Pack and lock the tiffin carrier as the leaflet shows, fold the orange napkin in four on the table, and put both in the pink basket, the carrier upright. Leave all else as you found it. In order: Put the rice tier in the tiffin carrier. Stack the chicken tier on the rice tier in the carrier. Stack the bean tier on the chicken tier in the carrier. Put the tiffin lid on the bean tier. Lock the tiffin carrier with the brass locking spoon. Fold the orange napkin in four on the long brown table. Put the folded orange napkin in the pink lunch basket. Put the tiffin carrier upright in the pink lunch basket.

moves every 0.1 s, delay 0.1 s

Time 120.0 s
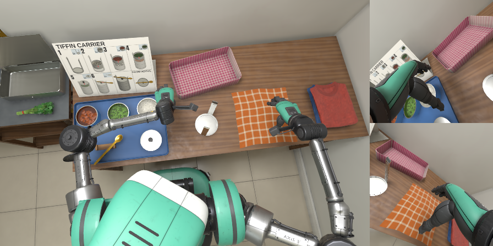C576 R595706308500600500489500599096t515488623i521606624m504606625r487607622l472604602e604650201 L489723328499600500511500401096t515512623i521394624m504394625r487393622l472396602e411689280

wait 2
R499501501500500501500
R496504503501499503500e507513502
R493507506501498505500e512523504
R490508510501497507500e515529509
R485509514501496507500e516533514
R479509518501494507500e517537520 L500499500
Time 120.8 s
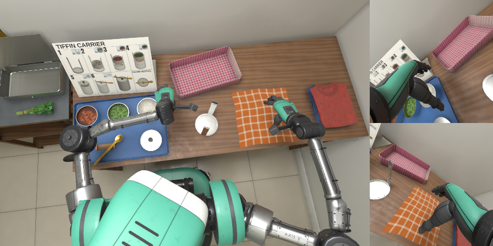C576 R592709311493600501486498599096t515488623i521606624m504606625r487607622l472604602e609658203 L489723328499600500512500401096t515512623i521394624m504394625r487393622l472396602e411689280

R472508521501492507500e515537526
R466505524502490505500e512534533
R461502526502489503500e509531539
R458496527502488500500e505523545
R457492525501488497500e502514546
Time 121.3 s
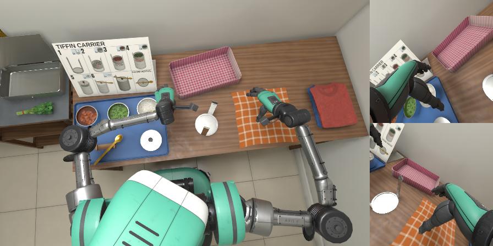C576 R576712322482598501471493596096t515488623i521606624m504606625r487607622l472604602e615677218 L489723328499600500512500401096t515512623i521394624m504394625r487393622l472396602e411689280

R459490522502489495500e498508544
R463486520503490494500e495503540
R468486516503492494500e494499536
R473486512503493494500e493494528 Le500498500
R480489508502495494500e494492521
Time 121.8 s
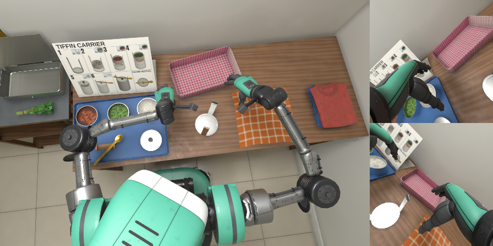C576 R555707334491600502453494588096t515488623i521606624m504606625r487607622l472604602e614681241 L489723328499600500512500401096t515512623i521394624m504394625r487393622l472396602e411689280

R486491506502497495500e496494515
R493495503501498497500e499496508
R498498501
hold
hold
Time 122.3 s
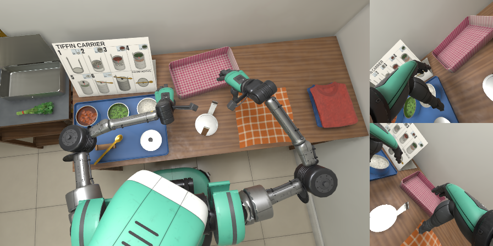C576 R549703336498600504448495585096t515488623i521606624m504606625r487607622l472604602e611678248 L489723328499600500512500401096t515512623i521394624m504394625r487393622l472396602e411689280

R500500499
B500501503
B501505515
B501511533
B501517549
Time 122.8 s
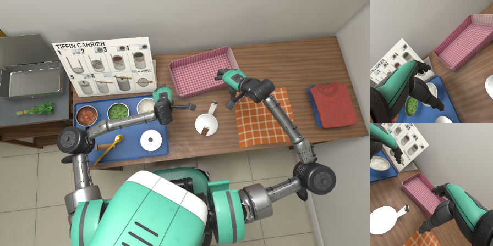C576 R545703338497600504445495583096t515488623i521606624m504606625r487607622l472604602e610678250 L485723328499600500514500401096t515512623i521394624m504394625r487393622l472396602e409689279

B501520559
B502521561
B502519556
B501515543
B500508526
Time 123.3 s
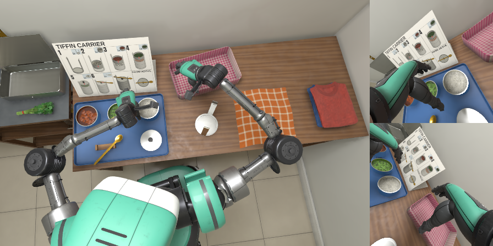C576 R504703345497600503429496570096t515488623i521606624m504606625r487607622l472604602e588678273 L448723324500600500534500406096t515512623i521394624m504394625r487393622l472396602e385689260

hold
hold
hold
hold
hold
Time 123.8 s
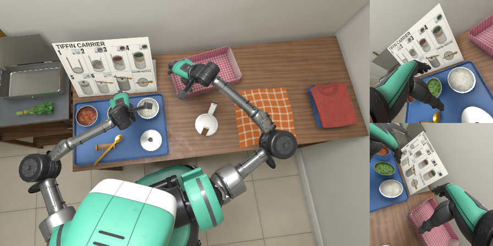C576 R501703346496600503427495568096t515488623i521606624m504606625r487607622l472604602e583678277 L445723322499600500537500407096t515512623i521394624m504394625r487393622l472396602e381689255

hold
hold
hold
hold
hold
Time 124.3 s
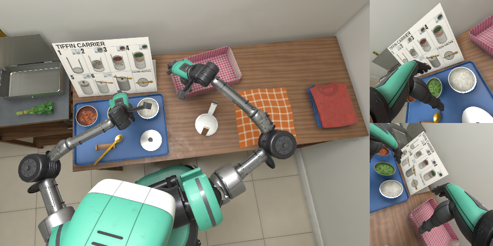C576 R500703346496600503427495568096t515488623i521606624m504606625r487607622l472604602e583678277 L444723322499600500537500407096t515512623i521394624m504394625r487393622l472396602e381689255

hold
Rt500497499i500504498m500501499
Rt500490495i500512494m500508496r500504498l500502499
Rt500482490i500518489m500515491r500509495l499507495
Rt501481487i500520486m500515489r500518488l499513490
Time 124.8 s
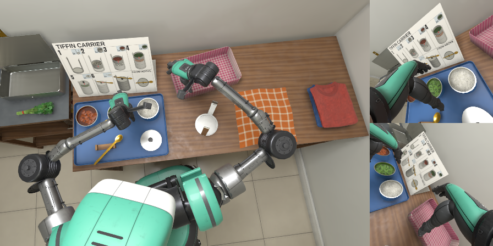C576 R500703346496600503427495568096t515481620i521610622m504611623r487609620l472606602e583678277 L444723322499600500537500407096t515512623i521394624m504394625r487393622l472396602e381689256

Rt503486488i500516487m500515488r500518486l499514488
Rm500511491l498514486
Rt500497496i500504495r500507494
Rt497499499
Rl499502497 L499499499
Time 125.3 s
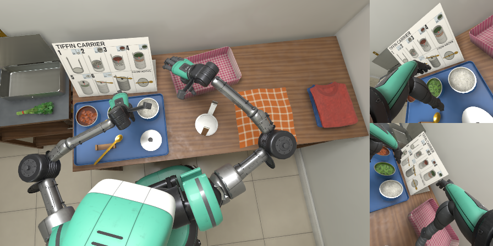C576 R500703346496600503427495568096t517464606i521629608m504630608r487630605l470623586e583678277 L444723322499600500537500407096t515512623i521394624m504394625r487393622l472396602e381689256

R498501499t499500500l500502498 L493497497
R496504498500499500500 L485493493
R493506497500498500500 L474489488501499500500
R491507496500497500500 L465485483501498500500
R489509495500497500500 L458483480
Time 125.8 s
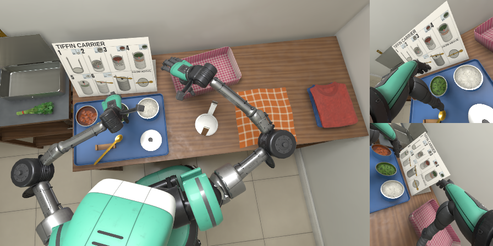C576 R498705345496600503426495567096t515464607i521630607m504631608r487631605l469625583e583678277 L436719318499600501538501408096t515512623i521394624m504394625r487393622l472396602e376688252

R487511494500496500500 L454482478500498501500e467492469
R485514493500495500500 L453481478501498501500e468491465
R483515493500495500500 L454480479501498501500e470492463
R482516493501495500500 L454480478500498501500
R482517492501495500500 L453480478500498500500
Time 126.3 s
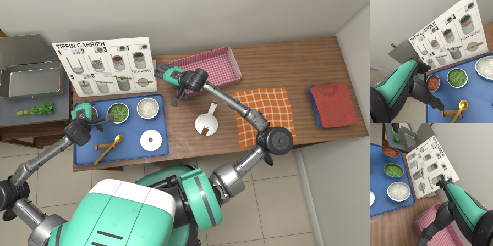C576 R490712342496600503421495561096t515464606i521630607m504631608r487631605l469625583e581679279 L412710306498600502541503409096t515512623i521394624m504394625r487393622l472396602e359685234

R482517492500495500500 L453480479501498500500
R482516492500495500500 L454481478501498501500t500499500r500501500
R482517492500495500500 L454483478500498501500i500501500m500501500
R482517492500494501500m500499500 L453486478500498501500t500499501i500502501m500502500r500502500l500501501e488492452
R482517492500494501500 L451491478501498500500t500498501i500502501m500503500r500502500l500502501e491495448
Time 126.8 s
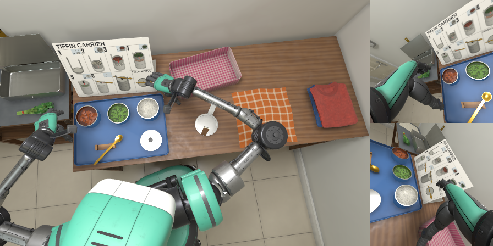C576 R481722337496600503415495553096t515464606i521630607m504631608r487631605l469625583e578680283 L387700294498600504544504411096t515511623i521395624m504394625r488394622l472396602e349683211

R481516492501495500500t500501501i500499501m500499501r500499501l500499501 L451497477501498500500t500494501i500505501r500502500l500501501e495498447
R481517492500495500500t500503502i500498501 L452507477501498501500t500496501i500505501m500505500r500505500l500502501
R481516493500494500500t500502501i500498501m500499501r500499501l500499501 L452513478501498501500t500495500i500505500m500507500r500507500l500503502
R482517493500494500500t500503502i500498501r500498502l501499502 L455520479501498500500t500495500i500504499m500505500r500505500l500504502
R483517493501495500500t500509506i500495503m500497501r500496503l501498503 L457525480501498500500t500494500i500503498m500506500r500506500l500506503
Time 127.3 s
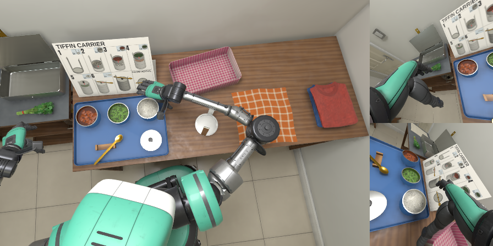C576 R471731333496600503410495543096t516466608i521628608m504629609r487629606l469624585e573682288 L362702281497600506547506412086t515504625i521406627m504402625r488402622l472400605e348681183

R483516493500495500500t500502503i500498503m500497504 L458528481501498501500t500494500i500503498m500505500r500505500l500509504
R484515493500495500500t500502502i500500501m500499501r500497503l501497503e490501509 L458529481501498501500t500494500i500506499m500507500r500506500l500508503
R486513494500496501500t500496498m500500501r500499501 L459530481501498501500t500490500i500510500m500510500r500510500l500510502
R487511495501497501500t499500500i500499500m500499500r500498502l501498502 L459530480501498500500t500497500i500501500m500501500r500507500l500503501
R489509495500497500500t500508505i500494504m500496502 L462527482501498500500t500484500i500506500m500504500r500506500l500502500e509497482
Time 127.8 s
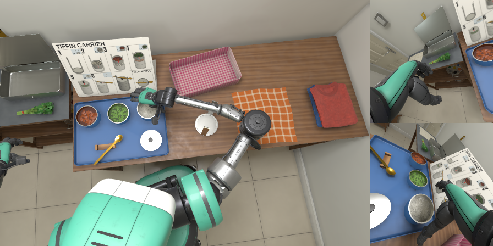C576 R462739329495600503407495536096t516469611i521626610m504627611r487625609l471620589e567683293 L340718271496600507550508414064t515493625i521416626m504413625r488412622l472414609e354677162

R492507496500497500500t500502502i500496503m500496503 L467524484t500498500i500503500m500504500l500503500e506501489
R494505497t500503502i500499501m500499501r500499501 L475518488500499501500t500495500i500509500m500511500r500505500l501507500e504499493
R496504499500499500500t500496498i500501500m500500501 L483512492500499501500t500497500i500504500m500510500r500505500l500503500
Rt500502501i500499501m500499500 L492506496t500497500i500505500m500505500r500505500l500503500
R500500500t500513506i500492504m500495502 L498501499t500497500m500503500r500505500l500503500
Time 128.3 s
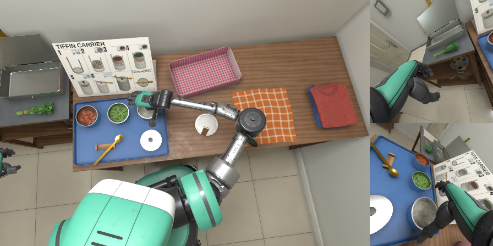C576 R458742328496600502405495532096t515472614i521623613m504624614r488623611l471619590e564685295 L326728264496600508552509415048t515485625i521422626m504422625r488420622l472419610e358676156

Rt500501501i500499501m500499501 Lt500494499i500505499m500503499
Rt500495497i500502499 Lt501485497i500509498m500505499
R500501500 Lt499500500i500499500m499500500
R500507502 Lm500498501
R501516505 Lt499507501m500498501
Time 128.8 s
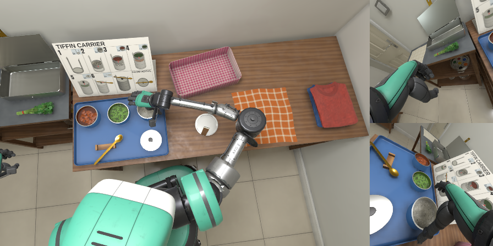C576 R458743328495600503405495532096t515472613i521621614m504622615r488623611l471619590e564685295 L326728263495600508552509415036t515477624i521427625m504426625r488424622l473422610e358676156

R501525505
R501530504
R501526502 L500500500
R501519501
R500510500
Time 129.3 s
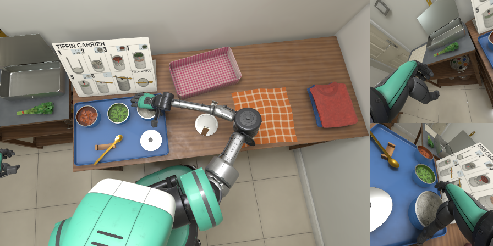C576 R459756330496600502405495532096t515471613i521622614m504622615r488623611l471619590e562689296 L326728264495600508552509415043t515482624i521424625m504424626r488424622l473422610e358676156

hold
hold
Ri500499501m500498501r500497502l500499501
Rt500503502i500496503m500496504r500494504l501497503
hold
Ri500495504m500496504r500495503l500497503
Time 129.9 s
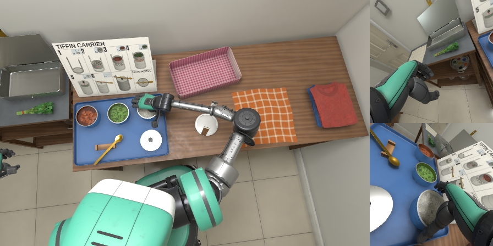C576 R459757330495600503405495532096t515473614i521619616m504620617r488619614l472617592e562690296 L326728264495600508552509415043t515482624i521424625m504424626r488424622l473422610e358676156

Rt500502501i500496503m500494503r500495503l500496504
Rt500502501i500495503m500494503r500496503l500496504
Rt500503502i500494503m500494503r500496503l500495504
Rt500504503i500495503m500495503r500496503l500495504
Rt500504503i500496503m500496503r500495503l500496503
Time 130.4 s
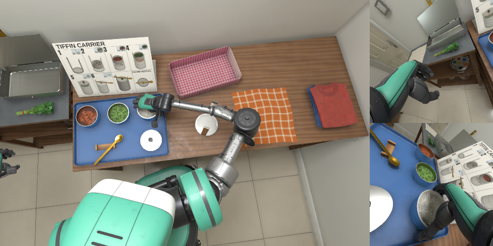C576 R459757330495600503405495532096t515477617i521612621m504612622r488612619l472611598e562690296 L326728264495600508552509415043t515482624i521424625m504424626r488424622l473422610e358676156

Rt500504503i500496503m500495503r500494502l500496503
Rt500504502i500494503m500495502r500494501l500493504
Rt500506504i500498501m500494501r500495501l500494504
Rt500506503m500495500r500494500
Rt500502501i500499501m500501500r500496500
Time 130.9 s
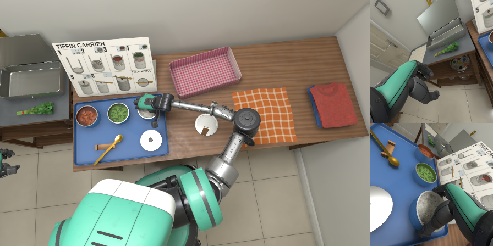C576 R459757330495600503405495532096t515482621i521608623m504605625r488604622l472603603e562690296 L326728263495600508552509415043t515482624i521424625m504424626r488424622l473422610e358676156

Rt500515503i500490503m500497500r500498500l500498501
Rt501532505i500483505m500492501r500495501
Rt501547505i500478505m500487501r500493501
Rt500544507i499478505r500493501
R499503500501500501500
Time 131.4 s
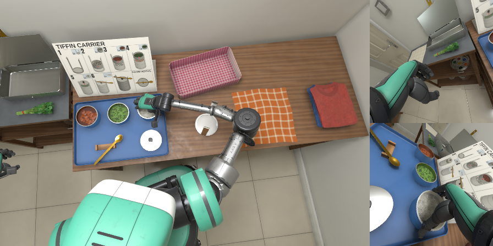C576 R459756330496600502405496532096t515484621i521607624m503605625r487603621l472600604e562690297 L326728263495600508552509415043t515482624i521424625m504424626r488424622l473422610e358676156

Rt500541503i499476505m501487501r501492502
R501502500r501492502
hold
hold
Rr501493501
R500501500
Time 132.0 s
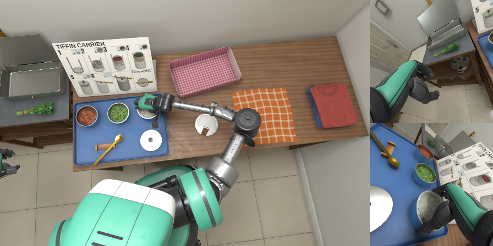C576 R459757330495600503405494532096t516486622i521606624m503605626r487603622l472600604e562690296 L326728263495600508552509415043t515482624i521424625m504424626r488424622l473422610e358676156

R500497500
R500491500
R500486500t498540502r501493501
R500483500e501491500
R500487500m502485500
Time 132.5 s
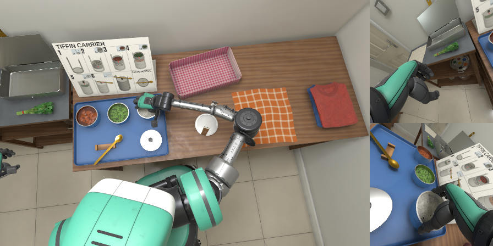C576 R459753330495600503405495532096t516487623i522605624m503606626r487604621l472600604e563689296 L326728264495600507552509415043t515482624i521424625m504424626r488424622l473422610e358676156

R500493500
Rt498537502i497477505r501491502
hold
R500497500
R500490500
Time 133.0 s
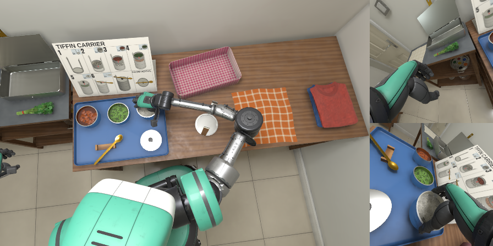C576 R459751330495600503405495532096t515488623i521606624m503606626r487604622l472600604e563687296 L326728264495600507552509415043t515482624i521424625m504424626r488424622l473422610e358676156

R501480500
R504468499
R510458497
R522455494500500501500t497536502i498476505r502491502
R533457491499500501500
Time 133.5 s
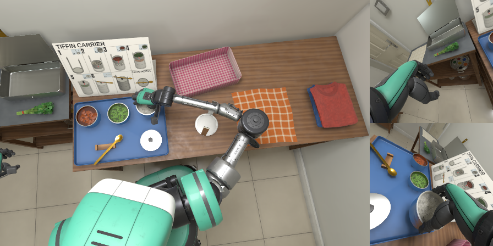C576 R462736329495600503405494532096t515489623i521606624m503606625r487604622l472600604e566684294 L326728264495600507552509415043t515482624i521424625m504424626r488424622l473422610e358676156

R539461489499500501500
R542463489498500501500
R543464489498500501500
R543464489499499501500
R544467488499499501500m502483501r502491502
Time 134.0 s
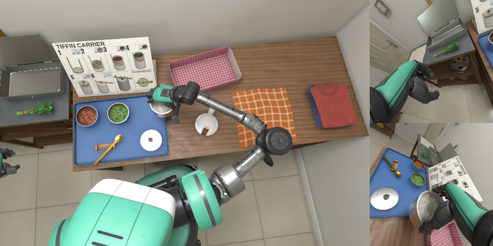C576 R483716324492600501406492532096t515488623i522606624m504606625r488604622l472600604e581681279 L326728264495600508552509415043t515482624i521424625m504424626r488424622l473422610e358676156

R546471488498500501500
R550479487498500501500
R553486486499500501500t498534502i497475505e517508456
R554493486499500501500e514512455
R554498486e509511457
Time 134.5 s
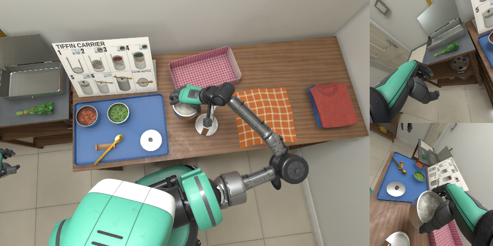C576 R509705318490600500406491532096t514489623i521606624m504606625r488604622l472600604e593682258 L326728264495600507552509415043t515482624i521424625m504424626r488424622l473422610e358676156

R551500487e506509461
R545501488498500500500e503509469
R534501492
R524501495499500500500
R512499497
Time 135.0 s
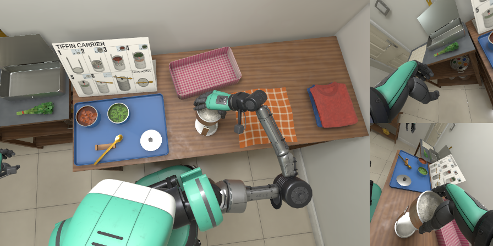C576 R532706312489599498406490532096t514488623i521606624m504606625r488605622l472600604e596687239 L326728263495600508552509415043t515482624i521424625m504424626r488424622l473422610e358676156

R504499499
Rt500534502r501492502
R500499500
R500499500
R501505500502500499500
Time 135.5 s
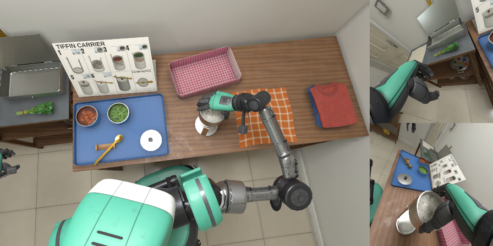C576 R534706312489599498406490532096t516489623i521606624m504606625r488604622l472600604e596688237 L326728264495600507552509415043t515482624i521424625m504424626r488424622l473422610e358676156

R502512500503500497500
R501522499503500498500
R500531499
R500535500t497533502i496475505m502482501r502492501
R500537500e499502495
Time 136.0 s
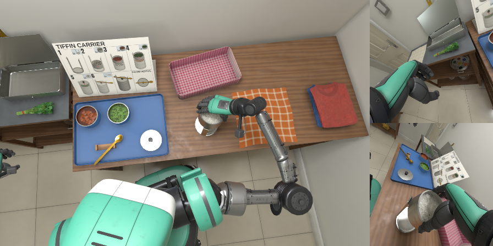C576 R534717312491600502406491532096t516489623i520607624m504607625r488604623l472600604e596688233 L326728263495600508552509415043t515482624i521424625m504424626r488424622l473422610e358676156

R500545497t501540501i501476505m500486501r500496501e499504494
R501500502500500500500
hold
hold
Rt500539501r500498500 L500498499
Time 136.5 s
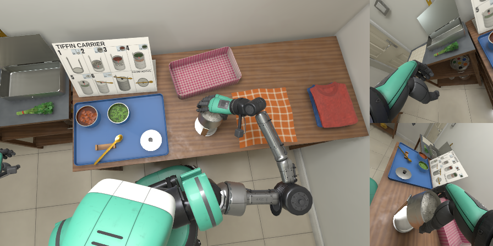C576 R535717314490599504406489532096t514489623i521607623m504607625r488603623l472600604e596688233 L326728264495600507552509415043t515482624i521424625m504424626r488424622l473422610e358676156

hold
hold
R500499499501500499500
R499496498503500498500t499539501r501497500
R499493497505500498500
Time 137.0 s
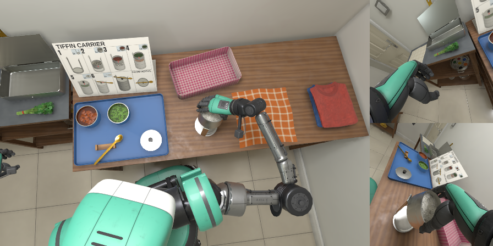C576 R535717314491599505406489532096t514489623i520607623m504607625r487603622l472600604e596688232 L326728263495600507552509415043t515482624i521424625m504424626r488424622l473422610e358676156

R499491497506500498500
R500490497505500498500
R499491497504500498500
R499494499503500499500
Rt500539501m501483501r500497500
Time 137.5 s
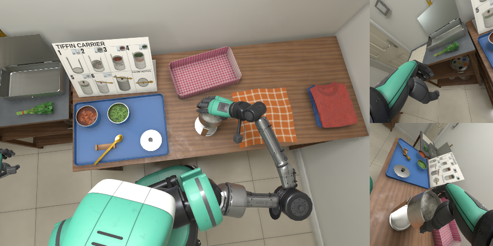C576 R534714313494599514406490532096t513490623i521607623m504608625r488601622l472600604e596689229 L326728263495600508552509415043t515482624i521424625m504424626r488424622l473422610e358676156

hold
hold
R491498503
R480498506
R468499511
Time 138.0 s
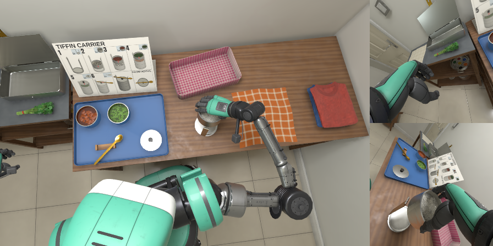C576 R532713314494599515406489532096t512490623i521607624m504608625r488599622l472600604e596689230 L326728263495600508552509415043t515482624i521424625m504424626r488424622l473422610e358676156

R460500514i498477505r501499500
R455505513501500500500i497480505m501485501r500498500
R454511512502500500500
R454518510503500500500t504540502r499500500
R456523508504500500500
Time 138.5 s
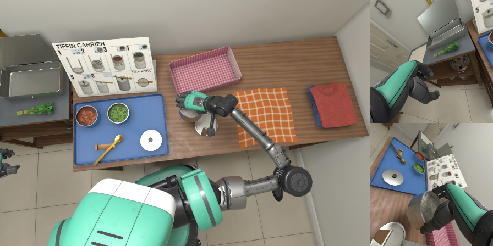C576 R510717320494599515406490531096t511489623i521606624m504608625r488599622l472600604e595684247 L326728264495600507552509415043t515482624i521424625m504424626r488424622l473422610e358676156

R457525507
R457525508503500500500
R457525508504500500500t500539501r501498500
R457525508504500500500
R457525507504500500500e477501541
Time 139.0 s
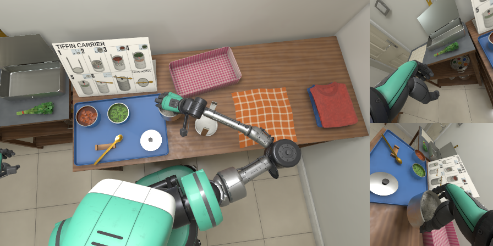C576 R487731324495598520406488531096t513490623i521607624m504608625r488599622l472600604e588683268 L326728264495600507552509415043t515482624i521424625m504424626r488424622l473422610e358676156

R457525508504500500500m501484501r501500500e471504541
R458524508504500500500e470505538
R460526507503500500500
R468524506
R478524505502500501500i497479505r500497501
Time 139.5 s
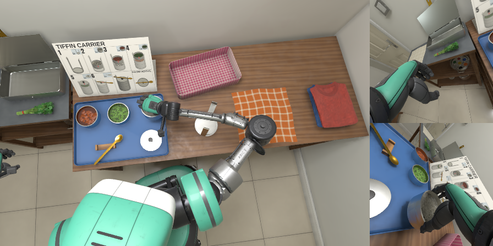C576 R464745328495597525405488530096t512490623i521607624m504608625r489600622l472600604e572685289 L326728264495600507552509415043t515482624i521424625m504424626r488424622l473422610e358676156

R487521503
R494518502r499498500
R498513501r499497500
R500510500t500528503i498484504m501488501r500498500
R500505499t500510502i499495502m501496501r500499500
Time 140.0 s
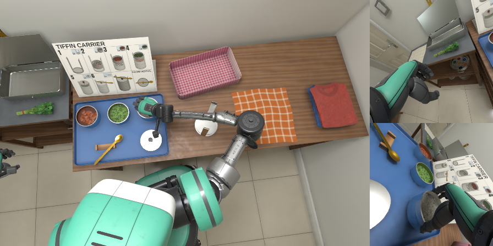C576 R459755329494596526406486530096t512490623i520607624m503608625r488599622l472600604e565690294 L326728264495600507552509415043t515482624i521424625m504424626r488424622l473422610e358676156

Rt500499500i500501500m500501500r501500500
Rt500499500i500502499m500501499r501501500l500502499
Rt500499500i500502499m500501499r501502501l500503498
Rt500499500i500503499m500502498r500503501l500503498
Rt501496499i500510495m500505497r500508499l500506496
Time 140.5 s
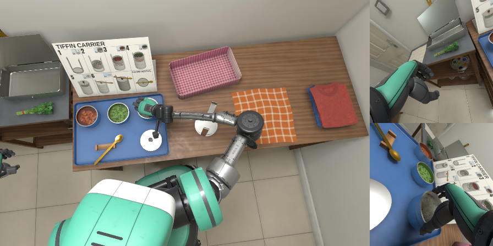C576 R459756329494596526405486530096t512486622i520608623m503610624r489601622l472602603e565691294 L326728263495600507552509415043t515482624i521424625m504424626r488424622l473422610e358676156

Rt502489494i501512492m501509493r499513495l501510493
Rt503486491i501514490m501513490r499522488l500513490
Rt502489493i501507493r499513492l498514488
Rt500495496m500505496r500508494l498508492
Rt500499498m500499500l500503497
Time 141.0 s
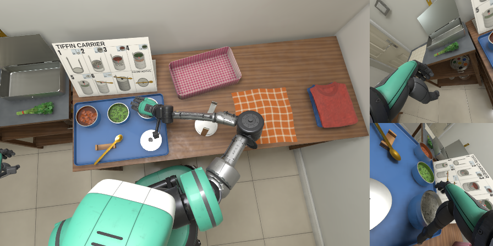C576 R459756329494596526405486530096t515472614i521622613m504624614r487622613l471619590e565691294 L326728263495600507552509415043t515482624i521424625m504424626r488424622l473422610e358676156

Ri500500501r500501499l501499501
R500500501497500500500i500500501
R500500502494500500500
R500499503492500500500m500500501
R500500502491500500500
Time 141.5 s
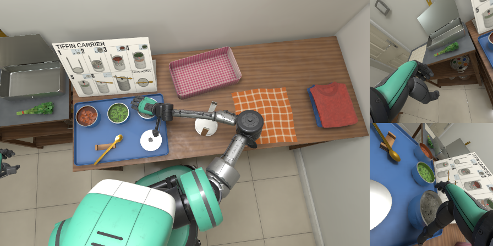C576 R459756329494598521405488530096t515471613i521622614m504623614r488623611l471619590e565690294 L326728263495600508552509415043t515482624i521424625m504424626r488424622l473422610e358676156

R499500502490500500500
R499500502491500500500
R500500502492500500500
R501500502493500500500
hold
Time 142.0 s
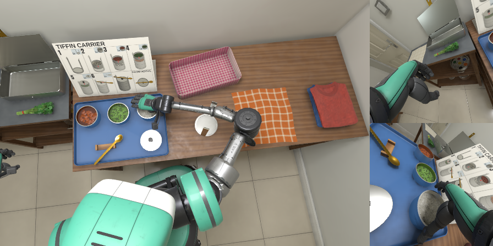C576 R459757330495600505405494532096t515471613i521622614m504623615r488623611l471619590e562689296 L326728263495600508552509415043t515482624i521424625m504424626r488424622l473422610e358676156

hold
hold
R499501500
R499502500500500499500t500499500i500495503m500496502r500497502l500498502
Rt500502502i500493505m500494504r500495504l501496504e498496502
Ri500493504r500495504
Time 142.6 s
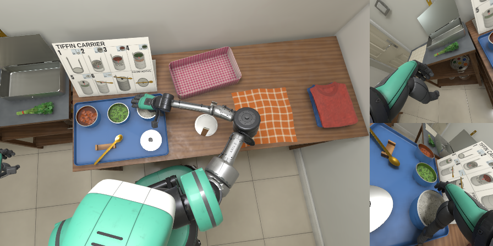C576 R459757330496600503405495532096t515471613i521620616m504621616r488621612l471618591e562689297 L326728263495600508552509415043t515482624i521424625m504424626r488424622l473422610e358676156

Rt500503502i500494504m500495504r500495504l500496504
Rt501503502i500494503m500495503r500494504l500495504
Rt501503502i500495503m500495503r500494504l500495504
Rt500504502i500495503m500495503r500494503l500495504
Rt500505503m500495503r500494503l500495504
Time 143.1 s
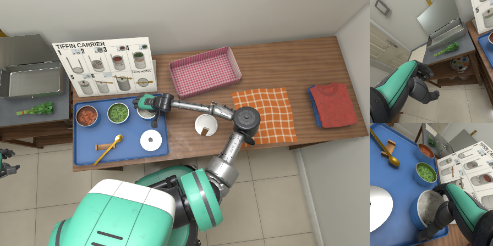C576 R459757330496600503405495532096t515477617i521610622m504613622r488613619l472611598e561688297 L326728263495600508552509415043t515482624i521424625m504424626r488424622l473422610e358676156

Rt500505503i501495503m500495503r500494502
Ri501499501m500495502r500495501l500494504
Rt500505503i500499500m500494501r500496501l500495503
Rt500505503m500495500r500494500l500496503
Rt500506503m500501500r500494500
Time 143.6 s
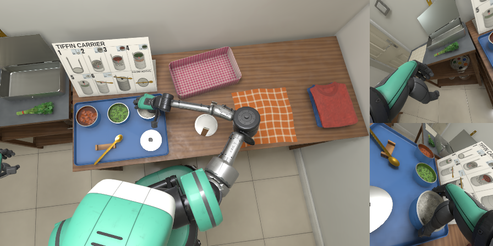C576 R458757330495600503405495532096t515483621i521608623m504605625r488604622l472603603e561688297 L326728263495600508552509415043t515482624i521424625m504424626r488424622l473422610e358676156

Rt500509502i500494502m500499500r500499500l500498501
Ri500495502r500499501
Ri500495502m500497501r500498501
Rt499507502i500494502m500496501
hold
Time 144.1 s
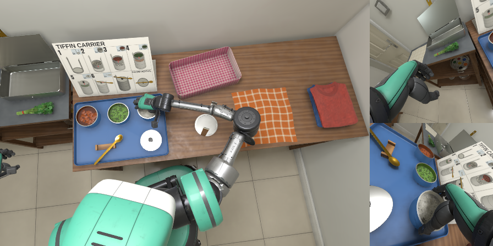C576 R459757330495600503405495532096t516486622i521607624m504606625r488604621l472599605e561688297 L326728263495600508552509415043t515482624i521424625m504424626r488424622l473422610e358676156

Rt499508502i500492503m500495501
Rt499510502r500497501
Rt499511503
Rt499512502i499491503m500494500r500496501
hold
Rt499514503i499489504m500493501
R500500500
R500496501t498515503i500487504m500491501r501495501
R500491501
R499485500t497518503i499487504
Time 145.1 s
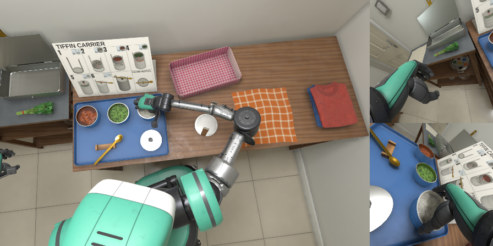C576 R459757330496600502405495532096t516487622i521607624m504606625r487604622l472599605e561688297 L326728263495600508552509415043t515482624i521424625m504424626r488424622l473422610e358676156

R499482499
R500486499t497520503i499486504m501490501
Rt497521503i499485504r501494501
Rt497522503i499484504m501489501
Rt497523503i499483504
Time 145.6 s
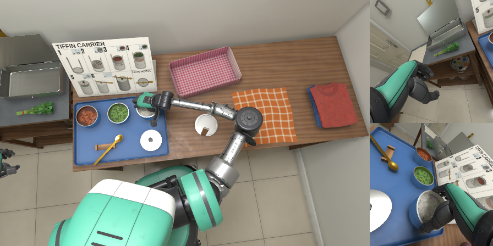C576 R459751330496600503405495532096t516487622i522607624m504606625r487604621l472599605e562686296 L326728263495600508552509415043t515482624i521424625m504424626r488424622l473422610e358676156

R500497500
R500489500t497525503i499482504m501487501r501492502
R501479500
R505467498t497527503i499481505m501486501
R511458496t497528503
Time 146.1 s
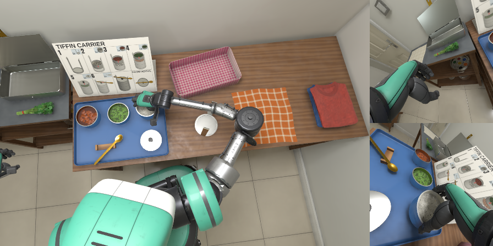C576 R459747330496600503405495532096t516488623i522606624m504607625r487604622l472599605e563685296 L326728264495600507552509415043t515482624i521424625m504424626r488424622l473422610e358676156

R522455494t497529503i499479505m501485501
R533458491t497531503i498478505
R540461489499500500500
R542463489t497533502i498477505m501484501
R542464489
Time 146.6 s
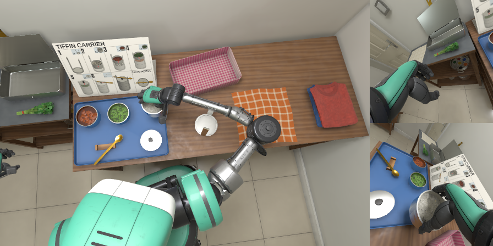C576 R472726327495600503405495532096t515488623i522607624m504606625r487604622l472599605e575680286 L326728264495600508552509415043t515482624i521424625m504424626r488424622l473422610e358676156

R542464489t497535502i498476505m501483501r501491502
R544467488
R547471488499500500500
R550480487
R553487486
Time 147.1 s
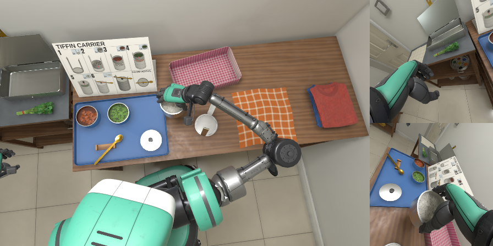C576 R495708321495600502405495532096t515489623i521607624m504606625r487605622l472599605e588680268 L326728264495600508552509415043t515482624i521424625m504424626r488424622l473422610e358676156

R554494486e514512457
R553498486e511515456
R550501487e506514462
R544501488
R533501491499500500500
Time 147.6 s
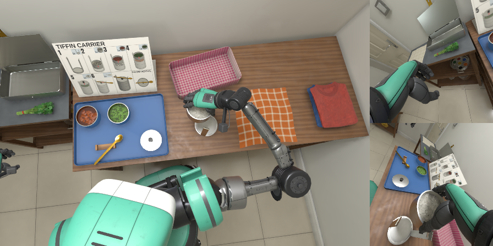C576 R523706315495600502405494532096t514488623i521607624m504607625r487605622l472599605e595686245 L326728263495600508552509415043t515482624i521424625m504424626r488424622l473422610e358676156

R522500495
R511499498
hold
hold
hold
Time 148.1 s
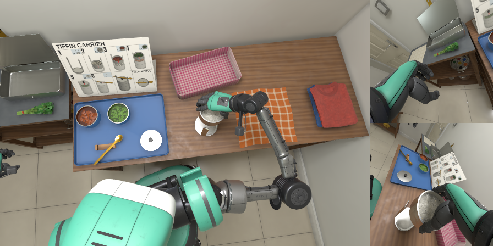C576 R533706312495600501405494532096t514489623i521607624m504606625r487605622l472599605e596688238 L326728263495600507552509415043t515482624i521424625m504424626r488424622l473422610e358676156

R500503498500499499500
R500508497501499499500t498533502i498475505m501482501
R500509498
R500509499
R500508500
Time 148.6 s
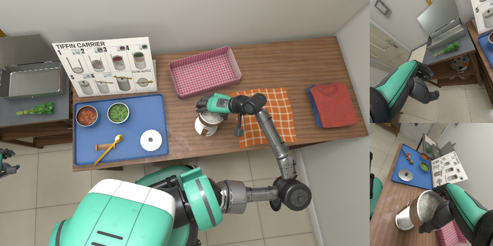C576 R533709312496600502405495531096t515489623i521606624m504606625r487604622l472599605e596689236 L326728264495600507552509415043t515482624i521424625m504424626r488424622l473422610e358676156

R500507500
hold
hold
hold
hold
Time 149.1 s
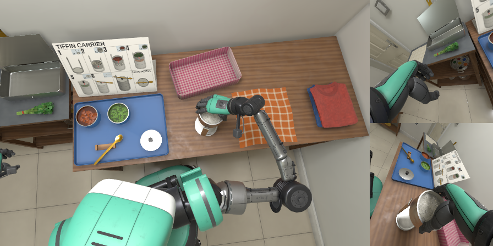C576 R533712312496600502405495531096t515488623i521606624m504606625r487604622l472599605e596689235 L326728264495600507552509415043t515482624i521424625m504424626r488424622l473422610e358676156

hold
R500502500501499499500
R500507500
R500513500
R500518500
R500526499e499504495
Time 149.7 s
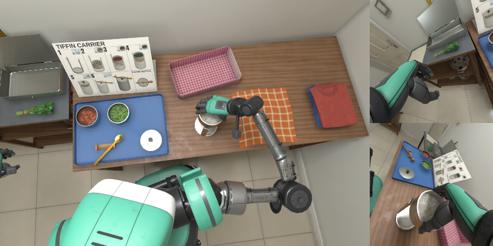C576 R533716312496600502405496530096t515488623i521606624m504606625r487605622l472599605e596689235 L326728263495600507552509415043t515482624i521424625m504424626r488424622l473422610e358676156

R500532499t497532502m502482501
R499534499
R500534500
R500535500
R500535500e500502500
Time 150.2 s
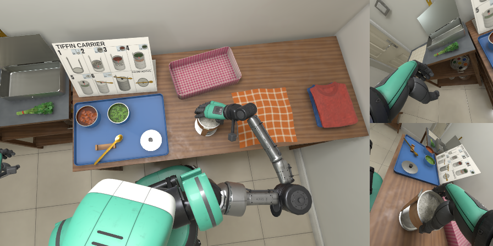C576 R533733312496600502405496530096t515489623i521606624m504606626r487604622l472599605e596689232 L326728264495600508552509415043t515482624i521424625m504424626r488424622l473422610e358676156

R500534499
R500531499
R500526499
R500517500
R500507500
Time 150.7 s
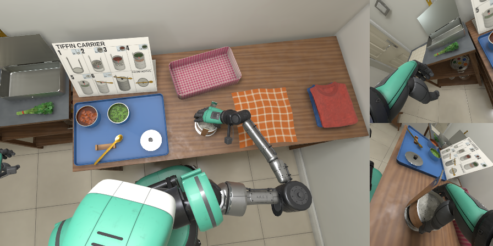C576 R533751312496600502405496530096t515488623i521606624m504606626r487604622l472599605e596689233 L326728263495600507552509415043t515482624i521424625m504424626r488424622l473422610e358676156

hold
hold
hold
hold
R500499500
R499500500501500500500
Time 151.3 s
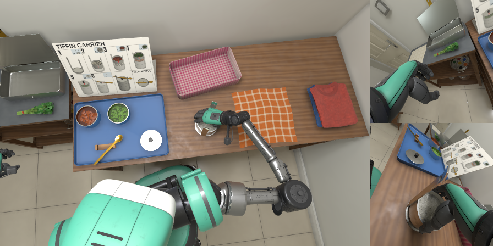C576 R533753312497600503405496530096t514489623i521606624m504606626r487604622l472599605e596689233 L326728263495600507552509415043t515482624i521424625m504424626r488424622l473422610e358676156

R499502500502501500500
R500503499
R500504499
R499505500
R499505500
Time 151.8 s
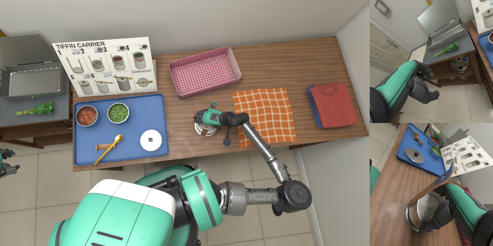C576 R533755312497600504405495531096t515488623i521606624m504606626r487604622l472599605e596689233 L326728263495600507552509415043t515482624i521424625m504424626r488424622l473422610e358676156

R500503500i498475505m501481501r501490502
hold
hold
hold
R500501500t498522503i498481504m501486501r501493502l500501500
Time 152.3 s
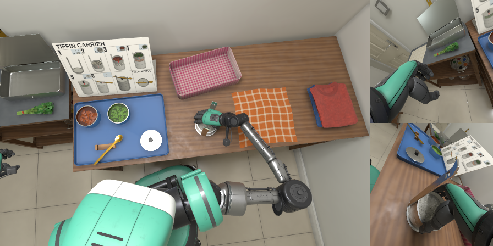C576 R533756312496600504405495531096t514488623i521606624m504606626r487604622l472599605e596689233 L326728263495600508552509415043t515482624i521424625m504424626r488424622l473422610e358676156

Rt499508502i499494502m501495501r500497501
Rt500501500i500501500m500501500r500501500
Rt500499500m500501499
Ri500502499m500501499r500501499l500502499
Rt500499500i500504498m500502498r500502499
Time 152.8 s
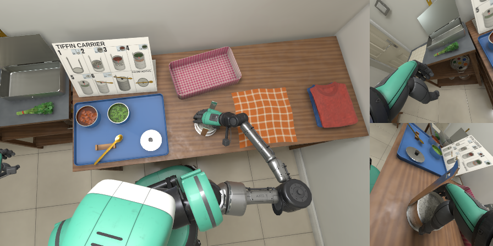C576 R533757312497600504405495531096t514485622i521609623m504608625r487606622l472600605e596689234 L326728263495600508552509415043t515482624i521424625m504424626r488424622l473422610e358676156

Rt500498499i500506496m500505497r500506497l500505497
Rt501491494i500512492m500510493r500511493l501509494
Rt499489493i500514489m500509494r500508495l500512491
Rt498495496i500510492m500505497r500505497
Rt500500499i500500499m501500500
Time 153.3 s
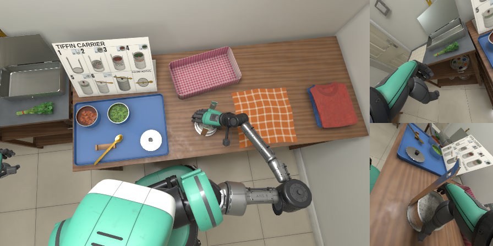C576 R533757312497600504405495531096t514474616i521621615m504618618r487616616l472611597e596689234 L326728263495600507552509415043t515482624i521424625m504424626r488424622l473422610e358676156

Ri500494504
Rt502502501m500499501
hold
R500498500
R500490500
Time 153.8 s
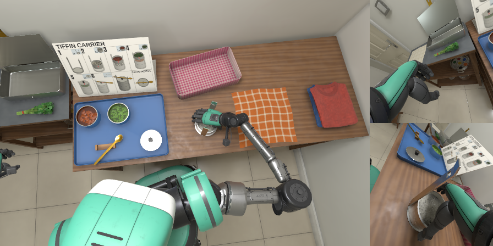C576 R533757312497600504405495531096t515477617i521617617m504617619r487617616l472614595e596689234 L326728263495600508552509415043t515482624i521424625m504424626r488424622l473422610e358676156

R500480500e499504495
R500467500
R500456500
R500448500
R499445500e500501501
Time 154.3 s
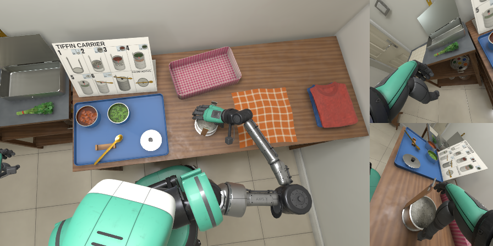C576 R533741312496600505405495531096t515477617i521617617m504617619r487617616l472614595e596689231 L326728263495600508552509415043t515482624i521424625m504424626r488424622l473422610e358676156

R499445500e500503505
R495447501e500500514
R480458502
R463471503
R450486503
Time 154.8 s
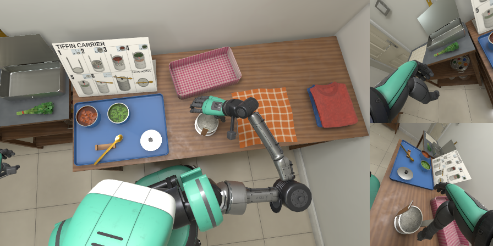C576 R528715312496600505405495531096t515477617i521617617m504617619r487617615l472614595e596689236 L326728263495600508552509415043t515482624i521424625m504424626r488424622l473422610e358676156

R445496504
R444501504
R444503504
R444506504
R444509504t500499499i500501500m500501499r500502499l500501500
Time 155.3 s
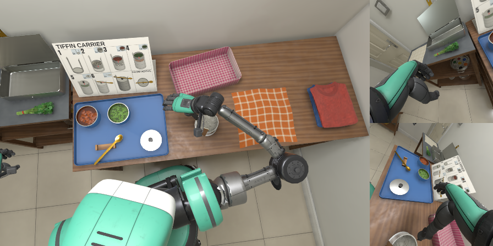C576 R498713313497600504405496531096t515477617i521617617m504617619r487617615l472614595e593682258 L326728263495600507552509415043t515482624i521424625m504424626r488424622l473422610e358676156

R445513504
R446515504500500501500i500501499m500501499l500501499e472492547
R446516504
R446516505t500499499i500501499m500501499r500501499l500501499
R446517504l500501499
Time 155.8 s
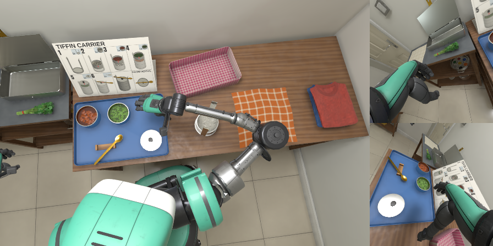C576 R469720315497600503405496531096t515476616i521618616m504618618r487619615l472615594e578678283 L326728263495600507552509415043t515482624i521424625m504424626r488424622l473422610e358676156

R446517504t500498499i500501499m500501499r500501499l500501499
R446517504
R446517504i500501500e451500528
R447517504e450501523
R447516505t500499499i500501499m500501499r501501499l500501499e449504519
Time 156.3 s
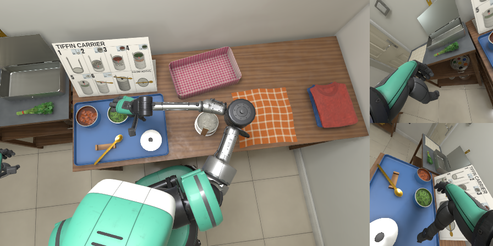C576 R440729316497600503405496531096t515474615i521619616m504619617r487620613l472617593e553678302 L326728263495600507552509415043t515482624i521424625m504424626r488424622l473422610e358676156

R446517505i500501499e447506515
R446518505500500501500t500499499m500502499r500502499l500501499e448508510
R447517505e447509506
R447516505t499497499i500501499r500501499l500501499e447510502
R447518505e446512497
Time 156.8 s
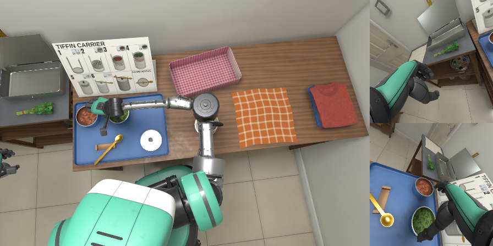C576 R411737317496600502405496531096t516475615i521620615m504621616r487622612l471618591e524680308 L326728263495600507552509415043t515482624i521424625m504424626r488424622l473422610e358676156

R447516505e446511492
R451515504e450511489
R457514504t500499499i500501500m500501499r500501499l500501499e455512487
R468511505e466509488
R479507504
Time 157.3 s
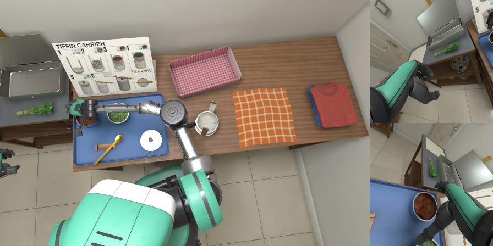C576 R386745318496600502405496531096t515471613i521622614m504622615r488623611l471619590e497687303 L326728263495600507552509415043t515482624i521424625m504424626r488424622l473422610e358676156

R491504503
hold
hold
R500500501
hold
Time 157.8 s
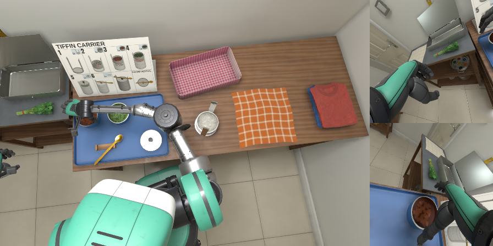C576 R382746319496600503405495531096t515471613i521622614m504622615r488623611l471619590e491688300 L326728263495600508552509415043t515482624i521424625m504424626r488424622l473422610e358676156

R500500500
R501501500
R501508502
R501517504
R501526504500500501500
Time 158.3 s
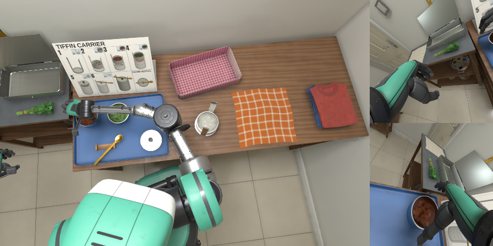C576 R382748319496600503405495531096t515471613i521622614m504622615r488623611l471619590e490689300 L326728263495600508552509415043t515482624i521424625m504424626r488424622l473422610e358676156

R501529502
R500525500
R500517500500500500500
R500509500
hold
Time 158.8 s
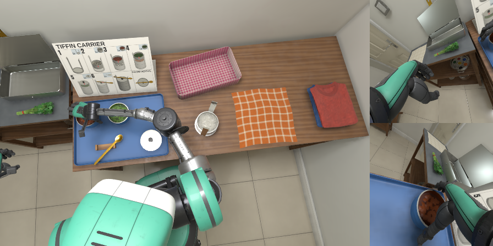C576 R382760320495600503405495531096t515471613i521622614m504622615r488623611l471619590e489696298 L326728263495600508552509415043t515482624i521424625m504424626r488424622l473422610e358676156

hold
Rt500502501i500496503m500497502r500498502l500500501
Rt500504503i500494505m500495504r500496503l500498502
Ri500493505r500496503l501496504
Ri500492505m500495504r500496503l501495505
Rt500502501i500491505m500495504r500496503l500495504
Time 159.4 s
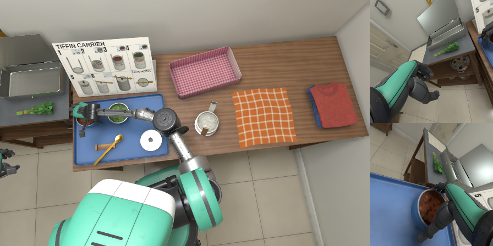C576 R382761320495600503405494531096t515474615i521617618m504618618r488620613l472616594e489696298 L326728263495600508552509415043t515482624i521424625m504424626r488424622l473422610e358676156

Rt500502501i500492504m500495503r500496503l500495504
Rt500504502i500492504m500494503r500495503l500495503
Rt501505503i500498501m500494503r500495503l500495503
Rm500495503r500495503l500495504
Rt500504502m500495502r500496503l500496503
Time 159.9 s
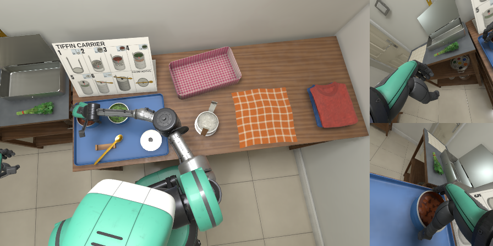C576 R382761320495600503405494531096t515479618i521607624m504610623r488613618l472608599e489696298 L326728263495600508552509415043t515482624i521424625m504424626r488424622l473422610e358676156

Rt500505503m500495501r500495502
Rt500503502m500495500r500495502l500497502
Rt500500499m500495500r500495501l500499501
Rt500510503i500494502m500499500r500494500l500497502
Rt500525506i500486505m500495501r500495500l500497502
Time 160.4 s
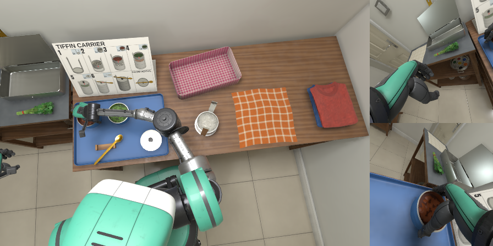C576 R382761320495600503405494531096t515481620i521609623m504604625r488605622l472603603e489696298 L326728263495600508552509415043t515482624i521424625m504424626r488424622l473422610e358676156

Rt500540505i499479505m500490501
Rt501544504i499478505m500487501r500494501
Rr500492501
Rt501540503i499476505m501485501
Rt500540503
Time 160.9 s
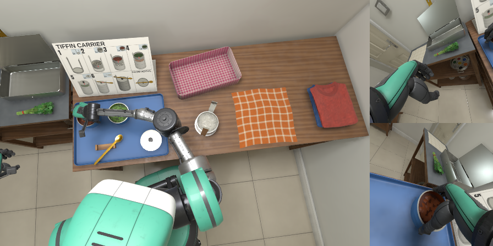C576 R382760320495600503405495531096t515486622i521607624m503604625r487602621l472600605e489696298 L326728263495600508552509415043t515482624i521424625m504424626r488424622l473422610e358676156

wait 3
Rt498539502m501483500r501490502
hold
Rt497537502m502482501
R500501500
R500496500
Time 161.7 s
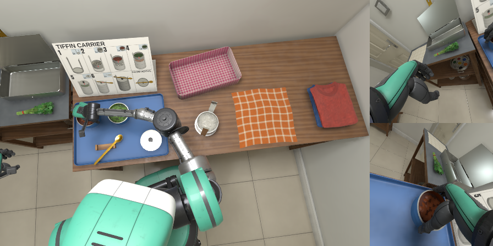C576 R382760320495600502405495531096t517488623i521607624m503606625r487603621l472600605e489696298 L326728263495600508552509415043t515482624i521424625m504424626r488424622l473422610e358676156

R500490500t496537502r502490502
R499485500e501489502
R500483500
R500487500
Rt496536502i498475505
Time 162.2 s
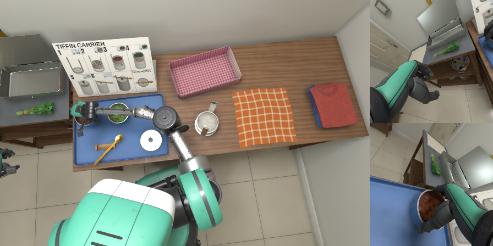C576 R382756320495600503405494531096t516488623i522607624m503606626r488604621l472600605e490693299 L326728264495600508552509415043t515482624i521424625m504424626r488424622l473422610e358676156

hold
hold
R501490500
R503480499
R511470499
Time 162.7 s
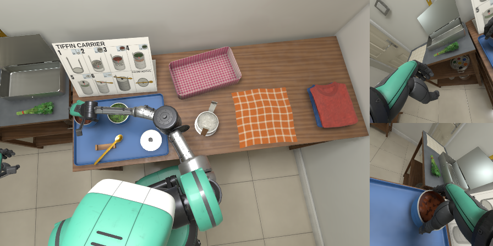C576 R382753320495600503405495531096t514488623i522606624m504606626r488604621l472600605e490692300 L326728264495600507552509415043t515482624i521424625m504424626r488424622l473422610e358676156

R521466498
R535468498e538480514
R546476496e548483514
R552482496t498535502i497476505e553487511
R553484496e553490507
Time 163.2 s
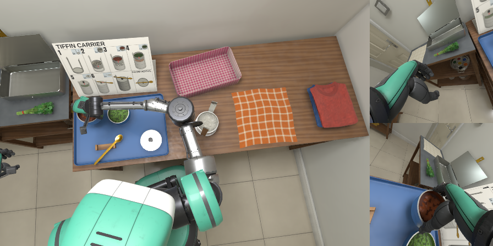C576 R395738320494600503405494531096t514488623i522607624m504606626r488605621l472600605e506683306 L326728264495600508552509415043t515482624i521424625m504424626r488424622l473422610e358676156

R553483496e553490502
R553484495e552492498
R553483495e551493494
R552484495e551494490
R552483496e549495486
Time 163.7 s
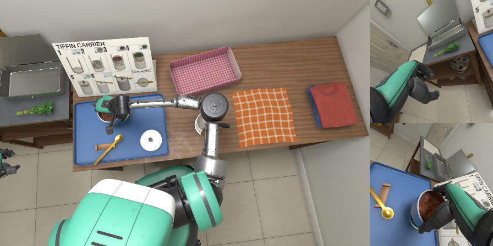C576 R423730318494600503405494531096t516488623i521608623m503607626r487605621l472600605e534679307 L326728263495600507552509415043t515482624i521424625m504424626r488424622l473422610e358676156

R553484496t496534502i498474505e549496482
R553484496e548497478
R552484496499500500500e546498474
R552483496e545500470
R553484495t495533502m502480500r502488502e543501466
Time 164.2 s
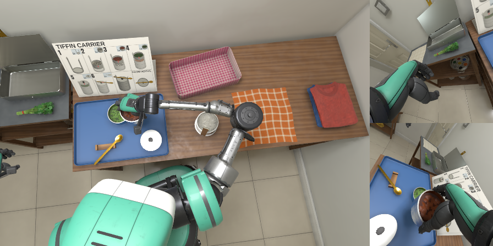C576 R451722317494600503405493531096t516488623i521607624m503607626r487605621l472600605e561677297 L326728264495600508552509415043t515482624i521424625m504424626r488424622l473422610e358676156

R553484495499499499500e541503463
R552483496e537503461
R552484496
R552484496
R553486496499500500500
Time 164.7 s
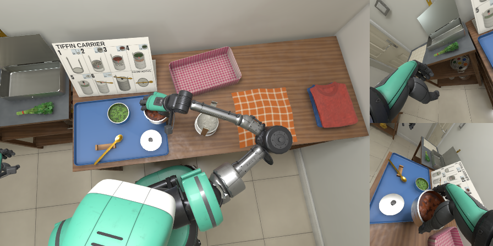C576 R478714315494600502405494531096t515488623i521607624m504607625r488605621l472600605e582679278 L326728264495600508552509415043t515482624i521424625m504424626r488424622l473422610e358676156

R554488496
R554492496
R554496496e514512457
R555499496t494532502i497475505m503480501e509513459
R554500496e506512462
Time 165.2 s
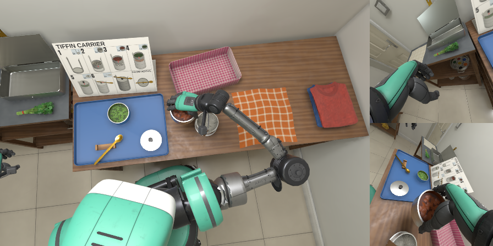C576 R507709313494600502405494531096t515488623i521607624m504607625r488605621l472600605e594683254 L326728263495600508552509415043t515482624i521424625m504424626r488424622l473422610e358676156

R550500496e503509468
R544500496
R533500497
R521500499
R510499500499500499500
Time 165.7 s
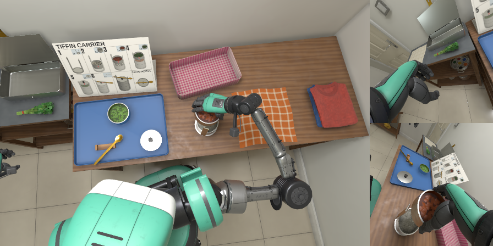C576 R531710312494600502405494531096t515488623i521607623m504607625r488605621l472600605e596688237 L326728263495600508552509415043t515482624i521424625m504424626r488424622l473422610e358676156

R503499500
hold
hold
R501504500501500499500
R501510500
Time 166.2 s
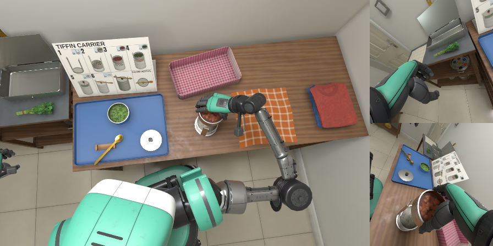C576 R533710312495600501405495531096t515488623i521607623m504607625r488605621l472600605e596688237 L326728263495600507552509415043t515482624i521424625m504424626r488424622l473422610e358676156

R501514500501500499500t496531502m502479501r502487503
R500516500
R500517500
R500520499
R500525499e500503493
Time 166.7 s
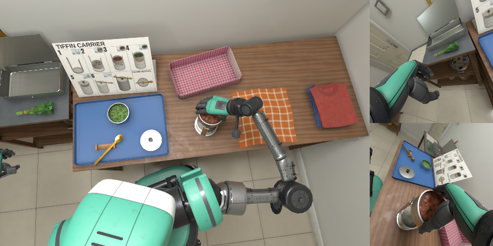C576 R534718312496600502405496531096t515488623i521607623m504607625r488605622l472600605e596688234 L326728263495600507552509415043t515482624i521424625m504424626r488424622l473422610e358676156

R500531499e500503493
R500534499e500502494
R500535499
R500532499
R500527499
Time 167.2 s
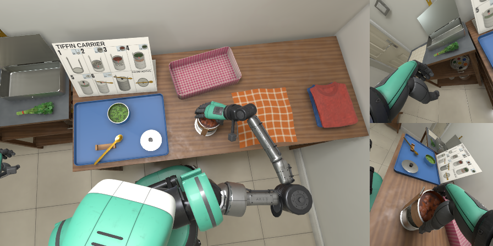C576 R534735312496600502405496531096t515488623i521607623m504607625r488605622l472600605e596689232 L326728264495600507552509415043t515482624i521424625m504424626r488424622l473422610e358676156

R500519499
R500511500
R500507500
R500506500
hold
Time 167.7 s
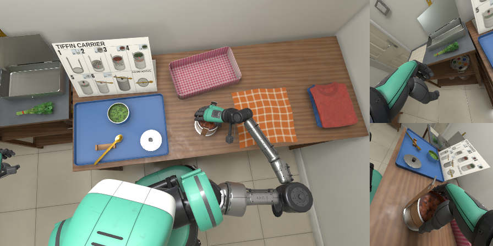C576 R534745312496600502405496531096t515488623i521607623m504607625r488605622l472600605e596688232 L326728263495600508552509415043t515482624i521424625m504424626r488424622l473422610e358676156

hold
Rt497531502i497474505r502488502
hold
R500500500t497523503i498481504m501484501r502491502
Rt499508502i499494502m501495501r501497501
Rt500499500i500501500m500501500r500501500
Ri500501499m500501499r500501500l500501499
Rt499500500i500501499m500502498r500502499l500502499
Rt500501500i500501499m500502498r500503498l500503499
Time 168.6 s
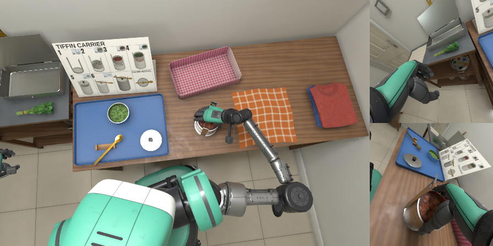C576 R534746312496600502405496531096t515484622i521610623m504608625r488606622l472600605e596688232 L326728263495600508552509415043t515482624i521424625m504424626r488424622l473422610e358676156

Rt500498499i500505496m500506497r500506497l500506496
Rt500490494i500512490m500510493r500511493l500511492
Rt497490494m500508495r500509495
Rt500495496i500506496m500503498r500504497l499509493
R500498499t501500500i500499502
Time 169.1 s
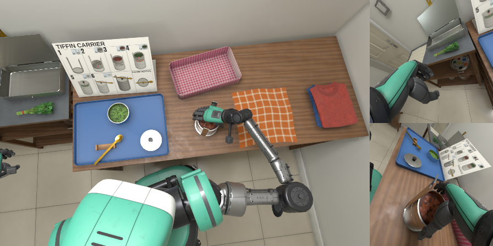C576 R534746312496600502405496531096t514476617i521619615m504618618r488617616l473609599e596688232 L326728263495600507552509415043t515482624i521424625m504424626r488424622l473422610e358676156

R500490500t502502501i500496504
R500479500
R500466500r500501500e500504496
R500455500e500504498
R499447500e500501505
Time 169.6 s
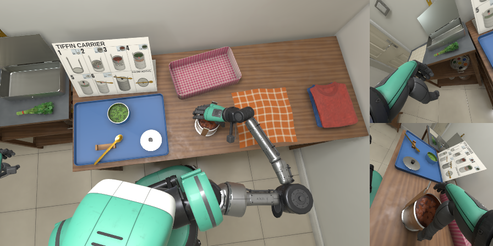C576 R534738312496600502405495531096t515477617i521617618m504618619r488617615l472611598e596688231 L326728263495600508552509415043t515482624i521424625m504424626r488424622l473422610e358676156

R496446501e501499510
R481456503e501495520
R464469505e500493532
R451484507e498492540
R445495508
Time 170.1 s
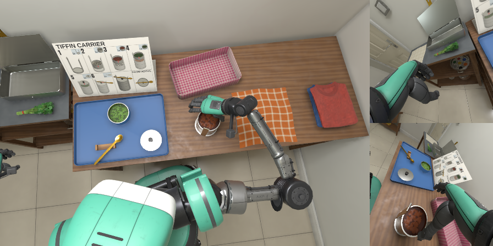C576 R526714312496600502405496531096t515477617i521617618m504618619r488618615l472611597e596687240 L326728263495600507552509415043t515482624i521424625m504424626r488424622l473422610e358676156

R443502508
R444504508i500501499
R444509507
R445514507t500498499m500501499r500501499l500504497
R446520507
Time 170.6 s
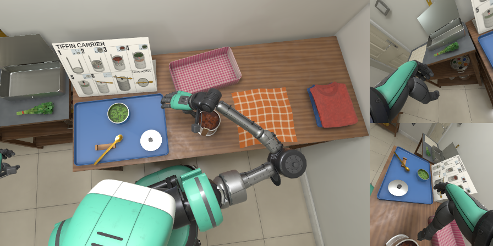C576 R496714316497600502405496531096t515477617i521617617m504618619r488618615l472611597e590681264 L326728263495600507552509415043t515482624i521424625m504424626r488424622l473422610e358676156

R448523508i500501499m500502499r500502499l500504497
R449525507t500499499r500501499l499503498
R449525507501501501500t500499499i500502499m500502499r500502499l499503498e465498540
R448525507t500499499r500501499
R448525508501500501500t500498499i500502499m500501499r500501499
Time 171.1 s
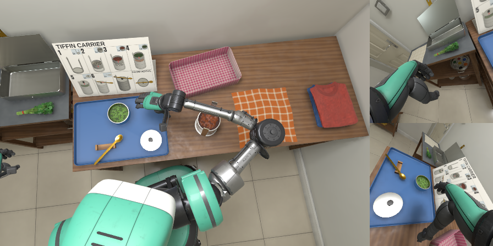C576 R468725319496600501405496531096t515475616i522619616m504620618r488620614l472616593e574680287 L326728263495600507552509415043t515482624i521424625m504424626r488424622l473422610e358676156

R449526507
R449526507t500498499i500501499m500501499r500501499l500502498
R449526508r500501499e452508524
R450526508t500499499i500501499m500501499r500502499l500503497e450508520
R453524507e455510514
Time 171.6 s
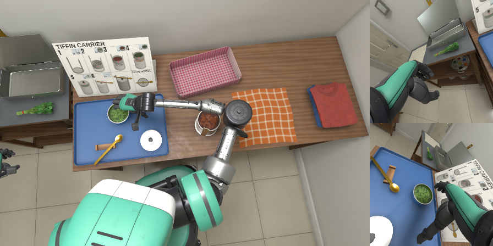C576 R441738322496600501405496531096t515472614i522621615m504621616r487622612l472616593e549683303 L326728263495600507552509415043t515482624i521424625m504424626r488424622l473422610e358676156

R458521506e458511510
R469516505e470508505
R481512504
R491506503501500501500
hold
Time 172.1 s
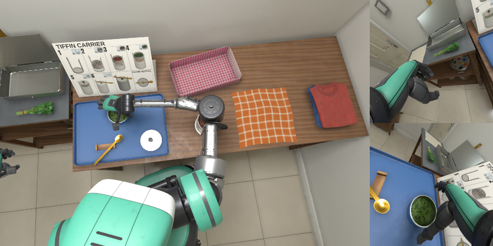C576 R421747325496600502405495531096t515472614i522621614m504622616r487623612l472618592e529687307 L326728264495600508552509415043t515482624i521424625m504424626r488424622l473422610e358675156

hold
hold
hold
hold
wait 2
R501508501
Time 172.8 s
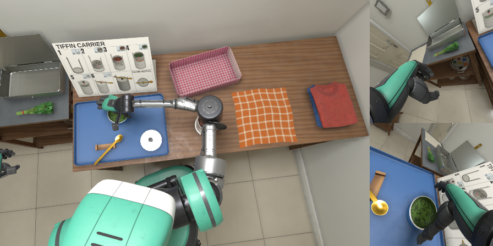C576 R420748325495600502405495531096t515472614i522621614m504622616r487623612l472618592e529687307 L326728263495600508552509415043t515482624i521424625m504424626r488424622l473422610e358676156

R501517501
R500526501
R500529500
R501526500
R500518500
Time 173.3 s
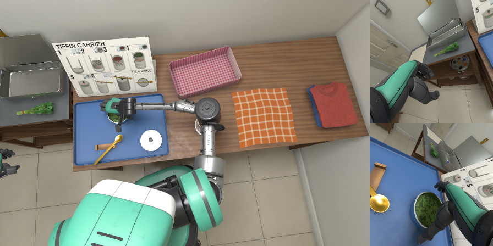C576 R421760325495600502405495531096t515472614i522621614m504622616r487623612l472618592e528692307 L326728263495600507552509415043t515482624i521424625m504424626r488424622l473422610e358676156

R500509499e498501500
hold
hold
Rt500503502i499498502m500497502r500496502l500497503
Rt500505504i499495504m500495504r500494504l500495505
Rt500505503i500495504m500495504l500495505
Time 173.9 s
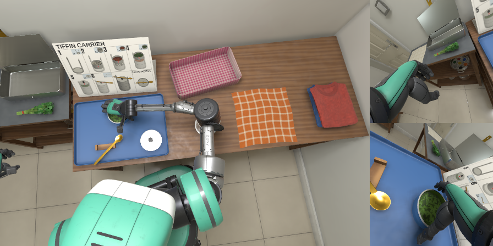C576 R421763325495600502405495531096t515472614i521621614m504621616r487622612l472617592e527694307 L326728263495600508552509415043t515482624i521424625m504424626r488424622l473422610e358676156

Ri500493504m500495503r500496503l500495504
Ri500493504m500494503r500495503l500495504
Rt500502500i500494503m500495503r500495503l500494504
Rt500503502i500495503m500495503r500495503l500492505
Rt500503502i500496503m500495503r500496503l500495503
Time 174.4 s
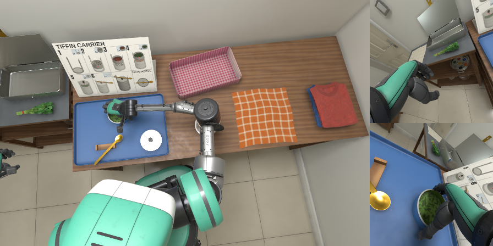C576 R421763325495600502405495531096t515478617i521611621m504612622r488613618l472607600e527694307 L326728263495600508552509415043t515482624i521424625m504424626r488424622l473422610e358676156

Rt500503502i500496502m500495502r500496503
Ri500500499m500495502r500495502
Rt500505503i500501499m500495501r500493501
Rr500494500
Ri500502499m500499500r500495500
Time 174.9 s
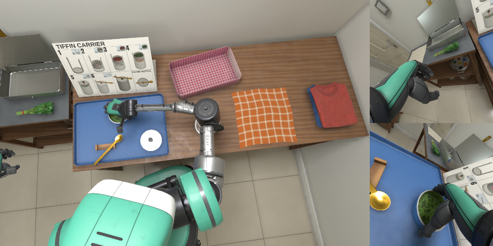C576 R421763325495600502405495531096t515483620i521609622m504605625r488606621l472602603e527694307 L326728263495600508552509415043t515482624i521424625m504424626r488424622l473422610e358676156

Rt500514503i500494502m500495501r500498501
Rt500530505i500486504m500490501r500497501
Rt500542503i499480504m501486501r500494501
Rt499537502m501483501r501491502
Rm501482501
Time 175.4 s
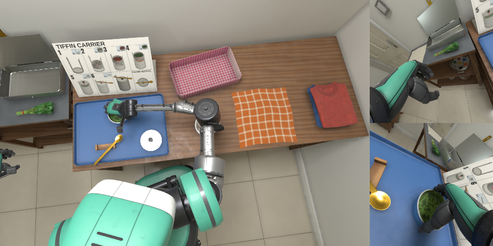C576 R421763325496600502405495531096t516489623i521606623m503607625r487605621l472602603e527694307 L326728263495600508552509415043t515482624i521424625m504424626r488424622l473422610e358676156

Rt498535502r501490502
Ri499482504
hold
hold
Rt497534501m502480501
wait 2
Rt496533501i499480504
R500500501
R500495501
R500489500t495532501r502489502
R499485500
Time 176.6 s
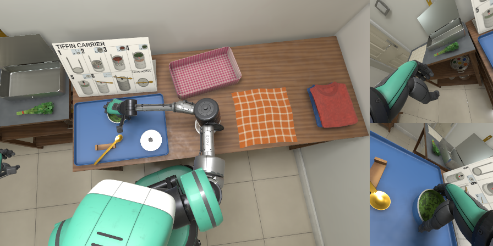C576 R421762325496600502405496531096t517490623i521607622m503608625r487606621l472602603e527693307 L326728263495600507552509415043t515482624i521424625m504424626r488424622l473422610e358676156

R499484500
R500488500t494532501m502479502
hold
hold
hold
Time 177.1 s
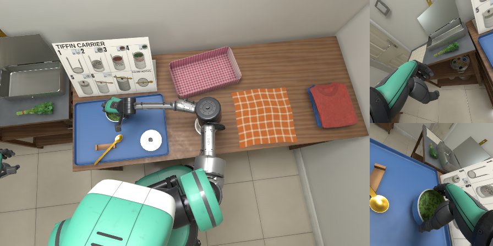C576 R421757325495600502405495531096t516490623i521607622m504609625r487606621l472602603e528691307 L326728263495600508552509415043t515482624i521424625m504424626r488424622l473422610e358676156

R501491499t494531501r502488503
R504482499
R514473498
R525470496
R536470495e536483494
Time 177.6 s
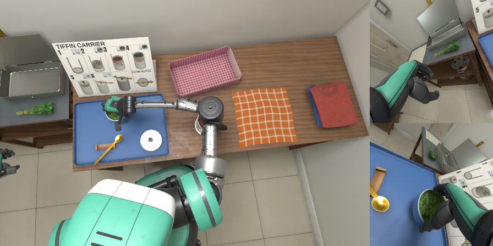C576 R423751325495600502405495531096t514491623i522607622m504609625r488607621l472602603e532689307 L326728264495600507552509415043t515482624i521424625m504424626r488424622l473422610e358676156

R544474494500500499500e543484489
R548476493e547488484
R548475493t496530502m501478502e547490480
R548477493e545492477
R548476493500500499500e542493474
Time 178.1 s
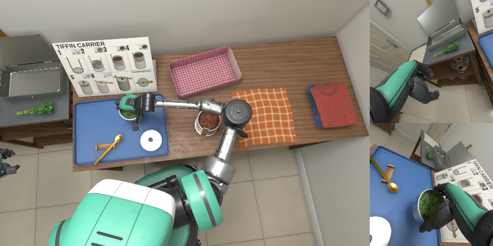C576 R445737322495600503405495531096t514490623i522607622m504609625r488607621l472602603e554682301 L326728263495600507552509415043t515482624i521424625m504424626r488424622l473422610e358676156

R548476493e542496470
R548476493t496530501e539497467
R548476493
R548476494
R548477494
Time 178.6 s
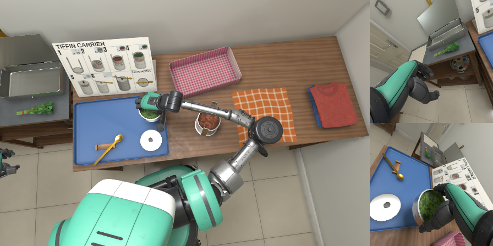C576 R471724320496600503405495531096t514490623i522607622m504608625r488606621l472602603e576679285 L326728264495600508552509415043t515482624i521424625m504424626r488424622l473422610e358675156

R548477493t497529502r501488503
R549479493
R551483493
R552489493e518509457
R553494493e513512457
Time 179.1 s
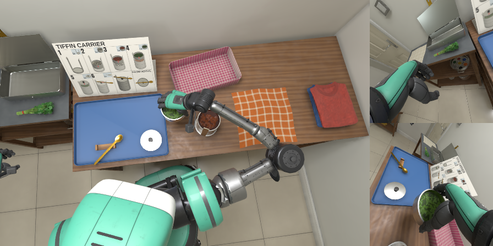C576 R497713317496600503405495531096t515490623i521607622m504608625r488606622l472602603e591681263 L326728263495600508552509415043t515482624i521424625m504424626r488424622l473422610e358676156

R553498493499500499500e510512458
R553500493t497529502i498479505m501478502e506511461
R549501493500500499500
R542501494
R531500496
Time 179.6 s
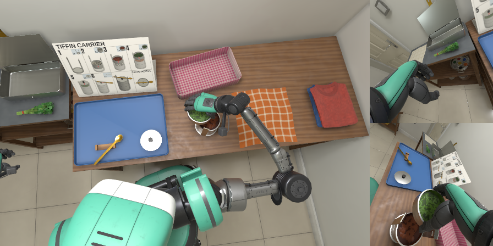C576 R524713313496600503405495532096t515490623i521607623m504608625r488606622l472602603e596687241 L326728263495600508552509415043t515482624i521424625m504424626r488424622l473422610e358676156

R521500498
R511500499
hold
hold
hold
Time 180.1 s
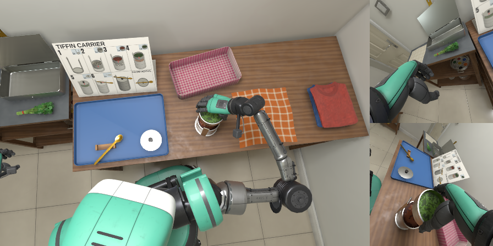C576 R534713312497600503405496531096t515490623i521608623m504608625r488606622l472602603e596688235 L326728263495600508552509415043t515482624i521424625m504424626r488424622l473422610e358676156

R500504499
R500510499500499500500
R501514499
R500515500
R500516499
R500517499
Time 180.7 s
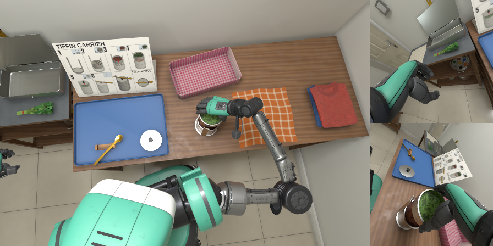C576 R534719312497600503405496531096t515490623i521608623m504608625r488606622l472602603e596688234 L326728263495600508552509415043t515482624i521424625m504424626r488424622l473422610e358676156

R500523499e499503497
R499528500e500502496
R499526500e500502496
R500522500
R500516499
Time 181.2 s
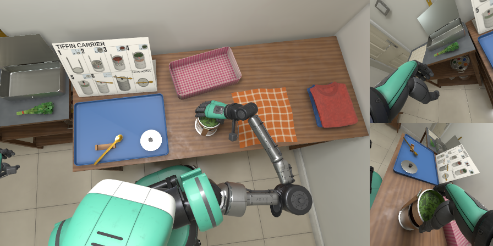C576 R534731312497600503405496531096t515490623i521608623m504608625r488606622l472602603e596689232 L326728263495600508552509415043t515482624i521424625m504424626r488424622l473422610e358676156

R500509500
R500506500
R500506500
hold
hold
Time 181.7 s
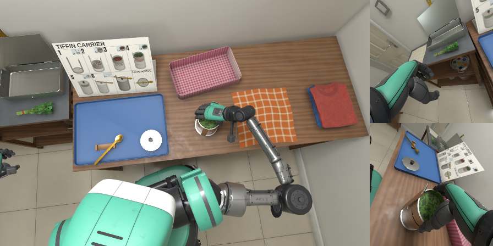C576 R534738312497600503405496531096t515490623i521608623m504608625r488606622l472602603e596689231 L326728263495600508552509415043t515482624i521424625m504424626r488424622l473422610e358676156

hold
R500500500t498514503i499489503m501489502r501495501
Rt500499500i500500501m500500501r500500501
Ri500501499m500501499r500501499l500501499
Rt500501501i500501499m500502499r500502499l500502499
Rt500501500i500500499m500503498r500503498l500503498
Rt500501500i500503497m500503498r500503498l500503498
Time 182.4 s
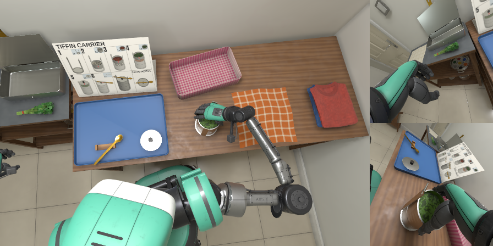C576 R534738312496600503405495531096t515485622i521610622m503609625r487607621l472603603e596689231 L326728263495600508552509415043t515482624i521424625m504424626r488424622l473422610e358676156

Rt501496498i500510493m500507495r500508495l500507495
Rt501491494i500514489m500508494r500509495l500509493
Rt499491494i500512490m501505497
Rt499496497i500503497m501501499
R500495499t500501500i500497502
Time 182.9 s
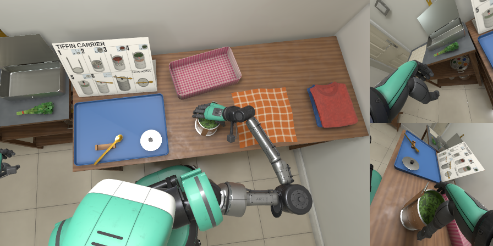C576 R534738312497600503405496531096t515476616i521623613m504618619r487617616l473610598e596689231 L326728264495600507552509415043t515482624i521424625m504424626r488424622l473422610e358676156

R500486499i500494505l499504497
R500473500i500495504
R500462500i500496503
R495455499500499500500l500502498e500501510
R486453497500497499500e500500517
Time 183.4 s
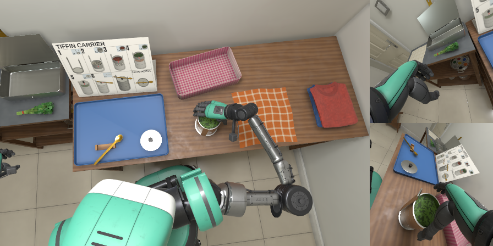C576 R534727312497600503405496531096t515477617i521617617m504617619r487618615l472613596e596688232 L326728263495600508552509415043t515482624i521424625m504424626r488424622l473422610e358676156

R473463494499495499500e501497523
R458482490499492500500l499502498
R449494489500489500500
R446500487499488499500
R447504487499488500500
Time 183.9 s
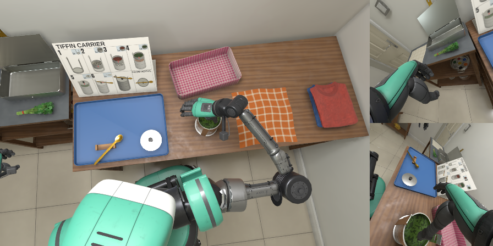C576 R517712308498600503402497519096t515477617i521616618m504617619r487618615l473612597e596686244 L326728263495600507552509415043t515482624i521424625m504424626r488424622l473422610e358676156

R448512488500487500500
R451521488500485500500t500499499i500501499m500501499r500501499l499503497
R456530490500483500500
R460537491499482500500t500498499i500502498m500502498r500502499
R463540491500482500500r500501499
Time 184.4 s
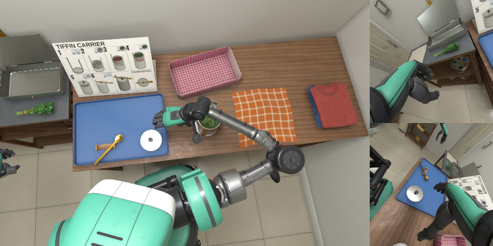C576 R491721301499600502400499493096t515476616i521617617m504618618r487619615l472612597e589681267 L326728263495600507552509415043t515482624i521424625m504424626r488424622l473422610e358676156

R464541491500482500500t500498499i500502499m500502499r500502498l500504497
R464542492500481500500i500502499e467503542
R465540492500482500500t500498499i500502499m500502499l500504496
R469536493500484500500m500501499l499504497
R475530494500487500500
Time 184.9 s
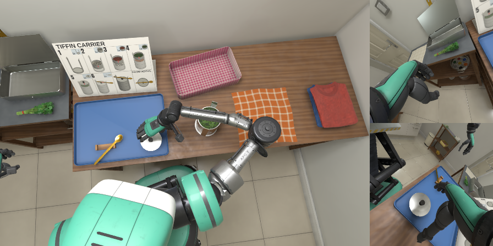C576 R471742296500600500408500460096t516474615i521620615m504621617r487621612l472615594e572683289 L326728263495600507552509415043t515482624i521424625m504424626r488424622l473422610e358676156

R482521496500491500500
R490512498500495501500
hold
hold
R500499500501500500500
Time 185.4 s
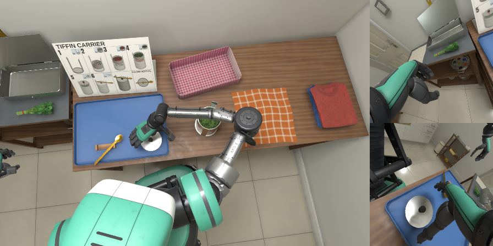C576 R463752294500600500415500447096t515473614i521621615m504621616r487621612l471618592e562686296 L326728263495600507552509415043t515482624i521424625m504424626r488424622l473422610e358676156

R500500500
hold
Ri500499501
Rt500503502i501496503m500498501r500491503l500499501
Rt500508506i502491507m501493505r500457504l501481512
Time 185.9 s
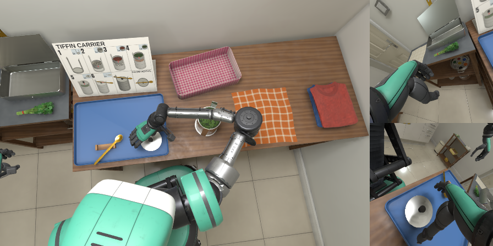C576 R463752294500600501415501447096t515473614i521620615m504621616r487621612l471618592e562686296 L326728263495600508552509415043t515482624i521424625m504424626r488424622l473422610e358676156

Rt500512508i502485509m502488508r502427479l505441510
Rt500512506i501489506m502488507r502435455l507426481
Rr504467458l506448458
Rm500496502r502493475l504480463
Rr500499491l501498484
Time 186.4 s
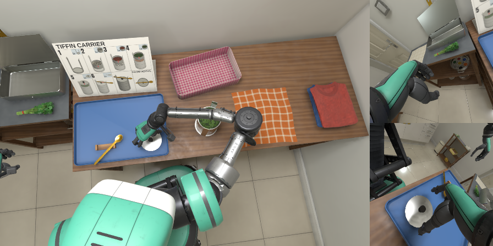C576 R463752294500600501415501447096t515486623i523606624m506608624r490541577l478540579e562686296 L326728263495600508552509415043t515482624i521424625m504424626r488424622l473422610e358676156

Rr500500495l501500494
R500503500t500510501i500495501m500494500l501501496
R500511500499500500500t500512501i500489501m500488500
R500519500t500512501i501488501m500488500
R500525501t500510500i501488500m500488500e495506503
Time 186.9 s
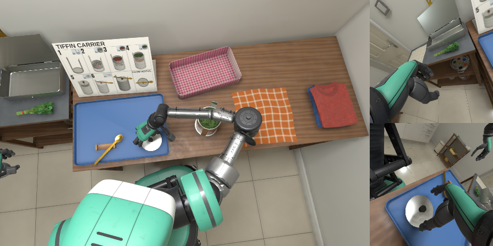C576 R463754294500600500415500447089t515496624i523600625m506600625r490540566l479539560e562687297 L326728263495600508552509415043t515482624i521424625m504424626r488424622l473422610e358676156

R500524500t500508500i500489500m500488500
R500518500t500506500i500489500m500488500
R500510499t500508500i500489500m500489500
R500504500t500510500i500496500m500495500
Rt500504500i500496500m500496500
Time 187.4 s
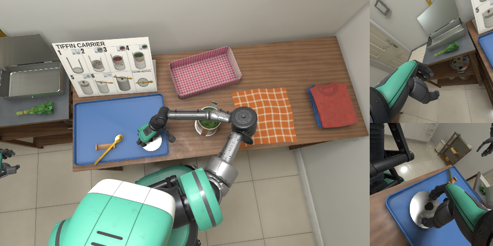C576 R463764294501600500415500447057t515509625i524581626m506581625r490540566l479539560e560690297 L326728263495600508552509415043t515482624i521424625m504424626r488424622l473422610e358676156

Rt500503500
Rt500503500i500495500m500495500
Rt500504500i500494500m500495500
Rt500504500i500494500m500495500
Rt500505500i500494500m500495500
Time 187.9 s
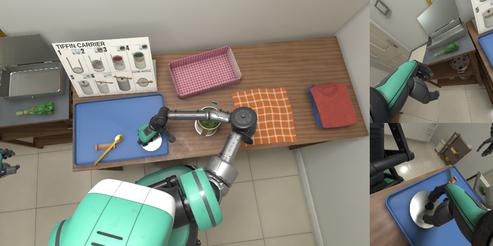C576 R463764294500600500415500447043t515517625i524574626m506574625r490540566l479539560e560691297 L326728263495600508552509415043t515482624i521424625m504424626r488424622l473422610e358676156

Ri500494500m500495500
Rt500505500i500494500m500495500
Rt500505500i500494500m500495500
Rt500505500i500494500m500495500
Rt500505500i500494500m500495500
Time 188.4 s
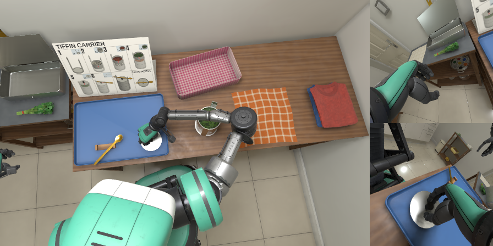C576 R463764294500600500415500447027t515523625i524565626m506566626r490540566l479539560e560691297 L326728263495600508552509415043t515482624i521424625m504424626r488424622l473422610e358676156

Rt500505500i500494500m500495500
Rt500505500i500493500m500495500
Rt500506500i500493500m500495500
Rt500500499i499499499m500494500
Rt500504499i499496498m500499499
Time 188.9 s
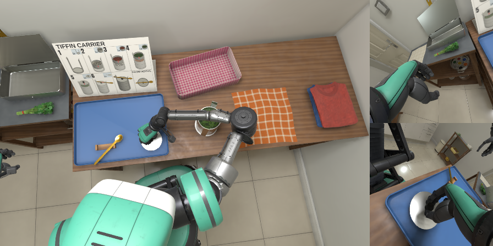C576 R463764294500600500415500447015t515528625i525557627m506559626r490540566l479539560e560691297 L326728263495600508552509415043t515482624i521424625m504424626r488424622l473422610e358676156

Rt501510498i499493498m500498498r500500499l500500499
Rt501515497i499492498m500497498r500500497l500500497
Rm500496498
Ri498492497m500495498r500500497l501500497
R500497500r500500497
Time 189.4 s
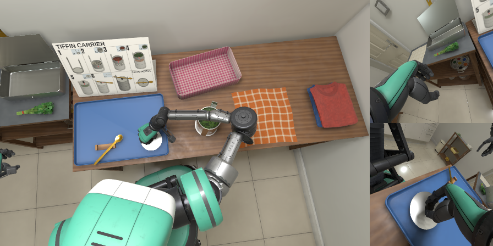C576 R463764294500600500415500447012t515530625i525556626m506558625r490540564l479540558e560691297 L326728263495600508552509415043t515482624i521424625m504424626r488424622l473422610e358676156

R500492500r500500497l501501498
R500486500r500500497l500500498
R500484500
R500487500t502512497r500501497l500500498
Rt503514496i497492497m500494497l500501498
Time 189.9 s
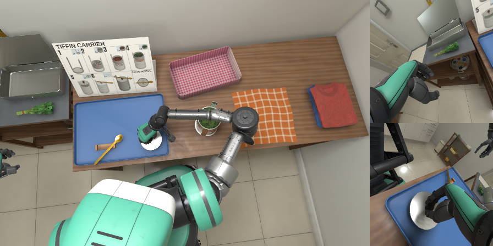C576 R463760294500600500415500447012t514530625i525556626m506558625r490540560l479540555e561689297 L326728263495600508552509415043t515482624i521424625m504424626r488424622l473422610e358676156

R500498500t503515496i497491497r500501498l500501498
Rt503517495i497490497m499493497r500501498l500501498
hold
R500495500t502516495i497489496r500501499l500501499
R501486500r499502499
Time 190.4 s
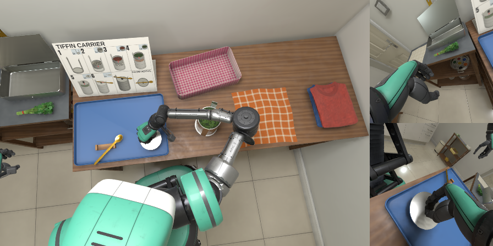C576 R463758294500600500415500447012t515530625i524556627m506557625r490541556l478541552e561689297 L326728263495600507552509415043t515482624i521424625m504424626r488424622l473422610e358676156

R505475501500502500500
R510465502500505500500e516485490
R519460504500510500500
R528459507500514500500
R534461509500517500500
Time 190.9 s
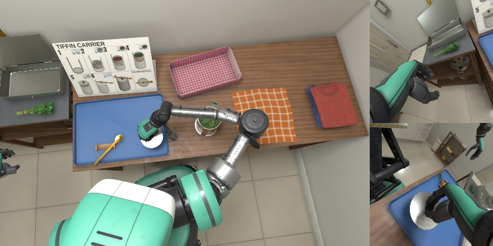C576 R467744295500600500411500454012t515530625i524556627m506557625r490543556l478542551e568683293 L326728264495600508552509415043t515482624i521424625m504424626r488424622l473422610e358676156

R537463510500518500500
R538465510499518500500
R537465510499519500500
R539466511500519500500
R542469512500518500500
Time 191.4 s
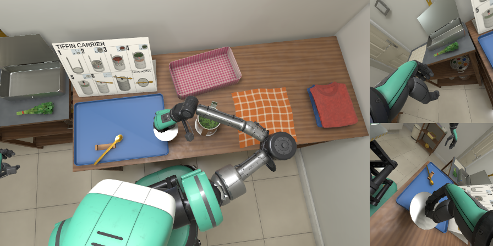C576 R486724301499600500401499485012t515530625i524556627m506557625r490543556l478542551e586681272 L326728263495600508552509415043t515482624i521424625m504424626r488424622l473422610e358676156

R546476513499516500500
R549485513499515500500e513509461
R552493514500513500500e510512462
R553498515500512500500
R550501514500511499500
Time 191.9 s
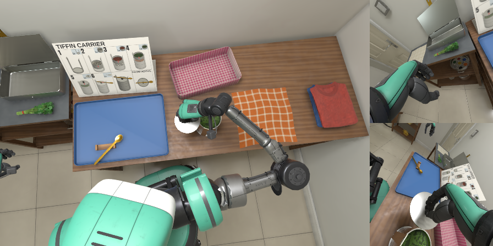C576 R511714308497600500401497514012t515530625i524556627m506557625r490543556l478542551e594685250 L326728263495600508552509415043t515482624i521424625m504424626r488424622l473422610e358676156

R545502512499509499500
R536501510500507499500
R526500508500505499500
R515500505500503499500
R506500502
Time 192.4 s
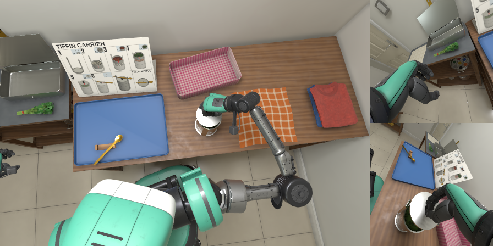C576 R532714314498600500404498530012t515530625i524556627m506557625r490543556l478542551e596687239 L326728263495600508552509415043t515482624i521424625m504424626r488424622l473422610e358676156

hold
hold
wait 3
R499499499
hold
hold
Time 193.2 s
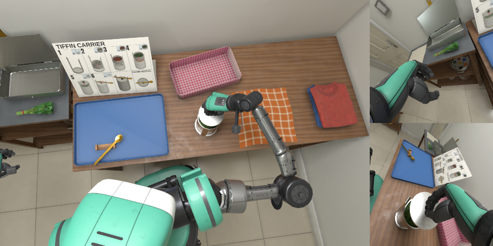C576 R533714314498600500405498531012t515530625i524556627m506557625r490543556l478542551e596687239 L326728263495600508552509415043t515482624i521424625m504424626r488424622l473422610e358676156

hold
R501506500499500502500e500505499
R502513501498500503500
R502517501t501516495m500495497
R501519500
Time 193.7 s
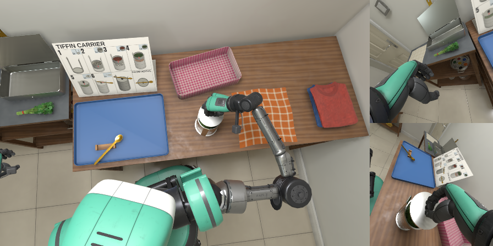C576 R534718315496600498405497531012t515530625i524556627m506557625r490543556l478542551e596688238 L326728263495600508552509415043t515482624i521424625m504424626r488424622l473422610e358676156

R500520499
R499519499
R499517500
R500515500
R501512500
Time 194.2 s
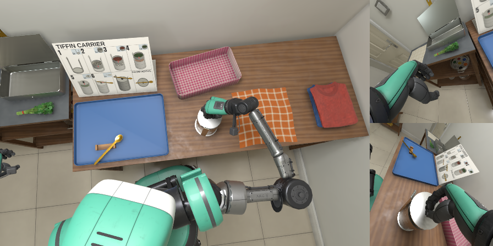C576 R534728315496600498405497531012t514530624i524556626m506558625r490543556l478542551e596688237 L326728263495600508552509415043t515482624i521424625m504424626r488424622l473422610e358676156

R500508500
hold
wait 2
Rt501508498i499495498m500497499
Rt501500500i500499500m500499500
Rt500499500i500501500m500501500
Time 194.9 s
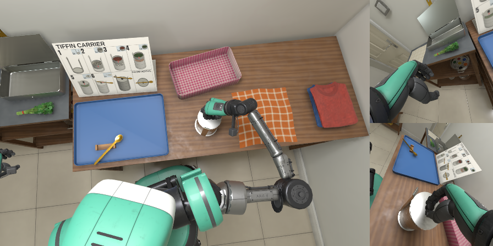C576 R534731315496600498405497531013t514530624i524557626m506558625r490543556l478542551e596688236 L326728263495600508552509415043t515482624i521424625m504424626r488424622l473422610e358676156

Rt500499500i499501500m500502500
Rt500498500i499502500m500503500
Rt500498500i500503500m500503500
Rt500492500i500512499m500508500r500498504l501498502
Rt501487499i500516499m500511500r500499504l500499503
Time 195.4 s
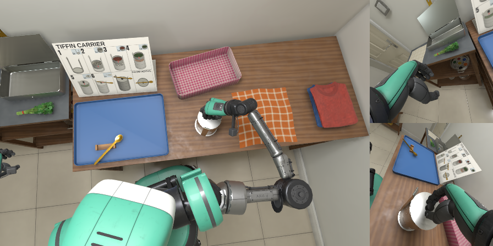C576 R534731315496600498405497531019t514527625i524560627m506562625r490543556l478542551e596688236 L326728263495600508552509415043t515482624i521424625m504424626r488424622l473422610e358676156

Rt501487499i500511499r500498507l501498505
Rt501494499m501505500l500500504
Rt500502501r500500503l500500502
Rt500506501r500500502l500500502
R500496500m500501500r500500502
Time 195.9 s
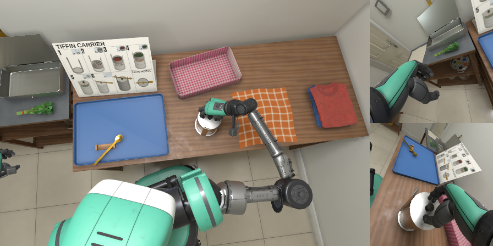C576 R534731315496600498405497531042t515516624i524573626m506572625r490541563l478540557e596688236 L326728263495600508552509415043t515482624i521424625m504424626r488424622l473422610e358676156

R500490500
R500482500t500499500i500502500m500502500r500500502l501500501
R500473500t500499500
R500469500t500498500i500502500m500503500e500503505
R500469500t500498500m500502500l500499501
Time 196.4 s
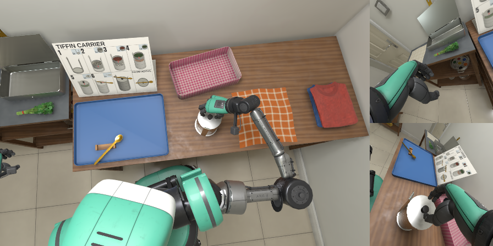C576 R534722315496600499405496531041t515519625i524575626m506575625r490541566l479540559e596687237 L326728263495600508552509415043t515482624i521424625m504424626r488424622l473422610e358676156

R500474500i500502500m500502500
R500480500i500501500
R500488500
hold
hold
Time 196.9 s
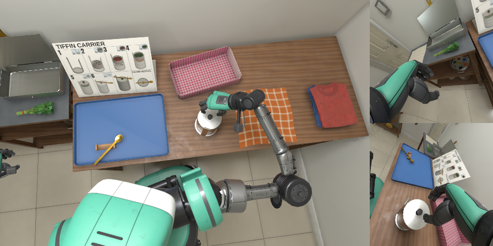C576 R534711314496600498405496531044t515517625i524576626m507577625r490540566l478539560e596687240 L326728263495600508552509415043t515482624i521424625m504424626r488424622l473422610e358676156

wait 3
Rt500496501i499505501m499495498
Rt500488501i497514501m498480487
Rt500478500i495523500m499472471
Rt500476498i494520498m501474459
Rt500483497i494514497m502488465
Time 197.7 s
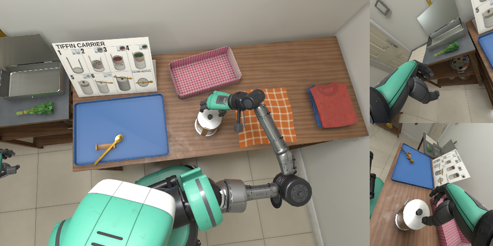C576 R534711314496600498405497531054t515505626i521592627m505556610r490540566l478539560e596687240 L326728263495600508552509415043t515482624i521424625m504424626r488424622l473422610e358676156

Rm501496483
Rm500499494
Rm500500497
hold
hold
hold
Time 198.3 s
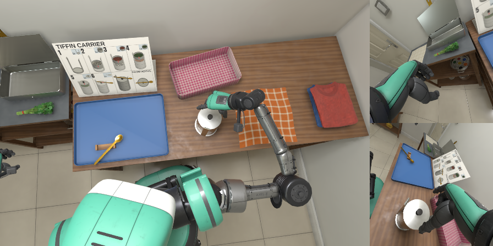C576 R534711314496600498405496531072t515488623i515606624m506544575r490540566l478539560e596687240 L326728263495600508552509415043t515482624i521424625m504424626r488424622l473422610e358676156

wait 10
R493494499500501500500t500509502i500490502
R484489498500502500500t500513502i500487502
R472482496501504500500t500514500i500486499
R463477495501505500500t500510496i500494500
R456475494500506500500t500509490i500495495
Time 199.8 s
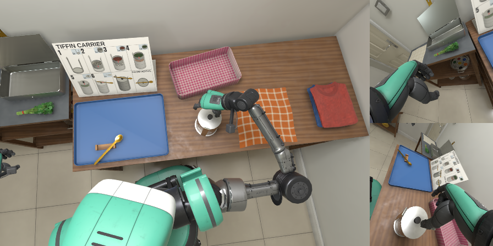C576 R525706313496600499406496535050t515503624i515590625m506544575r490540566l478539560e596686243 L326728263495600507552509415043t515482624i521424625m504424626r488424622l473422610e358676156

R452477494500506500500t500505492i500492488
R450480493501506500500t501507488i501490484
R448483493501507501500t500504498i500498500m500500499r500500499
R447488493501507501500t500504494i499500498r500499500
R446492492500507501500t501507495i501495495
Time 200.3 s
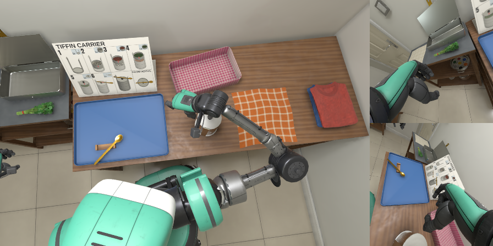C576 R499695309496600501411496545035t515513612i515582616m506544574r490540566l478539560e592681260 L326728263495600507552509415043t515482624i521424625m504424626r488424622l473422610e358676156

R445496492500507501500t502511494i502490492
R445500493501508501500t501510497i501491496m500500501e470482545 Le500500501
R446506493501508501500t501510499i501491499r500501500
R448511493501507501500i501495500
R451520493500506500500i501495500
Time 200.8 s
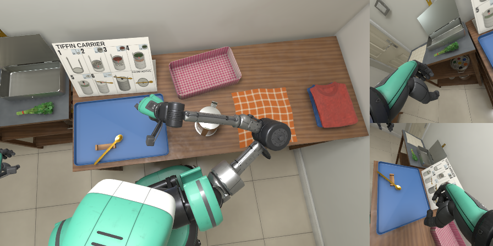C576 R470695304496600502417495556014t517527606i517568608m506544574r490540566l478539560e576672284 L326728263495600507552509415043t515482624i521424625m504424626r488424622l473422610e358676156

R454528494501506500500t499494500m500500499
R460537495501506501500t499497499i500494498m500500498r500500498l501501498e463498525
R466542496501505501500t500501500i500499500m499500500r500500499l501500500
R471546496500504501500t501503500m500500501r500499500
R474549496500504501500t501500500i500500501r500500501
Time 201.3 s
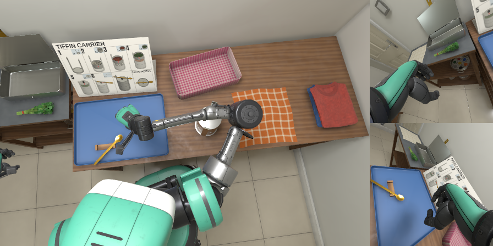C576 R448712301496600503423495564011t517528606i518563607m506544574r490540565l479539559e555670300 L326728263495600507552509415043t515482624i521424625m504424626r488424622l473422610e358675156

R476550497501504500500t500502499i500497499m500500499r500500499l500500499
R476551498501504500500t500502500i499500500m499500500r500501500l500500501e467520512
R476551498500504500500i500501500m500500501e467521510
R476549498500504500500m500500501r500500501l500500501e467524508
R478546498501503500500e470525505
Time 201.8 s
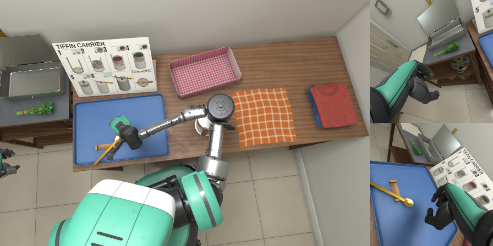C576 R434739299496600503428495569009t517530606i518564608m506544574r490541566l479539560e537680307 L326728263495600507552509415043t515482624i521424625m504424626r488424622l473422610e358675156

R481540498501503500500e474522502
R487530499e481517500
R492521500500502500500e488512500
R497511501
hold
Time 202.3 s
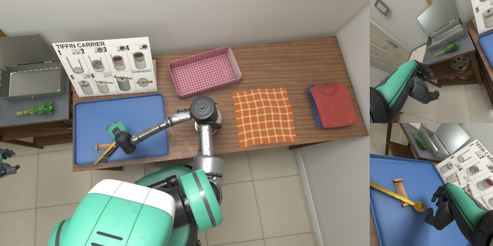C576 R425755297496600504430494571009t517530606i518564608m506544575r490540566l479539560e524690308 L326728263495600507552509415043t515482624i521424625m504424626r488424622l473422610e358676156

hold
hold
R500500500
hold
R497502497
R493505492500500499500
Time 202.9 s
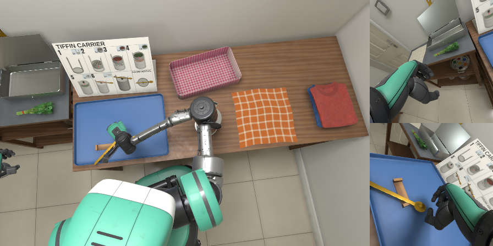C576 R425756298496600504430494572009t517530606i518564608m506544575r490540566l479539560e524691308 L326728263495600508552509415043t515482624i521424625m504424626r488424622l473422610e358676156

R487511486499500498500
R482517482498500498500
R485521484498500499500
R493521491e487510497
R498517497500500500500
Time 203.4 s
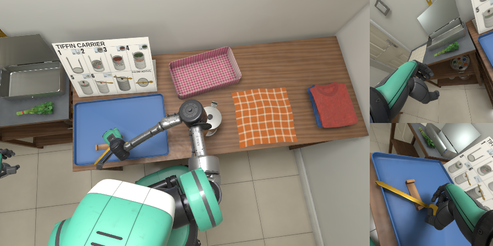C576 R419764290499600502430498572009t517530606i518564608m506544575r490540566l479539560e514696306 L326728263495600507552509415043t515482624i521424625m504424626r488424622l473422610e358676156

R500513500
R501508500
hold
R500500500
Rt500503500i500497500
Rt500505500i500495500
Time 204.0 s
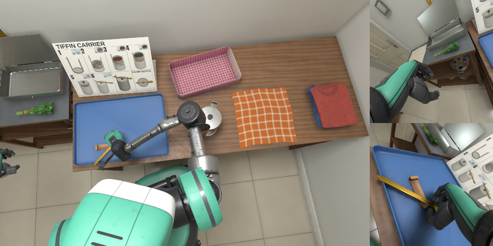C576 R419769290499600502430498572009t517530606i518564608m506544575r490540566l479539560e512698306 L326728263495600508552509415043t515482624i521424625m504424626r488424622l473422610e358676156

hold
Ri501495500
Ri501495500
Ri500500499
Rt501505497i501494496m500500498r500500498l500500499
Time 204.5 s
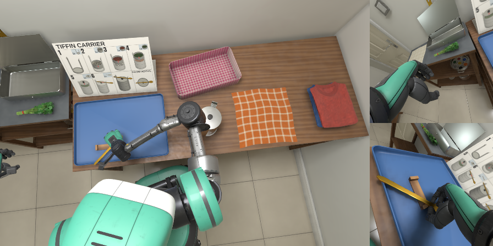C576 R419769290499600502430498572001t517534607i519558608m506543574r490540566l479539560e512698306 L326728263495600508552509415043t515482624i521424625m504424626r488424622l473422610e358676156

Rt502513492i503487491m500500497r500500497l501500497
R500499500t503518488i504482488m500500497r500500497
R500495500i504483489m500500497r500500497l501501497
R500490500t502518490i504482490m500500497r500500497l501501497
R500483500m500500497r500500497
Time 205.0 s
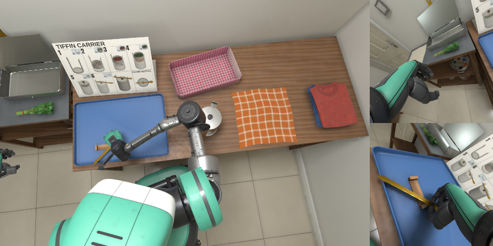C576 R419767290499600502430498572000t518537604i519556606m506544570r490540562l479539556e512698306 L326728263495600507552509415043t515482624i521424625m504424626r488424622l473422610e358676156

R500478500i504482489m500500497r500500497l500500498
R501478500i504482487m500500497r500501497l500500498
R501482500e501488502
R500489500m500500497r500501498l500501498
hold
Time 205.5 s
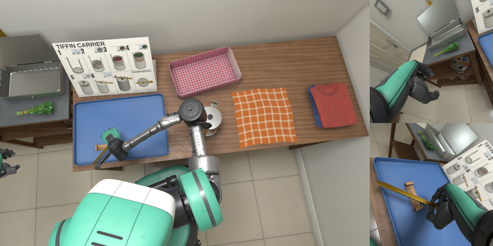C576 R419758290498600502430497572000t517537605i519556608m506544566r490541558l479540553e514693307 L326728263495600508552509415043t515482624i521424625m504424626r488424622l473422610e358676156

hold
Rm500501498r499501499l500501499
R500499499 L501500501500501500500
R500495499 L504501503501504500500
R500490500r500501499 L507503505502508500500
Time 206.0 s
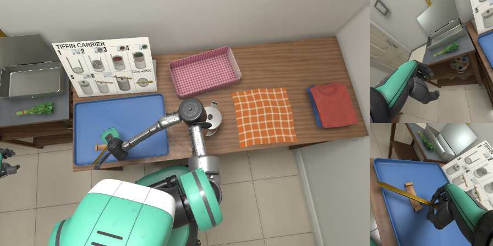C576 R419757290499600502430498572000t517537605i519556608m506545563r490542557l478541551e513692307 L326728264495600508551509414043t515482624i521424625m504424626r488424622l473422610e358676156

R500484501 L511505508504513499500
R500479501 L514506510504517499500
R500473504499499500500 L515506511505518499500
R499470508499497500500 L515507512505518499500
R498471515499495500500e509483501 L515507512505518499500
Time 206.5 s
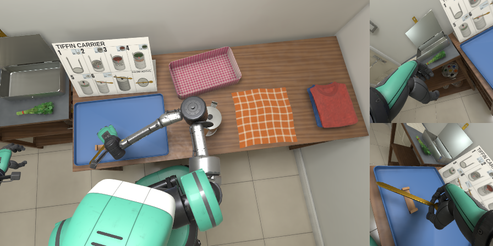C576 R419747291499600501430498571000t517537605i519556608m506545562r490543556l478542551e515689307 L333731269500599515526515405043t515482624i521424625m504424626r488424622l473422610e357676157

R497473521499493501500e512484501 L515506512505518499500
R496477527498491501500e514488501 L515507512505518499500
R496483530498490501500e512494500 L515507512504518499500
R495485533498490502500e511496500 L514506512504518499500
R495487533498490502500e508497500 L515507512505518499500
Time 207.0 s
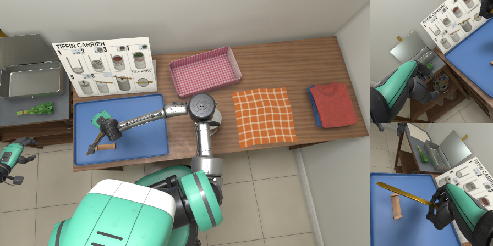C576 R416734304497600499420499560000t517537605i519556608m506545562r490543556l478542551e521682308 L341735276508597522494523403043t515482624i521424625m504424626r488424622l473422610e354679162

R496487534498489501500 L515508511505518499500
R495486534498489501500 L515506512505518499500
R495487533498489501500 L515507512505518499500
R495487532498489502500 L515507512505518499500
R496487533498489502500 L515507512504518499500
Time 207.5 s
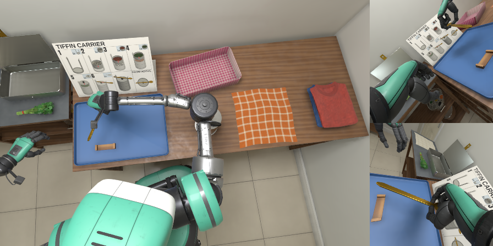C576 R413728322497600494409500543000t517537605i519556608m506545562r490543556l478542551e522681308 L349739283518595527464532412043t515482624i521424625m504424626r488424622l473422610e351683171

R496487533498489501500 L515507512505518499500
R495488531498490501500 L515507513505517499500
R495489528498491501500 L515507513505517499500
R497491523499492501500 L515507512505518499500
R498492519500493501500 L514506511504517500500
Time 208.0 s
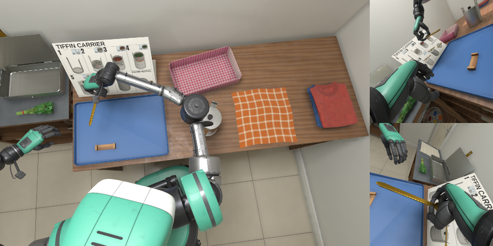C576 R410721338496599488403499525000t517537605i519556608m506545562r490543556l478542551e514683308 L357743290529592527438540432043t515482624i521424625m504424626r488424622l473422610e348687184

R498494514500495501500 L511505509503513500500
R499496509500497501500 L508503506502509500500e500502517
R500498504t504517490i504481486 L504502503501505500500
L502499501501502500500
hold
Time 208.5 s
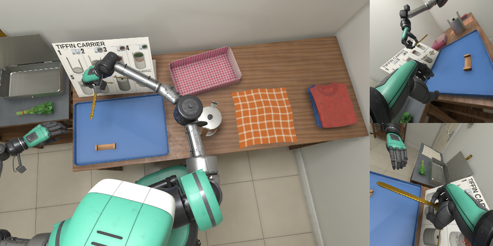C576 R409720343496599488402498519000t518537605i519556608m506545562r490543556l478542551e508684307 L362745294534591525427542446043t515482624i521424625m504424626r488424622l473422610e347690194

hold
R500499500
hold
L500500500 B500498499
B499493498
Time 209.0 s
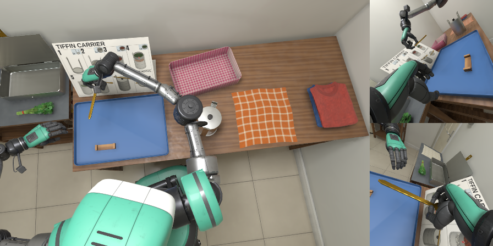C576 R409719343496599488402498519000t518537605i519556608m506545562r490543556l478542551e508684307 L362745294534590526427543446043t515482624i521424625m504424626r488424622l473422610e347690194

B498485495
B497476493
B496468490
B495461488
B494456486
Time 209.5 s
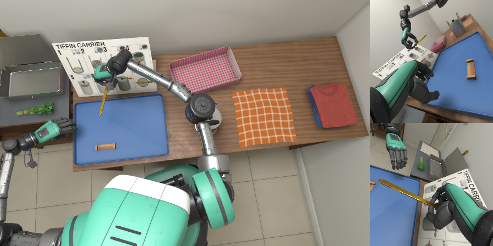C576 R424719348496599488402498522000t518537605i519556608m506545562r490543556l478542551e519684308 L375745299535590525426543448043t515482624i521424625m504424626r488424622l473422610e356690199

B493450484
B492445483
B491441482
B490438481
B490436479
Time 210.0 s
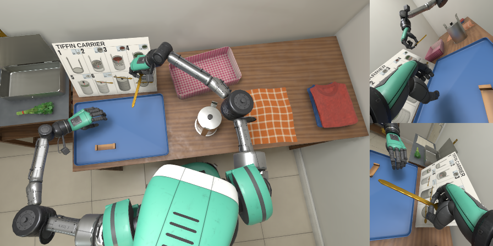C576 R461719357495599488404498528000t518537605i519556608m506545562r490543556l478542551e553684312 L410745312536590522423543453043t515482624i521424625m504424626r488424622l473422610e383690213

B490435479
B491436479
B491437480
B491439481
B491442482
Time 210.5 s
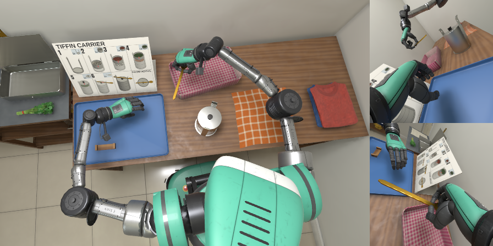C576 R507719365494599489406498535000t518537605i519556608m506545562r490543556l478542551e595684313 L453745324538591520419542459043t515482624i521424625m504424626r488424622l473422610e418690227

B492446483
B493451484
B494457487
B495464489
B496471491
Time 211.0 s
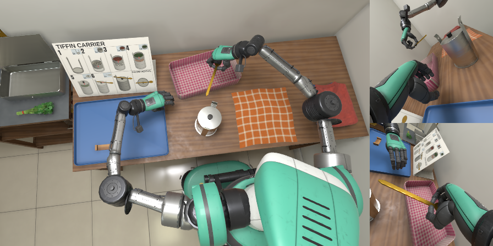C576 R543719369493599489408498540000t518537605i519556608m506545562r490543556l478542551e629684311 L486745331539591517417542464043t515482624i521424625m504424626r488424622l473422610e447690237

B497479493
B498487496
B500494498
hold
hold
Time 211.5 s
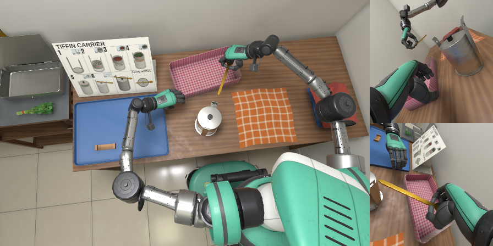C576 R554719369493599489409498542000t518537605i519556608m506545562r490543556l478542551e641684310 L496744333539591517416542465043t515482624i521424625m504424626r488424622l473422610e458690240

Rt502517491i504481485
hold
hold
hold
hold
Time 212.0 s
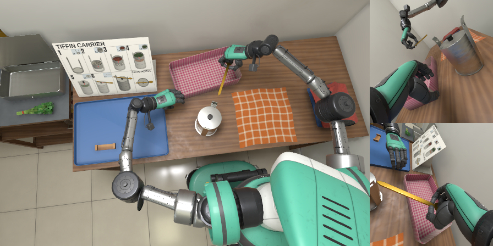C576 R554719369493599489409498542000t518537605i519556607m506545562r490543556l478542551e641684310 L496745333539590517416543465043t515482624i521424625m504424626r488424622l473422610e458690240

R498507499
R496515498
R494522496500499500500
R494524495
R495520494
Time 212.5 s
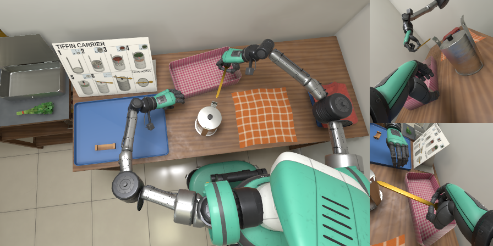C576 R552726368493599489409498541000t518537605i519556607m506545562r490543556l478542551e640686310 L496745333539590517416543465043t515482624i521424625m504424626r488424622l473422610e458690240

R497514494
R499506496
hold
R500500500
R500500500
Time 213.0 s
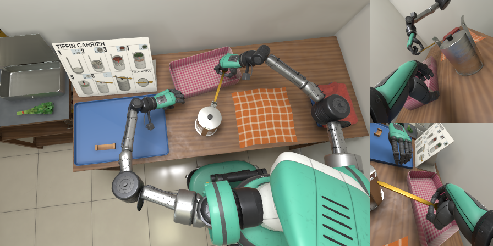C576 R551731367493599490409498541000t518537605i519556607m506545562r490543556l478542551e641690310 L496745333539590517416543465043t515482624i521424625m504424626r488424622l473422610e458690240

R500500499
R499500496500500499500
R498500492
R497499489
R497500487
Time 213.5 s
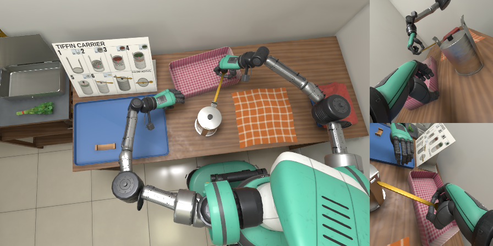C576 R550732365494599490409499541000t518537605i519556607m506545562r490543556l478542551e641690310 L496745333539590517416543465043t515482624i521424625m504424626r488424622l473422610e458690240

R495500484
R493499481499500500500e506496500
R492499479
R492499477
R493499477
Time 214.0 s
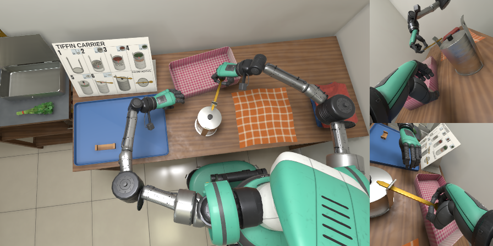C576 R547732355494599489409499541000t518537605i519556607m506545562r490543556l478542551e645689310 L496745333539590517416543465043t515482624i521424625m504424626r488424622l473422610e458690240

R493499477
R492499477
R492499477
R493499479
R495499484e501496500
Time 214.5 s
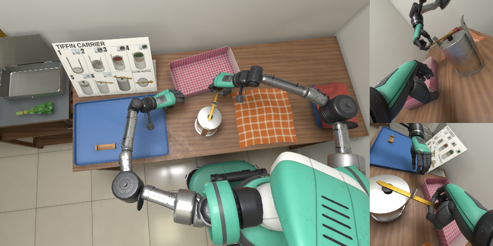C576 R543732343494599489409499541000t518537605i519556607m506545562r490543556l478542551e647689310 L496745333539590517416543465043t515482624i521424625m504424626r488424622l473422610e458690240

R497500491
hold
R500500499
hold
R500499499
R499499497
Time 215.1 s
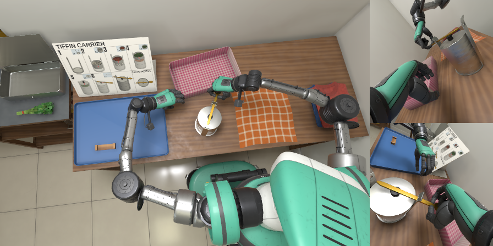C576 R542732339494599489409499541000t518537605i519556607m506545562r490543556l478542551e648688310 L496745333539590517416543465043t515482624i521424625m504424626r488424622l473422610e458690240

R498499494t504518490i504482486
R497499492501500501500
R497499492
R497499491
R497499491
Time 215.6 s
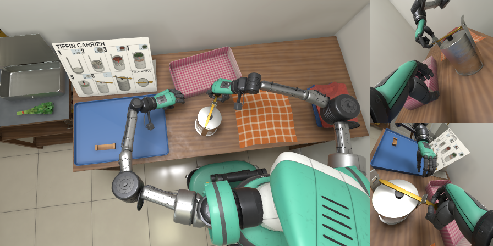C576 R541732336493599490409498541000t519536605i519556607m506545562r490543556l478542551e648688310 L496745333539590517416543465043t515482624i521424625m504424626r488424622l473422610e458690240

R497500491
R497500491t502514493i503486491
R497500493t501505498i501495497
R498499496t500499500i500500501
Rt500499500i500501500
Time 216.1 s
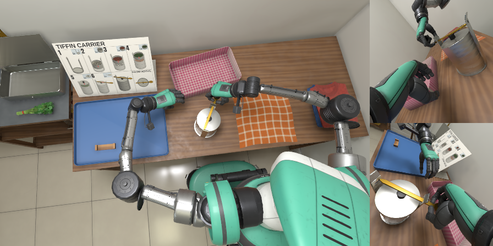C576 R540732333493599490409498541000t518536606i519556607m506545562r490543556l478542551e648687310 L496745333539590517416543465043t515482624i521424625m504424626r488424622l473422610e458690240

Rt501498500i500501499
Rt501498501i500502499
Rt501497500i500502499
hold
Rt499499499i499503500m500499503r500499502l500499501
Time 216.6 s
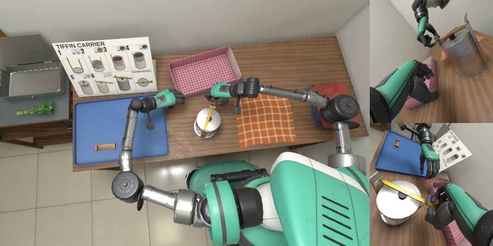C576 R540732332493599490409498541005t519532607i518559607m506545562r490543556l478542551e648687310 L496745333539590517416543465043t515482624i521424625m504424626r488424622l473422610e458690240

Rt499500500m500499506r500499504l500499503
R501499500i500502501m500500506r500497505
R502492501m500500506r500499506l501499505
R503485504t499503500i500498501m500500507r500499506l501499506
R505485512t500503499i500498499m500500505
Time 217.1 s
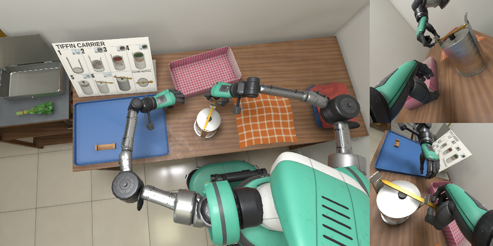C576 R540731333493599489409498541007t518532606i518562607m506544569r490540562l478540555e648687310 L496745333539590517416543465043t515482624i521424625m504424626r488424622l473422610e458690240

R508489520t500508497i501493497m500500499r500501500l501500500
R510493526t500503500i500496500m500500501r500500501l500500501
R510497528i500497501e499498500
R508505523t500500502i500497502
R506510516t500501501i501496501
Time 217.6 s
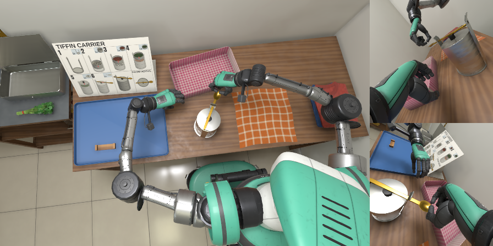C576 R544726343493599489409498541000t518537606i518557607m506543574r490540566l479539559e648686310 L496745333539590517416543465043t515482624i521424625m504424626r488424622l473422610e458690240

R503514506t500502500i501495500
R500512499t500504500
R498508493t500504500
R497503491t500504500
R497500490t501505497i501494497m500500499r500500499l500500499
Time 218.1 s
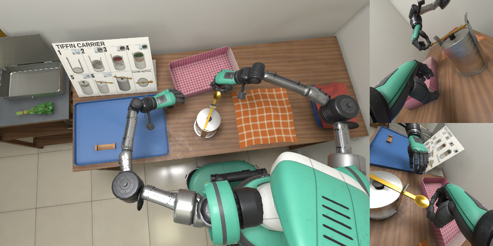C576 R545731346493599490409498541000t517540607i519552608m506543574r490540566l479539560e648688310 L496745333539590517416543465043t515482624i521424625m504424626r488424622l473422610e458690240

R495500487t502511492i502487491m500500497r500500497l500500497
R495499488t504518486i504481485l501500497
R496499490t504520485i504480484m500500497r500500497
R499498497m500500497r500500497l501501498
R502497505t504519486i504482485m500500497l501500498
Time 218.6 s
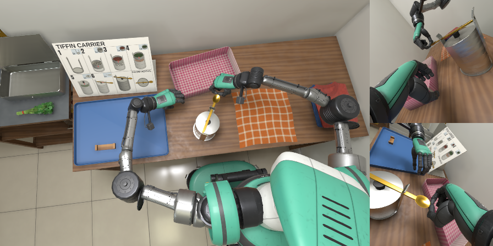C576 R543731342493599490409498541000t517542605i520551607m506543571r490540563l479539557e648688310 L496745333539590517416543465043t515482624i521424625m504424626r488424622l473422610e458690240

R504495513m500500497r500500497l500500498
R506495516t504517488i504483487m500500497r500500497l500500498
R505495514t504519486i504482485m500500497l500500498
R504497510m500500497r500501498l500501498
R502498505m500500497r500501498l500501498
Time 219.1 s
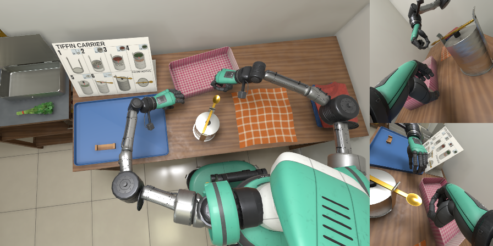C576 R545730348493599489409498541000t517542605i519551607m506544566r490540559l479540553e648688310 L496745333539590517416543465043t515482624i521424625m504424626r488424622l473422610e458690240

R501499502m500501498
Rm500501498r500501499l500501499
Rt503515490i503485489m500501497r500501498l500501498
R500499499t503512492i503488491
R498494493t502506494i501494494m500499502r500499501l501499501e500493501
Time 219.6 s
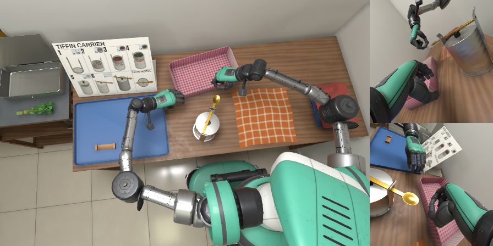C576 R546729349493599490409498541000t517542606i519551607m507545562r490541556l478542551e647688310 L496745333539590517416543465043t515482624i521424625m504424626r488424622l473422610e458690240

R496489487t501495500i500507499m500498508r500499506l501498506
R493489480500501500500t500487502i499515501m500499507
R491492475t500486503i497515502m500500509r499500508l500499507
R490496472500502500500l500499504
R490499471499504500500t500497499i498502500
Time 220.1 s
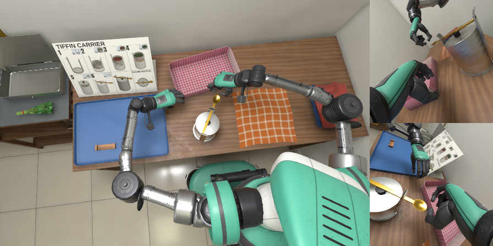C576 R543725340493599490409498542010t517529607i520565608m507543571r490540564l479539558e648685310 L496745333539590517416543465043t515482624i521424625m504424626r488424622l473422610e458690240

R490502472499504500500t500500499r500500501l500500501
R492506476500503500500m500500501e497496501
R495511485t500501500
R498514494i500499500
R500514499
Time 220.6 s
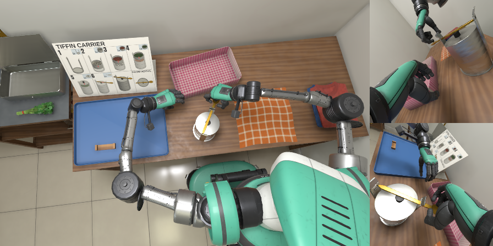C576 R539728328493599490412498547011t518529606i518566608m507543574r490540566l478539560e648684310 L496745333539590517416543465043t515482624i521424625m504424626r488424622l473422610e458690240

R500510500t500501500i500499500
R500505500
hold
hold
Rt500502500i500497500
Rt500504500i500495500
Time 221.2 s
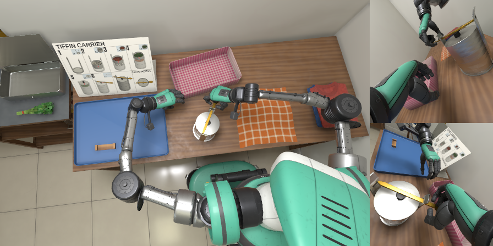C576 R539732328493599490412498547010t518529606i518564608m507543574r490540566l478539560e648686310 L496745333539590517416543465043t515482624i521424625m504424626r488424622l473422610e458690240

Rt500504500i501495500
Rt500503500i501495500
Rt500502500i501495500
Rt500502500i500495500
Rt500501499i500497498
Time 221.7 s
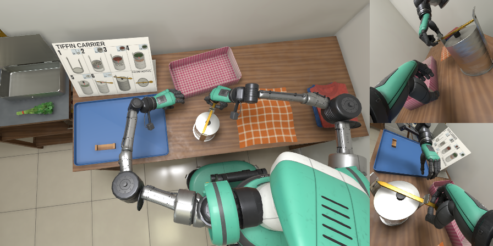C576 R539732328493599490412498547002t518534606i519558608m507543574r490540566l478539560e648686310 L496745333539590517416543465043t515482624i521424625m504424626r488424622l473422610e458690240

Rt501510494i502490493m500500497r500500498l501500498
Rt502517489i504484488r500500497
Rt503519488i504483488m500500497r500500497l501500497
Rt503519489i504482488m500500497r500500497
Rm500500497r500500497l501500497
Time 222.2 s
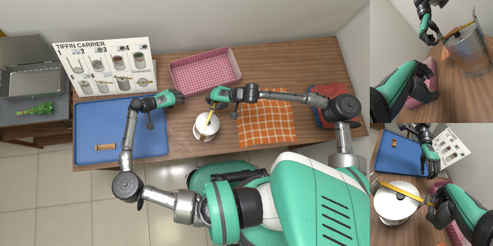C576 R539732328493599490412498547000t518536604i519555607m507543571r490540563l479539557e648686310 L496745333539590517416543465043t515482624i521424625m504424626r488424622l473422610e458690240

Rm500500497r500500497
R501499502500499500500m500500497r500500497l500500498
R501499503500498500500m500500497r500501497l500500498
R500499504500496500500
R498499503500495500500m500500497r500501498l500501498
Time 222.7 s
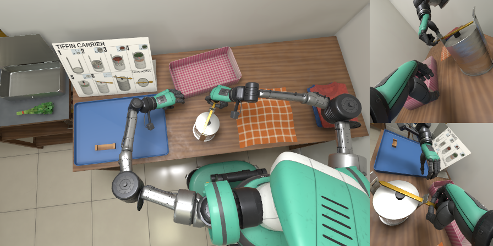C576 R539732329493599490411498546000t518536605i519555607m507543566r490540559l479539554e648686310 L496745333539590517416543465043t515482624i521424625m504424626r488424622l473422610e458690240

R498498502500496500500
R499498502500497500500
R500499501500498500500m500501499r500501499l500501499
R500500500
hold
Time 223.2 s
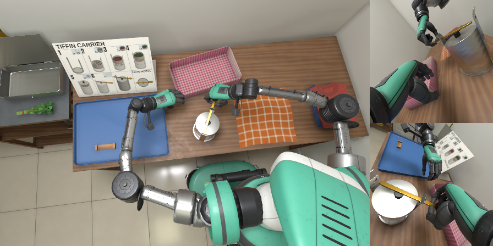C576 R538732330494599489408498539000t518536605i519555607m507544563r490541557l478540552e647687310 L496745333539590517416543465043t515482624i521424625m504424626r488424622l473422610e458690240

Rm500501500r499501499l500501500
hold
R500499499499499500500
R500500499498498501500
R500500499498498501500
R501500499498499501500
hold
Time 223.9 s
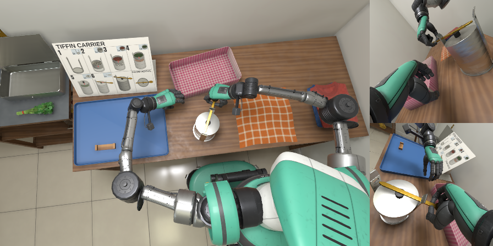C576 R538732330493599487407499538000t518536605i519555607m507545563r490542556l478542551e647688310 L496745333539590517416543465043t515482624i521424625m504424626r488424622l473422610e458690240

hold
hold
hold
R500500500498500500500
R500500500496500501500
R499500500496500501500
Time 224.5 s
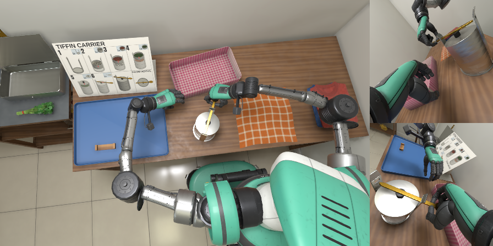C576 R538732330493599485407499537000t518536605i519555607m507545563r490542556l478542551e647688310 L496745333539590517416543465043t515482624i521424625m504424626r488424622l473422610e458690240

R500501500496500501500
R500501500497500501500
R500500500497500501500
R500500500498500501500
hold
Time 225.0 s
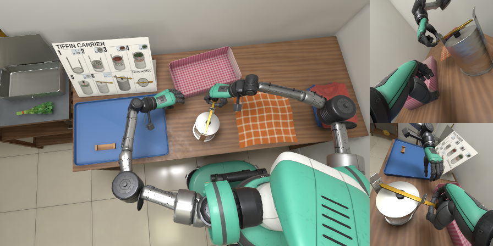C576 R538732330491597478407500537000t518536605i519555607m507545563r490542556l478542551e647690310 L496745333539590517416543465043t515482624i521424625m504424626r488424622l473422610e458690240

hold
hold
R500499498501500500500
hold
R500499499501500499500
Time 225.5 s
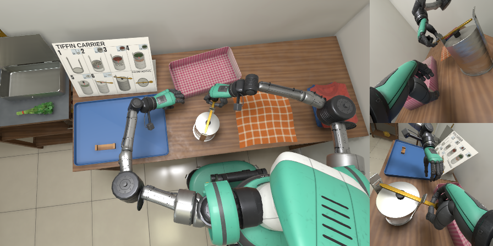C576 R538732329491597478407500537000t518536605i519555607m507545563r490542556l478542551e647690310 L496745333539590517416543465043t515482624i521424625m504424626r488424622l473422610e458690240

hold
hold
hold
R500500499498501501500
R499500498497501502500
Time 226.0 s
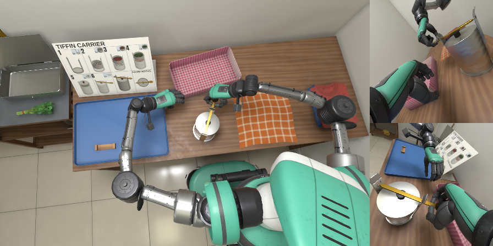C576 R538732329491597479407500537000t518536605i519555607m507545563r490542556l478542551e647690310 L496745333539590517416543465043t515482624i521424625m504424626r488424622l473422610e458690240

R499500496
R498499494498500500500t502518490i504481487r500501500
R498499494
R498499493
R498499493
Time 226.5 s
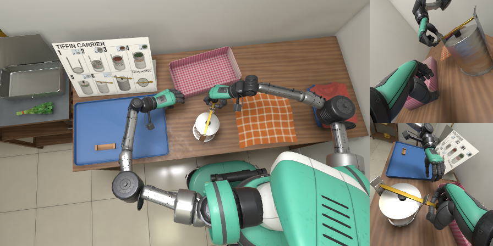C576 R537732328490596475408500538000t517536605i519555607m507545563r490543556l478542551e647691310 L496745333539591517416543465043t515482624i521424625m504424626r488424622l473422610e458690240

R498499493
hold
hold
hold
R500499499
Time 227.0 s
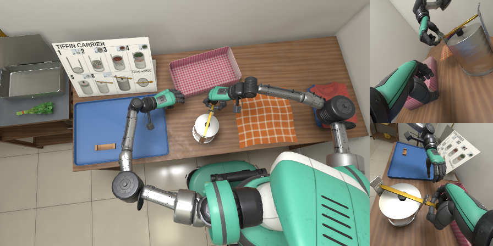C576 R537732326490596475408500538000t517536605i519555607m507545563r490543556l478542551e647691310 L496745333539590517416543465043t515482624i521424625m504424626r488424622l473422610e458690240

R500499501501499500500
R500498502
R500498502
hold
hold
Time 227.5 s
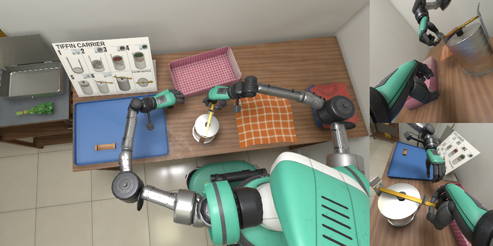C576 R537732327490596475407500538000t517536605i519555607m507545563r490543556l478542551e646691310 L496745333539590517416543465043t515482624i521424625m504424626r488424622l473422610e458690240

hold
R500499500500501500500e501496500
R500499500500502500500
R501500500500503500500
R501500499
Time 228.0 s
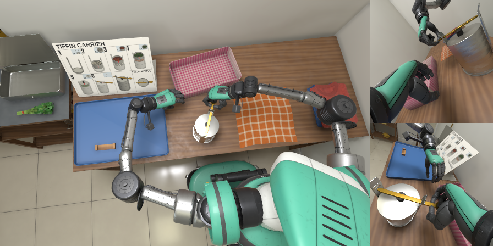C576 R537732327490596476408500539000t517536605i519555607m507545563r490543556l478542551e646689310 L496745333539590517416543465043t515482624i521424625m504424626r488424622l473422610e458690240

R500499500500501500500
R500499500
hold
Rt504518491i504481486
hold
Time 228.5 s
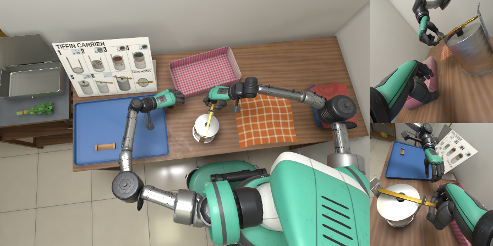C576 R537732327489596476409500541000t517536605i519555607m507545563r490543556l478542551e647689310 L496745333539590517416543465043t515482624i521424625m504424626r488424622l473422610e458690240

R501500500499501501500
R500500500499502501500
R500500500500503500500
hold
R500499500500501500500
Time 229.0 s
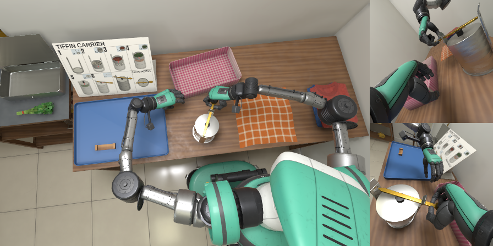C576 R537732327488596476410500544000t517536606i519555607m507545563r490543556l478542551e647689310 L496745333539590517416543465043t515482624i521424625m504424626r488424622l473422610e458690240

hold
hold
hold
R500500499500499500500
R500500498500498500500t503514492i503485490
Rt501505498i501494497
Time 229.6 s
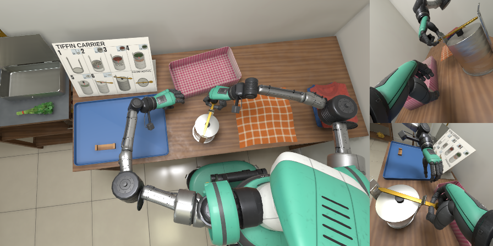C576 R537732327488596476410500544000t517536606i519555607m507545563r490543556l478542551e647689310 L496745333539590517416543465043t515482624i521424625m504424626r488424622l473422610e458690240

Rt500499500i500501500
Rt500499500
Rt500498500i500501499
Ri500501499
Rt500495500i499507500m500499502r500499501l500499501
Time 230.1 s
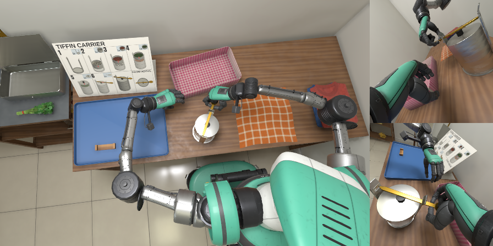C576 R537732326488596475409500542003t517534606i519557608m507545563r490543556l478542551e647690310 L496745333539590517416543465043t515482624i521424625m504424626r488424622l473422610e458690240

Rt500493501i499509500m500499505r500500503l500500503
Rt500496500i499506500m500498507r500498506l500499504
Rt501500500m500499507r500499503l501497504
R500498500t500502500m499500506r500497504l501498504
R500491500i500499500r500498504l501499503
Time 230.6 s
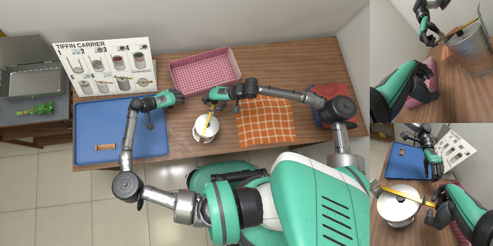C576 R537732326488596475409500542012t517528606i518565607m507543570r490541561l478540555e647690310 L496745333539590517416543465043t515482624i521424625m504424626r488424622l473422610e458690240

R500482499501500500500
R500475494505500499500m500500501l501500502
R499472488509499498500r500501501
R495479479513499498500r500501501l500500501e500477500
R492489471514498498500
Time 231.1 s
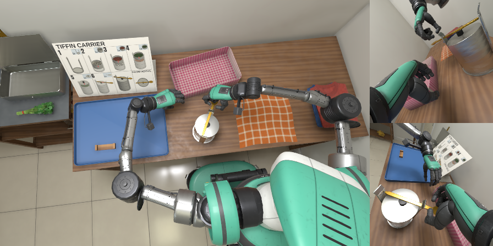C576 R537723324490598482409498542010t517529607i518565607m506543574r490539565l479539559e647684310 L496745333539590517416543465043t515482624i521424625m504424626r488424622l473422610e458690240

R490498467512498498500
R490503468510498498500
R491506471507499499500
R492507474503499499500
R493508478
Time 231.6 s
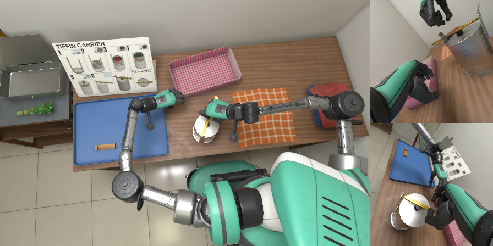C576 R532721309492600502408492538010t517529606i518565607m506543574r490540566l478539560e643678310 L496745333539590517416543465043t515482624i521424625m504424626r488424622l473422610e458690240

R495507483500500500500e493500501
R497504491e495497500
Re498498500
hold
hold
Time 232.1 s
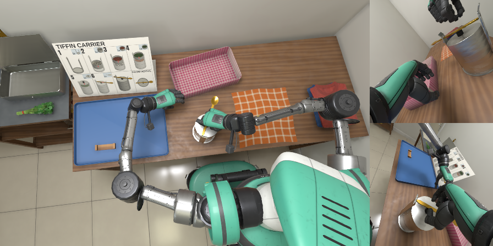C576 R530724302493600503408492538010t517529606i518565607m506543574r490540566l478539560e640677310 L496745333539590517416543465043t515482624i521424625m504424626r488424622l473422610e458690240

hold
R498506500500502500500
R496513500501504500500
R496515500501504500500
R497513500
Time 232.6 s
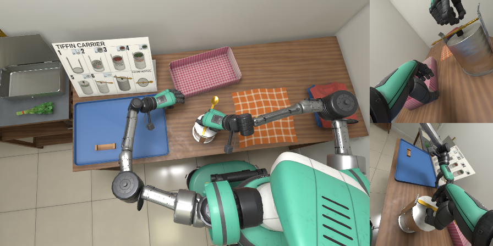C576 R529727302493600503409492541010t517529606i518565607m506543574r490540566l478539560e639679310 L496745333539590517416543465043t515482624i521424625m504424626r488424622l473422610e458690240

R499511500500501500500
R500509500
hold
R500501500
hold
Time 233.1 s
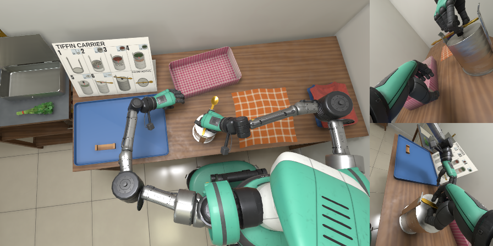C576 R529732302493600504410492543010t517529606i518565607m506543574r490540566l478539560e637682310 L496745333539590517416543465043t515482624i521424625m504424626r488424622l473422610e458690240

Rt500505500i500495500
hold
Ri500495500
Ri501495500
Rt500501500i500495500
Rt501502500i501495500
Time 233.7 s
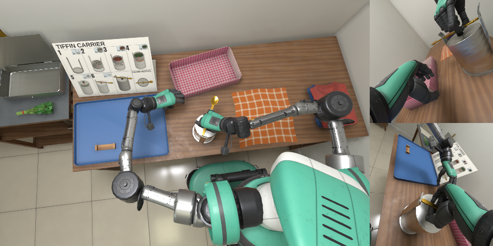C576 R529732302493600504410492543002t517534607i518559608m506543574r490540566l478539560e637682310 L496745333539590517416543465043t515482624i521424625m504424626r488424622l473422610e458690240

Rt501502498i501497498
Rt501510493i502490493m500500498r500501498l501500498
Rt502517489i503484488m500500497r500500497
Rt503518489i504483488m500500497r500500497l501500497
Rt503519490i504482489m500500497r500500497
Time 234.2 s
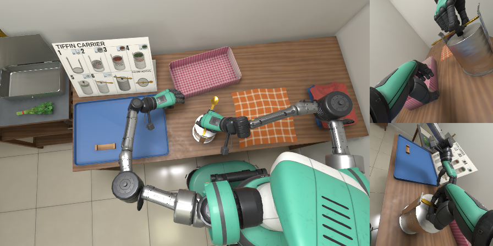C576 R529732302493600504410492543000t517536605i519556606m506543572r490541564l479539558e637682310 L496745333539590517416543465043t515482624i521424625m504424626r488424622l473422610e458690240

Rm500500497r500500497l501500497
Rm500500497r500500497
R502499500499498500500i504482488m500500497r500500497l500500498
R503499499498497500500t503518489m500500497r500501497l500500498
R503498499498497501500
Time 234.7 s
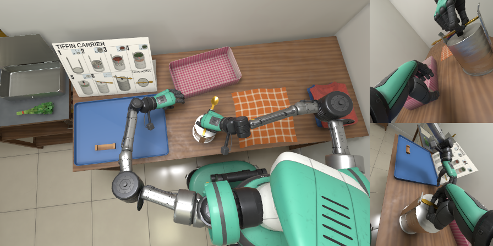C576 R529732302493600503409492542000t517537605i519556607m506543567r490540560l479539554e638682311 L496745333539590517416543465043t515482624i521424625m504424626r488424622l473422610e458690240

R502498499499497501500m500500497r500501498l500501498
R502499500499498500500
R501499500499498500500
Ri504482487m500501499r499501499l500501499
hold
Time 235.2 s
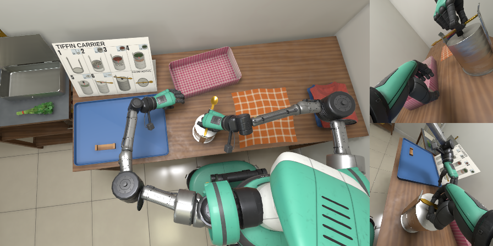C576 R530732302492600500408493538000t517537605i519556607m506543564r490541557l479540552e640682310 L496745333539590517416543465043t515482624i521424625m504424626r488424622l473422610e458690240

hold
R500501500501500500500
R500502499502500499500
hold
R500500499501500500500
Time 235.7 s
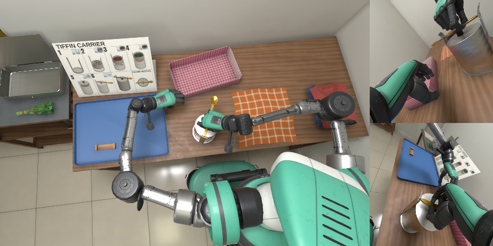C576 R530732302493600502407493537000t517537605i519556607m506544563r490542556l478541551e640682311 L496745333539590517416543465043t515482624i521424625m504424626r488424622l473422610e458690240

hold
hold
R500499498
R499499496
R498499493
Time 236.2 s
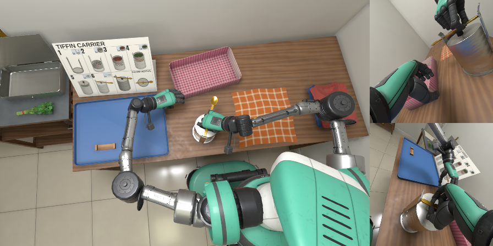C576 R530732301493600502407492537000t517537605i519556607m506544563r490542556l478541551e640682311 L496745333539590517416543465043t515482624i521424625m504424626r488424622l473422610e458690240

R497500492
R497500490
R497500490
R497499490
R498499491e495496500
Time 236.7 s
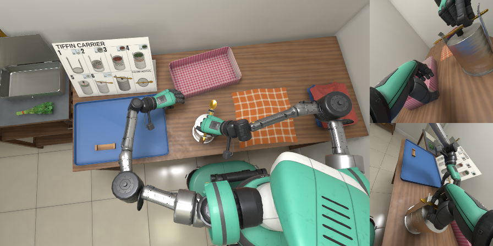C576 R528732297493600502407492537000t517537605i519556607m506544563r490542556l478541551e637682311 L496745333539590517416543465043t515482624i521424625m504424626r488424622l473422610e458690240

R499499494
hold
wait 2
Rt501509495i502490494r500501500
Rt500500499i500499500r500500499
Rt500499500i500501500r500499500
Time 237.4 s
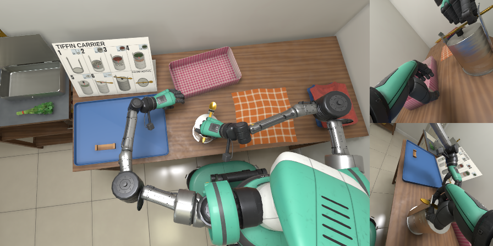C576 R528732295493600502407492537000t517536605i519556607m506544563r490542556l478541551e636681310 L496745333539590517416543465043t515482624i521424625m504424626r488424622l473422610e458690240

Rt500499500r500499500
Rt500498501i500501499
R500500500t500497501i500501499r500501500
Rt500498500
Rt500499499
R501500502t500502499
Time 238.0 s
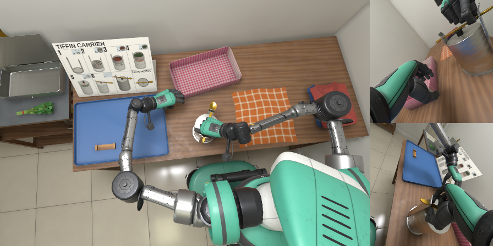C576 R528732295493600502407492537004t517532606i519559607m506544563r490542556l478541551e636681310 L496745333539590517416543465043t515482624i521424625m504424626r488424622l473422610e458690240

R502500505
R502500506t500504501i500496501m500499511r500498510l501498509
R501500503t500504501
Rt500500501i499500500
Rt501507496i501494495m500501501r500501501l500501500
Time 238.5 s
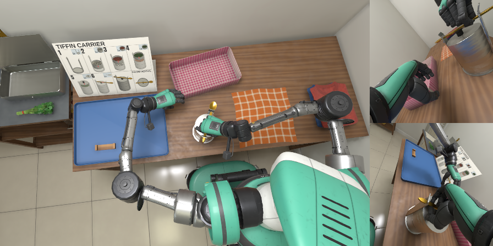C576 R528732297492600502407492537000t517535607i518557609m506543573r490540565l479539559e637681311 L496745333539590517416543465043t515482624i521424625m504424626r488424622l473422610e458690240

Rt502515490i503487490m500500497r500500497l500500497
Rt503520487i504482487r500500497l501500497
R500500499t503518489i504483489m500500497r500500497l501500497
R499500497t503518490i503483489m500500497r500500497
R499499496m500500497l500500498
R499499496m500500497r500500497l500500498
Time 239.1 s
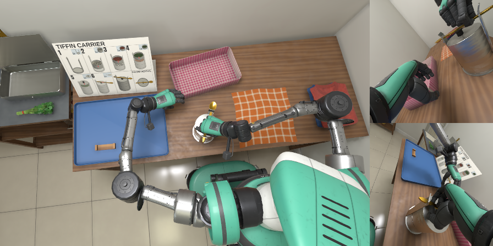C576 R528732296493600502407492537000t517537604i519557606m506543569r490540562l479539555e637682311 L496745333539590517416543465043t515482624i521424625m504424626r488424622l473422610e458690240

R499499497
Rm500500497r500501497l500501498
hold
hold
Rt501509495i501490495
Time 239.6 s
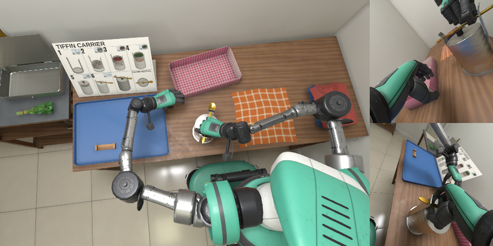C576 R528732295493600502407492537000t517537605i519557606m506543564r490541557l479540552e636681311 L496745333539590517416543465043t515482624i521424625m504424626r488424622l473422610e458690240

Rt501500500i500499500m500500501r500499501l500499501
Rt500499500i501500500
Rt500499500i500501500r500500501
Rt500498501i500502499
Rt500498500i500502499
Rt500496501i500503499
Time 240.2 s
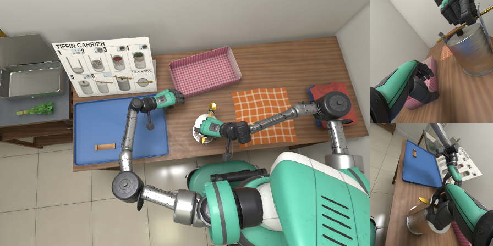C576 R528732295493600502407492537002t517535606i519559607m506543565r490540559l478539553e636681311 L496745333539590517416543465043t515482624i521424625m504424626r488424622l473422610e458690240

Rt500498499m500500501
Rt500498500i499502501m500500505r500500502l500500503
Ri499502501m500500506r500498503
R501496501m500500506r500500505l501499503
R501488502m500500504l501499503
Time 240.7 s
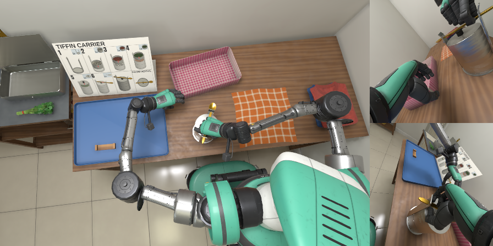C576 R528732295493600502407492537007t517531606i518562607m506543570r490540561l478539555e636681311 L496745333539590517416543465043t515482624i521424625m504424626r488424622l473422610e458690240

R501478504r500501503l501500502
R502471505t501499501
R502471505r500500502l500500501
R501477504m500501501l500500501
R501486503e501490499
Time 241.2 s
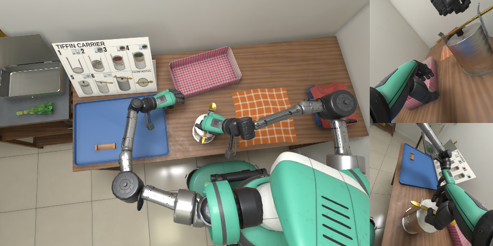C576 R529721297492600503407492537008t518530606i518563607m506543573r491540565l479539558e638677310 L496745333539590517416543465043t515482624i521424625m504424626r488424622l473422610e458690240

R501493502
hold
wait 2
Rt500499501i500502503m500500501
Rt500493509i499510512m499501510
Rt501478517i499524517m498513533
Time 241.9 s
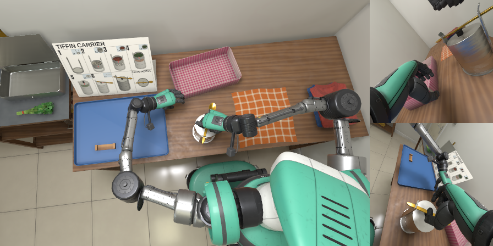C576 R529717298493600502407492537009t518530607i518564608m506544574r490540566l479539559e638674310 L496745333539590517416543465043t515482624i521424625m504424626r488424622l473422610e458690240

Rt500469516i503533513m499543547
Rt498469507i504527505m501557537
Rt497480499i506513499m501542515
Rt498490497i504506498m501524501
hold
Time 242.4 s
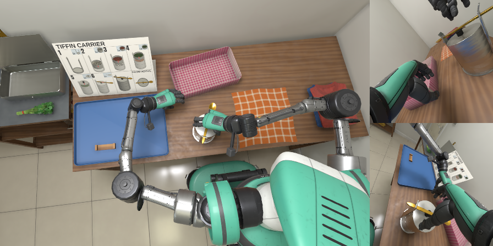C576 R529717298493600502407492537092t516492624i521602626m506596626r490540566l479539559e638674310 L496745333539590517416543465043t515482624i521424625m504424626r488424622l473422610e458690240

hold
Rt499499500
hold
hold
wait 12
R505492502t500507501i501501499m500498500 L505494501499498501500
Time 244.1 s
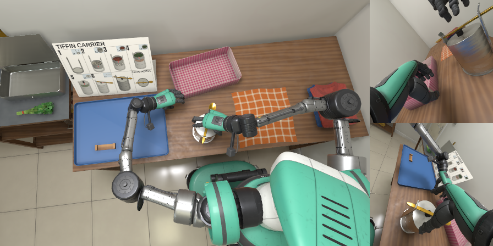C576 R529717298493600502407492537096t515488623i523601626m506606625r490540566l479539559e638674310 L496745333539590517416543465043t515482624i521424625m504424626r488424622l473422610e458690240

R512485505500501500500t500513502i501496500m500492500 L511488503498495501500
R523481511500504500500t500515501i500492499m500487500 L519481505498492502500
R533482517500507499500t500508500m501488500 L525476506497490502500
R542486523499510499500t500509500i500496498m501488500 L530470508496488503500
R546492527499512499500t500507500i500494499m500488500e543497490 L533467509495487503500
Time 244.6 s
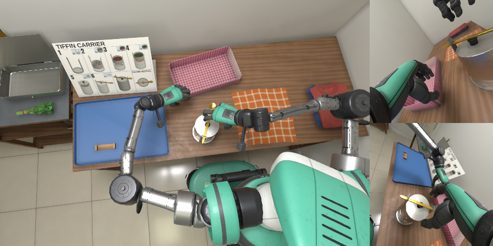C576 R540710304493600503410493544074t515503624i523592626m506592625r490540566l479539559e647672309 L504736336534592517421538453043t515482624i521424625m504424626r488424622l473422610e457688238

R547497529499513499500t500507500i500488500m500488500e542497487 L534466509495486503500
R547499528499514499500t500507500i500488500m500494500e539502486 L534466509496485503500
R547500527499514499500t500504500i500494500m500495500e537503484 L534466509496485503500
R547501528499513498500t500504500i500495500m500496500 L535467509495485503500
R546501529499513498500t500504500 L535469510495485503500
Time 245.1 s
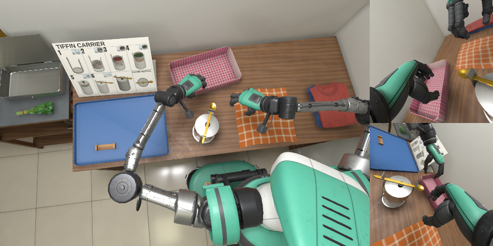C576 R565708320495600502424494565051t515513624i523579625m506579625r490540566l479539559e669672303 L522718341524596517434529431043t515482624i521424625m504424626r488424622l473422610e458681241

R546506528499513499500t500504500 L535475510494485504500
R546510527500513499500i500498500m500498500 L535484511495485504500e515480530
R545514527500512499500t501513498i500493499m500493498r500500498l500501499e526507480 L536494510495485503500e519480529
R544519526499512499500t500502500i500499500m500499500r499500500l500500501e523508480 L535506510495484503500
R542522526499512499500t500498500i500502500m500502500l500500501e520508481 L534516511495485503500
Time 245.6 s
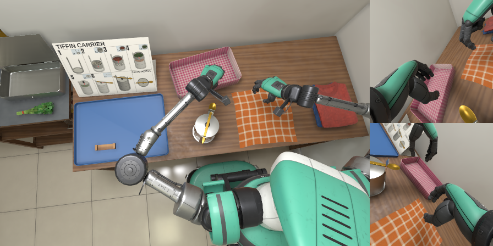C576 R589713335497600502441496581035t515523624i523572625m506572624r490540565l479539559e686676293 L540710347513598512454517413043t515482624i521424625m504424626r488424622l473422610e464671255

R540528524499511498500m500504501r500500501 L532528510495486503500
R539530523500511499500 L529535509496487503500
R538533523500511499500 L527540508496488503500
R537532523500511499500 L526540507497489502500
R538532523500511499500 L525539507497489502500
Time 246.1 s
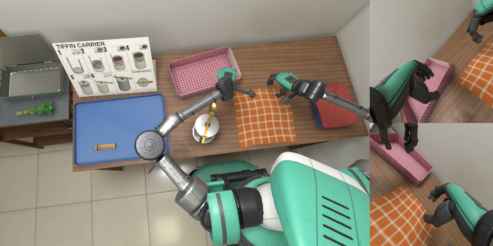C576 R610729349499600501459499591043t515518624i523576625m506576625r490540566l479539560e695682284 L555727352505600506475507403043t515482624i521424625m504424626r488424622l473422610e478670273

R537532522500510499500 L524538507497489503500
R534529520500509499500 L522534506497491503500e531510522
R530526517499509499500e502503496 L519529505497492502500e526509517
R523519513500507500500 L513520504498494501500e519508511
R514511509500504500500 L508514502499496501500e513506507
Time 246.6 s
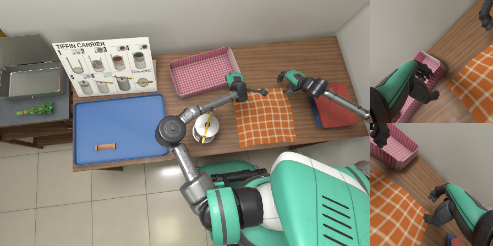C576 R628745360500600499476501597043t515518624i523576625m506576625r490540566l479539560e698686280 L567745356500600500492500400043t515482624i521424625m504424626r488424622l473422610e493676286

R506506503500502499500 L504507501
R502501501
hold
L500499499
B499500500
B492497501
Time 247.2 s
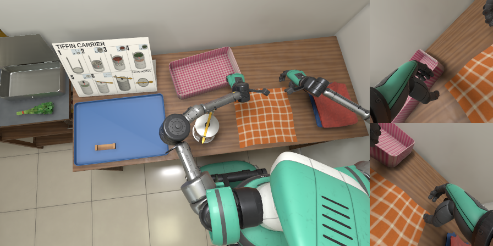C576 R631747362501600500478500598043t515518624i523576625m506576625r490540566l479539560e698686280 L568748356500600500495500400043t515482624i521424625m504424626r488424622l473422610e496678288

B478493503
B463488505
R502496494 L503495494501500500500 B452485505
B447483506
B449484506
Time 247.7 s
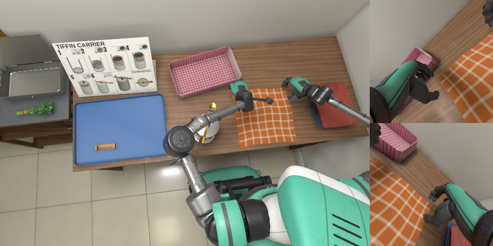C576 R635747350501600499477501597043t515518624i523576625m506576625r490540566l479539560e703686268 L573748344500600500496500400043t515482624i521424625m504424626r488424622l473422610e502678273

B456486506
B468490504
B483495502
hold
hold
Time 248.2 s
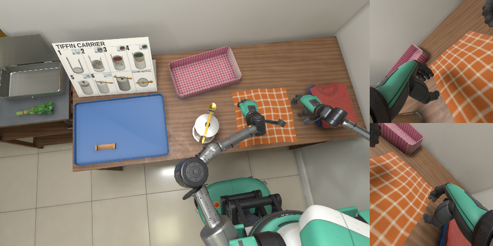C576 R643747330500600500475500597043t515518624i523576625m506576625r490540566l479539560e712686251 L580747323500600501497501400043t515482624i521424625m504424626r488424622l473422610e510678253

L498502503
hold
hold
hold
hold
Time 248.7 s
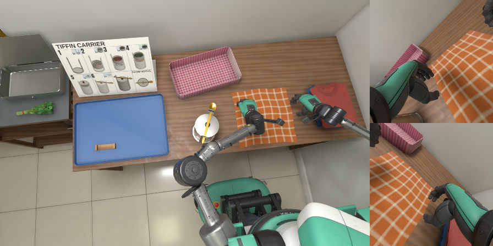C576 R642747331501600500475500597043t515518624i523576625m506576625r490540566l479539560e711686251 L580748324500600500497500400043t515482624i521424625m504424626r488424622l473422610e510678253

hold
hold
hold
R500506500 L500506499
R500514500 L499515499
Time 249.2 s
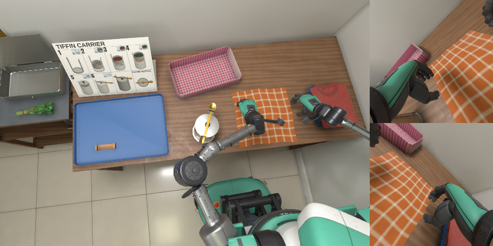C576 R642747331501600500475500597043t515518624i523576625m506576625r490540566l479539560e712686251 L580748324500600500497500400043t515482624i521424625m504424626r488424622l473422610e510678253

R500524501 L499525499
R501530502 L498531499
R501532501 L498532499e504515502
R500529500501499501500 L499530499e505513502
R500523499 L500523499e504511501
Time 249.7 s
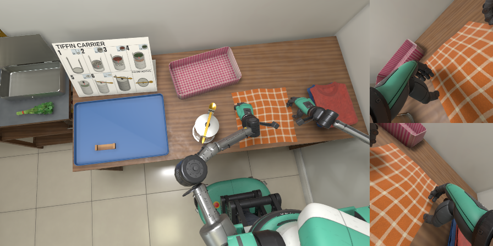C576 R642760331501600500475501597043t515518624i523576625m506576625r490540566l479539560e710690252 L579761323500600500497500400043t515482624i521424625m504424626r488424622l473422610e511684254

R500516499 L500516499e503509501
R500510500 L500511499e502506501
R500508500 L500508500
R500504500 L500505500
Lm500499500
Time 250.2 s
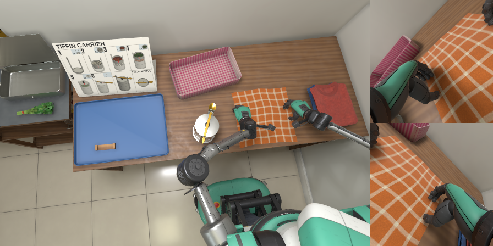C576 R642768331500600501474499597043t515517624i523576625m506575625r490540566l479539560e709693253 L579769323500600501497501400043t515482624i521425625m504425625r488424622l473422610e512688254

Li501500500
Rt500502501i501498501m500498501 Lt501497500i501503500m500502500r500503500l500501500
Rt500505500i500496500m500496500 Lt501495500i500505500m500504500r500505500l500503500
Rt500505500i500495500m500495500 Li500505500m500504500r500505500
Rt500505500i500494500m500495500 Li500505500m500504500r500505500l500503500
Rm500495500 Lt500496500i500505500m500504500r500505500l500503500
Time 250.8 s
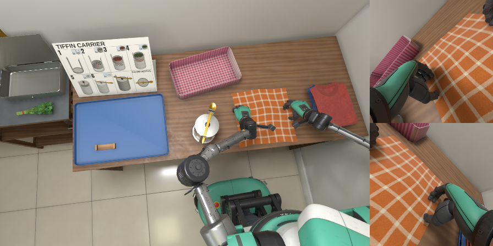C576 R642768331500600501474499597038t515519624i523573625m506572625r490540566l479539560e709693253 L579769323500600500497500400037t515481624i521428625m504428625r488428622l472424610e513688254

Rt501505500i500495500m500495500 Lt500496500i500505500m500504500r500505500l500503500
Rt501505500i500494500m500495500 Lt501495500i500505500m500504500r500505500l500504500
Rt501506500i500494500m500495500 Li500506500m500504500r500505500l500504500
Ri500494500m500495500 Lt501495500i500506500m500504500r500505500l500505500
Rt500506500i500494500m500495500 Lt501495500i500506500m500504500r500505500l500505500
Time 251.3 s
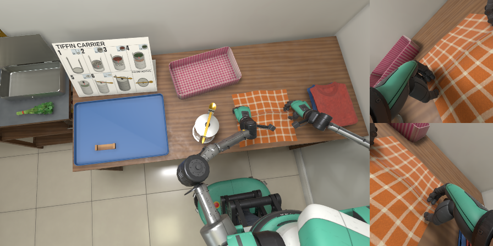C576 R642768331500600501474499597027t515523625i524565626m506564625r490540566l479539560e709693253 L579769323500600500497500400028t514478624i521435626m504434625r488436622l472429610e513688254

Rt500506500i500494500m500495500 Lt500495500i500506500m500504500r500505500l500506500
Rt500507500i500494500m500495500 Lt500494500i500506500m500504501r500505500l500506500
Rt500507500i500493500m500495500 Lt500494500i500507500m500504501r500505500l500506499
Rt500507499i500493499m500495500 Lt500494500i500507500m500505500r500505500l500506499
Rt500508499i500493499m500495500 Lt500494500i500508499m500506500r500505500l500506500
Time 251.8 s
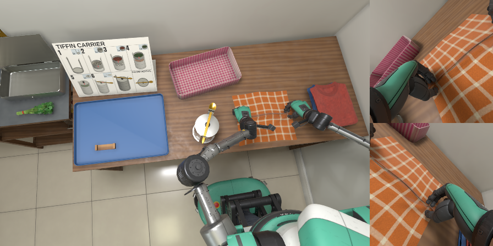C576 R642768331500600501474499597012t515530625i524557626m506557625r490540566l479539560e709693253 L579768323500600501497501400015t515472625i521443626m504440626r488444622l472438609e513688254

Rt500507500i500493499m500495500 Lt500494500i500508498m500506500r500505500
Rm500494500 Lt501493500m500506500r500505500l501505500
Rt500501499m500494499 Lt501493500m500506500r500504500l501506500
Rt501508498i498497499m499496498 Lt500492499m500506499l500506500
Rt501513496i498495498m499495497r500500498l500500498 Lt501493498i499504499m500502499
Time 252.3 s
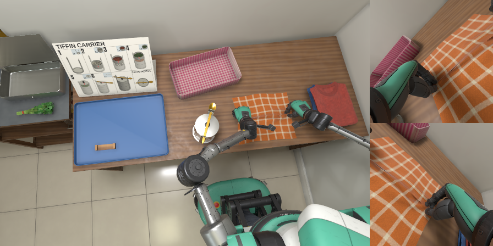C576 R642767331500600501474499597002t515533626i525549625m507551627r490540566l479539560e709693253 L579768323500600501497501400002t515466625i522450625m504449626r488452622l472447609e512688254

Rt501518495i498494497m499493496r500500497l501500497 Lt501488496i499507497m500503498
Ri498494497r500500497 Lt501484495i499509497m500504498
Rr500500497l501501497
Ri497493498r500500497
Rr500500497l500500498 L499505500
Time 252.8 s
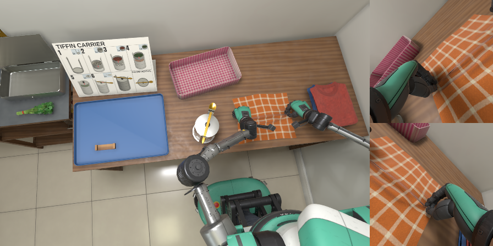C576 R642768331500600501474499597000t515537625i524549625m507550625r490540563l479539556e709693253 L579768323500600501497501400000t515465625i522451625m504450626r488453622l472451609e513688254

R500499501r500500497l500500498 L499500500t501484495
R500493500l500500498 L500494500
R499484500r500501497l500501498 L501485501
R499477500l500501498 L502477500
R498478499 L502478499
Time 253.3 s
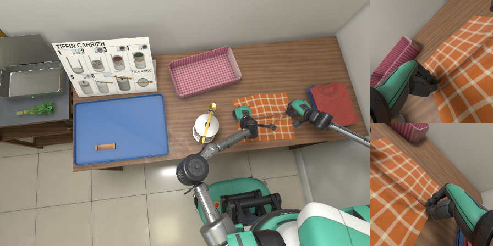C576 R642765331500600500474500597000t515538625i524549625m507550625r490540558l479540553e710692253 L580766323500600500497500400000t515464625i522451625m504451626r488453622l472451609e512687254

R499484499r499501499l500501499 L501484499
R500492500l500501499 L500491500e500493500
R500497500r500501499 Lm501504498
Rr500502499
hold
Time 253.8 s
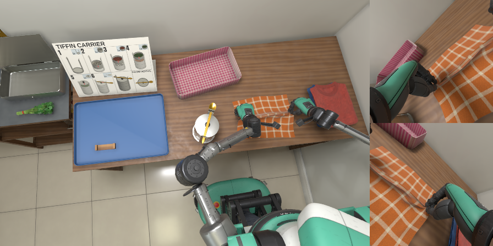C576 R641758331500600500474500597000t515538625i524548625m507550625r490542556l478542551e710690252 L580758323500600500497500400000t515463625i522451625m504451626r488453622l472451609e511683254

hold
hold
R500495506 L500495506
R500489513e495494507 L501488513
R500481521 L501480521
R500475526 L501475526
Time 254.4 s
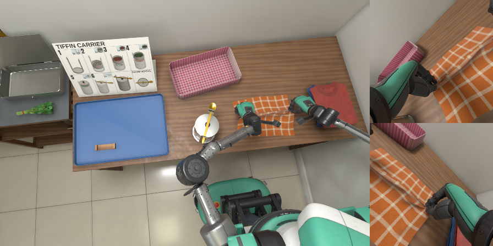C576 R641755334500600500474500597000t515538625i524548625m507550625r490543556l478542551e709689253 L580756326500600500497500400000t515463625i522451625m504451625r488453622l472451609e512682254

R500471530 L501472530
R501469533 L502469532
R501469533 L502469533
R500469532 L501469532e521491506
R500471530 L501471529e522492506
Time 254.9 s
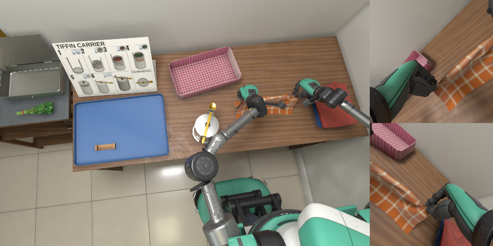C576 R641740350500600500474500597000t515538625i524548625m507550625r490543556l478542551e702686261 L580741342500600500497500400000t515463625i522451625m504451625r488453622l472451609e520679257

R500475527 L501474526e522494505
R500480520 L501481520
R500487513 L501487514
R500494506 L501494506
R500497502
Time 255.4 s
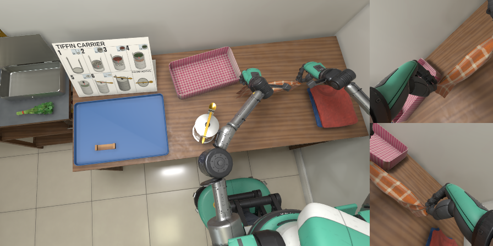C576 R641729362500600500474500597000t515538625i524548625m507550625r490543556l478542551e694683268 L581730354500600500497500400000t515463625i522451625m504451625r488453622l472451609e531676260

L499500500
hold
hold
hold
hold
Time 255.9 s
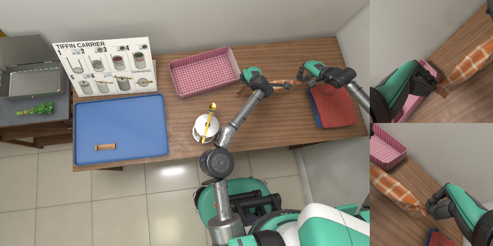C576 R641728363500600500474500597000t515538625i524548625m507550625r490543556l478542551e694683268 L581729355500600500497500400000t515463625i522451625m504451625r488453622l472451609e531676260

hold
hold
hold
hold
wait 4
R501506494 L500505494
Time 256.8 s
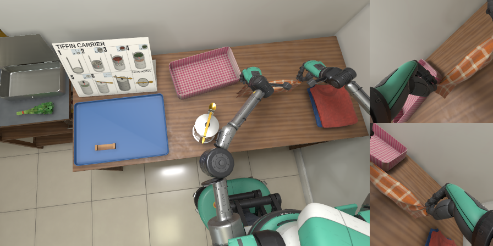C576 R641728363500600500474500597000t515538625i524548625m507550625r490543556l478542551e694683268 L581729355500600500497500400000t515463625i522451625m504451625r488453622l472451609e531676260

R501513487 L501512487
R502519480e515502488 L502519480
R502523476501500500500 L502523476502500500500
R503526474504500500500 L502526474504500500500
R503528473507500500500 L502527474507500500500
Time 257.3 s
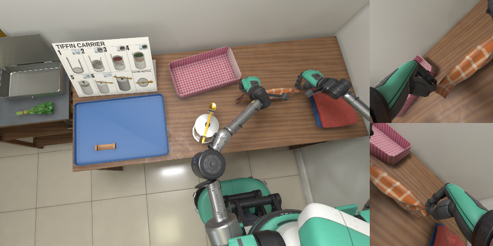C576 R642737354500600502475498597000t515538625i524548625m507550625r490543556l478542551e700684263 L582738346500600502497502400000t515463625i522451625m504451625r488453622l472451609e524677259

R503526473510500501500 L502527474510500501500
R503527473511500502500 L502527473511500501500e485506495
R503526473512500502500 L503526472511500501500
R503525474512500501500 L502525473511500501500
R502523475510500501500 L502524475511500501500
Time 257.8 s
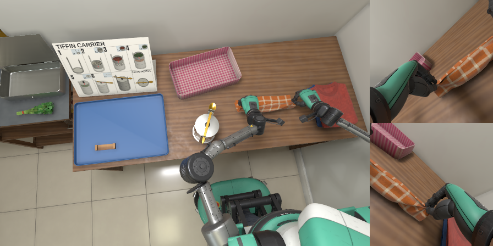C576 R644751341498598521475479594000t515538625i524548625m507550625r490543556l478542551e711689251 L583752333498598521497521402000t515463625i522451625m504451625r488453622l472451609e515681256

R502521477509500501500 L502521477510500501500
R502519478509500501500 L501519478508499501500e499513499
R503517478508500501500 L501517479508499501500
R503516479508500501500 L502517479508500501500
R502515480508500500500 L502516479507500501500
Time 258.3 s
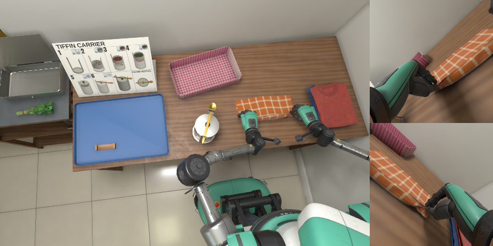C576 R645762329495593537476463590000t515538625i524548625m507550625r490543556l478542551e717694242 L584763321495593538497537407000t515463625i522451625m504451625r488453622l472451609e513689254

R502513482506500500500 L501514482506500500500
R501510486505500501500 L501511486505500500500m500503498
R501506492t501508498i500500499m499500499r500499502l500499501 L500506492t501491497i499503499m500498499r499495500l499495501
R500503497501500500500t501497499i501512502m500510500r500499503l501499503 Lt501503499i499489502m500489500r500490500l499488501e502499501
Rt500489500i501517501m500517500r500498508l501498507 Lt500511500i500484501m500485501r499478502l499483500
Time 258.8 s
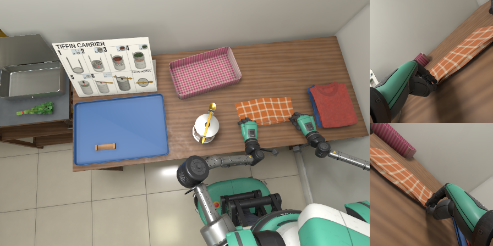C576 R646767322494589545476455586000t515539624i524550625m506551625r490542557l478541551e718696237 L585767314495589546497546411000t515462624i522449626m504448625r487450622l471448610e513696253

Rt500486500i500516500m500516500r500499505l500499504 L500502501t500514500i499483500m500486500r500484500l500485500
Rt500485501m500509500 Lt500516501i499489498r500492499l501493499
Rt500485501i499504499r500500502l500500502 Lt500516502i499495499r501498499l502496499
Rt500486502 Lt500516502i500499499
R501501500499500500500t500486502r500500502 L500501499t500516502r500499500
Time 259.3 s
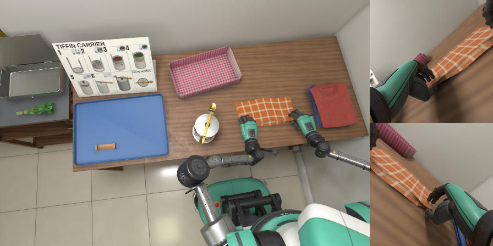C576 R646766322495589546476454586022t515531622i524567625m506568625r490541564l478540557e718696238 L585767314495589546497546411020t515467622i521432626m504433625r488432622l472431609e513695254

R501496501495500499500t500486502r500500502l501500501 L500496500495500500500t500517503l500499500
R501490502491500499500t500486502 L499488501490500500500t500516503
R501481503487500498500t500489502r500499501l500500501 L499479503485500499500t500513502
R500475503484499498500t500501501 L499470503483500498500t500500501e491471499
R499475503484494497500t500508500 L494461501485500498500t500492500e488466496
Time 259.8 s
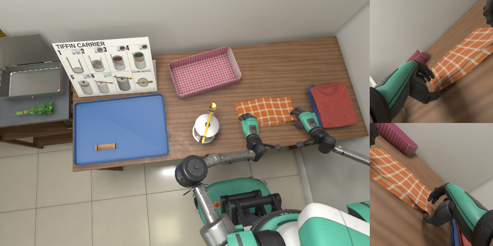C576 R646761323497595532475468592037t515516625i524568625m506568625r490540566l479539559e719693238 L585761314496595531498531405038t515485625i521432625m504432625r487432622l473430609e511690253

R499478505487489497500t500509499 L487455499489500499500t500490499e483467491
R499483506492485498500 L481450498493499500500t500493499e478470486
R499489506495483498500 L477449496e478472483
R500493507497482498500 L476449496499499500500e476476480
R500494507498482499500 L476449497499499500500t500499500e478477479
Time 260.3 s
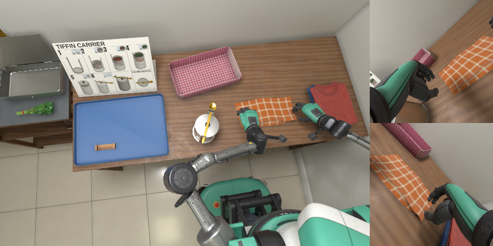C576 R646752325497599515453486587028t515525624i524568625m506568625r490540566l478540559e719689239 L576737313498599517499517401028t515475624i521432625m504432625r487432622l473430609e502674248

R500495507498482499500e497495507 L475450496499498500500e480479478
R500495507498482498500i500501500 L473451496499498500500e480481477
R499495507498482498500 L469454495499498500500e480485474
R499498506498482498500t500499500m500501500 L463459494499498500500e479490472
R499498506498481498500 L456468493499497500500e476497468
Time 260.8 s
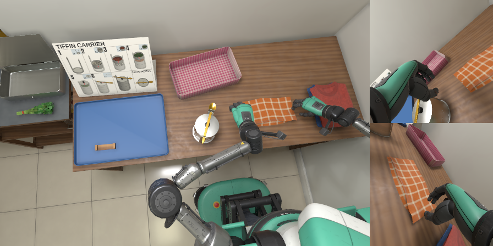C576 R646750329496599510427491568028t515525624i524568625m506568625r490540566l478540559e717687243 L561711310498599515503515401027t515474624i521432625m504432625r487432622l473430609e491663235

R500497506499481499500t500498500i500501500m500502500 L450477493498496499500e474502464
R500501505498482499500 L446490492498496499500e476509464
R499499506498482498500t500498500i500502500m500502500 L445497492499497500500e477513462
R499500506498482498500 L445503492498497500500e480515463
R500501506498482498500t500498500i500502500m500502500 L445506492498496500500
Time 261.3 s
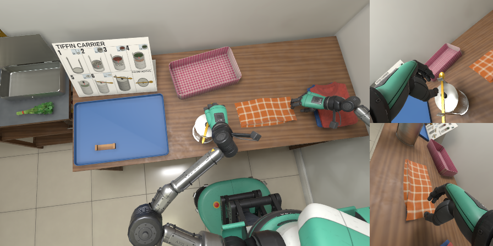C576 R645750332497600505408495540032t515523624i524570625m506571625r490540566l478540559e712688250 L534704305498599513509513401027t515474624i521432625m504432625r487432622l473430609e478666215

R500501507499482499500 L445506492498496500500
R500503506499482498500t500498500i500502500m500502500 L445507492498496500500
R500501506498482498500 L449506492499497500500
R500500505498483498500i500502500 L455505493499497500500
R499501504499486499500t500499500m500501500 L466504495
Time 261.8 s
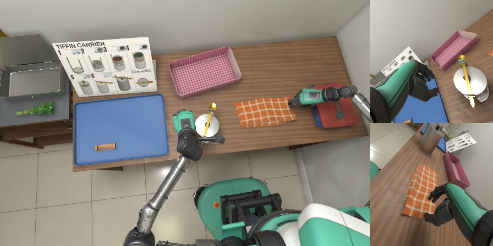C576 R645750335499600501400499507037t515521624i524573625m507573625r490540566l478540559e703690259 L506707300499599510515510402027t515474624i521432625m504432625r487432622l473430609e472675197

R500501503499491499500 L478503496499499500500
R500500501499495500500 L490501498499499500500
R500499500500498500500
hold
hold
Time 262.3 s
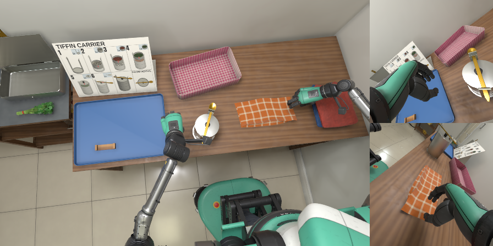C576 R645751336499600500400499495039t515520624i524574625m507574625r490540566l478540559e698692264 L498708298499600509517509402027t515474624i521432625m504432625r487432622l473430609e471677192

hold
hold
R501508501
R502518502
R502528502500499500500
R501532502e492509505
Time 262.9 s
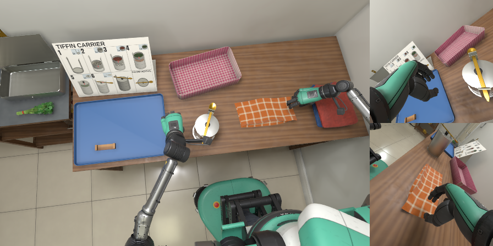C576 R646754336500600500400500495039t515520624i524574625m507574625r490540566l478540559e697693264 L498708298499600509517509402027t515474624i521432625m504432625r487432622l473430609e471677192

R501528501
R501521500
R500515499
R500510499
R500505500
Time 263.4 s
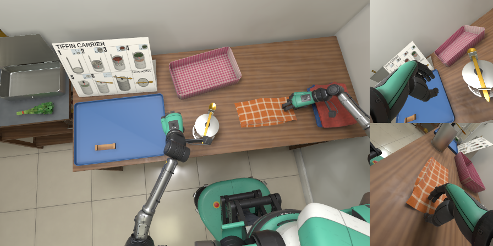C576 R646767337499600500400499494039t515520624i524574625m507574625r490540566l478540559e694698266 L498708298499600509517509402027t515474624i521432625m504432625r487432622l473430609e471677192

hold
hold
Rt500502501i500498501m500498501
Rt500504501i500496501m500496501
Rt500505500i500496500m500496500
Rt500507500i500494500m500495500
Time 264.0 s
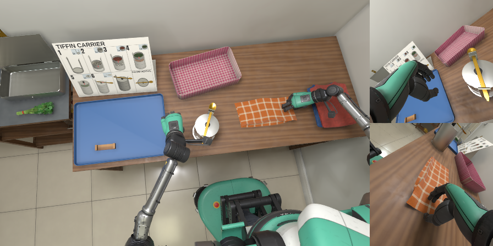C576 R646768337499600500400499494037t515520625i524572626m507572625r490540566l478540559e694698266 L498708298499600509517509402027t515474624i521432625m504432625r487432622l473430609e471677192

Ri500494500m500495500 L500500501
Rt500507499i500494500m500495500
Rt500508499i500494500m500495500
Ri500494500m500495500
Rt500504500i500494500m500495500
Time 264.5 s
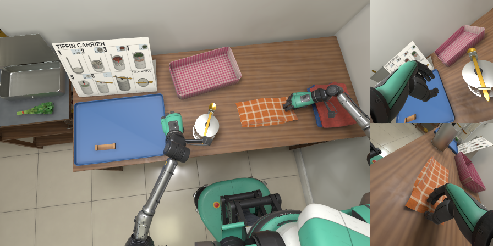C576 R646768337499600500400499494022t515527624i524564626m507564625r490540566l478540559e694698266 L498708298499600509517509402027t515474624i521432625m504432625r487432622l473430609e471677192

Rt500504500i500493500m500494500
Rt500504500i500493500m500495500
Rt500505500i500493500m500494500
Rt500505500i500499499m500494500
Rt500505500m500494500
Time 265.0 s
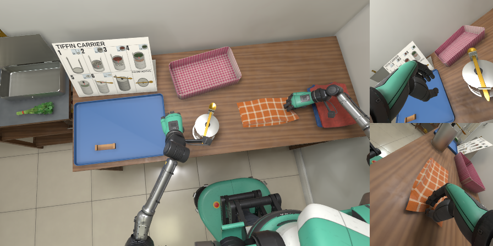C576 R645767337499600500400499494008t515533624i524555626m507556626r490540566l478540559e694698266 L498708298499600509517509402027t515474624i521432625m504432625r487432622l473430609e471677192

Rt500505500m500494500
Rt500505500m500495500
Rt499506500m500496500
Rt499507499m499499499
Rt500508497i499497499m499496498
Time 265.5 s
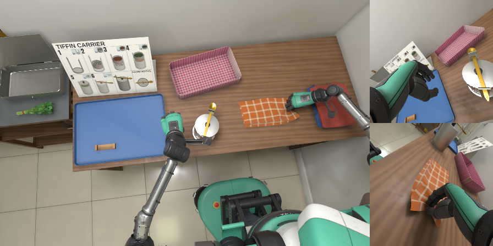C576 R646767337499600501400499494000t516537626i524556625m507549626r490540566l478540559e694698266 L498708298499600509517509402027t515474624i521432625m504432625r487432622l473430609e471677192

Rt500512496i499495499m499493497r500500497l501500498
Rt501515494i499494498m499491496
Rt501515495r500500497l501500497
R501504500r500500497
R500500500t501514495r500500497l501500498
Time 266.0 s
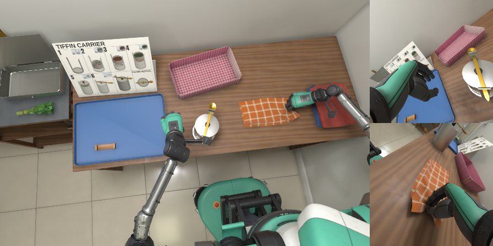C576 R646768337499600501400499494000t515539625i524552624m506549626r490540563l479540557e694698266 L498708298499600509517509402027t515474624i521432625m504432625r487432622l473430609e471677192

R498494500r500500497l500500498
R497486500r500500497l500500498
R496479500l500500498
R497480499r500501498l500501498
R498485499r500501498l500501498
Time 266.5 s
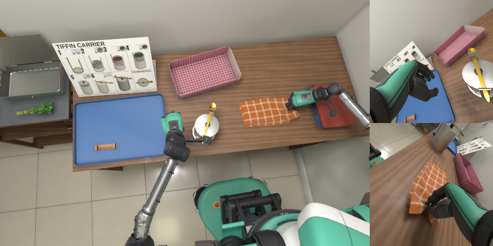C576 R645763337500600500400500494000t516540625i524553624m506549626r490540559l479540554e695696265 L498708298499600509517509402027t515474624i521432625m504432625r487432622l473430609e471677192

R499492500
Rr499501499l500501499
Rl500501499
Rr500501499
R499499499r500502499
R494495499
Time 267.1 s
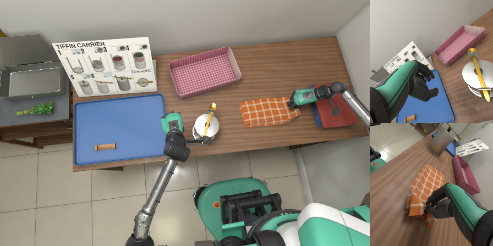C576 R644759337500600500400500494000t516540625i524553624m506549626r490541557l478542551e696695265 L498708298499600509517509402027t515474624i521432625m504432625r487432622l473430609e471677192

R487489498
R478483497500499499500
R471480497500500498500e495489505
R465483496500500497500e491488508
R462487496501500495500
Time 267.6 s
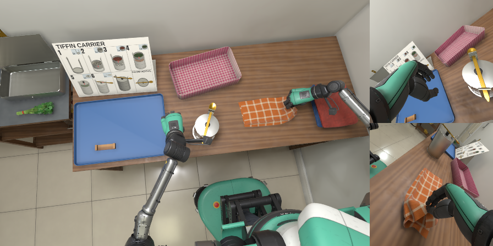C576 R636752335501600500400501494000t516540625i524553624m506549626r490543556l478542551e695692267 L498708298499600509517509402027t515474624i521432625m504432625r487432622l473430609e471677192

R461493495501500494500
R460498495501500493500
R460504495501500491500
R461508496501500490500e471494515
R464512496501500491500e469495514
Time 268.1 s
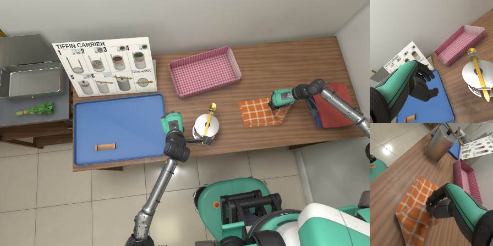C576 R615750333513599502401513494000t516540625i524553624m506549626r490543556l478542551e685689273 L498708298499600509517509402027t515474624i521432625m504432625r487432622l473430609e471677192

R468515496501500492500
R473517497501500493500
R478519497501500494500
R481518498501500495500
R483518498501500496500
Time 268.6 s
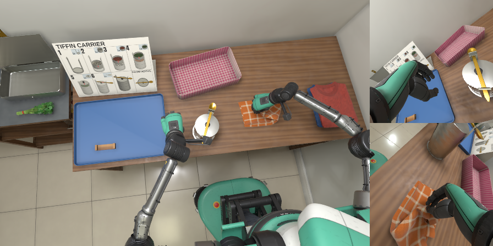C576 R600758331528596503404528494000t516540625i524553624m506549626r490543556l478542551e669689278 L498708298499600509517509402027t515474624i521432625m504432625r487432622l473430609e471677192

R485516498501500496500
R489512498501500497500
R494506499t500506497i500502500m500499498r500499502l500499501
Rt499493499i500512501m500512499r500499504l500499503
Rt499483500i500518501m500517500r500497507l501497506
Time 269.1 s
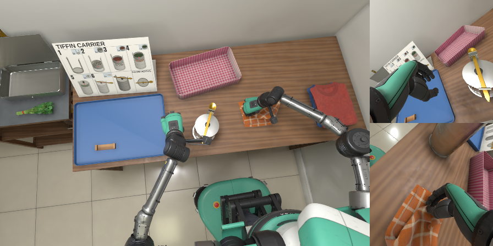C576 R593765330534594504406534495000t516540625i524553624m506550626r490543556l478541551e660691279 L498708298499600509517509402027t515474624i521432625m504432625r487432622l473430609e471677192

Rt499481501i500515501m500520500r500498507l501498507
Rt500488500r500499505
Rt500496500m500506500l500500502
Rr500500502l500500501
R500498500r500500501
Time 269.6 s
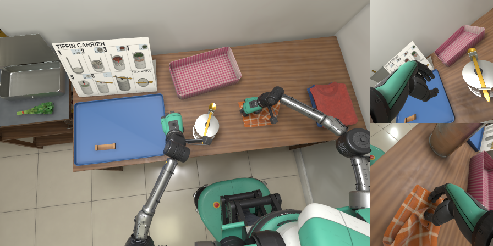C576 R593765330533594504406534495035t515522624i524571625m506572625r490540565l479539559e661691279 L498708298499600509517509402027t515474624i521432625m504432625r487432622l473430609e471677192

R502490500500500502500
R505481500500500505500t500499500i500501500m500501500
R508477501500505508500e523490497
R510479501500510509500t500498500i500503500m500502500
R510487501501515506500t500498500
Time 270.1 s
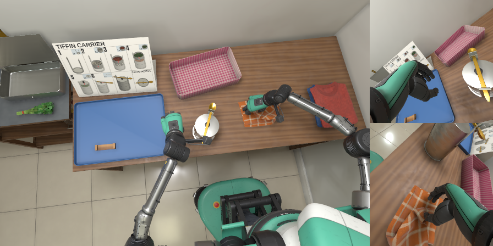C576 R595758330526597503403526500036t515521624i524572625m506573625r490540566l478539560e666689279 L498708298499600509517509402027t515474624i521432625m504432625r487432622l473430609e471677192

R509496501502518504500t500498500m500502500
R509501501502519503500t500497500i500502500m500502500
R509502501502519503500m500502500
R509502501502519503500t500497500i500503500m500503500
R509502500502519503500i500502500m500502500e515492494
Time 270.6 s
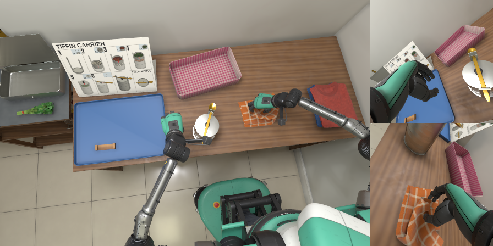C576 R600756331518598499407518532043t515518624i524576626m506576625r490540566l478539560e678687276 L498708298499600509517509402027t515474624i521432625m504432625r487432622l473430609e471677192

R509501500502520503500t500497500i500503500m500503500
R509501501502520503500
R508502501502519503500t500496500i500503500m500503500
R508502501502519502500t500498500
R509501501502519502500t500497500i500503500m500503500
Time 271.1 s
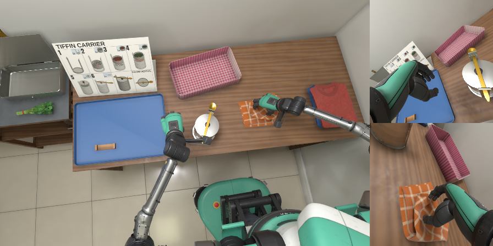C576 R604757331512599497423511563051t515514624i524580626m506580626r490540566l478539560e685684273 L498708298499600509517509402027t515474624i521432625m504432625r487432622l473430609e471677192

R509502500502520503500m500502500
R509502500502520503500t500496500i500504500m500503500
R509502500502519503500t500498500i500502500e505499497
R508501501502519503500t500496500i500503500m500503500
R509501501502519503500
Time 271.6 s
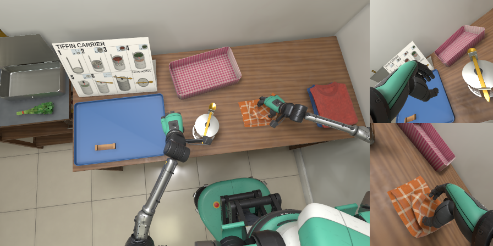C576 R609758332506600498450505586059t514510625i524584626m506584625r490540566l478539560e689684271 L498708298499600509517509402027t515474624i521432625m504432625r487432622l473430609e471677192

R509502500502519503500t501496500i500504500m500504500
R508504500502519502500
R505509500501515502500
R500514500501510501500t500499500
R493515499501505501500
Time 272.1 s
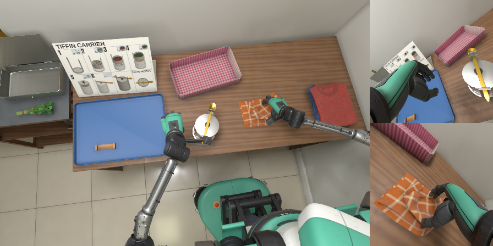C576 R612761332500600500479500598067t515506625i524588626m507588625r490540566l478539560e690686270 L498708298499600509517509402027t515474624i521432625m504432625r487432622l473430609e471677192

R486512498
R479507497500500500500e483502509
R474502497
R472499497
R473499497
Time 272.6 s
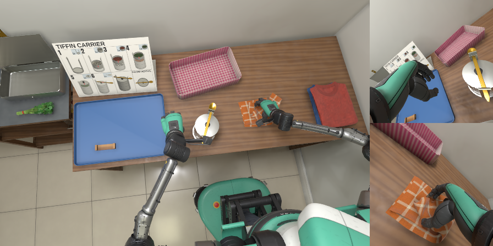C576 R602766331500600500481500598068t515505625i524588626m507588625r490540566l478539560e683689274 L498708298499600509517509402027t515474624i521432625m504432625r487432622l473430609e471677192

R473500496
R473500496
R472499497e476500507
R473495497e477497507
R478487496
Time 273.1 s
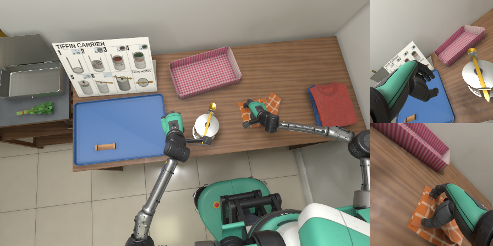C576 R588765329500600500482500598068t515505625i524588626m507588625r490540566l478539560e671691277 L498708298499600509517509402027t515474624i521432625m504432625r487432622l473430609e471677192

R487480495
R508472492t500505500i500498500m500497500r500500499l500501499
R529471489t500502500m500498500r500501500l500501500
R541481487t500504500i500495500m500495500
R542493486t500506500i500493500m500493500r500500501e538492485
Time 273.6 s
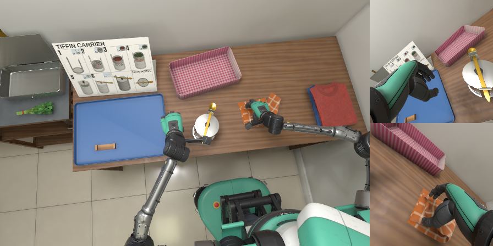C576 R590754325500600501482499598063t515508625i524586626m506586625r490540566l478539559e673686277 L498708298499600509517509402027t515474624i521432625m504432625r487432622l473430609e471677192

R533501488t500511500i500489500m500490500
R522501493t500504500i500498500m500498500r500500499
R511502496t500499500i500499500m500498500r500500499
Rt500503500i500497500m500497500r499500500
Rt500503499i500496499m500497499r500499500
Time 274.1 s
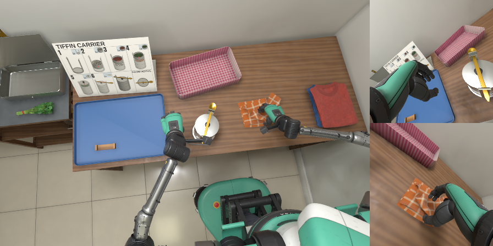C576 R603754321500600500481500598049t515514625i524579626m506578626r490540565l478540560e688684271 L498708298499600509517509402027t515474624i521432625m504432625r487432622l473430609e471677192

Rt500501500i500498500m500498500r500500501
R500499500t500501500i500499500m500499500
R503498502500496500500t500505500i500497500m500497500r500500499l501500499
R506498505500491500500t500501500i500499500m500499500r500500499l501499500
R510497507500487500500t500505500i500497500m500497500l500500499
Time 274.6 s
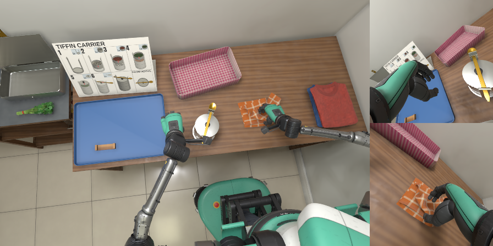C576 R604753321500600500478500597039t515520624i524574625m506574625r490540566l479540559e688684271 L498708298499600509517509402027t515474624i521432625m504432625r487432622l473430609e471677192

R512497508500484500500t500499500i500501500m500501500r500500501l500500501
R513496509500483500500m500501500
R513496509500482500500t500499500i500501500m500501500
R513496509500482500500e511493492
R513496509500482500500t500501500
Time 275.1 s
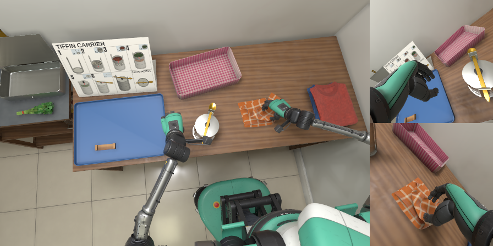C576 R610752326500600500449500586040t515520624i524574625m506574625r490540566l479539560e695683267 L498708298499600509517509402027t515474624i521432625m504432625r487432622l473430609e471677192

R513496509500482500500i500499500m500499500
R514496509500482500500
R513496510500482500500
R513497510500482500500t500501500
R513497509500482500500m500499500
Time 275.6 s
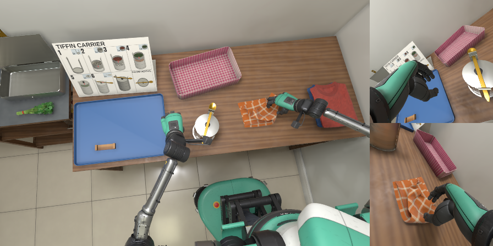C576 R617750331501600500424500565038t515520624i524573625m506573625r490540566l479539560e699681264 L498708298499600509517509402027t515474624i521432625m504432625r487432622l473430609e471677192

R513496509500482500500m500499500
R513496509500482500500t500505500i500498500m500498500r500500499l500500499
R513496509500482500500t500501500i500499500m500499500
R512497508500482500500e493504505
R511497508500483500500
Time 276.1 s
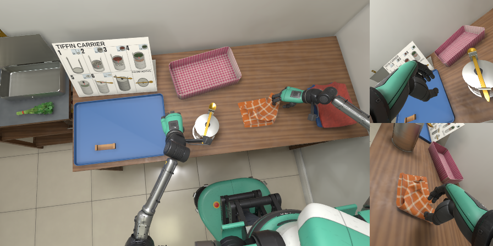C576 R624748336500600500407500538034t515523624i524572625m506571625r490540566l478539559e698685265 L498708298499600509517509402027t515474624i521432625m504432625r487432622l473430609e471677192

R509496507501486500500r500500501
R507498504500490500500
R504499502
hold
R500499500
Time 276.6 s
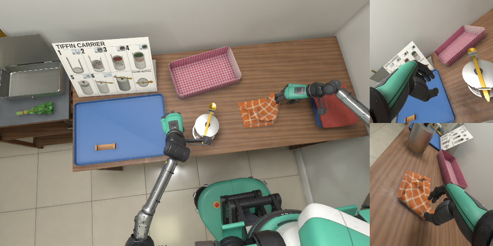C576 R627747339500600500402500520035t515522624i524572625m506571625r490540566l478539559e695687267 L498708298499600509517509402027t515474624i521432625m504432625r487432622l473430609e471677192

R500499500
L501499500
R500500501 L508500503500501500500
R500501503500501500500 L517500507499503500500
R500502504500502500500 L528500511498505500500
R500503505500502500500t500501500 L538499515498507501500e507487527
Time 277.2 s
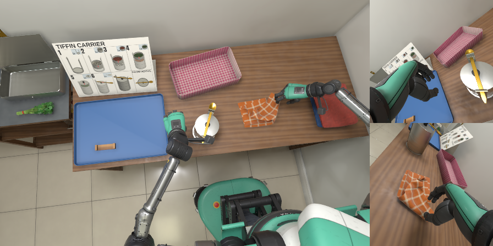C576 R627747340500600500402500521035t515522624i524572625m506571625r490540566l478539559e694687267 L501708300499600508515508402027t515474624i521432625m504432625r487432622l473430609e471676195

R500503505500503500500i500499500 L545499518498508501500e509484533
R500503506500503500500 L548499519498508500500e512484536
R500503507500503500500 L549500519498509500500e516486539
R499503508501504500500 L549499520498509500500e518487538
R499504509501505500500 L550500519498509500500e522488539
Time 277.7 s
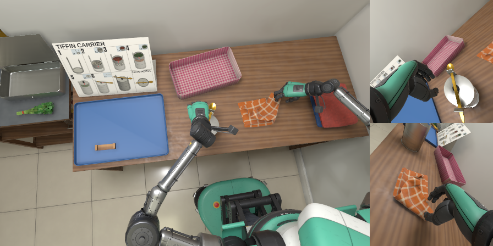C576 R627749343500600500403500526033t515523624i524571625m506571625r490540566l478539559e692688268 L524708310499600504501504400027t515474624i521432625m504432625r487432622l473430609e477669213

R500505510500505500500 L550500519498509500500e524491538
R500505510500505500500 L549504519498509500500e525495536
R499505510500505500500 L548509519498508500500e527496534
R499505510500505500500t500505499i500498500m500498499r500500499 L545517518498508500500e527499532
R499505510500505500500t499500500i500501500m499500500 L542524517498508500500
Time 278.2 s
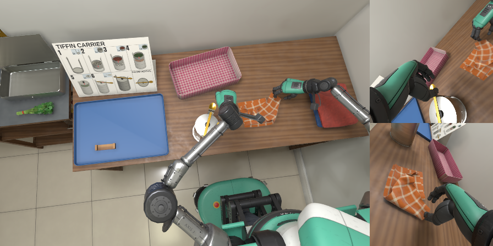C576 R627751348500600500406500534033t515523624i524571625m506571625r490540566l478539559e689688270 L550710321498600499485499401027t515474624i521432625m504432625r487432622l473430609e489664233

R500505510501505500500i500499500m500499500 L538532515499507500500
R499504509501504500500t500498500i500501500m500501500l500500501 L534537513499506500500
R499503508500504500500i500499500m500499500 L529542511499505499500
R499503508500504500500 L526544511499504499500t500501500m500499500r500499500l500499500e522518518
R499503507500503500500 L524545511500504500500e523517516
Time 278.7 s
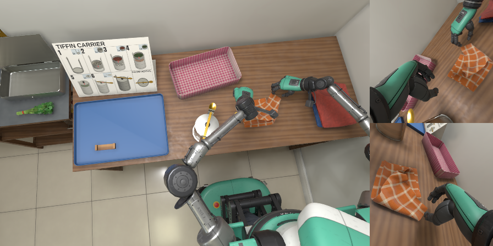C576 R626754353500600500409500542032t515523624i524570625m506571625r490540566l478539560e686690272 L570727329498600496472495404027t515474624i521432625m504432625r487432622l473430609e503670248

R500503505500502500500r500500501 L524544510500504500500
R500501504500502500500 L523541508499504500500
R500502503500502500500 L519536507499503500500
R500501503 L513526506500502500500
R500501502500501500500 L508517504501502500500
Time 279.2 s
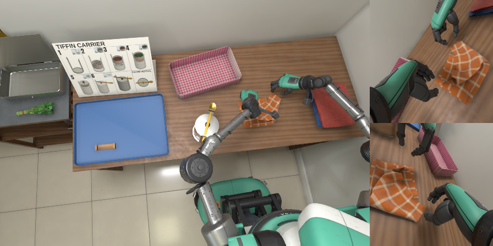C576 R626755356500600500411500546032t515523624i524570625m506570625r490540566l478539560e683691273 L582749334498600493465493406028t515475624i521432625m504432625r487431622l473429609e516681256

L504508502
R500499500
hold
hold
hold
R499505497500502500500t500502500i500498500m500498500 L501506500500496500500
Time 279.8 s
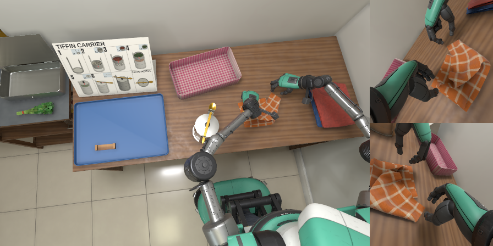C576 R626756357500600500412500547032t515523624i524570625m506570625r490540566l478539560e682691273 L585754335498600494464494407028t515475624i521432625m504432625r487431622l473429609e518684257

R498512494501503500500i500499500m500499500r500500499l501500499 L501513500499493500500
R499520494501503500500t500506499i500497499m500497499r500501498l501500498 L501520500499493500500e508506503
R499523496500502500500t500499500i500501500m500501500r500501500l501500500e499506500 L501523501500494500500e508507502
R499520498t500502500i500499500m500499500r500501500l500499500 L500522501
R499514500t500499501i500500501r500500501l500500501 L500516500500499500500
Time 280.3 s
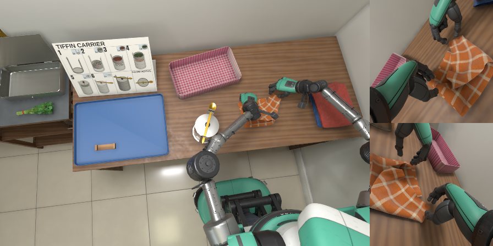C576 R626763355500600500414500551026t515527624i524568625m506568624r490541565l479539559e684693273 L585762336498600493473493404028t515475624i521432625m504432625r487431622l473429609e521686258

R500511499t500501500 L500511499
R500508499t500506499i499497500m500497500r500500498l500500498 L500508499
Rt500501500i500499500m500500501r500499500l500500499 L500505500
Rt500499501r500500501l500500501
Rt500497501r500500501l500500501
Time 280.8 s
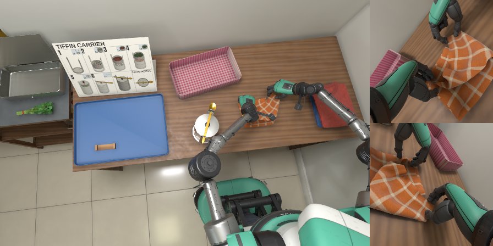C576 R625768355500600501414499551022t515529624i523567626m506566625r490540565l479539558e682695273 L585768335498600493474493404028t515475624i521432625m504432625r487431622l473429609e523690258

Rt500500501i500497500m500497500 Lt500497500i500502500m500502500r500503500l500503500
Rt500503501i500494500m500495500 Lt500495500i500504500m500504500r500506500l500505500
Rm500494500 Lt500495500m500504500l500505500
Rt500505500i500494500m500495500 Lt500495500i500504500m500504500r500506500l500505500
Rt500506500i500494500m500494500 Lt500496500i500504500m500504500r500506500l500505500
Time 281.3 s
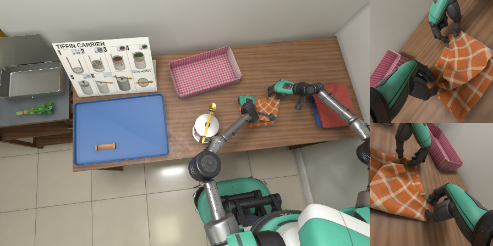C576 R625767355500600501414500551016t515531625i524561626m506562626r490540566l479539559e682695273 L585768335498600493474493404019t515470624i521436625m504436625r487436622l472434609e523690258

Rt500506500i500494500m500494500 Lt500496500i500504500m500504500r500506500l500505500
Rt500507500i500494500m500494500 Lt500496500i500504500m500504500r500506500l500505500
Rt500507499i500494499m500494499 Lt500496500i500504500m500504500r500506500l500505500
Rt500508499i500493499m500494499 Lt500495500i500505500m500505500r500506500l500505500
Rt500508499i500494499m500495500 Lt500495500i500505500m500505500r500506500l500505500
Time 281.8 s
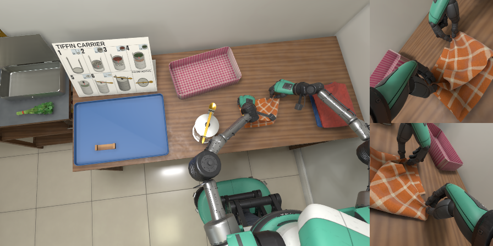C576 R625767355500600501414500551000t515537625i524553626m506552625r490540566l479539559e682695273 L585768335498600493474493404007t515464624i521442625m504442625r487446622l472442609e523690258

Rt500503499i499494499m500495500 Lt500495500i500505500m500505500r500506499l500505500
Rt500507498i498497499m500498499 Lt499495500i500505500m500505500l500505500
Rt501512496i498495498m500496497r500500499l500500499 Lt499494500i500506500m500505500l500505500
Rt501517495i498493497m500494496r500500497l501500497 Lt500493499i500507498m500506499
Rt502518494i498492497 Lt500496498i500506498m500504499
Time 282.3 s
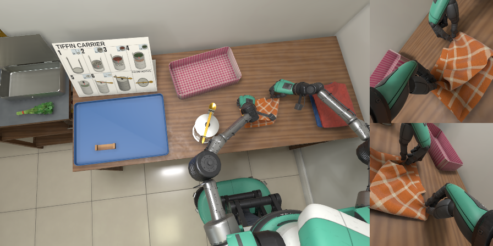C576 R625767355500600501414500551000t515537625i524551626m506551626r490540565l478539559e682695273 L585768335498600493474493404000t515461626i521446627m504448626r487453621l472450609e523690258

Rr500500497l501501497 Lt501490497i499506498
Rt501516495r500500497 Lt502484495i499506498m500504498
Rr500500497l500500498 Lt502480494i499507497
Rr500500497l500500498
Rr500500497l500500498
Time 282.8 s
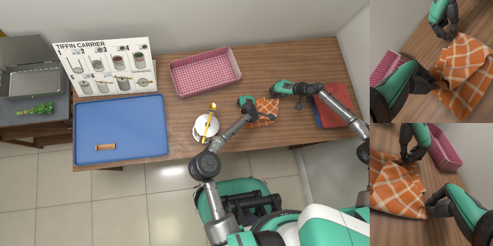C576 R625767355500600501414500551000t515540625i524547625m507551626r490540561l479540555e682695273 L585768335498600493474493404000t514462626i521449626m504450626r487453621l472451609e523690258

R500504499l500501498 L500499500
R500499498r500501498l500501498 L502495501i499509497m501504498
R499492496 L504489501
R499482496r499501499l500501499 L506480501
R499474496r499501499l500501499 L506474500
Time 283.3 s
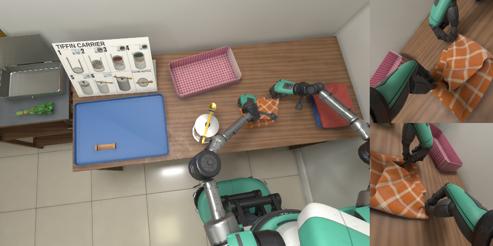C576 R625765354500600501414500551000t515541625i524547625m507551626r491541557l479541552e683694272 L586765336498600493474493404000t513460625i521449626m504449626r487453621l472451609e523689258

R499475496 L504476499e500486501
R499481497r500501499 L503481499
R499490498r500502499 L502490500
hold
hold
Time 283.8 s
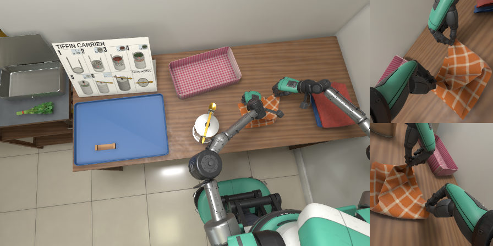C576 R625756352500600501414500551000t515541625i524547625m507551626r490543556l478542551e687690271 L588755336498600493474493404000t513460625i521450626m504449626r487453621l472451609e523683258

hold
R501491501500503500500e502491499 L500491501500499500500
R504481501500506500500 L499482502
R506471501500509500500 L499471503501498500500
R507466501500511500500 L499465504502497500500
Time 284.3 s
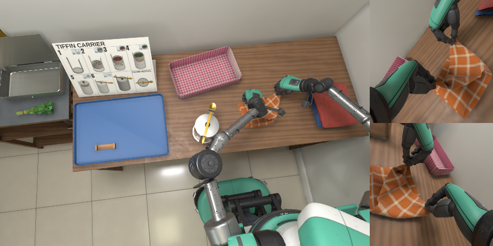C576 R626751353500600501417500556000t515541625i524547625m507551626r490543556l478542551e688686271 L588751337498600493475493403000t513460625i521450626m504449626r487453621l472451609e523682258

R508461502500512500500 L499461505
R508460502500511499500 L499461505501498500500e501482499
R508461503500511499500e505478495 L499461506501497499500e502481499
R509461503499512500500e504478495 L499461507501497500500e505482499
R509461503499512500500 L498461508501497500500
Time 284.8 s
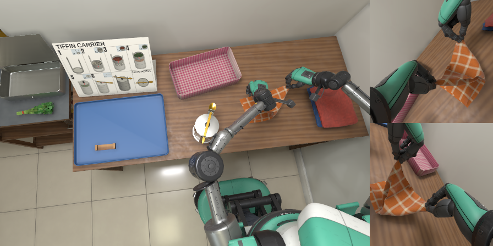C576 R630731354500600501431500572000t515541625i524547625m507551626r490543556l478542551e693676268 L587730340499600496480496402000t513460625i521450626m504449626r487453621l472451609e522673258

R508460504500512500500 L499461509501497500500
R508461504500512500500 L499462511501497500500
R508461504500512499500 L499463512501498500500
R509461505500512499500 L498463513501498499500
R509461505500511500500e495482498 L498464514502497500500e517486500
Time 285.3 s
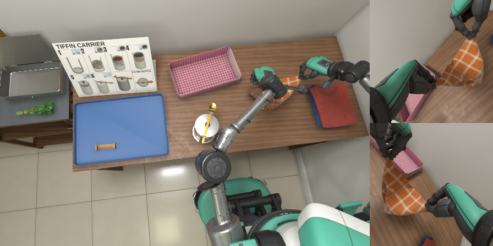C576 R634710356501600500448500586000t515541625i524548625m507551626r490543556l478542551e694667266 L586710346500600497484497401000t513460625i521450626m504449626r487453621l472451609e527666258

R509462505500511500500e494480497 L498464515502497500500
R509464505500511500500e493484499 L498466513501498500500
R507472504500509499500e494489499 L498474510501498500500
R504480503500506499500 L499481508
R502491501 L500491504
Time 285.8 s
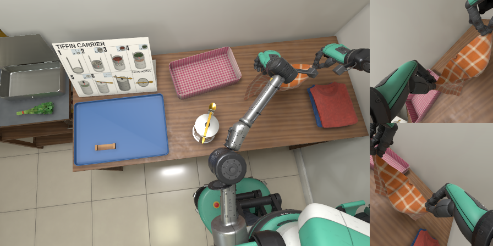C576 R639692359501600500465500594000t515541625i524548625m507551626r490543556l478542551e691659265 L585693352500600500489500401000t513460625i521450626m504449626r487453621l472451609e536660258

hold
hold
hold
hold
hold
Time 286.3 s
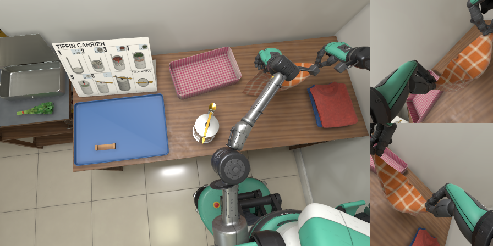C576 R639691359501600500466500594000t516541625i524548625m507551626r490543556l478542551e690658265 L585692353500600500489500401000t513460625i521450626m504449626r487453621l472451609e539660258

hold
hold
hold
hold
hold
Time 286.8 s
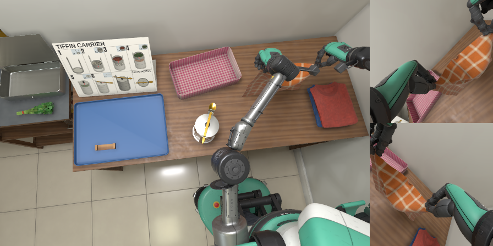C576 R639691359501600500466500594000t515541625i524548625m507551626r490543556l478542551e690658265 L585692353500600500489500401000t513460625i521450626m504449626r487453621l472451609e539660258

hold
hold
hold
hold
hold
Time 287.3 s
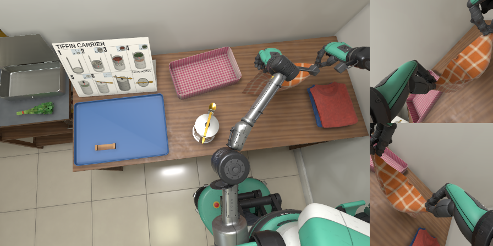C576 R639691359501600500466500594000t516541625i524548625m507551626r490543556l478542551e690658265 L585692353500600500489500401000t513460625i521450626m504449626r487453621l472451609e538660258

hold
hold
hold
hold
hold
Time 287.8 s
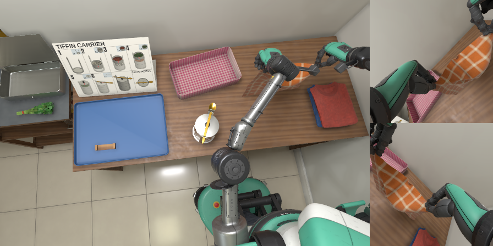C576 R639691359501600500466500594000t515541625i524548625m507551626r490543556l478542551e690658265 L585692353500600500489500401000t513460625i521450626m504449626r487453621l472451609e538660258

hold
hold
hold
hold
R501508496 L499508496
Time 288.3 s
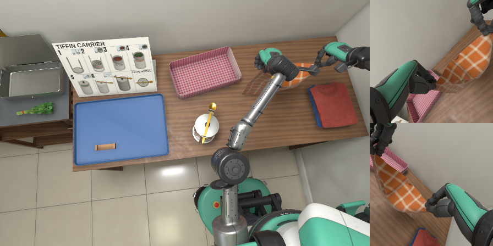C576 R639691359501600500466500594000t515541625i524548625m507551626r490543556l478542551e690658265 L585692353500600500489500401000t513460625i521450626m504449626r487453621l472451609e538660258

R502517491 L499518491
R502524486 L500525485
R503526481 L501526481
R503527476 L502527477
R503527474 L502527474e477501495
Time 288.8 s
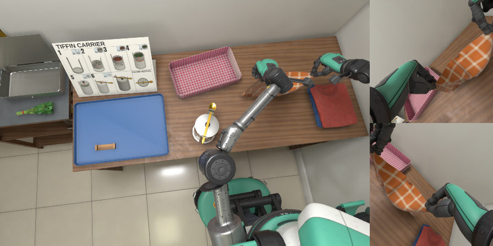C576 R640702353501600500466500594000t516541625i524548625m507551626r490543556l478542551e697661262 L585703347500600500489500401000t513460625i521450626m504449626r487453621l472451609e529662257

R502527474 L502526473
R502526474e517506484 L502525474
R502526475 L502527475
R502527475 L502527476
R503527475 L502527476
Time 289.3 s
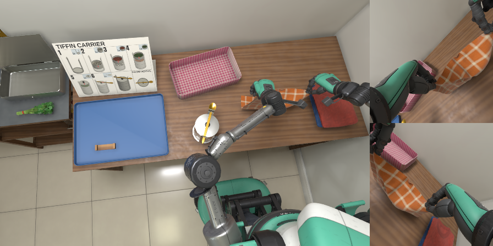C576 R642716339501600500466500594000t515541625i524548625m507551626r490543556l478542551e707666254 L587717333500600500489500401000t513460625i521450626m504449626r487453621l472451609e518664254

R503527475 L502527475e490504497
R502527475 L502527475e491504497
R502527475 L503527475e493505498
R502527476 L502528475e494507499
R503527476 L502527477
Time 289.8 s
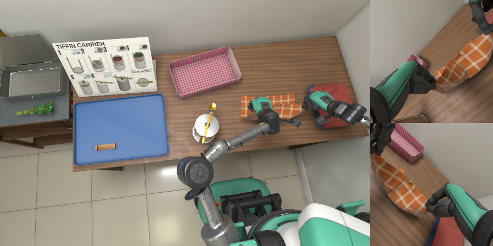C576 R643731326501600500466500594000t515541625i524548625m507551626r490543556l478542551e714672247 L589732320500600500489500401000t513460625i521450626m504449626r487453621l472451609e513667253

R502521481 L502521481
R501515486 L501514486
R500508492 L500508492
hold
L500500500
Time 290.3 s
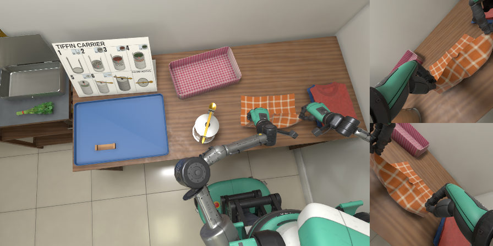C576 R644739318501600500466500594000t515541625i524548625m507551626r490543556l478542551e717677242 L589740312500600500489500401000t513460625i521450626m504449626r487453621l472451609e511670253

hold
hold
hold
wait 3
R501501508500502500500 L500501509
R502502518500504501500 L500502519499500500500
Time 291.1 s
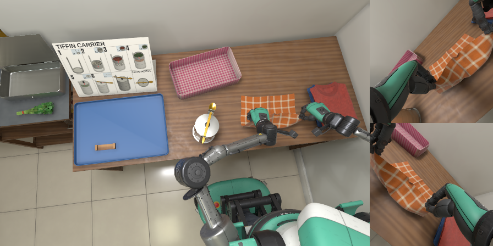C576 R644739319501600500467500594000t515541625i524548625m507551626r490543556l478542551e717677242 L589740312500600500489500401000t513460625i521450626m504449626r487453621l472451609e511670253

R503504526499505501500 L501504528498501499500
R503506530498505500500 L501505533e514507507
R503510530498504500500 L501508534499501500500e518507508
R503512528499503500500 L501512531498501500500e519510508
R504516525499502500500 L500515528
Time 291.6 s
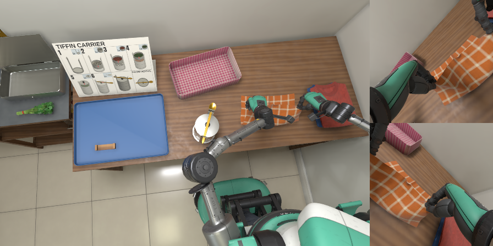C576 R645743333500600497474503597000t516542625i524548625m507551626r490543556l478542551e711675251 L589744328500600497487497401000t513460625i521450626m504449626r487453621l472451609e517674256

R503517524499501500500 L500517527499500500500
R502518522499500500500e486502516 L501518525499500500500
R502518520499500500500e486502515 L501518523
R502518517499500500500e487503513 L500518520499499500500
R502517515 L500518518
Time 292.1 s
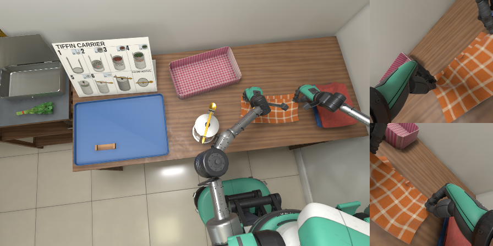C576 R647753345500600494475506597000t516542625i524548625m507551626r490543556l478542551e703676260 L589753342500600494487494401000t513460625i521450626m504449626r487453621l472451609e528682260

R502517512500500500500 L500517515500500500500
R502516511499500500500 L500517513500500500500
R501515510 L500516512
R501515510 L501516512500500500500
R501514509500500500500 L500514511
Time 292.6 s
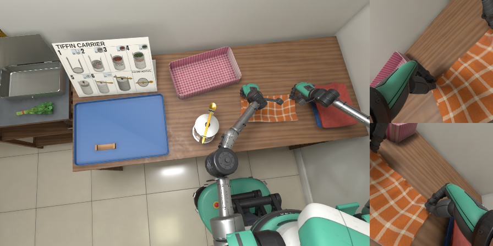C576 R647762351500600492475508596000t516542625i524548625m507551626r490543556l478542551e697680265 L589763349500600492488492401000t513460625i521450626m504449626r487453621l472451609e538690261

R501512507t501513495i498496498 L500512508500500500500t503484495
R500507504t500506497i500501500m499499498r500499502l500499501 L500507504t503491497i500502499m500499499r500495501l499495501
Rt500493499i500512501m499510499r500499504l501499503 L500503502500500500500t502505499i500491501m500489500r499485501l499485501
Rt499484500i501516501m499516500r500496507l501497506 L500500500t502514499i500485500m500485500r500483501l500480500
Rt499482500i500518500m500516500r500498507l501498507 Lt502516499i500481500m500487499r501489500
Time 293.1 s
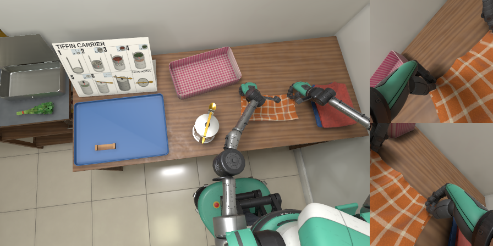C576 R647766354500600492475508597001t516539624i524554625m506557625r490542559l478541553e694683268 L589767352500600491487491401001t514462625i521447626m504443626r487443622l471441610e545695260

Rt500489500r500499505 Li500485499m500492500r501491499l501492499
Rt500496500i499505500m500503500r500501503 Lt500505500i500493499m500496500l501496499
Rr500500502l500500501 Lt500501500i500499499r500496500
Rr500500501
hold
R500499500t500499500i500501500m500501500 L500498500i500499500m500499500r500499500l500499500
R500493501 L500493501t500501500e499502500
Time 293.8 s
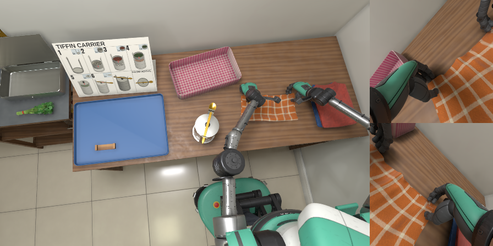C576 R647766354500600492475508597029t515525624i524569626m506569625r490540566l479539559e694683268 L589767352500600491487492401029t515475624i521431625m504431625r488431622l472428609e545695260

R500486501t500498500i500502500m500502500 L500486502t500502500i500498500m500498500r500497500l500498500e496501500
R500479499 L499480499501500500500m500498500r500498500e488495501
R499476495501500500500t500498500i500502500m500502500 L500475494502500500500t500502500i500498500m500497500r500498500l500498500
R499473490503500500500 L500473488503500500500t500502500m500498500
R499475486504500500500t500498500i500502500m500502500 L500476484503500500500i500498500r500499500l500498500
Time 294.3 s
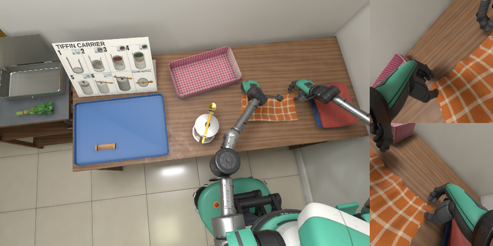C576 R647758354500600493475507597034t515523624i524571626m506571625r490540566l479539559e696679266 L589759352500600493488493401033t515477624i521429625m504429625r488428622l472426609e540693261

R499480487503500500500e512490489 L499481486503500500500r500499500
R499487491502500500500 L500487490
R500494496 L500494495
L500497499500500499500
hold
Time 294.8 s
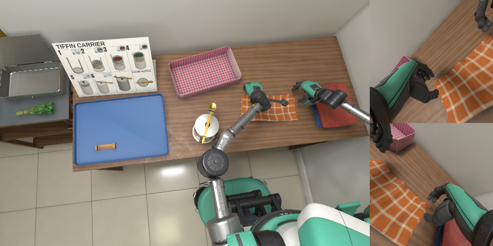C576 R647749348500600498475502597037t515521624i524573626m506573625r490540566l479539559e702675261 L589750346500600497488497401036t515479624i521427625m504428625r488427622l472425609e530688260

L500500500500500500500
R499500499500499500500 L499498499
R500500499500496500500 L495492497
R500499498501493500500 L490484495500499500500
R501498497501489500500 L483474492501498500500e478483495
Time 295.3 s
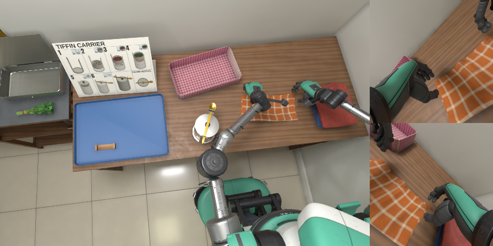C576 R647750348500600498473502596037t515521624i524573626m506573625r490540566l479539559e702676261 L588749346500600497488498401036t515479624i521427625m504428625r488427622l472425609e528687260

R501498496500486500500 L478466489501498500500e473478493
R501499495500485501500 L473459486501498500500
R501500495500484501500 L471457485500498500500
R501498496500484500500 L470456485500497501500
R501499496500484500500 L469458485500497501500
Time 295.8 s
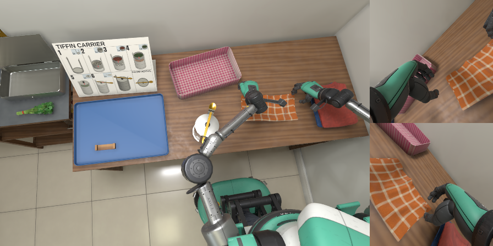C576 R647749346500600499450501587037t515521624i524573626m506573625r490540566l479539559e705677259 L577731340501600500492500400036t515479624i521427625m504427625r488427622l472425609e514677255

R501500496500484501500 L465461483501497500500e469483480
R501500496501484501500 L461465481501497500500e467485476
R501499496501483500500 L457472479501496500500e467487473
R501500496500483500500 L455479477501496500500
R500500496500484500500 L452487476501496501500
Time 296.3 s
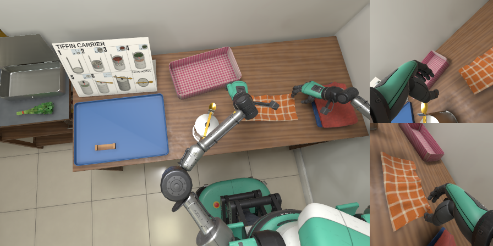C576 R648749345500600499427500568037t515521624i524573626m506573625r490540566l479539559e705681258 L558712330500600502498502400036t515479624i521427625m504427625r488427622l472425609e497669243

R500501496500484500500 L450494476501496501500
R501501496500484500500 L450497476501496500500
R501501496500484500500 L450499476501495500500
R501500496501484500500 L451500476501495500500e476504459
R501501496501484501500 L451500476501495501500
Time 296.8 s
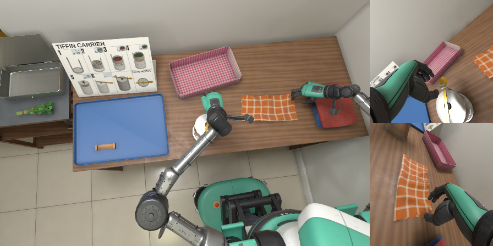C576 R648749343500600499410501543037t515521624i524573626m506573625r490540566l479539559e703684260 L532708316500600505506505400036t515479624i521427625m504427625r488427622l472425609e480672223

R501501496500484501500e493502507 L451499476501496501500
R501502496500484500500e492501507 L451500476501496500500
R501501497500485500500e491502508 L455500478501496500500
R500502497500486500500 L461499480501496500500
R501501498500489500500 L472500485
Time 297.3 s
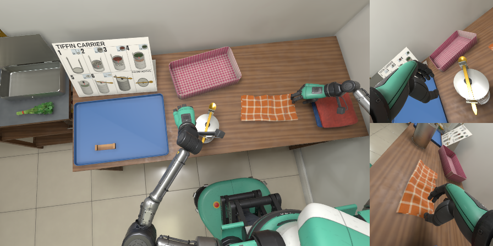C576 R649750341500600500401500515037t515521624i524573626m506573625r490540566l479539559e700686263 L507708303499600508514508401036t515479624i521427625m504427625r488427622l472425609e472676200

R501501498500492500500 L481500491500498501500
R501501499500496500500 L491500496
L497500499
hold
hold
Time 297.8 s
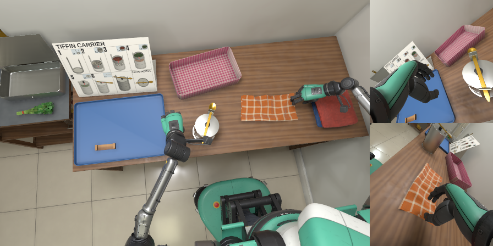C576 R649751340499600500400499503037t515521624i524573626m506573625r490540566l479539559e698687265 L498708299498600509517509402036t515479624i521427625m504427625r488427622l472425609e471678193

R499508501i500499500m500499500
R497517501500500499500t500501500m500501500
R496527501m500499500
R496532501
R497529501
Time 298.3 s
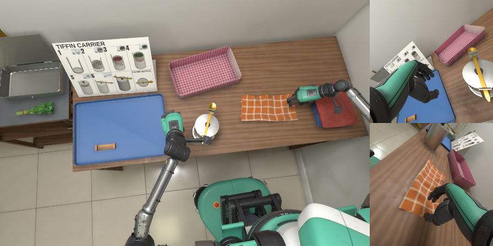C576 R648759340500600500400500503036t515522624i524572626m506573625r490540566l479539559e696689266 L498708299498600508517509402036t515479624i521427625m504427625r488427622l472425609e471678193

R499521501
R500514500
R500510499e497501502
R500505499
Ri500501500
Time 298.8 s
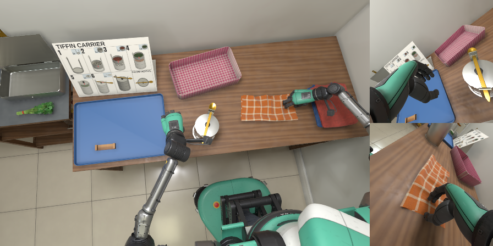C576 R647768341500600500400500503035t515522624i524571625m506572625r490540566l479539559e692694267 L498708298498600509517509402036t515479624i521427625m504427625r488427622l472425609e471678193

R501505500t500505500i500495500m500496500
Ri500496500
Rt500505500i500496500m500496500
Rt500505500i500495500m500496500
Rt500505500m500496500
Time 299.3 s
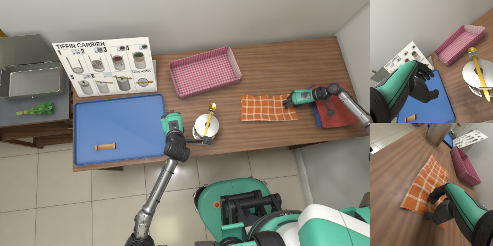C576 R647768341500600500400500503028t515525625i524568625m506567625r490540566l479539559e692694268 L498708298498600509517509402036t515479624i521427625m504427625r488427622l472425609e471678193

Rt500506500i500495500m500496500
Rt500506500i500495500m500496500
Rt500507499i500495500m500496500
Rt500508499i500495500m500495500
Rt500508499i500494500m500495500
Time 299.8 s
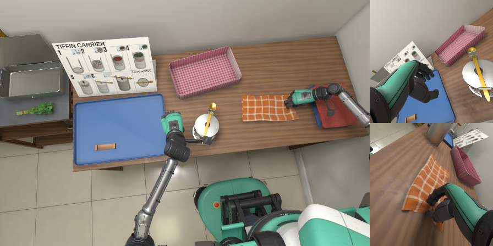C576 R647768341500600500400500503016t515531625i524561626m506561625r490540566l479539559e692694268 L498708298498600509517509402036t515479624i521427625m504427625r488427622l472425609e471678193

R502505499i500495500m500495500
Rt500504500i500494500m500495500
Rt500504500i499500500m500495500
Rt500505500m500495500
Rt500507500m500494500
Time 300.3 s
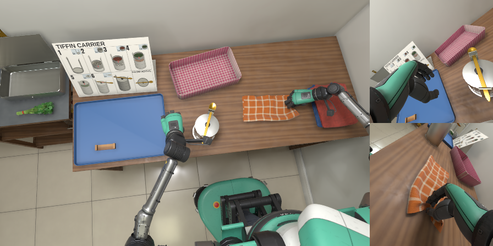C576 R647768341500600501400500503004t515536625i524556626m506554626r490540566l479539559e692694268 L498708298498600509517509402036t515479624i521427625m504427625r488427622l472425609e471678193

Rt501507500i500501500m500494500
Rm500494500
Rt501508497i500496499m499497498
Rt501514495i500493498m499494496r500500497l500501498
Rt501518494i499492498m499493496l501500497
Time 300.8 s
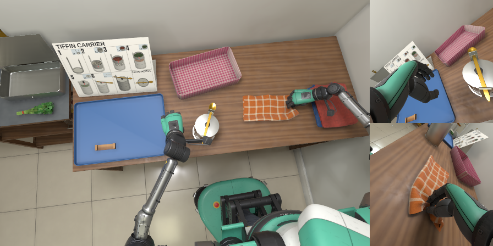C576 R647767341500600501400500503000t515538626i523556625m506551626r490540566l479539559e692694268 L498708298498600509517509402036t515479624i521427625m504427625r488427622l472425609e471678193

Rr500500497l501500497
Rr500500497l501501497
R500502499r500500497l501500498
R499496499r500500497l500500498
R496487499r500500497l500500498
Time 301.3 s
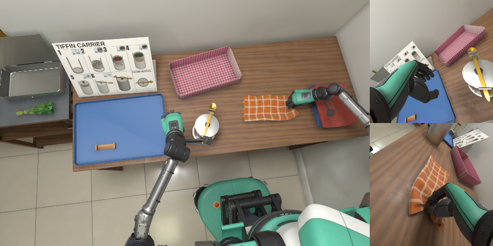C576 R647767341500600501400500503000t515540626i523553625m506552626r490540561l479540555e693693267 L498708298498600509517509402036t515479624i521427625m504427625r488427622l472425609e471678193

R493477500l500500498
R489471499r500501498l500501498 L500499499
R484471499r500501498
R483475500l500501499
R485481500r499501499l500501499
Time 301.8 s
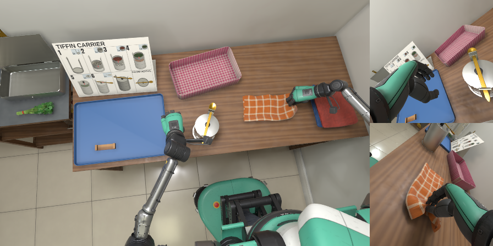C576 R641755340500600500400500503000t515540625i523553625m507552626r490541557l479540552e694689267 L498708298498600509517509402036t515479624i521427625m504427625r488427622l472425609e471678193

R490488500
Rr500501499l500501499
Rr500502499
hold
hold
hold
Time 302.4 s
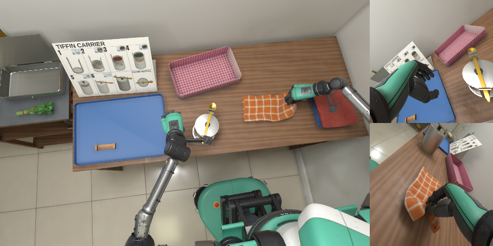C576 R638751340500600500400500503000t515540625i523553625m507552626r490543556l478542551e694687268 L498708299498600508517509402036t515479624i521427625m504427625r488427622l472425609e471678193

R491498499500499499500e496494504
R481496499500499497500
R472494500500500495500
R467494500500500494500
R463497499500500493500
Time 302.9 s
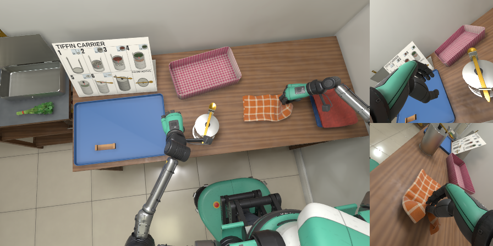C576 R629749340505600500400505502000t515540625i523553625m507552626r490543556l478542551e690685270 L498708299498600508517509402036t515479624i521427625m504427625r488427622l472425609e471678193

R462502498501500492500
R463507499501500492500e471493513
R465510499500500491500
R468512499500500492500
R472516499500500492500
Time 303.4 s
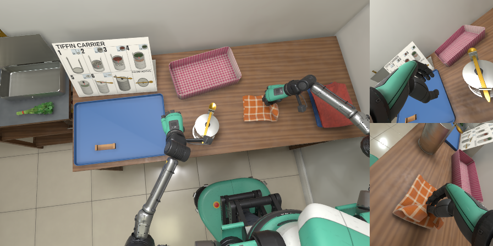C576 R610752339520598501402520502000t515540625i523553625m507552626r490543556l478542551e676681276 L498708299498600508517509402036t515479624i521427625m504427625r488427622l472425609e471678193

R476516500501500494500
R479516499501500495500
R482517499501500495500
R484518499500500495500
R486516500500500496500
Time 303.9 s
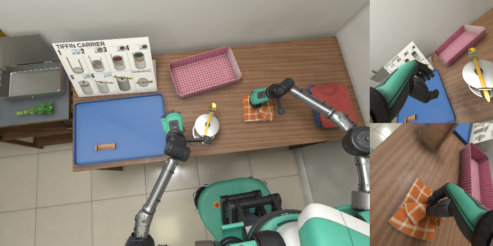C576 R599761338531595501405531503000t515540625i523553625m507552626r490543556l478542551e661685279 L498708299498600508517509402036t515479624i521427625m504427625r488427622l472425609e471678193

R489512500501500497500t501514495i499496498m499492496
R494506499t501507497i500501500m500499498r500499502l500499501
R498501499t500493499i500511500m500511499r500499504l501498505
Rt500483499i500516500m500517499r500497507l500499506
Rt500480500i500515500m500518500r500498507l501498507
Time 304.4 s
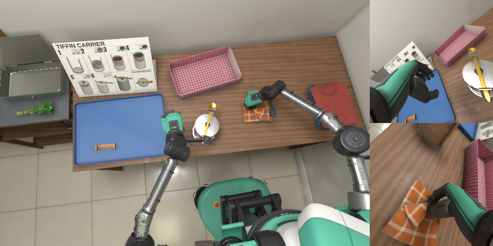C576 R595765338535594502406535503005t515539624i524559625m507558625r490542559l478540554e654688280 L498708299498600508517509402036t515479624i521427625m504427625r488427622l472425609e471678193

Rt500487500m500510500r500499505
Rr500500502
Rr500500502l500500501
R500498500r500500501
R502490500500500503500
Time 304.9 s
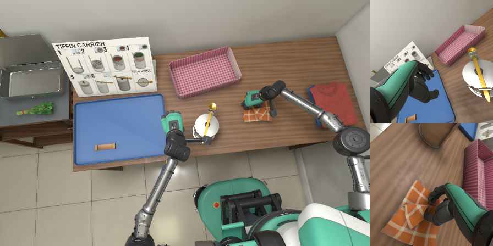C576 R595765338535594502406534503035t515522624i524571625m507571625r490540566l479539559e654688280 L498708299498600508517509402036t515479624i521427625m504427625r488427622l472425609e471678193

R505481500500501506500t500499500i500501500m500501500e516489501
R508477501500505508500
R510479500501510508500t500498500i500502500m500503500
R510487500502515506500i500502500
R510496500502518504500t500497500i500503500m500502500
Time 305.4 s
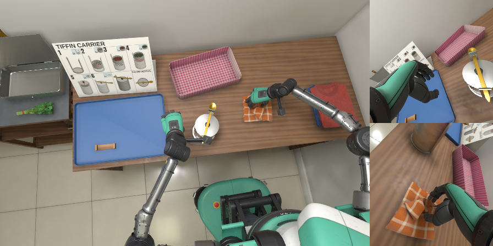C576 R599756339524597500404524513038t515520624i524573625m507574625r490540566l479539560e664683279 L498708299498600508517509402036t515479624i521427625m504427625r488427622l472425609e471678193

R509502500502519503500m500502500
R509502500502520503500t500497500i500502500m500502500e516488495
R509502500502520503500t500497500i500502500m500503500
R509501500502519502500i500502500
R509501500502519502500t500497500i500503500m500503500
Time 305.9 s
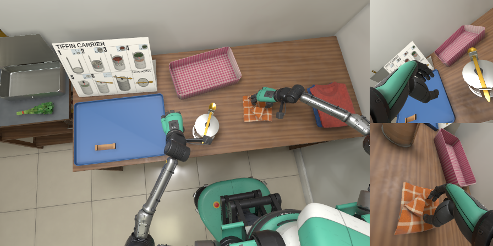C576 R603757339517598496413517547046t515517624i524577625m507577625r490540566l479539560e674677277 L498708299498600508517509402036t515479624i521427625m504427625r488427622l472425609e471678193

R509502500503519503500
R509502500503519503500t500497500i500503500m500503500e509493496
R509501500502519502500e509497496
R509502500502520502500t500497500i500503500m500503500e510502496
R508501500502520503500e510503496
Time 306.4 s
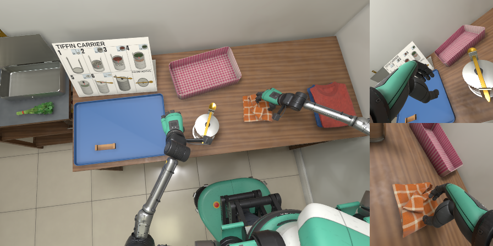C576 R608758339511599496434511574053t515513624i524580625m507581625r490540566l479539560e679673275 L498708299498600508517509402036t515479624i521427625m504427625r488427622l472425609e471678193

R509502500502520503500t500497500i500503500m500503500e507500497
R509502499502519502500
R509502499503519502500t500497500i500503500m500503500
R508501500503520503500
R508502500502520503500t500496500i500504500m500503500
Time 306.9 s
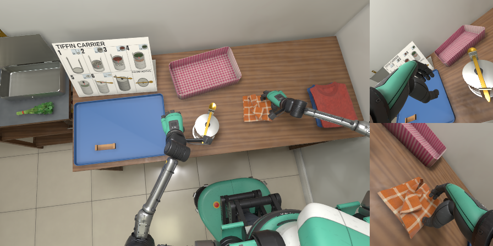C576 R612759339505600498464504593061t514509624i524585625m507585625r490540566l479539560e683674273 L498708299498600508517509402036t515479624i521427625m504427625r488427622l472425609e471678193

R508503500502519503500t501498500i500502500
R506509499502515502500t501497500i500502500m500502500
R501515499501510501500
R493515499t500499500i500501500e488506506
R486512500e484504507
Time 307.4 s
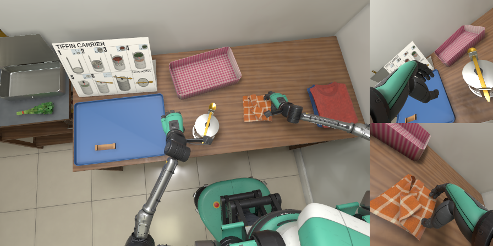C576 R614764339500600499490501600067t515506624i524588625m507588625r490540566l479539560e683677274 L498708299498600508517509402036t515479624i521427625m504427625r488427622l472425609e471678193

R479506500e481503508
R474502499500500500500
R472500499
R472499499
R472499499
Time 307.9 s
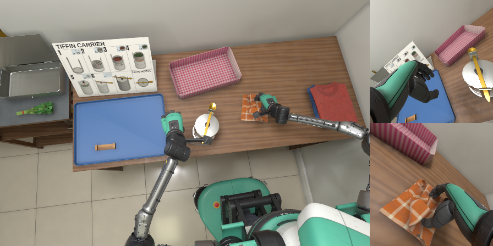C576 R602766339500600499490501600068t515505624i524588625m507588625r490540566l479539560e673679277 L498708299498600508517509402036t515479624i521427625m504427625r488427622l472425609e471678193

R473500499
R472498499e476501505
R473495499e476498504
R478488498
R486480496t500501500i500499500
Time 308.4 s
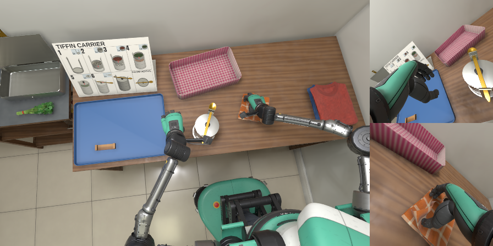C576 R587765338500600499490501600068t515505624i524588625m507588625r490540566l479539560e661680280 L498708299498600508517509402036t515479624i521427625m504427625r488427622l472425609e471678193

R507473491m500499500
R528470487t500503500i500497500m500497500
R539480484t500505500i500495500m500495500e542483489
R541493482t500507500i500492500m500493500e540488487
R532501485t500511500m500490500
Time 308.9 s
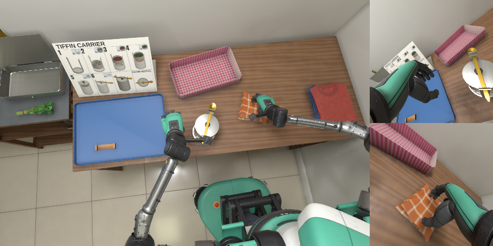C576 R597753332500600500490500600060t515509624i524584625m507584625r490540566l479539560e671673277 L498708299498600508517509402036t515479624i521427625m504427625r488427622l472425609e471678193

R521502491t500504500i500498500m500498500
R510502495t499500500i500498500m500499500
R504500498t500503500i500495500m500497500
Rt500503500i500498500m499497500
Rt500501500i500498500
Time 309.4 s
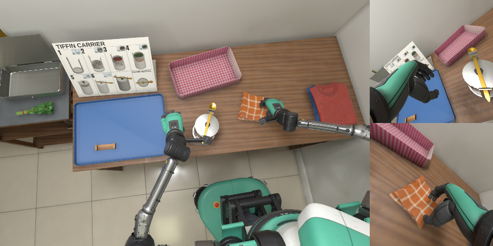C576 R605754328500600500490500600045t515516624i524576625m507577625r490540566l479539560e681672274 L498708299498600508517509402036t515479624i521427625m504427625r488427622l472425609e471678193

R499500500500501500500t500501500i500499500m500499500
R496503501500504500500t500505499i500496499m500497499r500500499l500500499
R491507501500507500500t500501500i500499500m500499500r499500500l501500500
R486511502501511500500t500505500i500497500m500497500r500500499l500500499
R483513502501514500500t500499500i500501500m500501500r500500501l500500501
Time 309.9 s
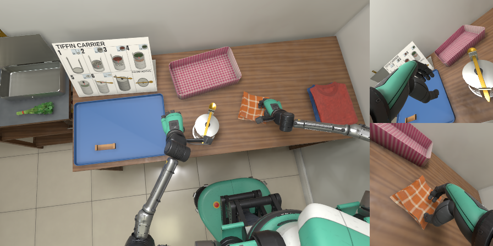C576 R602756329500600500498500600040t515520624i524574625m506574625r490540565l479539559e678673275 L498708299498600508517509402036t515479624i521427625m504427625r488427622l472425609e471678193

R485519501500512499500t500499500i500501500m500501500
R489522501500509499500e476512507
R495520501l501500500e485509504
R499515500
R500511499
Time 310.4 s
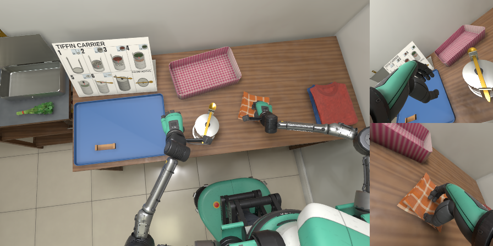C576 R597766330501600500514500599040t515519624i524575625m506575625r490540566l479539560e665679279 L498708299498600508517509402036t515479624i521427625m504427625r488427622l472425609e471678193

R500509499
R500505500
Rt500503500i500498500m500498500
Rt500505500i500496500m500496500
hold
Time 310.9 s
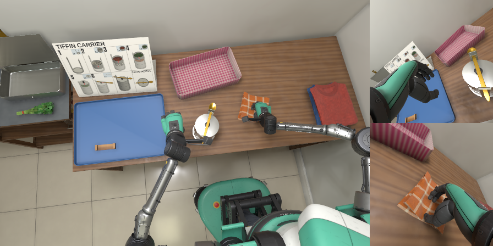C576 R597767329501600501514499599040t514519624i524574625m506574625r490540566l479539560e665681279 L498708298498600509517509402036t515479624i521427625m504427625r488427622l472425609e471678193

Ri500496500m500496500
Rt501505500i500496500m500496500
Rm500496500
Rt501505500i500496500m500496500
Rt501505500i500496500m500496500
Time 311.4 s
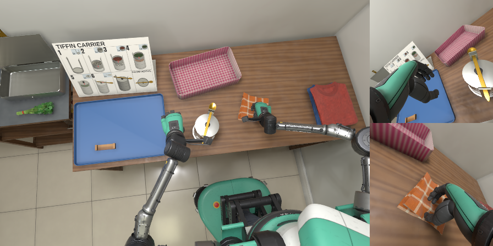C576 R596767329500600500514500599032t514522624i524570625m506568625r490540566l479539560e665681279 L498708298498600509517509402036t515479624i521427625m504427625r488427622l472425609e471678193

Rt501506500i500496500m500496500
Rt501506500i500495500m500496500
Rt501502499i500495500m500496500
Ri500495500m500496500
Ri500494500m500496501
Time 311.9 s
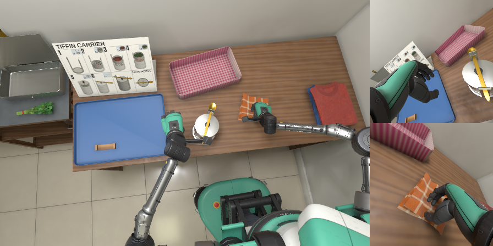C576 R596767329500600500514500599025t514524625i524565626m506562625r490540566l479539560e665680279 L498708298498600509517509402036t515479624i521427625m504427625r488427622l472425609e471678193

Rt500501500i500494500m500496500
R501506498499500500500i499500500m500495500
Rm500495500
Rm500495500
Rm500495500
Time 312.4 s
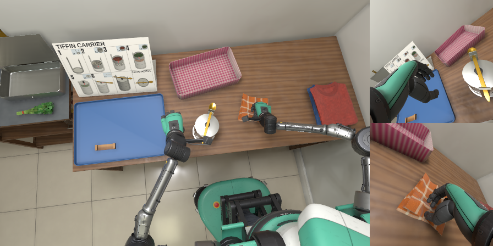C576 R596767330500600501514499599020t514525624i523563626m506555626r490540566l479539560e665681279 L498708298498600509517509402036t515479624i521427625m504427625r488427622l472425609e471678193

Rt501500500m500495500
Rt501503500i500499500m500499500
Rt501508499i500497499m500498498r500500499l500500499
Rt501512498i500495499m500496498r500500497l500500497
Rt501513497i500494498m500495497l501500497
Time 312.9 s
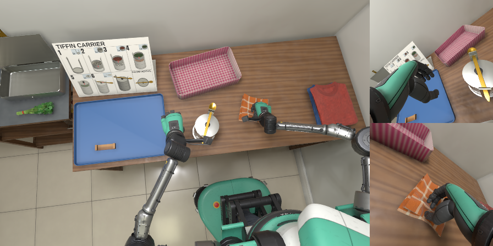C576 R596767330500600500514499599015t515527624i523561625m506552625r490540566l479539559e665681279 L498708298498600509517509402036t515479624i521427625m504427625r488427622l472425609e471678193

R501505499t501511497m500496498r500500497
R501504499t501507498i500496499m499496499r500500497l501501497
R501500501
R501495504r500500497l500500498
R501487505t500506499m500497499r500500497l500500498
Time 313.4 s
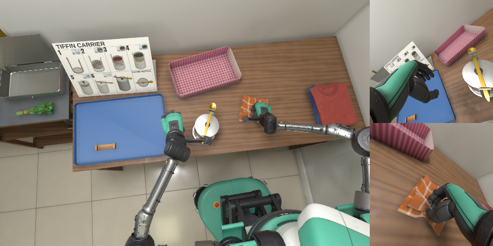C576 R597767330500600500514500599001t516535622i523555623m505548624r490540561l479540555e665681279 L498708298498600508517509402036t515479624i521427625m504427625r488427622l472425609e471678193

R501479504i500499500l500500498
R501475503t500505499i499498500m500496498r500501498l500501498e505486498
R501475503t500505499r500501498e503485498
R501480503t500506499m500495498l500501499
R500486502i500498499r500501499l500501499
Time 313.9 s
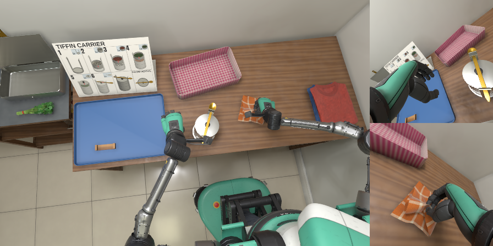C576 R597756332500600500514500599000t516537623i523554624m506548624r490541557l479540552e667675278 L498708299498600509517509402036t515479624i521427625m504427625r488427622l472425609e471678193

R500493501i500497500
Rt499507498m499494498r499501499l500501499
Ri500496499m499493497r499501499
Rt499508498r500501499
Rr500501499
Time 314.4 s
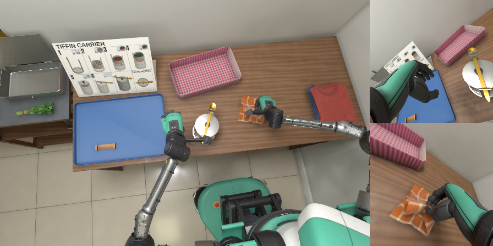C576 R597754332500600500514500599000t517536624i524553624m507548626r490542556l478542551e668674278 L498708299498600508517509402036t515479624i521427625m504427625r488427622l472425609e471678193

Ri499497499
Rt499509497i499496499
R500503500
R500511501
R500518501
R499521500
R499519499
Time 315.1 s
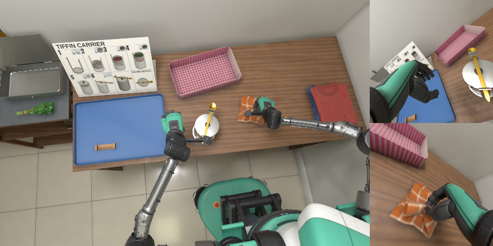C576 R597759333500600500514500599000t517536624i523553625m507548626r490543556l478542551e667676278 L498708299498600508517509402036t515479624i521427625m504427625r488427622l472425609e471678193

R499517497e496505501
R499514496
R499512496
R500510496t499508497i499498499m499495497r500500501
Rt499500499i500506500m500506499r500498502l501499503
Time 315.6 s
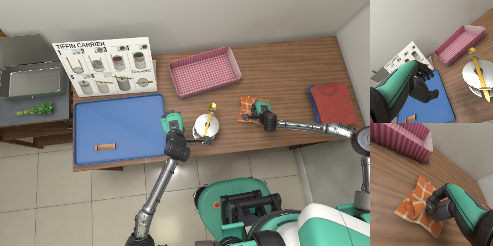C576 R596767331500600500514500599000t517536624i523553625m507548626r490543556l478542551e664680279 L498708298498600509517509402036t515479624i521427625m504427625r488427622l472425609e471678193

R501503499t498488501i501517501m500520501r500498506l501497505
Rt498482501i500518501m500525501r500499509l500499505
Rt499482501i500520501m500523501r500499507l500499503
Rt499486500i500516500m499518499r500500504l500500502
Rt500491500i500512500m499513500l500500502
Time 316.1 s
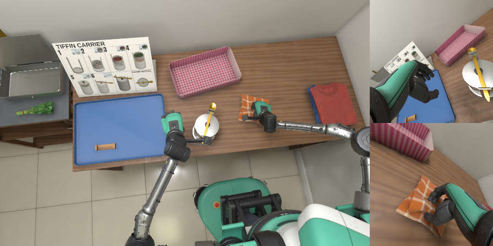C576 R596767331500600500514500599037t515520624i523572625m506572625r490540565l478540556e664681279 L498708298498600509517509402036t515479624i521427625m504427625r488427622l472425609e471678193

Ri501508500m500509500r500500501
Rt500499500i501507500m500508500l501499502
Rt500508500i500500501m501499501
R500500500t501513499i500495500m500494500r500500497l501500499
R500495500t501515498i500493500m500492500l501500497
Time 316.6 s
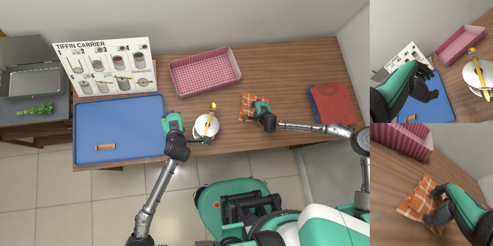C576 R596767331500600500514500599047t515519624i524579625m506582625r490540566l479539559e664681279 L498708298498600509517509402036t515479624i521427625m504427625r488427622l472425609e471678193

R500488499r500500497
R500478498t499492501i500499501m500498501r500500502l500500502
R500474498r500500502
R500477498l500500502
R499483498r500500501l500500501e501490499
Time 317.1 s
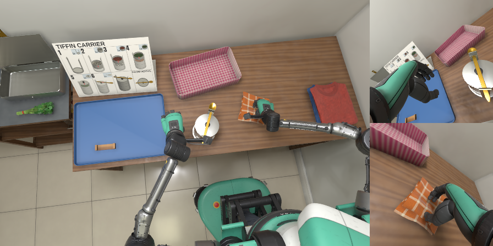C576 R596759330500600500514500599039t515521624i524574626m506575625r490540565l479539559e667677279 L498708299498600509517509402036t515479624i521427625m504427625r488427622l472425609e471678193

R500492499e501493499
Re499497500
hold
hold
R500507498500502500500t500497500i500503500m500503500
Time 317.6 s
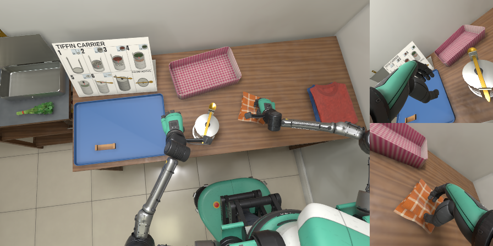C576 R596756330500600500514500599041t515519624i524575626m506575625r490540566l479539559e667674278 L498708299498600508517509402036t515479624i521427625m504427625r488427622l472425609e471678193

R499515496501503500500m500502500
R499520496501503500500t500496500i500504500m500503500
R500520497
R501518499
R500515500
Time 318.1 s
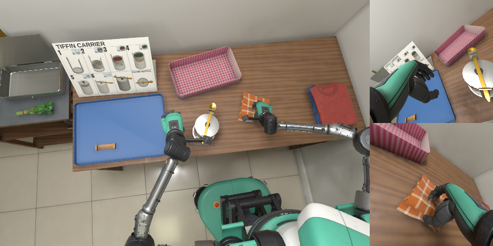C576 R596764328500600501518499598049t514515624i524579626m506579625r490540566l479539559e665678279 L498708299498600508517509402036t515479624i521427625m504427625r488427622l472425609e471678193

R500512500
R500509499
hold
R500506499499500500500
Rt501506500i500495500m500495500
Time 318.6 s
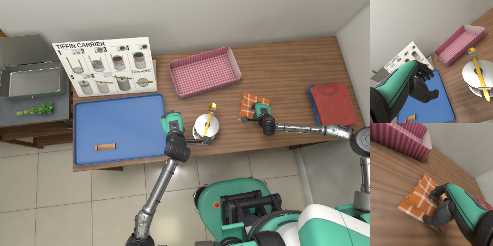C576 R596768329500600502518498598049t514515624i523579625m506578625r490540566l479539559e664681279 L498708298498600509517509402036t515479624i521427625m504427625r488427622l472425609e471678193

hold
Ri500495500
Rt500504500i500495500m500496500
Rt500504500i500495500m500496500
Ri500495500m500496500
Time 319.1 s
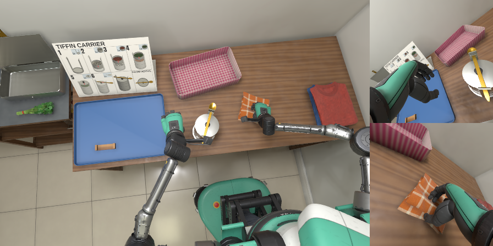C576 R596767329500600502518498598039t515520624i523575626m506573625r490540566l479539559e664681279 L498708298498600509517509402036t515479624i521427625m504427625r488427622l472425609e471678193

Rt500504500i500495500m500496500
Rt500504500i500495500m500496500
Rt500504500i500494500m500496500
R501506498t501504500i500494500m500496500
R501506498498500500500t501505500i500494500m500496501
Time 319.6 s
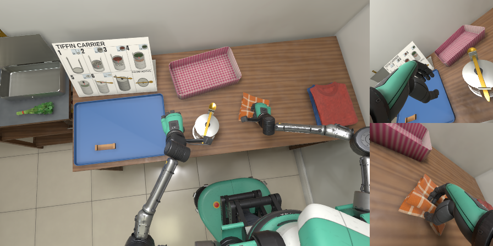C576 R596767329500600502518498598030t515524624i524570626m506567625r490540566l479539559e664681279 L498708298498600509517509402036t515479624i521427625m504427625r488427622l472425609e471678193

Rt500505500i500493499m500496500
Rt500505500i500499500m500495500
Rt500505500m500495500
Rt500505500m500496500
Rt500505500i500501500m500495500
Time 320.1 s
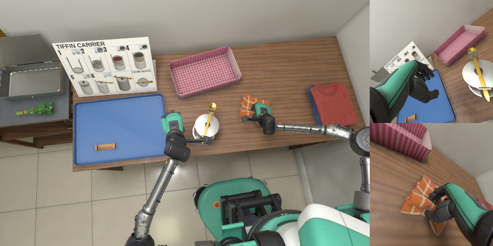C576 R596767329500600501518499598020t515529625i524567626m506561625r490540566l479539559e664681279 L498708298498600509517509402036t515479624i521427625m504427625r488427622l472425609e471678193

Rt500506500m500495500
Rt500507500m500495500
Rt500504499i500499500m500499500
Rt501509497i500496499m500497498r500500499l500500499
Rt501513496i500493499m500494498r500500497l500500497
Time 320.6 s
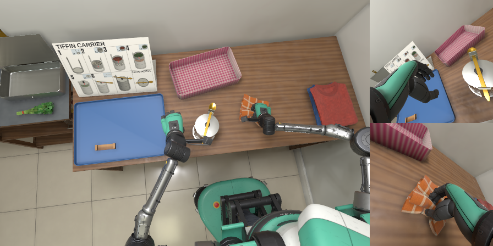C576 R596767329500600501518499598015t515532625i523566625m506558625r490540566l479539559e664681279 L498708298498600509517509402036t515479624i521427625m504427625r488427622l472425609e471678193

Rt501514496m500494498l501500497
Ri499495499r500500497
Rr500500497l501501498
R501502500r500500497l501500498e498497500
R502497502r500500497l500500498
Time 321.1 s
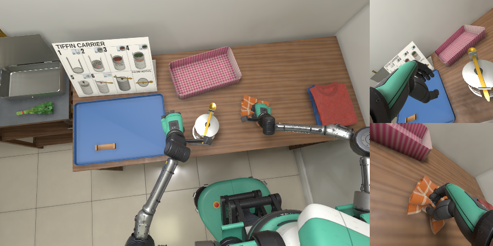C576 R596768329500600501518499598005t516539624i523561624m506556625r490540562l479540555e664681279 L498708298498600509517509402036t515479624i521427625m504427625r488427622l472425609e471678193

R502488504r500500497l500500498
R502478506i500498500l500500498
R501474505m499495498r500501498l500501498
R501478504
R501485503l500501499
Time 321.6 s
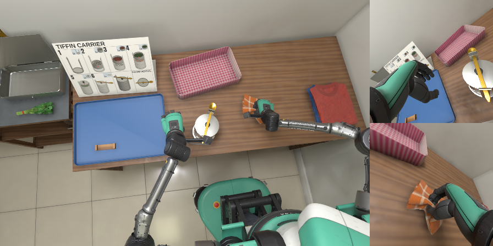C576 R597759331500600500518500598001t516541623i523560624m506555625r491540558l479540552e666677279 L498708299498600508517509402036t515479624i521427625m504427625r488427622l472425609e471678193

R500494501t500507497i500498499r499501499l500501499
hold
Rr499501499l500501499
Rt500507498r500502499
hold
R500499500
R501492502e501492499
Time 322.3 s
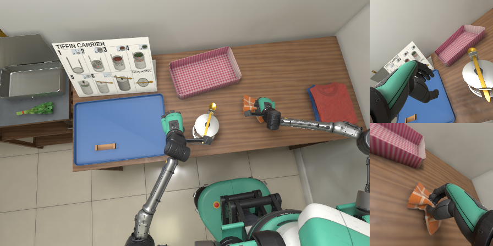C576 R597756331500600500518500598001t516541623i523560624m506555625r490543556l478542551e667676278 L498708299498600508517509402036t515479624i521427625m504427625r488427622l472425609e471678193

R502482504501499500500
R502470507502498500500
R503462509503498500500
R504458511503497500500e509481494
R504456512503497499500e508482494
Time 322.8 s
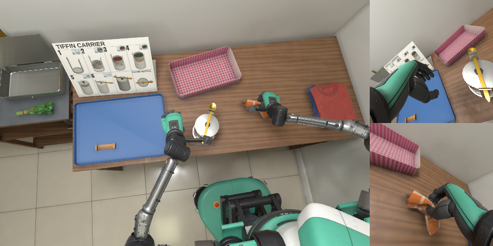C576 R598743335500600504515497599001t516541623i523560624m506555625r490543556l478542551e669670277 L498708299498600508517509402036t515479624i521427625m504427625r488427622l472425609e471678193

R505457516504496499500e507483494
R506461520505495499500e506487495
R509464527507493500500e508490495
R511471532508492500500e508495496
R513478537509491500500e507500498
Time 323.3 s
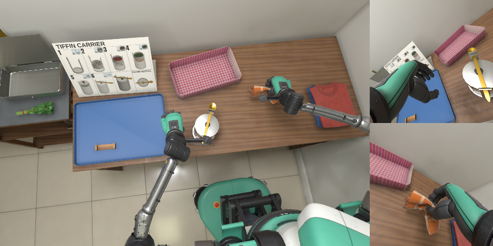C576 R601722346500599513505487599001t516541623i523560624m506555625r490543556l478542551e673662274 L498708299498600508517509402036t515479624i521427625m504427625r488427622l472425609e471678193

R512486537509491499500e505503500
R510492530508492499500
R507496520506495500500
R504498510503497500500
hold
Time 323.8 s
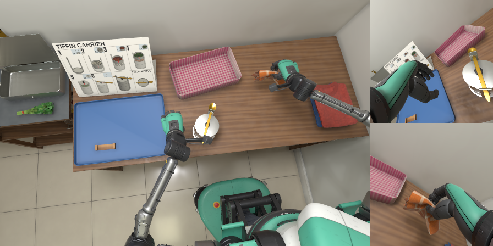C576 R606716362498597525492475596001t516541623i523560624m506555625r490543556l478542551e675663274 L498708299498600508517509402036t515479624i521427625m504427625r488427622l472425609e471678193

R500499500501500500500
hold
R500500500
hold
B501500501
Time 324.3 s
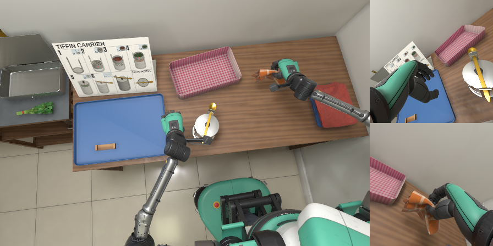C576 R606716363498596526492474596001t516541623i523560624m506555625r490543556l478542551e676664274 L498708299498600508517509402036t515479624i521427625m504427625r488427622l472425609e471678193

B505501504
B512503510
B519504516
B525505521
B529506525
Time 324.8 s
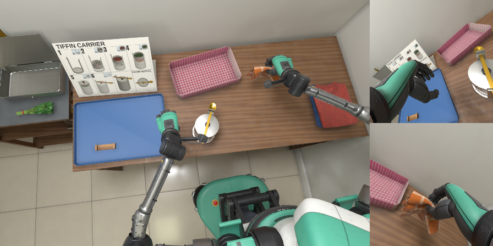C576 R597716368497596526489473596001t516541623i523560624m506555625r490543556l478542551e671664280 L492708300497600509520509403036t515479624i521427625m504427625r488427622l472425609e469678193

B533508528
B535508530
B536509531
B536508531
B534508529
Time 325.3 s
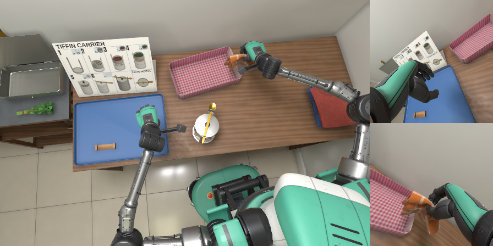C576 R570716384494597526478474594001t516541623i523560624m506555625r490543556l478542551e654664303 L472708305497600508531509405036t515479624i521427625m504427625r488427622l472425609e462678196

B530507526
B525506522
B520504517
B514503512
B507501506
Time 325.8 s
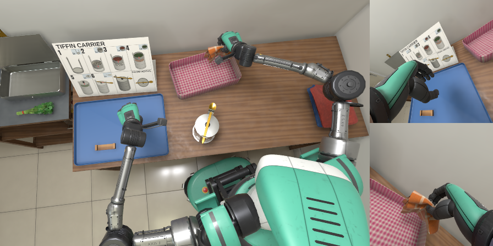C576 R547716394493597525471474592001t516541623i523560624m506555625r490543556l478542551e637664322 L457708307496600508538509408036t515479624i521427625m504427625r488427622l472425609e455678198

hold
hold
hold
hold
hold
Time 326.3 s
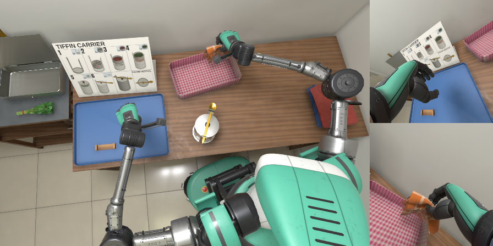C576 R546716394492596525470474592001t516541623i523560624m506555625r490543556l478542551e635664324 L456708307496600508539509408036t515479624i521427625m504427625r488427622l472425609e454678198

hold
hold
hold
hold
hold
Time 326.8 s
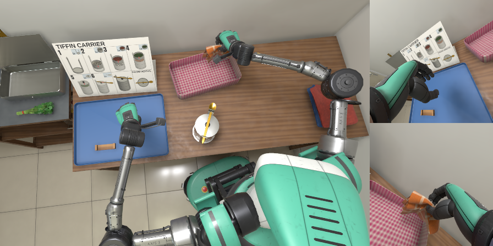C576 R546716394492596525470474592001t516541623i523560624m506555625r490543556l478542551e635664324 L456708307496600508539509408036t515479624i521427625m504427625r488427622l472425609e454678198

hold
hold
hold
hold
hold
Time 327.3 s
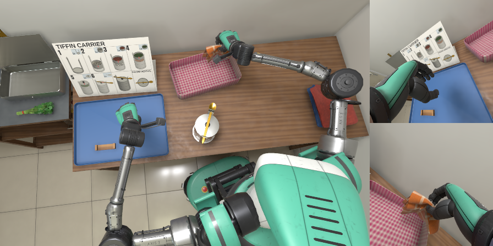C576 R546716394492597525470474592001t516541623i523560624m506555625r490543556l478542551e635664324 L456708307496600508539509408036t515479624i521427625m504427625r488427622l472425609e454678198

hold
hold
hold
hold
hold
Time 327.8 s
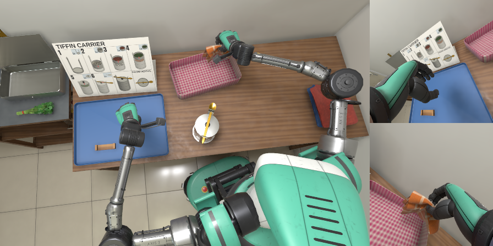C576 R546716394492597525470474592001t516541623i523560624m506555625r490543556l478542551e635664324 L456708307496600508539509408036t515479624i521427625m504427625r488427622l472425609e454678198

hold
hold
hold
hold
hold
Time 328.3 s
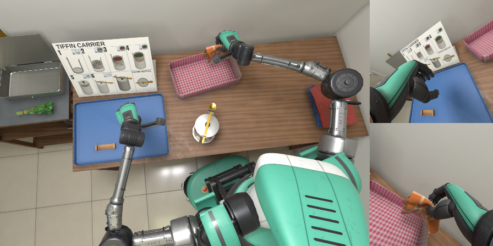C576 R546716394492597525470474592001t516541623i523560624m506555625r490543556l478542551e635664324 L456708307496600508539509408036t515479624i521427625m504427625r488427622l472425609e454678198

hold
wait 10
R500507504
R499516508
R498525512
R498529514
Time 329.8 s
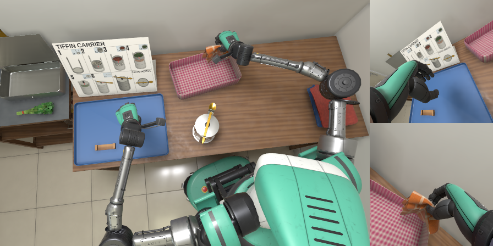C576 R546719396492597525470474592001t516541623i523560624m506555625r490543556l478542551e634665324 L456708307496600508539509408036t515479624i521427625m504427625r488427622l472425609e454678198

R499531514
R499531512499500500500e488514503
R500530506e491512502
R500528500498500500500e495511501
R502527495496500499500
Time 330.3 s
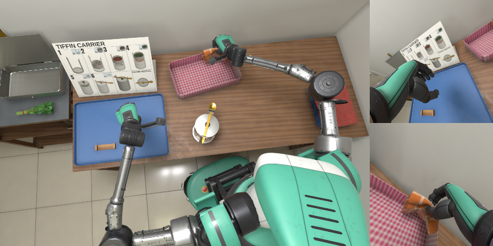C576 R545735402493597524470475592001t516541623i523560624m506555625r490543556l478542551e628673326 L456708307496600508539509408036t515479624i521427625m504427625r488427622l472425609e454678198

R503526491495500498500
R503524488494500498500
R504524487492500498500
R504523486491500498500
R505522485490500497500
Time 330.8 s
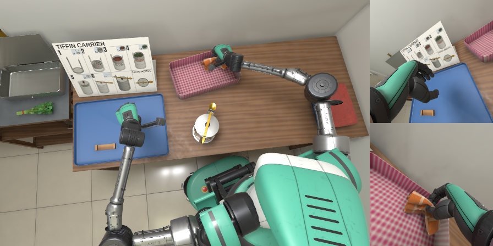C576 R547749397496599514469486594001t516541623i523560624m506555625r490543556l478542551e627679327 L456708307496600508539509408036t515479624i521427625m504427625r488427622l472425609e454678198

R505519485490500497500e497503500
R504518485491500497500
R504516484491500497500
R505515483491500497500
R505510485492500498500
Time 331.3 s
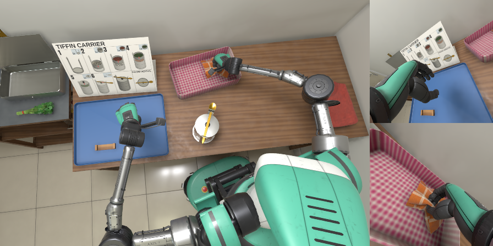C576 R549760388501600496469504595001t516541623i523560624m506555625r490543556l478542551e626682327 L456708307496600508539509408036t515479624i521427625m504427625r488427622l472425609e454678198

R505508485493500498500
R505506485494500498500
R504504487495500498500
R502501493
R501500498
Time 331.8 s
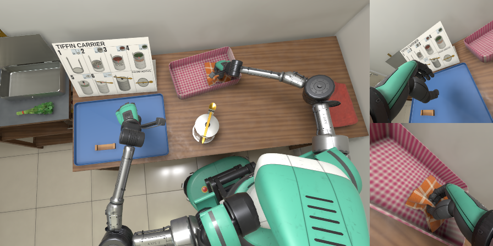C576 R552765380505599484470517594001t516541623i523560624m506555625r490543556l478542551e628683327 L456708307496600508539509408036t515479624i521427625m504427625r488427622l472425609e454678198

hold
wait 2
Rt500503499i500499500m501499499r500500502l500499501
Rt499494500i500503501m501506500r500497503l501499503
Rt499487501i500506501m500511500r500498505l501497506
Rt499486501m500511501r500499504l500498505
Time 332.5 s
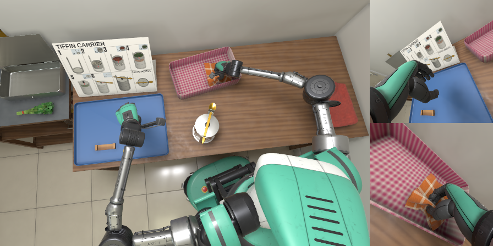C576 R552765380506598484470517594006t516539623i523561625m506558624r490541558l479541553e628683327 L456708307496600508539509408036t515479624i521427625m504427625r488427622l472425609e454678198

Rm500506501r500500503l500499503
Rr500500502l500500502
Rt500499500r500500502
R500498500r500500502l501500502
R500493500r500500502
R500486501r500500502
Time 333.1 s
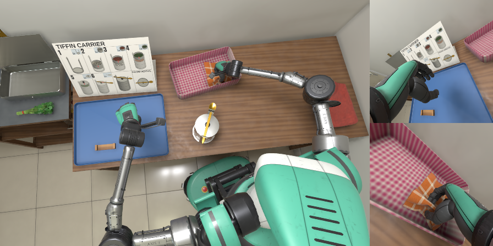C576 R552765380506598484470517594025t515527624i523566625m506566625r490541564l479539558e628683327 L456708307496600508539509408036t515479624i521427625m504427625r488427622l472425609e454678198

R500479500l500500501e503488500
R499473499e504484499
R498467494e506483499
R496464488e507482498
R496468485e506484498
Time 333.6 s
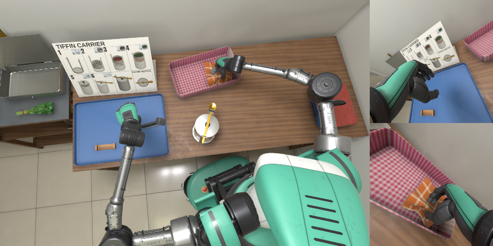C576 R552753379506599484470517594025t515527624i523566625m506566625r490541566l479539560e630677326 L456708307496600508539509408036t515479624i521427625m504427625r488427622l472425609e454678198

R495473484e506484497
R496481486e505491498
R498486490e502493499
R499493495
hold
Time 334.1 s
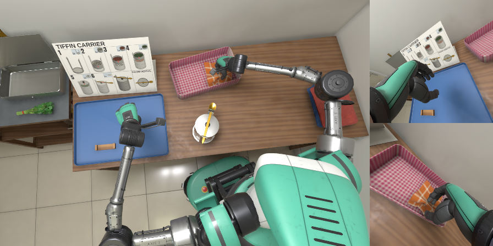C576 R550740372505599484470517594025t515527624i523566625m506566625r490541566l479539560e633670325 L456708307496600508539509408036t515479624i521427625m504427625r488427622l472425609e454678198

hold
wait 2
Rt500497501i500505501m500497498
Rt499486503i498518503m499486487
Rt500472501i495530501m499479470
R500499500t500468498i494530498m500481461
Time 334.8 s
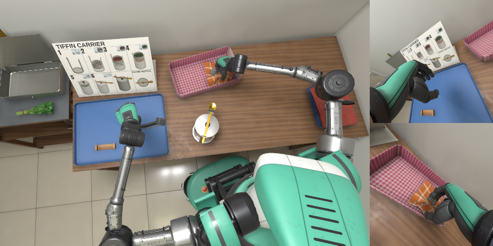C576 R550740371506598484470517594030t515522626i523573627m506561621r490541566l479539560e633669325 L456708307496600508539509408036t515479624i521427625m504427625r488427622l472425609e454678198

Rt501475496i494521495m501494468
Ri496510497m501498484
Rm500499494
Rm500500495
R500499499t500507502i500498501
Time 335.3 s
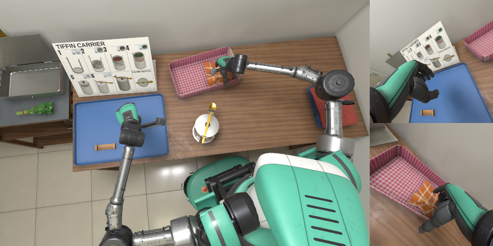C576 R550739371506598484470517594072t515488623i515606624m506543578r490541566l479539560e633669325 L456708307496600508539509408036t515479624i521427625m504427625r488427622l472425609e454678198

R499494495500497501500t500510502i500493502
R497488489501494501500t500511501i500489502
R495480481502491502500t500510499i500488501
R492475474502488502500t500504500i500496500
R491472471502486502500t499506501i500494501m500500498r500500499l500500499
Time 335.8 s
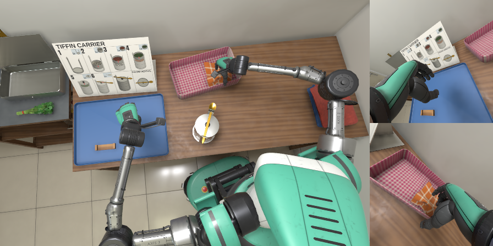C576 R549735367505599486462515591054t516500624i515594626m506544574r490541566l479539560e636668325 L456708307496600508539509408036t515479624i521427625m504427625r488427622l472425609e454678198

R491472469502485502500t500502499i500498500m500499500r500500501l500501500
R490475467502485503500t500506493i500493491l501500500e510487494
R489479464502485503500t500509485i500493488m500500501e508488495
R489485462502485502500t501510484i501491483
R488490460502486502500t501510489i501490489
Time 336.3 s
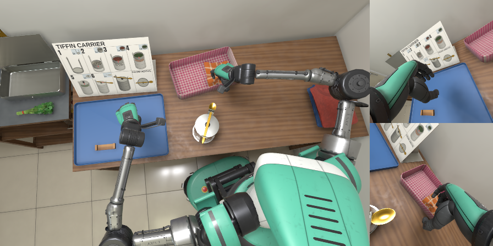C576 R544721350504600492439509578038t515510618i515584618m506543574r490541566l479539560e642662322 L456708307496600508539509408036t515479624i521427625m504427625r488427622l472425609e454678198

R488496459502486502500t501511495i501490494
R488499459502486502500t500502500i500501500
R487500459502487503500t500503499i500497499m500500498r500500498l500500499
R487501459502487503500t500500499i501495500m501500500r500500499l499500500e495496500
R488502459502487502500t501507499i501495500m500500501
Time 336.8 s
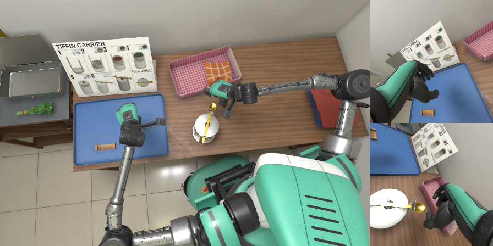C576 R538719328501600497420503560024t516521607i516575608m506544574r490540566l479539559e642661322 L456708307496600508539509408036t515479624i521427625m504427625r488427622l472425609e454678198

R488501459502487502500i501495500m500500501r500500501l500500501
R488501461501487502500t500503500i500495500
R489501464501488502500
R492501471501491502500t500501500
R494501480501494501500i500499500e492496500
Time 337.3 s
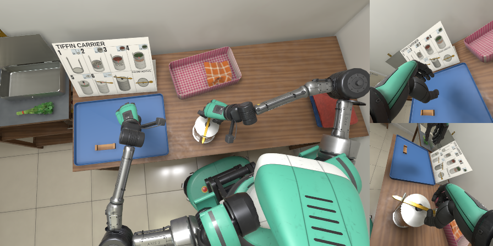C576 R531720307498600501408498540013t517527606i517566608m506544574r490540566l479539560e636660323 L456708307496600508539509408036t515479624i521427625m504427625r488427622l472425609e454678198

R497500490t501500500
R499500496500499500500t500501499i500497499m500500499r500500499l500500499
Rt500501500i500499500m499500500r499500500
Rm500500501
R500500501i500501500m500500501
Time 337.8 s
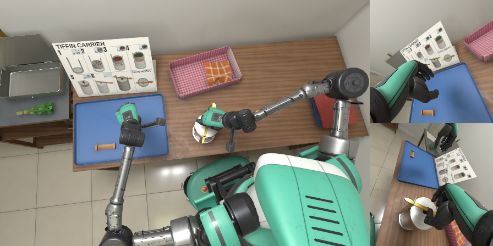C576 R530720302497600502406497535010t517528606i518564608m506543574r490540566l479539559e634658322 L456708307496600508539509408036t515479624i521427625m504427625r488427622l472425609e454678198

R500506501
R501513501500499500500r501500500
R501520501
R501524501
R500522500l500500501
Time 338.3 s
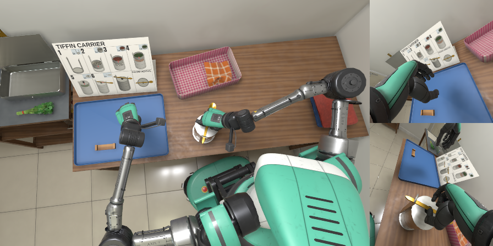C576 R530725302497600501406497534010t517529606i518565608m506543575r490540566l478539559e633661323 L456708307496600508539509408036t515479624i521427625m504427625r488427622l472425609e454678198

R500517500
R500512500500500501500
R500509500e499504501
R501506500e499500500
hold
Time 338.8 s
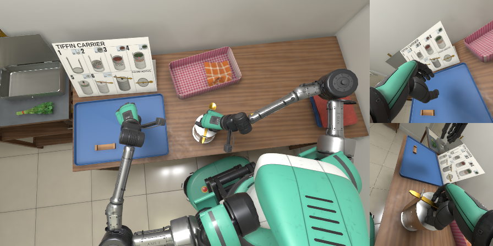C576 R530734302496600501406496534010t517529606i518565608m506543574r490540566l478539560e632666325 L456708307496600508539509408036t515479624i521427625m504427625r488427622l472425609e454678198

hold
Rt500502500i500498500
Rt500505500i500495500m500500501
hold
Ri500495500
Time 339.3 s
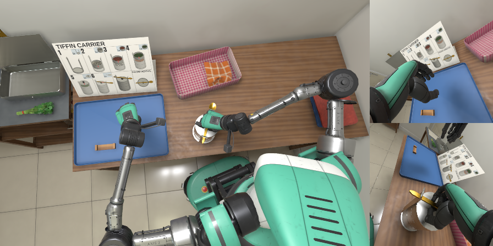C576 R530734302496600502406496534006t517532607i518562608m506544573r490540566l478539560e632665325 L456708307496600508539509408036t515479624i521427625m504427625r488427622l472425609e454678198

Rt500502500i500495500
Ri500495500
Rt500502500i500495500
Rt500503500i501495500
Rt500503500i500495500
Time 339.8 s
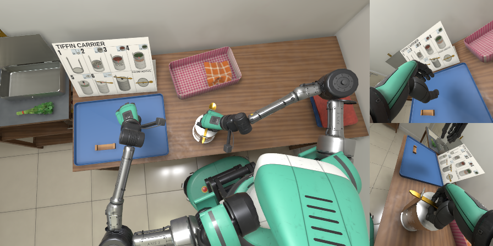C576 R530734302496600502406496534000t517535607i519555608m506544573r490540566l478539560e632665325 L456708307496600508539509408036t515479624i521427625m504427625r488427622l472425609e454678198

Rt500503500
Rt501501498i501497498l501500499
Rt501509494i502491493m500500499r500500498l501501498
Rt503516488i504485487m500500497r500500497l501500497
Rt503518487i504484487m500500497l501500497
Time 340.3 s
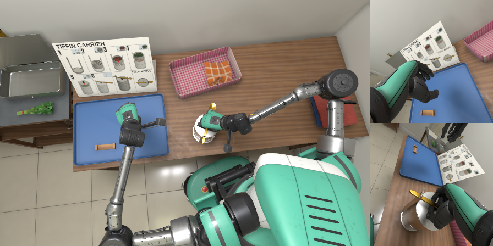C576 R530734302496600502406496534000t518539605i520549606m506544571r491540565l479539559e632665325 L456708307496600508539509408036t515479624i521427625m504427625r488427622l472425609e454678198

Rt503520487i504483487m500500497r500500497
R501497502m500500497r499500497l500500497
R502494505m500500497
R502492508t503519488m500500497r500500497l500500498
R503492510t502516490i503486489m500500497l500501498
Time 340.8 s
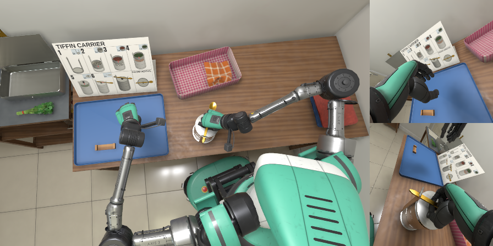C576 R531733303496600501406496534000t518540606i520549607m506544566r490540560l479539554e633665325 L456708307496600508539509408036t515479624i521427625m504427625r488427622l472425609e454678198

R503491511t503518489i504484488m500500497r500501497l500501498
R503490510t503520486i504482485m500501498l500501498
R502485507t503521485
R501480503i505481483r500501499l500501499
R500478501t504521484
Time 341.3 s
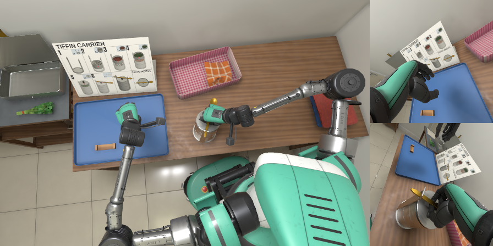C576 R532729308496600501406496534000t517540607i520549608m507545563r490541557l478541552e637664324 L456708307496600508539509408036t515479624i521427625m504427625r488427622l472425609e454678198

R500477500r500501499l500501499
R500483499r499501499
hold
Rr500501499
hold
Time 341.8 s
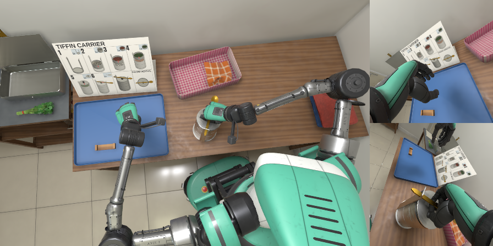C576 R532723308496600501406496534000t517540607i519549608m507545563r490542556l478542551e638661323 L456708307496600508539509408036t515479624i521427625m504427625r488427622l472425609e454678198

Rr500501500
hold
hold
R501496499
hold
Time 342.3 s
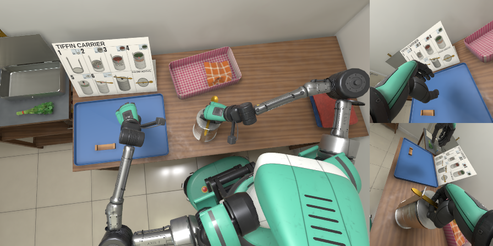C576 R532723308496600501406496534000t517540607i519549608m507545563r490543556l478542551e638661323 L456708307496600508539509408036t515479624i521427625m504427625r488427622l472425609e454678198

hold
hold
hold
hold
hold
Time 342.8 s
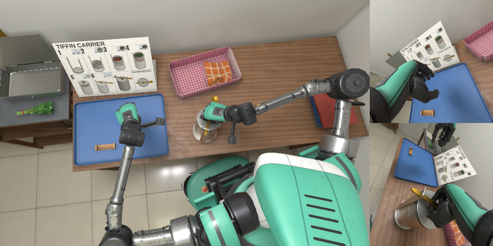C576 R532723308496600501406496534000t517540607i519549608m507545563r490543556l478542551e638662323 L456708307496600508539509408036t515479624i521427625m504427625r488427622l472425609e454678198

hold
R501486499e502492497
R501475499e501488495
R500466501500500500500e503485494
R499464504500501500500
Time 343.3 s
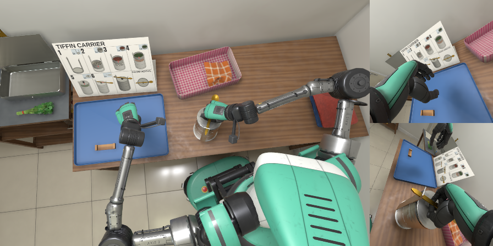C576 R532718308496600501406496534000t517540607i519549608m507545563r490543556l478542551e638659322 L456708307496600508539509408036t515479624i521427625m504427625r488427622l472425609e454678198

R496469514500503500500
R494477526500505500500
R493488533499507500500
R492494535500508500500e493499501
R492497535500507500500e490499501
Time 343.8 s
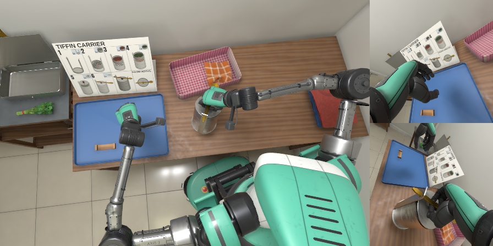C576 R529708320497600500409497542000t517540607i519549608m507545563r490543556l478542551e638656321 L456708307496600508539509408036t515479624i521427625m504427625r488427622l472425609e454678198

R491495535501507500500e489501502
R492496534501508500500e489502502
R492495534501508501500e487502502
R492496534500508501500e487503502
R492495535501507501500e487501501
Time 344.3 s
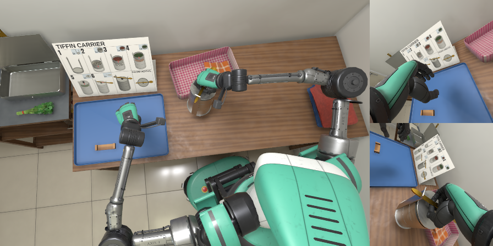C576 R524708339497600501416497554000t517540607i519549608m507545563r490543556l478542551e632657322 L456708307496600508539509408036t515479624i521427625m504427625r488427622l472425609e454678198

R492496535501507500500e485502501
R492495535501508500500e483503501
R492495534500508500500e482505501
R492496534501508501500e481503500
R491494534501508501500e479503500
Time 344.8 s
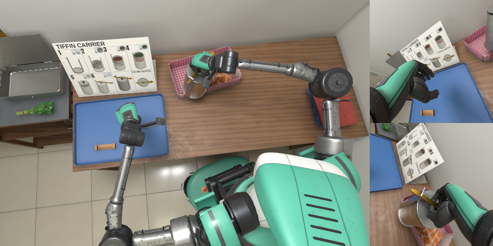C576 R519708359498600501424498565000t517540607i519549608m507545563r490543556l478542551e623660323 L456709307496600508539509408036t515479624i521427625m504427625r488427622l472425609e454678198

R492495534501507500500e475506499
R492496533501507500500e474507498
R492498532501507501500e475508497
R494506525501506501500e481509497
R497516516501504500500e486510499
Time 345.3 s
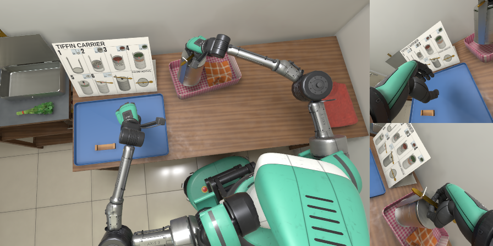C576 R514709377497600502433497574000t517540607i519549608m507545563r490543556l478542551e610664322 L456709307496600508539509408036t515479624i521427625m504427625r488427622l472425609e454678198

R498521507e494510500
R499522500e499511502
R500522497501500501500e502510503
R501520497e502509503
R501516498e500506502
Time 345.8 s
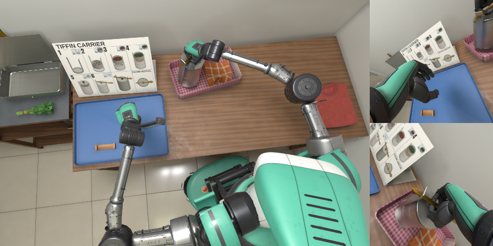C576 R513723380498600502435497576000t517540607i519549608m507545563r490543556l478542551e606670322 L456708307496600508539509408036t515479624i521427625m504427625r488427622l472425609e454678198

R500511499e500503500
R498507497e498503500
R497505495e497503500
R495502493e497500499
R494501492
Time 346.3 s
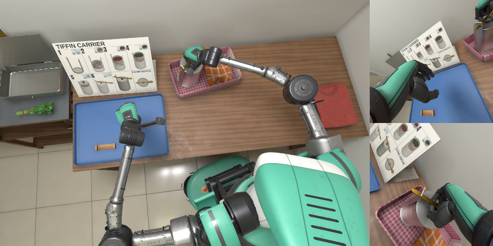C576 R512731379498600502435497576000t517540607i519549608m507545563r490543556l478542551e606673323 L456708307496600508539509408036t515479624i521427625m504427625r488427622l472425609e454678198

R494501491
R494501492
R496503494
R498505496
hold
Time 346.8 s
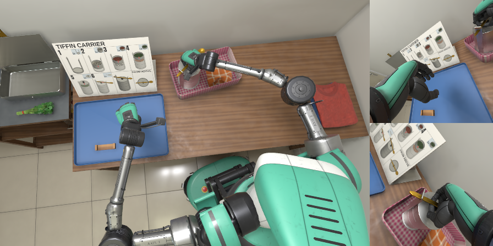C576 R509732375497600503435496576000t517540607i519549608m507545563r490543556l478542551e604674322 L456708307496600508539509408036t515479624i521427625m504427625r488427622l472425609e454678198

R500503500t502511494i502492494m500499501r500500501l501500501
Rm500499503r500499502l501499502
Rt502512493i502491493m500499503r500499502l501499502
R501503499t503515490i503488490
Rt503517489i503486489
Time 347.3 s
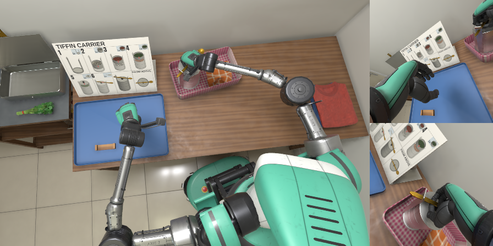C576 R508733375497600503435496576000t517540607i519550608m507544565r490542558l479541553e603675322 L456708307496600508539509408036t515479624i521427625m504427625r488427622l472425609e454678198

Rt503518488i503485488
Rm500501500r500500499
Rl500501499
Rt502513491i502490491m500500501r500500501l500500501
Rt501501497i500503497m500499505r500499504
Rt500488499i498516500m500499508l501498506
Rt500484502i498518502m500499505r500497504l500499503
Rt500486503i498515502m499500504r500498504
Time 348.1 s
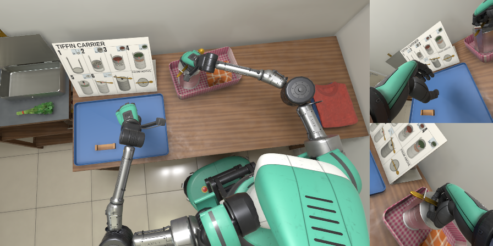C576 R509733375497600503435496576000t518539605i519555606m507544567r490541561l479540555e604675322 L456708307496600508539509408036t515479624i521427625m504427625r488427622l472425609e454678198

Rt500493501i499506501m499500504l500500502
Rm500500505
Rt500500499i500499499m500501506r500501501
R500499500m500501507r500501501l500500501
R500491501i500499500m500501508l500500501
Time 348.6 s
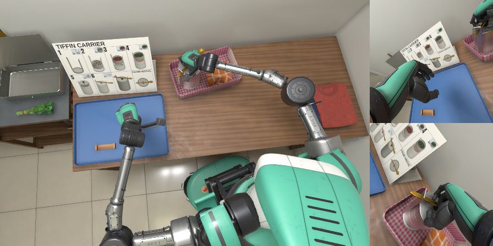C576 R509733375497600503435495576016t518525607i517569608m506543570r490539565l479539558e604674322 L456708307496600508539509408036t515479624i521427625m504427625r488427622l472425609e454678198

R500481501i500499500m500502507
R500471500m500501501
R503463498m500500497e503482498
R507457496m500499498e508477498
R520462490m500500498
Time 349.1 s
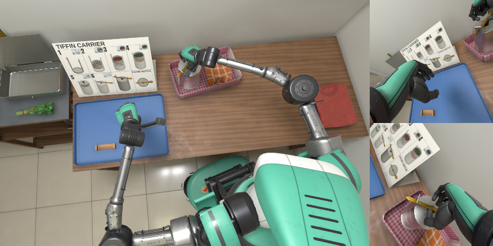C576 R509722375497600503435496576016t518526606i517568608m506544577r490540566l478539559e604669321 L456708307496600508539509408036t515479624i521427625m504427625r488427622l472425609e454678198

R535473482500499500500m500500498
R545482477501499501500
R550487474
R551489473500499500500e558487494
R550490473500499500500
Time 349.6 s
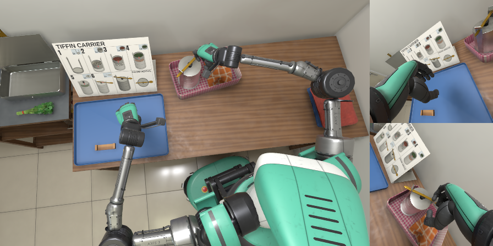C576 R527708366496600504435494575016t518525606i517568608m506544574r490540566l478539559e628659323 L456708307496600508539509408036t515479624i521427625m504427625r488427622l472425609e454678198

R549490472500499500500
R550491472500499500500
R550490473500499500500
R550490474500499500500e551506477
R547490475e547508475
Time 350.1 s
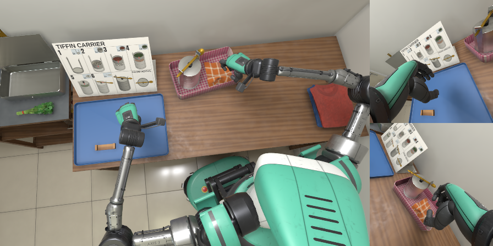C576 R553702352494600506434492574016t518525606i517568608m506544574r490540566l478539559e657658316 L456708307496600508539509408036t515479624i521427625m504427625r488427622l472425609e454678198

R543491476500499500500e541512475
R533494481
R523496488
R512498494
R505499497
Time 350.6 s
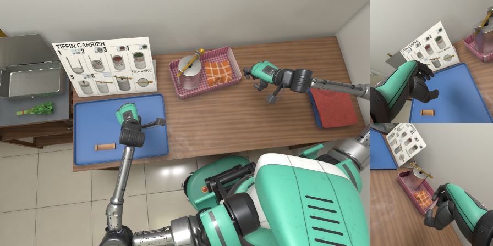C576 R573698342493600507433490573016t518525606i517568608m506544574r490540566l478539559e677664305 L456708307496600508539509408036t515479624i521427625m504427625r488427622l472425609e454678198

hold
R500500500500499500500
hold
hold
hold
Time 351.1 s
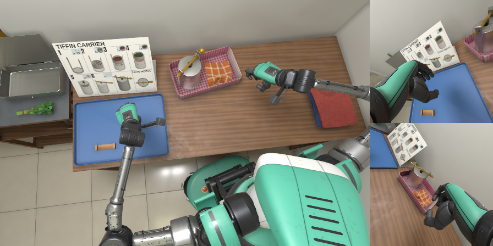C576 R575698342494600507432491573016t518525606i517568608m506544574r490540566l478539559e678664305 L456708307496600508539509408036t515479624i521427625m504427625r488427622l472425609e454678198

hold
hold
R500500501
hold
hold
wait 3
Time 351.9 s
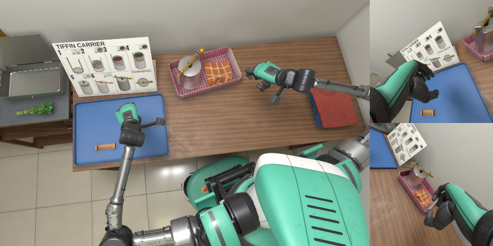C576 R575698342494600507432491573016t518525606i517568607m506544574r490540566l478539559e678664305 L456708307496600508539509408036t515479624i521427625m504427625r488427622l472425609e454678198

hold
hold
hold
hold
hold
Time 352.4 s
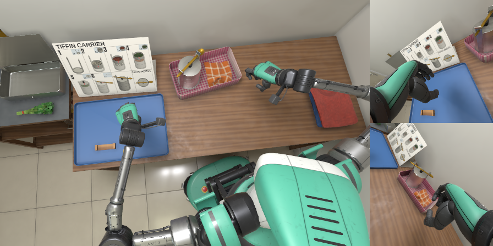C576 R575698342494600507432491573016t518525606i517568608m506544574r490540566l478539559e678664305 L456708307496600508539509408036t515479624i521427625m504427625r488427622l472425609e454678198

done
